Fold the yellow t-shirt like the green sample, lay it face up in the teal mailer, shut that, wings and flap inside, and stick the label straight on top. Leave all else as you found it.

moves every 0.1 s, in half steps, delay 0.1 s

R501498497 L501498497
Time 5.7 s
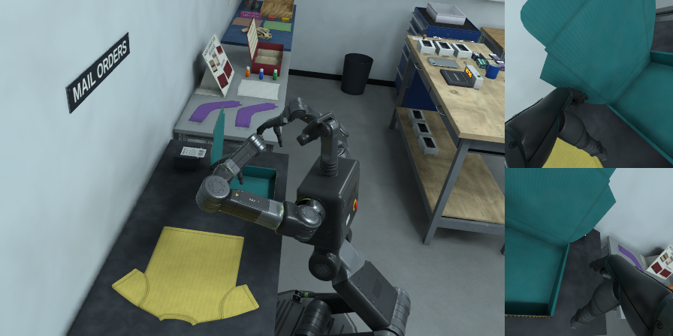C534 R543771709500600500409500542096t515488623i521606624m504606625r487607622l472604602e624765729 L498770630500600500591500458096t515512623i521394624m504394625r487393622l472396602e487730548

B498503503
B494512509
B488524518
B483535527
B477545536
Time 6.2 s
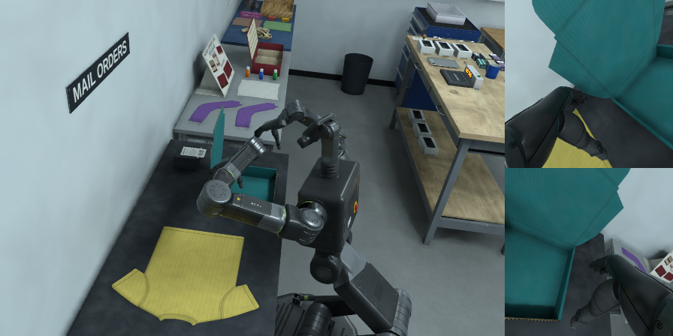C534 R539771701500600499408501538096t515488623i521606624m504606625r487607622l472604602e620765724 L497770620500600499592500462096t515512623i521394624m504394625r487393622l472396602e488730539

B473552541
B471556544
B470558545
B470556545
B472552541
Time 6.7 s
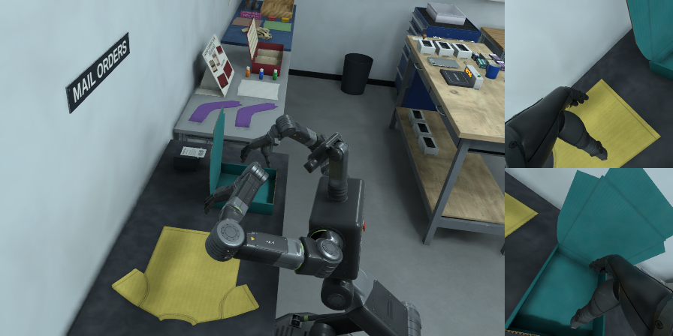C534 R526771657500600500403500524096t515488623i521606624m504606625r487607622l472604602e603765695 L497770571500600500597500476096t515512623i521394624m504394625r487393622l472396602e500730493

B475547537
B481537529
R500500504 B486527522
B493516513
hold
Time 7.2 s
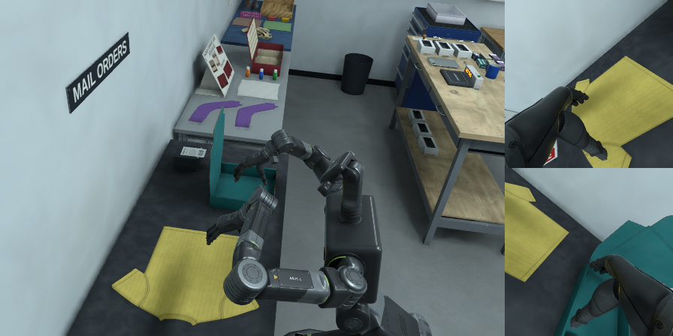C534 R521770625500600500401500513096t515488623i521606624m504606625r487607622l472604602e593765670 L502770536500600500599500487096t515512623i521394624m504394625r487393622l472396602e515730457

hold
hold
hold
hold
hold
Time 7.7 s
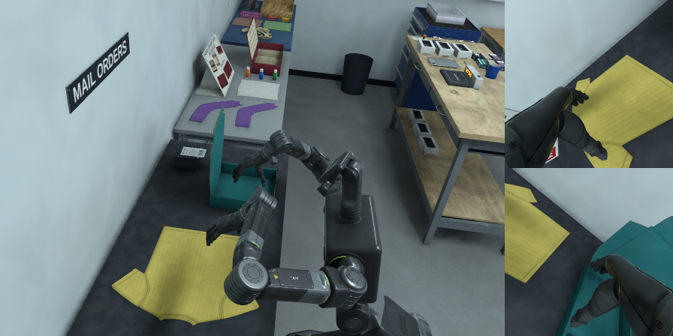C534 R520771626500600500401500512096t515488623i521606624m504606625r487607622l472604602e592765668 L502770536500600500599500487096t515512623i521394624m504394625r487393622l472396602e515730455

hold
hold
hold
hold
hold
L501498488500496500500
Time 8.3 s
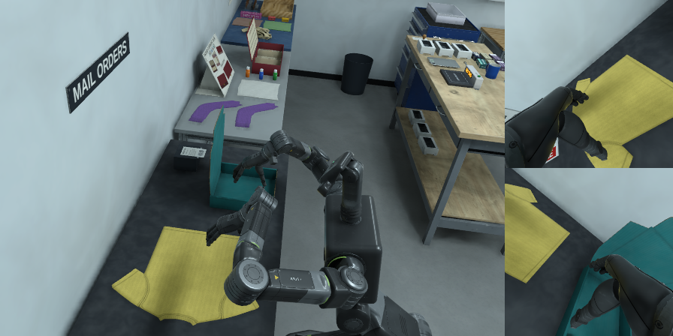C534 R520771626500600500401500512096t515488623i521606624m504606625r487607622l472604602e592765668 L502770536500600500599500487096t515512623i521394624m504394625r487393622l472396602e515730454

L499498480500490500500
L498500468500482500500
L495500458500476500500
L495500447500470500500e515486475
L494500441500466500500e522470472
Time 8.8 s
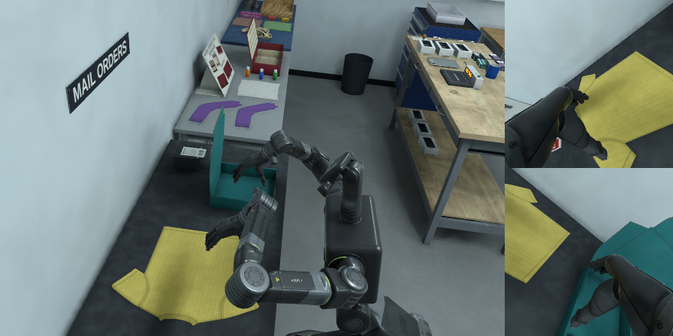C534 R520771625500600500401500512096t515488623i521606624m504606625r487607622l472604602e592765668 L501770531500600500600500498096t515512623i521394624m504394625r487393622l472396602e516730452

L494500436500464500500e528462467
L494500436500462500500e529462468
L494502436500464500500e528468471
L492500437500464500500e529468473
L494500436500464500500e529472473
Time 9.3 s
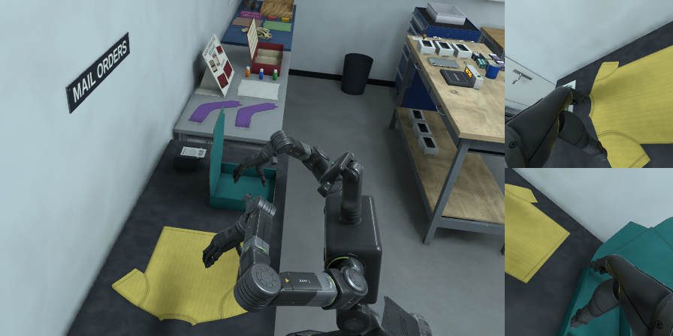C534 R520771625500600500401500512096t515488623i521606624m504606625r487607622l472604602e592765668 L499771516500600500596500528096t515512623i521394624m504394625r487393622l472396602e523722444

L494502436498464501500e530470475
L494500436498464501500e531470476
L494500436500464500500e532472478
L495500443500468500500e529476482
L496498449500472500500e526478485
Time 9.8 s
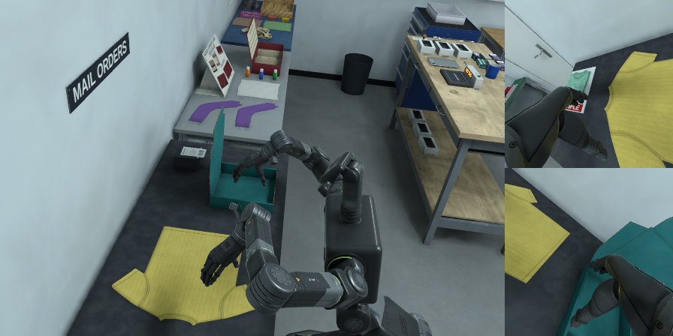C534 R520771625500600500401500512096t515488623i521606624m504606625r487607622l472604602e592765668 L497772501500600500583500555096t515512623i521394624m504394625r487393622l472396602e530716437

L497498461500478500500e518484491
L498498472500484500500
L499500485498492501500
hold
hold
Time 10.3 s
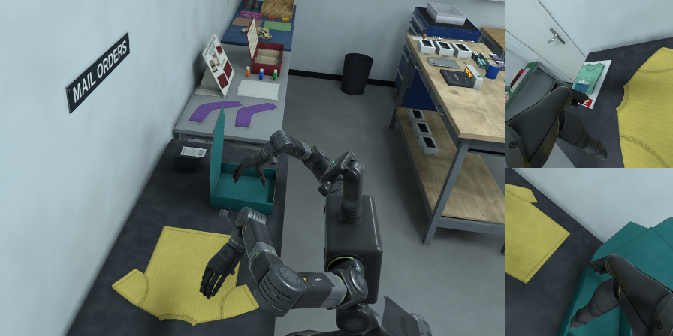C534 R520771625500600500401500512096t515488623i521606624m504606625r487607622l472604602e592765668 L496772493500600500573500569096t515512623i521394624m504394625r487393622l472396602e534713434

hold
hold
hold
L503496496
hold
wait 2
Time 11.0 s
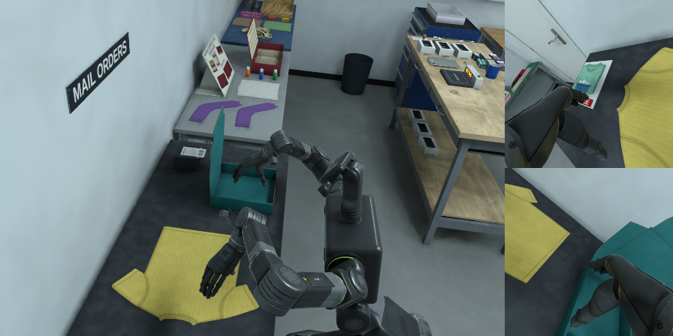C534 R520771625500600500401500512096t515488623i521606624m504606625r487607622l472604602e592765668 L496772493500600500573500569096t515512623i521394624m504394625r487393622l472396602e534713434

hold
R502500499 L501500497
Re509492500 Le498494501
Re515484499 L502502499e499488503
R501498497e522474500 Le500482504
Re524470500 Le498480505
Re529464500 Le500474504
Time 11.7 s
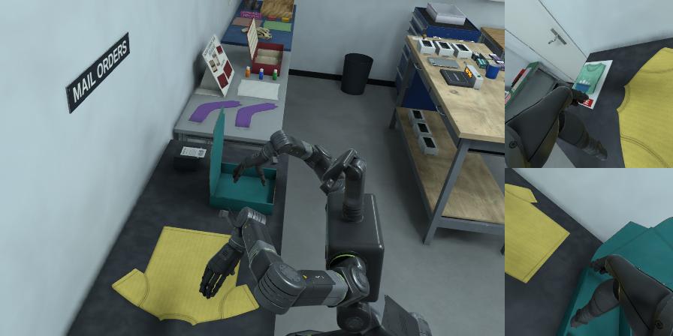C534 R520771625500600500401500512096t515488623i521606624m504606625r487607622l472604602e594763668 L496772493500600500572500569096t515512623i521394624m504394625r487393622l472396602e534711435

Re530460499 Le498472505
Re530458499 Le498470505
Re529456500 Le496470506
Re526456499 L501500497e497470508
Re523458498 Le496472506
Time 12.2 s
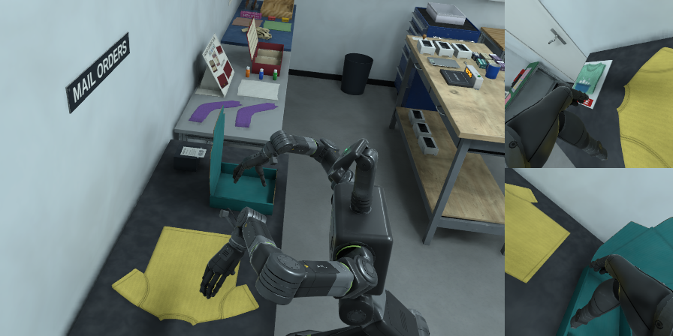C534 R520771625501600500401501512096t515488623i521606624m504606625r487607622l472604602e601753668 L496772493500600500573500569096t515512623i521394624m504394625r487393622l472396602e534704436

Re521458499 Le496472506
Re519458498 Le495472509
Re517460499 L501498497e495472509
R501496497e514464498 Le495474507
Re513468498 Le496478506
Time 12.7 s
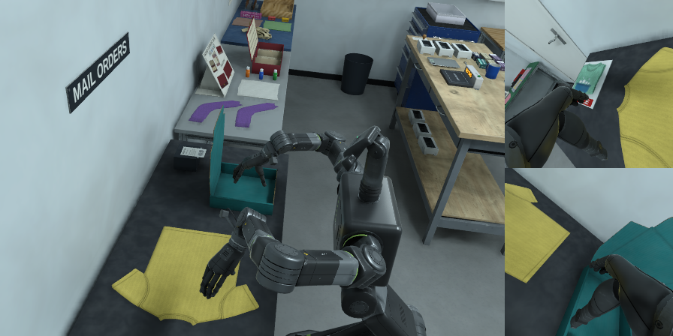C534 R520771625500600500401501512096t515488623i521606624m504606625r487607622l472604602e606743668 L496772493500600500573500569096t515512623i521394624m504394625r487393622l472396602e533697438

Re508476498 L502498499e496484506
R500498500e506484499 Le497488504
R500494500e504486500
Re502494499
R501496497
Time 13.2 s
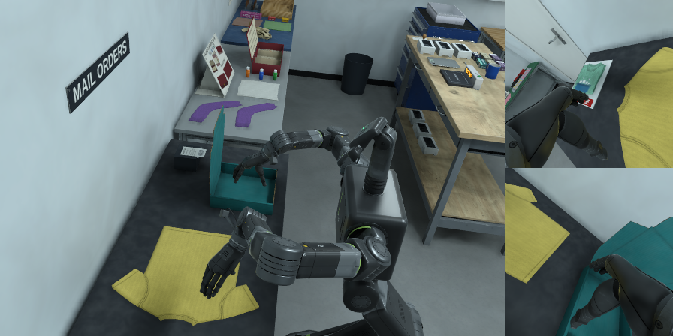C534 R520771625500600500401500512096t515488623i521606624m504606625r487607622l472604602e608737667 L496772493500600500573500569096t515512623i521394624m504394625r487393622l472396602e532693440

hold
hold
R500498491t500502501i500498501m500498500r500498500l500499501 L505500502t500498501i500502501m500502500r500502500l500501501
R499502485t500507501i500493501m500492500r500492500l500495503 L510504506500504500500t500493501i500507501m500508500r500508500l500505503
R496506473t500511501i500489501m500488500r500488500l500492504 L515510513500508500500t500489501i500511501m500512500r500512500l500508504
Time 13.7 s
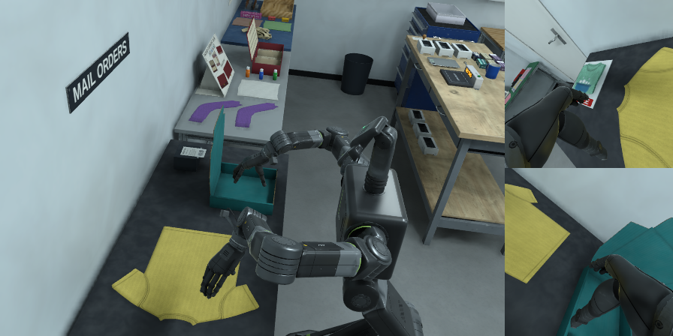C534 R520771625500600500401500512096t515489623i521604625m504605625r487605622l472604603e608738667 L497772493500600500573500569096t515511623i521396625m504395625r488394622l472396603e532693440

R493510468t500512501i500487500m500488500r500488500l501492504 L519514517502510499500t500487500i500513500m500512500r500512500l500508504
R492514460t500512500i500489500m500488500r500488500l501492504 L526518521502512499500t500488500i500511500m500512500r500512500l501508504
R492518455t500512500i500489500m500488500r500488500l500493503 L527522525500514500500t500488500i500511500m500512500r500512500l501507503
R490520452500498500500t500511500i500488500m500488500r500488500l500491502 L530526526500516500500t500486500i500512500m500512500r500512500l501510502
R491522453t500512500i500488500m500488500r500488500l500488501 L528528526500516500500t500487500i500512500m500512500r500512500l500512501
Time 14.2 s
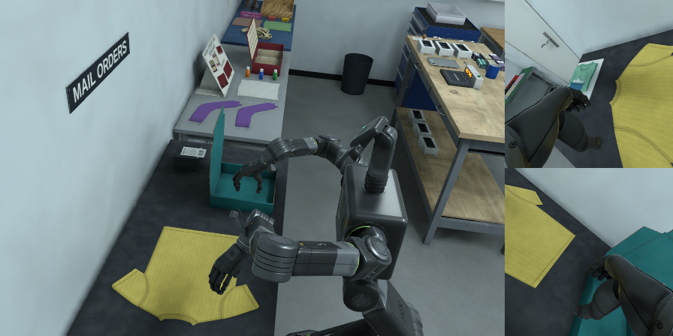C534 R518775616500600500401500512063t515508624i521585626m504586625r488586622l472591609e601745665 L502777498500600500579500561062t515492624i521415626m504414625r488414622l473409609e530694443

R490524456t500511500i500488500m500488500r500488500l500488500 L527528525500516500500t500496500i500502500m500501500r500505500l500508500
R493526457t500510500i500495500m500495500r500495500l500489500 L527528525500516500500t501483497i500508499m500505499r500505500l499507500
R492528460t500502500i500496500m500495500r500496500l500495500 L526530523502516499500t500499500i500503500m500504500r500503500l500501500
R492530460t500503500i500498500r500498500l500496500 L526532521503516501500t500499500m500505500l500503500e488514526
R493532461501498502500t500502499i500497499m500498499 L525532519501516502500t500494500i500505500m500502500
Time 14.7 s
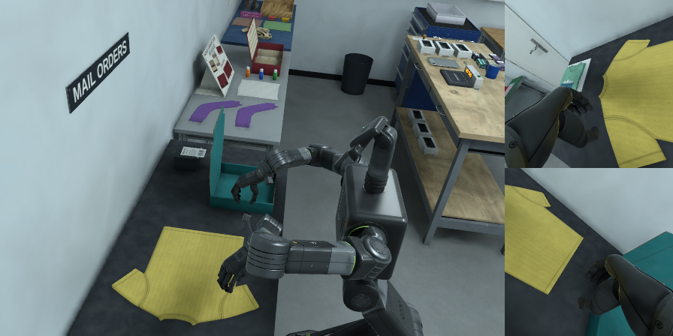C534 R516782606501600500401501512038t515520625i521573625m504573625r488574622l472575609e593754659 L509784505500600500587500550037t516477624i521426625m504424625r488424622l472421609e526698448

R493536463t501513498i500492499m500496499 L525534519500516500500t500502500i500501500m500501500
R493538466t500502500i500499500m500499500 L525534519500516500500i500499500
R492540469t500508499i500496500m500498500 L525536519500516500500e485536514
R493540472t499495501i500504501m500502501 L522538518500514500500e485554510
R492542475 L519538516502512499500
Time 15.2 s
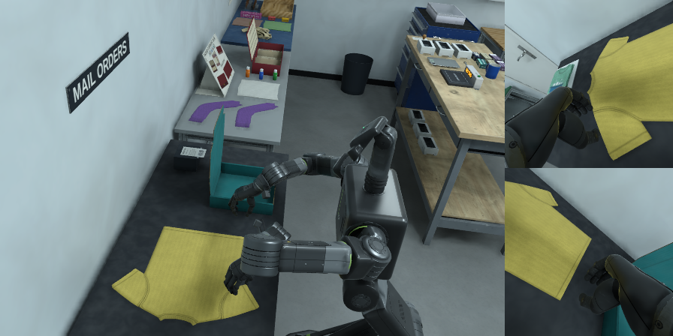C534 R514791598500600500401500511025t515528624i521567625m504570625r488572622l472574609e588762654 L514793510500600500593500537039t515480624i521426625m504426625r488425622l473423609e523704454

R494544478t500494501 L518538514502510499500
R494544478 L519540513500510500500e490546511
R498546481 L518542514500510500500e493560508
R497546484 L517542512501510502500
R497542488 L513536509501508502500
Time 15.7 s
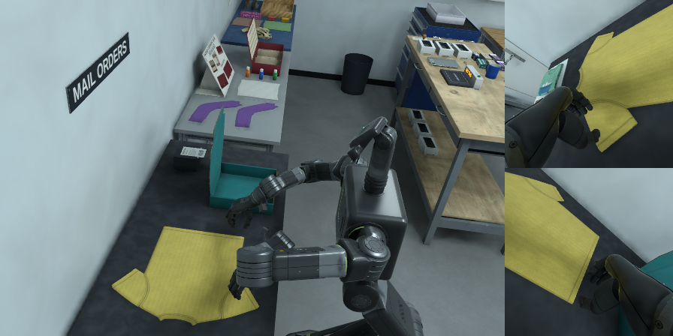C534 R512803593500600500401500511034t515523625i521571626m504572626r488572622l472574609e588768650 L518803514500600500596499529040t515481624i521426625m504426625r488425622l473423609e520716456

R497538490 L512534507500508500500
R498528492500500500500 L510526506
R500518496 L506518504500504500500e500524500
R500508496 Le501518493
R501502497
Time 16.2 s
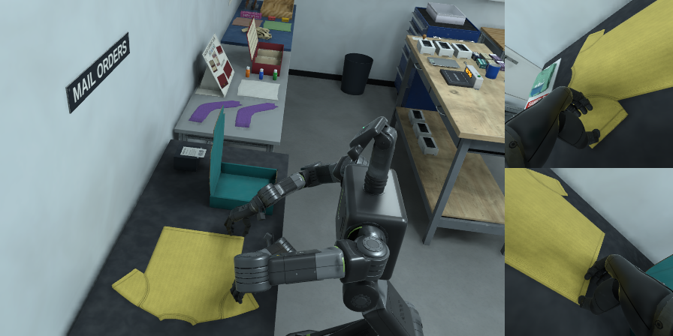C534 R512810591500600500401500511034t515522625i521571626m504572626r488572622l472574609e588771648 L521810516500600500597500524040t515481624i521426625m504426625r488425622l473423609e519724458

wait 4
R502496499
hold
R501496497
R501496497
hold
hold
R502500499t500502500i500498500m500497500r500497500l500498500 L501502497
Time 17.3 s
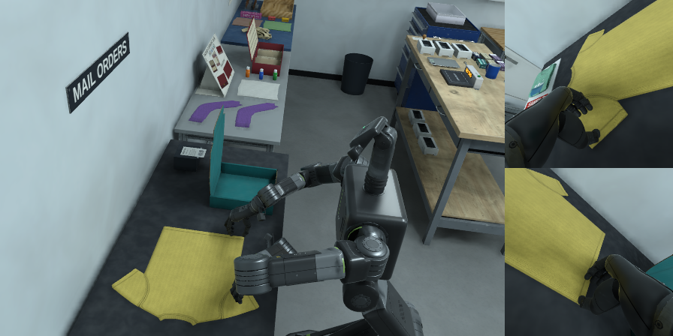C534 R512810591500600500401500511034t515522625i521571626m504572626r488572622l472574609e588771648 L520810516500600500597500524040t515481624i521426625m504426625r488425622l473423609e519725458

R502504499t500506499i500496499m500498499 L501504497501500502500
R502508499501500502500t500502500i500498500m500498500r500498500 L501508497
R501508497m500499500 L502510499
R503510496501500502500 L502510499499500503500
R503510496 L502510499e501520497
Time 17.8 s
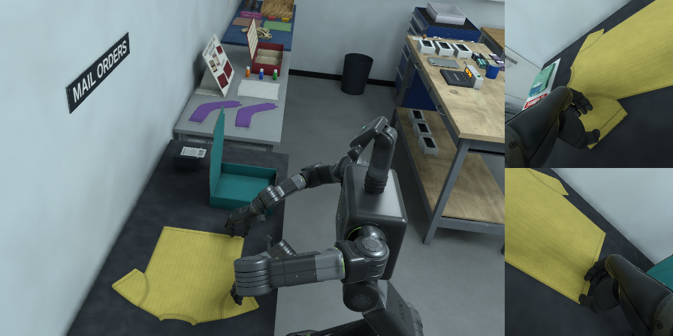C534 R512812591499600500401499511029t515525624i521569626m504569625r488569622l472572609e589772648 L520812516499600500597501524040t515481624i521426625m504426625r488425622l473423609e519726458

R502512499499500503500 L501510497e505526496
R502510499499500503500 L499512498501500502500e505528493
R502510499 L499510498499500503500e503522496
R502508499501500502500 L502510499e502516504
R501508497 L502508499501500502500
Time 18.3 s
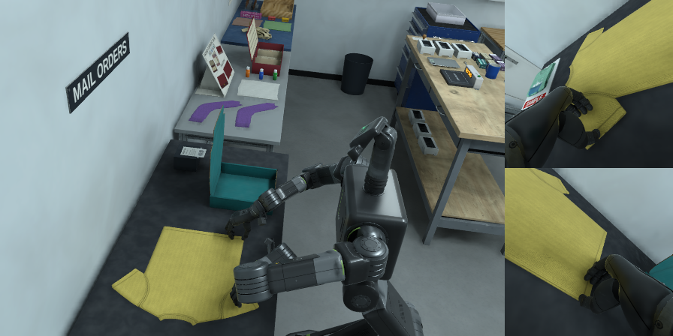C534 R512815591498600500401498511029t515525625i521569626m504569625r488569622l472572609e590773647 L520815515497600499597503524040t515481624i521426625m504426625r488425622l473423609e520732457

R501506497501500502500 L502506499501500502500
R501502497501500502500 Lt500500501
R502500499
hold
hold
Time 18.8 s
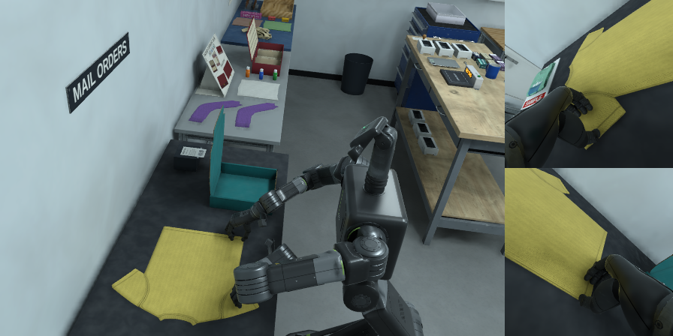C534 R512816591496600501401496511029t515525624i521569626m504569625r488569622l472572609e591773647 L520816516497600500597503524039t515480624i521426625m504426625r488425622l473423609e520733457

Lt500501500
L499504498
R502502499
L501504497
hold
R499502498t500499500
hold
Rt500498500
Rt500502500i500496500m500497500r500497500l500497500 Lt500498500i500503500m500503500r500503500l500502500
R499502498t500504500i500494500m500495500r500495500l500495500 L499504498t500496500i500505500m500505500r500505500l500504500
R497502499i500493500m500495500r500495500l500495500 L496504497i500505500r500505500l500504500
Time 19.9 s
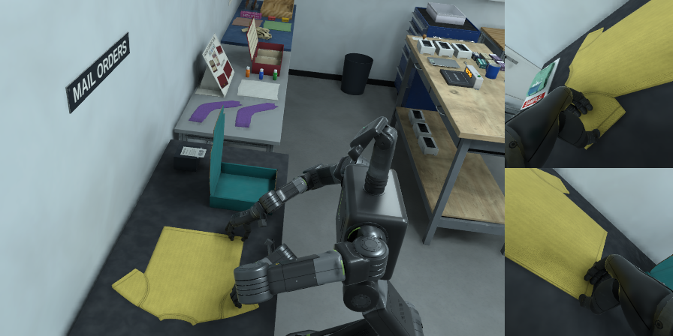C534 R512816591497600501401497511028t515525624i521568626m504568625r488569622l472571609e591773647 L520816516497600500597503524039t515480624i521426625m504426625r488425622l473423609e520733457

R496502500t500504500i500493499m500495500r500495500l500495500 L494504496t500496500i500505500m500505500r500505500l500504500
R494502501t500504500i500493499m500495500r500495500l500495500 L491504495t500496500i500505500m500505500r500505500l500505500
R493502499i500494500m500495500r500495500l500495500 L491504495t500496500i500505500m500505500r500505500l500505500
R493502499t500504500i500495500m500495500r500495500l501495500 L492504497t501496500i500505500m500505500r500505500l500505500
R493502499t500504500i500495500m500495500r500495500l501495500 L494504496t501495500i500505500m500505500r500505500l500505500
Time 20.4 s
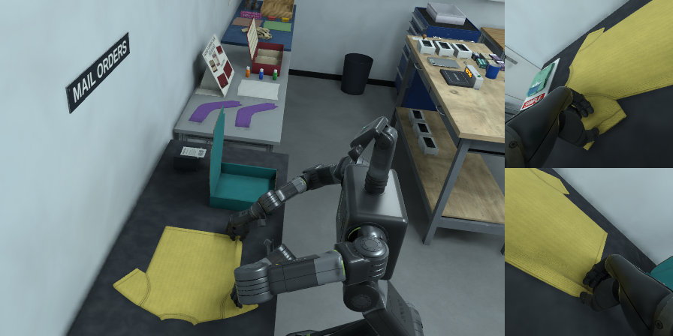C534 R511816591497600501401497511013t515531624i521558625m504560625r488561622l472563609e590773647 L519816515497600500597503524028t514477624i521434625m504434625r488434622l472430609e520732456

R494502501t500504500i500494500m500495500r500495500l500495500 L494504496t501495500i500505500m500505500r500505500l500505500
R494502501t500504500i500494500m500495500r500494500l500495500 L493504495t501495500i500505500m500505500r500505500l500505500
R496502500t500504500i500494499m500495500r500494500l500495500 L491502495t500495500i500506500m500505500r500505500l500505500
Rt500505500i500495498m500495500r500494500l500495500 L491504495t500495500i500506500m500505500r500505500l500505500
R497502499t500506500m500495500r500495500l500495500 L492504497t500495500i500506500m500505500r500505500l500506500
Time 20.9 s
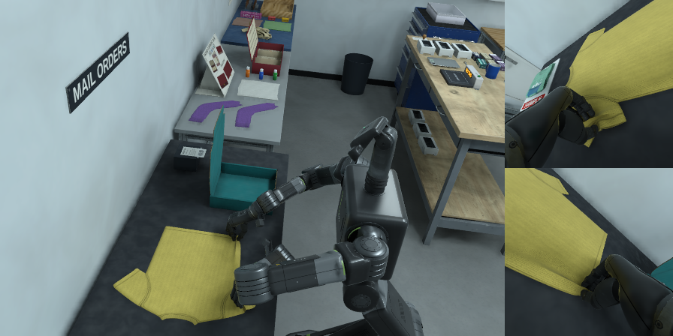C534 R510816591496600501401496511002t515535625i521551626m504552625r488552622l472555609e590773646 L518816515497600500597503524015t515471624i521442626m504442625r488441622l472438609e520732456

Rt500504499i500497499m500499499l500495500 L494502496t500495500i500506500m500505500r500505500l500506500
Rt502520493i499489496m500495497 L494502496t501495500i500506499m500505500r500505500l500506500
Rt505536483i497480491m501491495 Lt500494500i500507498m500505500r500506500l500506500
Rt507545474i496474486m501487493 Lt500494500m500506500r500506500l501506500
Lt500496499i500502499m500503499
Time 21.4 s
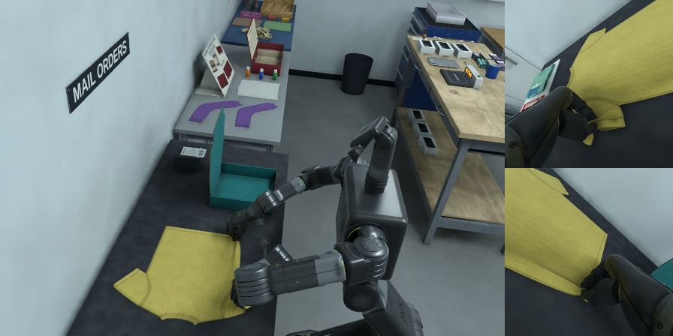C534 R509816591497600501401497511000t514536625i522549625m504550625r488547622l472549609e589773646 L516816515497600500597503524002t515466625i521450625m504449626r488449622l472447610e520732455

Lt502480493i499510496m500505497
Lt505464483i497519491m501510494
Lt507455474i496525487m501513493
Li496525487
hold
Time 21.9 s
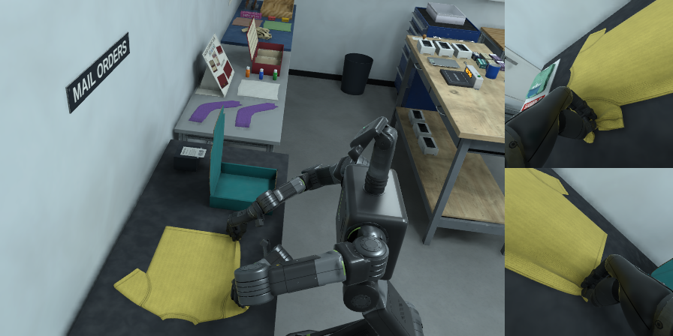C534 R509816591497600501401496511000t514537625i522549625m505550625r488547622l472549609e589774646 L516816514497600500597503524000t514462624i522450625m505450626r488453622l473451609e520732455

Li496525486
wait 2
R502496499 L500494500
R501492497499500498500 L500486500501502497500
R499486498500500496500e494502496 L497476499500506496500
R497484499499500494500 L497468499502508495500i496526486m500514492
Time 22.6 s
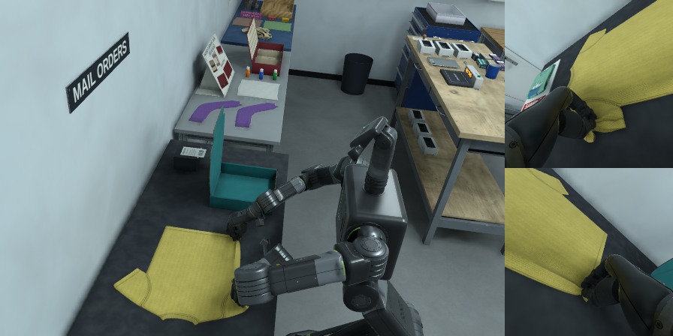C534 R510816591497600500401497511000t514538625i522549625m505550625r488547622l472549609e589773646 L516815515497600500597503524000t514461624i522450626m505450626r488453622l473451609e520731455

R497482499498500492500 L493460499501508493500e503460479
R497480499498500492500 L491456500503508492500e505456478
R495480498500500491500 L485454501503508492500
R493480499500500491500 L482458500501508493500
R491480500500500491500 L479458501500510491500
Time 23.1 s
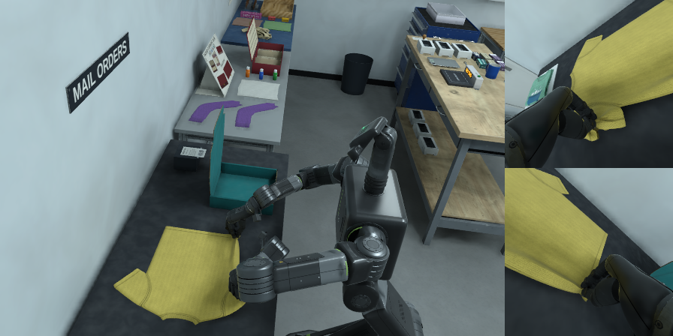C534 R509812591503600500401504511000t514538625i522549625m505550625r488547622l472549609e586773646 L514806515503600501598497517000t514461624i522450626m505450626r488453622l473451609e522722450

R492482502500500491500 L476460500500510491500
R489484501498500492500 L474462501502510490500
R489484501497500490500 L471466500503508492500
R489484501498500492500 L468468502501508493500e508470485
R489486501500500491500 L466472503501508493500e506472490
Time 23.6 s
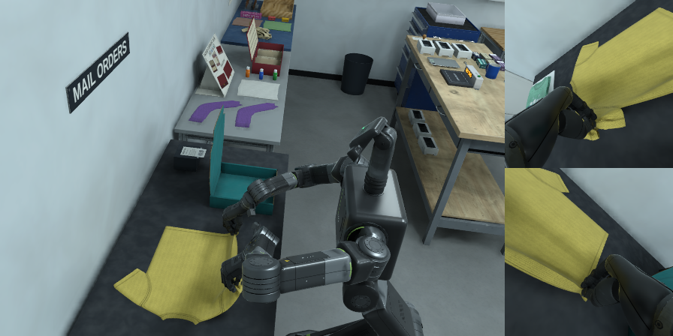C534 R506808591511599499401511511000t514538624i522549625m505550625r488547622l472549609e581771645 L508797515510599502599489509000t514461624i522450626m505450626r488453622l473451609e524715444

R487488500500500491500 L464474504500510491500
R486490502500500491500 L464478504500510491500
R485490501498500492500 L461480503501510493500
R487492500498500492500 L460484504501508493500
R487494502500500491500 L460488504501508493500
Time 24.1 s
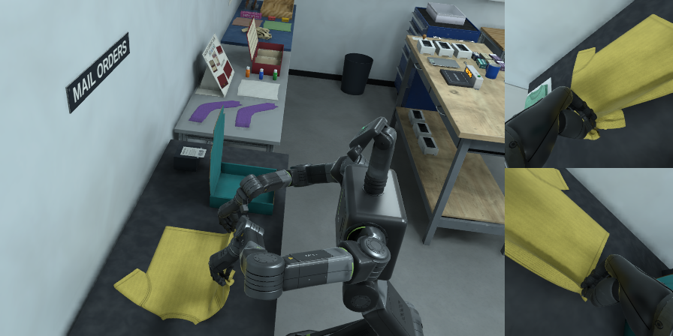C534 R503806592519598498402519511000t514538624i522549625m505550625r488547622l472549609e575769642 L499791516518598501598482502000t514461624i522450626m505450626r488453622l473451609e525710443

R487494502500500491500 L462490505501508493500
R491496500 L477494502500506496500
R497498499499500498500
L499498498
hold
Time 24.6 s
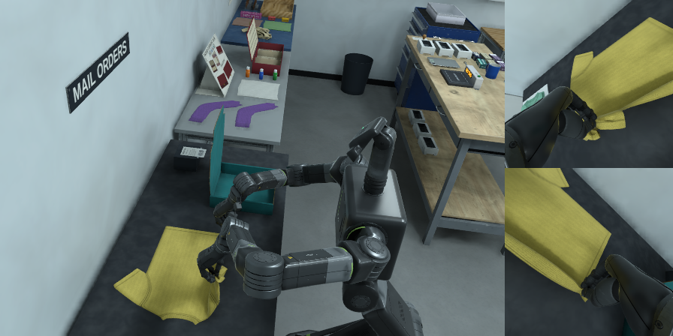C534 R500805592524597498404524511000t514538624i522549625m505550625r488547622l472549609e572768641 L492790517523597500597477496000t514461624i522450626m505450626r488453622l473451609e525710444

hold
hold
hold
R501500502
hold
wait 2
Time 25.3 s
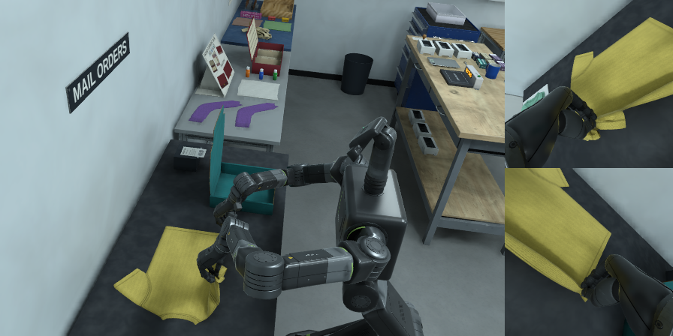C534 R501805592524597497404524511000t514538624i522549625m505550625r488547622l472549609e572768641 L492790517522597500597478496000t514461624i522450626m505450626r488453622l473451609e525710443

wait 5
L500498500
R496498500500500496500 L487500502498504496500
R489498501499500494500 L470502503499508494500e494496516
R485498501498500492500 L460504504500508491500e493500517
R485500501498500492500 L458506505500508491500
R487502500500500491500 L461510506500510491500
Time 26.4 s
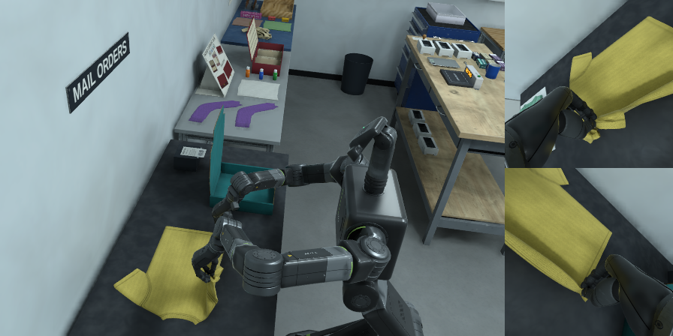C534 R499805592528596497405528511000t514538624i522549625m505550625r488547622l472549609e570768639 L487790517526597498596474493000t514461624i522450626m505450626r488453622l473451609e524710446

R487504500500500491500 L461514503498510492500
R487506500498500492500 L464518504499510494500
R487506502498500492500 L466520503499508494500
R490508503498500492500 L467524505499508494500
R491508500500500491500 L470526503498508492500
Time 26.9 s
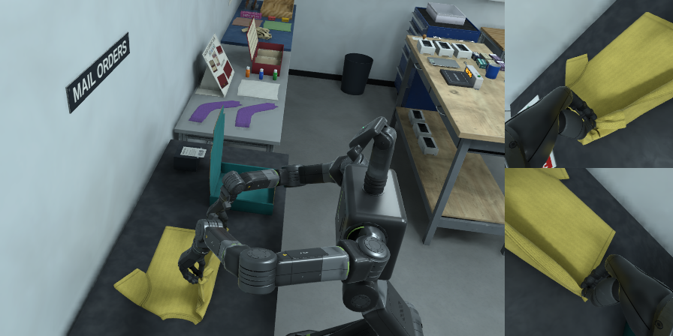C534 R495807592535594496407535510000t514538624i522549625m505550625r488547622l472549609e565767636 L478794518533594495593467486000t514461624i522450626m505450626r488453622l473451609e522714451

R491510500500500491500 L473530504498510492500
R491510500500500491500 L477532502498510492500
R492512502498500492500 L479534501499510494500
R494512501498500492500 L480534501499508494500
R494512501498500492500 L486536502498508492500
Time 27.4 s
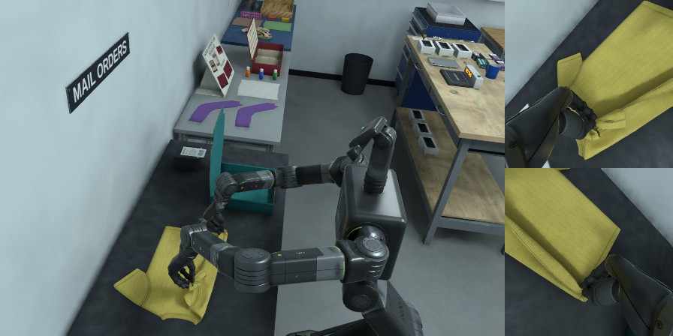C534 R493810593542591495410542510000t514538624i522549625m505550625r488547622l472549609e562766633 L471802519539592491589460479000t514461624i522450626m505450626r488453622l473451609e519722458

R496514500500500491500 L488538503498508492500
R497514499499500494500 L492536502497508495500
R500512500499500494500 L496532500497508495500e498522528
R500508500500500496500 L499522498
R502504499500500496500 L500516500499504498500
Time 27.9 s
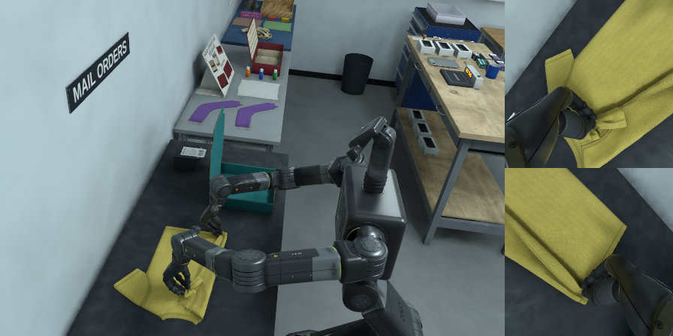C534 R492813593548588495413548510000t514538624i522549625m505550625r488547622l472549609e559766631 L468811520544589487585454474000t514461624i522450626m505450626r488453622l473451609e518729465

hold
L502502499
hold
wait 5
L504492498
L507486497501498502500
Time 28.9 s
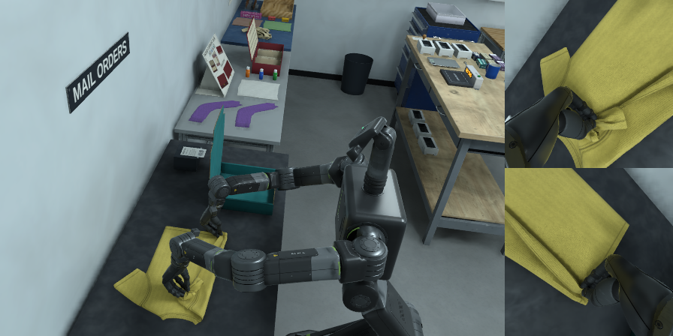C534 R492814593550587495414550510000t514538624i522549625m505550625r488547622l472549609e559766630 L468814520544588486584453472000t514461624i522450626m505450626r488453622l473451609e518731466

L510478497502496504500
L514472498503494505500
L521466497502492508500
L526464494502490508500
L531464496503490510500
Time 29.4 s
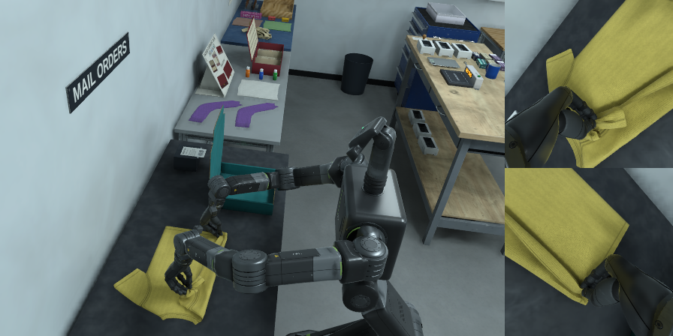C534 R492814593550587495414550510000t514538624i522549625m505550625r488547622l472549609e559766630 L470809519542590488587457475000t514461624i522450626m505450626r488453622l473451609e519727461

L536470496504490509500
L539478494503492507500e507470472
L541486494501492506500
L544490495500494504500
R502498499 L542494495501494502500
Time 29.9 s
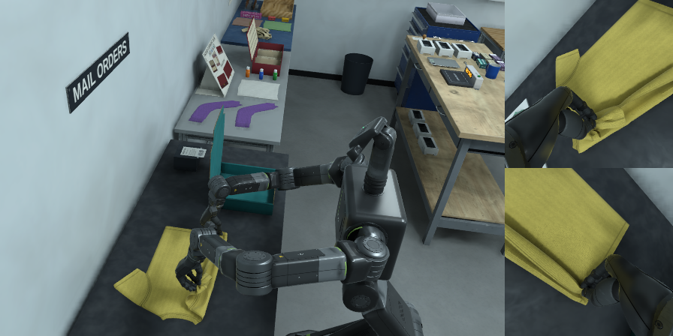C534 R492814593550587495414550510000t514538624i522549625m505550625r488547622l472549609e559766630 L478803518536593493591464482000t514461624i522450626m505450626r488453622l473451609e521719453

L523502498501498497500
L502514499499502494500
L483524501498506492500
L473526504498506492500
L471528505498508492500
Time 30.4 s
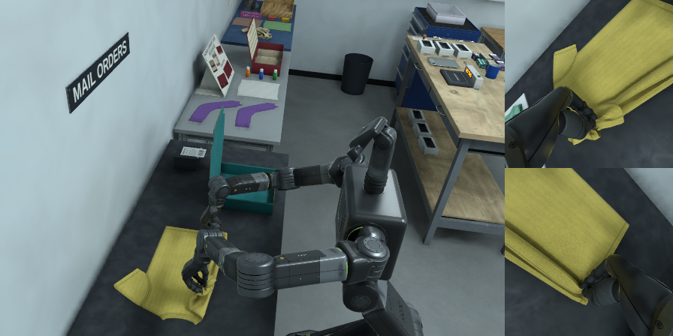C534 R492814593550587495414550510000t514538624i522549625m505550625r488547622l472549609e559766630 L482805518537592493591462482000t514461624i522450626m505450626r488453622l473451609e521720452

L471528505497510490500
L475526503498510492500
L477522502498508492500
L483518501497506495500
L489514501498504496500
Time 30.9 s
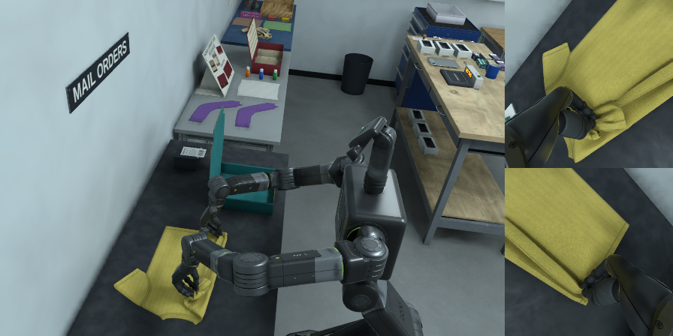C534 R492814593550587495414550510000t514538624i522549625m505550625r488547622l472549609e559766630 L475812519544589489586455477000t514461624i522450626m505450626r488453622l473451609e519727460

hold
hold
L502498499
hold
hold
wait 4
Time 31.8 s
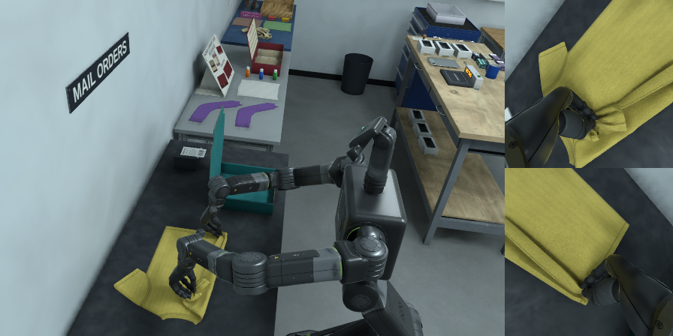C534 R492814593550587495414550510000t514538624i522549625m505550625r488547622l472549609e559766630 L473814519545588488585453476000t514461624i522450626m505450626r488453622l473451609e519729462

L502490499
L502482499501498502500
L504470498500498504500
L507460497501496506500e500468487
L512450497502494508500
L514446498503494510500
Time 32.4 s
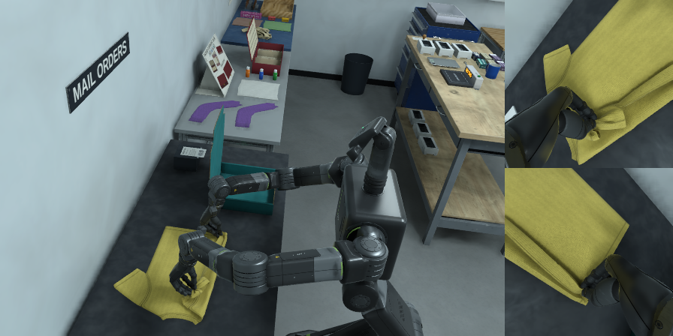C534 R492814593550587495414550510000t514538624i522549625m505550625r488547622l472549609e559766630 L474809519543589488586455477000t514461624i522450626m505450626r488453622l473451609e519725460

L520446495503494510500
L524446495503492512500
L532452493504490513500
L541458494502488514500
L548464495502488514500e514466469
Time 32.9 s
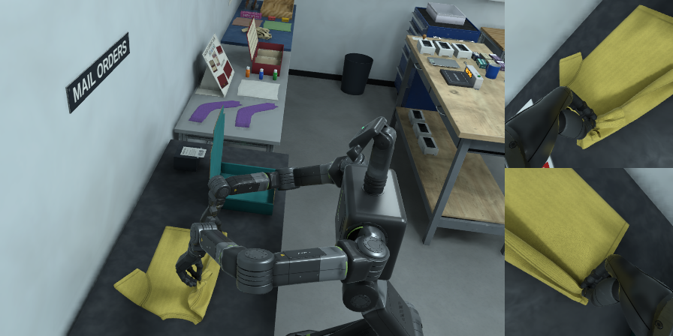C534 R492814593550587495414550510000t514538624i522549625m505550625r488547622l472549609e559766630 L478797518535594493592465482000t514461624i522450626m505450626r488453622l473451609e521716452

L553470495502490513500e514468473
L554480492502490513500e514476473
L556490493502490513500e511486477
L558504492503490510500e508496480
Re500504496 L555514494502492508500e504502489
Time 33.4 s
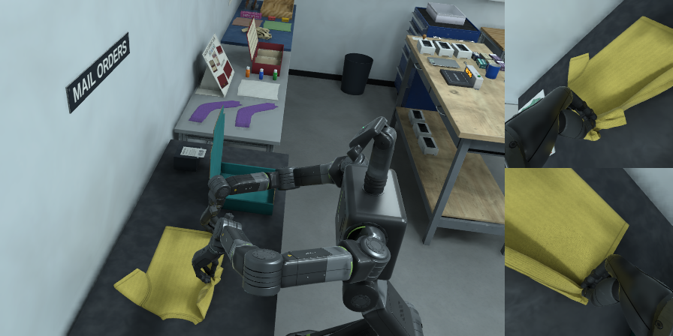C534 R492814593550587495414550510000t514538624i522549625m505550625r488547622l472549609e559766630 L490791517524597498597476490000t514460624i522450626m505449626r488453622l473451609e525709445

L548522493501492506500
L538524495500494504500
L528518498500496504500
L521514499499498503500
hold
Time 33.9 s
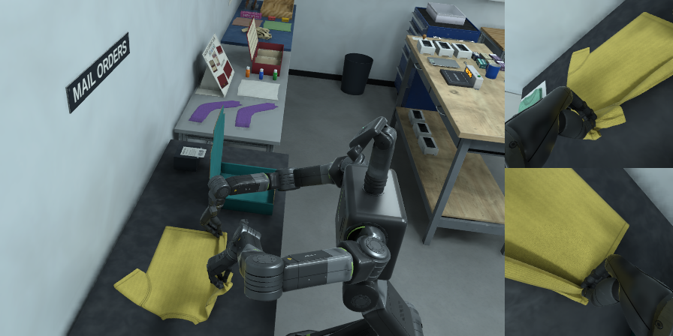C534 R492814593550587495414550510000t514538624i522549625m505550625r488547622l472549609e559767629 L500796516518598500598482496000t514460624i522450626m505449627r488453622l473451609e525711443

hold
R502498499 L502498499
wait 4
L497496499
L491492500
L483488501500504496500
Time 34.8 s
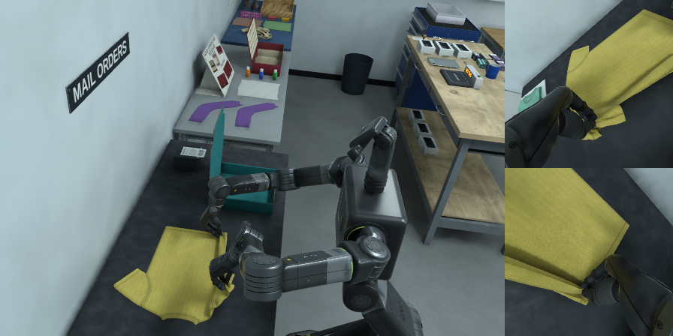C534 R492814593550587495414550510000t514538624i522549625m505550625r488547622l472549609e559767629 L501797516518598500598482496000t514460624i522450626m505449627r488453622l473451609e525712443

L477486502499506494500
L469484504499508494500
L462486505499508494500
L460492504500508491500
L460498504499508489500e493498517
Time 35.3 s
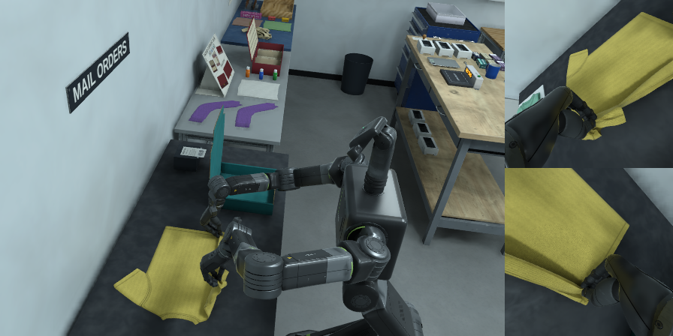C534 R492814593550587495414550510000t514538624i522549625m505550625r488547622l472549609e559767629 L494794517523597498597477491000t514460624i522450626m505449627r488453622l473451609e525711444

L461504506499508489500
L461506506500508491500
L462512505499508489500
L461514503497508490500
L462516505497506490500
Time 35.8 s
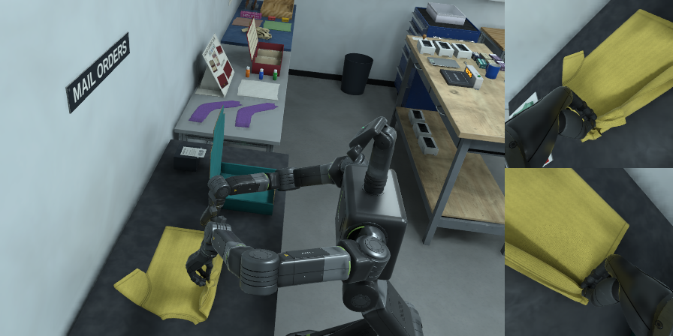C534 R492814593550587495414550510000t514538624i522549625m505550625r488547622l472549609e559767629 L484796518532595495593468484000t514460624i522450626m505449626r488453622l473451609e523712448

L464518504498506492500
L469520504498508492500
L470526503498508492500
L475530503498508492500
L479534503498506492500
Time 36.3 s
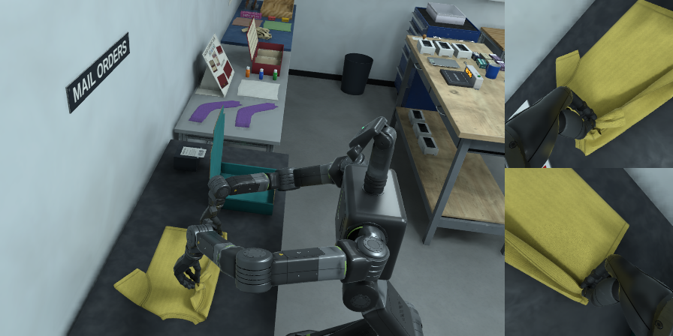C534 R492814593550587495414550510000t514538624i522549625m505550625r488547622l472549609e559767629 L475802519539592491589460480000t514460624i522450626m505449626r488453622l473451609e520718455

L486536502499506494500
L492538502499504494500e495526527
L496534500498504496500
L497530499498504496500
L499522498
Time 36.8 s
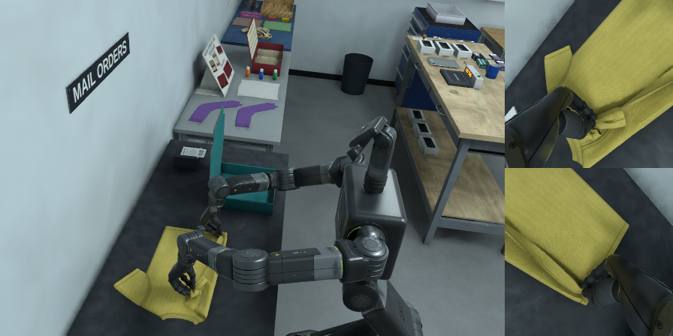C534 R492814593550587495414550510000t514538624i522549625m505550625r488547622l472549609e559767629 L472810519544589488586455476000t514460624i522450626m505449626r488453622l473451609e519725461

L500516500499502498500
hold
L502502499
hold
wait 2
R502496499501500502500t507538478i497478488m500490494r500502500l500502500 L502498499501500502500t506464480i497522489m500512493r500497500l499498500
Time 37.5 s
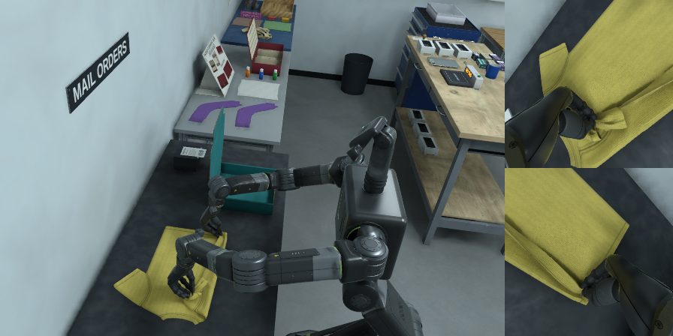C534 R492814593550587495414550510000t514538624i522549625m505550625r488547622l472549609e559767629 L472814519545588487585453475000t514460624i522450626m505449626r488453622l473451609e518728463

R502496499500500504500t504519491i499497498m499502498r499508500l499509501 L502496499502500504500t503484492i499502498m499499497r500492500l498489501
R502494499502500508500t502495499i499513500m498513500r499518500l499519501 L502494499502500508500t501509500i499486501m498485499r499476502l498476501
R504494498501500511500t501485500i499519500m498515500r500520500l500520500 L502492499503500510500t501520501i499480500m498481499r500480501l500477500
R504492498502500513500t501481501i499519499m498517500l501514499 L502492499503500512500t501524502i499479499m499481499r501488499
R504492500502500513500t500486501i500512499m499510500 L501492497503500512500t500515501i500487499m500490500r501493498
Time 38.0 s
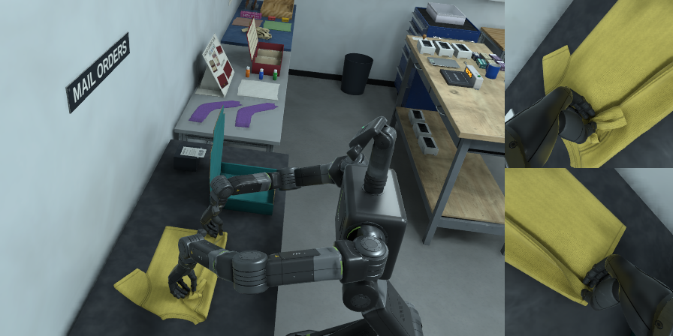C534 R492814593545589495411545510017t515532623i521564625m504563625r487566622l471568610e560767631 L472813519540591488587458475021t515471624i521435626m504433625r487432623l471428610e519727461

R503492501502500513500t500496501i500503500m500504501 L502492499503500512500t500504500i500496499m500497500r500495499l501498499
R502494499501500511500 L502494499503500512500
R502494499501500511500m500499500 L502494499503500512500i500501500
R502494499502500513500i500499500 L501492497503500512500
R502494499502500513500 L502492499503500512500
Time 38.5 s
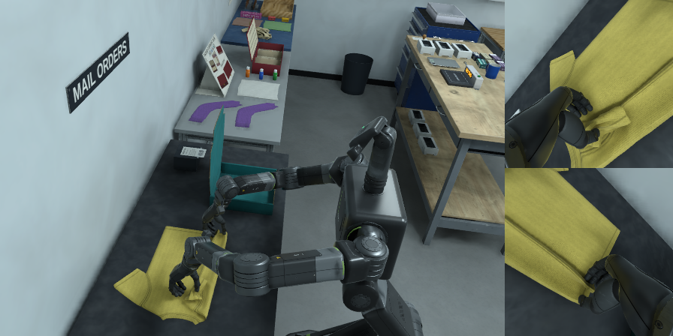C534 R492813593536593496407536510031t515524625i521570625m504569625r487570622l472571609e564768633 L472812519531595491591468474037t515479624i521427625m504428625r488427622l473425609e519725458

R504494498502500513500 L502492499503500512500e502488490
R504494498501500511500 L502494499504500509500e501490493
L502496499503500507500
L502496499
R502496499501500502500
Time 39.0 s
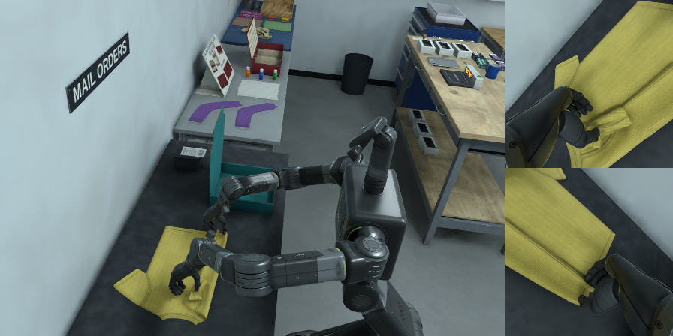C534 R492812593528596497405528511030t515524625i521570625m504569625r487570622l472571609e567769636 L471811519523597494593476473036t515479624i521427625m504428625r488427622l473425609e520723455

hold
R502498499
hold
R500498500 L504498500501500502500
R500494500 L509498500501500506500
R500490500500498504500 L515498499503500512500
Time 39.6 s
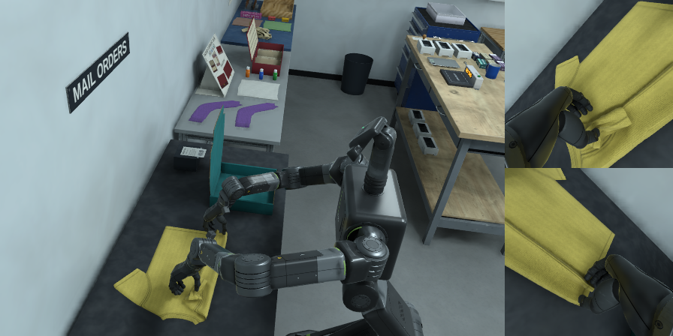C534 R492812593527596497404528511030t515524625i521570625m504569625r487570622l472571609e567769636 L471811519523597494593476473036t515479624i521427625m504428625r488427622l473425609e520723455

R499486498501498506500 L518498500505500515500
R497484499502500508500 L520498499506498522500
R496482500502502508500 L518500500508500525500
R496480502502500508500 L514502498508500527500
R496480500500500509500 L511502499508500527500
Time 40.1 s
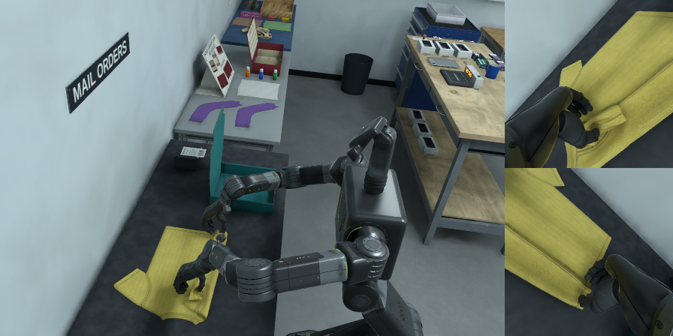C534 R491809593523597498403523511030t515524625i521570625m504569625r487570622l472571609e567768637 L474811520508600498596491473036t515479624i521427625m504428625r488427622l473425609e522723450

R496480500500500509500 L504502500508500527500
R496480500500500509500 L494504501508500527500e508530485
R496480500502500508500 L483506501507500523500
R496480500502500508500 L472504502505500515500
R496482500501500506500e499502498 L468502502
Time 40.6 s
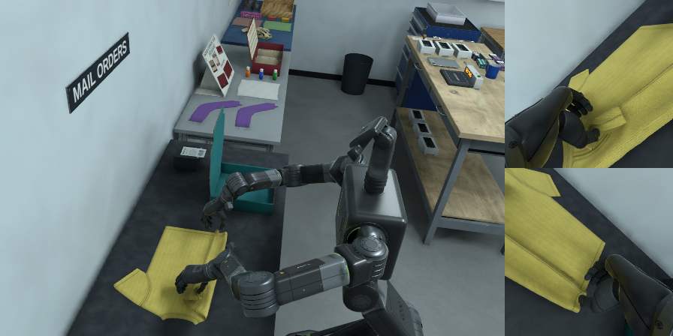C534 R489805593516599498402516511030t515524625i521570625m504569625r487570622l472571609e568767638 L473812520487599504595514473036t515479624i521427625m504428625r488427622l473425609e524730445

R494480501500500504500 L468498502
R495480498500500504500 L469498504
R495480498 L469498504
R495480498502500504500 L466498503
R494482501502500504500 L469496504e491494522
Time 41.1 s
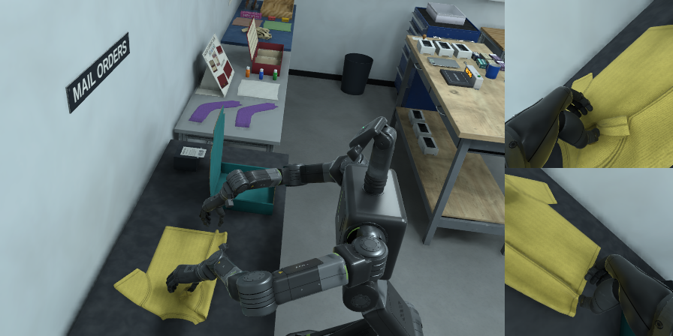C534 R487801593511599499401512511030t515524625i521570625m504569625r487570622l472571609e567767638 L465813521484599505595517473036t515479624i521427625m504428625r488427622l473425609e523731447

R495482498500500504500 L469496504500502500500
R496482500500500504500 L469496504499502498500
R495480498500500504500 L467496505499502498500
R493480499 L466494503499502498500
R493480499500500504500 L469494504499504498500
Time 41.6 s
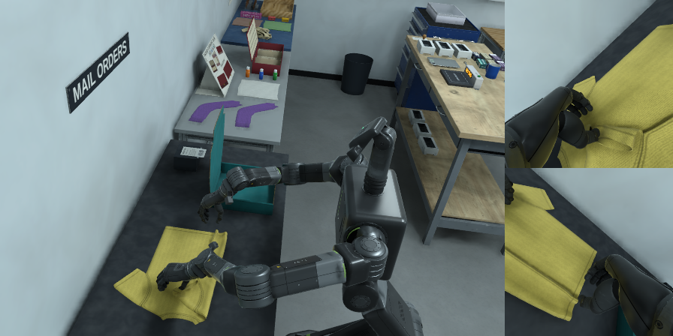C534 R485797593508600499401508511030t515524625i521570625m504569625r487570622l472571609e566766638 L456813522485599505595516472036t515479624i521427625m504428625r488427622l473425609e521730452

R493480499 L469494504498504496500
R495482498502500504500 L469492506498506496500
R495480498502500504500 L469486506497508495500
R495480498500500504500 L471478505497510495500
R495480498500500504500 L476472505497510493500e495486522
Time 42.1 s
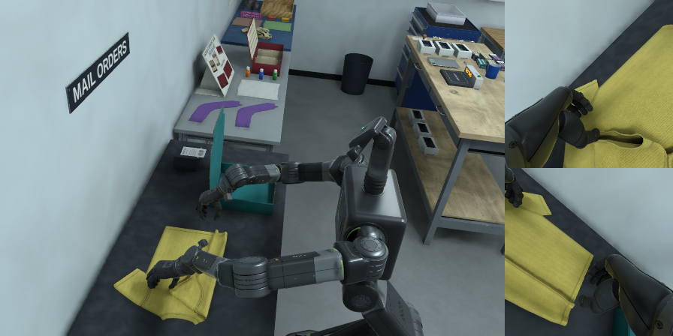C534 R483792593505600500401505511030t515524625i521570625m504569625r487570622l472571609e564764638 L448812523489599504594512467036t515479624i521427625m504428625r488427622l473425609e519727459

R495482498500500504500 L480470505497510495500
R494482496500500504500 L483468506497510495500
R492482497500500504500 L485470505497510495500
R493482499502500504500 L488472503497508495500
R496486500 L492478502498506496500
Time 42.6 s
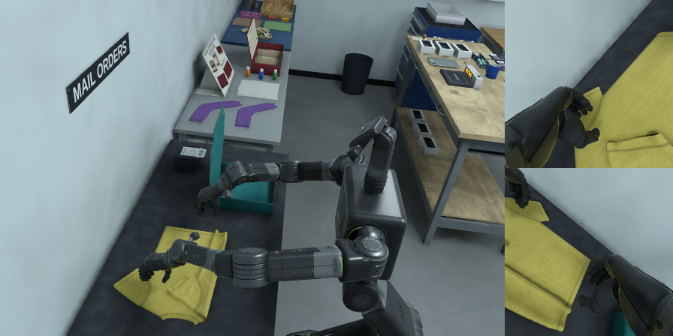C534 R481788593502600499401502511030t515524625i521570625m504569625r487570622l472571609e563763638 L443805525495600503591506459036t515479624i521427625m504428625r488427622l473425609e518724463

R499490498501500502500 L494480501
R499494498 L498488501499502498500
hold
R502496499
hold
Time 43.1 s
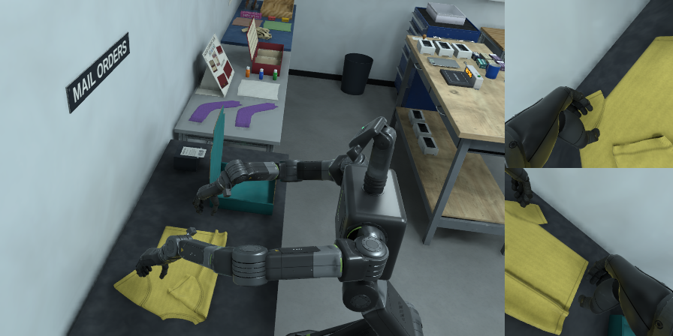C534 R479787593500600500401500511030t515524625i521570625m504569625r487570622l472571609e563762638 L441802525497600501590503456036t515479624i521427625m504428625r488427622l473425609e518724464

hold
hold
Re499482512
Re494456525
Re493438532
Re492434530
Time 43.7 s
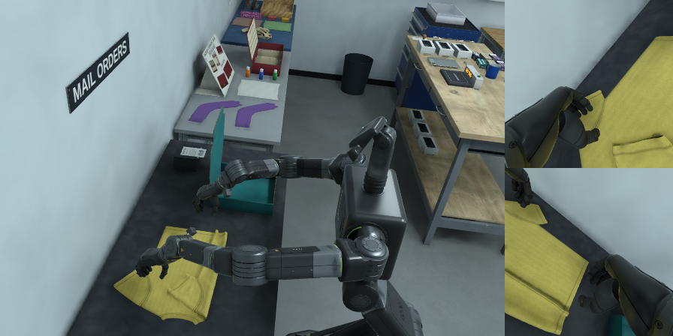C534 R480787593500600500401500511030t515524625i521570625m504569625r487570622l472571609e562758640 L442802525497600501590503456036t515479624i521427625m504428625r488427622l473425609e518724464

Re492434526
Re491434522
Re491434518
Re491434513
R501496497e491434509
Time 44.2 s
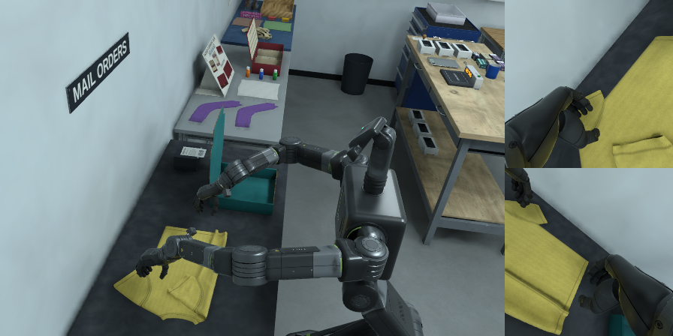C534 R480787593501600500401500511030t515524625i521570625m504569625r487570622l472571609e560742646 L442802525497600501590503456036t515479624i521427625m504428625r488427622l473425609e518724464

Re491434504
Re488434499
Re489434496
Re491434495
Re491432491
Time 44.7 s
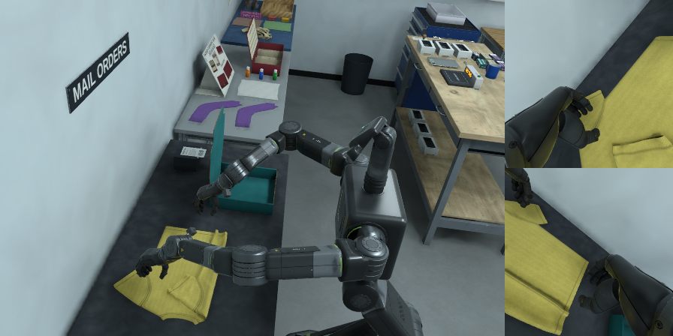C534 R480787593501600500401500511030t515524625i521570625m504569625r487570622l472571609e558726647 L442802525497600501590503456036t515479624i521427625m504428625r488427622l473425609e518724464

Re489434485
Re488434484
Re490436478
hold
hold
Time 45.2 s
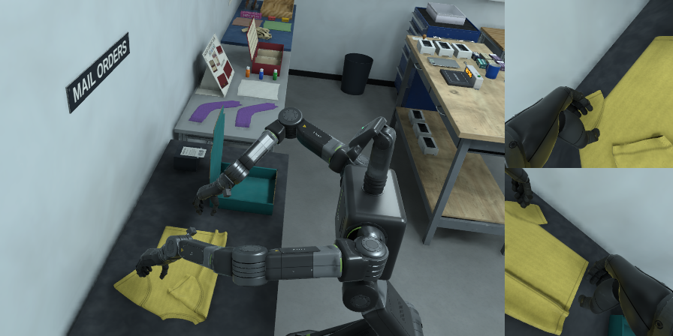C534 R479787593500600500401500511030t515524625i521570625m504569625r487570622l472571609e556710644 L442802525497600501590503456036t515479624i521427625m504428625r488427622l473425609e518724464

Re498492496
L502496499
hold
hold
hold
R505498496496502500500
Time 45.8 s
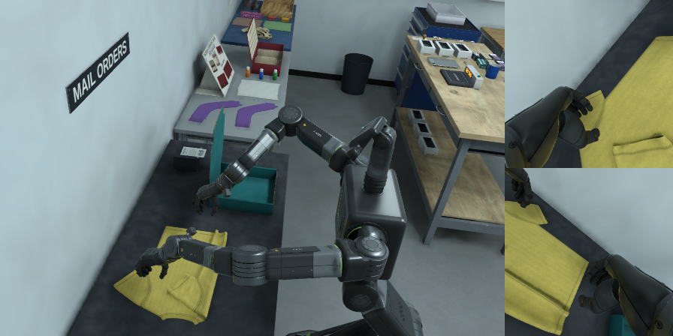C534 R480787593501600500401501511030t515524625i521570625m504569625r487570622l472571609e555707643 L441802525497600501590503456036t515479624i521427625m504428625r488427622l473425609e518723464

R506500490490506498500
R509504482482512495500e496504497
R511506472473518491500e496500495
R512506465465522488500e496500495
R513504458458528487500e496504497
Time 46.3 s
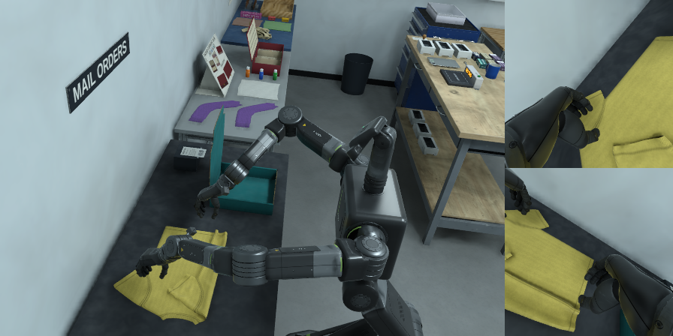C534 R481788588504599486402507519030t515524625i521570625m504569625r487570622l472571609e555707643 L441801525497600501590503456036t515479624i521427625m504428625r488427622l473425609e518723464

R515502453452536483500e496502495
R514496447446542479500e495498494
R513492443441548475500e496500495
R507484441436554473500e496504497
R504480438430560469500e496502495
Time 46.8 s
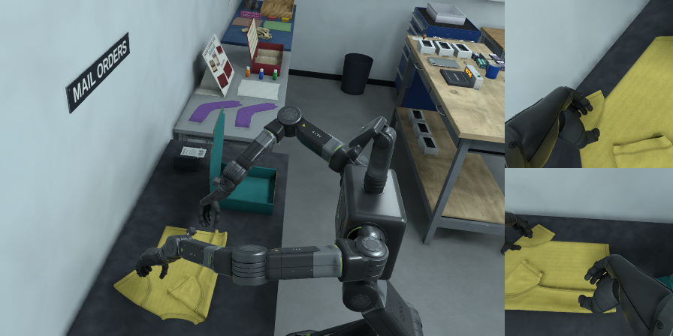C534 R484787574508582443417536542030t515524625i521570625m504569625r487570622l472571609e554707642 L441801525497600501590503456036t515479624i521427625m504428625r488427622l473425609e518723464

R497474442427566464500e496504497
R488466446423572459500e492506493
R478460453421578456500e493504495 Le499502503
R471460463419582450500e492506493
R463458473417586447500e496504495
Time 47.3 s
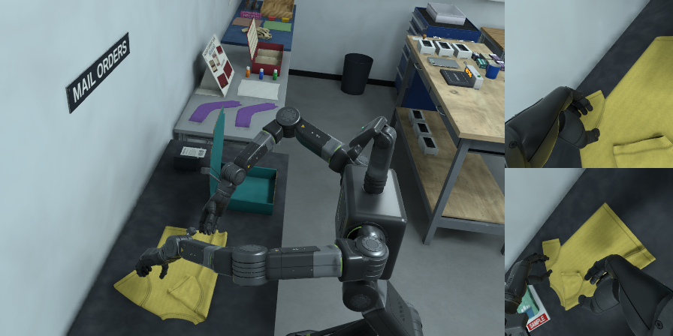C534 R480778560479534408465585539030t515524625i521570625m504569625r487570622l472572609e553708641 L441802525497600501590503456036t515479624i521427625m504428625r488427622l473425609e518723464

R456460488415590443500e496506497
R452468501416590440500e496506495
R449470513415592439500
R448480525412594436500
R451488537412594436500
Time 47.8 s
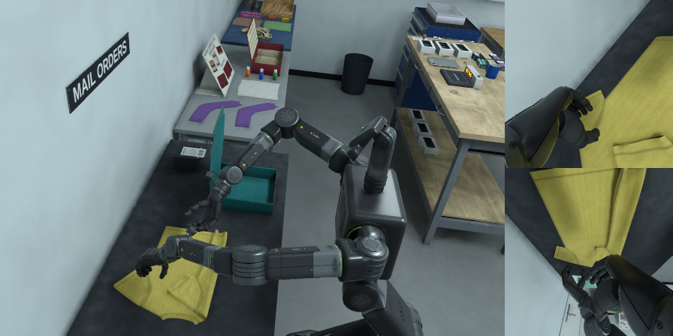C534 R466769560421500438521594473030t515524625i521570625m504569625r487570622l472572609e552708639 L441802525497600501590503456036t515479624i521427625m504428625r488427622l473425609e518723464

R455500546410594437500
R462508551410594437500
R470518554413594438500
R478526557414594441500
R488532554416592445500
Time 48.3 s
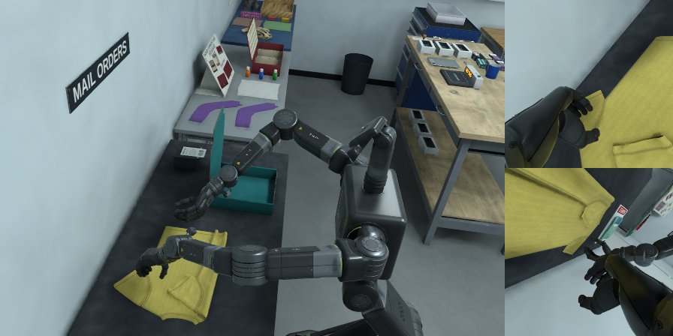C534 R455772575405529505506535406030t515524625i521570625m504569625r487570622l472572609e551709638 L441802525497600501590503456036t515479624i521427625m504428625r488427622l473425609e518723464

R496536553420590448500e495506494 Le499502503
R504538549423588450500e494500492 Le499502503
R509536542430586456500e492500493
R516538539434584460500e493504495
R520536533442578463500e493502495
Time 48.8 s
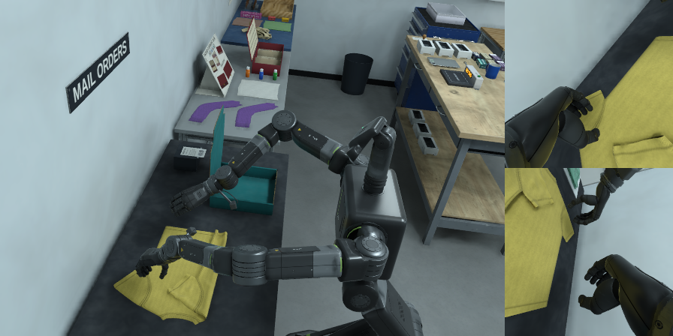C534 R456783588444577530438486423030t515524625i521570625m504569625r487570622l472572609e550710637 L441802525497600501590503456036t515479624i521427625m504428625r488427622l473425609e518723464

R523534529447572468500e493500495
R525532524453568471500e492500493
R525526519459564475500e495500494
R525524515466556476500e496502495
R523520511473548480500e495500494
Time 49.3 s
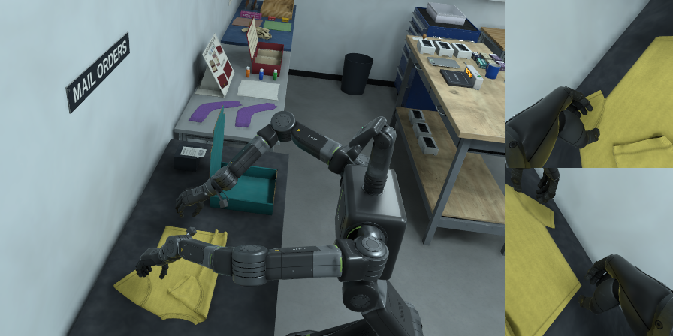C534 R462793594481597515404485478030t515524625i521570625m504569625r487570622l472572609e549710636 L441801525497600501590503456036t515479624i521427625m504428625r488427622l473425609e518723464

R520516508477540484500e495500494
R516510506481532489500e496500495
R513508505487524491500e496502495
R510506502492516493500
R505500502
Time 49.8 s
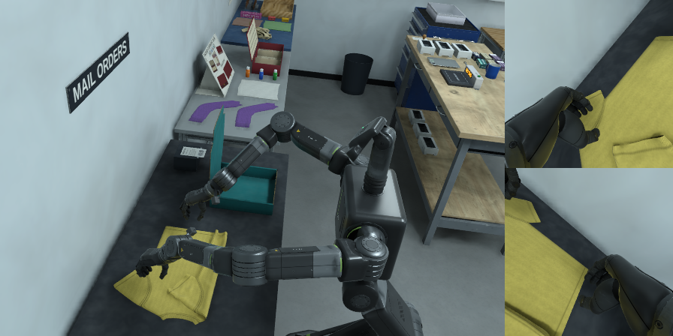C534 R467797596496600501400495509030t515524625i521570625m504569625r487570622l472572609e549711636 L441802525497600501590503456036t515479624i521427625m504428625r488427622l473425609e518723464

hold
R502498499500500500500
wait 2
B503500500
B513500501
R502498499 B527500502
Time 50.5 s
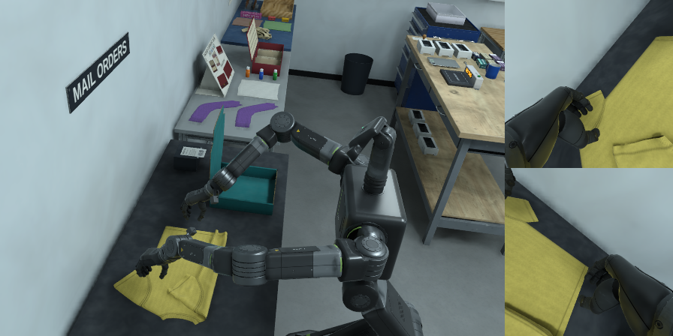C534 R467797596497600500401497511030t515524625i521570625m504569625r487570622l472572609e548711636 L441801525497600501590503456036t515479624i521427625m504428625r488427622l473425609e518723464

B539500503
B544500504
B543500504
B536500503
L510492497501500502500 B524501502
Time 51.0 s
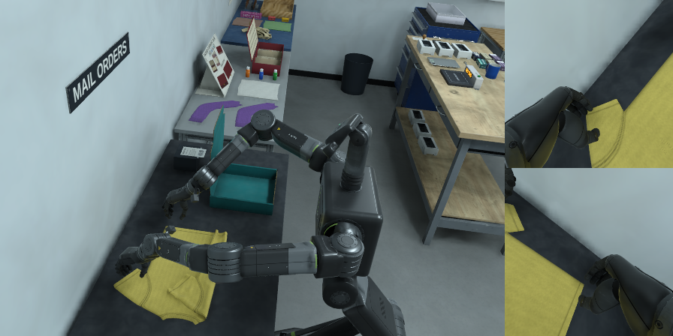C534 R447798597497600500401497510030t515524625i521570625m504569625r487570622l472572609e528711637 L422802526497600501590503457036t515479624i521427625m504428625r488427622l473425609e500724466

hold
hold
hold
hold
hold
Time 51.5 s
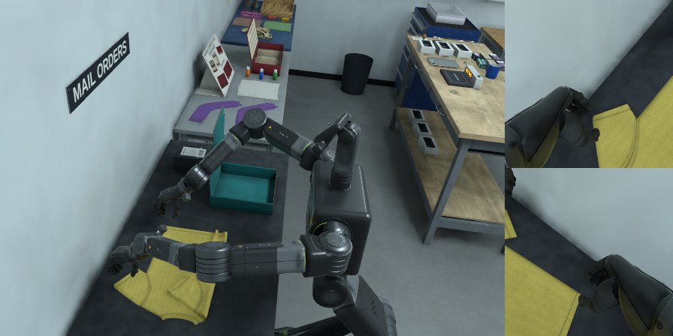C534 R442796596496600500401496509030t515524625i521570625m504569625r487570622l472572609e522710638 L417801525496600502590504458036t515479624i521427625m504428625r488427622l473425609e494723465

hold
hold
hold
hold
hold
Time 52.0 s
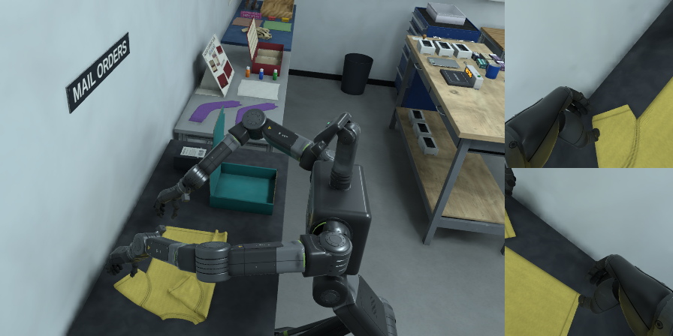C534 R441797597497600500400497509030t515524625i521570625m504569625r487570622l472572609e522711638 L416802526497600502590504458036t515479624i521427625m504428625r488427622l473425609e494723465

hold
R502502499 L503502501
R503506501e500518504 L504504503500502500500
R504512503e501524506 L504508505500504500500
R505516506e502528508 L505510506500504500500
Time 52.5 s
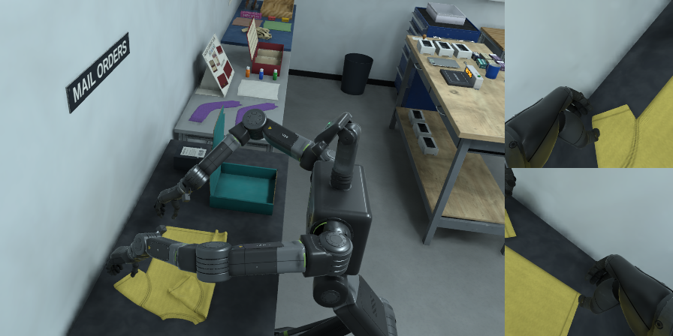C534 R441797597497600500400497509030t515524625i521570625m504569625r487570622l472572609e522712638 L417802526497600502590504457036t515479624i521427625m504428625r488427622l473425609e494724466

R505518506 L505512506500504500500
R507526505500502500500 L505518506500506500500
R504526505 L503518507500506500500
R504526505 L505520506500506500500
R504526503 L506520504500506500500
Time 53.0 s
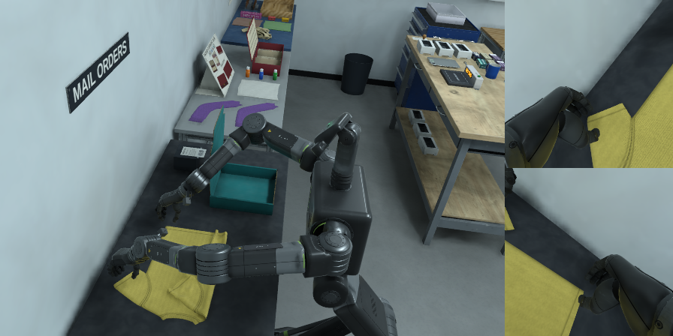C534 R442803598497600500401497510030t515524625i521570625m504569625r487570622l472572609e523717639 L417806527497600502588503453036t515479624i521427625m504428625r488427622l473425609e494727467

R504526503500502500500 L504518503501506502500
R503526501 L503518501501506502500
R503526501 L503522501500506500500
R504526498 L502520499
R502526499 L504520498500502500500
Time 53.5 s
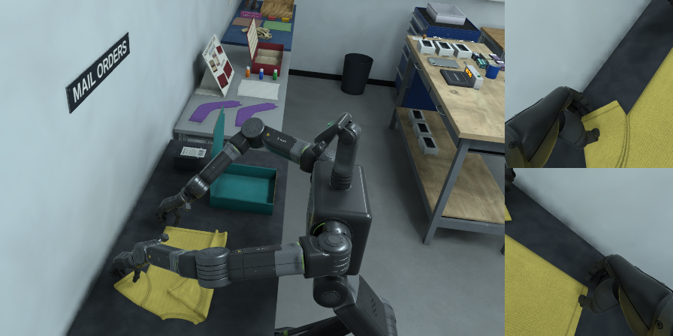C534 R443810599497600500401497511030t515524625i521570625m504569625r487570622l472572609e522722639 L418812528497600502586504449036t515479624i521427625m504428625r488427622l473425609e494732468

R502524499 L502516499
R502520499e493512490 L502516499
R502514499 L503512501
R502510499 L504506500
L504506498r500502500l500502500
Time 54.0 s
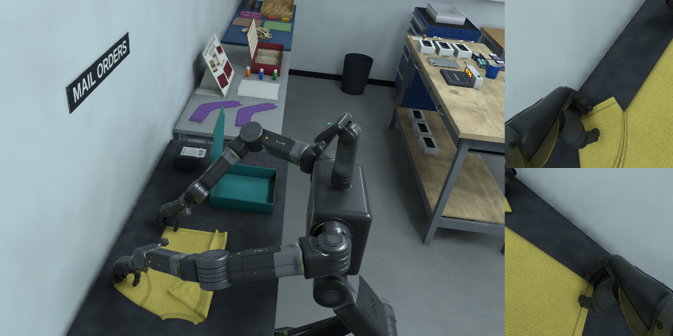C534 R443816599497600500401497511030t515524625i521570625m504569625r487570622l472572609e521725637 L417816529497600502585504448037t515479624i521427625m504428625r488427622l473425609e495735470

Lt501495500i500502500m500501500r500505500l500505500
Lt501490499i500505500m500503500
Rt500501500 Lt502488498i500506499m500503499
Lt501492498m500503499r500503500l500503500
Lt500498500i500502500m500503500r500504500l500504500
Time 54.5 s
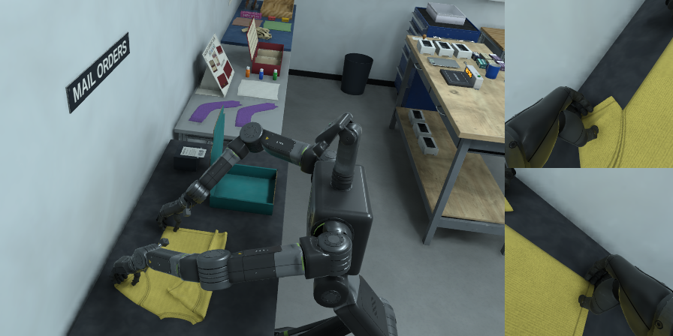C534 R443816599497600500401497511030t515524625i521570625m504569625r487570622l472572609e521725637 L418816529497600502585504448026t515471623i521432625m504430625r488432622l472430609e495736470

Lt500502501i500500501m500501501
Lt500504502i500499501
Lt500503501m500501500r500502500l500502500
Rt500504499i500498500m500497500r500496500l500497500 Lt500499500i500502500m500502500r500502500l500502500
R504504500t500506500i500495500m500495500r500494500l500495500 L506504495t501485496i500509498m500506499r500502500l500502500
R508504498l500495500 L508504494t503471488i500517494m500510497
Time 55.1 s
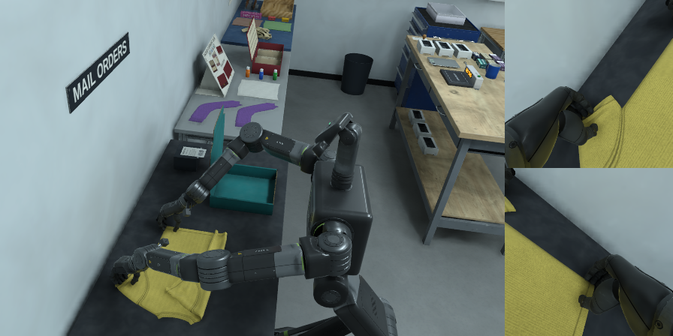C534 R443816599497600500401497511029t515524624i521569625m504569625r487569622l472571609e521725637 L417816529497600502585504448021t515469623i521433625m504433625r488437622l472435609e495736470

R509504500i500495500m500495500r500494500l501494500 L510504493t505464482i499521492m500512496r500502500l500502500
R509504500t500504500i500495500m500495500r500494500l501494500 L509502496t504473485i499517493m501510497r500503500l500503500
R509504500t501504500i500495500m500495500r500494500l500494500 L509500496t504477487r500503500l500503500
R511504499t500504500i500495500m500495500r500494500l500495500 L508502494t504477487i500520493m501508498r500504500l500504500
R511504499t500504500i500495500m500495500r500494500l500495500 L510502493t505477486i500521492m500509497
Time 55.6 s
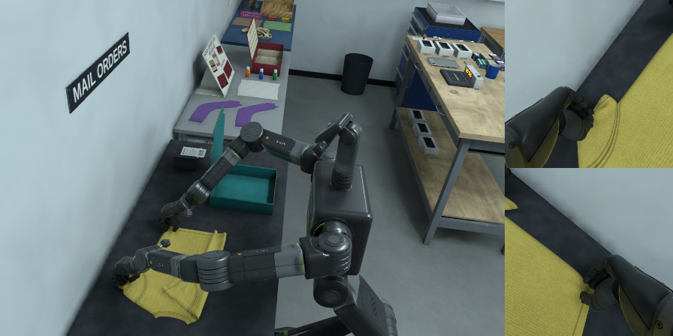C534 R444816599497600500401497511015t515531624i521561625m504561625r487559622l473562609e521725638 L419816528497600502585504448000t515452618i520439624m505441623r488440622l472438609e495735468

R511504499t500504500i500495500m500495500r500494500l500494500 L510502493t505476485i500522491m500510496r500504500l500504500
R509504500t500504500i500494500m500495500r500494499l500494500 L510504493t505475485i500523491m500510496r500503500
R509504500t500504500i500494500m500495500r500494499l500494500 L510504493l500503500e499492498
Rt500504500i500494500m500495500r500495500l500494500 L510504493t504474484m500510496r500502500
Rt500504500i500493499m500494500 L510504493t505473484i500524490r500502500l500502500
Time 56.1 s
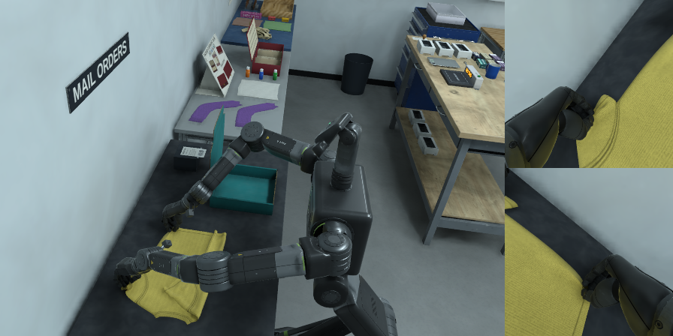C534 R445816598497600500401497511001t515538624i521554626m504554626r487550621l472553610e522726639 L420816527496600502585504448000t515452619i519440625m504444624r488445622l472443609e495733467

Rt500504500i500494498m500494499 Lm501510496r500502500
Rt500505500 Lt505473483i500525489r500502500l501502500
Rt500506499m501497499 Lt503473483m501510495
Rt501508499
Rt501507499 Li499526488r500501500l500501500
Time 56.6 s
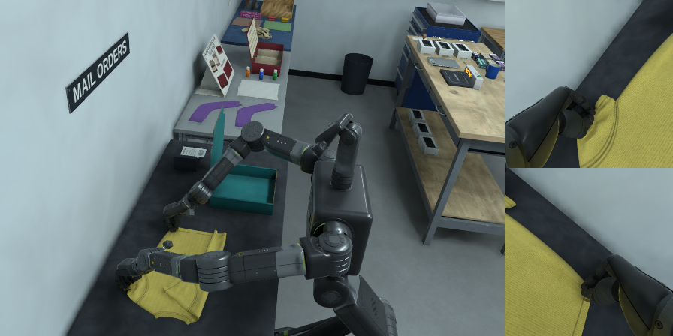C534 R446816598497600500401497511000t514539625i521548625m504548625r487547622l472549609e522726639 L421816527497600502585504448000t516450619i521440626m503445624r488448622l473446609e495732466

Rt503520492i499490496m500495497 Lm502511495
Rt505535481i498482491m501490494 L503506496
Rt508545472i497476487m501487493
R503504501
Rt509538475
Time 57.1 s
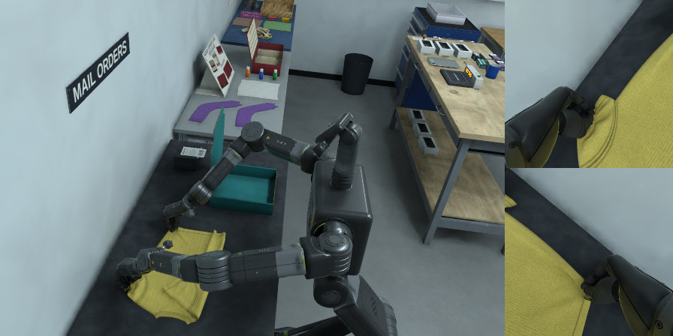C534 R446816598497600500401497511000t512546623i521548625m503546625r487547622l472549609e522726639 L421816527496600502585504448000t516450619i520440626m503445624r488449622l473447609e495732466

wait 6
Lr500501500
hold
R504502498500500500500 L505504497
R504500498 L504498498500498500500
R504494498501500502500 L504490498
R504490500500500504500 L505478497501496502500
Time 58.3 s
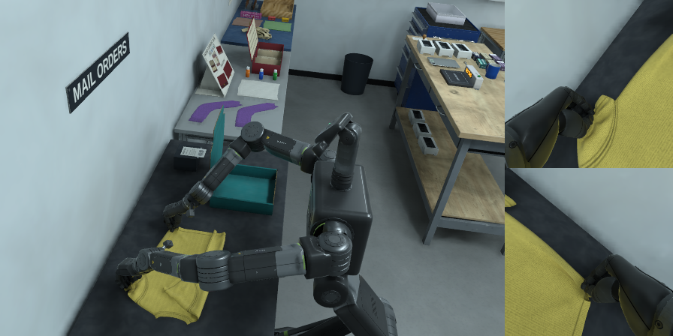C534 R446816599496600501401496511000t513548623i522547625m504547625r487547622l472549609e522726639 L421816527496600502586504449000t516450619i520440626m503445624r488449622l473447609e495732466

R506484499501500506500 L507468497503494505500
R506480499501500506500 L512462497503490507500i499527488
R507476497502500508500 L516462497503490507500
R508478498500500509500 L518462496503490505500l500501500
R510480497500500509500 L520464495503490505500t504473483m501512495
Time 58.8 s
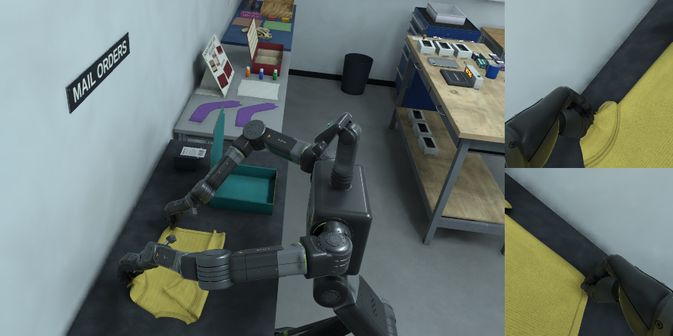C534 R446812598491600501401491511000t513548623i522547625m504547625r487547622l472549609e524725642 L423809526492600504588509454000t517450619i522441626m504445625r488450622l473447609e495727462

R513482498501500506500e509492509 L524464495503490505500e507482472
R513482498501500506500 L527466496503490507500e507488472
R513482496502500508500t502495502i500503501m500503500r500504500l501504500 L529468495503492507500t504473482i497528487r500501500l500501500e509490469
R516484497502500508500 L533474495503492507500t504472482m502512494e509498469
R514484498502500508500t501495501i500503501m499504500 L533474495503490507500
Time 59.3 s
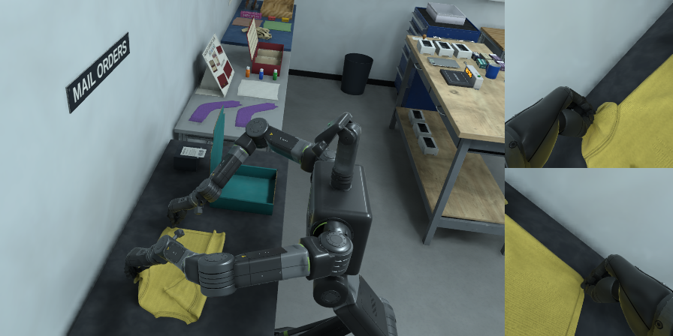C534 R449809598485599502402485511000t514546624i522550626m504548625r487549622l473551609e527724645 L428801525486599506591515462000t517449619i522440626m503446625r488450622l472448609e497723454

R514488498501500506500t500499499i500499499m499502500l500501500 L538478495503490507500r500501500
R516490497501500506500t500501498i500497499m499501500 L538482495503490505500
R519492498501500506500t500500499i500498499 L539486493503492505500
R518494496500500509500t500501499 L539490493503492505500
R516494497 L537492493502492508500
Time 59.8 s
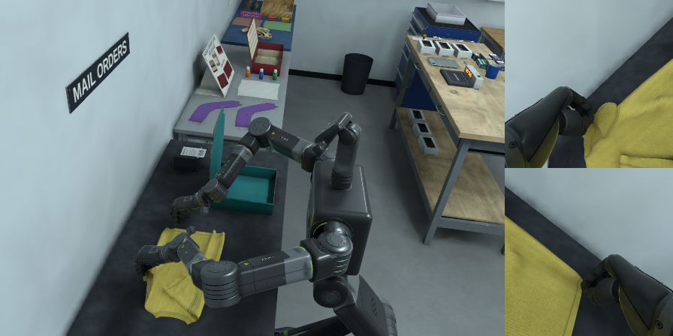C534 R452806598479598503403479511000t514544623i522551626m503550625r487551622l473553609e530725648 L437796524480598507593522470000t517449620i522440627m505445626r488451622l472449609e500724447

R510496497500500504500 L525494497
L509496500501498502500
hold
hold
R502498499i500499500
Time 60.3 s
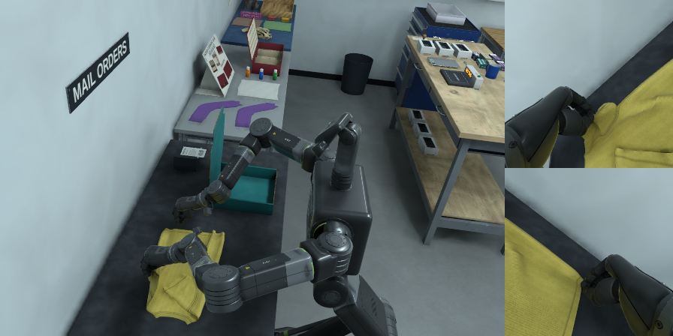C534 R453806597476597503403476511000t513544622i522551626m503550625r487551622l473553609e531726649 L440796524477597507593524473000t517449620i522440627m505445626r488451622l472449609e501725444

hold
hold
R500498500i500499500m499501501l500501500
R496502500501500497500t500493501i500505501m499508501r500506500l499507501
R490504498500500496500t500482502i501516502m499517502r500515501l498515501
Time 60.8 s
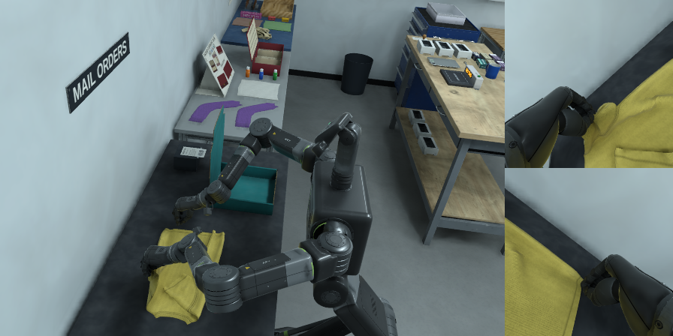C534 R453806597476597503403476511000t514544622i523552626m503550625r487551622l473553609e531726649 L440796524477597507593524472000t517449620i522440627m505445626r488451622l472449609e501725444

R488506497499500494500t500476501i500522501m500520501r500519500l499520500
R487506500498500492500t500481500i500520499m501514499r501513499l501514499
R487506500498500492500i499511498m501509499r500510499l501508499e482490482
R487506500501500493500t501496500i499505498m501505499l501504499
R486508498499500494500m501503500
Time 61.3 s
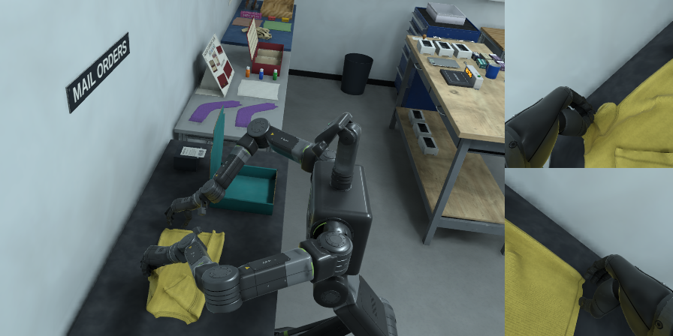C534 R450808597482598502402482511038t514520623i522573626m503572626r488572621l472574609e528725646 L440796524477597507593524472000t517449620i522440627m505445626r488451622l472449609e501725444

R486508498498500492500t501500501r500501500
R487508500498500492500t501501501i499499500m501500500
R487506500501500493500
R487508500499500494500
R488504499499500494500
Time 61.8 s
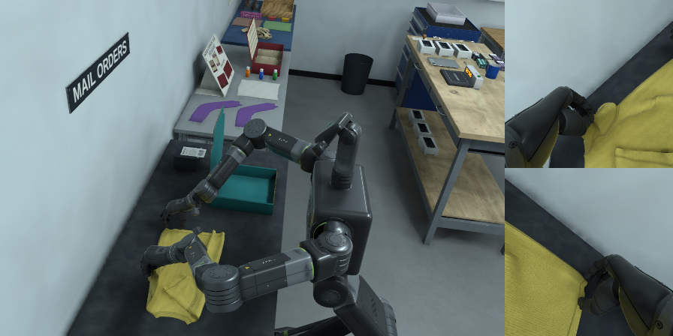C534 R446810597489599502401489511039t515520625i521573626m504574626r487574622l472576609e525724642 L440796524477597507593524472000t517449620i522440627m505445626r488451622l472449609e501725444

R493502499
R497500499
hold
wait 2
R499500498t500503500i500497500m500499500r500498500l500498500
R496502497499500498500t501509498i500494498m500497499
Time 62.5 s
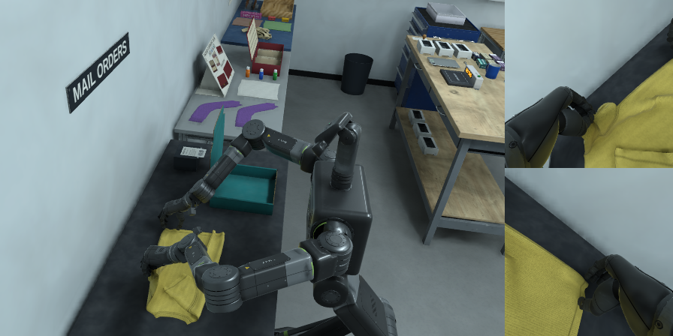C534 R445811597491600501401491511038t515520625i521573626m504574626r487574622l472576609e523724640 L440796524477597507593524472000t517449620i522440627m505445626r488451622l472449609e501725444

R494506496t500503499i500497499m500499499r500498500
R493508495501500497500t500499500i500501500m500498500
R496512495t499497501
R498512496t500498501
R500514500
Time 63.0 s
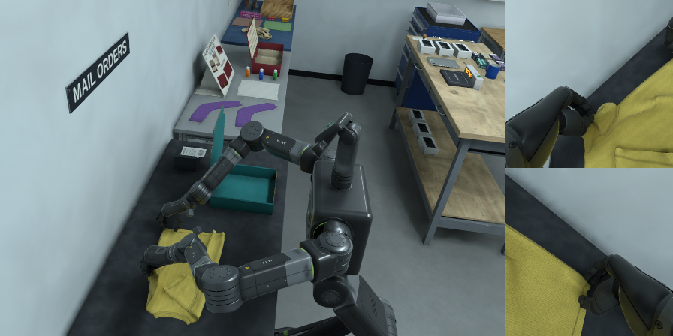C534 R443814596493600501401493511033t515523624i521570625m504571625r487572621l472574609e522725638 L440796524477597507593524472000t517449620i522440627m505445626r488451622l472449609e501725444

R502512499500500500500
R502512499
R502510499
L502498499
hold
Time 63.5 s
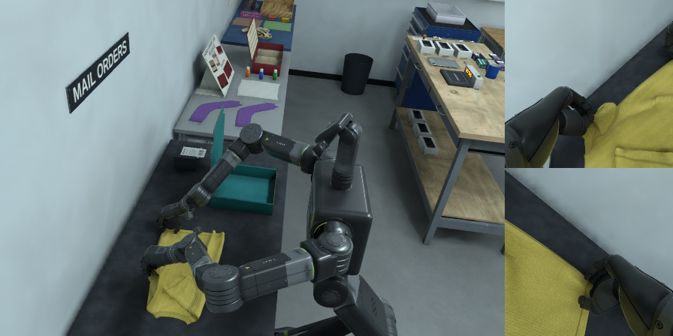C534 R443816596493600501401493511033t514522624i521571625m504571625r487571621l472574609e521727638 L440795524477597507593524472000t517449620i522440627m505445626r488451622l472449609e501725444

hold
hold
Rt502501500
Ri500499500l500499500
R505508502t501505500i500495500m500495500r500495500l500495500
hold
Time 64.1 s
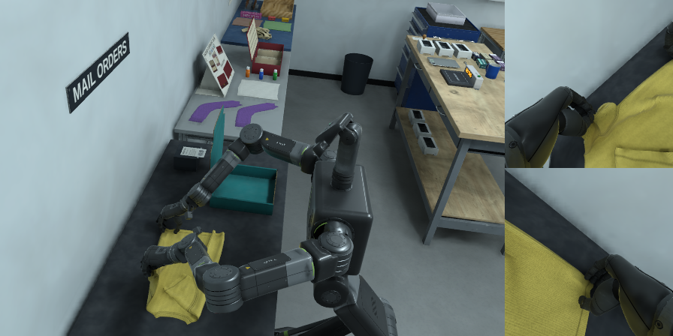C534 R443816596493600501401493511033t514522624i521570625m504571625r487571621l472573609e521727637 L440796524477597507593524472000t517449620i522440627m505445626r488451622l472449609e501725444

Ri500495500m500495500r500495500l500495500
Rt501504500i500495500m500495500r500495500l500495500
Rt501504500i500495500m500495500r500495500l500495500
Ri500494500m500495500r500495500l500495500
Rt500504500i500494500m500495500r500495500l500495500
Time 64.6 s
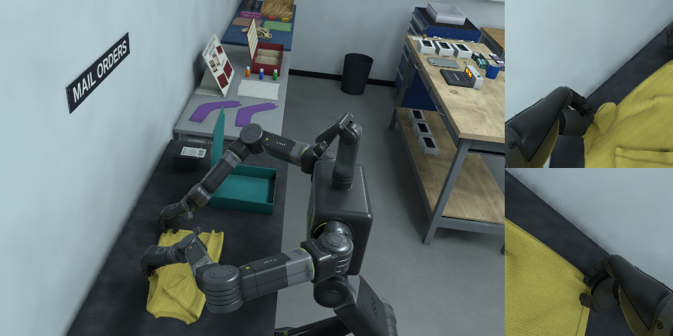C534 R443816596493600501401493511019t515528624i521562626m504562625r487563622l472565609e521727637 L440796524477597507593524472000t517449620i522440627m505445626r488451622l472449609e501725444

Rt500504500i500494500m500495500r500495500l500495500
Rt500504500i500494500m500495500r500495500l500495500
Rt500504500i500494500m500495500r500495500l501495500
Rt500504500i500494499m500495499r500495500l501495500
Rt500504500i500493499m500495500r500495500l500495500
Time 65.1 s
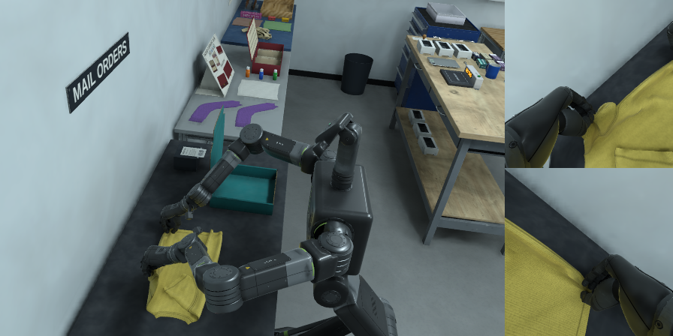C534 R443816596493600501401493511007t514533624i521554626m504555626r487555622l472557609e521727637 L440796524477597507593524472000t517449620i522440627m505445626r488451622l472449609e501725444

Rt501505500i500494499m500495500r500495500l500495500
Rt501505500m500495500r500495500l500495500
Rt501506500m500494500r500495500l500496500
Rt502512497i499494498m500496498
Rt504529488i498485493m500491495
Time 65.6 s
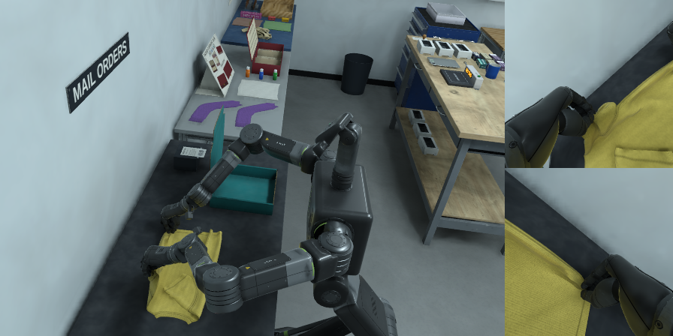C534 R443816596493600501401493511000t514535625i521548625m504549627r487548622l472550609e521727638 L440796524477597507593524472000t517449620i522440627m505445626r488451622l472449609e501725444

Rt506543476i497477488m501487492
R505508502t507545474i497475486m502486492
Rm502488493
hold
R507508501
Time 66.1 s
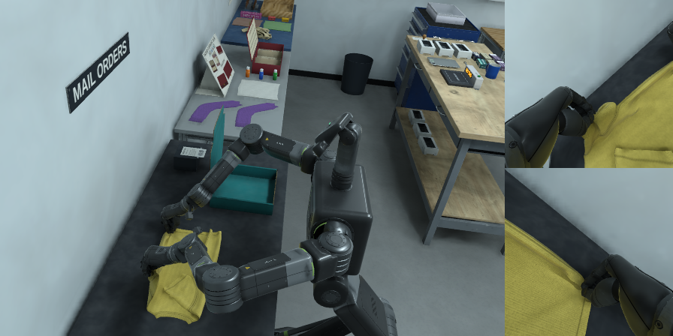C534 R443816596493600501401493511000t514538624i521548625m504548625r487546622l472549609e521727638 L440796524477597507593524472000t517449620i522440627m505445626r488451622l472449609e501725444

hold
Rt507538476
R505506502i497479488
R507506501t507536477
hold
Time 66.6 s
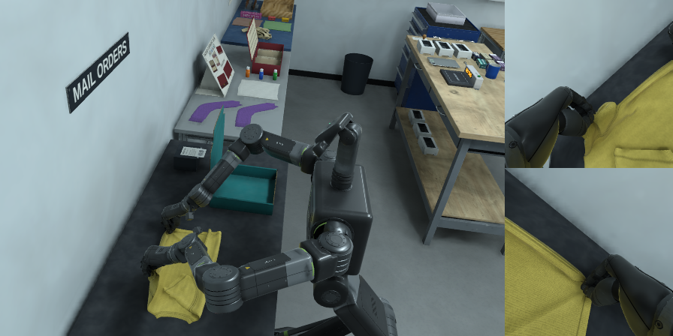C534 R444816596493600501401493511000t514544623i521546624m504550626r487546622l472549609e521728638 L440796524477597507593524472000t517449620i522440627m505445626r488451622l472449609e501725444

hold
hold
hold
Rm501485492
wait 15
R504502500
R505498502500500500500
R507492501499500503500e502492504
R506484499500500504500
R506478499501500506500
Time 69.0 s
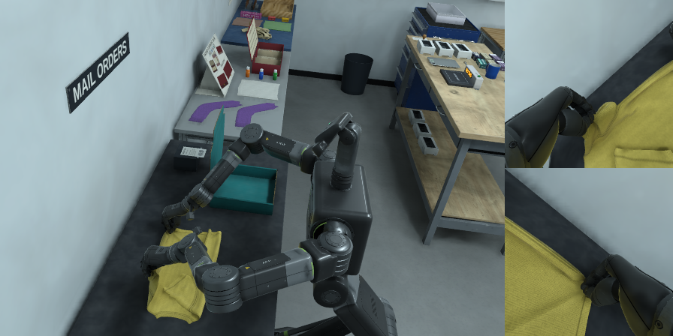C534 R444816596492600501401492511000t514544623i521546624m505550626r487546622l472549609e522727638 L440796524477597507593524472000t517449620i522440627m505445626r488451622l472449609e501725444

R506476499501500506500
R509478500500500509500
R513480498501500511500
R514482498501500511500
R514484498503500510500
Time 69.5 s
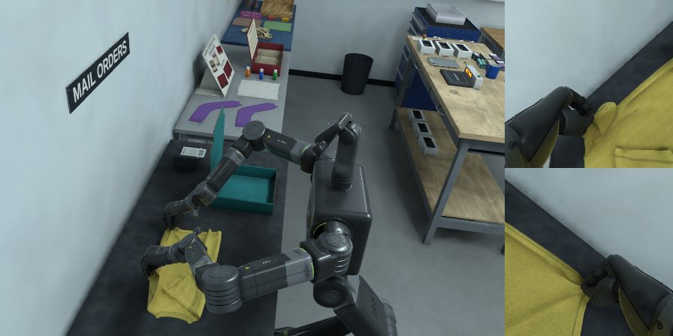C534 R446811596486599501402486511000t514544623i521546624m505550626r487546622l472549609e524726642 L440796524477597507593524472000t517449620i522440627m505445626r488451622l472449609e501725444

R513486498502500508500
R511490499501500506500
hold
hold
R502498499
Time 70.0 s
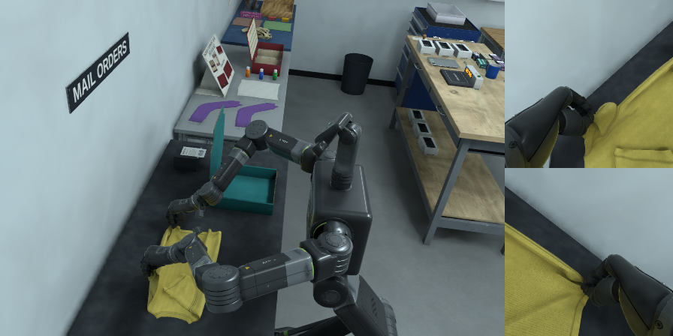C534 R448809596480598502403479511000t514544623i521546624m505550626r487546622l472549609e526726644 L440796524477597507593524472000t517449620i522440627m505445626r488451622l472449609e501725444

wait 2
R504498500501500502500 L514500498501496502500
R508498498500500504500 L527500496501492506500e503508496
R513498498501500506500 L538504495502490508500e504512494
R514498498501500506500 L539504494502490508500e504514494
R516500497502500508500 L539510493502490508500e504520494
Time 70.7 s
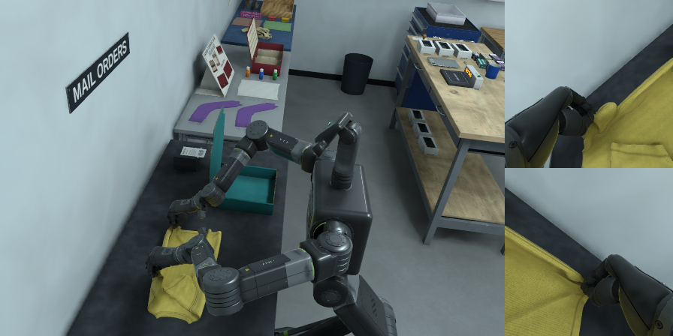C534 R449809596477597503403477511000t514544623i521546624m505550626r487546622l472549609e527727645 L445796523473596507593528477000t517449620i522440627m505445626r488451622l472449609e501726443

R516502497500500509500 L535512494502490508500l500501500
R516504497501500511500 L533518495502490508500
R515504499501500511500 L531518496501490506500
R517504499503500510500 L530522497501490506500
R517506499503500510500 L528524498501490506500
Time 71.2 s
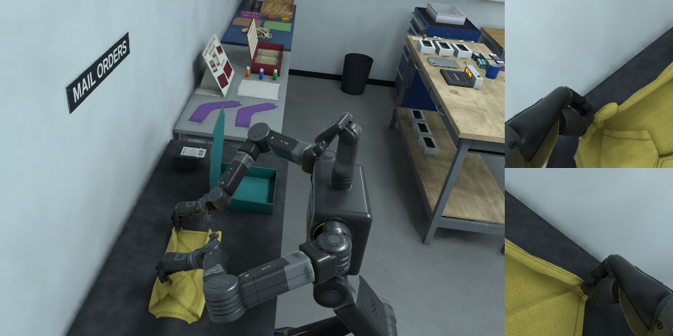C534 R452810595469595503405469511000t514544623i521546624m505550626r487546622l472549609e529731647 L453800522466594505593534485000t517448620i522440627m505445626r488451622l472450609e502732443

R514508498501500511500 L525528497502490508500
R512508497500500509500 L522530496502492508500
R510508497500500509500e502512499 L519530498502492508500e499528516
R508508498501500511500 L515530499499490507500
R508510498503500510500 L511530499499490507500
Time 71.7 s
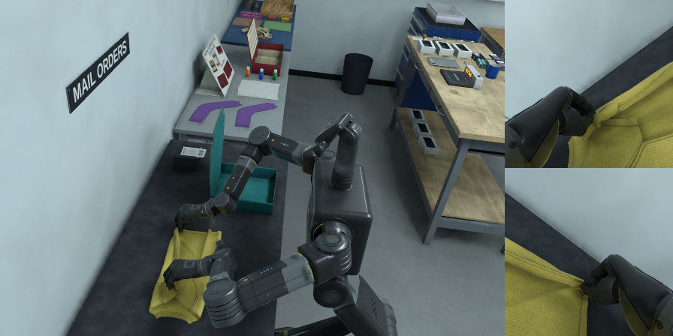C534 R455812595462592504408462510000t514544623i521546624m505550626r487546622l472549609e531735648 L458807522460592504591540493000t517448620i522440627m505445626r488451622l472450609e502740445

R506508499502500508500 L508526498501492506500
R504504498501500506500 L504520500500494504500
R502504499 L504514498500496504500
hold
hold
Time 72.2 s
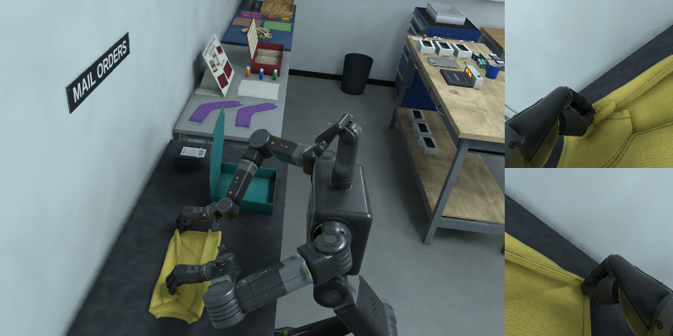C534 R455814595457590505410457510000t514544623i521546624m505550626r487546622l472549609e532738648 L459813521456590501590544498000t517448620i522440627m505445626r488451622l472450609e502746449

hold
R504498500
R508498498 L502500499
R513498498 L504500498
R514498498 L506498499
R514498498 L508498498
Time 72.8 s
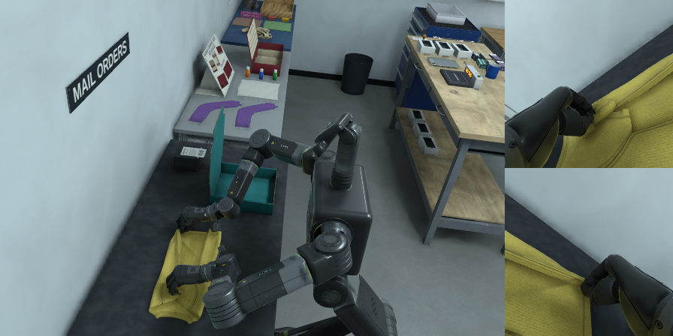C534 R457814595457590505410457510000t514544623i521546624m505550626r487546622l472549609e532738648 L459813521456590501590544498000t517448620i522440627m505445626r488451622l472450609e503746449

R514498498
R514498498 L505498497
R516498497 L506498499
R514498498 L506498499
R511496499
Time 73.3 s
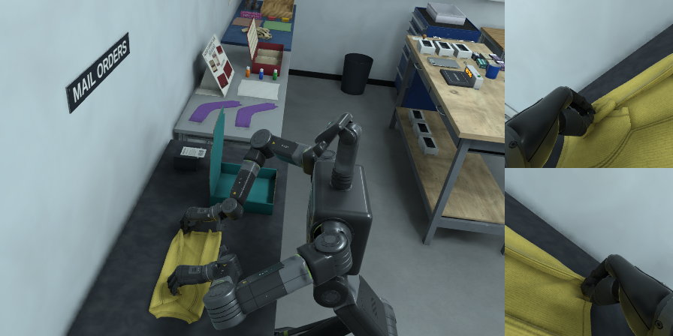C534 R460814594457590505410457510000t514544623i521546624m505550626r487546622l472549609e533739649 L460813521456590501590544498000t517448620i522440627m505445626r488451622l472450609e503747448

hold
hold
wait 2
Rt506532481i497482490m500488493r500503500l500502500 L502496499501500497500t503477485i497526488m500511493r500498500l500498500
R501496497500500496500t504512493i499498498m499501497r499511501l498509501 L502496499500500496500t500497497i498511495m499500497r499491500l498491501
R501494497498500492500t501488501i501516501m498513500r499523502l499520501 L502494499500500491500t498521504i498494498m499488499r499479501l499480501
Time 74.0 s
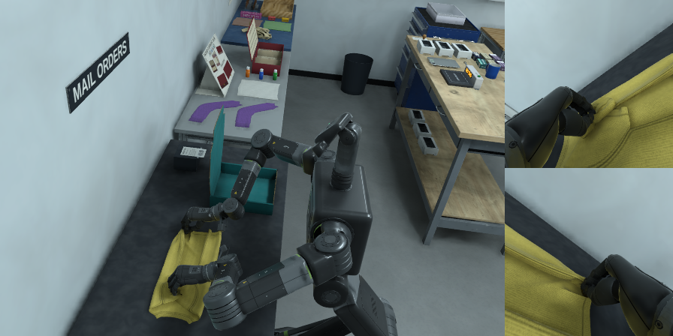C534 R461814595457590505410457510000t515544622i522548625m507551626r487548622l472550609e534739650 L460813521457590501590543498000t517448620i523440627m505444626r488450622l472449609e503747448

R501492497499500489500t501477502i500520501m498515499r499522500l501521500e493480499 L502494499499500489500t498530505i498488499m499484500r500483500l499480500
R502494499499500489500t502474503i500519501m499516499r501515499e493478499 L501492497501500488500t499532504i499486499m500484500r501491499l501486499e496482497
R502494499499500489500t500485501i499513500m500511499l501507499 L501492497499500489500t499517502i500491500m500492500r501493499l502493499
R500494500498500487500t500495501m500505500 L499492498499500489500t500505500i500498500m500498500
R500492500498500487500l500501500 L500494500498500487500t500499500
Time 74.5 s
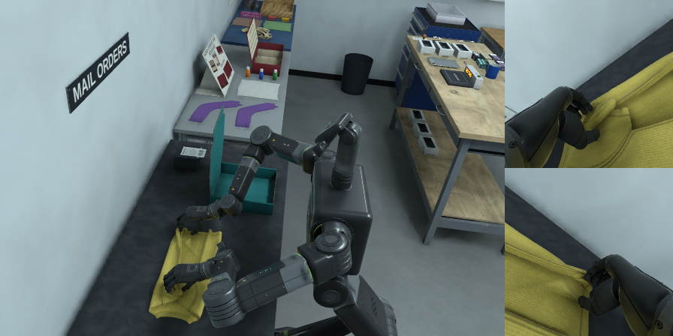C534 R461813594465594504407465511034t515521624i521570625m504571625r487572622l472573609e533735649 L461812521465594501594535498039t515481624i521427625m504427625r488430621l472426609e502743448

R499492498498500487500 L500492500500500487500
R501492497499500489500t500501500 L500492500501500488500
R500492500499500489500 L502492499501500488500
R502494499498500487500 L502494499499500489500
R500494500497500490500 L501494497499500489500
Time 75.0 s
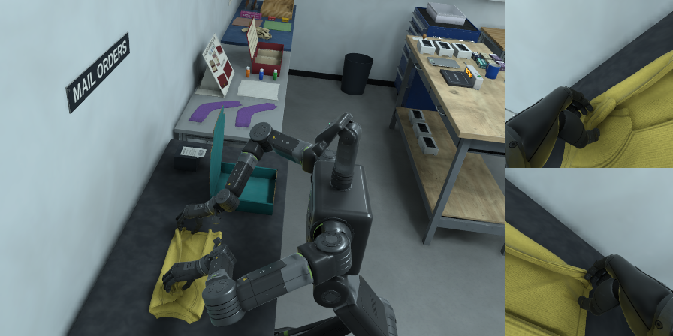C534 R461812594475597503404475511034t515522625i521571625m504571625r487572622l472573609e532731649 L461811521475597501597525498036t515479624i521428625m504428625r488427621l473426609e502741447

R502496499499500494500
L500496500500500496500
R502496499
hold
hold
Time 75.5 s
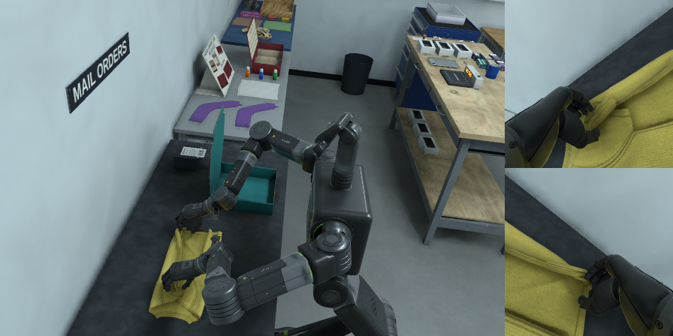C534 R461811594479598502403479511034t515522625i521572625m504571625r487572622l472573609e531730649 L461810521479598501598521498036t515479624i521428625m504428625r488427621l473426609e502739446

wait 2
R500494500501500497500 L500494500499500498500
R500488500499500494500 L496492500499500494500
R498480501498500492500 L488486503499500489500
R498476501499500489500 L485484505500498482500
R494470501499500485500e490460494 L479482508500500478500e490472511
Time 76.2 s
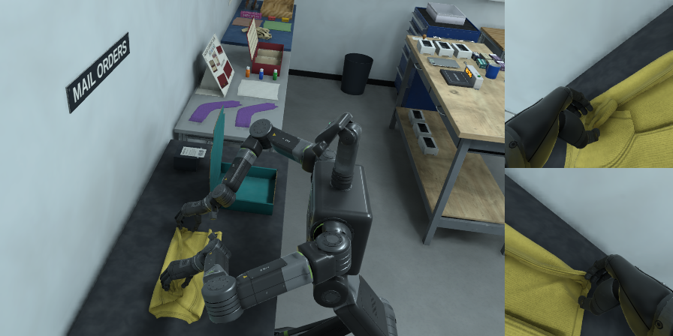C534 R461809594483599502402483511034t515522625i521572625m504571625r487572622l472573609e531728649 L459809522485599500599515497036t515479624i521428625m504428625r488427621l473426609e501738447

R491468500498500481500 L477484507500500476500e489470514
R485474501498500477500 L475492508500498476500
R478486500497500475500 L473498508500496476500
R471494499498500477500 L471504509500496476500
R467500500498500481500 L472508507500496476500
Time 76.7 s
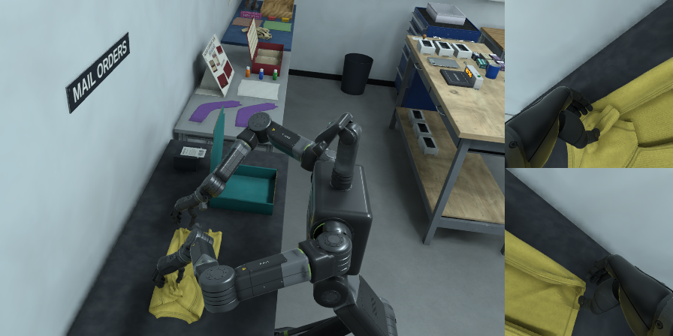C534 R457804595501600500401501511034t515522625i521572625m504571625r487572622l472573609e528719646 L454807524505600500600495499036t515479624i521428625m504428625r488427621l473426609e499733451

R465502501499500483500 L478512506500494478500
R466504503499500485500 L488514503502494481500
R468508502499500483500 L504514500501496488500
R471512500498500481500 L518512496
R484518499498500486500e480512472 L529508495
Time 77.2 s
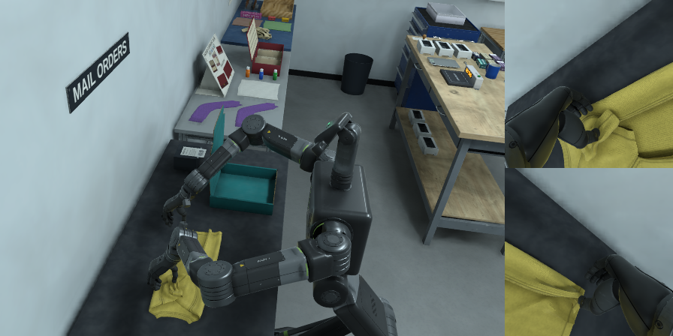C534 R449806595516599499402516511034t515522625i521572625m504571625r487572622l472573609e522718639 L451811525521598501598479503036t515479624i521428625m504428625r488427621l473426609e497734456

R496524497e487512482 L532502493
R508526498 L534498493
R517522499 L534498493e503494488
R526512499 L532498493
R531504496 L532498493
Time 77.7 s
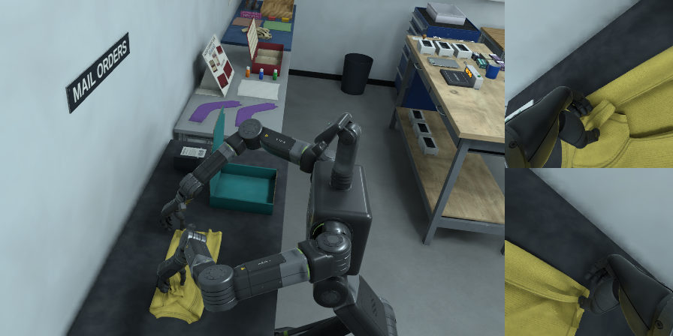C534 R450812595521598498403521511034t515522625i521572625m504571625r487572622l472573609e519721635 L459812524520598501598480503036t515479624i521428625m504428625r488427621l473426609e498734453

R535500494 L532498493
R535498494 L531498492
R536498496 L531498492
R536498496 L531500492
R536498496 L532500493
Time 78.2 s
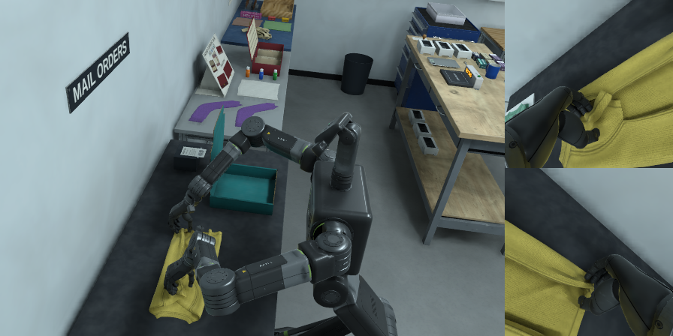C534 R458812594520598498403520511034t515522625i521572625m504571625r487572622l472573609e522720639 L466812522520598501598480503036t515479624i521428625m504428625r488427621l473426609e499734449

R536498496 L532498493
R536498496 L531498492
R536498496e516512519 L531498492
R535498494 L531498492
R535498494 L531498492e503494492
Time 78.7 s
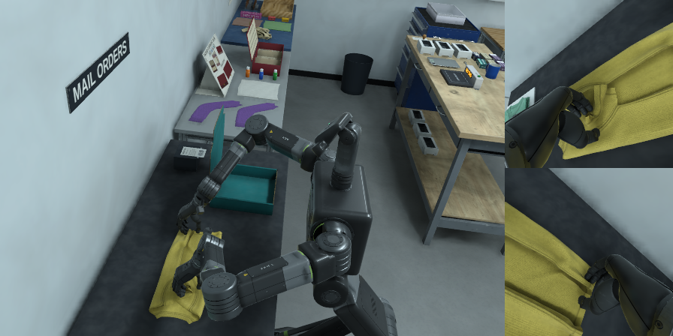C534 R466812593520598498403520511034t515522625i521572625m504571625r487572622l472573609e525720643 L473812520520598501598480503036t515479624i521428625m504428625r488427621l473426609e501735446

R535498494500498500500 L531498492
R536494496501498502500 L530496492500502500500
R531486496500496504500 L526492494499506503500
R527476496500494509500 L521484497501510506500
R521470497500492509500 L514474498500512509500
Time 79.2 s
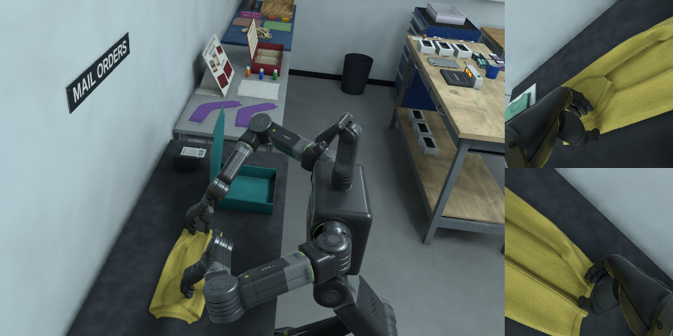C534 R474811592518598498402518509034t515522625i521572625m504571625r487572622l472573609e529721647 L480811519519598500598481501036t515479624i521428625m504428625r488427621l473426609e502734444

R516468497501492506500 L510470497500512509500
R510464497501494506500 L506468499501510506500
R508464498501496506500 L504468498501508506500
R506468499500496504500 L502470499501506506500
R505472497499496503500 L502472499501506506500
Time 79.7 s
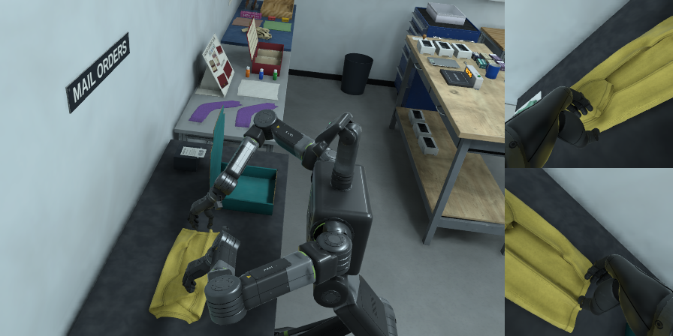C534 R477803592512599499401512504034t515522625i521572625m504571625r487572622l472573609e534718651 L481804518513599499599487492036t515479624i521428625m504428625r488427621l473426609e503731441

R504478498501498502500 L503478501500506504500
R504484498501498502500 L503484501
R502490499
L502496499
hold
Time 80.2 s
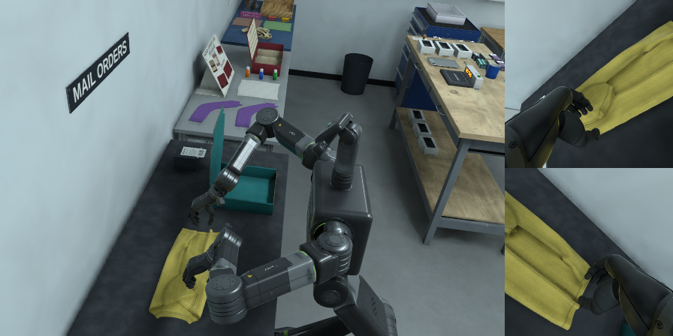C534 R477799592511599500401511502034t515522625i521572625m504571625r487572622l472573609e535716653 L481801519510599499599490489036t515479624i521428625m504428625r488427621l473426609e503729440

hold
R504498498501496502500t500494500i500505500m500506500r500505500l500506500 L495494504500506500500t500505500i500495500m500495500r500495500l500495500
R508498498501492502500i500506500r500506500 L490492511501512502500e496488506
R512498497499486503500 L482486522502520504500
R515498495499482503500i500502500e510496506 L477484531502524504500l500498500
R517498494499478503500e514494511 L470482539504530503500
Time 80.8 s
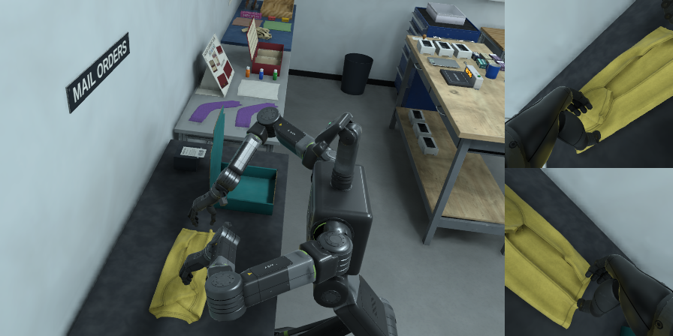C534 R478799591510600500401510496045t515517625i521577625m504577625r487578622l472579609e536716653 L479799521509600498598491480046t515484624i521423625m504423625r488422621l473421609e503727440

R519496493497476504500e517496512 L468482544504536503500
R520498495497474504500e520498515 L466482550504538503500
R520498495498472505500e520498515 L471486551502538504500
R517498494500472504500 L471488551503538505500
R517498494499472503500e520508515 L474490552504538505500
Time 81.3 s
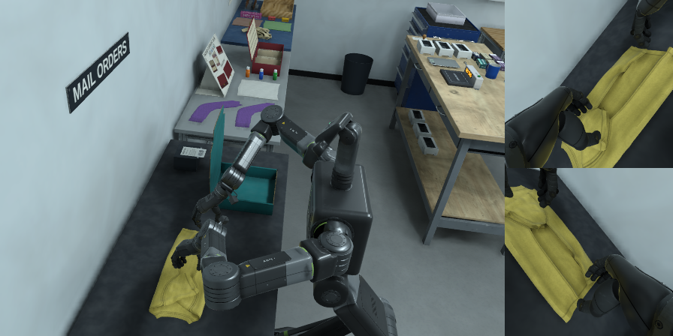C534 R482799590506600501404506474046t515516625i521577625m504577625r487578622l472579609e540715656 L471796533506600498587493452046t515484624i521423625m504423625r488422621l473420609e500724446

R515496495497474504500e524512517 L474490552504538505500
R516498497498472505500e523510516 L477494553504538503500
R516500497500472504500e516506510 L479498554502538504500
R513496496500472504500e516502510 L478494557504538505500
R512498497497474504500e515508508 L483496557504538505500
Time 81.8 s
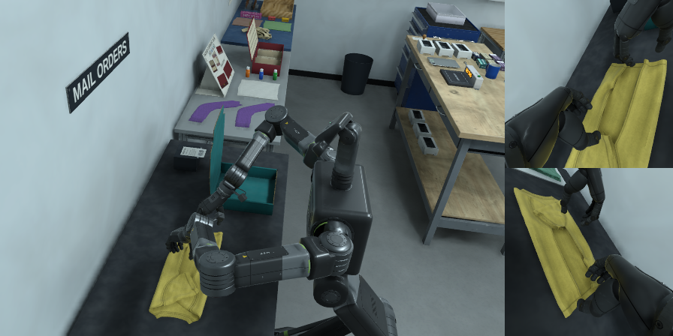C534 R485799589503600501412503452046t515516625i521577625m504577625r487578622l472579609e545717660 L464795547503600498567497426046t515484624i521423625m504423625r488422621l473420609e497723454

R511498495497474504500e512504507 L483498557504538505500
R511498495499472503500e509504505 L484498559504538505500
R510498497499472503500e509504505 L485500561504538503500
R510500497498472501500e506500504 L489500565504536503500
R510504497498474501500e506508504 L493508568503536501500
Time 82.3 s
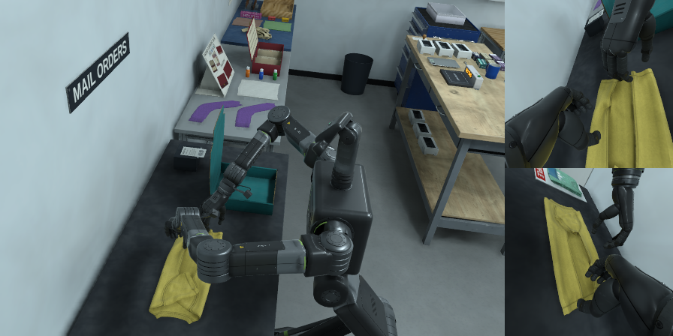C534 R488799589500600500425500434046t515516625i521577625m504577625r487578622l472579609e548718661 L460795562500600501541500409046t515484624i521423625m504423625r488422621l473420609e494724467

R508504498499474503500e503510501 L494510571503536501500
R508508498499472503500e504510503 L494512571503536501500
R508512498499472503500e497506499 L496518571502536504500
R505512497498472501500 L498520565502536504500
R505516497498472501500 L500526560504536503500
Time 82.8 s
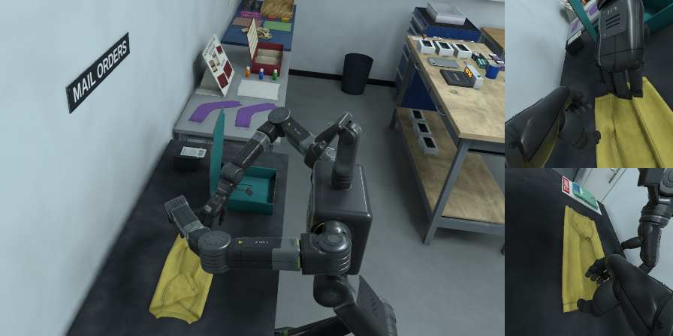C534 R489802589499600498442498418046t515516625i521577625m504577625r487578622l472579609e549719662 L458798580500600502512502401046t515484624i521423625m504423625r488422621l473420609e494734485

R505518497498472501500 L503530552503536501500
R505526497498480501500 L505538538503526501500
R503532496500486500500 L506544526501514502500
R502530495 L503540512501506502500
R500522496501496502500 L503528505
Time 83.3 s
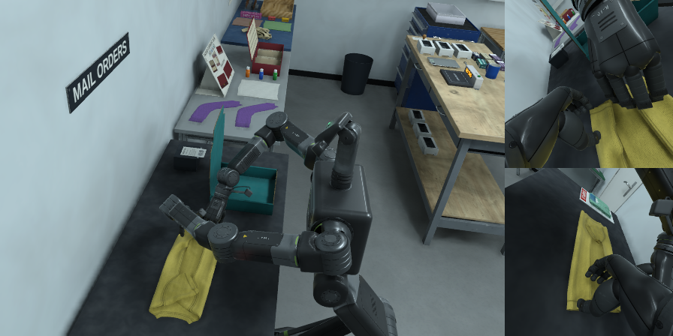C534 R490808589499600497458497409046t515516625i521577625m504577625r487578622l472579609e547724661 L458808590501600503490503401046t515484624i521423625m504423625r488422621l473420609e501744506

L501514502
hold
R504498498500500500500
hold
hold
hold
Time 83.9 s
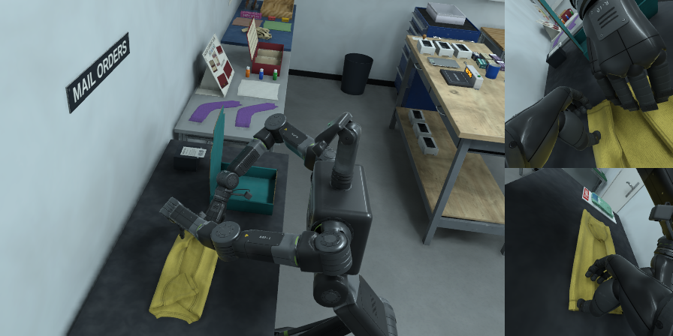C534 R490811589499600497459497409046t515516625i521577625m504577625r487578622l472579609e546726661 L458811591500600504489504401046t515484624i521423625m504423625r488422621l473420609e503746510

hold
L503496496
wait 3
R501500497 L503500496
R501504497 L503504496
R501508497 L504508498
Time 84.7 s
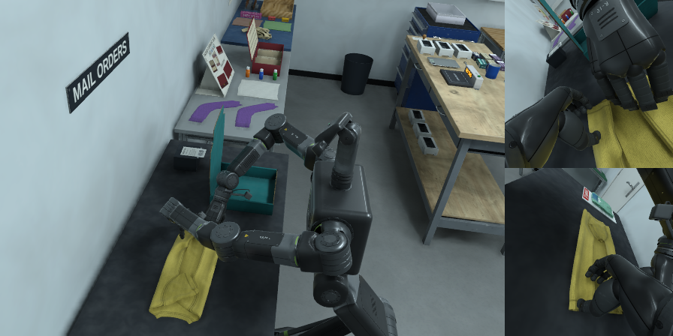C534 R490811589499600497459497409046t515516625i521577625m504577625r487578622l472579609e546726661 L458811591500600504489504401046t515484624i521423625m504423625r488422621l473420609e503746509

R501512497 L504510500
R501512497 L504512500
R501512497 L504512498
R501512497 L504514498
R501514497 L504512498
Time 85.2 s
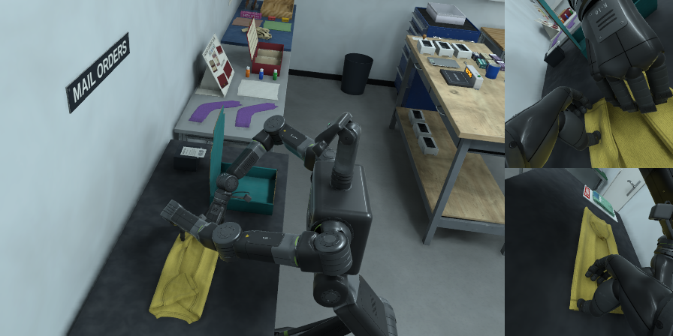C534 R489814589499600497459497409046t515516625i521577625m504577625r487578622l472579609e546728660 L459814591500600504489504401046t515484624i521423625m504423625r488422621l473420609e504748511

R501510497 L505510497
R502508499 L505508497
hold
Rt500501500 Lt501499501
hold
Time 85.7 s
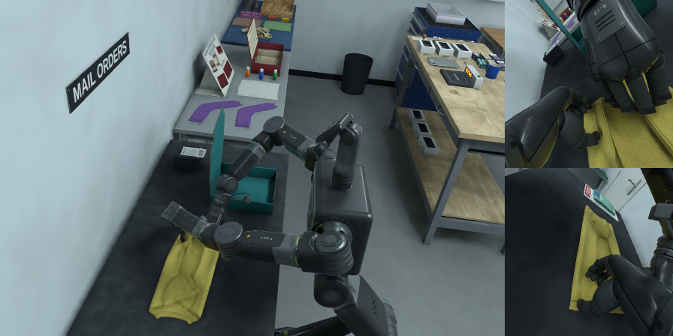C534 R489816588498600497459497409046t515516624i521577625m504577625r487578622l472579609e545729659 L459816591500600504489504401046t514484624i521423625m504423625r488422621l473420609e505749512

Rt500501500
Lt502499500
Rt500505500i500495500m500495500r500495500l500496500 Lt501494500i500505500m500505500r500505500l500505500
L501508497
Ri500495500m500495500r500494500l500496500 Lt501495500i500505500m500505500r500505500
Rt500505500i500495500m500495500r500494500l500495500 Lt501495500i500505500m500505500r500505500l500505500
Ri500495500m500495500r500494500 Lt501495500i500505500m500505500r500505500l500505500
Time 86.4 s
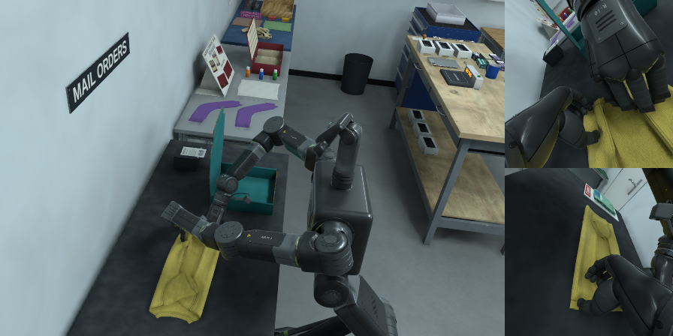C534 R489816588499600498459497409040t515518624i521573625m504573625r487573622l472575609e545729659 L459815591500600503489503401039t514482625i521427625m504428625r488427621l473425609e505748513

Rt500505500i500495500m500495500r500494500l500495500 Li500505500m500505500r500505500l500505500
Rt500505500i500495500m500495500r500494500l501495500 Lt501494500i500505500m500505500r500505500l500505500
Rt500505500i500495500m500495500r500494500l501495500 Lt501494500i500505500m500505500r500505500l500505500
Rt500506500i500495500m500495500r500494500l500495500 Lt501494500i500505500m500505500r500505500l500505500
Rt500506500i500495500m500495500r500494500l500495500 Lt501493500i500506500m500505500r500505500l500505500
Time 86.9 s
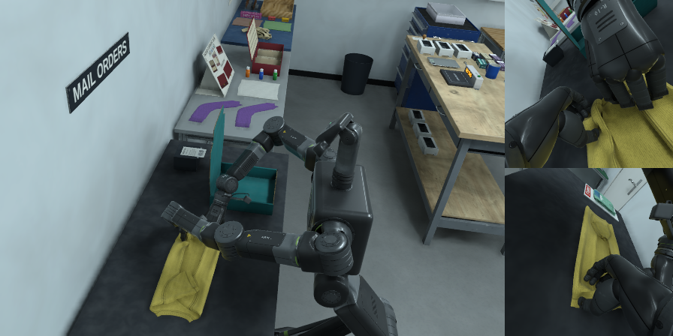C534 R489816588498600497459497409030t515521624i521566625m504566625r487564622l473568609e545729659 L459815592500600503489503401029t514478625i521434626m504435625r488435621l472432609e505748513

Rt500506500i500495500m500495500r500494500l500495500 Lt501493500i500506500m500505500r500505500l500505500
Rt501506500i500494500m500495500r500494500l500494500 Lt501493500i500506500m500505500r500505500l500505500
R502508499t501507500i500494500m500494500r500494499l500494500 Lt501493500i500506500m500505500r500505500l500505500
Rt501507500i500494500m500494500r500494499l500494500 Lt501492500i500507500m500505500r500505500l500505500
Rt501507500i500493500m500494500r500494500l500494500 Lt501492499i500507499m500505500r500505500l500505500
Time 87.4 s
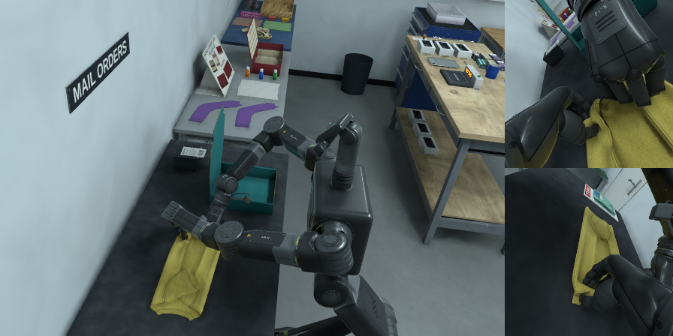C534 R489816588498600497459497409017t514526625i521559626m504558626r487555622l472559609e545729659 L459815592500600503489503401015t514472625i521441626m504443626r488442622l472440609e505748513

Rt501507499i500493499m500494499r500495500l500494500 Lt501491499i500508499m500506500r500505500l500506500
Rt501503499i500492498m500494499r500496500l500494500 Lt500491499i500508499m500506500r500505500l500506500
Ri500493498m500494499l501495500 Lt500497499i500507498m500506499r500505500l500506500
Rm500494500 Lt501487497i500508498m500504498r500505500
Rt501511497i499495498m500498498 Lt503470488i498515493m501509495r500503500
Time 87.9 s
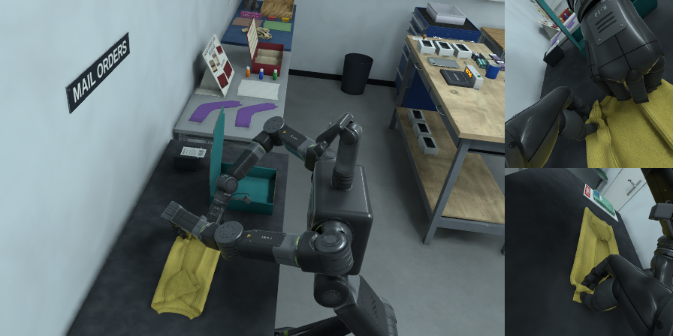C534 R489816588498600497459496409007t514529625i522551626m504551626r487548622l472551610e545729659 L459815592500600504489504401004t514468626i521449626m504449627r488450622l472449610e505749513

Rt503529490i498487494m500494495r500499500 Lt506455478i497522489m501512493
Rt506543480i497479489m501490493 Lt507453473i498526486m501514492
Rt507544477i497476488m501488494
hold
Rt506543476i497475487m498487493
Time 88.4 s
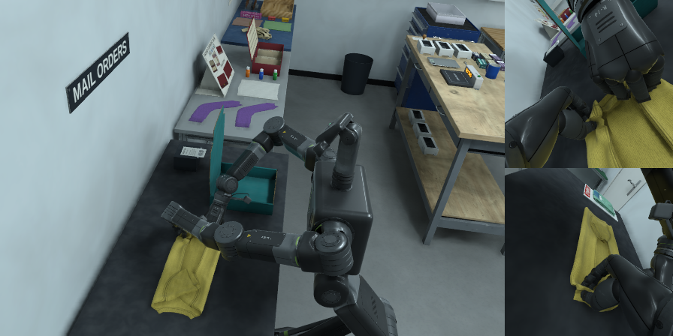C534 R489816588498600497459496409002t515534624i522551626m507551625r487548622l473549610e545729660 L459815592500600504490504401000t515464625i521448626m505449626r488453622l472451609e505749513

Ri497474487m498486493
hold
Rt507544476m498485493
Ri497475486
Rt508545475i497474486m503485492
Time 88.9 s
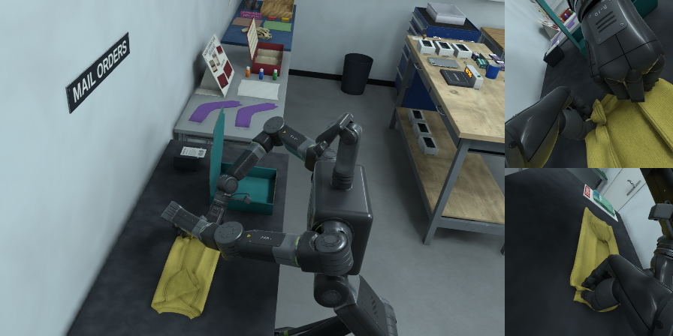C534 R489816588498600497459496409001t514533624i521549625m502550626r487547622l473549610e545729660 L459815592500600504489504401000t515463624i522448626m506448626r488453622l472451609e505749513

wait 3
Rt507546475
hold
hold
Rm502484492
hold
Lt508457475
Lt508457475
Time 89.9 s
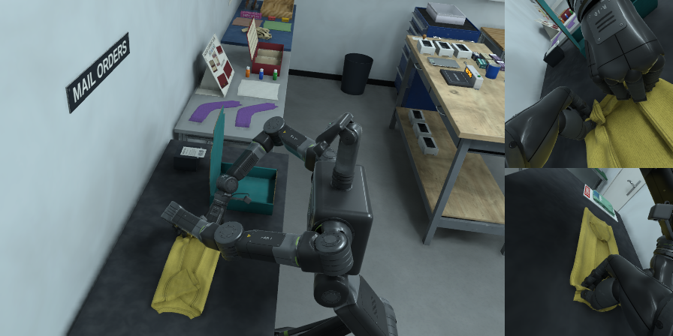C534 R489815588498600497459496409001t514534625i521550625m504550627r487547622l473549610e545729660 L459815592500600504489504401000t513462624i522448626m506448627r488453622l472451609e505749513

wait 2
R502498499e497492499 L503498496
R502488499501498497500 L503488496
R501476497504498498500 L500474496502502499500
R502466495504496498500 L499464494
R502456490504496498500 L502456490504500500500e480478467
R502452486505496497500 L503452488m499516491
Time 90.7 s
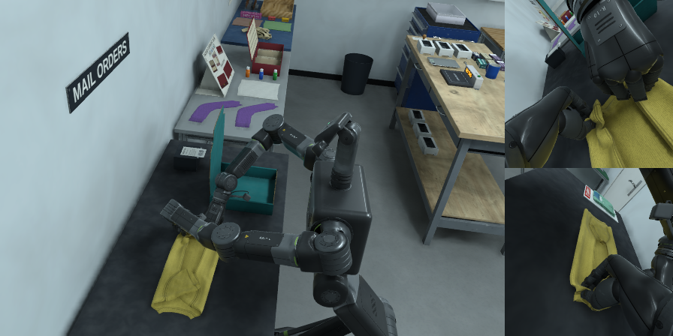C534 R489812588499600498460498408001t514534625i521550625m504551627r487547622l473549610e545726659 L459812592501600505489505401000t513462624i522448626m506448627r488453622l472451609e503747510

R500450482505496497500 L500450482504500500500
R499452479505496497500 L499452480
R498454477505496497500 L500454476505500497500
R499456474505496497500 L499454474
R497456470505496497500e480472485 L498456468506500499500
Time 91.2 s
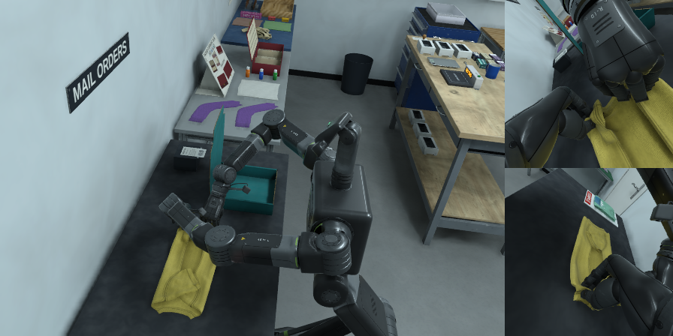C534 R489801585501600502463502407001t514534625i521550625m504550627r487547622l473549610e543720658 L459801588501600508489508401000t513462624i522448626m505448627r488453622l472451609e498742499

R497458466505496497500e475470481 L497458466
R498460463505496497500 L498460463504500500500
R497462461504496498500 L495460462504500500500
R496466460504496500500 L496466460504500498500
R495468456504494500500 L495468458504500498500
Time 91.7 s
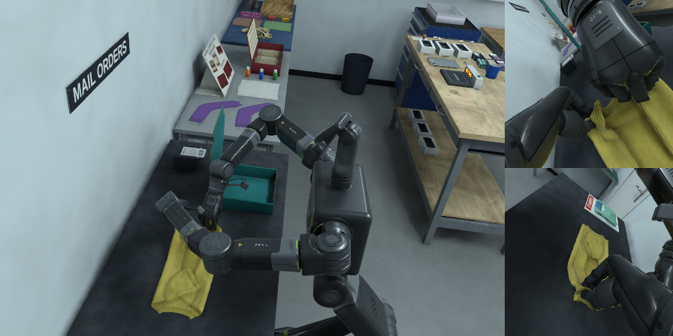C534 R488791577503600506466507406001t514534625i521550625m504550627r487547622l473549610e537713654 L458791580501599512489512401000t513461624i522448626m505448627r488453622l472451609e495739488

R495470453505496497500 L496470455504500498500e496486455
R495472453505496497500 L495472452504500500500e497488453
R496476449505496497500 L496476449504500500500e498492454
R496480451504496500500 L495482453504500500500e502498457
R498488468 L498488468
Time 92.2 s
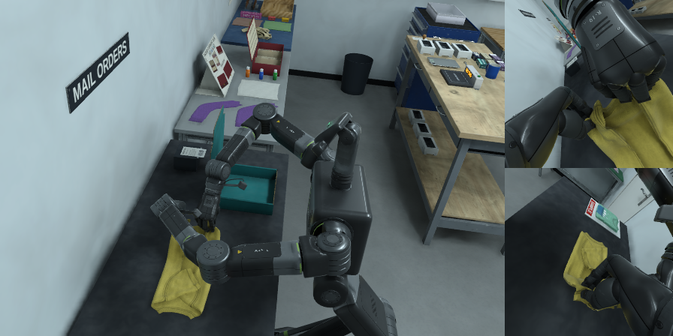C534 R486785567504599510470511405001t514534625i521550625m504550627r487547622l473549610e530708646 L456784570501599515489515402000t513461624i522448626m505448627r488453622l472451609e494736476

R500494487 Li496527486
R502498499500500500500
hold
hold
hold
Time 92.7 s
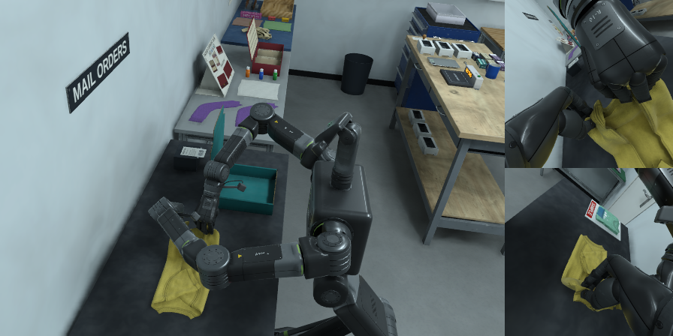C534 R486783563503599512471512405001t514534625i521550625m504550627r487547622l473549610e527707643 L456783566501599516489516402000t513461624i522448626m505448627r488453622l472451609e494736472

R499494479502498499500 L499494479502500499500
R496490460504496498500 L496490460504500498500
R494488445506496499500e465484450 L494488445504500500500
R495490443506496499500e466482448 L495490443504502500500
R496494444506496499500 L496494444504502500500
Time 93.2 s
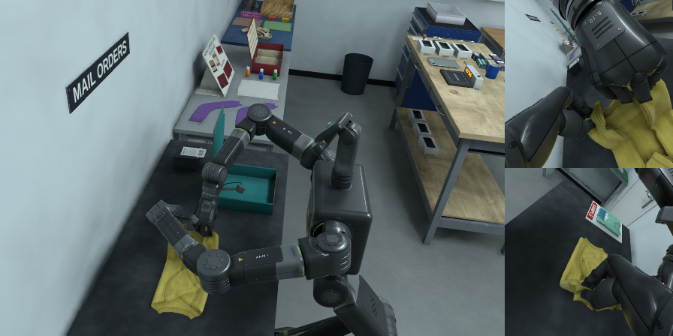C534 R485782557504599514473514405001t515534625i521550625m504550627r487547622l473549610e523706638 L455782560502598518490518402000t513461624i522448626m505448627r488453622l472451609e495736467

R495498447504496498500 L495498447504500498500
R494502450504496498500 L494502450504500498500
R494504450504496500500 L494506450504500498500
R496508451504496500500 L495508452504500500500e512508465
R496512451504496500500 L496510449504500500500e512506465
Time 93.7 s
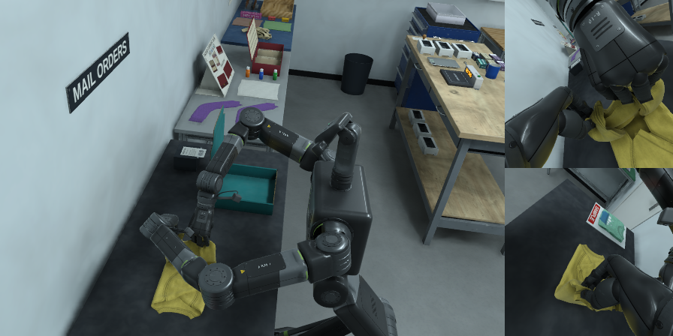C534 R483782544505598518476519405001t515534625i521550625m504550627r487547622l473549610e516705625 L453782548503598521489521403000t513461624i522448626m505448627r488453622l472451609e498739457

R496514451506496499500 L496514451504500500500
R495516453506496499500 L495518453
R496518455504496500500e480508445 L495520456504500498500
R495522458504496500500 L495522458504500498500
R496526460504494500500 L497526461504500500500
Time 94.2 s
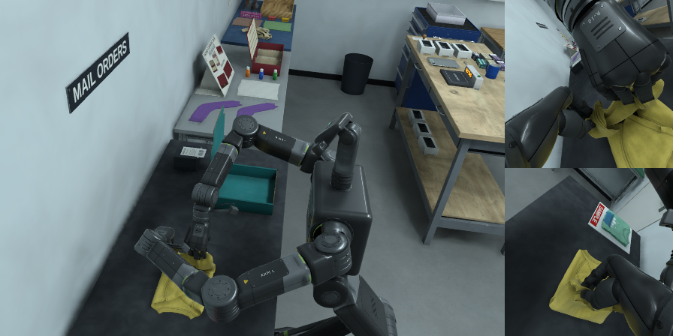C534 R481786533505597523479523405001t515534625i521550625m504550627r487547622l473549610e510706612 L451786536503597525489525404000t513461624i522448626m505448627r488453622l472451609e501742449

R496528464504494500500 L496526464
R498530468504496500500 L497532466504500500500
R499532470504496500500 L496530469
R498534472504496498500 L498534472504500498500
R499536474504496498500 L497534475504500500500
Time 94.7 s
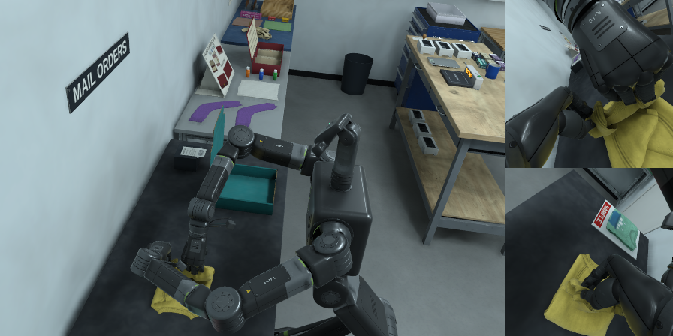C534 R480794524504596527483527405001t515534625i521550625m504550627r487547622l473549610e507711601 L450794527503596528490529405000t513461624i522448626m505448627r488453622l472451609e504747445

R499538479504496500500e494524459 L499538479e508516498
R500540482504496500500 L499538480503500501500
R499538485504496500500e497534470 L501538484502500499500
R501540488504496500500e497554479 L501540488504500498500
R501536493504496500500e499552483 L502538495504500500500
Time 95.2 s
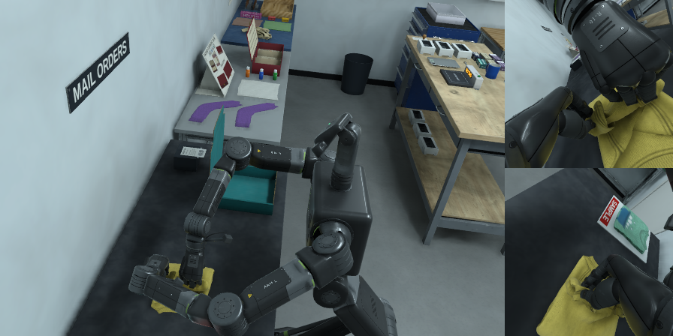C534 R479803518505595531487531406001t515534625i521550625m504550627r487547622l473549610e506719592 L449803521503595531490531406000t513461624i522448626m505448627r488453622l472451609e506751445

R502534495504496500500e501552488 L501534497
R501524497e502540495 L502524499503500501500
R502516499503498501500e503532496 L502516499
L503508501
R503502501
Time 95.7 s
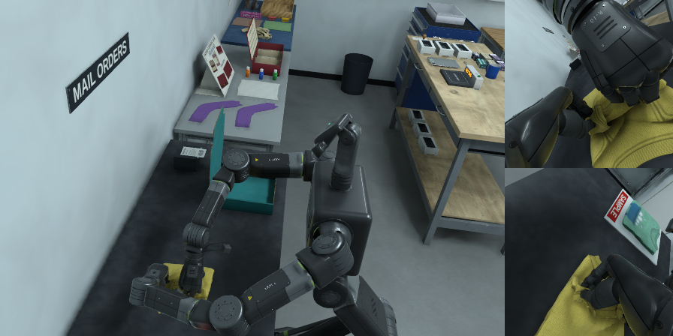C534 R479811517504594534490534407001t515534625i521550625m504550627r487547622l473549610e506729590 L449811520504594534490534407000t513461624i522448626m505448627r488453622l472451609e507756447

R502500504
hold
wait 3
R502498504
hold
hold
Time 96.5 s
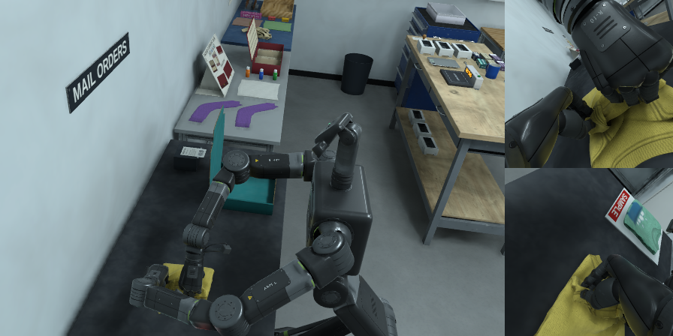C534 R479811517504594534490534407001t515534625i521550625m504550627r487547622l473549610e506730590 L449811520504594534490534407000t513461624i522448626m505448627r488453622l472451609e507756447

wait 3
R504498503498500501500t505542479i497478489m501488493r500503500l499502500 L503498501498500501500t507464480i497523489m500512493r499497500l500498500
R504496503496500500500t502520491i499497497m500505498r499512501l497513501e502514513 L504496503496500500500t504485492i499502498m499498497r500492500l498488502
R502494504492500502500t500493499i500519501m500518500r499523502l498526501e502520519 L502494504494500501500t502512500i499482501m500482499r499476501l499476501
R502494504489500501500t500482500i500524501m500526500r500523501l501527500e503522525 L502494504491500500500t502524501i499481499m501476500r499474501l500475500
R503492505487500502500t500476501i499522499m501522499r501515499 L503492505487500502500t502529502i499477498m502479500r501483500
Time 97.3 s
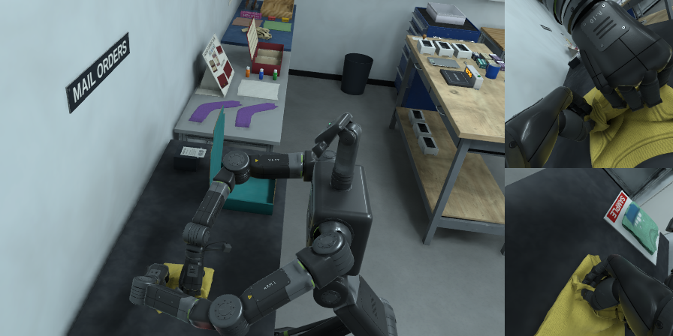C534 R479811517503595531490531406010t515535623i521559626m504561626r486563623l470567611e506732593 L449811520503595531490531406009t514463622i521439627m503438625r487438623l470434611e507755447

R503492505487500502500t500484501i500515499r501509498l502508498 L503492505486500502500t500518501i500487498m501489499r501490499l502492499
R502490504486500502500t500495500i500506499m501504499r501506499 L502488504486500502500t500505500i500494499m500497499r501495499l501495499
R504490503486500502500i500501500 L504490503486500502500l501497499
R504490505486500502500t500502500 L502490504486500502500t500498500
R503492505487500502500t500501500i500499500r500501500 L503490505486500502500
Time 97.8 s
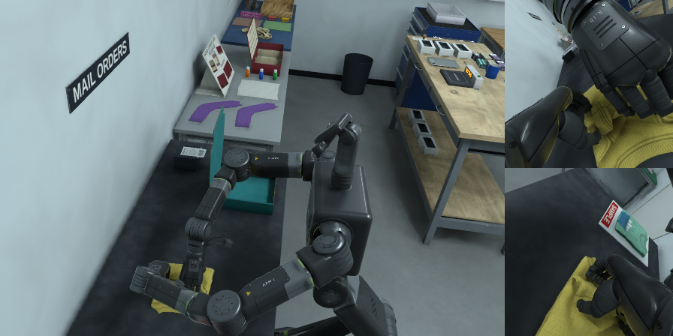C534 R479809517502598520489520403047t515515624i521578625m504578625r488577622l473580609e507734600 L449809520502598520490520403047t515485624i521422625m504423625r488422622l472420609e505751447

R501492506485500501500 L503490505487500502500
R502492504485500501500 L503490505486500502500
R502490504486500502500 L503490505485500501500
R504492503486500502500 L503490505485500501500
R503492505487500502500 L504492503487500502500
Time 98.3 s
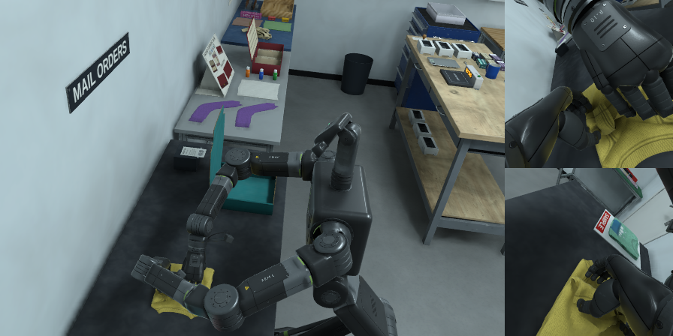C534 R479808518501600508489508401046t515516624i521577625m504578625r488578622l472580609e508737606 L449808521501600508489508401046t515484624i521422625m504423625r488422622l472420609e503747448

R503494505489500501500 L504492503490500503500
R502494504491500500500 L504494503492500502500
R503496501494500501500 L502494504494500501500
R503496501
hold
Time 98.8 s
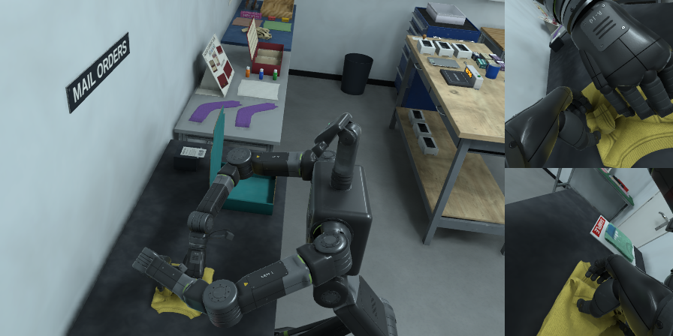C534 R479807518500600501489501401046t515516624i521577625m504578625r488578622l472580609e510739610 L449807521500600501489501401046t515484624i521422625m504423625r488422622l472420609e502744449

hold
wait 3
L503498505
hold
hold
L503498501
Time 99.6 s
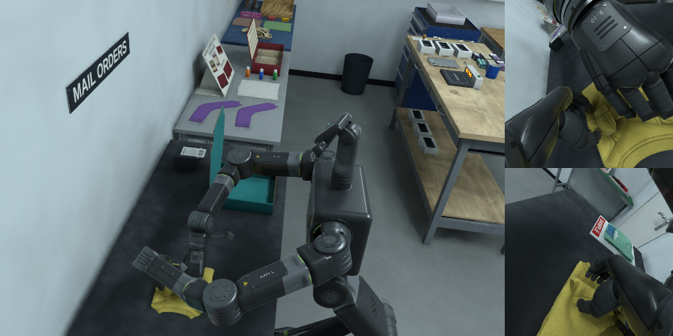C534 R479807518500600501489501401046t515516624i521577625m504578625r488578622l472580609e510739611 L449807521500600501489501401046t515484624i521422625m504423625r488422622l472420609e502744449

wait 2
R503498507496500500500 L503498507496500500500
R504498513492500502500 L506498513492500502500
R504500522487500502500 L508498521487500502500e486482522
R504500527481500502500 L508500525481500502500
R504504527477500502500 L508502527475500503500
R502508523473500504500 L509508524473500504500
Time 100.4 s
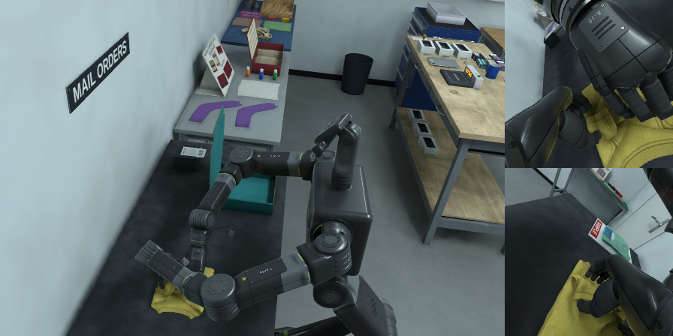C534 R479807521499600493489492401046t515516624i521577625m504578625r488578622l472580609e513742617 L450807524499600493489493401046t515484624i521422625m504423625r488422622l472420609e500741453

R503516512477500502500 L506512513478500504500
R502520499483500501500 L502516499484502503500
R499516483 L500516482492500502500
R499510470 L499512470497500499500
R498504463e487500468 L497504461
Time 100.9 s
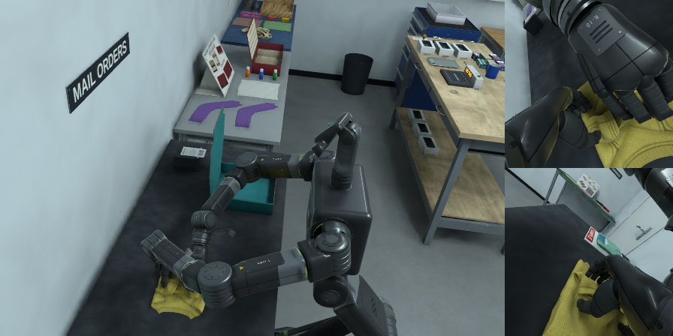C534 R479811522498597476489476403046t515516624i521577625m504578625r488578622l472580609e518752622 L451810526497597476489476403046t515484624i521422625m504423625r488422622l472420609e497739459

R498500463e484498468 L497500461
R496498464e487498468 L497498461
R500498462498500501500e488502466 L498498463
R498498463 L498496463i500501501
R498498463 L500498462
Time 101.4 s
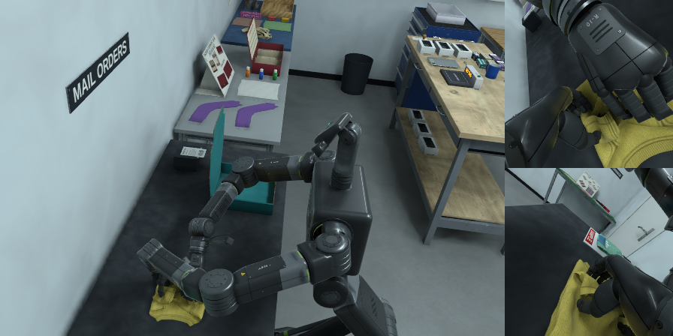C534 R478811513497597476489476403046t515516624i521577625m504578625r488578622l472580609e515752614 L450811516497597476489476403046t515484624i521422625m504423625r488422622l472420609e499739453

R498498463 L498498463
R498498463t500501500 L498498463
R497498461 L498498463
R498498463 L498498463e507494481
R498498463 L498498463i501500499
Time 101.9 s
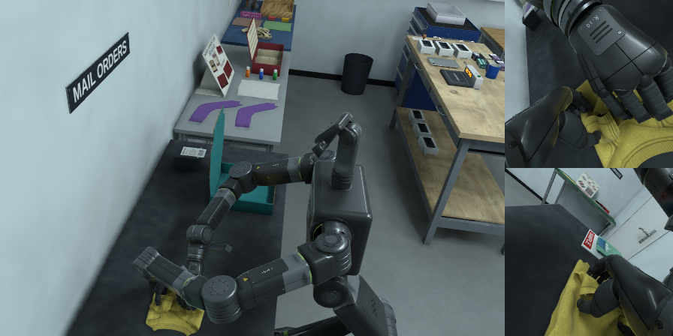C534 R477812504498597476489476404046t515516624i521577625m504578625r488578622l472580609e513753606 L449811507498597476489476403046t515484624i521423626m504423625r488422622l472420609e501740448

R498498463 L496498464
R498498463 L498500463
R497498466 L498498463
R498496468503500501500t499500500e493492463 L499496465
R499492470504500500500e491484462 L497492470503500501500
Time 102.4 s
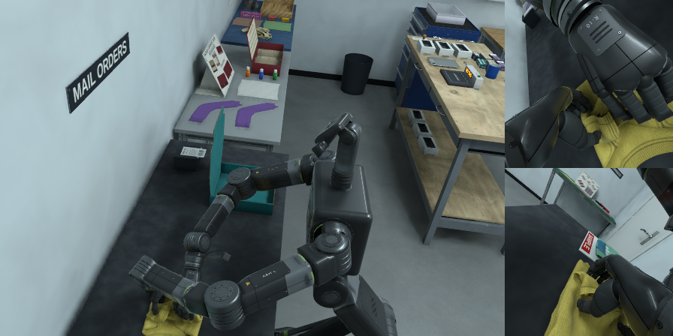C534 R476812494498597476489476404046t515516624i521577625m504578625r488578622l472580609e512753597 L448811498498597476489476403046t515484624i521423625m504423625r488422622l472420609e503739443

R500480482509500500500 L499482483509500500500
R500470496511500499500 L502470495513500498500
R502460504513500498500 L504460505514500498500
R504462509514500498500t501500500 L504462509514500498500
R504474518513500498500e495482503 L501474517515500499500
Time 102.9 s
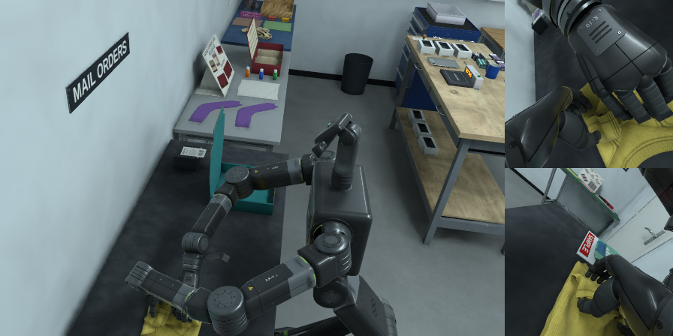C534 R476807491498599483489483402046t514516624i521577625m504578625r488578622l472580609e509747591 L447807494498599484489484402046t515484624i522423625m504423625r488422622l472420609e505738438

R507488528513500498500e499494512 L504488527517500499500
R507498537511502499500 L506498535515500499500
R506498539509500500500 L506498539513500498500
R506500539 L507500539511500499500e494506512
R507500537504500498500 L507500537510500497500
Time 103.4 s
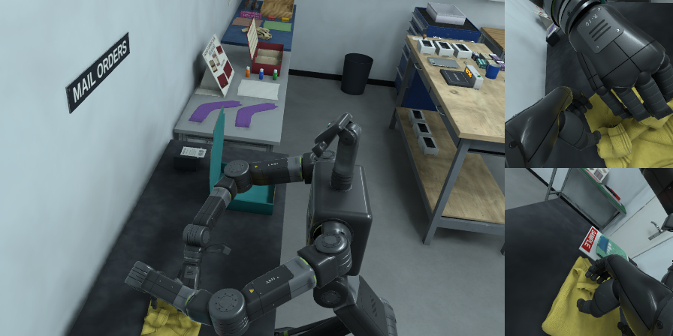C534 R477804497499600493489493401046t515516625i521577625m504578625r488578622l472580609e508743595 L448804501499600496489496401046t515484624i522423625m504423625r488422622l472420609e506740439

R506500535504500498500 L507500534508500498500
R506500531504500500500 L506500531506500499500
R505500524 L504500522504500500500
R505500515502500499500 L503500516
R503498510 L503500510
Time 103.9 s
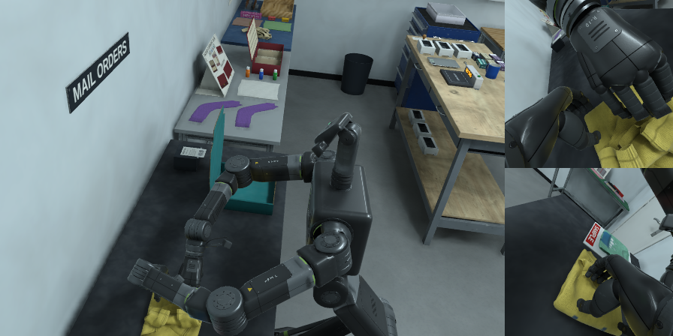C534 R477805505499600496489496401046t515516625i521577625m504578625r488578622l472580609e509742601 L449805508501600503489503401046t515484624i522423625m504423625r488422622l472420609e505742441

L503498505
hold
R503498501
hold
R504498503t500501500m500499500r500497500l500497500 Lr500504500l500503500
R504498505498500501500t500510499i500495500m500498500 L502500504t501489499i499505500m500502500
R506500508t500502500i500498500r500498500 L502502508498500501500t500498500i499501500r500502500
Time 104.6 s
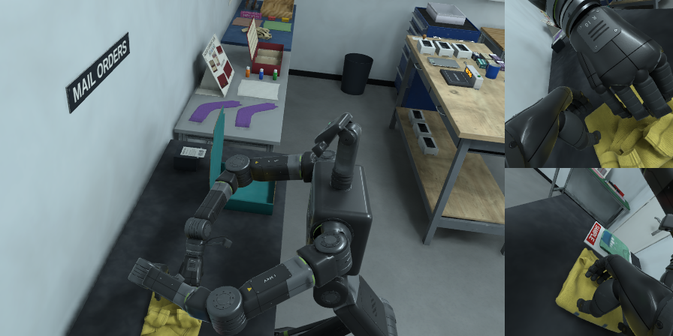C534 R478805506500600497489497401045t515517625i521577625m504577625r488576622l472578609e509742602 L449805510501600503489503401046t515484624i522423625m504423625r488424622l472422609e505742442

R508502512496500502500t500507499i500496500m500498500r500499500 L500504513495500503500t500492499i499503500r500501500l500501500
R510504515494500501500t500498500i500499500m500498500 L498504514492500502500t501480495i500511498m500507499
R509506518492500502500 L499506516492500502500t500498500i500501500m500500501
R509508520492500502500i500501500 L498510514491500500500t499507502m500500501
R509510518492500502500 L499512512489500501500t499514503
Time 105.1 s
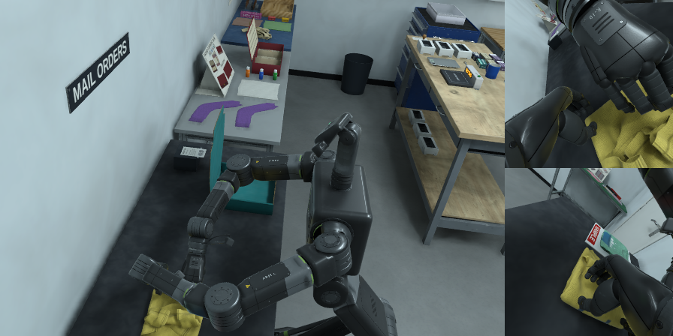C534 R479806509499600492489492401038t515521624i521573625m504574625r488575622l472577609e510744606 L448807512500600498489498401026t516469622i521430624m504427625r488426622l472423609e503742445

R509512514491500500500 L500512509490500503500i500498501
R507516510493500499500 L503514505495500503500
R504518505496500500500 L504516503
R504520503498500501500 L503518501
R503518501 L501516502
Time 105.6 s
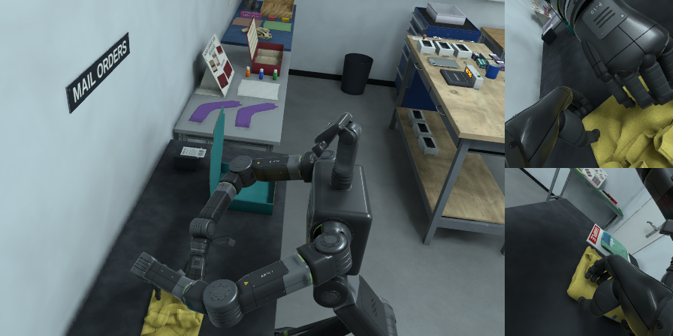C534 R480810511499599487489487402039t515520624i521574625m504574625r488575622l472577609e513748611 L448811513499600493489493401039t515480625i521426626m504426626r488426622l472423609e502743448

R501518502 L501516502
R503518501e500506496 L503514501
R503516501 L503514501
R501512502 L503510501
R501508502 L503508501
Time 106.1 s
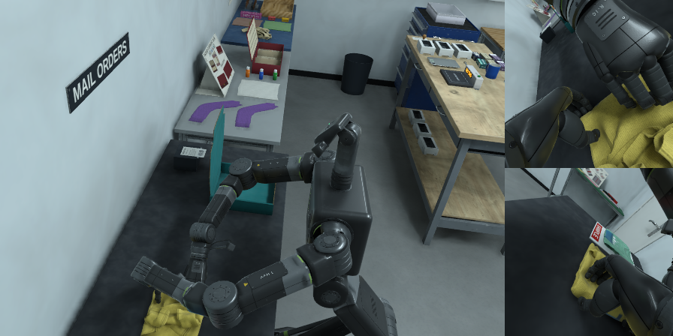C534 R480815511499599487489487402039t515520624i521574625m504574625r488575622l472577609e513751610 L448815513499600493489493401039t515480625i521426626m504426626r488426622l472423609e502745449

R503504501 L503506501
hold
hold
Rt500502500i500497500m500498500r500497500l500496500 Lt501496500i500503500m500503500r500503500l500503500
R501504502t500504500i500495500m500496500r500495500l500494500 Lt500494500i500506500m500506500r500505500l500506500
Ri500495500r500495500l500494500 L502504499r500505500
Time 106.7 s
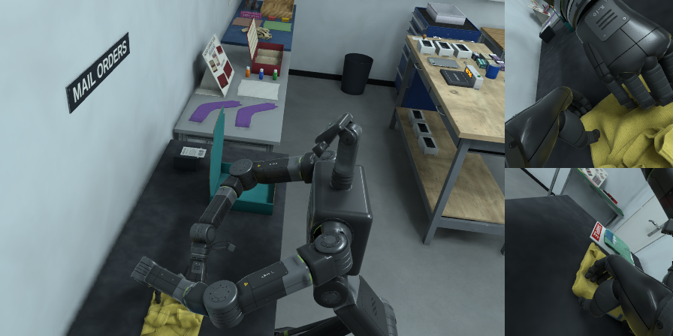C534 R480816511498599486489486402038t515520624i521574625m504574625r488574622l472576609e513751610 L448815514499600493489493401039t515481625i521427626m504426626r488426622l472424609e502746449

Rt500504500i500495500m500496500r500495500l500494500 Lt500494500i500506500m500506500r500505500l500505500
Rt500504500i500494499m500496500r500495500l500495500 Lt500494500i500506500m500506500r500505500l500505500
Rm500496500r500495500l500495500 Lt500494500i500506500m500506500r500505500l500505500
Rt500504500i500494500m500496500r500494500l500495500 Lt500499499i500507499m500506499r500505500l500505500
Rt500504500m500496500r500494500l500495500 Li500507499m500507499r500505500l500505500
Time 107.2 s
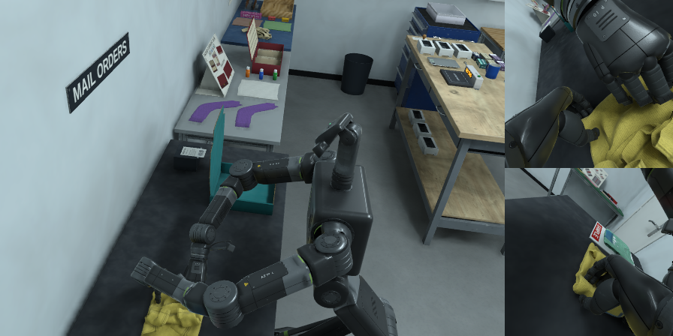C534 R480816511498599486489486402028t515525624i521568625m504569625r488566622l472567609e513752610 L448815513499600493489493401028t515478625i521435626m504435626r488435622l472433609e502745449

Rt500504500i500495500m500496500r500494500l500495500 Li500506499m500506499r500505500l500505500
Rt500505500i500493499m500496500r500494500l500495500 Li500505500m500505500r500505500l500505500
Rt500505500i500492499m500495500r500494500l500495500 Li500505500m500505500r500505500l500505500
Rt500506500r500494499l500495500 Li500505500m500506500r500505500l500505500
Rt500506500i500493500m500495500r500493499l501495500 Li500506499m500506499r500505500l501505500
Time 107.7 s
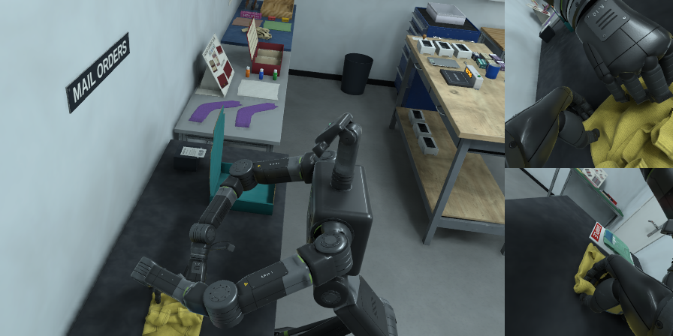C534 R480815511498599486489486402020t515529625i521564626m504564625r488558622l472559609e513752610 L448815514499600493489493401023t515480624i521442626m504442626r488442622l472440609e502746449

Rt501507499i500493499m500495500r500494499l501495500 Li500507499m500507499r500506500l501505500
Rt501507499i500498499m500495500r500494500l500495500 Li500507499m501507499r500506500l500505500
Rt501508499m500495500r500494500l500495500 Lt500497500m501507499r500506500l500505500
Rt501503499m500494499r500494499l500496500 Li500507498m501507499l500505500
Rt501511497i499493498m500497499r500501499l500504500 Lt501487498m500504498
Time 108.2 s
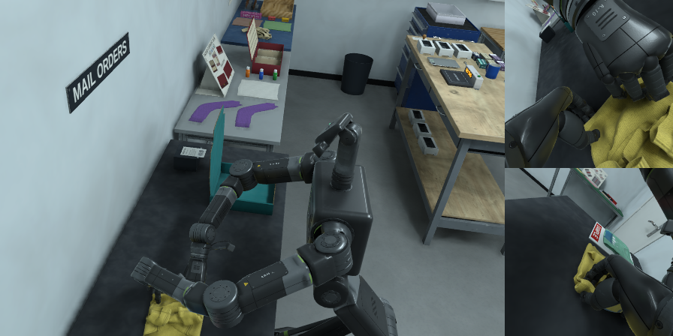C534 R480815511498599486489486402013t514533625i521561626m504560626r487552623l472551609e513752610 L448815514499600493489493401018t515481624i521447626m504449626r487450622l472448609e502746449

Rt503527489i499484495m500493497 Lt502469492i498514494m500508495
Rt506541479i499477491m500489495r501502499 Lt504455483i497521490m501511493
Rt507541476i499476489m501488494 Lt505454479i498523488m501512493
Lt505456479i499524487m503513493
Rt506540477i493479490r500497499l500499500 L503506501t505456479i497525486
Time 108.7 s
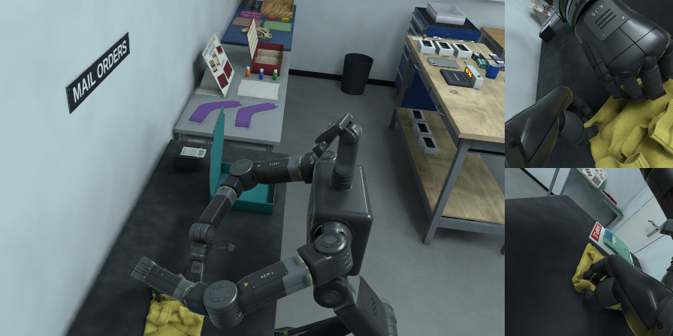C534 R480815511498599486489486402004t515538623i526556625m504558625r487555623l472555609e513752610 L448815513499600493489493401006t516473624i521451625m503452625r488452622l472451609e502746449

R504508503i498477489m500487494r501492497 Lm501514493
Lt505456478
Ri498476489l501499500 Lt505455478
R504508503r501493497 Lm502514492
hold
hold
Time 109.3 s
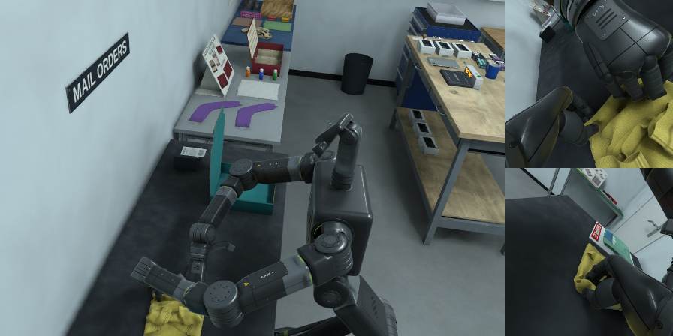C534 R480815511498599486489486402004t514539623i522557625m504558625r487554622l473554609e513752610 L448815513499600493489493401005t516471624i521450625m504452626r488452622l472451609e502746449

hold
hold
Rt507540476
hold
Ri497476488l500499500
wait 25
R504500503 L504500500
R505490502 L504490498e498490496
R504476500504500498500 L504476498502500499500e498482492
R504462498504500500500t507540477 L501460497
R503448496504500500500 L503446496
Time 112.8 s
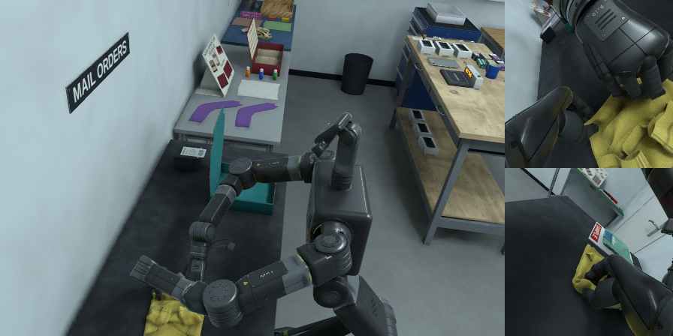C534 R480813511499599487489487401004t514539623i523557625m504558625r487553622l473553609e513750610 L448813513499600494489494401005t517471624i521450625m503451626r488452622l472451609e502744448

R503442496504500500500 L503438496502500499500
R504438498506500499500m501486494 L502436499504500500500
R502438499506500499500 L502440499
R502438499506500499500e488452497 L501438502
R502438499t507541476i496476488 L501438502502500499500
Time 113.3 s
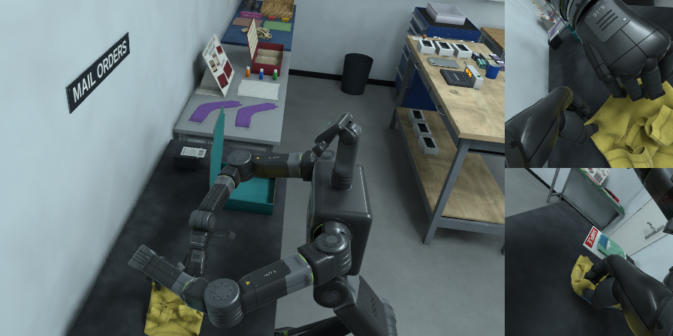C534 R480799510499600492489492401004t514539623i523557625m504558625r487553622l473553609e510741610 L448799512499600496489496401005t517470624i521450625m503451626r488452622l472451609e502738444

R503438501504500498500 L502438504e497470495
R504438503505500497500 L504438503502500499500e499468494
R504438503506500499500i497475488 L503436505502500499500
R504440505 L503440505502500499500
R503440505504500500500 L503440507502500499500
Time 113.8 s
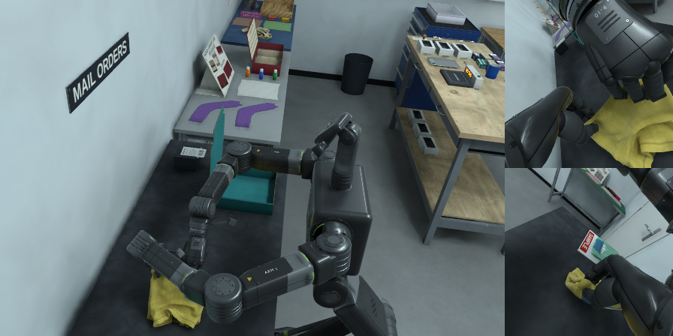C534 R480784511500600496489496401004t513539623i521557626m504558625r487553622l473553609e508731609 L448784513500600498489498401005t517470624i521450625m503451626r488452622l472451609e502731442

R503438507504500500500 L504438509503500501500
R503438507504500500500 L503436510504500500500
R504440509504500498500l500499500 L503438510
R503440512504500498500e501462502 L502440514e495470509
R503440516 L503442521
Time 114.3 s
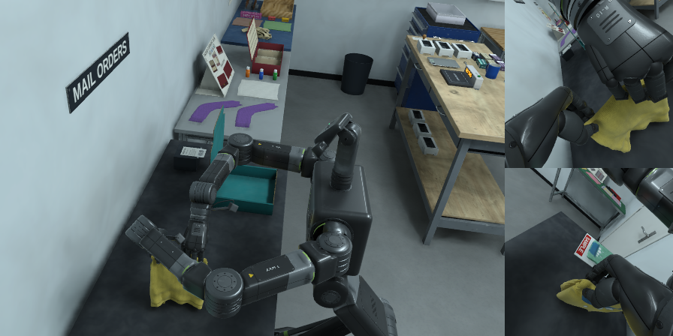C534 R480770512500600499489500401004t513539623i521557626m504558625r487553622l473552609e508723609 L448769515500600500489500401005t517470624i521450625m503451626r488452622l472451609e502726442

R504442522 L506444526
R507444528 L508446530
R507448532 L506448535
R506450535 L507450539
R506456541 L507456543
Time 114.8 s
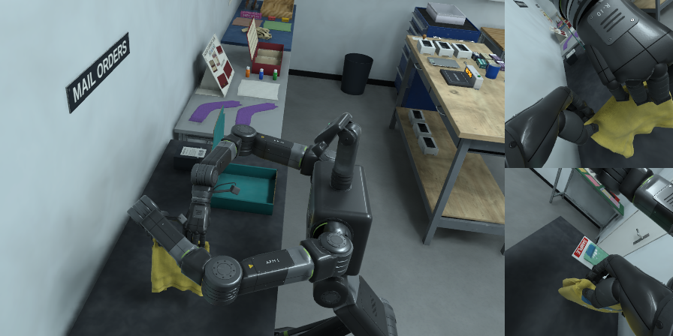C534 R481757518500600500489500401004t513539623i521557626m504558625r487553622l473552609e509715613 L449756521500600500489500401005t517470624i521450625m503451627r488452622l472451609e500719446

R508458545e515482537 L507460548
R509464551e517480541 L507466552e489474538
R508468554 L508470554
R508472554 L509472556
R509480556 L509480556
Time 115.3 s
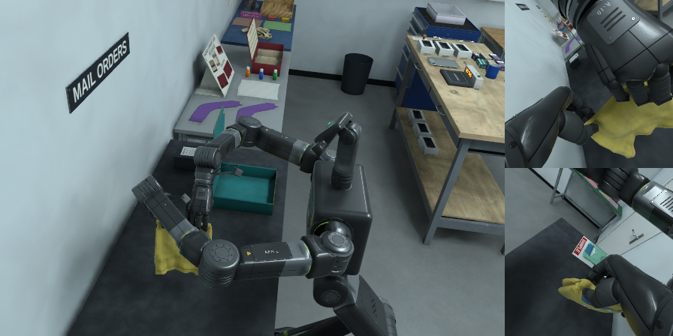C534 R482748529500600500489500401004t513539623i521557626m504558625r487553622l473552609e513711623 L450748533500600500489500401005t517470624i521450625m503451627r488452622l472451609e497714454

R510482557 L508480558
R509484556 L510484557
R509488551 L510488553
R508492545 L508490545
R506496535 L506494535
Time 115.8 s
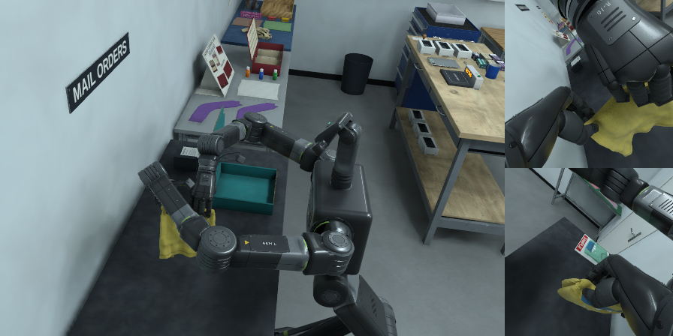C534 R484745543500600500489500401004t513539623i521557626m504558625r487553622l473552609e519711633 L452745547500600500489500401005t517470624i521450625m503451627r488452622l472451609e495712465

R505496524 L505496524
R503496512 L503498512
hold
hold
hold
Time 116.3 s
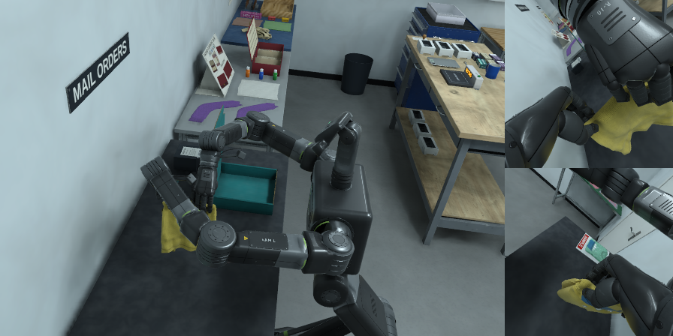C534 R484744547500600500489500401004t513539623i521557626m504558625r487553622l473552609e521712637 L452744551500600500489500401005t517470624i521450625m503451627r488452622l472451609e494711469

hold
hold
R503498496
L503498496
hold
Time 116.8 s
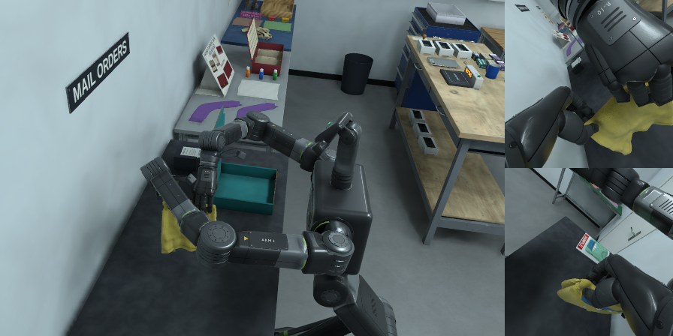C534 R484744547500600500489500401004t513539623i521557626m504558625r487553622l473552609e521712637 L452744551500600500489500401005t517470624i521450625m503451627r488452622l472451609e494711469

hold
hold
hold
hold
hold
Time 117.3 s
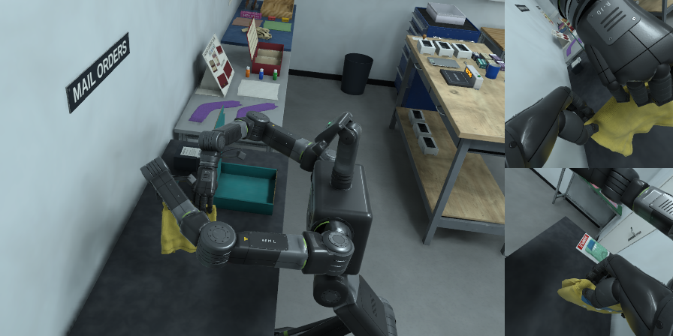C534 R484744547500600500489500401004t513539623i521557626m504558625r487553622l473552609e521712637 L452744551500600500489500401005t517470624i521450625m503451627r488452622l472451609e494711469

hold
hold
hold
hold
hold
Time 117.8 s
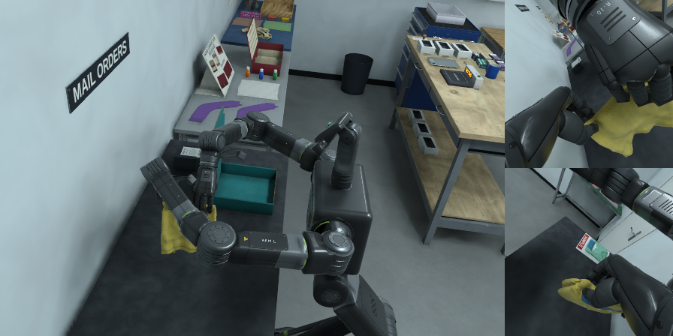C534 R484744547500600500489500401004t513539623i521557626m504558625r487553622l473552609e521712637 L452744551500600500489500401005t517470624i521450625m503451627r488452622l472451609e494711469

hold
hold
hold
hold
hold
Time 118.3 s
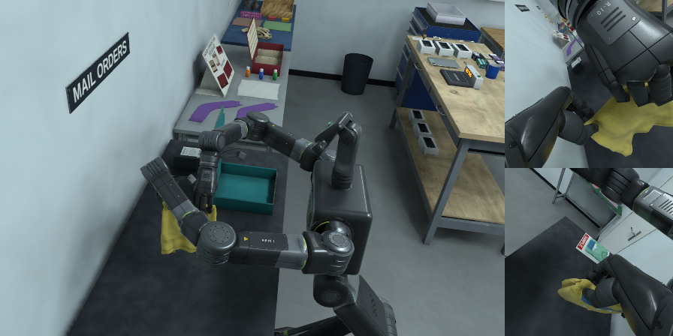C534 R484744547500600500489500401004t513539623i521557626m504558625r487553622l473552609e521712637 L452744551500600500489500401005t517470624i521450625m503451627r488452622l472451609e494711469

B499499500
B493495500
B483487500
B472478499
B463470499
B456465499
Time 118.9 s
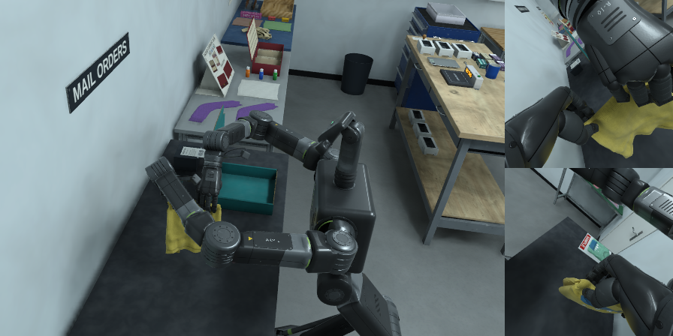C534 R490745550501600501489501401004t513539623i521557626m504558625r487553622l473552609e528712641 L458745554501600501489501401005t517470624i521450625m503451627r488452622l472451609e501711472

B451461499
B452461499
L496500497 B455463499
B460468499
B468475499
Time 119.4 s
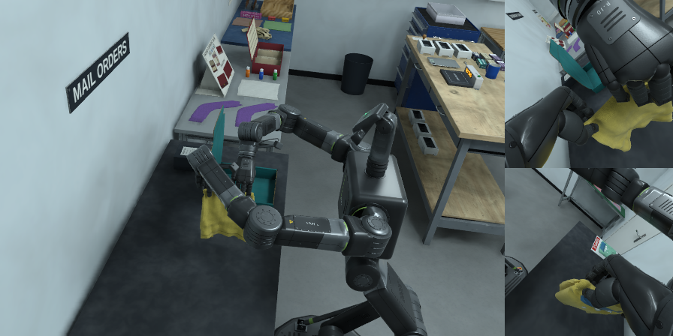C534 R518744568500600500488500401004t513539623i521557626m504558625r487553622l473552609e555712658 L486744572500600500489500401005t517470624i521450625m503451627r488452622l472451609e527711490

B478483499
B489491500
B498495500
B501491500
B501482500
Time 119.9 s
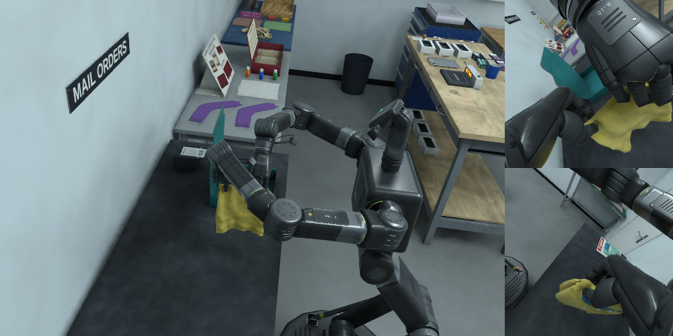C534 R529744575500600500488500401004t513539623i521557626m504558625r487553622l473552609e565712665 L497744579499600500489500401005t517470624i521450625m503451627r488452622l472451609e538711497

B500472500
B500463499
B499455499
B500450500
B500444500
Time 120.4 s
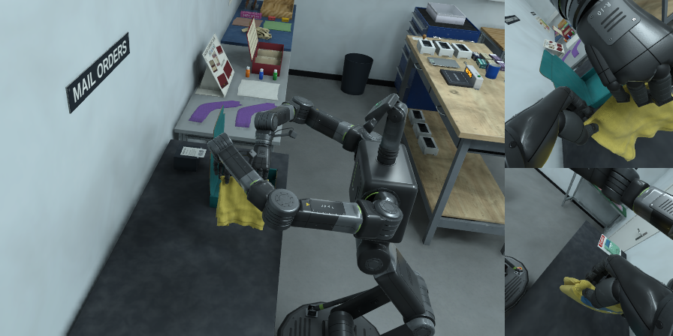C534 R530744591500600500488500401004t513539623i521557626m504558625r487553622l473552609e568712681 L498744595500600500488500401005t517470624i521450625m503451627r488452622l472451609e540711513

B500440500
B500439500
B500436499
B500434499
R504498503 B500435500
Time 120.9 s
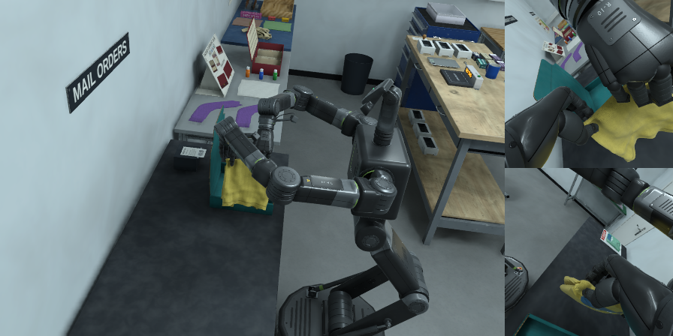C534 R534744622500600500488500401004t513539623i521557626m504558625r487553622l473552609e571712712 L502744626500600500488500401005t517470624i521450625m503451627r488452622l472451609e543711544

B500437500
B500441499
B500446499
B500451500
B500457500
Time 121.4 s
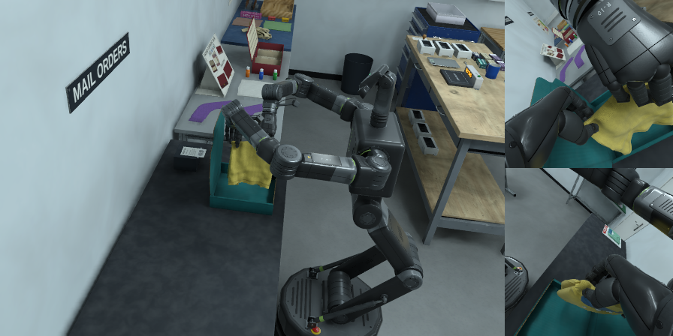C534 R538744655500600500488500401004t513539623i521557626m504558625r487553622l473552609e576712744 L506744659500600500488500401005t517470624i521450625m503451627r488452622l472451609e547711576

B500464500
B500472500
B500480500
B500489500
hold
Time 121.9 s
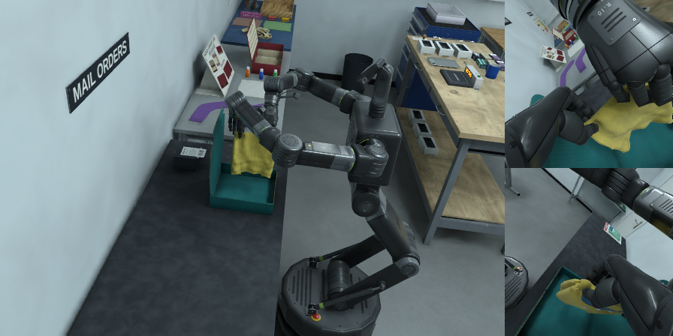C534 R540744672500600500488500401004t513539623i521557626m504558625r487553622l473552609e578712761 L508744677500600500488500401005t517470624i521450625m503451627r488452622l472451609e549711593

hold
hold
hold
hold
hold
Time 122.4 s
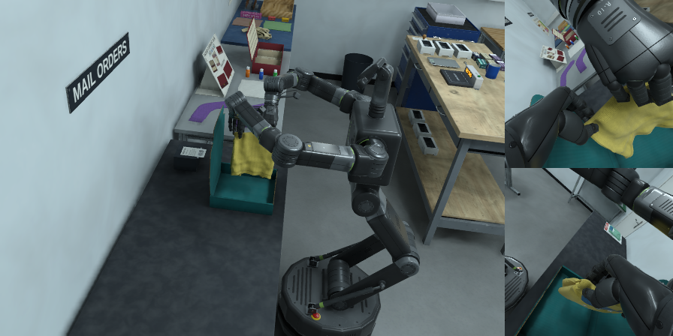C534 R540744672500600500488500401004t513539623i521557626m504558625r487553622l473552609e578712762 L508744676500600500488500401005t517470624i521450625m503451627r488452622l472451609e549711594

hold
hold
hold
hold
hold
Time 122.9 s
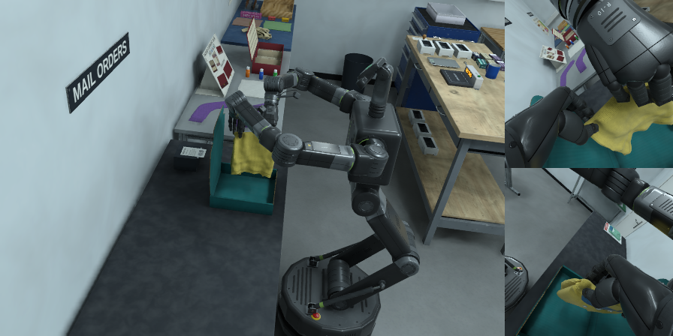C534 R540744673500600500488500401004t513539623i521557626m504558625r487553622l473552609e578712762 L508744677500600500488500401005t517470624i521450625m503451627r488452622l472451609e549711595

hold
hold
hold
hold
hold
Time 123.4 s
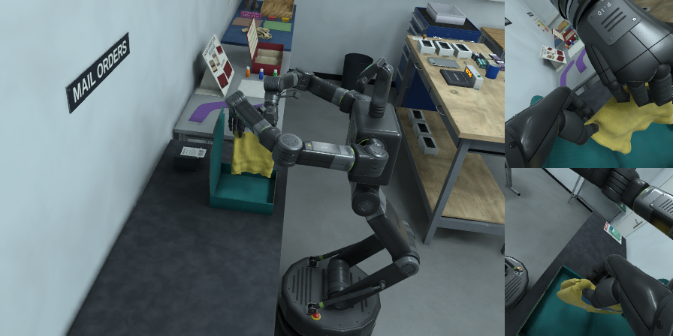C534 R540744673500600500488500401004t513539623i521557626m504558625r487553622l473552609e578712762 L508744677500600500488500401005t517470624i521450625m503451627r488452622l472451609e549711594

hold
hold
hold
hold
hold
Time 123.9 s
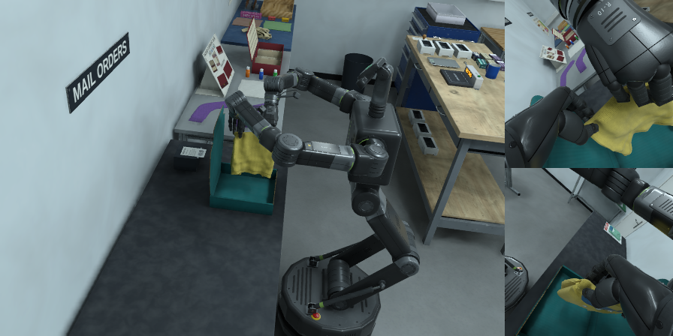C534 R540744673500600500488500401004t513539623i521557626m504558625r487553622l473552609e578712762 L508744677500600500488500401005t517470624i521450625m503451627r488452622l472451609e549711594

hold
hold
hold
hold
hold
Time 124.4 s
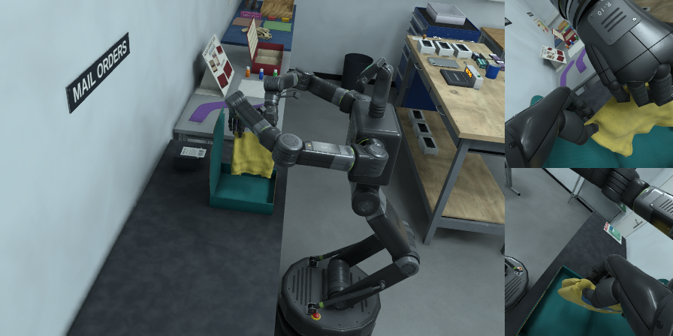C534 R540744673500600500488500401004t513539623i521557626m504558625r487553622l473552609e578712762 L508744677500600500488500401005t517470624i521450625m503451627r488452622l472451609e549711594

hold
R501498506 L503498505
R501498515 L500498513503500501500
R500498527 L499498525504500500500
R499498536 L499498534506500499500
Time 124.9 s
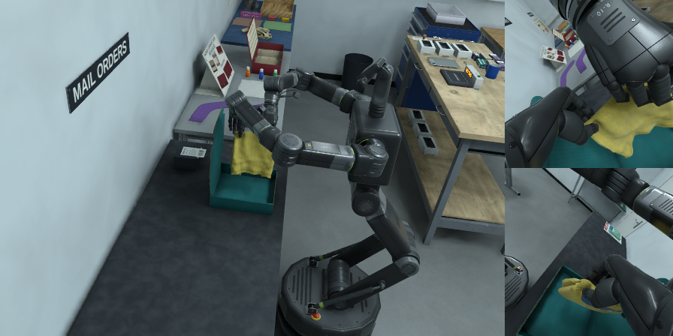C534 R540744674500600500488500401004t513539623i521557626m504558625r487553622l473552609e578713763 L508744678500600501488501401005t517470624i521450625m503451627r488452622l472451609e549711595

R499498545 L498498543506500499500
R499498549 L498498547508498498500
R500498551500498500500 L499498549509498500500
R500498551 L501498548509498500500
R500498551 L501498548509500500500
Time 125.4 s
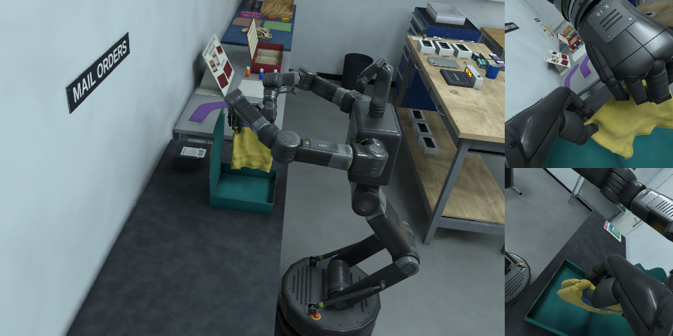C534 R539744685500600500488500401004t513539623i521557626m504558625r487553622l473552609e583715769 L507744689501600506489506401005t517470624i521450625m503451627r488452622l472451609e549713603

R500498551e525500525 L499498549509500500500
R502498550 L501500548509500500500e503502543
R504498551503498501500 L504500549511498499500e502502541
R504498551 L503498547511498499500
R504500549 L505500547509498500500
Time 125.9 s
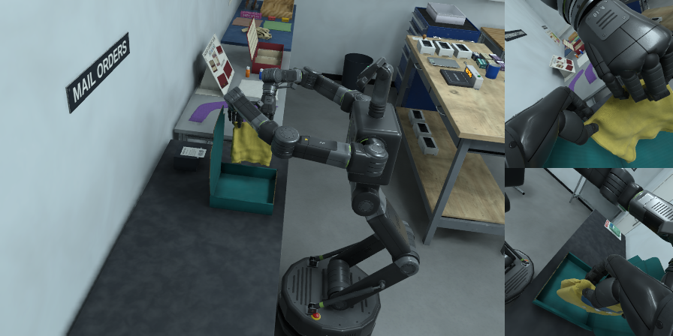C534 R539744698500600500489500401004t513539623i521557626m504558625r487553622l473552609e590715776 L506744702501599514489514402005t517470624i521450626m503451627r488452622l472451609e549714613

R504502549 L505502547509500500500
R505504548 L507504548509500500500e505502544
R508508549 L507508548508500498500e510498544
R508512549 L506510546509500500500
R508514545 L507514543509500500500
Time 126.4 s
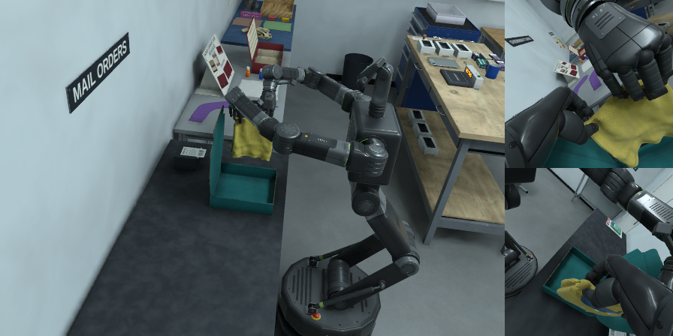C534 R539746711500600500490500401004t513539623i521557626m504558625r487553622l473552609e596718781 L507746714502598521490521403005t517470624i521450626m503451627r488452622l472451609e551715623

R507518543 L507522539509500500500
R507530532 L508532530508500498500
R504540522 L505540520506498499500
R503548510e515514508 L503546507
R504548503 L502548504503500501500
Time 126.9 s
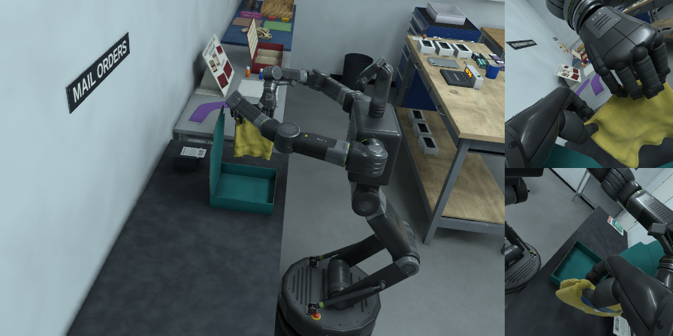C534 R541752720500600500490500401004t513539623i521557626m504558625r487553622l473552609e602722785 L508753724503596527490527404005t517470624i521449626m503451627r488452622l472451609e553720630

R503544501 L502544499
R503540501 L504540500
R502530499 L504528498
R504520498 L504520498
R503510496
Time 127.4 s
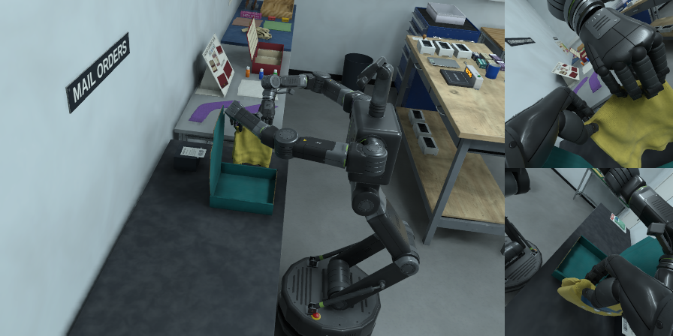C534 R541763721500600500490500401004t513539623i521557626m504558625r487553622l473552609e604725786 L509763725503596528490528404005t517470624i521449626m503451627r488452622l472451609e553726631

hold
L503498496
hold
hold
hold
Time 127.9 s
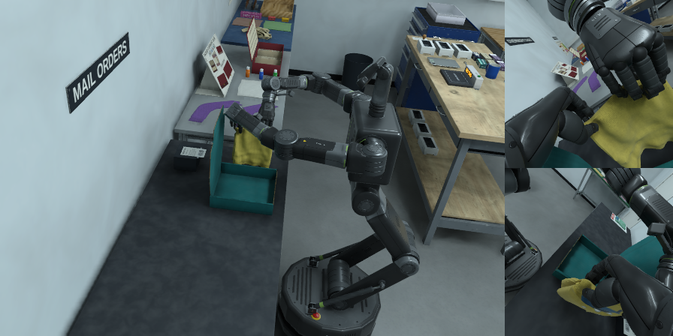C534 R541765721500600500490500401004t513539623i521557626m504558625r487553622l473552609e604726786 L509765725503596528490528404005t517470624i521449626m503451627r488452622l472451609e553727631

hold
R501496497 L503496496
hold
hold
hold
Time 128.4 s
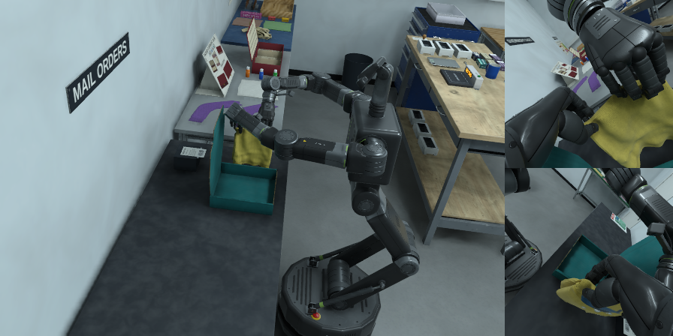C534 R541765721500600500490500401004t513539623i521557626m504558625r487553622l473552609e604726786 L509765725503596528490528404005t517470624i521449626m503451627r488452622l472451609e553727631

hold
hold
hold
hold
R502502495 L502502495
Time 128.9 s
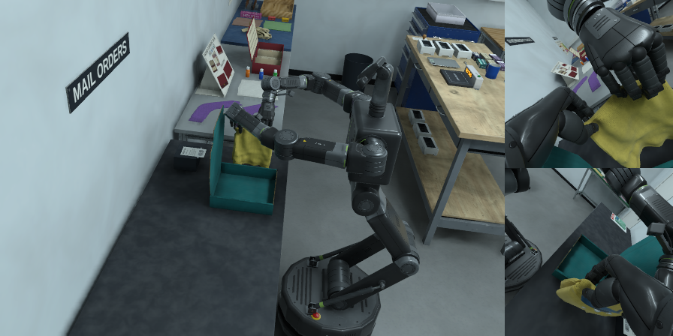C534 R541765721500600500490500401004t513539623i521557626m504558625r487553622l473552609e604726786 L509765724503596528490528404005t517470624i521449626m503451627r488452622l472451609e553727631

R503508492 L501508493498500501500
R501518488 L500516487496500500500
R501522484 L500522482494500501500
R499524474 L500522473494500501500
R499520465 L500520467494500501500
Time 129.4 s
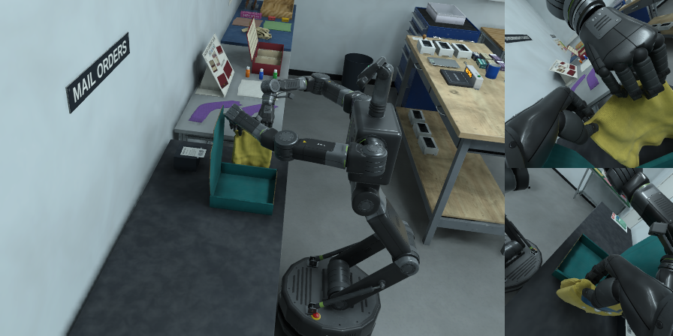C534 R541768720500600500490500401004t513539623i521557626m504558625r487553622l473552609e604727786 L508768723503597525490525404005t517470624i521449626m503451627r488452622l472451609e553728630

R498514459 L499514461494500501500e490500469
R499510456e481502487 L498512459e490498465
R498508459e481498489 L497506457496500500500
R498508459 L497506457496500500500
R498508459 L498508459494500501500
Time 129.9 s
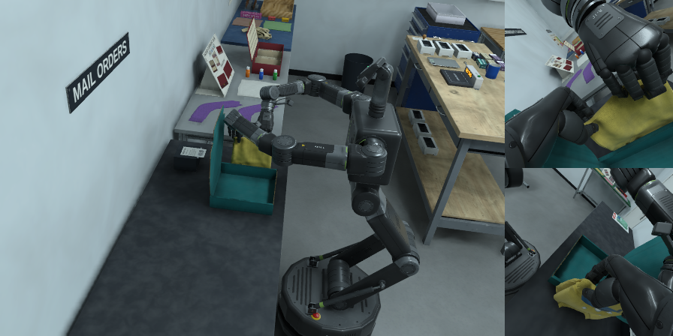C534 R540772711500600501490501401004t513539623i521557626m504558625r487553622l473552609e599728783 L507772714502598521490521403005t517470624i521449626m503451627r488452622l472451609e550729622

R497510457 L498510459
R497510457 L497510457496500500500
R497512457 L497510457496500500500
R497512457 L497510457496500500500
R497512457 L498512459496500502500
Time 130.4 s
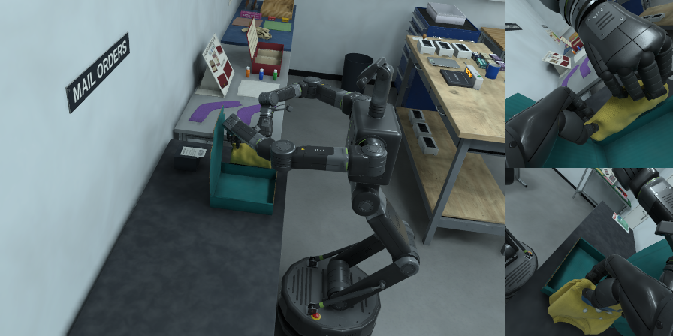C534 R539775701500600501490501401004t513539623i521557626m504558625r487553622l473552609e593730778 L506775704502599516490517402005t517470624i521450626m503451627r488452622l472451609e549730613

R497512457 L497512457496500502500
R498512459 L498512459496500500500
R500512458e480504481 L498512459496500500500
R498512459e479502479 L498514459496500500500
R498512459e478502477 L498514459496500500500
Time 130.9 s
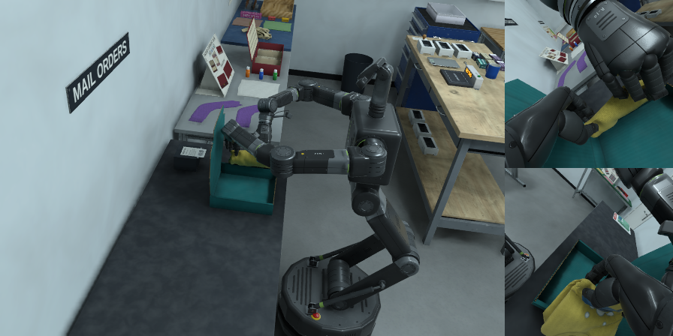C534 R538779691500600501490501401004t513539623i521557626m504558625r487553622l473552609e588731773 L505779694501599513490513401005t517470624i521450626m503451627r488452622l472451609e549731605

R498514459e478506477 L498514459
R498516459e480508476 L499514461496500500500e500498473
R498516459 L498514459494500501500
R497514461 L497512461
R497518461 L499518461496500500500
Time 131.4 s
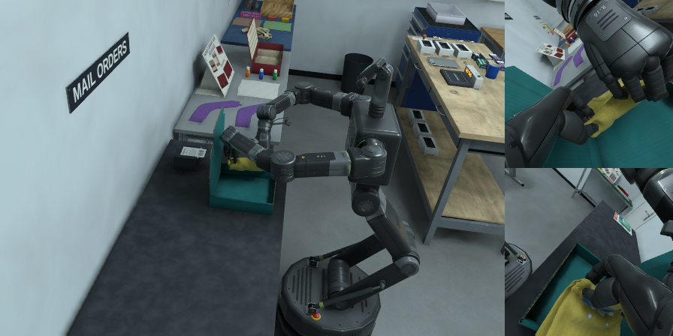C534 R537783681500600501490501401004t513539623i521557626m504558625r487553622l473552609e582733767 L504783685501600509490509401005t517470624i521450626m503451627r488452622l472451609e549731599

R499518461 L497520461494500501500
R499518461 L497518461
R499516465 L500516467496500500500
R499516470 L500514471496500500500
R500512478 L499510479
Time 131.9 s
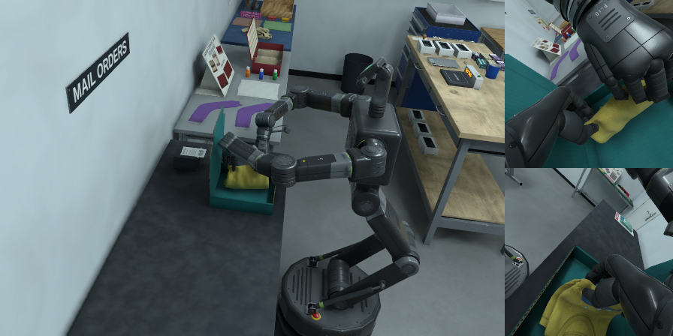C534 R536788672500600501490501401004t513539623i521557626m504558625r487553622l473552609e578735761 L503788675501600506490506401005t517470624i521450626m503451627r488452622l472451609e550733593

R501506484 L499508485496500502500
hold
L503500496
R502498499
hold
hold
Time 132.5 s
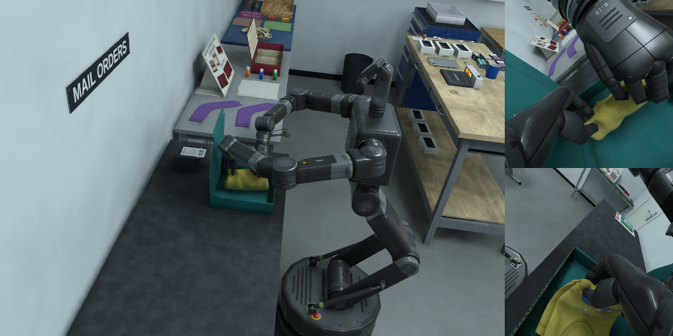C534 R535790669500600501490501401004t513539623i521557626m504558625r487553622l473552609e576737758 L503790672500600503489503401005t517470624i521450626m503451627r488452622l472451609e550734591

hold
hold
R503498501 L501496502
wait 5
R501500497 L503500496
R500502491 L501504493
R501506484 L499508485
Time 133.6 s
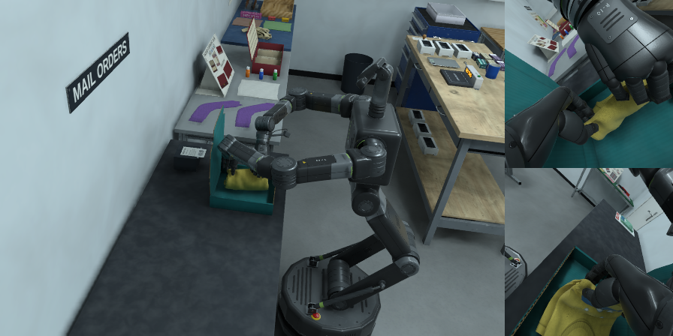C534 R535790669500600501490501401004t513539623i521557626m504558625r487553622l473552609e576737758 L503790672500600503489503401005t517470624i521450626m503451627r488452622l472451609e550734591

R500510478 L499508480498500501500
R499512474e488502479 L500512476
R499514470e486504476 L500514476497500499500
R499516470e488506475 L499516474497500499500
R499518470e491512476 L499516474496500502500
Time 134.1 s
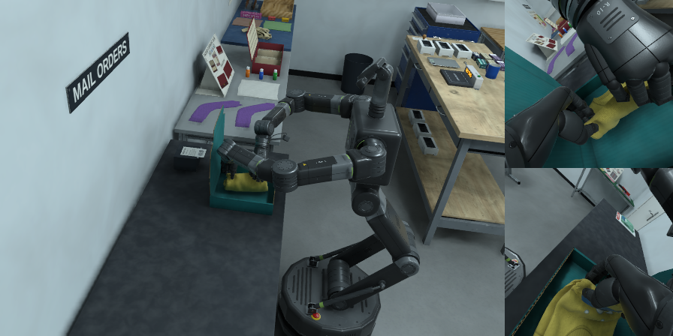C534 R535793664500600501490501401004t513539623i521557626m504558625r487553622l473552609e574738754 L502793668500600502489502401005t517470624i521450626m503451627r488452622l472451609e551735589

R498518472e491510476 L499518474496500502500
R498518472 L500520476496500500500
R499518474 L498520477494500501500t504456477
R499520474 L498520477494500501500
R499522474 L499520479492500502500
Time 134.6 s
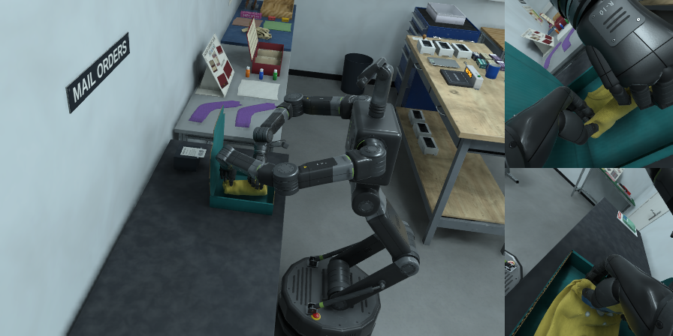C534 R534798657500600501490501401004t513539623i521557626m504558625r487553622l473552609e571740748 L502798661500600499489499401005t517470624i521450626m503451627r488452622l472451609e551737586

R499522474 L499520480492500502500e500498500
R498522477 L499522480492500502500
R499522479 L498522481494500501500
R499522480 L499520483494500501500
R500520482 L500518487494500501500
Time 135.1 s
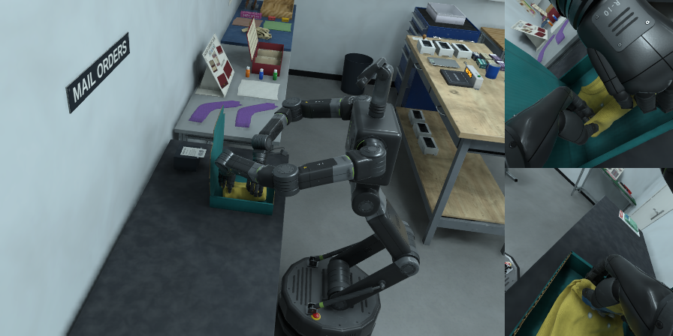C534 R533804651500600501490501401004t513539623i521557626m504558625r487553622l473552609e570744742 L501804656499600493489493401004t517470624i521450625m503451627r488452622l472451609e552738586

R500514487 L501514488
R500508491 L501510493
L501504497498500501500
R502500499
hold
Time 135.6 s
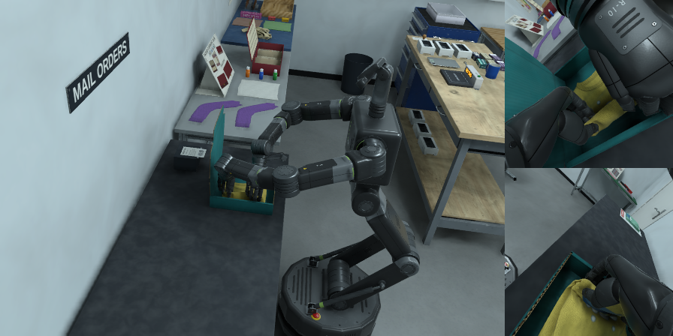C534 R532807647500600501490501401004t513539623i521557626m504558625r487553622l473552609e569746738 L500807653499600490489490401004t517470624i521450625m503451627r488452622l472451609e552739586

hold
hold
R503500501 L502500499
R503504501502500499500 L502502499502498499500
R503508501504500500500 L503508501
R503510501506500499500 L503510501504500500500
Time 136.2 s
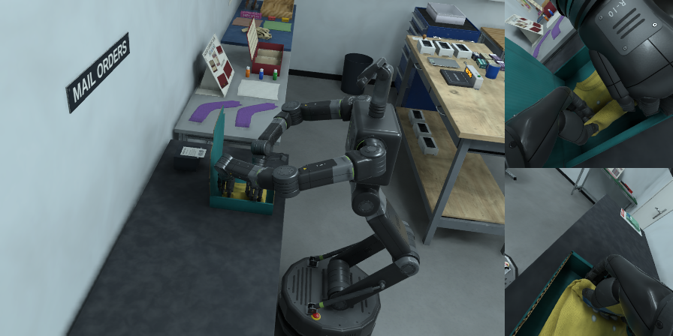C534 R532808647500600501490501401004t513539624i521557626m504558625r487552622l473552609e569746738 L500808653499600491490490401004t517470624i521450625m503451627r488452622l472451609e552739586

R501512502506500499500 L502512504506500499500
R502512504508500498500 L501512502506500499500
R502512504511500499500 L503510505506500499500
R503512505513500498500 L503508510507500501500
R503514510513500498500 L502506513509500500500
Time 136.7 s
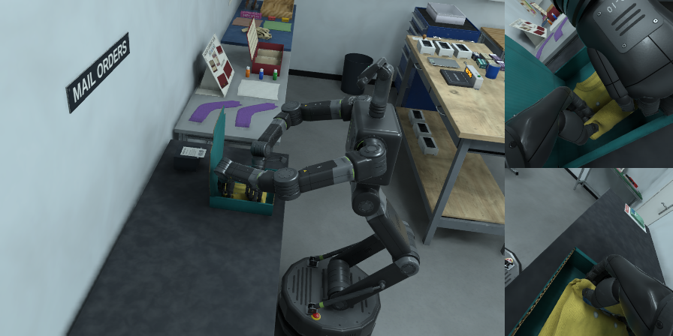C534 R532810648500600507490507401004t513538624i521557626m504557625r487552622l473552609e569746736 L501811654500600495490495401005t517470624i521450625m503451627r488452622l472451609e553742586

R504516513513500498500 L502506513
R504508509510500497500 L503504512504500500500
R503502507508500498500 L503500510
L503500507502500499500
hold
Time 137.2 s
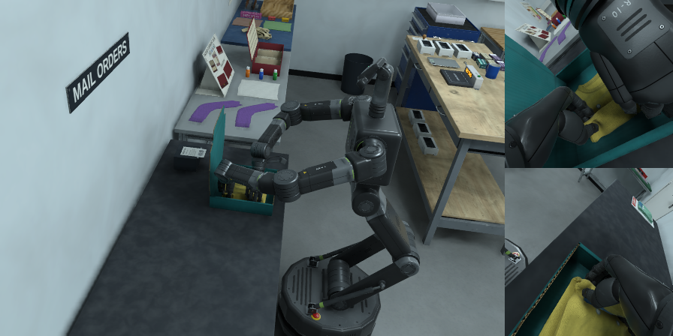C534 R533812650501599514490514401004t513538624i521557626m504557625r487552622l473552609e568745735 L500811657500600499490499401005t517470624i521450626m503451627r488452622l472451609e553744587

hold
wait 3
R503496501498500501500 L503498501
R501492497496500500500e499494503 L504494498498500501500
R500488496494500501500 L504490494
R501484493492500502500 L502486490496500502500
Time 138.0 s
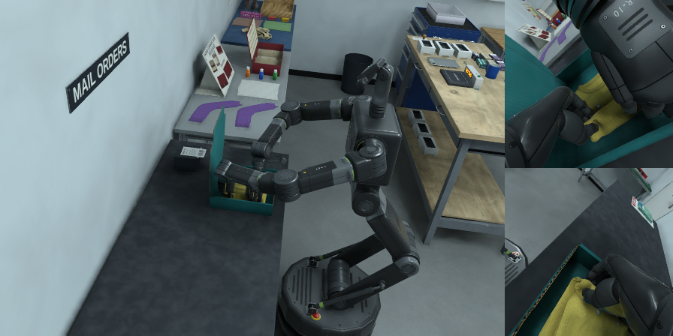C534 R533811650501599513490513401004t513538624i521557626m504557625r487552622l473552609e568744735 L501811657500600499490499401005t517470624i521450626m503451627r488452622l472451609e553744587

R502482490490500503500 L503482488494500501500
R502482490489500501500 L503480488494500501500
R500482491489500501500 L504482489496500500500e497480495
R500482491489500501500 L502482490496500500500
R500484491492500502500 L503484492496500500500
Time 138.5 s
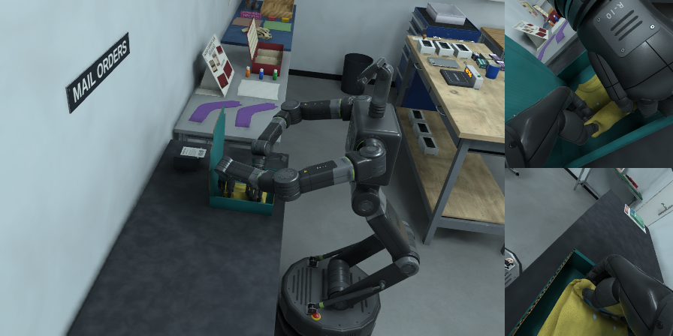C534 R532808648500600505490505401004t513538624i521557626m504557625r487552622l473552609e568744737 L501808654500600495490495401004t517470624i521450625m503451627r488452622l472451609e553741584

R502488495494500501500 L503488492
R503492496 L503492496498500501500
hold
hold
hold
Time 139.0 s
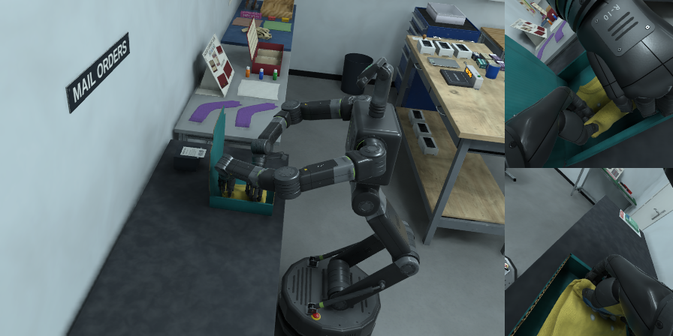C534 R532806646500600501490501401004t513539624i521557626m504557626r487552622l473552609e569745737 L501806652499600493490493401004t517470624i521450625m503451627r488452622l472451609e553738583

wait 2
R501496502t507537479i499478489m501488494r501496498l500502500 L502496499t504459480i497523488m502512492r500499500l500498500
R501494502t504519491i500491495m501497497r500504499l499507501 L502494499t501476491i499507496m501499497r499492500l499493501
R503490501t502496499i500506499m501507499r501508499l499514500 L503490501t499496499i500487501m501488499r500482500l499482501
R503488501t502487501i500511500m500510500r500512500l500516500 L503488501503500501500t499505501i500483501m501483500r500485500l500481500
R503484501t502485501i500511500m500510500r501512500 L503484501504500500500t498508501i499482500m501484499r501492499
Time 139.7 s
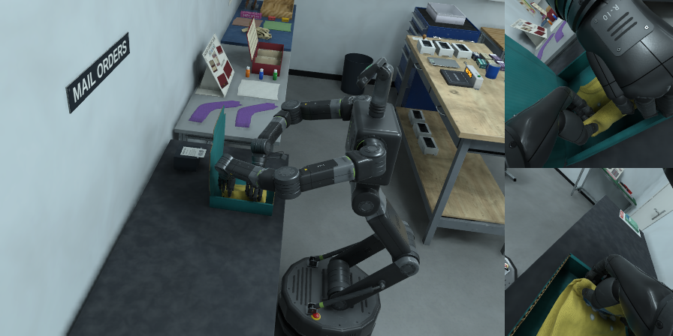C534 R532805646500600501490501401006t514538623i521559625m504560625r487557621l472558610e569744737 L501805652499600493490493401008t516468623i521446626m503445626r487445622l471444610e553738583

R502484504t501486501r500510501l501507500 L503484501504500500500t499509501i499488498m501488499r500493500l501493499
R502484504t500495500i500502500m500503500r500505500 L502484504504500498500t499503500i500497499m500496500r500495500
R502484504t499500500i500499500m500499500 L502484504504500498500i500502500m500501500
R502482504 L502484504t500499500
R503482505 L504484503503500501500i500502500m500502500
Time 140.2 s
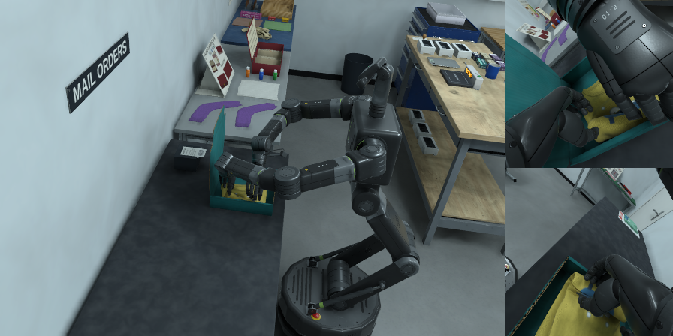C534 R532802646500600501490501401031t515523624i521569625m504570625r488569621l473571610e568743738 L501802653500600497490497401031t515476624i521430625m504430625r487432622l472429609e553738582

R503484505 L504482503
R504484505 L502482504503500501500t500499500
R504484505 L502482504
R503484505 L502484504502500499500
R501486506 L502486504502500499500
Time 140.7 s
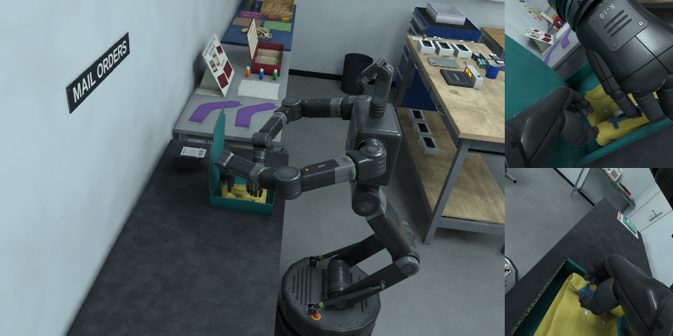C534 R532798647500600501490501401028t515525624i521568625m504568625r488569621l473571610e568741740 L501798653500600499490499401028t515475625i521432625m504432625r487431622l472429609e553736581

R503488505 L502486504
R503490505 L504488503
R503492505 L504490503
hold
R503496501
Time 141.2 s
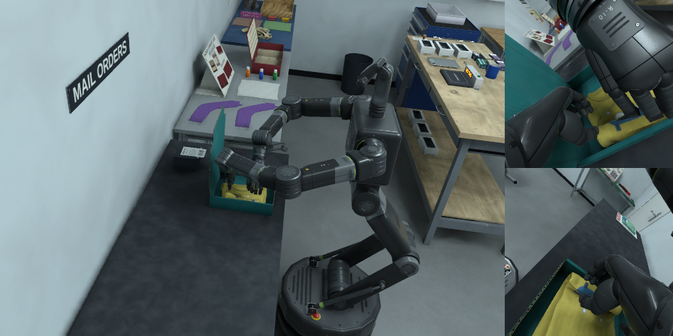C534 R532796649500600501490501401028t515525624i521568625m504568625r488569621l473571610e568740741 L501796654500600500490500401028t515475625i521432625m504432625r487431622l472429609e553736580

hold
hold
R503498505 L503498505
R501498511498500501500 L503498510
R498498519 L503498516503500501500
R498500523 L503500521
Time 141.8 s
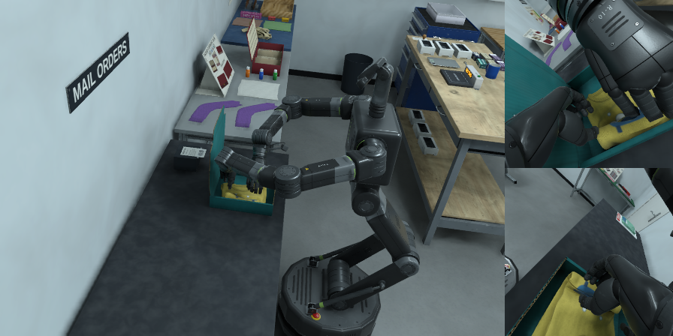C534 R532796650500600500490500401028t515525624i521568625m504568625r488569621l473571610e569740742 L501795655500600500490500401028t515475625i521432625m504432625r487431622l472429609e553736581

R497500530 L503500525
R496500533498500501500 L503500530
R497500535 L504502531502500499500
R497504535e509500524 L506504531e493500523
R499504534497500499500e509498523 L505506529
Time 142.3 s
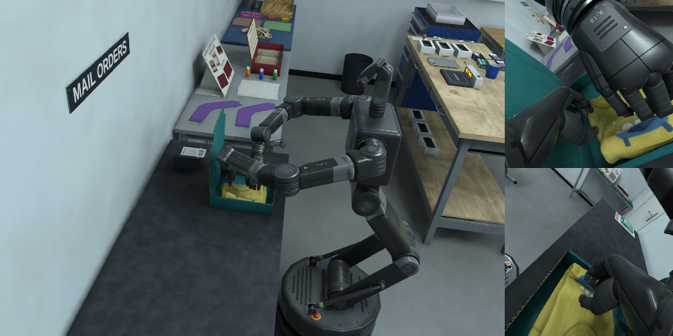C534 R531796657499600499490499401028t515525624i521568625m504568625r488569621l473571610e571741747 L501796661500600501490501401028t515475625i521432625m504432625r487431622l472429609e552737585

R497506535e511502523 L504506527503500501500
R498506532 L502508528
R499510531498500501500 L504512527503500501500
R501512530 L504516522
R503516530 L504520518
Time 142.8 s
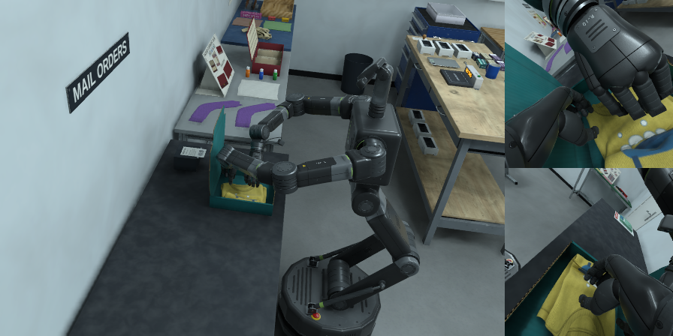C534 R530798665499600497490497401028t515525624i521568625m504568625r488569621l473571610e574742753 L502799668500600503490503401028t515475625i521432625m504432625r487431622l472429609e551738590

R502520523 L505524515
R502526519 L503524512
R502528514 L503526510
R503530510 L503526507
R503532507 L504528503
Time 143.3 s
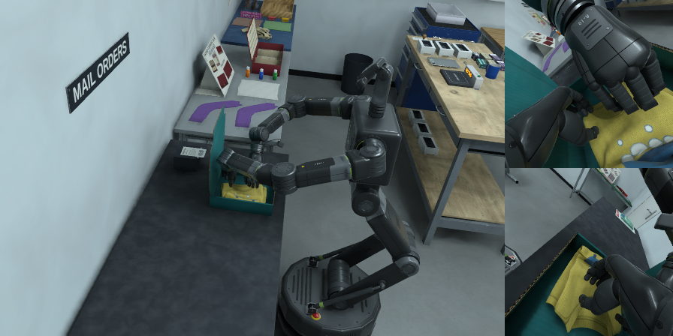C534 R530804670500600497490497401028t515525624i521568625m504568625r488569621l473571610e577745756 L502805672500600503489503401028t515475625i521432625m504432625r487431622l472429609e551741594

R502530504 L503526501
R503528501 L502526499
R502524499 L502522499
R502518499 L502514499
R502514499 L502510499
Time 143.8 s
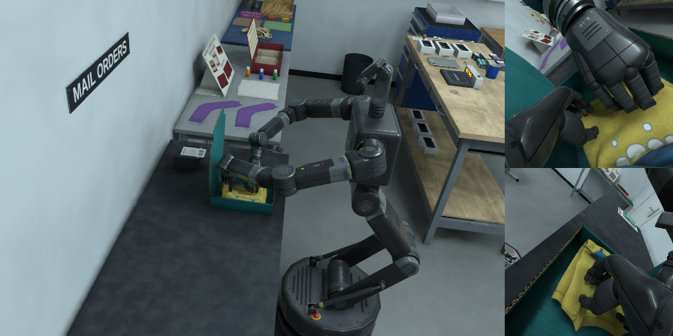C534 R530812671500600497490497401028t515525624i521568625m504568625r488569621l473571610e578749755 L502812672500600503489503401028t515475625i521432625m504432625r487431622l472429609e552746596

Rr500498500l500498500
Rt501506499i500498500m500499500r500494500l500495500
Rt501511498i500495499m500497499
Rt501513497i500494499
Rt501508498m500497499r500498500l500497500 Lt501500500
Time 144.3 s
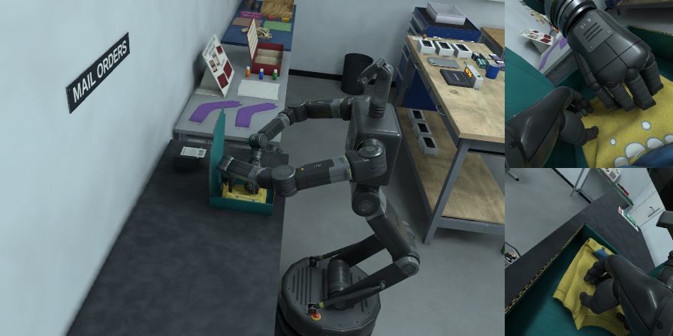C534 R530813671499600497490497401019t516531623i521565625m504566624r488564621l473567610e578750755 L502813672500600503490503401028t515475624i521432625m504432625r487431622l472429609e552747597

Rt500501500i500498500m500499500r500498500
Rt500497502i500500501m500499501r500498500l500497500
Rt499495502i500502501r500498500 L503500501
R502498504i500501500r500498500l500498500 L502500504
R503498507m500499500r500497500l500498500 L503498510502500499500
R505498515 L503498516
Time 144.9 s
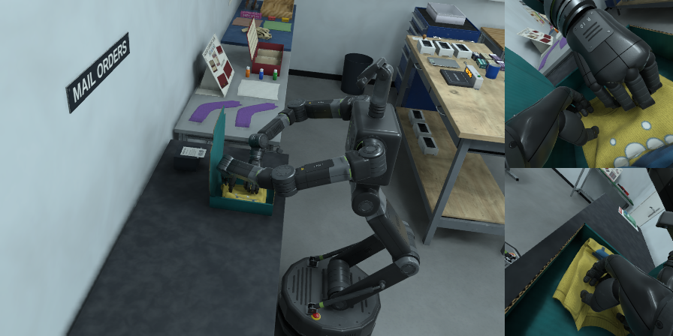C534 R530813671499600497490497401016t515533623i521564625m504565625r488561621l473563610e578750755 L502813672500600503490503401028t515475624i521432625m504432625r487432622l472429609e552747597

R505498520t500498500 L505498520
R504498522 L506498522
R503498521t500498501i500500501e506494513 L504498522e498494523
R503498521e506494513 L505498524
R503498521e508496512 L504498522
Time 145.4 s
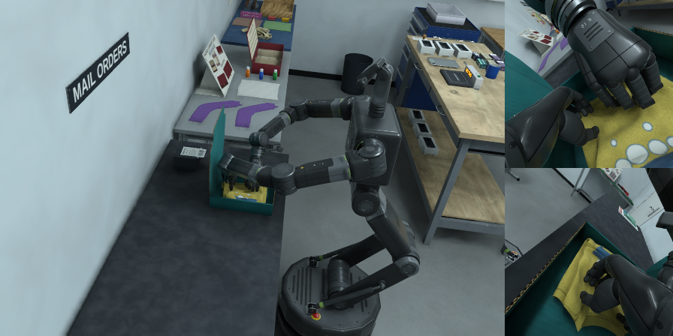C534 R531813675499600497490497401018t515531623i521564625m504564625r488559621l472561610e580750758 L503813677501600504490504401028t515475625i521432625m504432625r487432622l472429609e552747601

R503500521l500499500e508498512 L506500522t499500500
R505498520m500499500 L506498522
R505498520i500499499r500499500 L504498522t499499499
R505498520 L503498521
R503500516i500499500l500499500 L504498518
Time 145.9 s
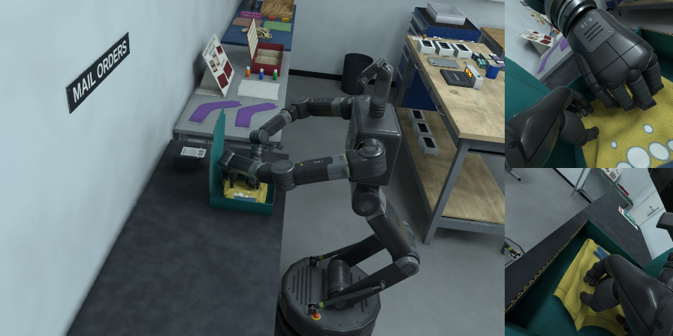C534 R531813681499600497490497401018t515530624i521564625m504563625r488558621l472560610e582749762 L503813682501600504490504401029t515476624i521432625m504432625r487432622l472429609e552746606

R502500513 L503498512t500499500
R501498506 L503498507
hold
Rt500501500
R502498499
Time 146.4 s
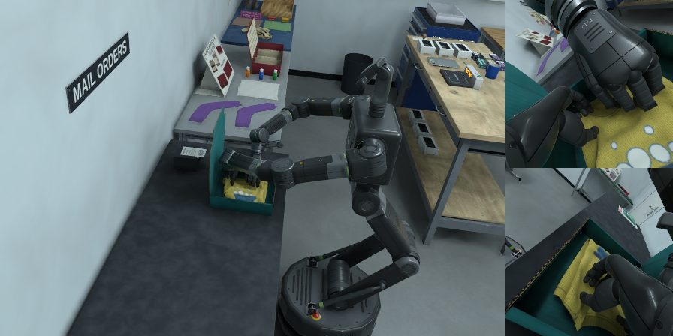C534 R531813683499600497490497401017t515531624i521563626m504563625r488558621l472559609e584749763 L504813686500600504490504401028t515475624i521432625m504432625r487432622l472429609e552746609

Rm500499500 Lt501499500
hold
Ri500499500
Rr500499500 L501494497498500501500
L501488497
Rl500499500 L500480496494500501500t500499501
L499476494494500501500t500500501
L498470492489500501500
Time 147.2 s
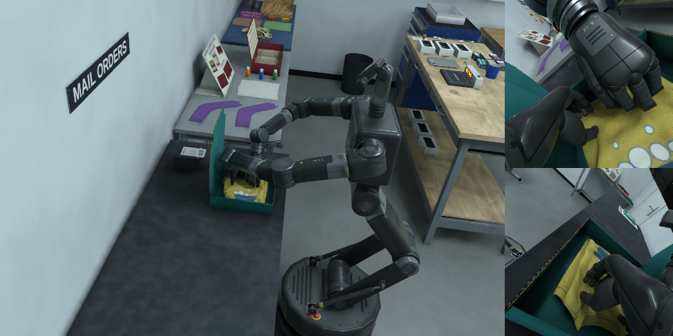C534 R531813683499600497490497401016t515531624i521563626m504562625r488557621l472559610e584749763 L504812685500600502490502401027t515474624i521432625m504432625r487431622l472429609e552745609

L499470489489500501500t500501500
L499476483487500502500
L497486475487500502500
L496494469490500503500
L496496469494500501500
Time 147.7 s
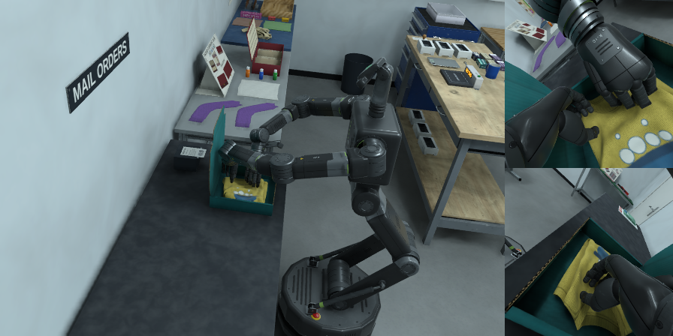C534 R531813683499600497490497401016t515531624i521563626m504562625r488557621l472558609e584749763 L503807681499600492490492401028t515475625i521432625m504432625r487431622l472429609e550740608

L497498466496500500500
L494498465496500500500
L497498466494500501500e499490483
L498498468e498488486
L497498466494500501500
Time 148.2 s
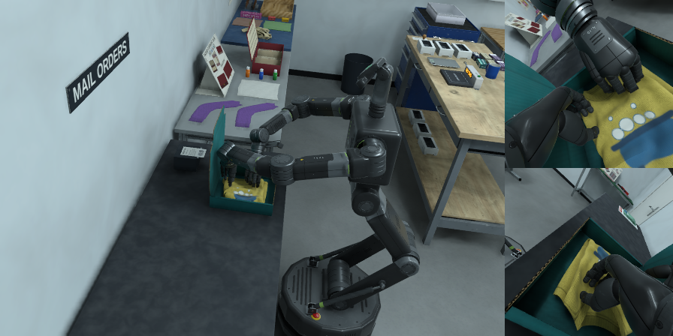C534 R531813683499600497490497401016t515531624i521563626m504562625r488557621l472558609e584749763 L501806674499599487490487401028t515475625i521432625m504432625r487431622l472429609e550738603

L497500466
L498502468496500500500
L498502468496500500500
L498508472
L499516474
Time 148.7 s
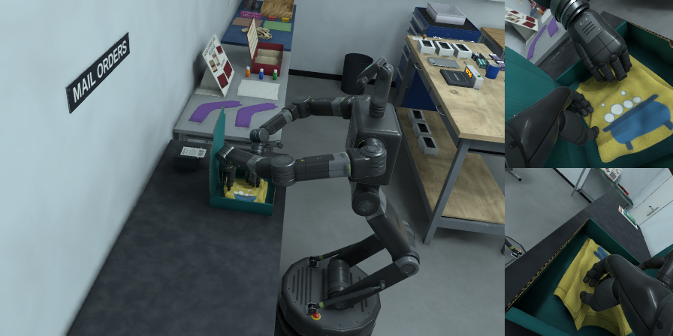C534 R531813683499600497490497401016t515531624i521563626m504562625r488557621l472558609e584749763 L500807666499599483490483402028t515475625i521432625m504432625r487431622l472429609e550737599

L500520476
L499518474
L499512470
L500506467
L499500470
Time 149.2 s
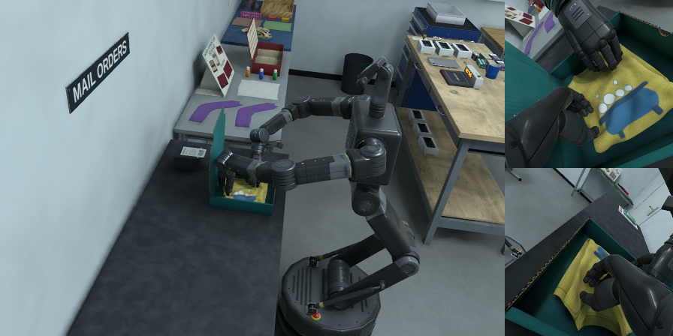C534 R531813683499600497490497401016t515531624i521563626m504562625r488557621l472558609e584749763 L499811659498599483490483402028t515475625i521432625m504432625r487431622l472429609e551739595

L500498473
L499498479
L499498485
hold
hold
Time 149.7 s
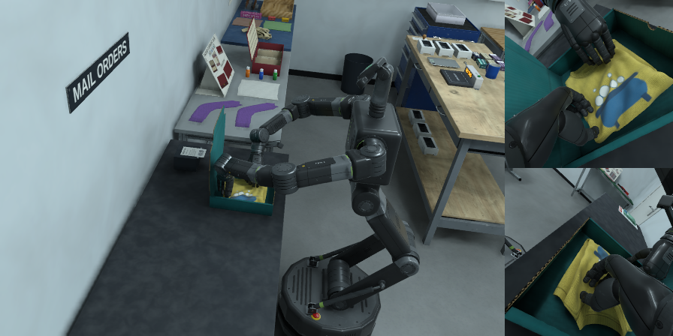C534 R531813683499600497490497401016t515531624i521563626m504562625r488557621l472558609e584749763 L499812654498599483490483402028t515475625i521432625m504432625r487431622l472429609e551740591

Rm500499500
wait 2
Rt500501500i500499500
R502494499 L504494498
R502486499 L504486498
R503474501r500499500 L502476499503500501500
R503462501l500499500 L503466501506500499500e496482491
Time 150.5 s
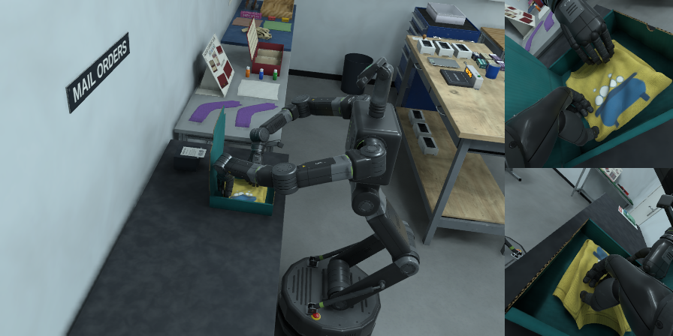C534 R531812683500600497490497401014t515532624i521562626m504561625r488557621l472558609e584748763 L499810653498598483490483402028t515475625i521432625m504432625r487431622l472429609e551739590

R503452501i500499500 L505456502508500498500
R502444499t500495500i500505500m500505500r500510500l500510500 L504450500509500500500
R502438504500502500500t500493500i500507500m500507500r500513500l500511500 L505444496509498500500
R501438506500506500500r500510500l500510500 L505444493508494498500
R500440513502508499500r500505500l500505500e503464516 L506444488508492498500
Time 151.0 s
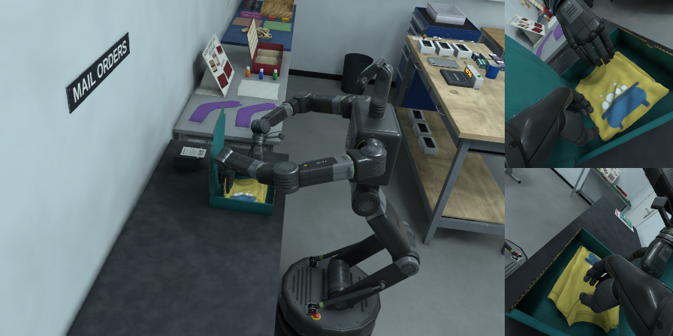C534 R531800684499600497489497401024t515527624i521567626m504566625r488566621l472567610e584743766 L499799653499599490491489401028t515475625i521432625m504432625r487431622l472429609e551735586

R499444521502510499500 L510448484506490499500
R499448529502510499500 L511450477507490501500
R498452537502512499500 L513452472507488501500
R497456541502510499500 L515456466506488499500
R495460545502510499500 L516460464506490499500e519478451
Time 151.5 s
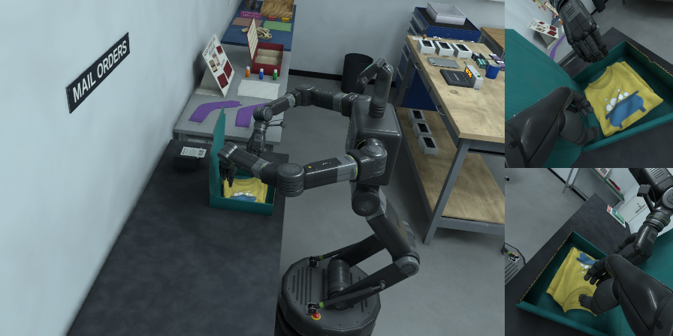C534 R531787691500600499480498402028t515525624i521569626m504568625r488568621l472570610e586736771 L501787649499600495499495400028t515475625i521432625m504432625r487431622l472429609e554730575

R495464545502510499500 L516464464506492499500
R496470542502508499500 L514470464504492500500
R497476535502506499500 L510476471504494498500
R499484529502504499500 L509480478502496499500
R500488518 L507488488502498499500
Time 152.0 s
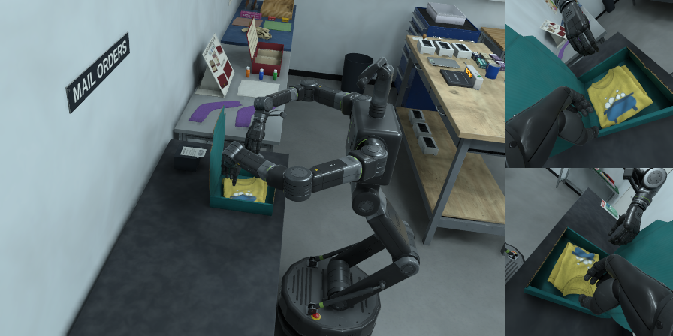C534 R529780701500600500473500404028t515525624i521569626m504568625r488569621l472570610e590732776 L504780641500600500506500400028t515475625i521432625m504432625r487431622l472429609e558726564

L504494494
hold
L502498499
hold
R502498499501502502500t500497500i500503499m500503500r500503500l500503500
R503498496501506502500t500492500i500508499m500509500r500509500l500509500
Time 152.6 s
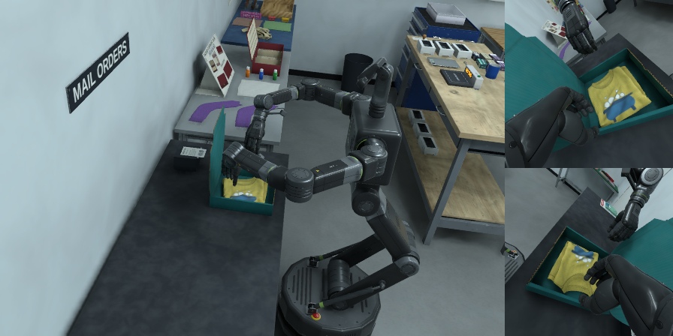C534 R529779702500600500473500404028t515525624i521569626m504568625r488569621l472570610e591731777 L505779639500600500507500400028t515475625i521432625m504432625r487431622l472429609e559725562

R505500496498510501500t500486500i500513500m500514500r500513500l501511500
R506500490498518501500t500484500i500516500m500516500r500515500l501514500
R507504488498524501500t500488500r500511500e508492507
R508504485499530503500i500506500
R510506484499534503500l500503499
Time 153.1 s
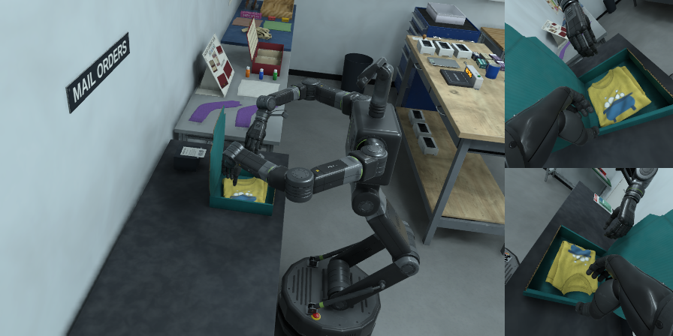C534 R530780701499600500462499407062t515509624i521585625m504586625r488585621l473587610e593731778 L505779640500600500507500400028t515475625i521432625m504432625r487431622l472429609e559725562

R510508484497538504500r500501500
R509510482497538504500
R511512481496536502500
R511512481496536502500
R511512481496536502500
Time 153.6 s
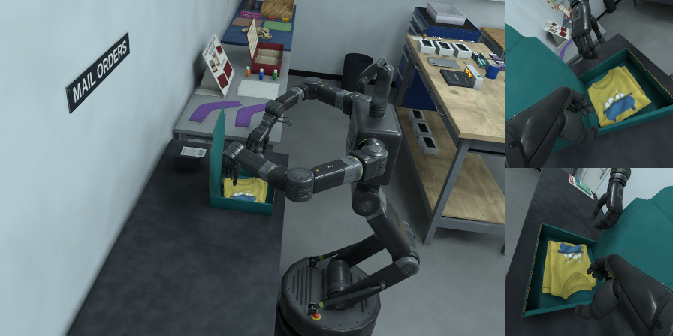C534 R531782697497600499436497423066t515506624i521587625m504587625r488588621l473588609e594730779 L505779640500600500507500400028t515475625i521432625m504432625r487431622l472429609e559725562

R509514482499538503500e489510490
R509514482499538503500
R509514482496538502500
R509514482496536502500
R509516482497536504500
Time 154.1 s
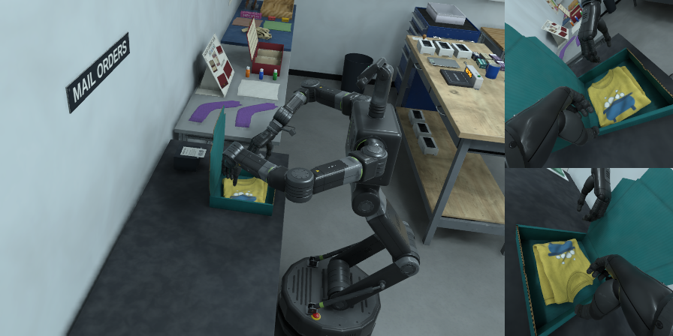C534 R533786693495600498416494447066t515506624i521587625m504587625r488588621l473588609e592734777 L505779639500600500507500400028t515475625i521432625m504432625r487431622l472429609e559726562

R511518481500536504500
R510518480500536504500
R512520479498538505500
R512524479498538505500
R510526480500536504500e473534457
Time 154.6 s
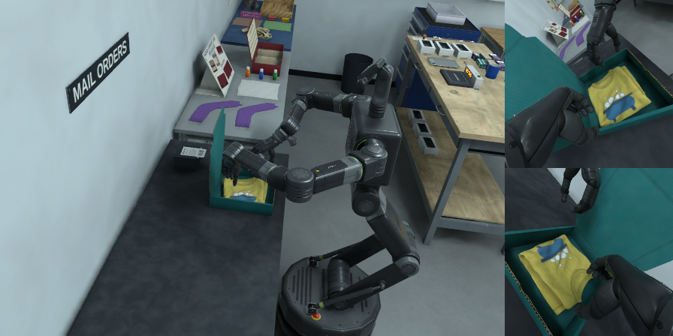C534 R535791688491600498404491475066t515506624i521587625m504587625r488588621l473588609e588742771 L505779639500600500507500400028t515475625i521432625m504432625r487431622l472429609e559725562

R509528482500536504500e474532455
R509528487501536506500
R508532489498534505500
R504538494500524504500
R502544499
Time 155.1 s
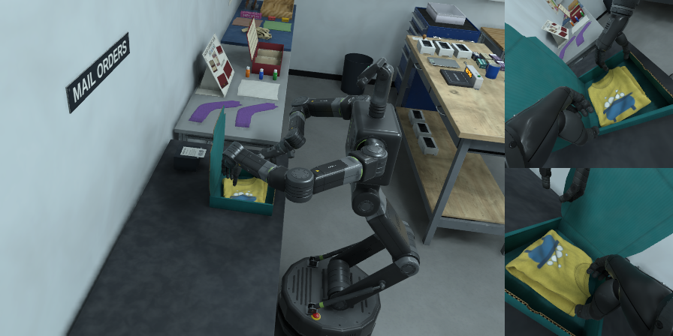C534 R537798684486599501401486505066t515506624i521587625m504587625r488588621l473588609e583751761 L505779639500600500507500400028t515475625i521432625m504432625r487431622l472429609e559725562

R503548501
R503546501500500500500e507518497
R503544501e505514497
R501536502
R503528501
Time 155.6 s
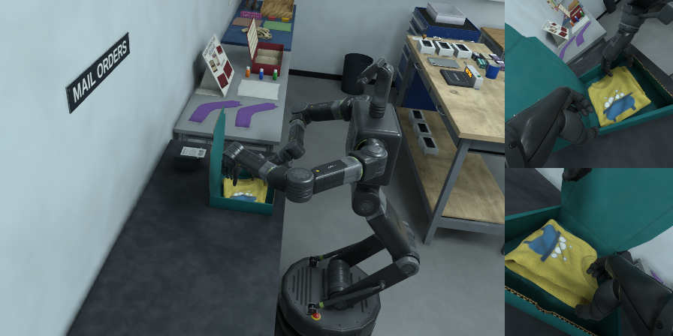C534 R537809684486599502402486510066t515506624i521587625m504587625r488588621l473588609e584757758 L505779639500600500507500400028t515475625i521432625m504432625r487431622l472429609e559725562

R503520501
hold
hold
hold
R500500500t500503500i500497500m500497500r500497500l499500500
R498502501t500509500i500491500m500492500r500491500l499494500
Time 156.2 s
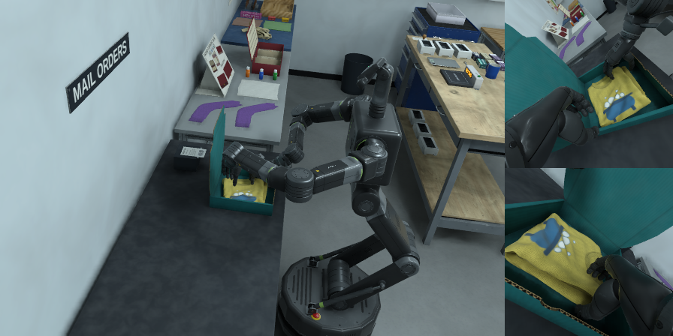C534 R537814684486599502402486510066t515506624i521587625m504587625r488588621l473588609e585759758 L505779639500600500507500400028t515475625i521432625m504432625r487431622l472429609e559725562

R496502502t500513500i500488500m500488500r500488500l499491500
R496500502t500502500i500497500m500496500r500494500l500495499
R496500502t501517498i500492499m500496500r500496500l500496499
R496500502t503533491i499483497m500492498r500496500l500496500
R496500502t504544484i499476494m500488497
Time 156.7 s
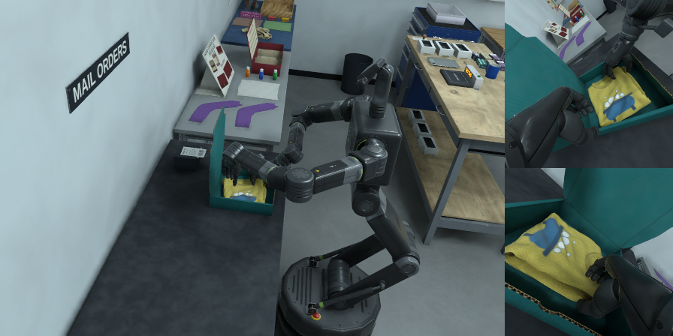C534 R536815684486599502402486510047t515516624i521578625m504578625r488577621l472580609e585759758 L505779639500600500507500400028t515475625i521432625m504432625r487431622l472429609e559725562

R496498502t503533486i499479494m500487497r500493500l500493500
R498498501t501512496i500488497m500491499r500491500l500491500
R498500501t500503501i500491499m500495501r500492500l500491500
R498500501t499497503i500494500m500497501r500493500l500493500
Rt499495503i500495500r500495500l500495500
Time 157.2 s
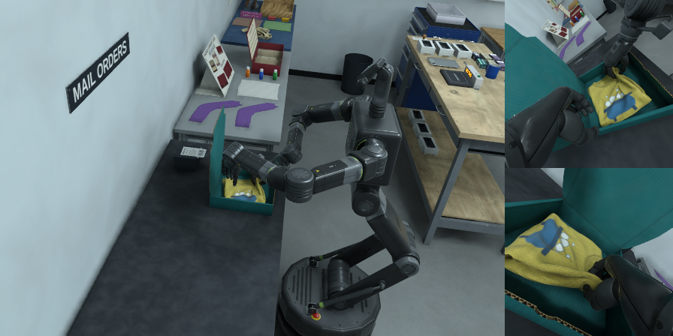C534 R535815684486599502402486510006t517544619i521564624m504566624r488567622l472568610e585759758 L505779639500600500507500400028t515475625i521432625m504432625r487431622l472429609e559725562

Rt499495502i500497500m500498500r500495500l500496500
Rt499495502r500496500l500497500
Rt499496501i500499500l500498500
Rt500496501i500500501l500498500
Rt500497501m500500501r500499500
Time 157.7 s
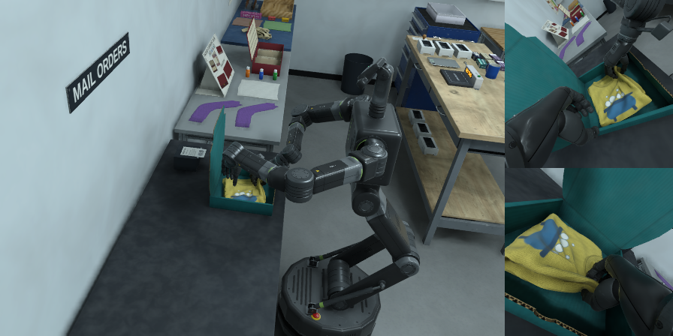C534 R534815684486599502402486510012t515535623i521562624m504564624r488560622l472562610e585759757 L505779639500600500507500400028t515475625i521432625m504432625r487431622l472429609e559725562

Rt500497501i500501500
Rr500499500
Rr500498500l500499500
hold
Rr500499500
Rt500496500i500504501m500503500r500505500l500505500
R503498501t500489501i500510501m500510500r500510500l500511501
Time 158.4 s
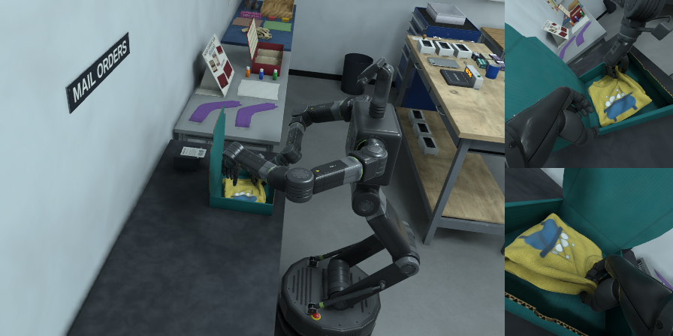C534 R534815684486599502402486510017t515531624i521563625m504564625r488559622l472560610e585759757 L505779639500600500507500400028t515475625i521432625m504432625r487431622l472429609e559725562

Rt500486500i500514500m500513500r500514500l500515500
Rt500489500i500513500m500511500
Rt500493500i500509500m500505500r500510500l501510499
Rt500495500i500503500
hold
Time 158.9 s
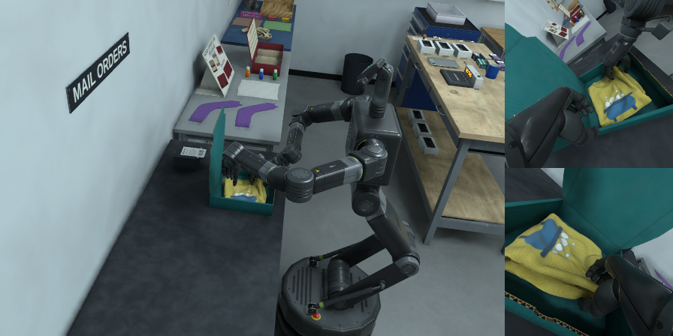C534 R534815684486599502402486510044t515518624i521579625m504577625r488575622l472578610e585759758 L505779639500600500507500400028t515475625i521432625m504432625r487431622l472429609e559725562

Rt500496500i500499500l500501500
Ri500499500
R503496501
Rt500497501
R500492500
R500490500t500501500
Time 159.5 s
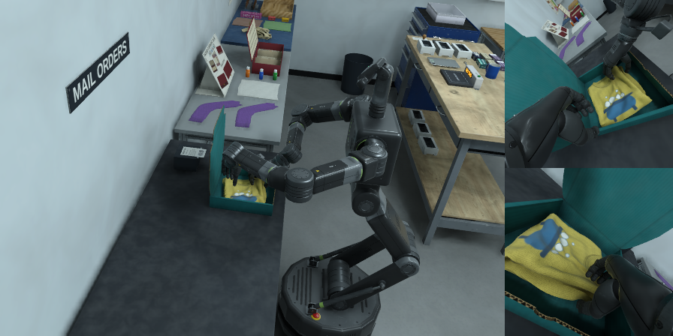C534 R535814684486599502402486510048t515514624i521578625m504577625r487577622l473580609e585759758 L505779639500600500507500400028t515475625i521432625m504432625r487431622l472429609e559725562

R502486499t500503500
R503484501
R501480502
R501476502500498500500
R499472503500496500500
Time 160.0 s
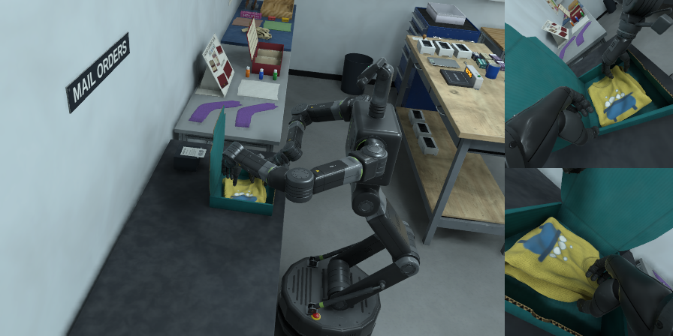C534 R534811684486599502402486510046t515516625i521578625m504577625r487577622l473580609e584758758 L505779639500600500507500400028t515475625i521432625m504432625r487431622l472429609e559725562

R500462504500492500500e495474513
R497454508500490500500e496466520
R499448512500490500500e500464522
R499448516500490500500e504464527
R501450521500490500500
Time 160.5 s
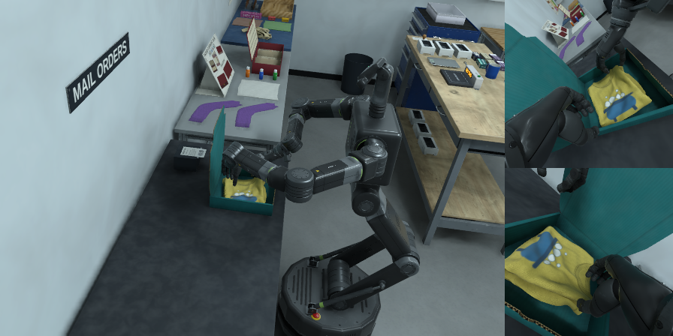C534 R534801686486599501401486503046t515516625i521578625m504577625r487577622l473580609e584752761 L505779639500600500507500400028t515475625i521432625m504432625r487431622l472429609e559725562

R499448525500490500500
R500448529500490500500
R501450530500490500500
R502458528500492500500
R501470521500494500500
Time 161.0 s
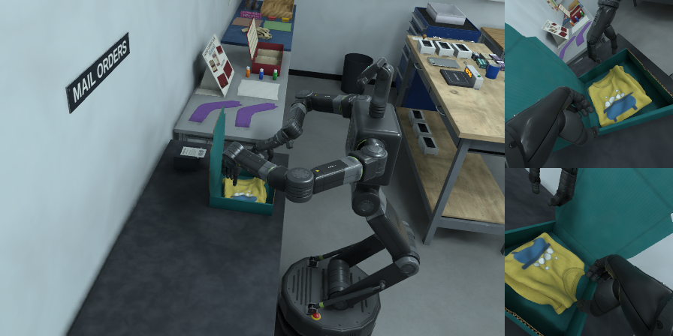C534 R533789692486599500401486495046t515516625i521578625m504577625r487577622l473580609e587744769 L505779639500600500507500400028t515475625i521432625m504432625r487431622l472429609e559725562

R502484513
hold
R502498499
R502498499
Rt500501500r500499499
R500494504497500499500r500497499l500497500 L503494496500496500500t500505500i500495500m500495500r500494500l500495500
R499490512t500511499i500495500m500497500r500498500 L500490491501492497500t500506500i500494500m500494500l500494500
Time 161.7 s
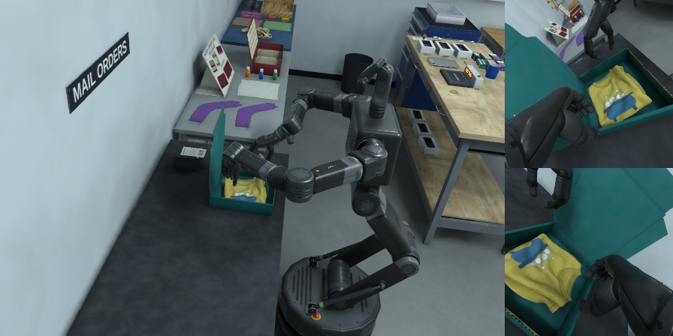C534 R533787694486599499401486493046t515517625i521578625m504577625r488577622l473580609e589741772 L505779639500600500507500400028t515475625i521432625m504432625r487431622l472429609e559725562

R496484524493502499500t500502500i500498500l500499500 L498482481502486495500
R494478534490502498500t500508499i500496500l500499500 L494474474503480492500
R491470542488502497500t500497500i501500500 L493466466504476489500
R488464548486504498500t500497500e540472536 L491462462505472487500
R484462550483504497500i500501500 L488460461507468486500
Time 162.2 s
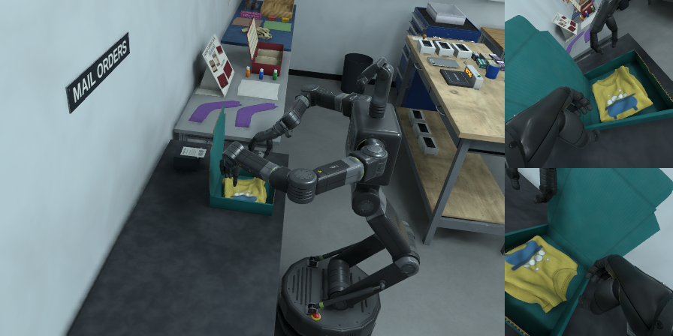C534 R532783700488599493401487495035t515524624i521574625m504574625r488575622l473577609e594738778 L504775635505600502519501402040t515481625i521426625m504426625r487426622l472423609e561724559

R482462551483504497500 L488460461505466487500
R481462549483502497500 L487462464505468487500
R481458549483504497500 L488462466505468487500
R480458545483504497500 L488464470505468487500e513478485
R476456543482504495500 L489462472505466487500
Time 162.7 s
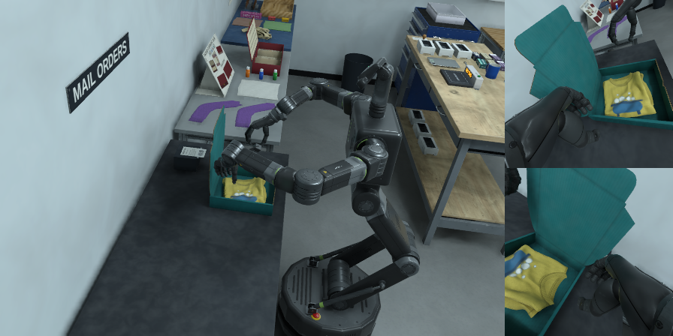C534 R527774711490597480401490499040t515519624i521575625m504574625r488575622l473577609e604733785 L501766626515598510545502411040t515481625i521426625m504426625r487426622l472423609e565720554

R472456540482504495500 L490464474507468488500
R469454537480504496500 L490464474511470486500
R467452533481504498500 L488464475516470488500
R468450531479504499500 L487462477516470488500
R469450528481504498500 L485464478517470490500
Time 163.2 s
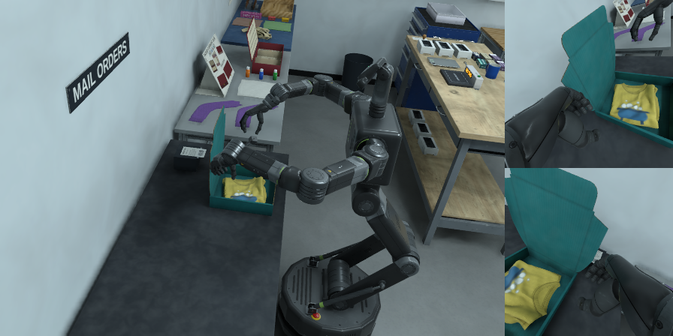C534 R520763720492593465400493504040t515519624i521575625m504574625r488575622l473577609e608729788 L498757620522595523567502426040t515481625i521426625m504426625r487426622l472423609e568717550

R471450527481504498500 L482462482517470490500
R469450524482504500500 L481466484517472490500
R467450524482504500500e492486497 L480466485516470488500
R466452525481504498500 L479468488516470488500
R466452525481504498500 L478470491516470488500
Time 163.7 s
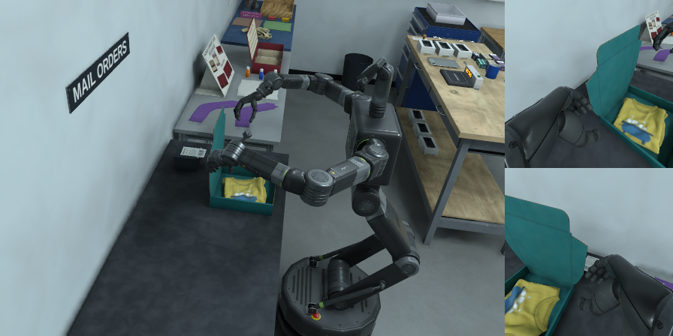C534 R512751726492587451400496508040t515519624i521575625m504574625r488575622l473577609e607727787 L493749616523588541584504446040t515481625i521426625m504426625r487426622l472423609e571716547

R463458524479504499500e488498493 L478472495517472490500e504490498
R459462526477506498500e479502488 L477474498517470490500
R454472515478504500500 L474478506517470490500
R450482497482502500500 L472484516518470491500
R451490481487502502500 L469486528517474494500
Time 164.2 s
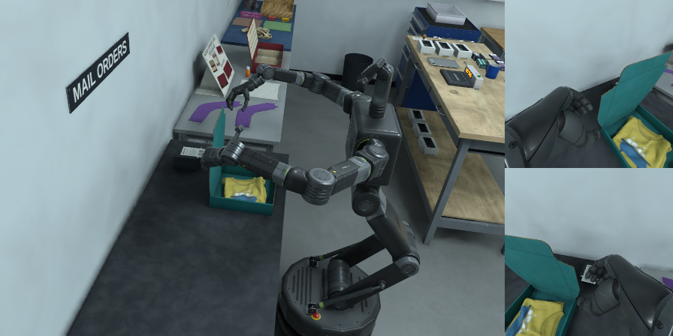C534 R502742732492577437401500512040t515519624i521575625m504574625r488575622l473577609e602726785 L487743616518579559595501469040t515481625i521426625m504426625r487426622l472423609e571714547

R457492474490502503500 L466490536513478496500
R466496476492500502500 L469494537510484497500
R477498480 L477494531506488499500
R488498488498500501500 L487496519504492500500
hold
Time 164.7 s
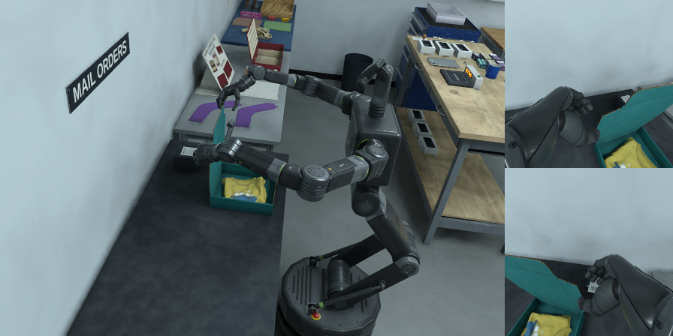C534 R491740726492571430401500512040t515519624i521575625m504574625r488575622l473577609e593728778 L478741624510571569599499486040t515481625i521426625m504426625r487426622l472423609e568714551

hold
hold
hold
R501502497t500503500i500497500m500497500r500496500l500497500 L502502504t500494500i500504500m500504500r500504500l500503500
R501506493t500505500i500496500m500495500r500494500l500496500 L502506508t500492500i500505500m500505500r500506500l500505500
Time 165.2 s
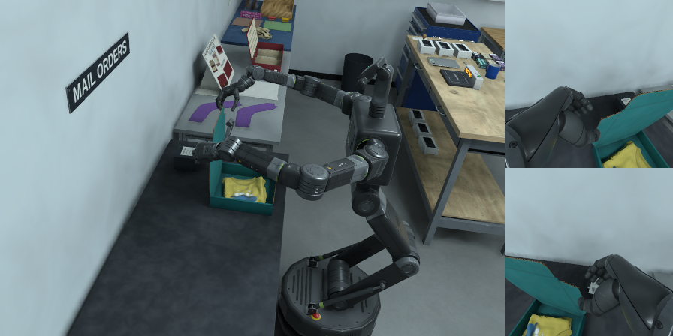C534 R491740726491571430401500512040t515519624i521575625m504574625r488575622l473577609e592728778 L478740625509571570599500487040t515481625i521426625m504426625r487426622l472423609e567714552

R500512487i500496500l500496500 L504512513i500505500m500505500l500505500
R500514482t500504500i500496500m500495500r500494500l500496500 L506516517t500495500i500505500m500505500r500505500l500505500
R499516480t500504500i500496500m500495500l500495500 L505518520t500495499i500503500m500501500l500504500e495498507
R499518480i500496500 L506518522t501486496i500508498m500504499
R499518480t500504499i500498500m500499500l500497500 L506516522t500498499i500502499m500501499
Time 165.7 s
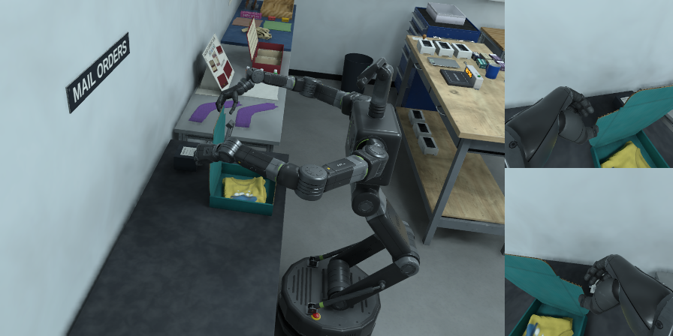C534 R490743723491571430401500512028t515525624i521569625m504567625r488567622l472571609e592729777 L478744628509571570599500487024t515472625i521433626m504433625r487433622l472430609e566715552

R499518480t501515496i500492498m500496499 L506516522t500504501i500500501m500502500
R500518482t500502500i500499500m500499500 L503518521i500498501
R499518483t501510498i500495499m500497499 L503518521
R499514485t499493502i500503501m500502500 L503514516t500501500
R500510487m500502501 L503508512
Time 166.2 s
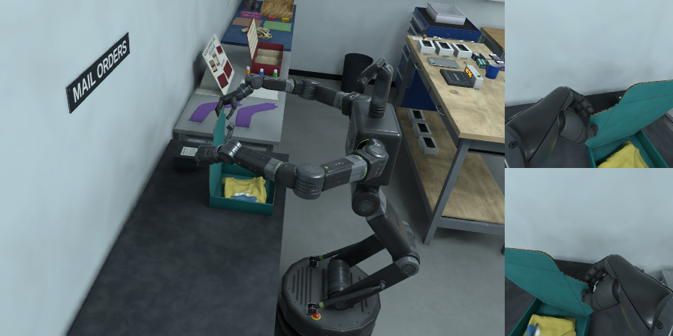C534 R489748718491571430401500512014t516534623i521563625m504564625r488566622l472568609e591731776 L478749633509571570599500487022t515472625i521435625m504434625r487434622l472432609e565715554

Rm500502501
L504500503
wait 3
Rt500503500i500498500m500497500r500497500l500497500 Lt500497500i500502500m500503500r500503500l500503500
Rt500505500i500496500m500495500r500494500l500495500 Lt500495500i500504500m500505500r500506500l500505500
Rm500495500l500494500 Li500505500m500505500l500505500
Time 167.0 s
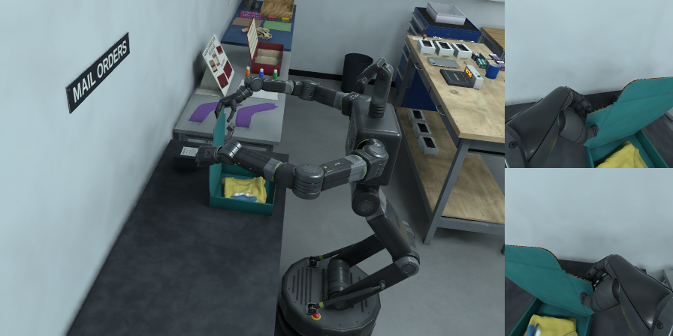C534 R489750716491571430401500512021t515529624i521565625m504565625r488566622l472567609e590732775 L479750635509571570599500487021t515471624i521435625m504435625r487434622l472432609e565716555

Rt500504500i500496500m500495500r500494500l500494500 Lt500496500i500505500m500505500r500506500l500505500
Rt500504500i500496500m500495500r500494500l500494500 Lt500496500i500505500m500505500r500506500l500505500
Ri500496500m500495500r500494500l500494500 Lt500496500i500505500m500505500r500506500l501505500
Rt500504500i500496500m500494500r500494500l500494500 Lt500496500i500505500m500505500r500506500l501506500
Rt500504500i500496500m500494500r500495500l500495500 Lt500496500i500505500m500505500r500505500l500505500
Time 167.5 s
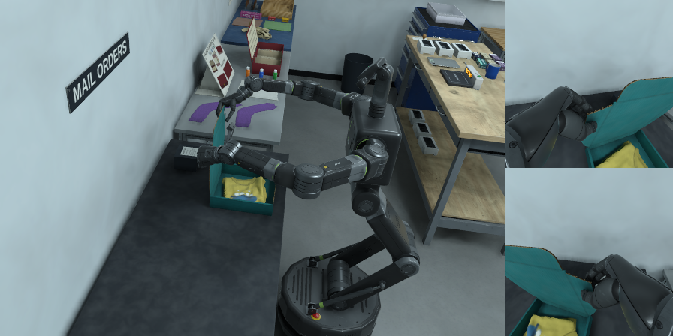C534 R489750716491571430401500512007t515536624i521559625m504557626r488556622l472558610e590732775 L479750635509571570599500487006t515464624i521443625m504443625r487444622l472440609e565716555

Rt500504500i500495500 Lt500495500i500505500m500505500l500505500
Rt500501500i500495500m500500499 Lt500497499i500502499m500501499r500504499l500505500
Rt500499500i500495500 Lt501490496i500504498m500501498
Rt501507498i500498499m500496498r500496500l501497500 Lt501484493i499507496m500503497
Rt501514495i500496497m500494498 Lt501484494
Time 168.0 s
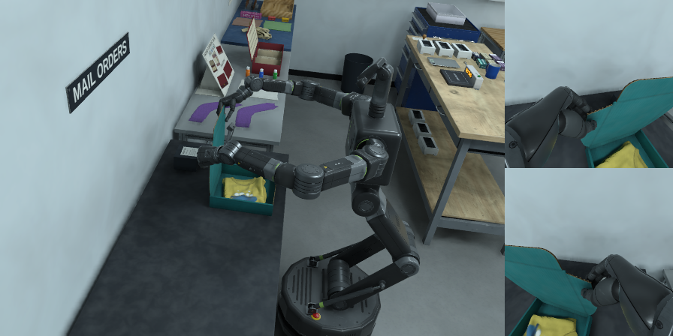C534 R489750717491571430401500512001t515537625i521553626m504554625r488551622l472553610e590732775 L479750635509571570599500487000t515462624i521447625m504446625r487450621l472448609e565716555

Rt502520493i499494496m500493498 Li499509496m500505498r501502499l500501500
Rt501518493i499493497r500499499
Li500509497
Rt501516494m501493497
hold
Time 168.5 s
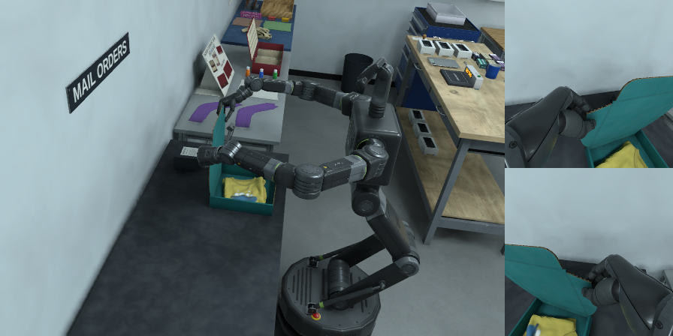C534 R489750716491571430401500512000t515540624i520553625m503553626r487549622l473550610e590732775 L479750635509571570599500487000t515460624i521447625m504447625r488451621l472450609e565716555

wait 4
R504498498500504500500 L504496500500496500500
R506498499498508501500 L506496499500492500500
R508498498500512500500r501497499e509488509 L509496500500488500500
R510498497500516500500 L509498500500484500500
R510498497500520500500 L511498499500480500500
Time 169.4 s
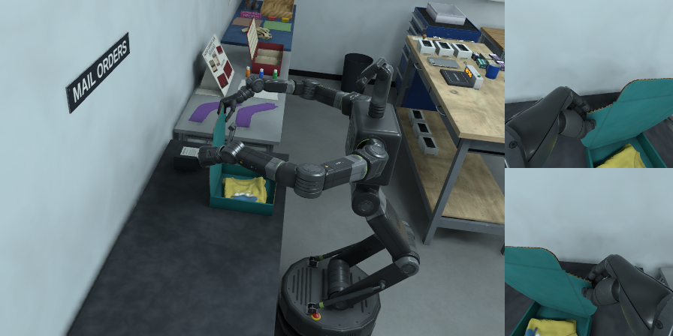C534 R490750716487571431402500518000t515540624i520553625m503553626r487549622l473550610e591731777 L479750635505571571600500493000t515460624i521448625m504447625r488450621l472450609e566714554

R512498497498524501500 L511498499500476500500
R512498497498526501500m501492496 L513498500500476500500
R512498497499526498500 L514498502500476500500e507452505
R511498495499526498500 L514498502500474500500e505460506
R511498495499526498500 L512498503501474497500e503476505
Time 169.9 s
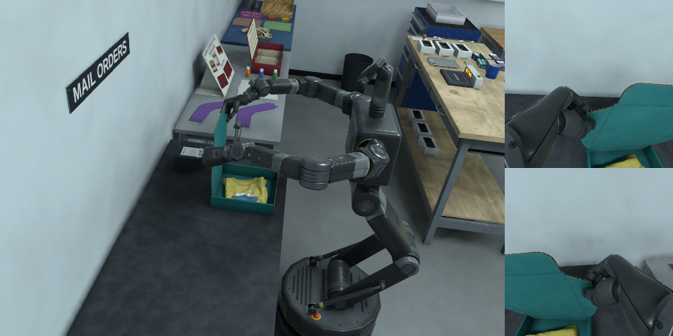C534 R491750716473571435407499537000t515539624i520552625m503553626r487550623l473550610e594729779 L481750635491571570599501512000t515461624i521448625m504446625r488449622l472450609e568705552

R513500494498524501500i500496498 L511498504501474497500t503485494i499507497e501494502
R512500492499524498500 L512498506502474499500e497500504
R511500490499526498500 L512498506500474500500i499506497m501506497r501506497
R511500490499526498500 L512500507502474499500
R508500489498522501500m501490495r501493497 L512500507502476499500
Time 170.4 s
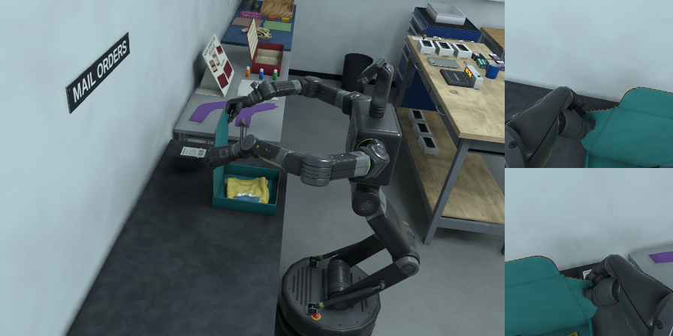C534 R493750716460571442417499556000t514539624i521552624m503554626r487552623l473550610e594729779 L483750635476571566594501533000t514461624i521449625m504445626r487447622l472450609e569702553

R508500489497520499500 L511498508502480499500
R506500490497516499500 L508498507502484499500t505485495i500505498m500507497
R506500490497512499500 L506498508502488499500
Rt504516494i500497499m502489494r502491496
hold
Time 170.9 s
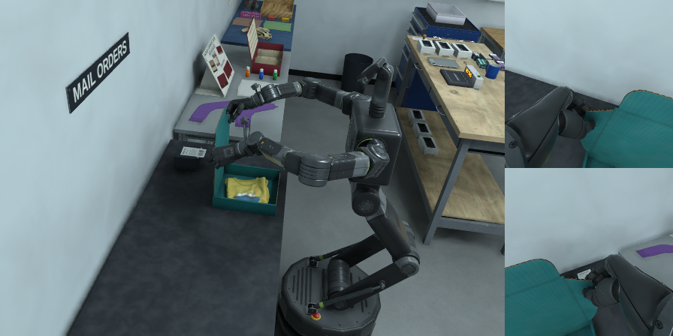C534 R494749715452571448426499567000t513539624i521552624m503554627r486552624l473550610e592730778 L483750635467571562589501546000t514461624i521448625m504444626r487446623l472450609e568703554

hold
hold
R504500489499504498500 L509500509501496497500t506486495m501509496r501509495
R507500486499510498500 L511500510501490497500
R510500484497512499500t505516494i500498499 L512500512501486497500
R510500484497512499500 L513498514502486499500
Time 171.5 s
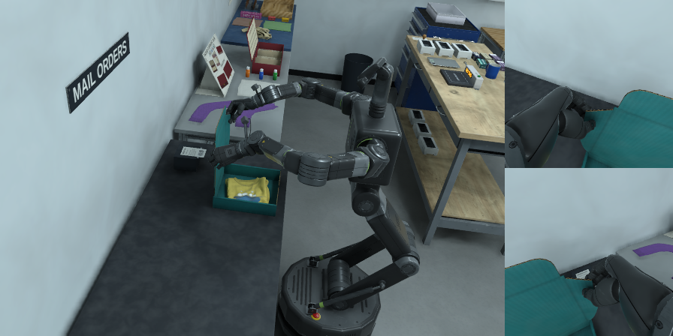C534 R494750715449571451429498571000t513539624i521552624m504554626r486552624l473550610e591730777 L484750635464571561586501550000t514460624i521448625m504445626r487446622l472450609e567703554

R507500483497512499500 L512498516502486499500
R507500483497512499500 L512498516502488499500t507486495
R506500484497508499500 L509500514
Ri499495499m501488494
R501498488
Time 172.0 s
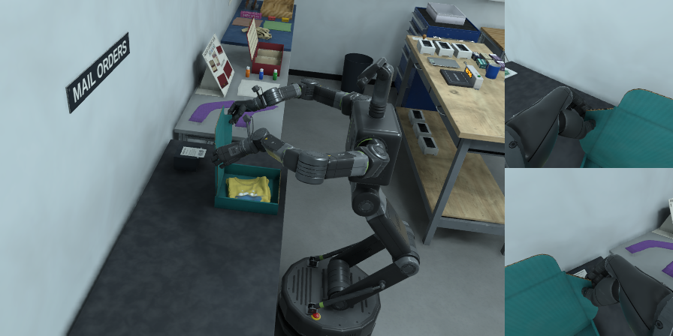C534 R496750714445571456436498577000t515540624i521554625m504553626r486549622l473550610e589730775 L485750636458571557581502558000t514460624i521448625m504445626r487447622l472450609e566703556

hold
hold
hold
hold
hold
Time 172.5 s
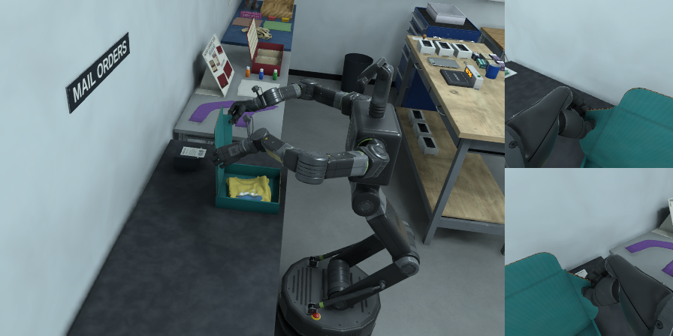C534 R495750714445571456436499577000t516540624i521554626m505552625r487548622l473550610e589730775 L486750636458571557581501558000t515460624i521448625m504445626r487447622l472450609e566703557

hold
hold
Lt507486495i499505498m500508495r500496500l500497500
Lr501496500
Rt501514495i500494497m500490495r501497498 Ll499495501
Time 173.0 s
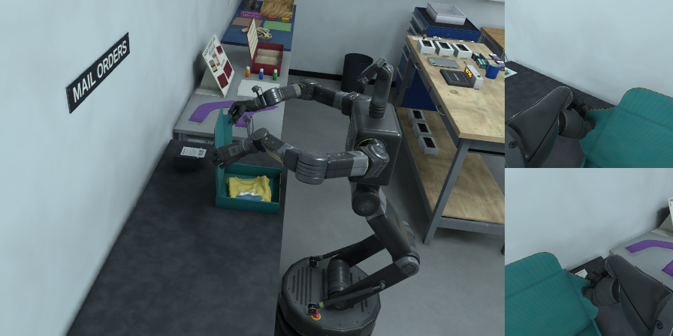C534 R495750714445571456436499577000t516540624i521554626m505552625r487547622l473550610e589730775 L486750636458571557581501558000t515460624i521447625m504444626r487445621l472448609e566703557

Lt507488496i500507498m501509496r501496500l498494501
Ll499494501
Lt507489496r501496500l499494501
Li499507497r500496500l499494501
Lr499496500l499494501
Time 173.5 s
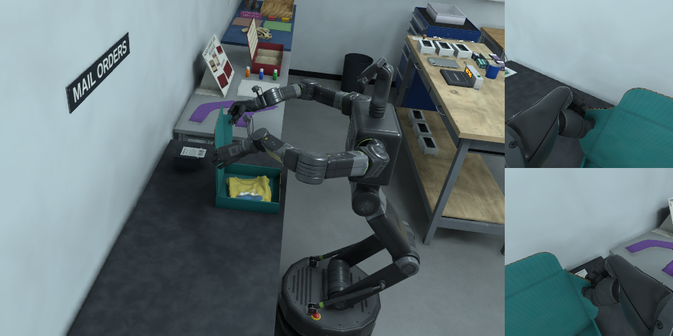C534 R495750714445571456436499577000t516540624i521554625m504552625r487548621l473550610e589730774 L486750636458571557581501558000t515459623i522447626m504443626r488440621l471440611e566703557

L503498507502500499500
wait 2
Rr500505501l500503500
Rt501514495m501492496r500504500
Rl499504501
Rr501504500l499505501
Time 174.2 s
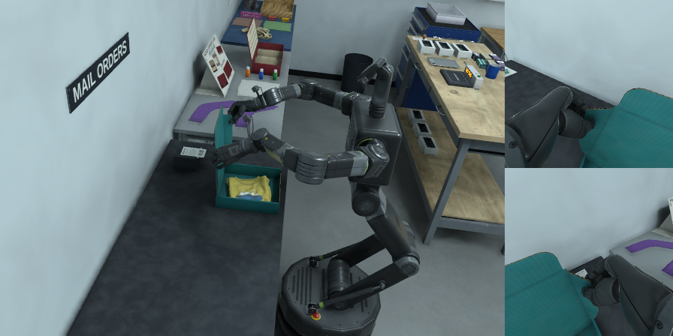C534 R495750714445571456436499577000t515540624i521554625m504552625r487550621l473552609e589730774 L486750636458570557581501558000t515459623i521447625m504443626r487437621l470435612e566703557

Rr500505501l499505501
Rr500505501l500504501
Rm501493497r499506502l500505501
Rr499506502l500504500
hold
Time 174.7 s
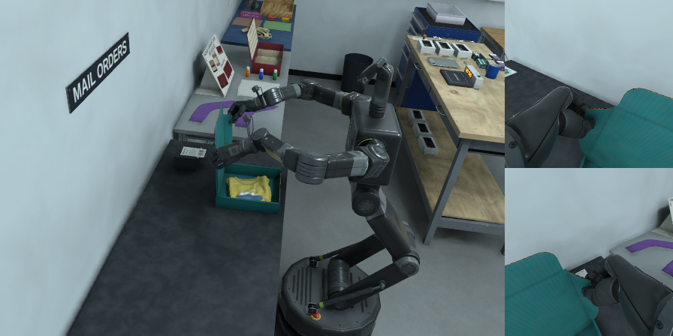C534 R495750714445571456437499577000t515541624i521554625m504553625r487557622l472559611e589730774 L486750636458570557581501558000t515459623i521447625m504443626r487437621l470435612e566703557

hold
R503498492497502499500r498508501l500508500e493492495 L505500506501496497500r499492501l501493499
R504500489497506499500l500509500 L506500508501492497500
R505500487500510500500r498508500l501509500 L507498510499488498500r499492501l501492499e489492519
R507500486500512500500r499508500l501509499 L508498512500486500500r499492500l501491499e488490521
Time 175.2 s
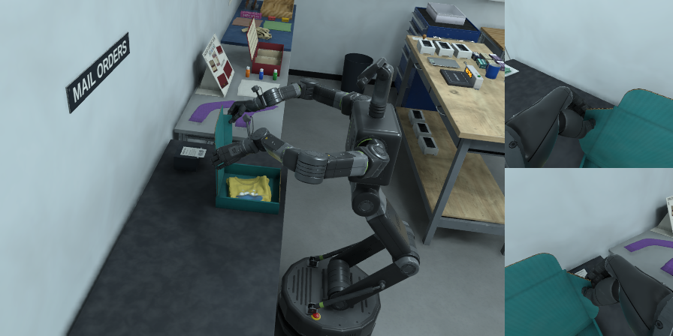C534 R496750714444571457438500579000t515541624i521554625m504554626r485567625l472567611e588729774 L486750636457571556580500560000t515459623i521447625m504443626r486431622l471430611e565703557

R506500484500514500500r499508500l502509499 L511498513500486500500r499492500l502490499
R506500484499514498500l501508499 L511500515502484499500l502492499
R505498482499514498500 L510500515501484497500
R505500482497514499500 L509500518501484497500
R504500480498514501500 L509500518502484499500
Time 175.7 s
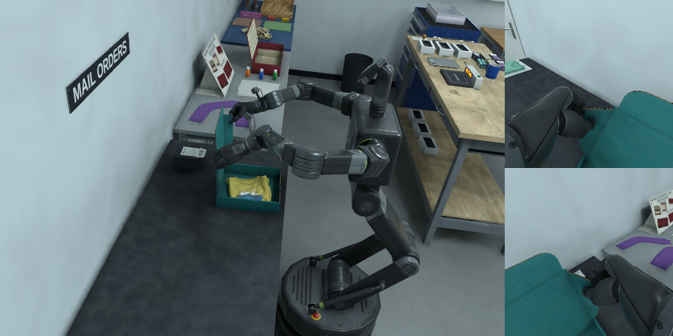C534 R496750713439571465449499586000t515542624i521555625m504554626r484577625l473578610e585729770 L487750637450570550571501570000t514458623i521446625m504442627r485421622l473418610e563701562

R506500480500514500500 L510500517502486499500
R505500482500510500500 L510500515502490499500
R504500485 L507498514501494497500
Rl500504499
R502500490499498498500
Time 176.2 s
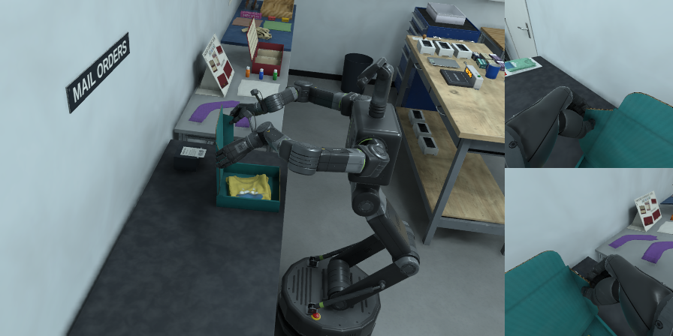C534 R497750711435570471459499591000t516541624i521556626m504553626r484577625l473579610e581730766 L488750639445570545564500577000t514458623i521446625m504441627r485421622l473418609e560701566

L504500509500500500500
hold
hold
hold
R502500490
R503500488 L503498512502498499500
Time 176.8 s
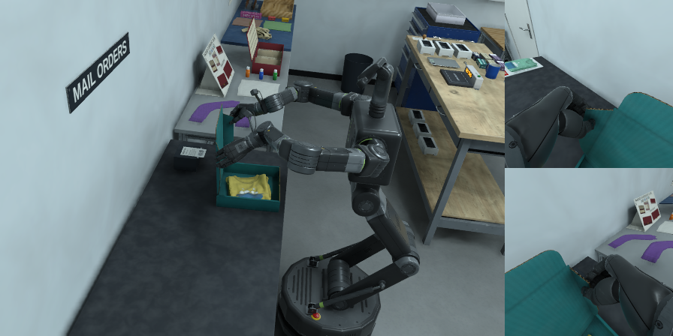C534 R497750711435570472459499591000t516541624i521557626m504553626r484577625l472582609e581730766 L488750639445571544563501578000t514458623i521446625m504441627r485421622l473418609e560701567

R502500486 L505498515
R503500483 L506498517501496497500
R502500481 L509500518501496497500
R502500481 L507500519502496499500
R501500479 L507500519500496500500
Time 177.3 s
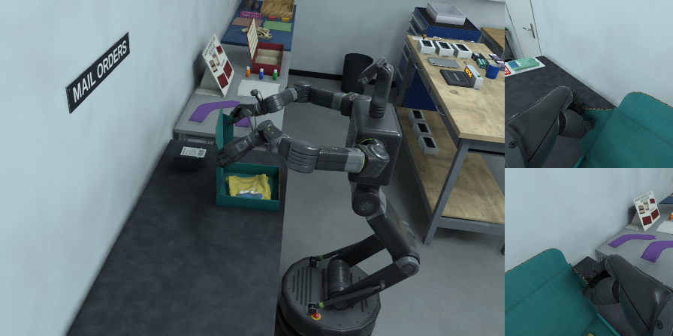C534 R497750710435570472460499592000t517541624i521558626m504553626r484577625l472582609e580730765 L488750640444571543561500580000t514458623i521446625m504441627r485421622l473418609e559700569

R501500479 L506500522
R500500478 L506500522502498499500e492494524
R500500478 L505500520502498499500
R500500478t498512495i500492498 L504498518
R501500479 L503500516501500497500m501509496
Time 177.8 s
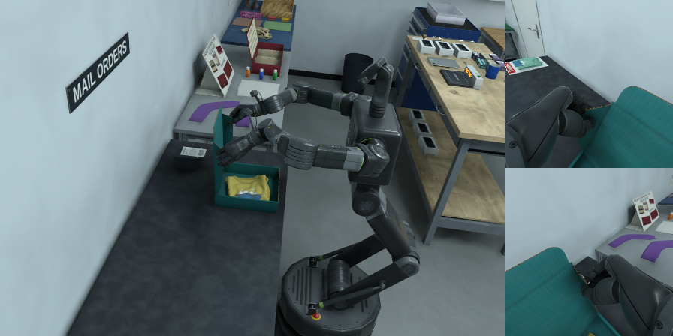C534 R497749708435570472460499592000t518541624i521559626m504554626r484577625l472582609e579730763 L489750642441570540558501582000t517457623i521444626m504443626r485421622l473418609e558699572

Lt503491496i499511496m501506497
Lm500504498
Lt501490496
Lm500503499
Lt501491497
Rt499506498i500496499m500496498 Lt501495498i500506498m500502499
Rt500499500i500499500m500499500r500499500l500500499 L503500507t501500500i500501500m500501500
Ri500501500m500501500r500501500l500501500 Lt500501500i500499500m500499500r500499500l500499500
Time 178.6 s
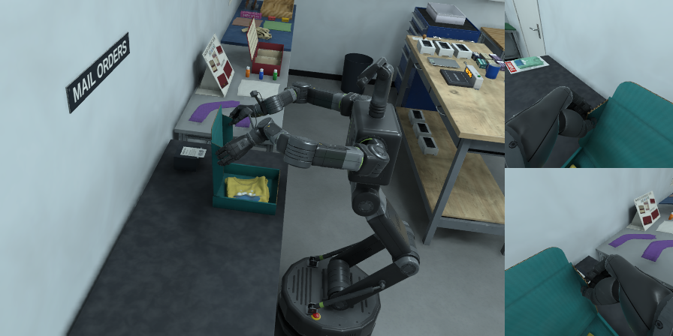C534 R497749707435570472460499592000t518542624i521560627m504554626r484577625l472582609e578730763 L489750643441570540557500582000t518457623i521442626m504445625r485421622l473418609e557699573

Rt500498500i500501500m500501500r500502500 Lt500502500i500499500m500499500r500498500l500498500
Rt500498500i500501499m500502499r500503500l501501500 Lt500503500i500499499m500499499r500497500l500497500
Rt500497500i500501499m500502499r500504499l501502500 Lt500504500i500499499m500499499r500496500l501499500
Rt499490500i500504498m500510498r501504498l500510499 Lt498511501i500494499m500492499r501492500l500494499
Rt498485500i500509498m500515498r501505498l500511499 Lt497517501i500488498m501485499r501488499l500490498
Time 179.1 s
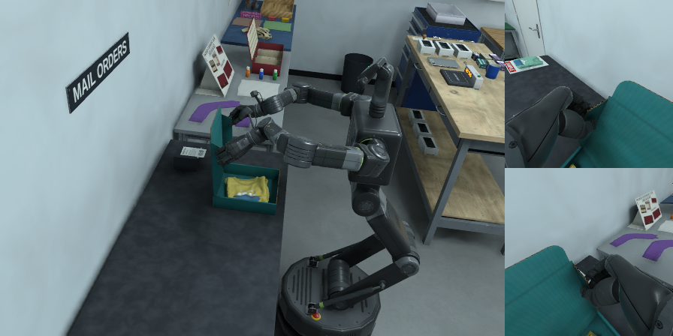C534 R497749706435570471459500591008t518539624i521565627m504558627r484580625l472583609e578730763 L488750643442570540557500582007t519460623i521437627m503440626r485418622l473415610e557699574

Rt497481501i500514498m500521498r502508498l500512497 Lt497520501i499484497m501485497r501486499l500487496
Ri500512498m500518498r501505499 Lt498514500i499486497m501484497r501492499l500492497
Rt499492500i500508498m500513498r502501499l501505498 Lm501490498r501498500l499495498
Ri500502500m500500501r502497500l501501499 Li500501501m501496500r501503500l499499500
Ri500496502m500494502r501496500l501499500 Li501505502m500504502r501504500l500501501
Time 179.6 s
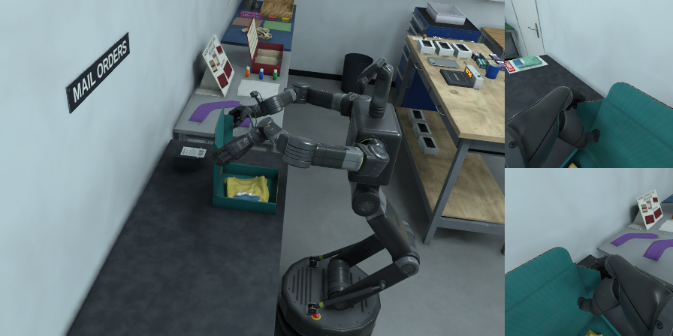C534 R497750705435570470458500591048t515519625i521582624m504583623r486588622l471597606e578730762 L489750644442571541558500582048t515482624i520418623m504418623r487404622l473402606e557699574

Ri500494502r500495500l500498501 Lm499506502r500505500l500503501
Rm500494500r500495500l500499501 Lr500504500l500503502
Rm500496500r500495500l500499500 Lm500503500r500505500l500502501
R502498499m500496500r500495500l500497501 Li500501500r500504500l500502501
Rr500496500l500497501 Lr500505500l500503501
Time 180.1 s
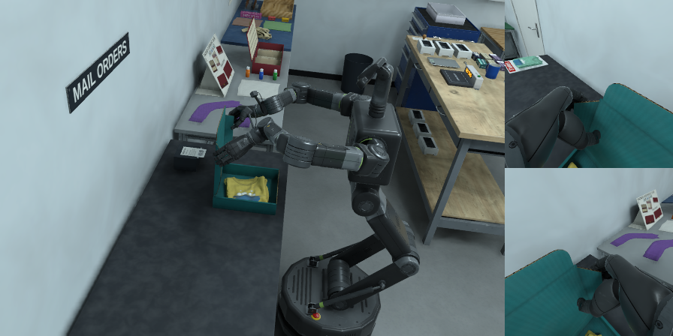C534 R497750706436571470458500591044t515518624i521577626m504577625r487581622l473593608e578730763 L489750644442571541558500582044t515483624i521423625m504423625r487410622l472406607e557699574

Rl500497501 Lr500504500l500504501
Rl500496501 Lr500505500l500504501
Lr500504500l500504501
Rm500500499l500497500 Lr500505500l500504500
Rl500497500 Lr500505500
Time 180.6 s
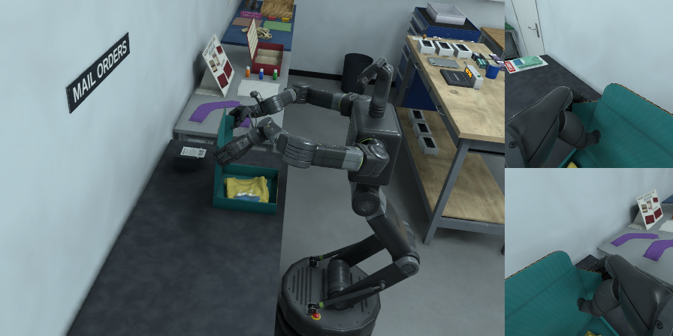C534 R497750706436571470458500591043t515518624i521577626m504575626r487578622l472588609e578730763 L489750644442571541558500582044t515482624i521424625m504424625r487417622l472411609e557699574

Rm500501500l500497500 Lr500505500l500502500
Rl500495500 Lr500503500l500504500
Rl500495500 Ll500505500
Rm500501500l500495500 Ll500505500
Lt500504500i500496500m500496500r500498500l500499500
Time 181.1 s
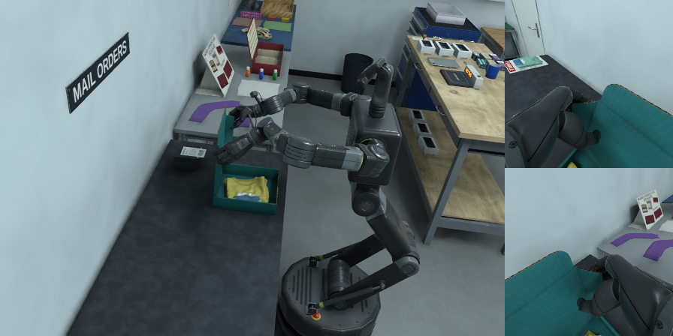C534 R497750705436571470458500591043t515518624i521577626m504576625r487577622l472581609e578730763 L489750644442571541558500582044t515482624i521424625m504424625r487422622l472419609e557699574

R501490502 L498496496t500509500i500491500m500491500r500491500l500492500
R499482503 L492494493500502500500t500511500i500490500m500490500r500489500l501493500
R498468505 L489492485500506500500i500493500r500492500l501496500
R498462505e499476503 L491492482500512500500r500497500
R497456508504492500500 L499492480497520499500l500499500
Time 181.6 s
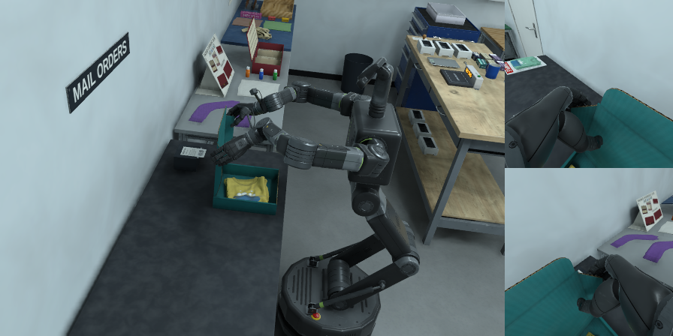C534 R496746706436571470458500591044t515518624i521577626m504577625r487577622l472579609e578729762 L487749642444571542560500580064t515493624i521414625m504414625r487412622l473412609e558700572

R495458509510484497500 L510494480497526499500
R494460512512476497500 L517494481497530499500l500498500
R495466509513472496500 L519494480499530498500
R495472509513472496500 L522494481498530496500e532498451
R495474507516472497500 L521496483496530497500
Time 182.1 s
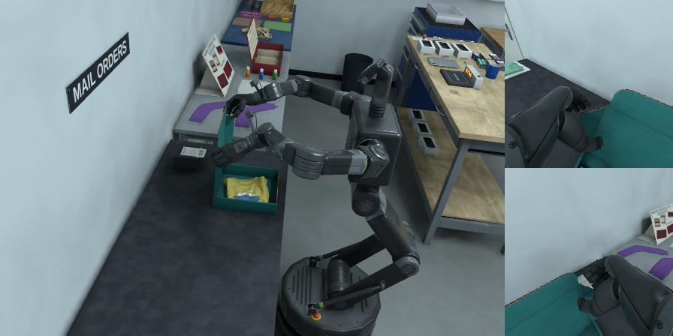C534 R495737708443575467444494582044t515518624i521577626m504577625r487577622l472579609e580723766 L490748638455572552576500565066t515494624i521413625m504413625r487412622l473410609e564701561

R496476506516472497500 L516494483496528497500
R497478504519474498500 L515496484496528497500
R495478504521476499500 L508492485495530498500
R496480500524478500500 L507494486495530498500
R496480500524478500500 L504494485495528498500
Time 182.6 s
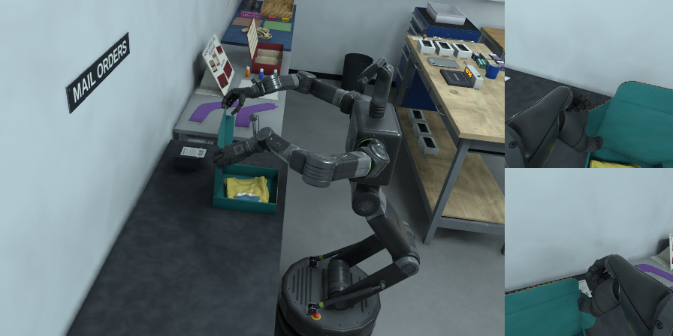C534 R493733709452582467427483566044t515518624i521577626m504577625r487577622l472579609e582719768 L493748634471576559590500544066t515494624i521413625m504413625r487412622l473410609e571701551

R496482500524478500500 L505494487495528498500
R496482502524480500500 L503492488493528499500e516488488
R496482500524480500500 L501490488493530499500
R497484499524478500500e502476499 L501490488493530499500
R497486499524478500500 L499490489493528499500
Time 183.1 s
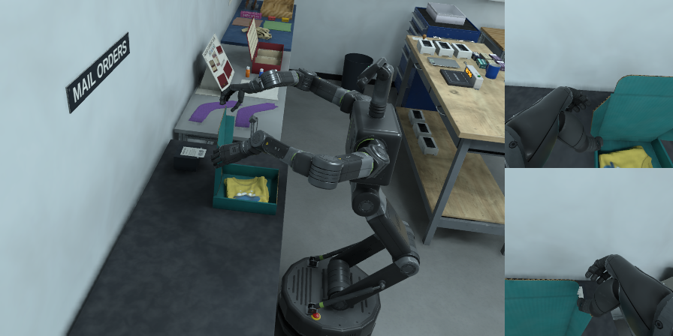C534 R492729709458588477416472547044t515518624i521577626m504577625r487577622l472579609e582715768 L494747631487579560598501521066t515494624i521413625m504413625r487412622l473410609e575700547

R498488501522480500500 L500490491495526498500
R497490499520484499500 L498492492496524500500
R498492501515488499500 L499494494496518500500
R500494500511490499500 L501496497496512500500
L502496499
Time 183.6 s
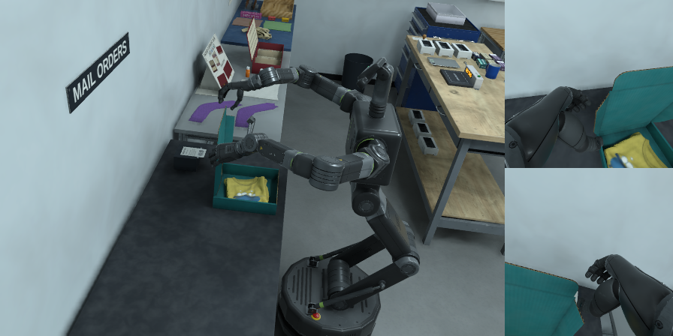C534 R491727709461591486411466529044t515518624i521577626m504577625r487577622l472579609e583711768 L494745629499581558600500502066t515494624i521413625m504413625r487412622l473410609e576700546

L503496501500504500500
R503496501
hold
hold
R504498494505498502500t500504500i500495500m500495500r500494500l500495500
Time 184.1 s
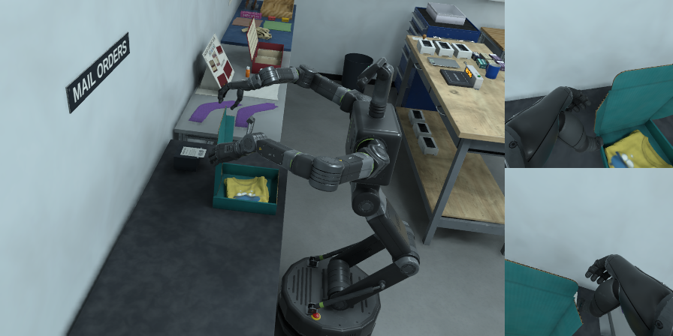C534 R491727709461591487410466527044t515518624i521577626m504577625r487577622l472579609e583711768 L494745629501582558600500499066t515494624i521413625m504413625r487412622l473410609e576701546

R502498486512494503500
R503496474522490505500i500495500m500495500r500494500l500495500
R502496463527488505500t499504500i500494500m500495500r500495500l500495500
R502498453529486504500m500496500
R502498448524488504500t500504500m500497500
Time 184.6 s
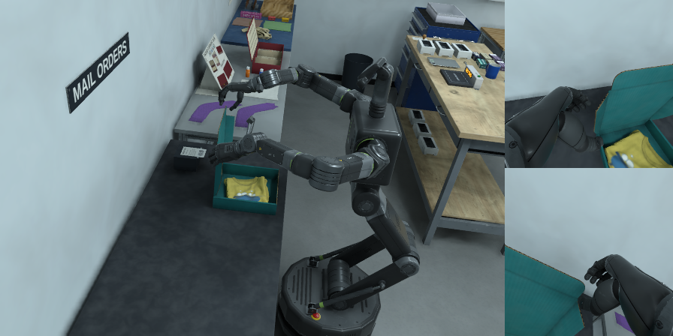C534 R491727704459591498410460516032t515523624i521569626m504570625r487569622l472572609e580709765 L494745629500582558600500499066t515494624i521413625m504413625r487412622l473410609e576701546

R500498445515492504500i500498500m500499500
R499498443t501511497i500494498m500497499e477486460
R498498450t500502500i500499500m500499500
R498496463t500499500i500502500
R500500482
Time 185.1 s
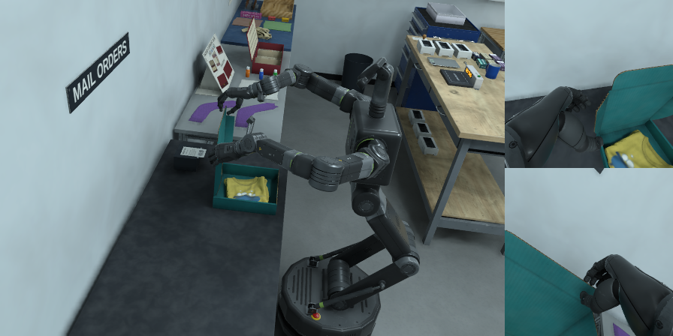C534 R490727691458590504410457508020t515530623i521564625m504566625r487568622l472570609e575706756 L494745629500582558600500499066t515494624i521413625m504413625r487412622l473410609e576701546

Rm500501500
hold
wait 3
R504498503
hold
hold
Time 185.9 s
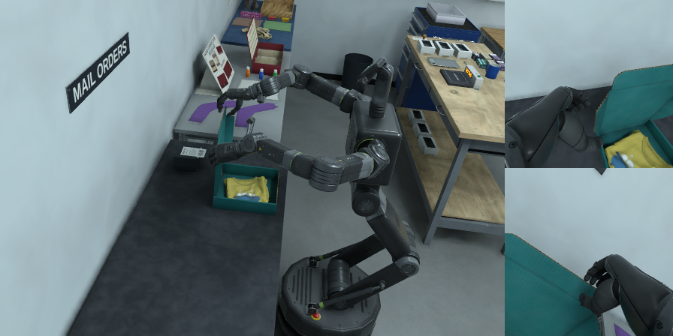C534 R490727690458590504410457508026t515526624i521567625m504568625r487568622l472570609e574706754 L494745629500582558600500499066t515494624i521413625m504413625r487412622l473410609e576701546

Rt500504500i500496500m500495500r500494500l500495500
hold
Ri500496500r500494500l500495500
Rt500503500i500495500m500495500r500494500l501495500
Rr500494500l501495500
Rt500503500i500495500m500495500r500494500l500495500
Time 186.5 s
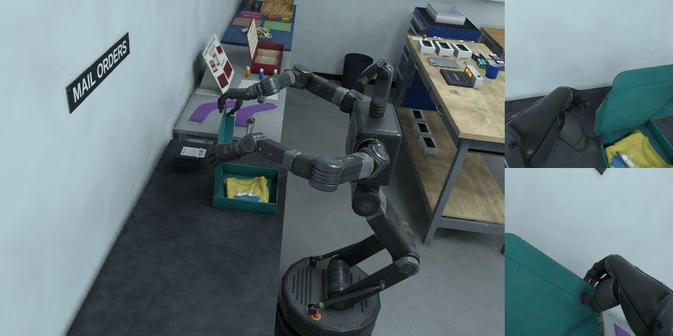C534 R490727690458590504410457508017t515530624i521563625m504562625r487561622l472564609e574706754 L494745629500582558600500499066t515494624i521413625m504413625r487412622l473410609e576701546

Rt500503500i500495500m500495500r500494500l500495500
Rt500503500i500495500m500495500r500494499l500495500
Rt500503500i500495500m500495500l500495500
Rt499503500i500495500m500495500l500495500
Rt499500500i500498500m500500499r500499500l500495500
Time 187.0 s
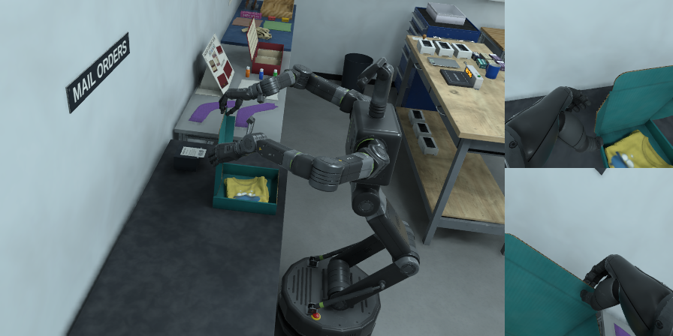C534 R490727690458590504410457508006t516534624i521555625m504554625r487552622l472556609e574706754 L494745629500582558600500499066t515494624i521413625m504413625r487412622l473410609e576701546

Rt501512496i499494497m500498498r501498499
R502498504t503525490i499489494m500496497r501496498
Rt504533484i499485492m500493496r501495498l501497499
Rt504530485i499486493r501495498
Rt504530485i499484493m501492497
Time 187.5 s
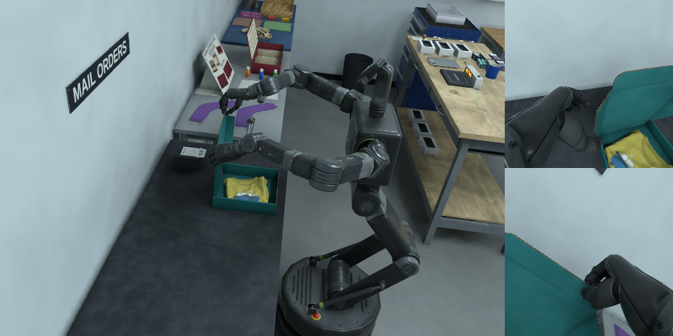C534 R490727690458591504410458507000t515538623i520551624m504552624r487552622l472553610e574706754 L494745629500582558600500499066t515494624i521413625m504413625r487412622l473410609e576701546

Rr501495498l502497499
R503496501i500483492
hold
hold
R504500500499502503500
R507502501498502505500
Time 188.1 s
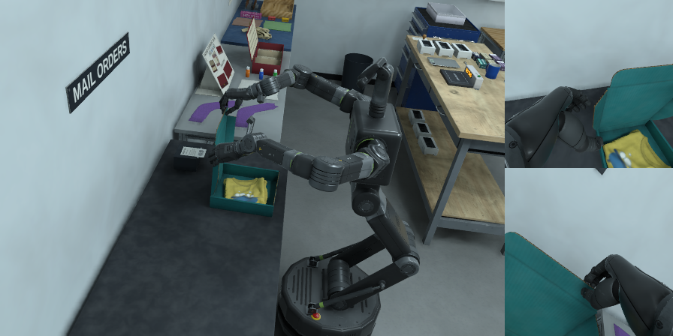C534 R490727690458591504410458507000t516538623i522551625m505551624r488551621l472551609e574706754 L494745629500582558600500499066t515494624i521413625m504413625r487412622l473410609e576701546

R512504501500500509500
R513508500500500513500
R516508501501500520500
R516510501500502522500
R515512499500502524500
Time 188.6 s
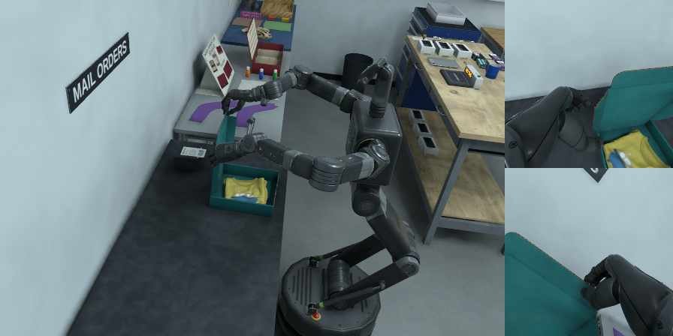C534 R492727690450586505414450507000t516538623i522551625m505551624r488551621l472551609e575708756 L494745629500582558600500499066t515494624i521413625m504413625r487412622l473410609e576701546

R513514500500500524500
R513516500500500524500
R513518500500500524500t502529486m500492496
R513520500500502522500e502524508 L501498502
R513522500500500522500e503526510
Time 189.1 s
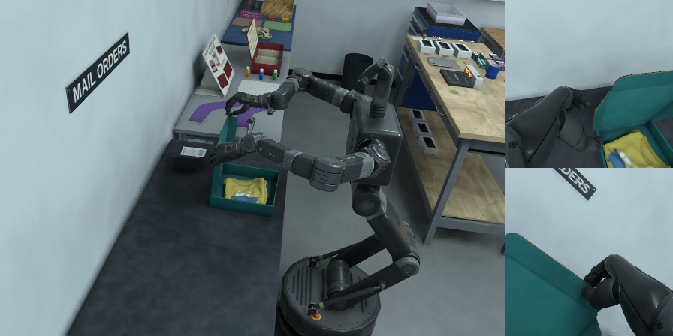C534 R495727689433574507426433505000t516538623i522551625m504551625r488551622l472552609e576713759 L494745629500582558600500499066t515494624i521413625m504413625r487412622l473410609e576701546

R512526501499500525500e501528506 Le499494503
R510528502498500523500
R508530503499500521500t503530485i498484492m501493496
R505532502499500516500
R502530504498500514500
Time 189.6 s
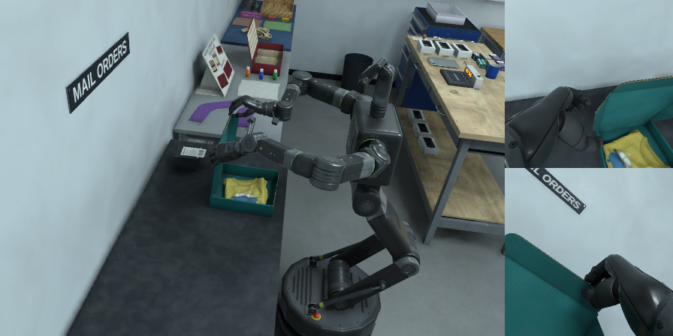C534 R498728689420559508441419504000t516539623i521552625m504552625r488552622l471553610e576717760 L494745629500582558600500499066t515494624i521413625m504413625r487412622l473410609e576700546

R500528504495500509500
R498526505
hold
R494524505495498498500
hold
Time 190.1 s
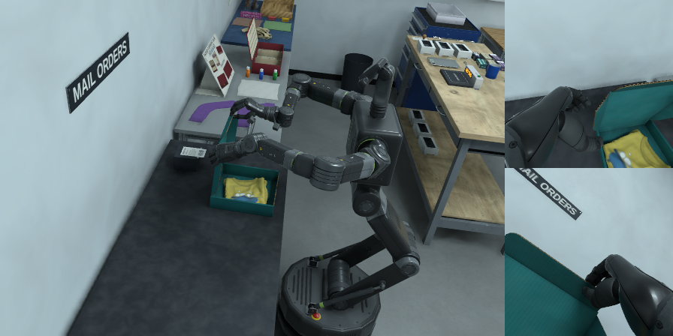C534 R499729689415552509448415503000t515541623i519553625m504553625r488553622l471553610e576720760 L495745628500582558600500499066t515494624i521413625m504413625r487412622l473410609e576700546

hold
Rt504529485i500481491m501489495l502496499
hold
hold
R497516504496500497500
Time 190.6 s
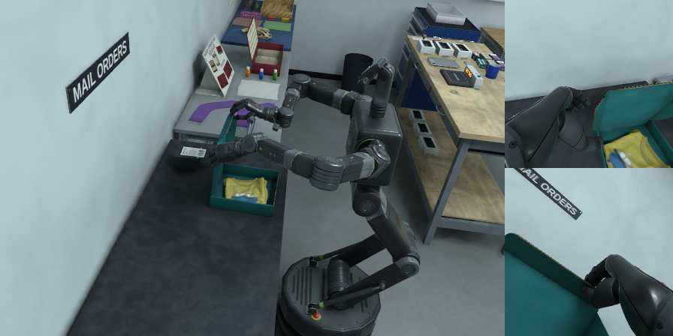C534 R498730689415552508448415503000t516540623i521552625m504552625r488552622l471553610e576721760 L494745629500582558600500499066t515494624i521413625m504413625r487412622l473410609e576700546

hold
hold
hold
hold
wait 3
R499514503497500504500
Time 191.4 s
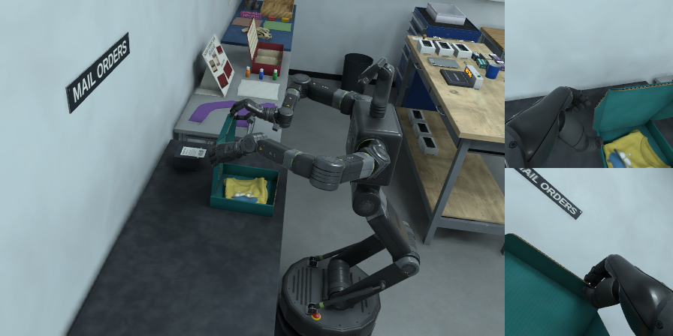C534 R498730689415552508448415503000t516540623i522552625m504552625r488552622l472553610e576721760 L494745629500582558600500499066t515494624i521413625m504413625r487412622l473410609e576700546

R501518502499500507500
R501520502500500513500
R503522501500500518500
R503524501499500521500e497526495
R503526501499500521500
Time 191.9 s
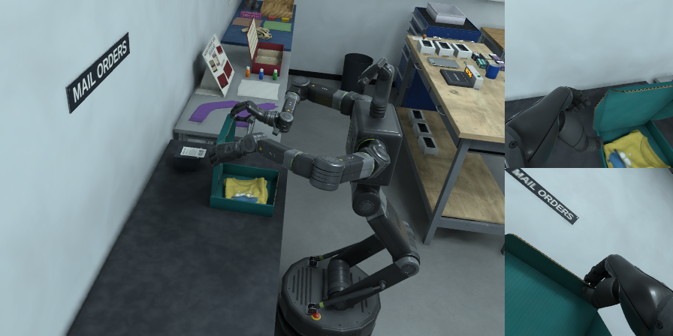C534 R499731689410542509458409503000t516540623i522552625m504552625r488552622l472553610e576724760 L494745629500582558600500499066t515494624i521413625m504413625r487412622l473410609e576700546

R503526501500500522500
R503526501500500522500
R503524501500500522500t504531484i497481491m501491495r500496498
R503522501501498521500
R503522501501498521500
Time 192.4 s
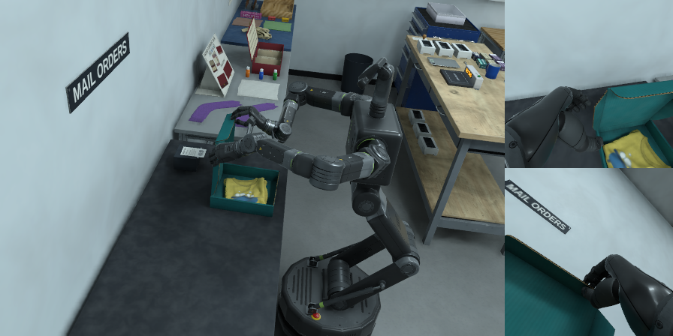C534 R500734689403524509476403501000t516540623i522551625m504552625r487552622l472552610e575730758 L494745629500582558600500499066t515494624i521413625m504413625r487412622l473410609e576700546

R501522502501500520500e494520487
R501520502499500516500
R501514502500500513500
R501510502
hold
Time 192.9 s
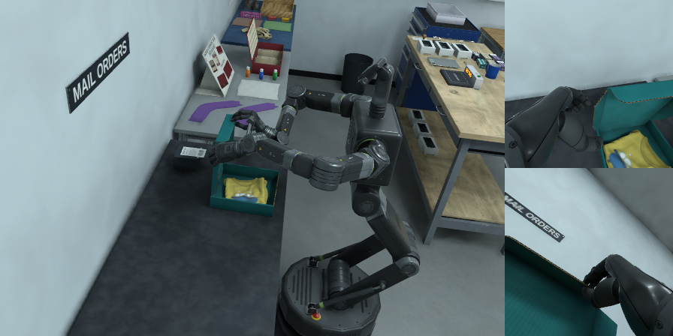C534 R500736689401508509491400500000t516539623i522551625m504552625r487552622l472551609e574734756 L494745629500582558600500499066t515494624i521413625m504413625r487412622l473410609e576700546

hold
R499508503498500501500t505532483l499498500
R499512503497500504500
R499516503499500507500
R499518503501498511500l501497499
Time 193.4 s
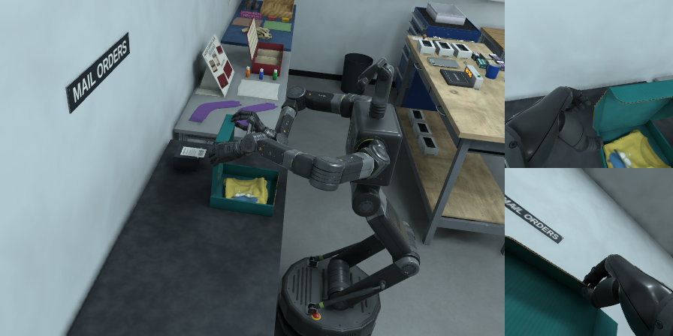C534 R500737689401506509494400500000t516539623i522551625m504552625r487552622l471551610e574735756 L494745629500582558600500499066t515494624i521413625m504413625r487412622l473410609e576700546

R497518504500498513500
R496520502500500513500
R496522502500500513500
R496522502501500511500
R495520503500498509500
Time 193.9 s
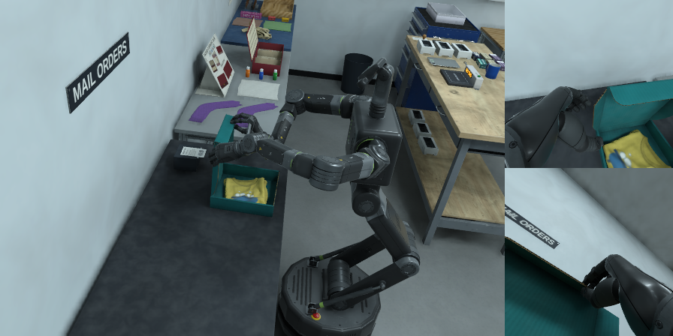C534 R499739689401494509506400499000t516539623i522551625m504552625r487552622l472550610e574739753 L494745629500582558600500499066t515494624i521413625m504413625r487412622l473410609e576700546

R493520503500498509500
R493520503500500509500
R493520503501500506500
R490520503500500504500
R490520503500498504500t505533482e496508487
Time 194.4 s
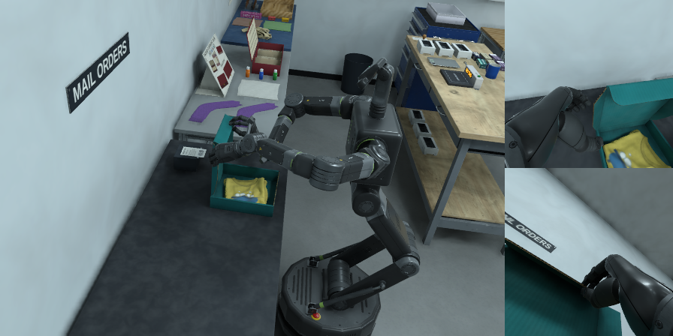C534 R498742689402485509515401498000t516539623i522551625m504552625r487552621l472549609e573742751 L494745629500582558600500499066t515494624i521413625m504413625r487412622l473410609e576700546

R490522503500500504500l499500500e495508485
R491520504499500503500
R491522504499500503500
R491520504
R493520503500498500500
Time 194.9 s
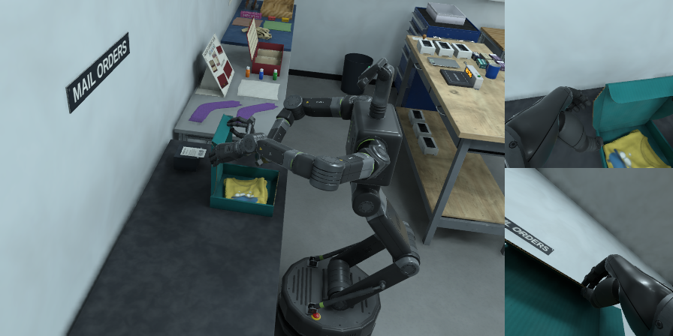C534 R495743689403478509522402498000t516539623i522551625m504553625r487552622l471549609e572743747 L494745628500582558600500499066t515494624i521413625m504413625r487412622l473410609e576700546

R495518503
Ri498480490r501496499l501500500
hold
hold
R501514502499500494500t502518493i500490496m500494498r501498499
R504514503t501500500i501499500m500499500r500500499l499500500
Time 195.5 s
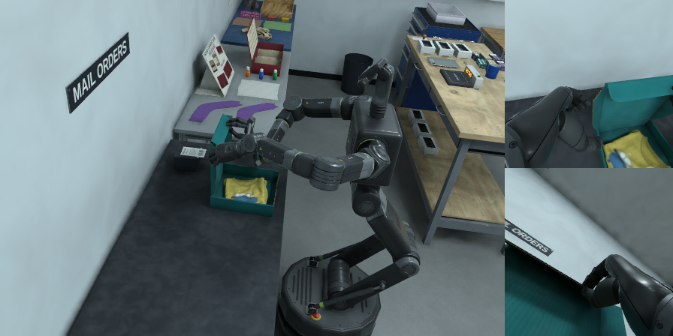C534 R494743689403477509523403498000t516539623i519552625m504554625r487553622l471550609e572744746 L494745629500582558600500499066t515494624i521413625m504413625r487412622l473410609e576700546

R505510502498500492500t501499500i501501500m500501500r500501500l499501500
R505504502498498492500t500498500i501500499m501501499r500501499l499502500
R508496503498500492500t500498500i500500499m501500499r500501499l500503500
R510492502500500491500t500497500i500500499m500501499r500501499l500504500
R512492501500500491500t500492500i500508499m500507499r500506499l500512500
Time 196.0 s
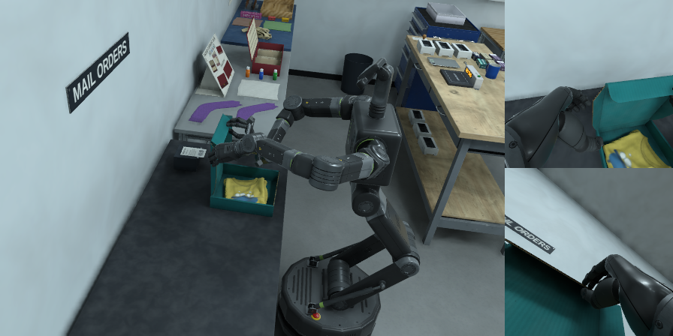C534 R495744689402481509519402498005t516537624i521557626m504558626r487556622l471552609e572744748 L494745629501582558600500499066t515494624i521413625m504413625r487412622l473410609e576700546

R510490502498500492500t499487500i500515498m500514498r500512499l500518500
R509492500498500492500t499483501i500521498m500515498r500518499l502522500
R509490500498500492500t499481501i499525497m500522498r501520498l503518500
R510488502500500491500t500481500i500517500m500519500r502524497l501520499
R510486502499500489500t500487500i500509501m500515500r502522497l500515499
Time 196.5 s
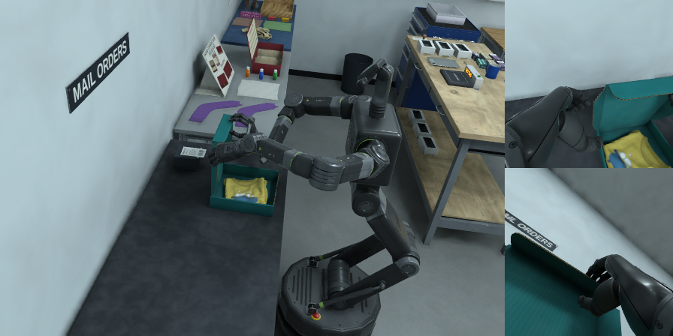C534 R497743689401488509512401499044t515519625i521579624m504576624r487576621l472576610e573742751 L494745629500582558600500499066t515494624i521413625m504413625r487412622l473410609e576700546

R510484502497500490500i500501502m500504501r500508500l501508499
R509486500497500490500i500499501m500499501r499497502l501502500
R507486501498500487500e503482510
R507486501499500485500r500495502
R505484502498500486500r500498501
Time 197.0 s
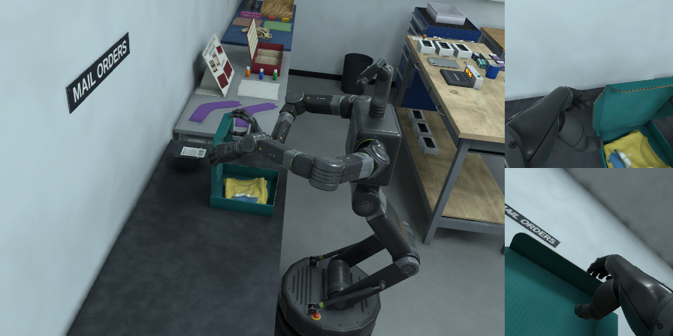C534 R499740689400498509502400500067t515506624i521588625m504588625r488590621l473590609e574739754 L494745629500582558600500499066t515494624i521413625m504413625r487412622l473410609e576700546

R505488502498500487500
R505490502499500489500
R505492502
R504494503500500496500
hold
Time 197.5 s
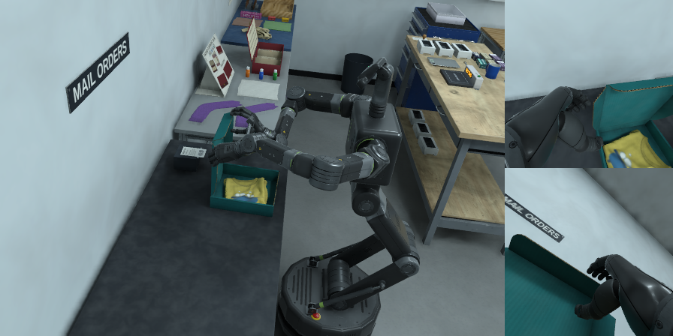C534 R499738689401508509492400500066t515506624i521588625m504588625r488588622l473590609e575736756 L494745629500582558600500499066t515494624i521413625m504413625r487412622l473410609e576700546

hold
R503498501
hold
R506496504499500498500
R511494510497500495500
R518488518496500487500 L501498502
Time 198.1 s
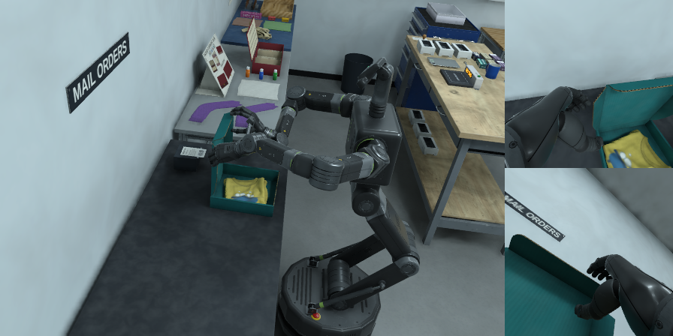C534 R500738689401510509490400501066t515506624i521588625m504588625r488588622l473590609e575735756 L494745629500582558600500499066t515494624i521413625m504413625r487412622l473410609e576700546

R524484526496498478500e520474537
R527480534495498471500e526464545 L502498504
R530482539495498467500e532462549 L502498504
R526484541492496464500e539466550 L500498504
R522486541490494465500e543464553 L499500503500502500500
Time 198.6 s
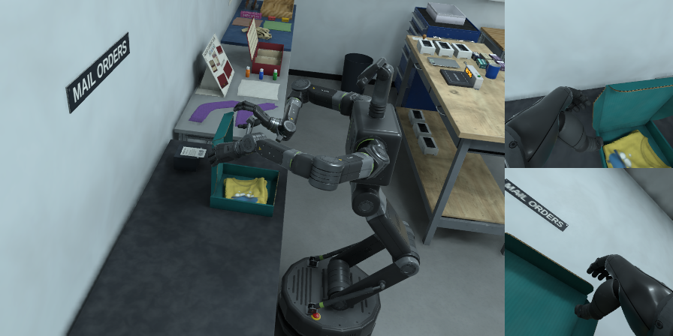C534 R505735696405531507469405504066t515506625i521588625m504588625r488588622l473590609e580729765 L494745629500582558600500499066t515494624i521413625m504413625r487412622l473410609e575700546

R515488541488490466500 L499498503
R513492540486488467500 L499500503
R509490542484488468500
R508492540486488467500 L501498502498502501500
R505494538486488467500 L501498502
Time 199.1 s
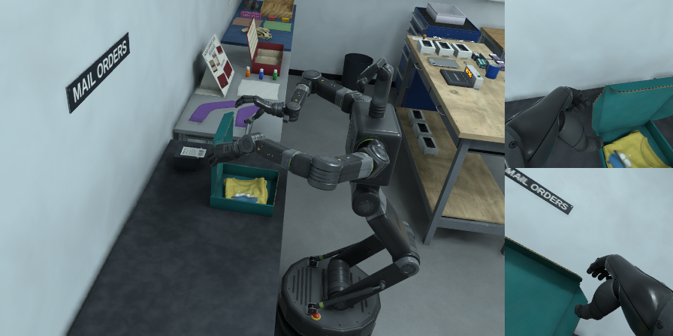C534 R509734705418557494443419510066t515506625i521588625m504588625r488588622l473590609e592722778 L493746629501582558600500498066t515494624i521413625m504413625r487412622l473410609e575701547

R501492535486488467500 L499498503
R499494531484488466500e543466524 Le495500504
R499494529484488466500e536466520 L499498503500502500500
R497496526482490467500e528470511 Le497498504
R493498523480494467500e519474507 L501500502
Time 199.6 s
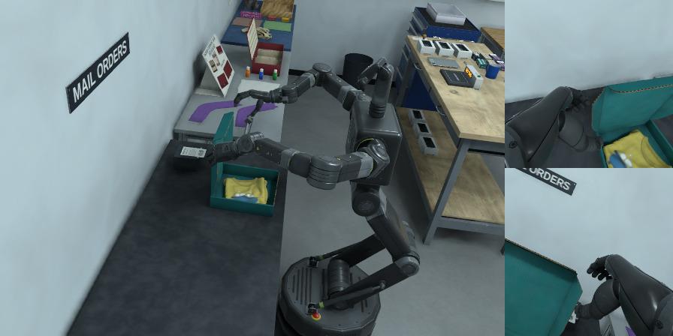C534 R509734712439576478421440512066t515506625i521588625m504588625r488588622l473590609e603714785 L492746630502582557600500497066t515494624i521413625m504413625r487412622l473410609e574701548

R490506520480498467500 L500502500
R490508520480498467500 L498498501
R489512519480498467500 L498496501500502500500
R491516518478498468500 L501498502
R492520511479498470500 L501498502
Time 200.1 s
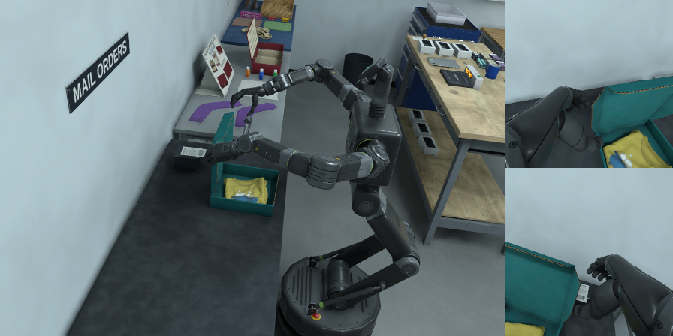C534 R507737717462585463407466518066t515506625i521588625m504588625r488588622l473590609e605710786 L492746630503582557600500496066t515494624i521413625m504413625r487412622l473410609e574701548

R495524507479500470500 L501500502
R496526500479500470500 L501498502501502502500
R496528495481502474500 L500498500
R494526492483502479500 L500498500
R497522493488504484500
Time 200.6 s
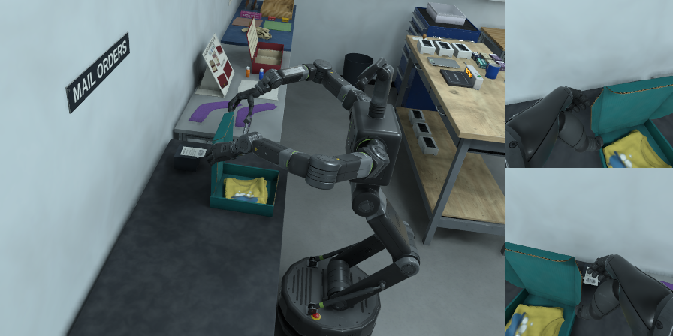C534 R506743717483584448403493521066t515506625i521588625m504588625r488588622l473590609e603710784 L491746631503582557600500495066t515494624i521413625m504413625r487412622l473410609e573701548

R499514494491502491500
hold
R502500499
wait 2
R503498496 L503498501
R506498495e499492498 L506498504
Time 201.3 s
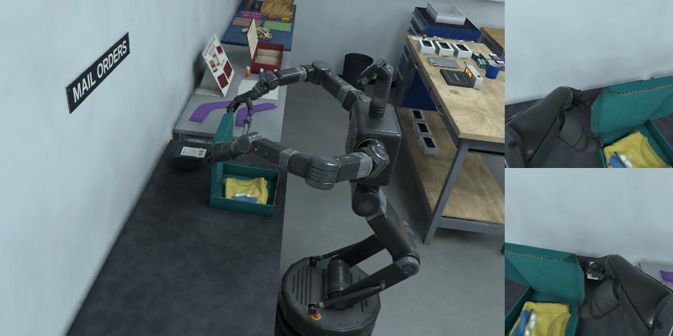C534 R505746716487582444403500522066t515506625i521588625m504588625r488588622l473590609e601711783 L491746631503582557600500495066t515494624i521413625m504413625r487412622l473410609e573701549

R509498491 L513498505
R513498489 L518498505
R515500490 L521498503
R521500492 L523498502
R522500494 L525500501
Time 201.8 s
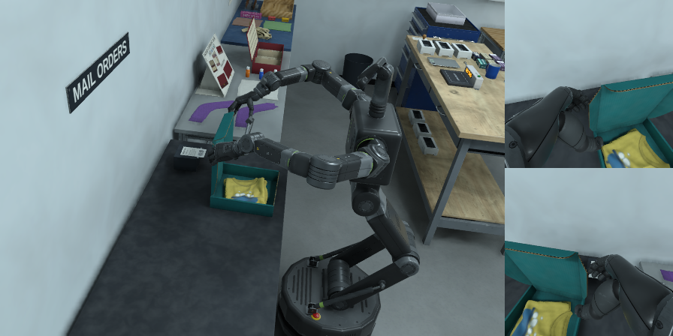C534 R507746714487582444403500522066t515506625i521588625m504588625r488588622l473590609e601710783 L494746632503582557600501495066t515494624i521413625m504413625r487412622l473410609e574700548

R522500496 L524502500
R522500496 L524502500
R524502495 L524502500499502498500
R523502491502500499500 L525502501
R522502490501500497500 L525502501499500498500
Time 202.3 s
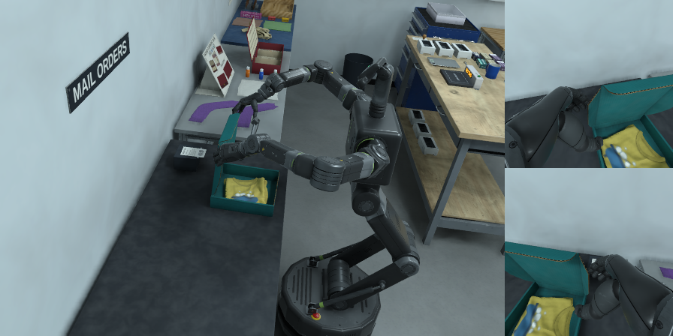C534 R512747713487582444403499523066t515506625i521588625m504588625r488588622l473590609e604711785 L499747632503582557600500495066t515494624i521412625m504413625r487412622l473410609e577701545

R520502491501500497500 L526504503
R520504491501500497500 L526504503499500498500
R521504492 L524504504
R522504490 L524502504497500499500
R522504490501500497500 L525502506497500499500
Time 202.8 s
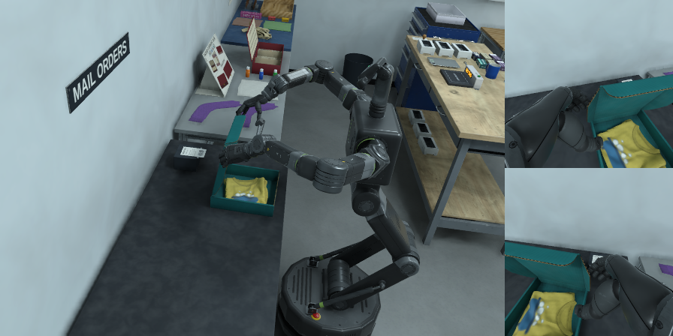C534 R517748711488583445403501523067t515506625i521588625m504588625r488588622l473590609e605711786 L505748632504582557600499495066t515494624i521412625m504413625r487412622l473410609e579701543

R521504488i501499501 L523502507
R521504488 L523504507498502496500
R519504489502498499500 L523506507i501501501
R519506489501498497500i501498500e498492496 L523506507i501502501
R515504489 L520504508497500499500
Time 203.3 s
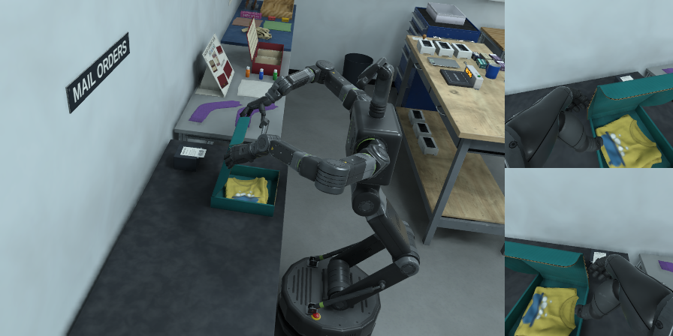C534 R521750709489583446403502523067t515506625i521588626m504588625r488588622l473590609e606711786 L510750633505583555600497495066t515494624i520412625m504413625r487412622l473410609e580701542

R513504489501498497500 L515504508
R509502491 L512504507
hold
hold
R503500496
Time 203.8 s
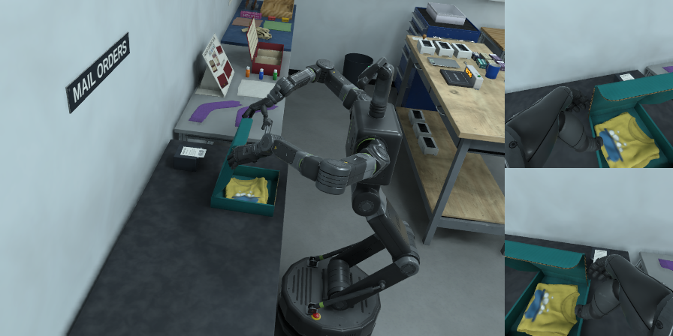C534 R524750707490584446403503523066t515506625i521587626m504588625r488588622l473590609e606710786 L513750634505584554600497496066t515494624i520413626m504413625r487412622l473410609e580701542

hold
Ri502498500 Li502501499
R503500496 L504500505
R506502495 L507502505499502498500
R509502491502498499500 L512502507i502502500
R515504489501498497500 L518504509499504498500
R516506488501498497500 L520504510499504498500
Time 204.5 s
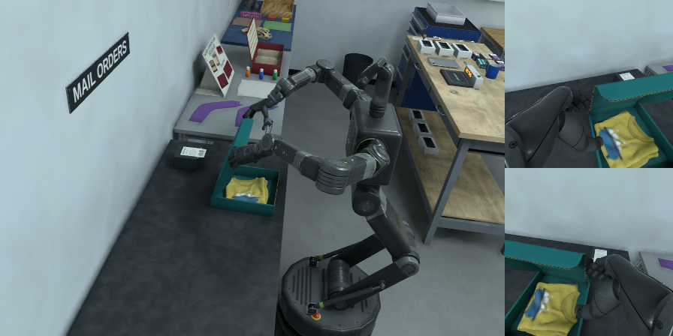C534 R524751707490584447403503523066t515506625i521587625m504588625r488588622l473590609e606710786 L514751634505584554600496496066t515494624i521412625m504413625r487412622l473410609e580700542

R516506488501498497500 L520506510497502499500i502502501
R515508486501498497500 L521506512496502497500
R515508486501498497500 L519506513
R515508486501498497500 L519508513
R515508486503498496500 L519510513499504498500
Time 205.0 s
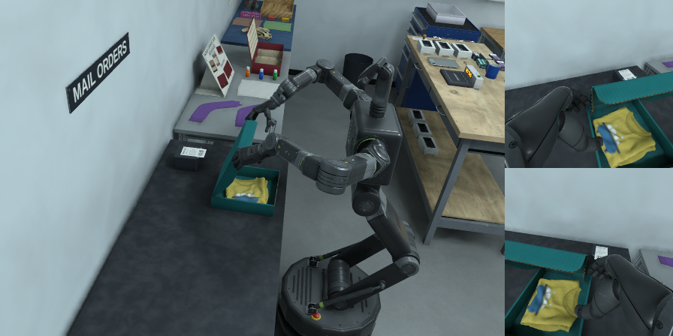C534 R528752705491585448403505524066t515506625i521587625m504588625r488588622l473590609e606710786 L518752635507585552600495496066t515494624i520413625m504413625r487412622l473410609e580700542

R513508485 L517508512498504496500e496492506
R511508486501496497500 L514506511
L510504511i503502500
hold
L505502506
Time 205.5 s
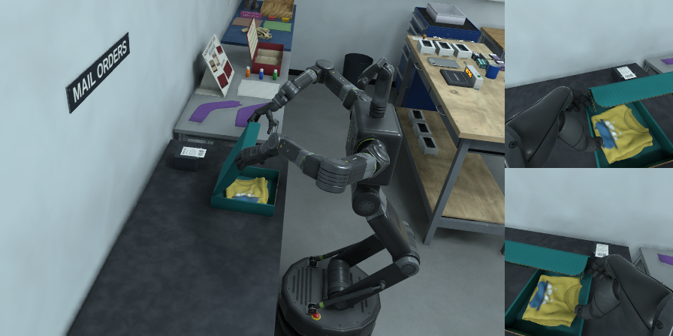C534 R530754703493586449403506524066t515506625i521587625m504588625r488588622l473590609e605710786 L521754636508585551600493496066t515494624i521413625m504413625r487412622l473410609e580699542

Ri502499500
Li503501501
R504502494i502500500
R505502493499498498500 L507502505499502498500
R510506493i502500501 L511506504
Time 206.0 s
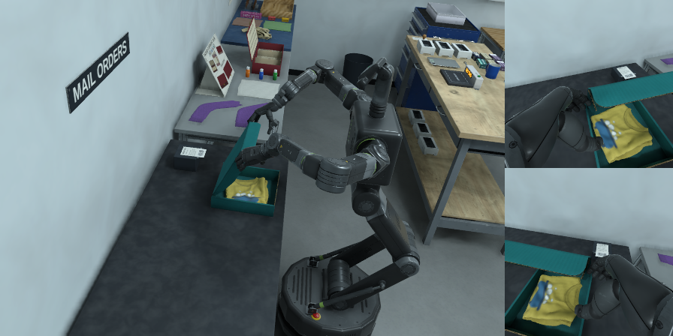C534 R530754703493586449403506524066t515506625i521587625m504588625r488588622l473590609e605710786 L521754636508585551600493496066t515494624i521413626m504413625r487412622l473410609e580700542

R517510494501498497500 L517510503
R522514494 L522516500498504496500i502502500
R526518494502496495500i502499500 L529518500
R528522493502496495500 L530522499496502495500i501502500
R530524492502498495500 L530522499496502495500
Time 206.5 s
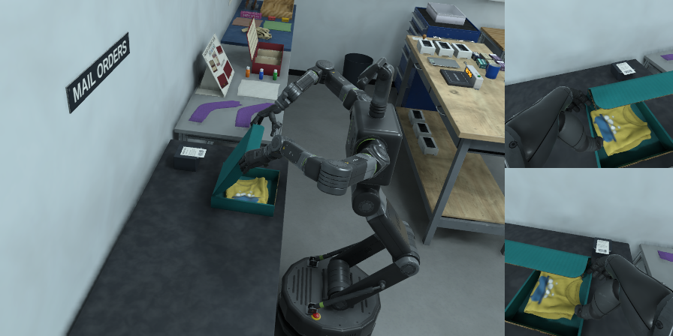C534 R535757702495586450403508523066t515506625i521587626m504588625r488588622l473590609e606711786 L525757636510586550600492495066t515494624i522413626m504413625r487412622l473410609e581701541

R530524492502498495500 L530524499495502494500
R530524492504498494500 L530524497496504495500
R528526493504498494500e500498500 L528526498496504495500i501501500
R526526494504498494500 L528526498495502494500e500498500
R526526494503496492500 L526528499495502494500
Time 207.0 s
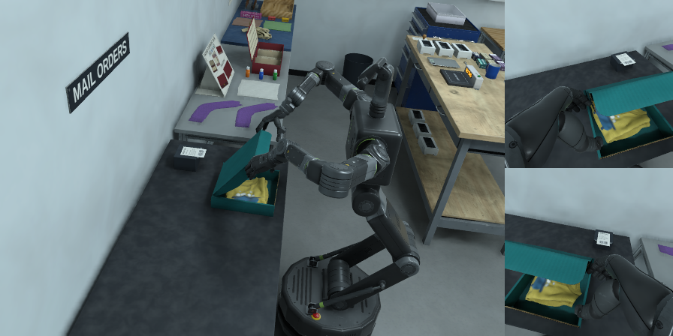C534 R542763702499588452404512524066t515506625i521587625m504588625r488588622l473590609e607712787 L532763635513588546599488495066t515494624i521413626m504413625r487412622l473410609e582702540

R524528495503496492500 L524528500494502496500
R524530495504498494500i502500500 L525530501496504495500
R522530494504498494500 L524530500495502494500
R522530494504498494500 L524530500495502494500
R520530495504498494500 L521532499495502494500
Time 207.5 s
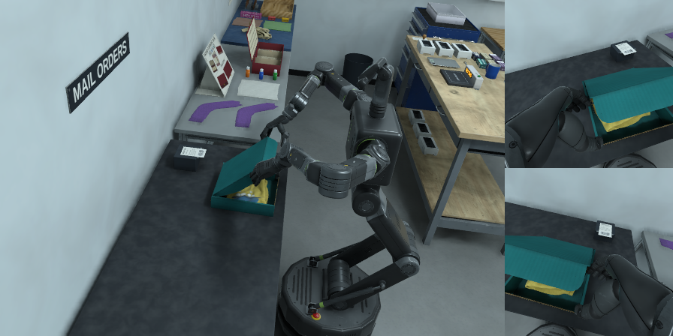C534 R547770701504589455404516523066t515506625i521587625m504588625r488588622l473590609e606713787 L538770634517589542599483496066t515494624i521413626m504413625r487412622l473410609e582703540

R520532495504498494500 L520532499496504495500
R517532494502496495500 L518534500496504495500i501500499e491524500
R517532494502496495500i501501500 L518532500495502498500e491526500
R513530496503498496500 L515530499496502497500i501500500
R513528496503498496500 L513526500496502497500
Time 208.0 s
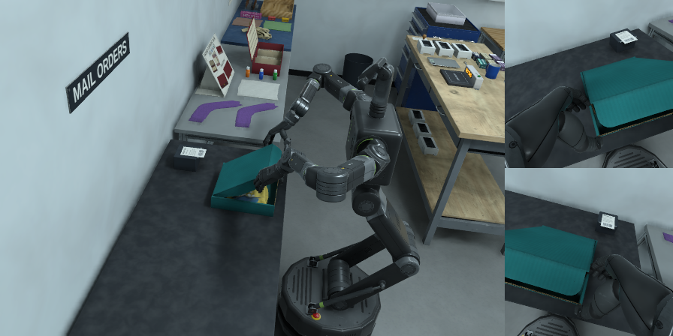C534 R552777700509590458405520523066t515506625i522587625m504588625r488588622l473590609e605716786 L542777633520590538598481495066t515494624i521413625m504413625r487412622l473410609e580707540

R509522496 L509522500
R507514497502498499500 L507516501497502499500
R503508496i501500500
L504504503
hold
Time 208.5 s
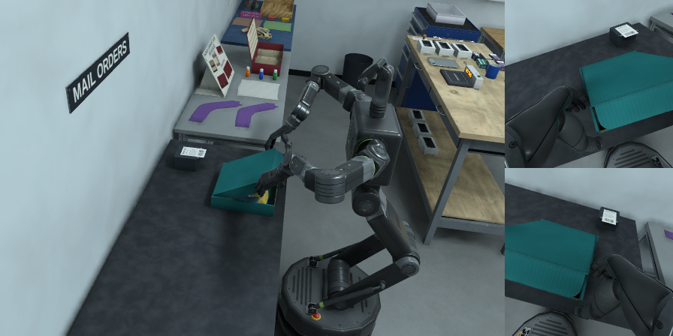C534 R554781700510591459405520523066t515506625i521587625m504588625r488588622l473590609e604718786 L544781632521591536598480495066t515494624i521413625m504413625r487412622l473410609e579709541

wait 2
R502506499i501500501 L504506503
R504512500 L508514503i501500500
R509524500 L511524504
R511530499i501501500 L512530503i501500501
R510536497e498514501 L512534503i501500501
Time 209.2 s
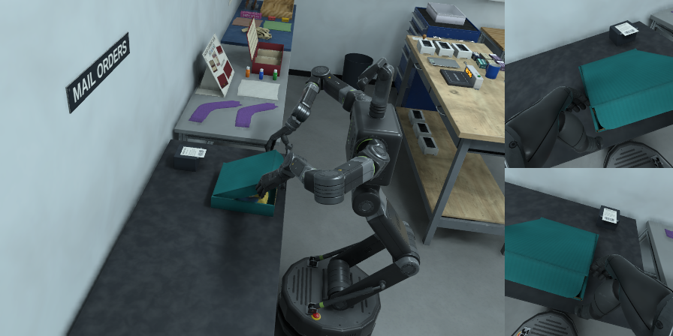C534 R554784700509591460405520523066t515506625i521587626m504588625r488588622l473590609e604719786 L545784633521591536598480495066t515494624i521413625m504413625r487412622l473410609e579711541

R508536498e497514499 L512536503
R507536497e495514498 L510536502
R508536498499498498500 L508538503
R505530497i502500500 L505530502i502501500
R504520498i502500499 L505522502
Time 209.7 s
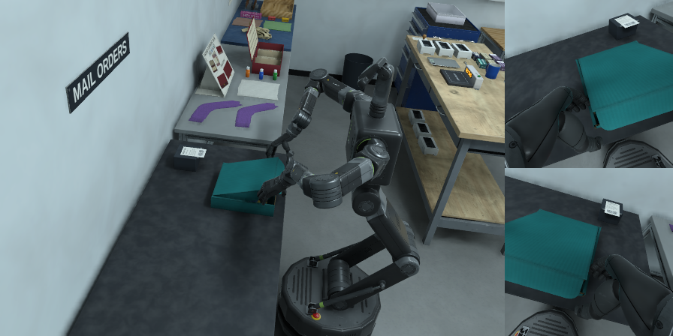C534 R556792700510591459405521523067t515506625i520588626m504588625r488588622l473590609e603723786 L547792633521591536598479495066t515494624i520412626m504413625r487412622l473410609e577715542

R503512496
Ri502499500 L504506503
Ri502499500
hold
Ri502498500 Li502502499
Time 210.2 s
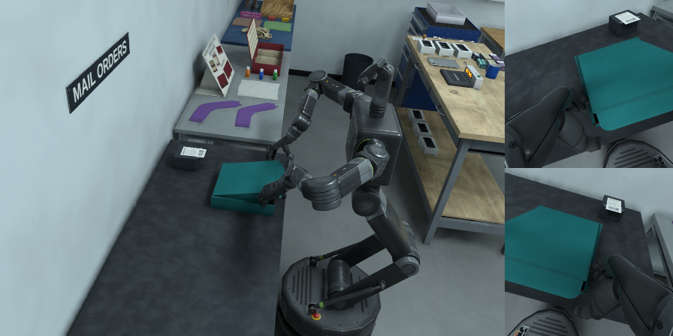C534 R557795700510591459405521523067t515506625i521588625m504588625r488588622l473590609e603725785 L547795633521591536598480495066t515494624i521412626m504413625r487412622l473410609e577717542

R501498502 L502500499
R502496508 L501498493
R502496514i502498501 L500496487
R503496516 L500494482e520508486
R502496514i500500501 L499496485500500500500i500501501e520512482
Ri498501500 Li499499500
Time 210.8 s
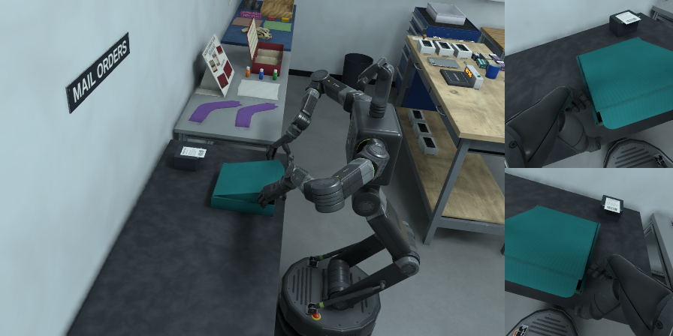C534 R557795703511591459405521522066t515506625i523586626m504588625r488588622l473590609e606724787 L547795630521591537598479495066t515494624i523414625m504413625r487412622l473410609e579717540

Li499499500
Li499499500
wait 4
R500500500 L499500498
hold
hold
hold
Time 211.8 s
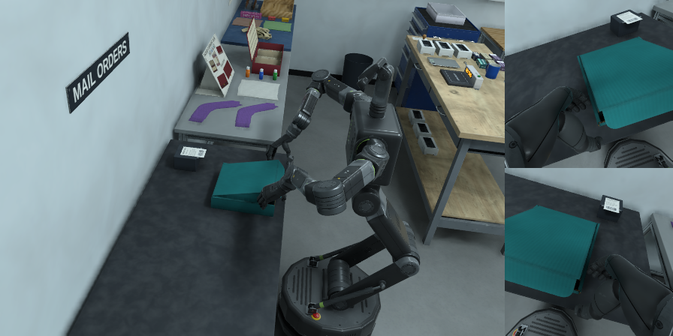C534 R557795703511591459405521522066t515506625i521587626m504588625r488588622l473590609e607724787 L547795629521591537598479495066t515494624i521412625m504413625r487412622l473410609e580719538

R493490503503494501500 L500492500t500502500i500498500m500497500r500498500l500498500
R486478507506490504500 L498486501497500499500t500507500i500493500m500492500r500493500l499494498
R473462513509482505500 L498476501t500511500i500489500m500488500r500489500l499491496
R468452516512476506500 L496470502496502500500i500491500
R458450518514470507500 L496464500
R453454518517468507500e487458491 L495458503494504501500
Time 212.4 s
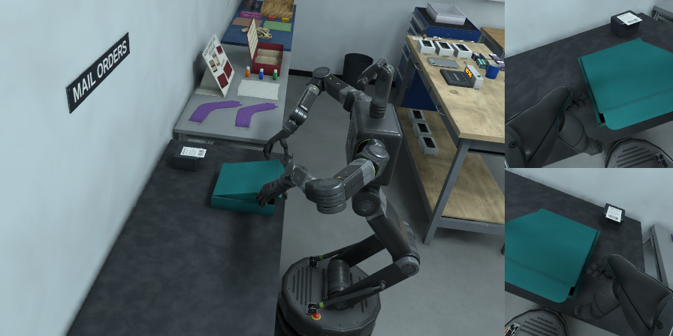C534 R552789706512593465402518513066t515506625i521587626m504588625r488588622l473590609e607720787 L547791629521591535598479495087t515504624i521402625m504402625r487402622l472404606e580717539

R451468517517466507500 L493458503494504501500
R451482513517464507500 L492462506492504502500
R452496505515464508500 L493474512491504504500
R450498497513464509500 L496482520488506508500
R447498487513464509500 L500490529487506511500e462478540
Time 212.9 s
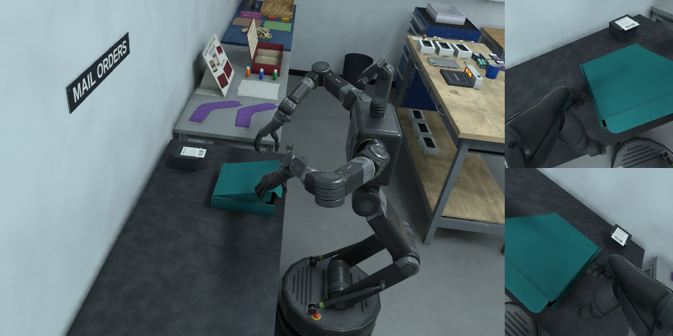C534 R541783710514597482402512486066t515506625i521587626m504588625r488588622l473590609e603713785 L545783630521593529598480493089t515506624i521401625m504401625r487401622l472403606e579711540

R446498479514464511500 L505494538487504511500
R444498471514464511500 L506494541489504510500
R443500469513464509500 L507494543489504510500
R443500465513464509500e450490455 L507496543490504507500
R442500463514464511500 L509496542490504507500
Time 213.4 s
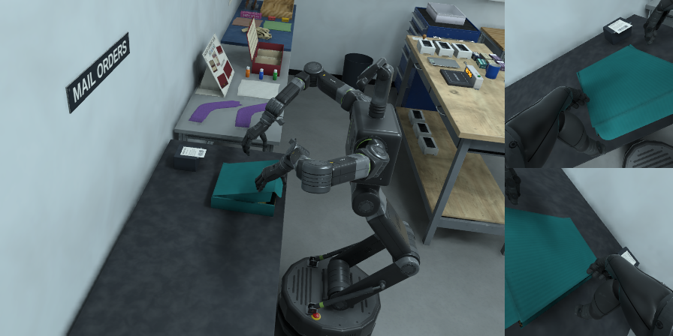C534 R527783705510599497410508457066t515506625i521587626m504588625r488588622l473590609e591712776 L545781638514597519599487491089t515506624i521401625m504401625r487401622l472403606e569707552

R441498464514464511500 L509496542491504509500
R441500464512464512500 L509496542489506510500
R437500466511462513500 L509498542490504511500
R434504465507462514500 L510498540493502514500e470490567
R428508466504464513500 L511500537494502516500
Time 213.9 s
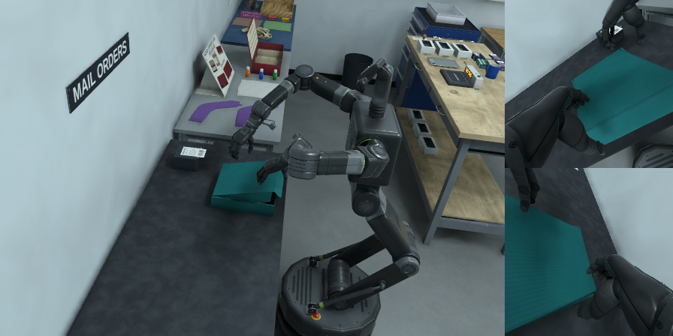C534 R511784697500600510427507433066t515506625i521587626m504588625r488588622l473590609e580712764 L546781648508599509599494488089t515506624i521401625m504401625r487401622l472403606e559705567

R424512461503464516500 L512502534495502518500
R423516459503462516500 L510504535494500516500
R424520457503462516500 L509504533496500515500
R431526458505462515500 L509506533496500515500
R441532460505464515500 L510508531495502518500
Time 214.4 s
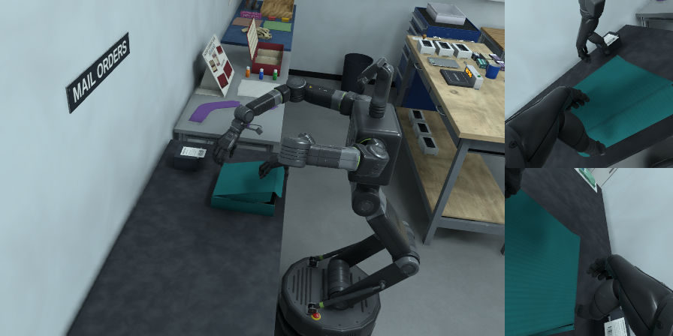C534 R492787687486598510451502413066t515506625i521587626m504588625r488588622l473590609e570723750 L547782657494600505599506488089t515506624i521401625m504401625r487401622l472403606e553705582

R458540463503466516500 L508512531497502517500
R472552465502470514500 L506514531499500516500
R486562471503478512500 L503520525500500513500e490516554
R493564481502486508500e496542455 L501520520500500513500e494518543
R498556487501490506500 L502518514501500511500e494528525
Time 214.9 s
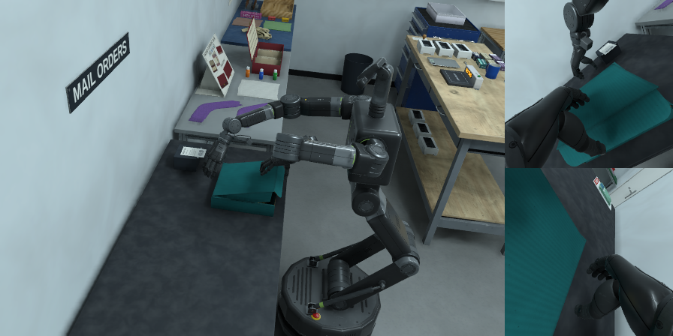C534 R481799678473596507475500403066t515506625i521587626m504588625r488588622l473590609e565737733 L548785664481598503597519487089t515506624i521401625m504401625r487401622l472403606e550709596

R501538493e501522475 L503514510e494530512
R502522495 L503508505e498520505
hold
L503496501501500502500
L502498499
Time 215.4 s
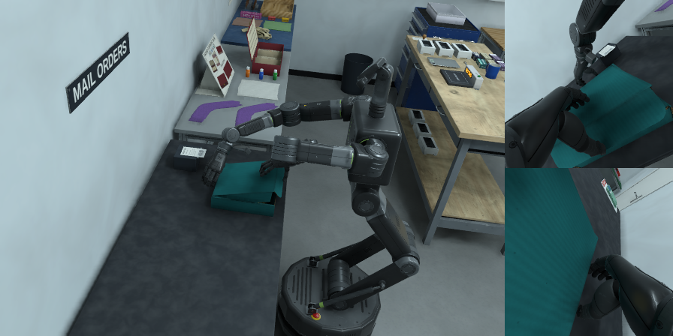C534 R481808676470595506479500402066t515506625i521587626m504588625r488588622l473590609e566742728 L548789667476597503596524487089t515506624i521401625m504401625r487401622l472403606e549713600

hold
hold
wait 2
R504496500
hold
hold
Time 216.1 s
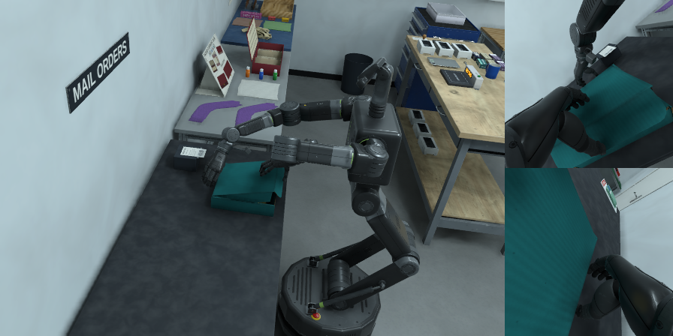C534 R481808676470595506479500402066t515506625i521587626m504588625r488588622l473590609e566742728 L548789667476597503596524487089t515506624i521401625m504401625r487401622l472403606e549714600

hold
R504498500 L500500500
R506498499 L498504501
R508498498 L496506500
R508498498 L496506500
R508496498 L496504500
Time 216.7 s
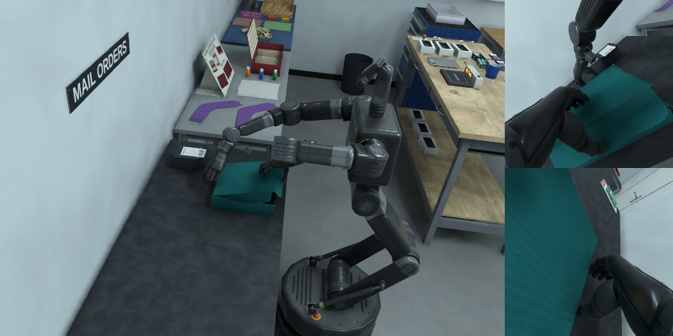C534 R482808676470595506479500402066t515506625i521587626m504588625r488588622l473590609e566742729 L547790667476597503596524487089t515506624i521401625m504401625r487401622l472403606e549714600

R506496499 L496504502
R506496499 L494504501
L492504502501500502500t500500501
R504498500 L489504501
L489506501500500504500t500498501
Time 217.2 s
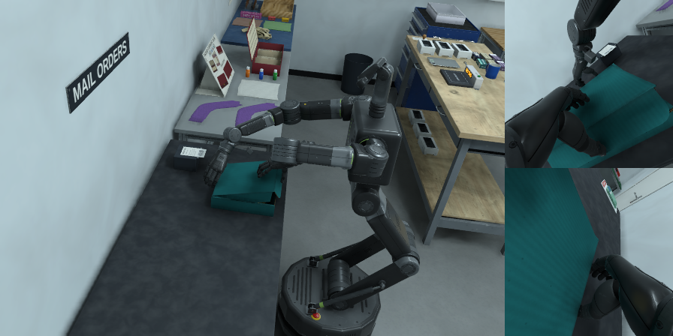C534 R482807676470595506479500402066t515506624i521587626m504588625r488588622l473590609e566741731 L545791667476597504596525487091t515508624i521401625m504401625r487401622l472403606e549715600

R504498500 L489506501
L490504503
R504498500 L489504501502500504500t500496500
L489502501
L489502501500500504500t500494501
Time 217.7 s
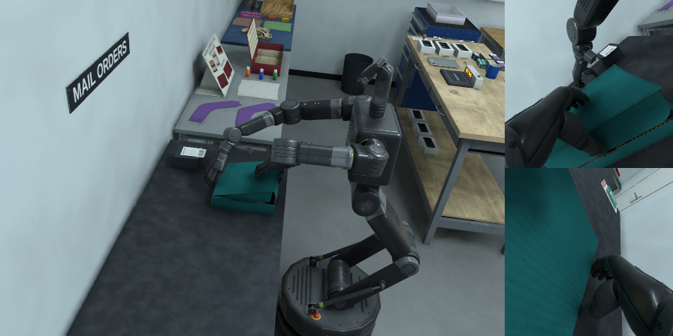C534 R483807676470595506479500402066t514506624i521587626m504588625r488588622l473590609e566741731 L542792667474596504596527487092t515508624i521401625m504401625r487401622l472403606e548716600

R504498498t502500500 L490500503
L492500502t500493502
R506498499 L492500502501500502500
Rt502500500i501499499 L492500502502500504500t500492502
L492500502e501496506
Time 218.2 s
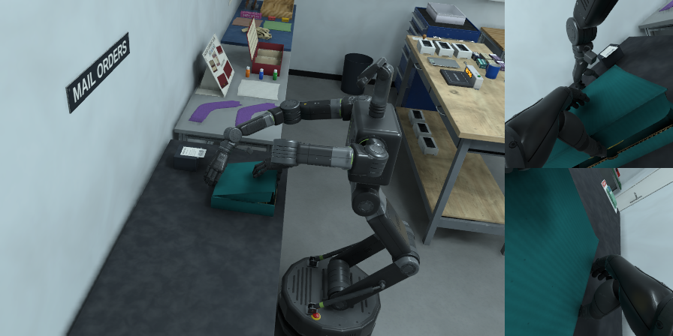C534 R483807676470595506479500402066t514507624i520588626m504588625r488588622l473590609e566741732 L540793668473596504595528487092t515508624i521401625m504401625r487401622l472403606e548716599

Lt500491502e500494504
Rt503500500 Ll500498499
Lt500490502
Rt503499500i502501501 Lt501489502
hold
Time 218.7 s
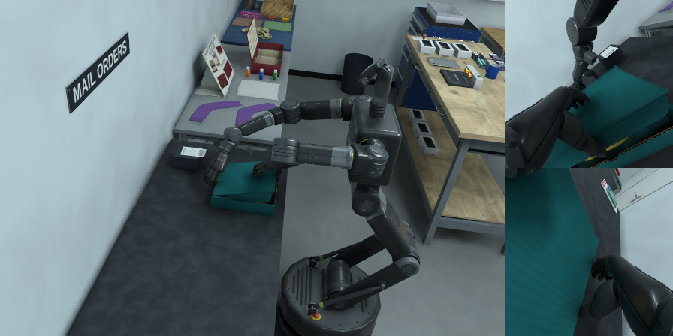C534 R483807676470595507479500402065t514507624i520587625m504588625r488588622l473590609e566741732 L540793668472596504595528487092t515508624i521401625m504401625r487401622l472402606e548716600

Lt501489502
Rt503499500
Rt504498500
Lt501489502
L497500499
L498502501500500504500
L500506500501500506500
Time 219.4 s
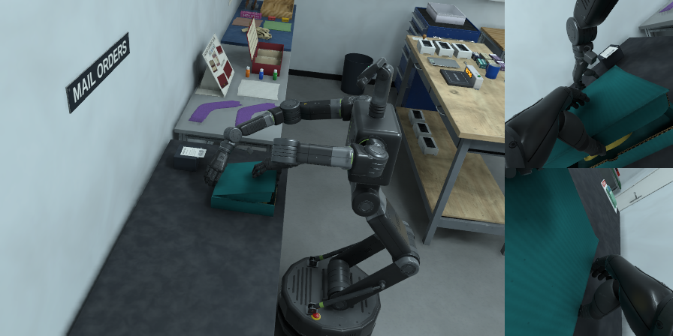C534 R483807676470595506479500402066t515507624i521588626m504588625r488588622l473590609e566741732 L540793668472596504595529487090t515506624i521401625m504401625r487401622l472402606e548716600

Ri501499500 L500510500502500508500e499526503
L500512500502500508500e499538494
L500512500502500508500e501540497
Rt504498500 L500512500502498508500e501540497
L500514500502498508500e500538496
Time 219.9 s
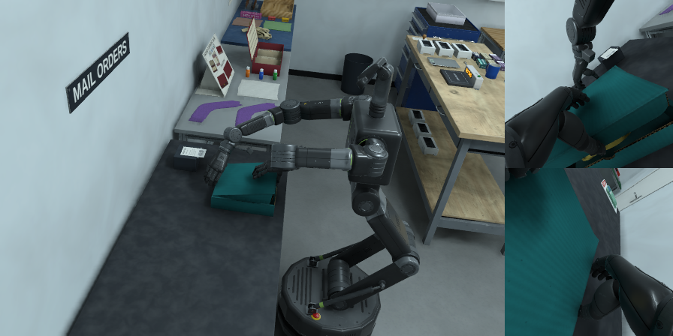C534 R483807676470595507479500402066t515506624i521587625m504588625r488588622l473590609e566741732 L540796668467594505593533487090t515506624i521401625m504401625r487401622l472402606e548721600

L499510498502500508500e502534495
L497508499502500508500e502528495
Le502516499
hold
hold
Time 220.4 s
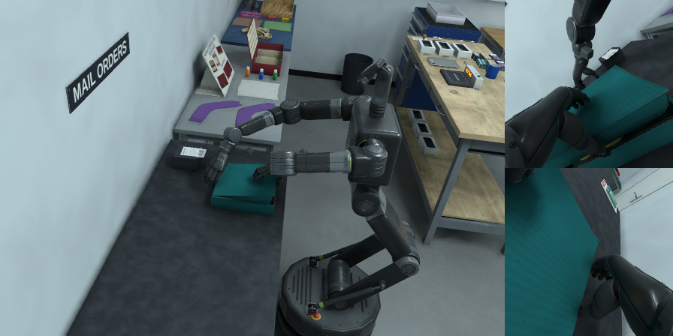C534 R483807676470595507479500402066t515506624i521587625m504588625r488588622l473590609e566741732 L540798668463593505592537487089t515505624i521401625m504401625r487401622l472402606e549728599

hold
L497498499499500498500t500492502i500498500m500498500r500498500l500497499
R505500497 L500498500499500494500t500498501i500494499m500493500r500493500l499493496
R503500496 L502496499498500492500t500500501i500494499r500493500
Rt504499500i502500500 L502496499499498489500t501500500l500496498
L504496498499498489500t500498500
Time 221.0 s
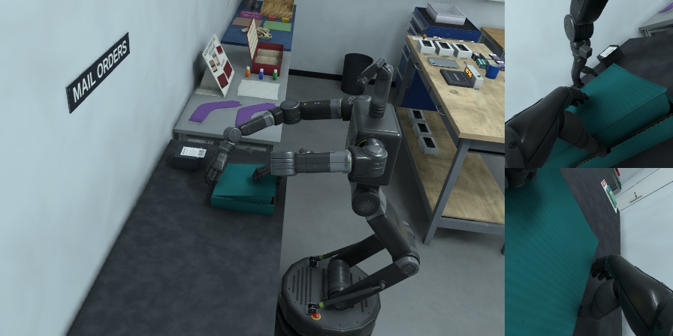C534 R483807676470595507479500402067t515505624i521587625m504588625r488588622l473590609e566741731 L541798668468595505594533487096t515510624i521395624m504395625r487394622l472396602e549728598

R504498498 L504494498499500489500
L504494500497500490500t500496501
R504498498 L504494500499500489500
R502500499i500501500 L502498499498500487500
Rt502501501 L500500500498500486500t500498501
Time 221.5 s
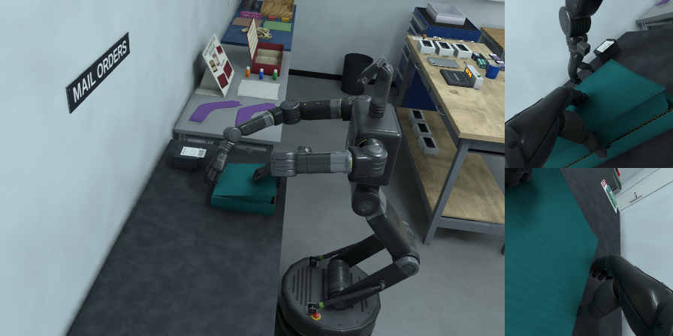C534 R482807676470595506479500402067t517505624i522587625m504588625r488588622l473590609e566741731 L542798667477597503596524487096t516510623i521394624m504394625r487393622l472395602e549727596

R499500498t501501501 L500502500498500486500
Ri499500500 L500504500499500483500t500499501
R497498499t499501500 L500508500498500481500m500501501
R498498501t499507500i499496500m500498500 L500508500498500481500t500501499
Rt499516499i499492500m500496500 L502506499498500486500t500503499
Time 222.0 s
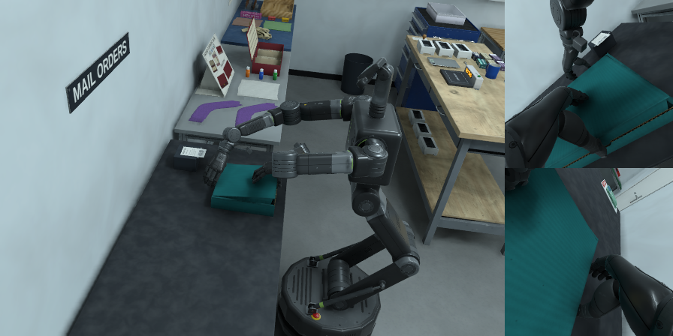C534 R482807676470595506479500402066t517506625i521587625m504587625r488588622l473590609e566742730 L542799667489599501598511486096t516509624i521394624m504393625r487393622l472395602e549726593

Rt500521498i500489500m500494499 L502504499498500487500m500501501
Rt499494500i500504500m500502500 L503506501499500489500
Rt499487500 L503506501498500487500e500496496
L502506499498500487500
Rm500501500 L502506499498500487500
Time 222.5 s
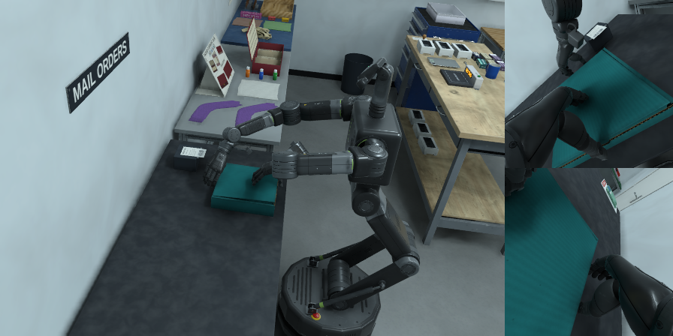C534 R482807676470595506479500402062t515509625i521586626m504587625r488588622l473590609e566742730 L543800667498600500599502486096t515512623i521394624m504393625r487393622l472395602e549725592

L504508498498500487500
L503506501499500489500
Lm499502501
hold
Lm500502501
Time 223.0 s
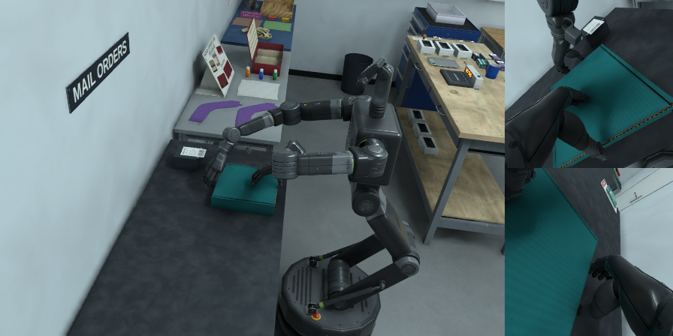C534 R482807676470595506479500402066t515507624i521587626m504587625r488588622l473590609e566742730 L542800667504600500599496486096t515512623i521394624m503393625r487393622l472395602e549725591

L504504498m500503501
hold
R500490500t500506500i500495500m500494500r500495500l500494500 L505498497t500490501i500505501m501507500r500505500l500504502
R498478501500502500500t500512500i500489500m500489500r500489500l500489500 L505490497t500484501i500511501m500512500r500511500l500508504
R497460504497506499500t500512500i500489500m500488500r500488500l499488500 L505476497t499485501i500512501m500512500r500511500l500508504
R496442506495510498500t500511500i500488500m500488500r500488500l499489500 L501458497499500498500t499488500i500512500m500511500r500511500e501470493
R494434512493516499500t500503500i500498500m500499500r500494500l500495500 L499454494502506499500t500487500i500511500m500512500r500511500l500505503e504462485
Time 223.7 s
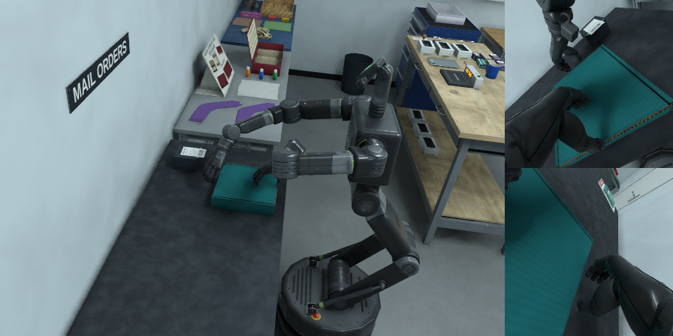C534 R481803676471595506477499403044t515517624i521577626m504576625r488577622l473578609e566740731 L543798667505600500599495486076t515497624i521406626m504405625r487404622l472403606e549724590

R492438515488522499500t501517496i500491498m500495498r500496500l500496500 L496458491504516500500t500487500i500511500m500512500r500511500l500509503e508468465
R493454523485528501500t500501500i500497500m500498500r500498500 L490468483506524499500t500487500i500511500m500512500r500511500l500510503
R495466531479532503500t500506499i500495500m500497500 L481472478508526498500t500490500i500512500m500512500r500512500l500510501
R499480540478532506500t501517495i500489498m500493499 L474478473508526498500t500492500i500512500m500512500r500512500l500507499
R501484548478532506500t500497501i500501500m500499500e520488559 L468480471509526500500t500498499i500503499m500502499r500507500l500509498
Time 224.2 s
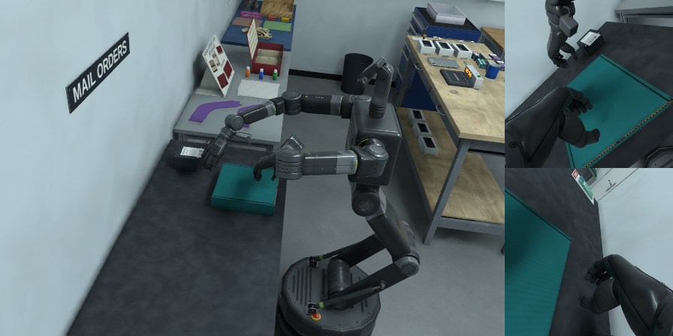C534 R479791682471596501457488411028t515527623i521569625m504571625r488571622l472573609e567734740 L540790663506600503596495471040t515479624i521424626m504423626r487422622l473418611e551717581

R503486552478532506500 L465482468507528501500t501483496i499509498m500505499r500506500l500509499
R504488556478532506500t499487503m500503501 L463484464507528501500t500499500i500502500m500503500l500499500
R506492555478532506500 L464486466509526500500t501489497i500508499m500505499l500502500
R504492556478532506500 L464488466508526498500t500507502i500498501m500501500l500502500
R505494553480532505500 L467492472508526498500i500499500m500501500
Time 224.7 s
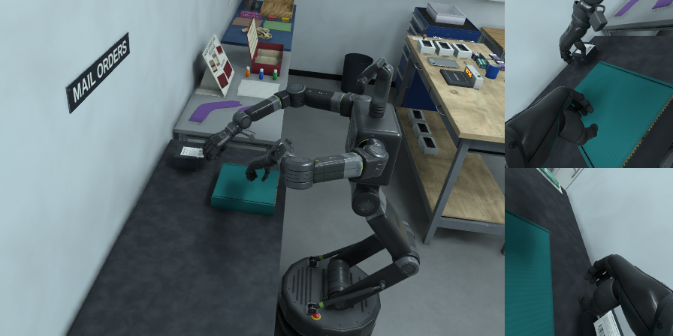C534 R479789694465593492436470429031t515523624i521570625m504570625r488571622l472573609e573730755 L531786656507599508587498450021t516468622i521434624m504430625r487430622l473425609e558715565

R505498544480528505500 L469496477506526499500i500497501m500500501
R506500535480528505500 L472498483506524499500e510486484
R506502531485530510500 L473498484504526498500
R503502534487532515500 L473498484502526499500
R500498538489534519500 L471496485502528499500
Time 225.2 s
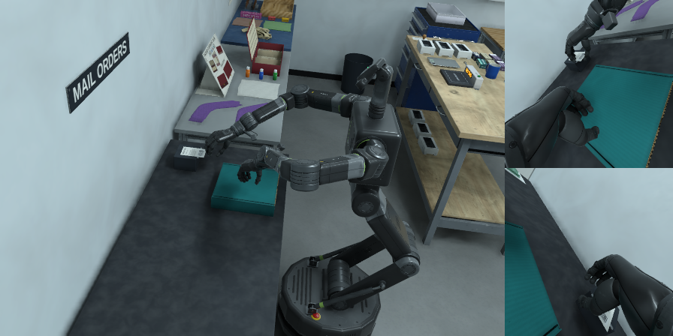C534 R479789703457590488423457452032t515523624i521570625m504570625r488571622l472573609e580736764 L523786651511599511573499432029t515475624i521431625m504431625r487430622l472428609e562712559

R501502535491534518500 L472498487502528499500
R503504530491534518500 L472498487501528497500
R502508528491534518500 L472500489501528497500
R501512526489534519500 L471500490503528496500
R499514525492534520500 L472502491504528498500
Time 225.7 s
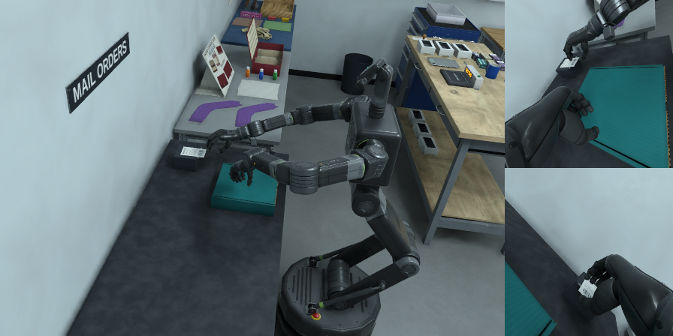C534 R479790712442582495421443480032t515523624i521570625m504570625r488571622l472573609e590760765 L516786648515598509556499417030t515475624i521431625m504431625r487430622l472428609e562715559

R495516522492534520500 L472502493502528499500
R494520520491532518500 L472502493502528499500
R492526520493528517500 L476500496501526497500
R488528517496520515500 L481500498501522497500e488516526
R488530512500510513500 L487500500502516499500e489508523
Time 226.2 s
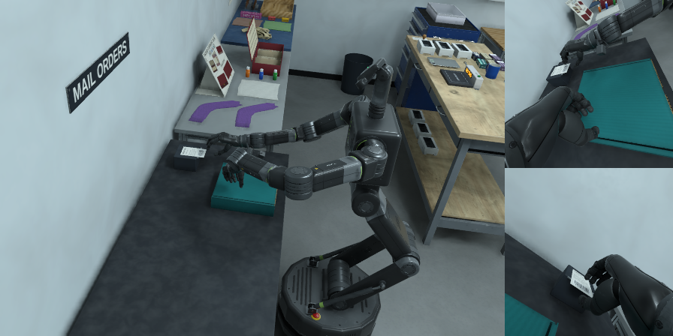C534 R477795718431572505428431504032t515523624i521570625m504570625r488571622l472573609e597778753 L509786646519598507536500407030t515475624i521431625m504431625r487430622l472428609e559724563

R493526508501504511500 L491500500502510499500
R499520503 L497502499500506500500
L500498500
hold
hold
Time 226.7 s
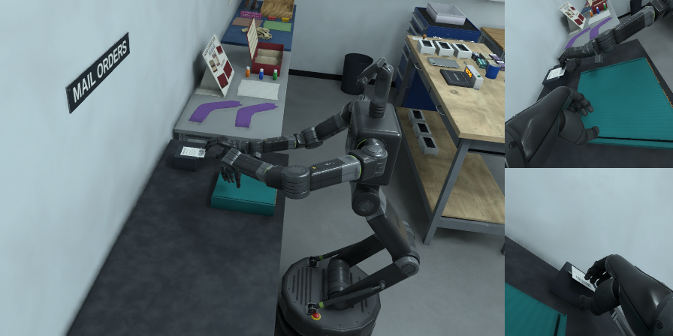C534 R475799719427568507432427507032t515523624i521570625m504570625r488571622l472573609e599783746 L507787646520598506529500404030t515475624i521431625m504431625r487430622l472428609e557725566

R488500503t500501500i500499500m500499500r500498500l500499500
R477504507i500501500m499500500r500496500l500496500
R468504507t501512498i500495499m500497499
R467502505500498500500t500502500i500498500m500498500l500498500
R466498503t500506499i500497500l500499500
R470498503t501518494i500490498m500494499
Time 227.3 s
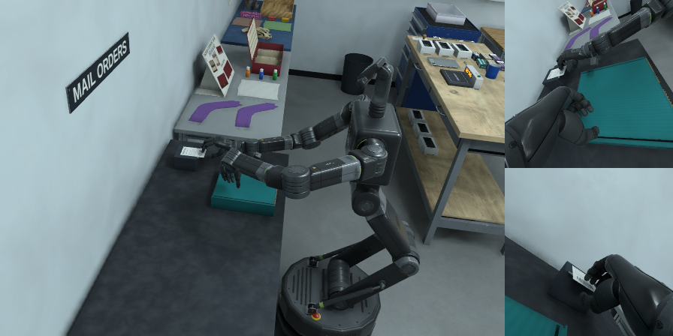C534 R469800720427568507432427506022t516530623i521567625m504568625r488567622l472569609e595781743 L507787646520598506529500404030t515475624i521431625m504431625r487430622l472428609e557725567

R481496502t500499500i500499500m500499500
Rt501509498i500494499m500496499
Rt499488504i500504502m500502501
Ri500503501
hold
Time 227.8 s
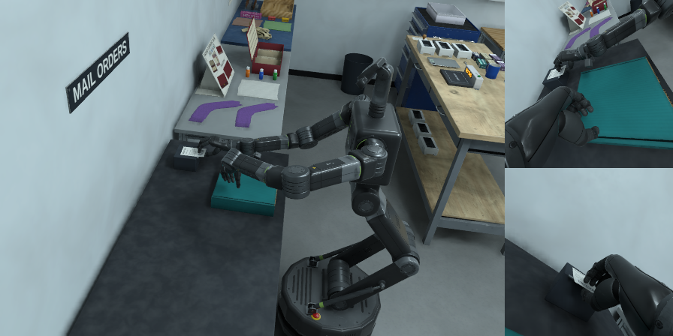C534 R464800721427568507432427506011t516537622i521562625m504564624r488567622l472569609e591779740 L507787646520598506529500404030t515475624i521431625m504431625r487430622l472428609e557725566

Rt500503500i500495500m500495500r500494500l500495500
Rt500506500i500495500m500495500
Ri500494500m500495500r500494500l500495500
Rt500504500i500494500m500495500r500494500l500495500
Rt500504500m500495500r500494500l500495500
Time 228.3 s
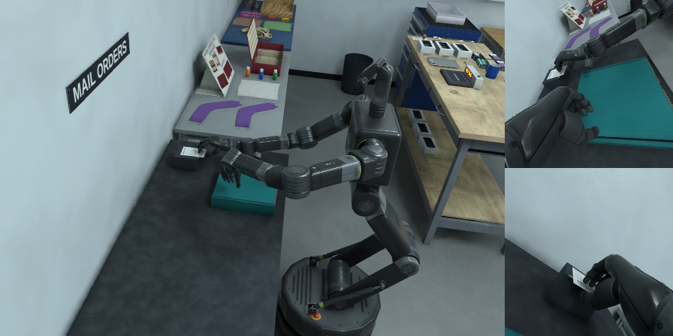C534 R465800721427568507432427506012t515534624i521561626m504561625r488561622l472564609e591779740 L507787646520598506529500404030t515475624i521431625m504431625r487430622l472428609e557725566

Rt500505500i500494500m500495500r500494500l500495500
Rt500505500i500499500m500500499r500494500l501495500
Rt500502499i500497499m500498499r500495500l501493500
Rt501507498i500494498m500497499r500498499
Rt501508497r500497498
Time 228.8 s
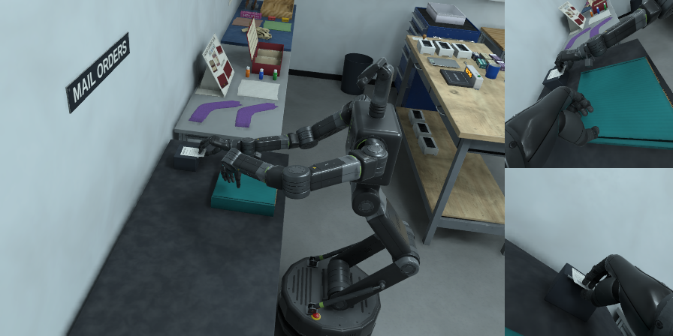C534 R465800721427568507432427506006t515536625i521557626m504558625r487554623l473556609e591779740 L507787646520598506529500404030t515475624i521431625m504431625r487430622l472428609e557725567

Rr500497499
Ri499495498m500497499r500498499
Ri499494498
Rt501506498i499493497m500496498r501497499
Rt501507498r501497499
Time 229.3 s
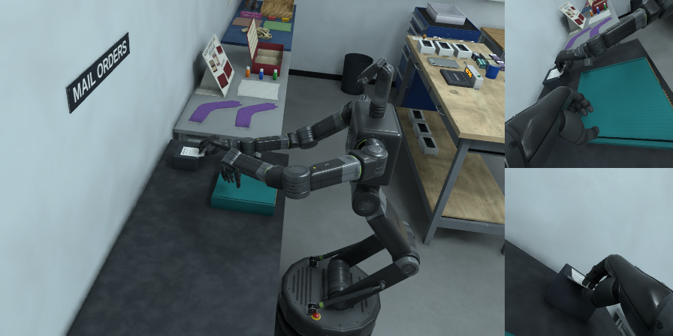C534 R465800721427568507432427506002t515539624i521556626m504556625r487553622l473552609e591779740 L507787646520598506529500404030t515475624i521431625m504431625r487430622l472428609e557725567

Rt501508497i500492497
Rt501509497m501496498
Rt501510497i500492497m501495498r500497498
R502500499i499491497r500496498
R500496500
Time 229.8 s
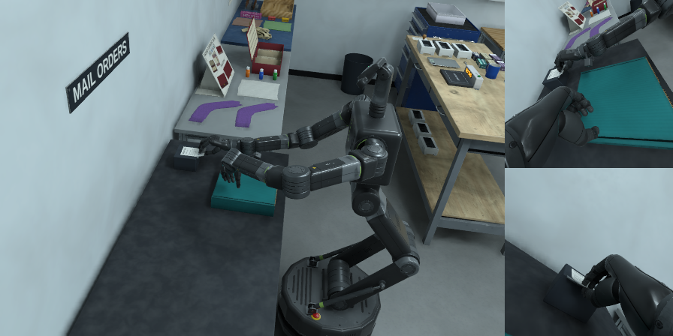C534 R464799721427568507432426506000t515541623i522555625m504556625r488553622l473552609e591779740 L507787646520598506529500404030t515475624i521431625m504431625r487430622l472428609e557725567

R500490500r501497499
R498486501
R498482501e492488511
R498478501t501510497l500499500e490486511
R498474501
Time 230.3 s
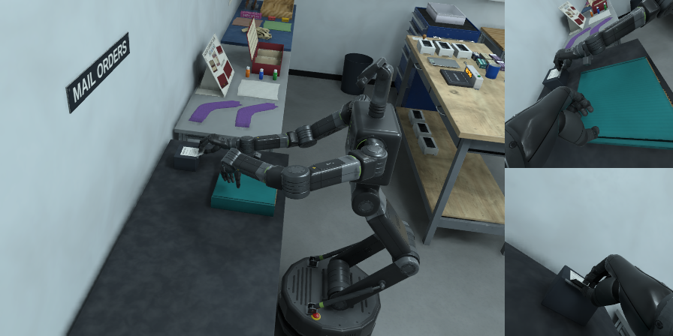C534 R464798721427568507432427506000t515541623i521553625m504554624r488552621l473552609e590778741 L507787646520598506529500404030t515475624i521431625m504431625r487430622l472428609e557725566

R498476501m500497499
R497478499l500499500
R496478500i499492497
R496478502m500496498
R498484501
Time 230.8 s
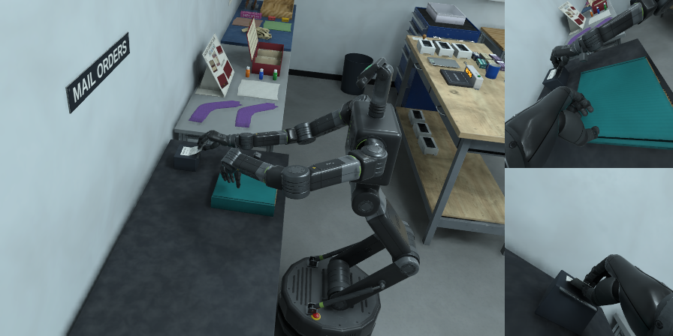C534 R462793721427568507432427506000t515542623i521553625m504554625r488550621l473551609e589775743 L507787646520598506529500404030t515475624i521431625m504431625r487430622l472428609e557725566

hold
hold
hold
R498488501
R495476503
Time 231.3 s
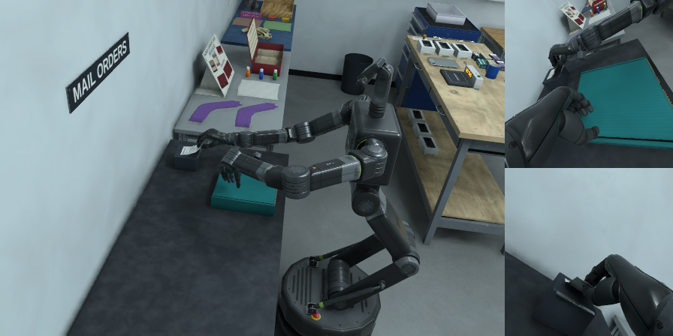C534 R462791721427568507432427506000t515542623i520553625m504554624r488550621l473551609e588774743 L507787646520598506529500404030t515475624i521431625m504431625r487430622l472428609e557725566

R490460503
R492450502
R496438497
R507432492
R525444479e500484524
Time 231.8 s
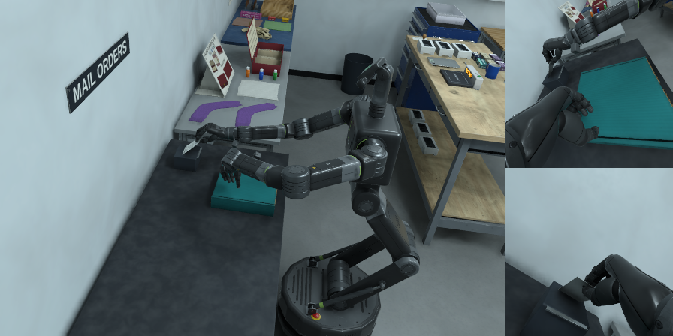C534 R460782721427568507432427506000t515542623i520553625m504554624r488550621l473551609e585770746 L507787646520598506529500404030t515475624i521431625m504431625r487430622l472428609e557725566

R543464469e512500521
R556482464500502500500e520514515
R562492459e524524508
R565496460e525526506
R564498458e526524503
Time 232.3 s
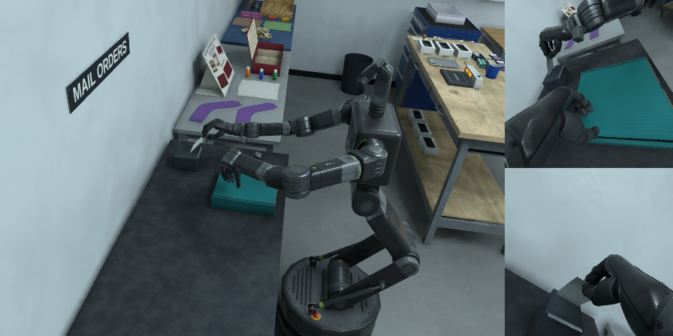C534 R470774714427568507432427507000t515542623i520553625m504554624r488550621l473551609e588770750 L507787646520598506529500404030t515475624i521431625m504431625r487430622l472428609e557725566

R562496459e524522500
R564496458500502500500e521522499
R562498459
R562498459
R562498457
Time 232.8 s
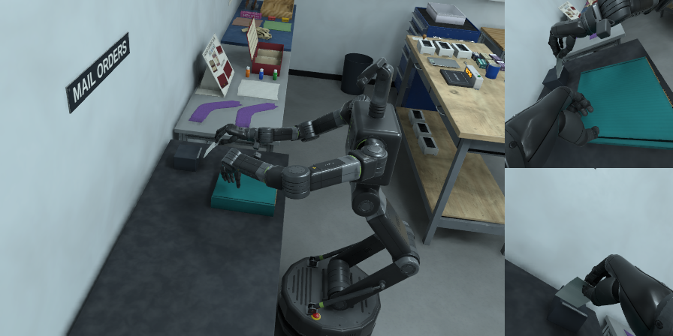C534 R485774704427568508432427507000t515542623i520553625m504554624r488550621l473551609e594776751 L507787646520598506529500404030t515475624i521431625m504431625r487430622l472428609e557725566

R561498455
R560500454e515520484
R560500454500502500500e513520481
R557504453e513522476
R556504451e512524470
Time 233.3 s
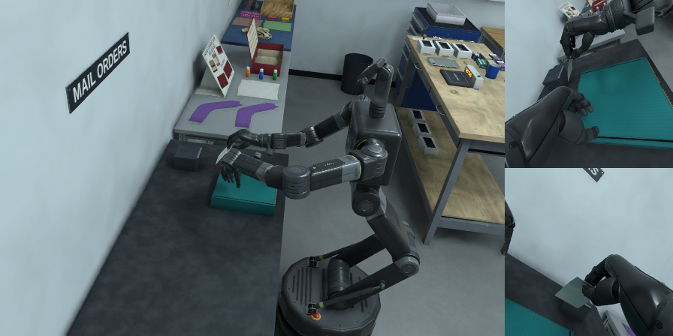C534 R500774693427568508432427507000t515542623i520553625m504554624r488550621l473551609e599782747 L507787646520598506529500404030t515475624i521431625m504431625r487430622l472428609e557725566

R555506449e511524468
R554508450500502500500e512522465
R555510447e513524463
R553510448e512522461
R548510453e511520464
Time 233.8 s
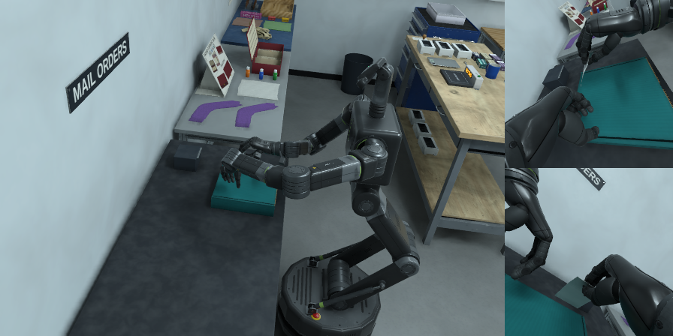C534 R513776681427568509432427508000t515542623i520553625m504554624r488550621l473551609e602788739 L507787646520598506529500404030t515475624i521431625m504431625r487430622l472428609e557725567

R540508459500502500500e509516467
R531506467
R522504476
R513500489
R507500497
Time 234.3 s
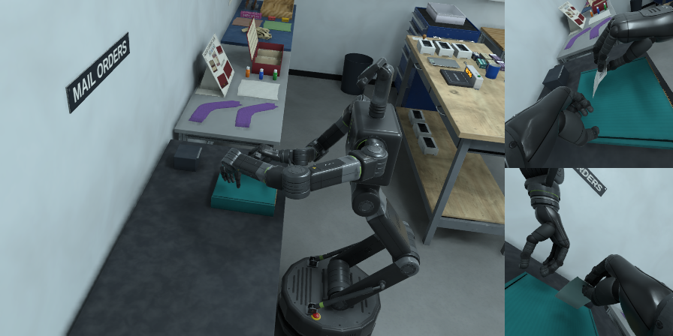C534 R522778671428568510432427509000t515542623i520553625m504554624r488550621l473551609e604792732 L507787646520598506529500404030t515475624i521431625m504431625r487430622l472428609e557725567

hold
hold
hold
R501500502
R498502501t500508497i500492497m500495498r500501500
R496506500
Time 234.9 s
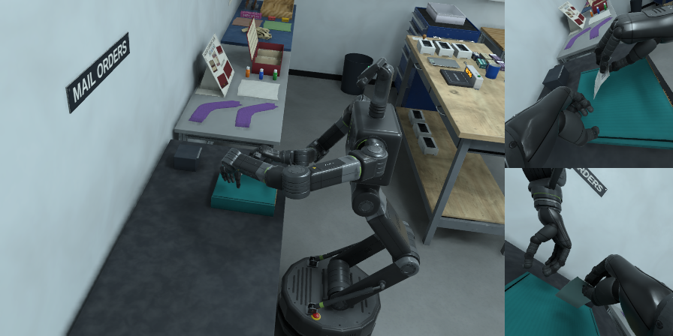C534 R522778670428568510432427509000t515542623i520553625m504554624r488550621l473551609e605792731 L507787646520598506529500404030t515475624i521431625m504431625r487430622l472428609e557725567

R493510499
R495514498500498500500
R497516499
R500518500
R503518501
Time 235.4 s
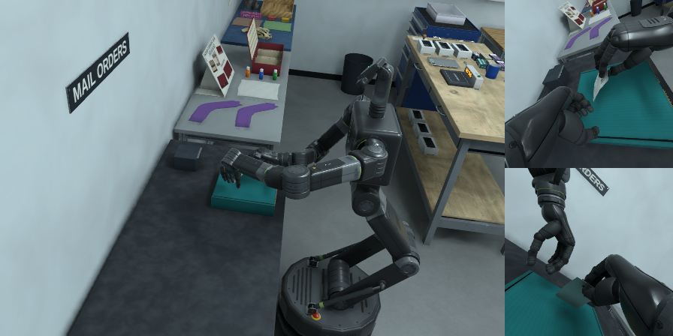C534 R521781670428568509432427508000t515542624i521552625m504553624r488551621l473551609e605792732 L507787646520598506529500404030t515475624i521431625m504431625r487430622l472428609e557725567

R509518500
R515514499
R518512500
R518512500
R517512499
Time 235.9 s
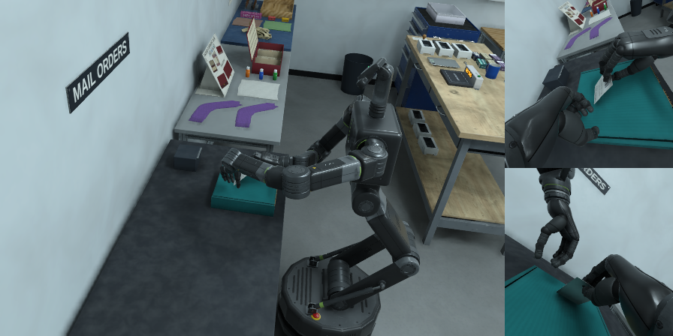C534 R523786669428568509432427508000t515542624i521552625m504553624r488551621l473551609e608794732 L507787646520598506529500404030t515475624i521431625m504431625r487430622l472428609e557725567

R517514499
R515514499
R512512501
R509508500e503500505
R507506501
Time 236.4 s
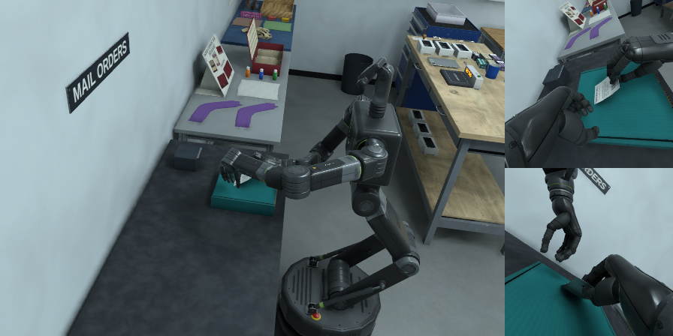C534 R526789669428568509432427508000t515542624i521552625m504553624r488551621l473551609e611795732 L507787646520598506529500404030t515475624i521431625m504431625r487430622l472428609e557725567

hold
hold
hold
R504504500 L505500511501504502500
R507510501 L507502523500508504500
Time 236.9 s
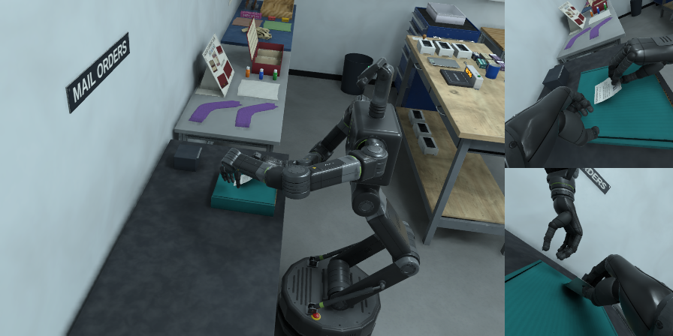C534 R526790669428568509432427508000t515542624i521552625m504553624r488551621l473551609e611795733 L507787646520598506529500404030t515475624i521431625m504431625r487430622l472428609e557725567

R509514500 L509506538501514506500
R510512502 L512510548502520508500
R509512500 L514514553503522510500
R507514501 L512514554503522510500
R506514499 L512514552502520508500
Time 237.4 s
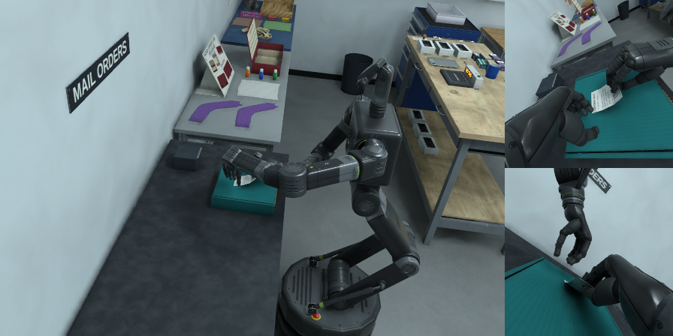C534 R528794669428568509432427508000t515542624i521552625m504553624r488551621l473551609e613796733 L509789654516599505517502401030t515475624i521431625m504431625r487430622l472428609e555728572

R507514501 L512516552502518508500e485508543
R505514502 L512516552502516508500
R504514500 L511516550502512508500
L510522544501512506500
R503502501 L507530532501510506500
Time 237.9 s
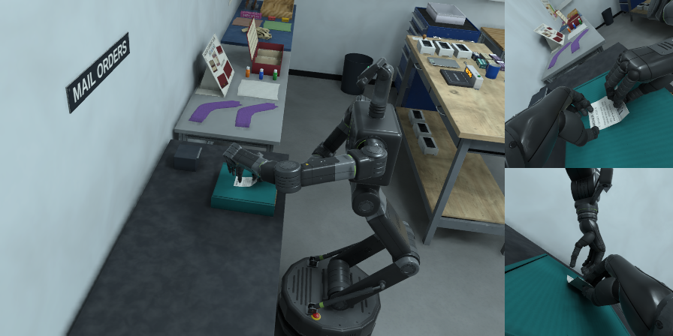C534 R529798669428568509432427508000t515542624i521552625m504553624r488551621l473551609e615796733 L511794667510599505502504400030t515475624i521431625m504431625r487430622l472428609e551731582

L507532519500508504500
L503528507
Rt501509497m501495497l500499500 L503518501
L502512499
L502508499
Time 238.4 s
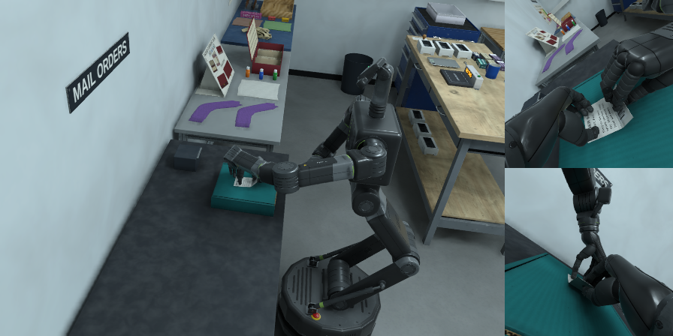C534 R529798669428568509432427508000t515542624i521552625m504553624r488551621l473551609e615796733 L512800671507600504497505400030t515475624i521431625m504431625r487430622l472428609e551735587

L502508499
Lt499501500
hold
hold
Rt500504499i500497499m500497499
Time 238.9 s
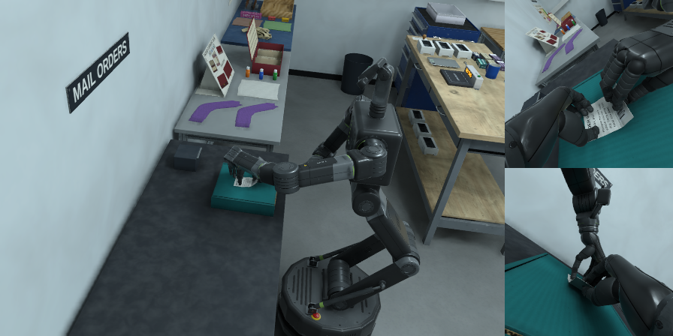C534 R529798669428568509432427508000t515541624i521552625m505553624r488551621l473550609e615796733 L512801671507600504497504400030t516475624i521431625m504431625r487430622l472428609e551736587

Rt499500500i500499500m500499500 Lt498501500
Rt500499500i500501500m500501500r500501500l500501500
Rt500498500i500502500m500502500r500502500l500502500
Rt500498500i500503500m500503500r500503500l500503500
Rt500497500i500503500m500503500r500504500l500504500 Lt498501501
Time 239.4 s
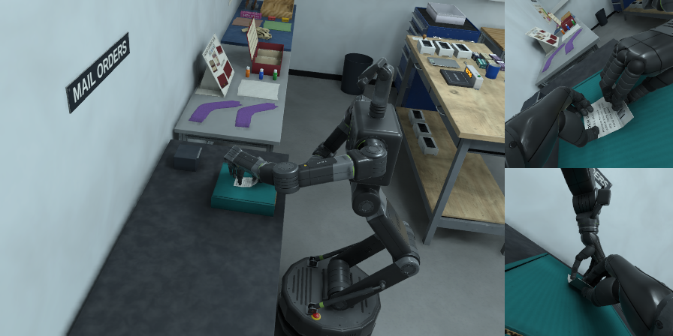C534 R529798669428568509432427508000t515540624i521554625m505554624r488552621l473551609e615796733 L512801671507600504497504400030t516475624i521431625m504431625r487430622l472428609e551736587

R500498500t500491500i500508500m500508500r500509501l500510500
Rt500490500r500509501l500513500
Rt500490500i500506500m500506501l499510500
Rt500493500r499503500l500506500
R503496501t500495500l500502500
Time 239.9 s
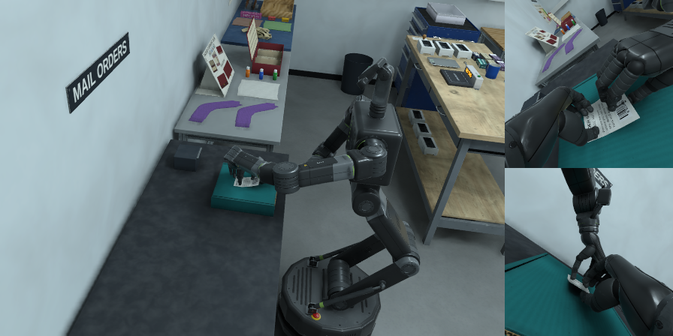C534 R529798669428568509432427508017t515530624i521562625m505562625r488563622l473564609e615796733 L512801671507600504497504400030t515475625i521431625m504431625r487430622l472428609e551736587

R504494500
R506494499 Lt497502500
R508494498t499499501
R506496499t500503501
Rt500504500
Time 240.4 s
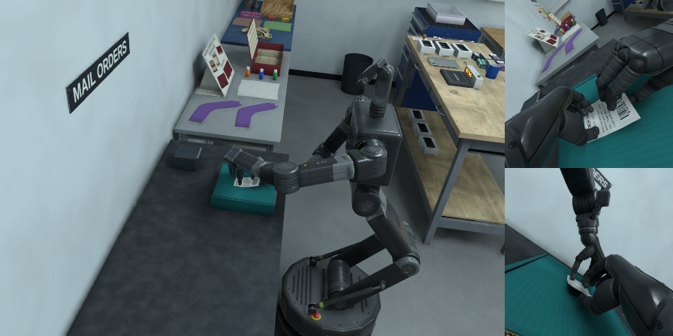C534 R530797669428568509432427508022t515526624i521563625m504563625r487563621l473566609e615797733 L512801671507600504497504400030t515475624i521431625m504431625r487430622l472428609e551736587

Rt500504500
hold
hold
hold
hold
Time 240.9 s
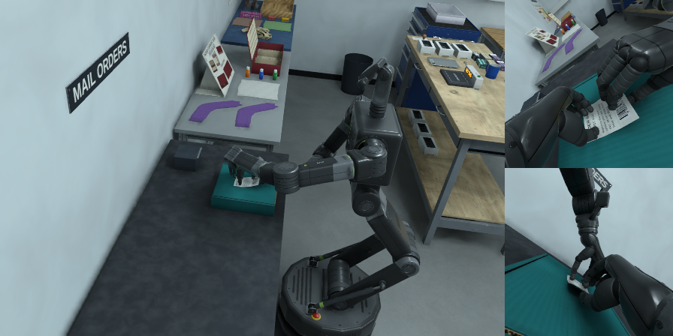C534 R530797669428568509432427508018t515530625i521563625m504563625r487563621l473566609e615797733 L512801671507600504497504400030t515476624i521431625m504431625r487430622l472428609e551736587

R498498501
hold
hold
hold
R511496499t500498500i500503500m500503500r500503500l500503500
R523494498t500492500i500508500m499508500r500509500l500508500e507500505
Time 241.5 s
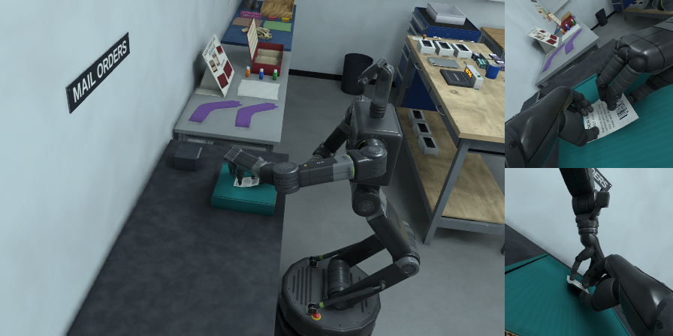C534 R530797669428568509432427508018t515530625i521563625m504563625r487563621l473566609e615797733 L512801671507600504497504400030t515476624i521431625m504431625r487430622l472428609e551736587

R540488496t500489500i500511500m500511500r500511500l500510500
R547480497m500508500l500508500
R552466511496498495500m500504500
R549458528494498487500i500501500
R543456548492496484500e515492541
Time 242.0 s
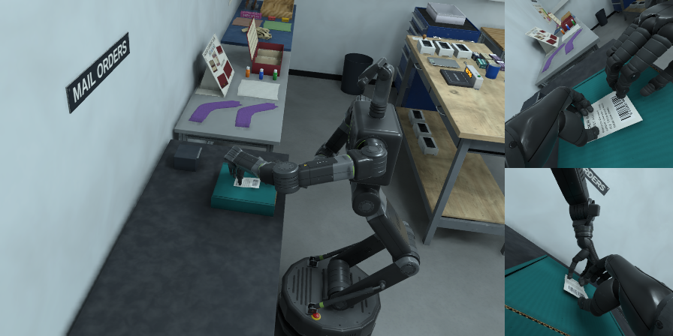C534 R539793668428569508432428509039t515520625i521574625m504574625r487575621l473576609e619797734 L512801671507600504497504400030t515476624i521431625m504431625r487430622l472428609e551736587

R537460560492496484500e513488551
R534462566492496484500e513482560
R530462568491498482500e512480558
R525464570491498482500
R519468562492498484500
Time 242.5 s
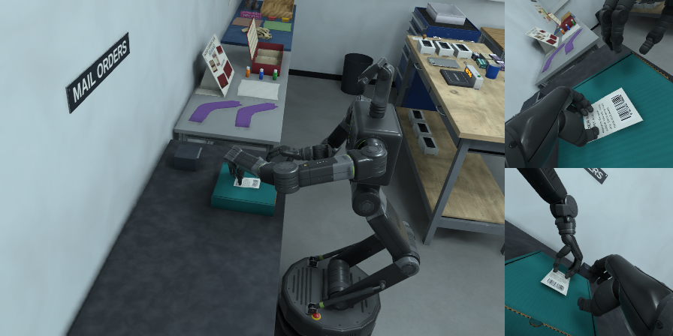C534 R548784682438579501422439511040t515519625i521574625m504574625r487575621l473577609e622794747 L512801671507600504497504400030t515476624i521431625m504431625r487430622l472428609e551736587

R512480539497498488500
hold
hold
R497498499
Lt498501500
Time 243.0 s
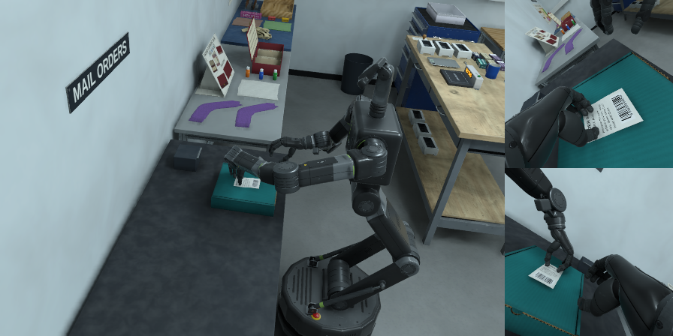C534 R551780690445584498417446512040t515519625i521574625m504574625r487575621l473577609e623791754 L512801671507600504497504400030t515476624i521431625m504431625r487430622l472428609e551736587

hold
L501502497
L501494497
L505484497
L513476498t500501500
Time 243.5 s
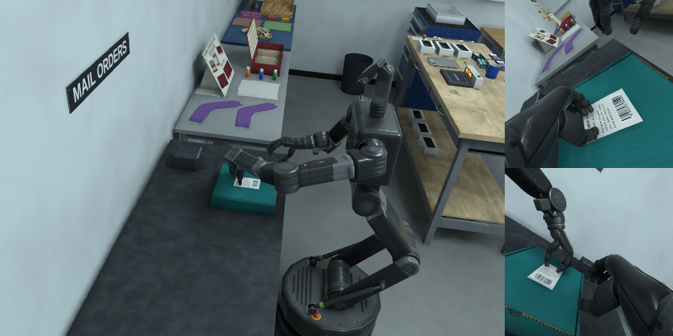C534 R551780691445584498417446512040t515519625i521574625m504574625r487575621l473577609e623791754 L512801671507600504497504400030t514476624i521431625m504431625r487430622l472428609e551736587

L525474497t501499500
L537480493t502499500e503478474
L541490494e505482473
L541502494e506492475
L531512496e504500485
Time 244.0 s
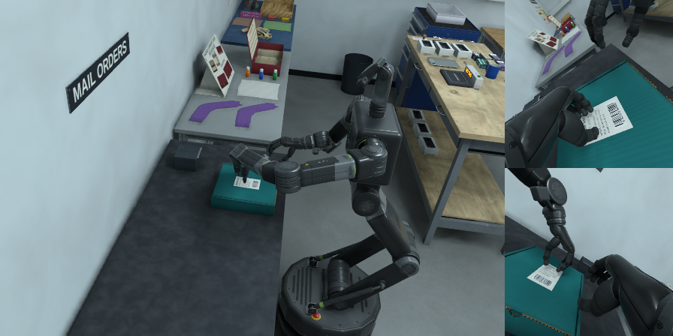C534 R551780690445584498417446512040t515519625i521574625m504574625r487575621l473577609e623791754 L518796670507600504497504400030t515476624i521431625m504431625r487430622l472428609e552732582

L516518497
L506518499
L502518499
L501512502
L500506500
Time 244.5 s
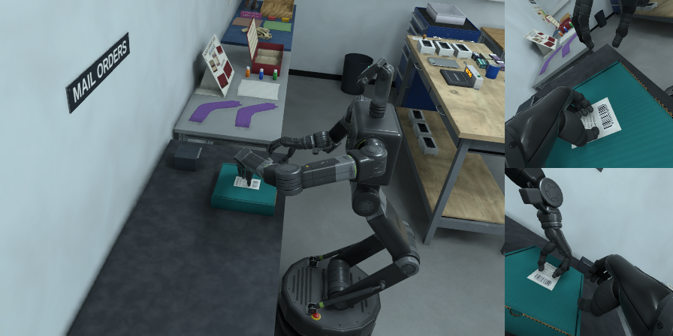C534 R551780690445584498417446512040t515519625i521574625m504574625r487575621l473577609e623791754 L522801670507600504497504400030t515476624i521431625m504431625r487430622l472428609e552733580

L502506499
L502506499
hold
Lt499499500
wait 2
L502496499
L502488499
L508480498t500499500
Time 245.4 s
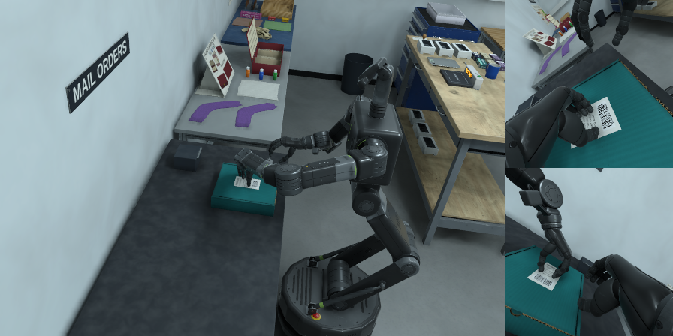C534 R551780690445584498417446512040t515519625i521574625m504574625r487575621l473577609e623791754 L522801670507600504497504400030t515476624i521431625m504431625r487430622l472428609e552733580

L517476499
L530478497
L537484493t500501500
L539496493
L535506494e503490488
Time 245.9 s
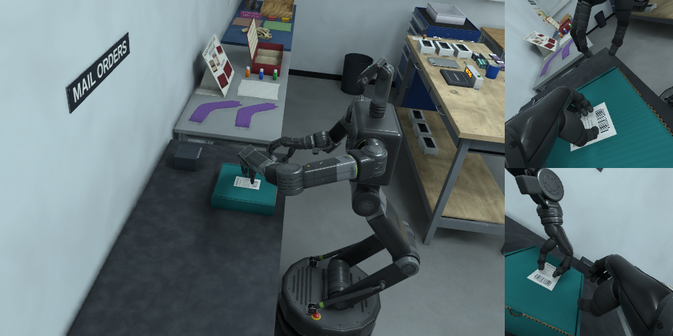C534 R551780690445584498417446512040t515519625i521574625m504574625r487575621l473577609e623791754 L526797669507600504497504400029t515475624i521431625m504431625r487430622l472428609e553730577

L521514499
L511518499
L502518499
L502516499
L500510500
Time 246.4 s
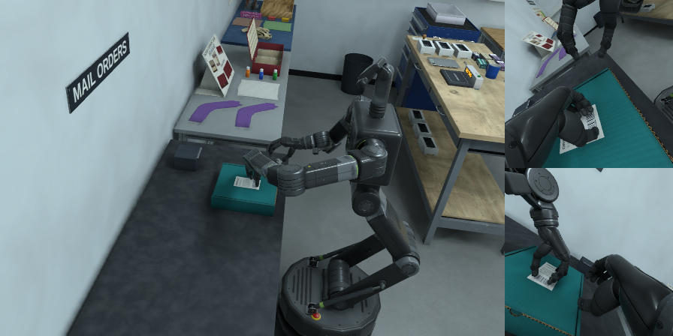C534 R551780690445584498417446512040t515519625i521574625m504574625r487575621l473577609e623791754 L531800669507600504497504400030t515476624i521431625m504431625r487430622l472428609e554730575

hold
L502504499t500499500
hold
hold
R495498504499500498500t500495500i500505500m500505500r500505500l500505500 L502492499
R487496511498500496500t500489500i500511500m500511500r500511500l500510500 L503478501t500499500
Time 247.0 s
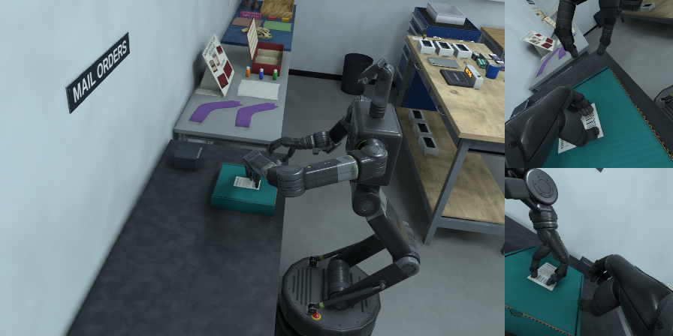C534 R551780690445584498417446512040t515519625i521574625m504574625r487575621l473577609e623791754 L531801669507600504497504400030t515476624i521431625m504431625r487430622l472428609e554731575

R476494520498500492500t500485500i500516500m500516500r500515500l500511500 L501456502500498500500
R469492528498500487500t500485500i500515500m500515500r500515500l500511498 L501440497500496500500
R464490537498500486500e474472528 L499434483501486497500
R463488542497500484500l500506498 L496438464502476495500t500501500
R463486547497498484500 L492444442501470493500e526454443
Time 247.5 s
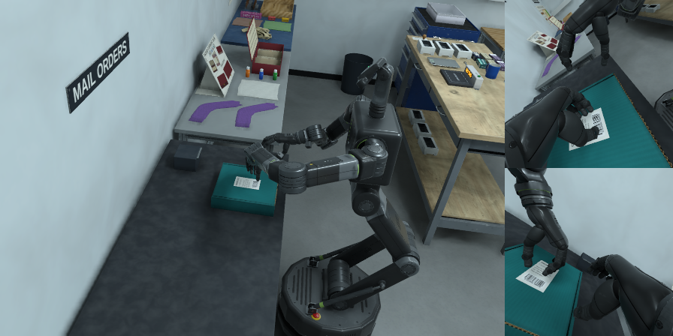C534 R544779697453588496412453513078t515501625i521593625m504593625r487594622l473590609e619788757 L530790667508600505503504400029t515475624i521431625m504431625r487430622l472428609e554726573

R466484550494496483500m500501500 L491450426499470494500
R473482551493496486500 L490458418500472496500
R477480553493494486500 L491464416500474496500
R482478555494494487500 L490466414500474496500
R485476556494494487500 L488466415500472496500e550480438
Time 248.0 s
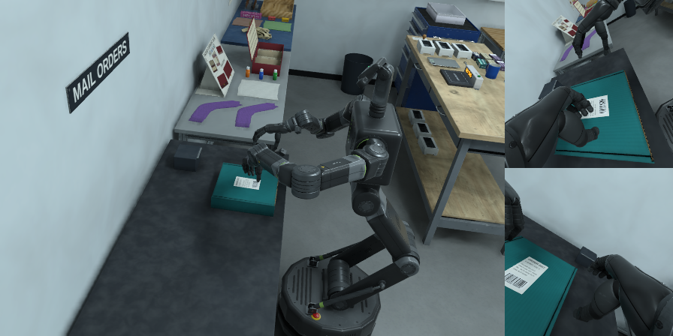C534 R537776709466593490406467511079t515500625i521594625m504594625r487595622l472595607e616779766 L528779649511599508527504404030t515476624i521431625m504431625r487430622l472428609e563717557

R487478557494494487500 L488466415502472495500
R487478557494494487500 L488466415505474496500
R490480558494494487500 L489472412505474496500
R490480558495494489500 L486472411503474496500
R493480559496496491500 L487474413503476496500
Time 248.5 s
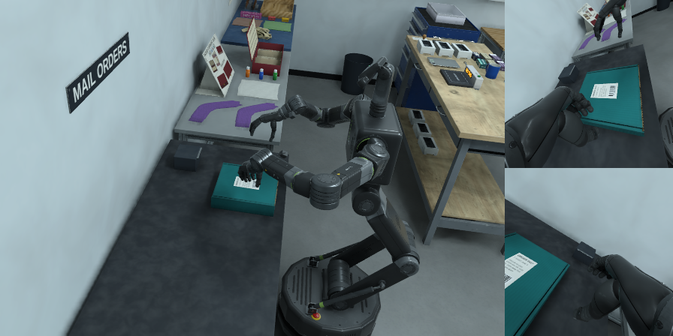C534 R534771722477596484403478507079t515500625i521594625m504594625r487595622l472595607e619769776 L525772628512598513549506413030t515476624i521431625m504431625r487430622l472428609e577715542

R495482560496496491500 L485476412503476496500
R499482554497496493500 L486482420504478498500
R498486547497496493500 L488484428504480498500
R499488536497496495500 L491488444504484498500
R501492526 L494494461501488497500
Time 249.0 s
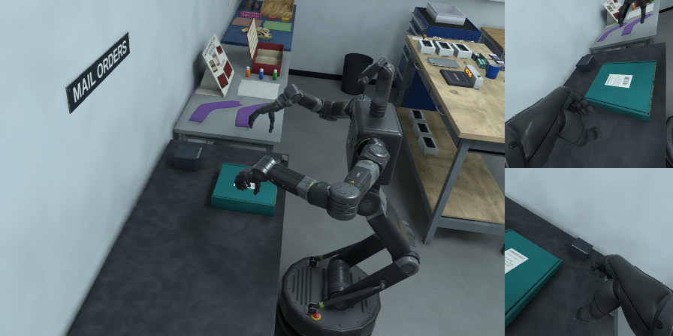C534 R533767735484597480401485504079t515500625i521594625m504594625r487595622l472595607e623761783 L521767608511598518564507424030t515476624i521431625m504431625r487430622l472428609e590717532

R502496514499498498500 L498496481
L499498494
hold
R500498500
hold
Lt500506500i500494500m500494500r500494500l500495500
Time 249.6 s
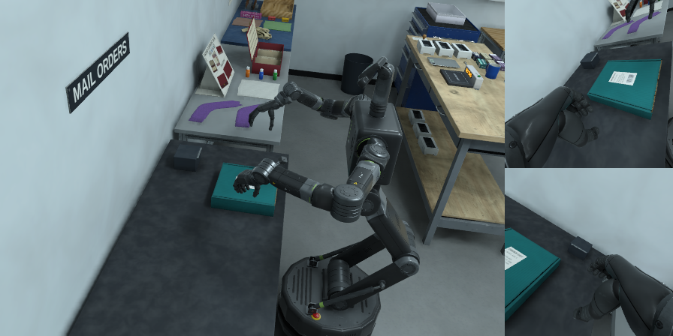C534 R533767738485597479401486503079t515500625i521594625m504594625r487595622l472595607e624760784 L521767605511598519567507426030t515476624i521431625m504431625r487430622l472428609e593717531

Lt500511500i500489500m500489500r500489500l500491500
Lt500516500i500484500m500484500r500484500l500484500
Lt500518500i500483500m500483500r500484500l501486499
Lt500515500i500485500m500485500r500485499l501489498
Li500491500m500491500l500493497
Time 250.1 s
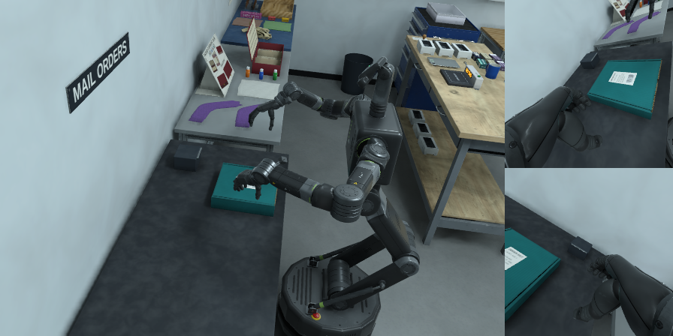C534 R533767738485597479401486503079t515500625i521594625m504594625r487595622l472595607e624760784 L521767605511598519567507426067t515494624i521412626m504412626r487412622l473410609e593717531

hold
Lr500499500
hold
hold
hold
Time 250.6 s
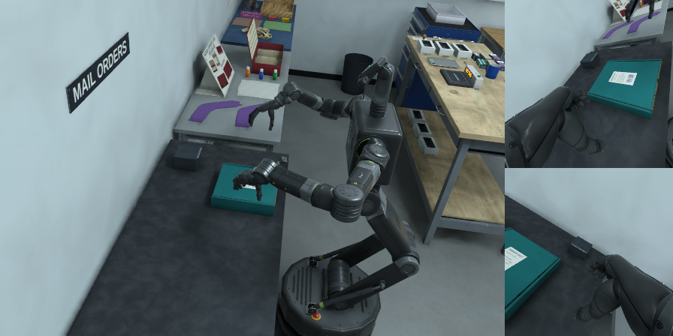C534 R533767738485597479401486503079t515500625i521594625m504594625r487595622l472595607e624760784 L521767605511598519567507426080t515501624i521406626m504406626r487405621l473408608e593717531

hold
hold
hold
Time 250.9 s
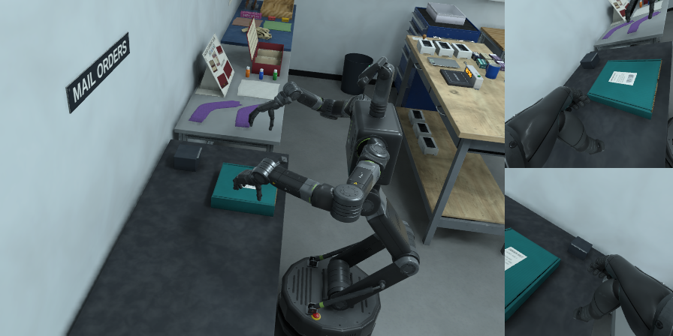C534 R533767738485597479401486503079t515500625i521594625m504594625r487595622l472595607e624760784 L521767605511598519567507426080t515501624i521406626m504406626r487405621l473408608e593717531

hold
hold
hold
hold
hold
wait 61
done
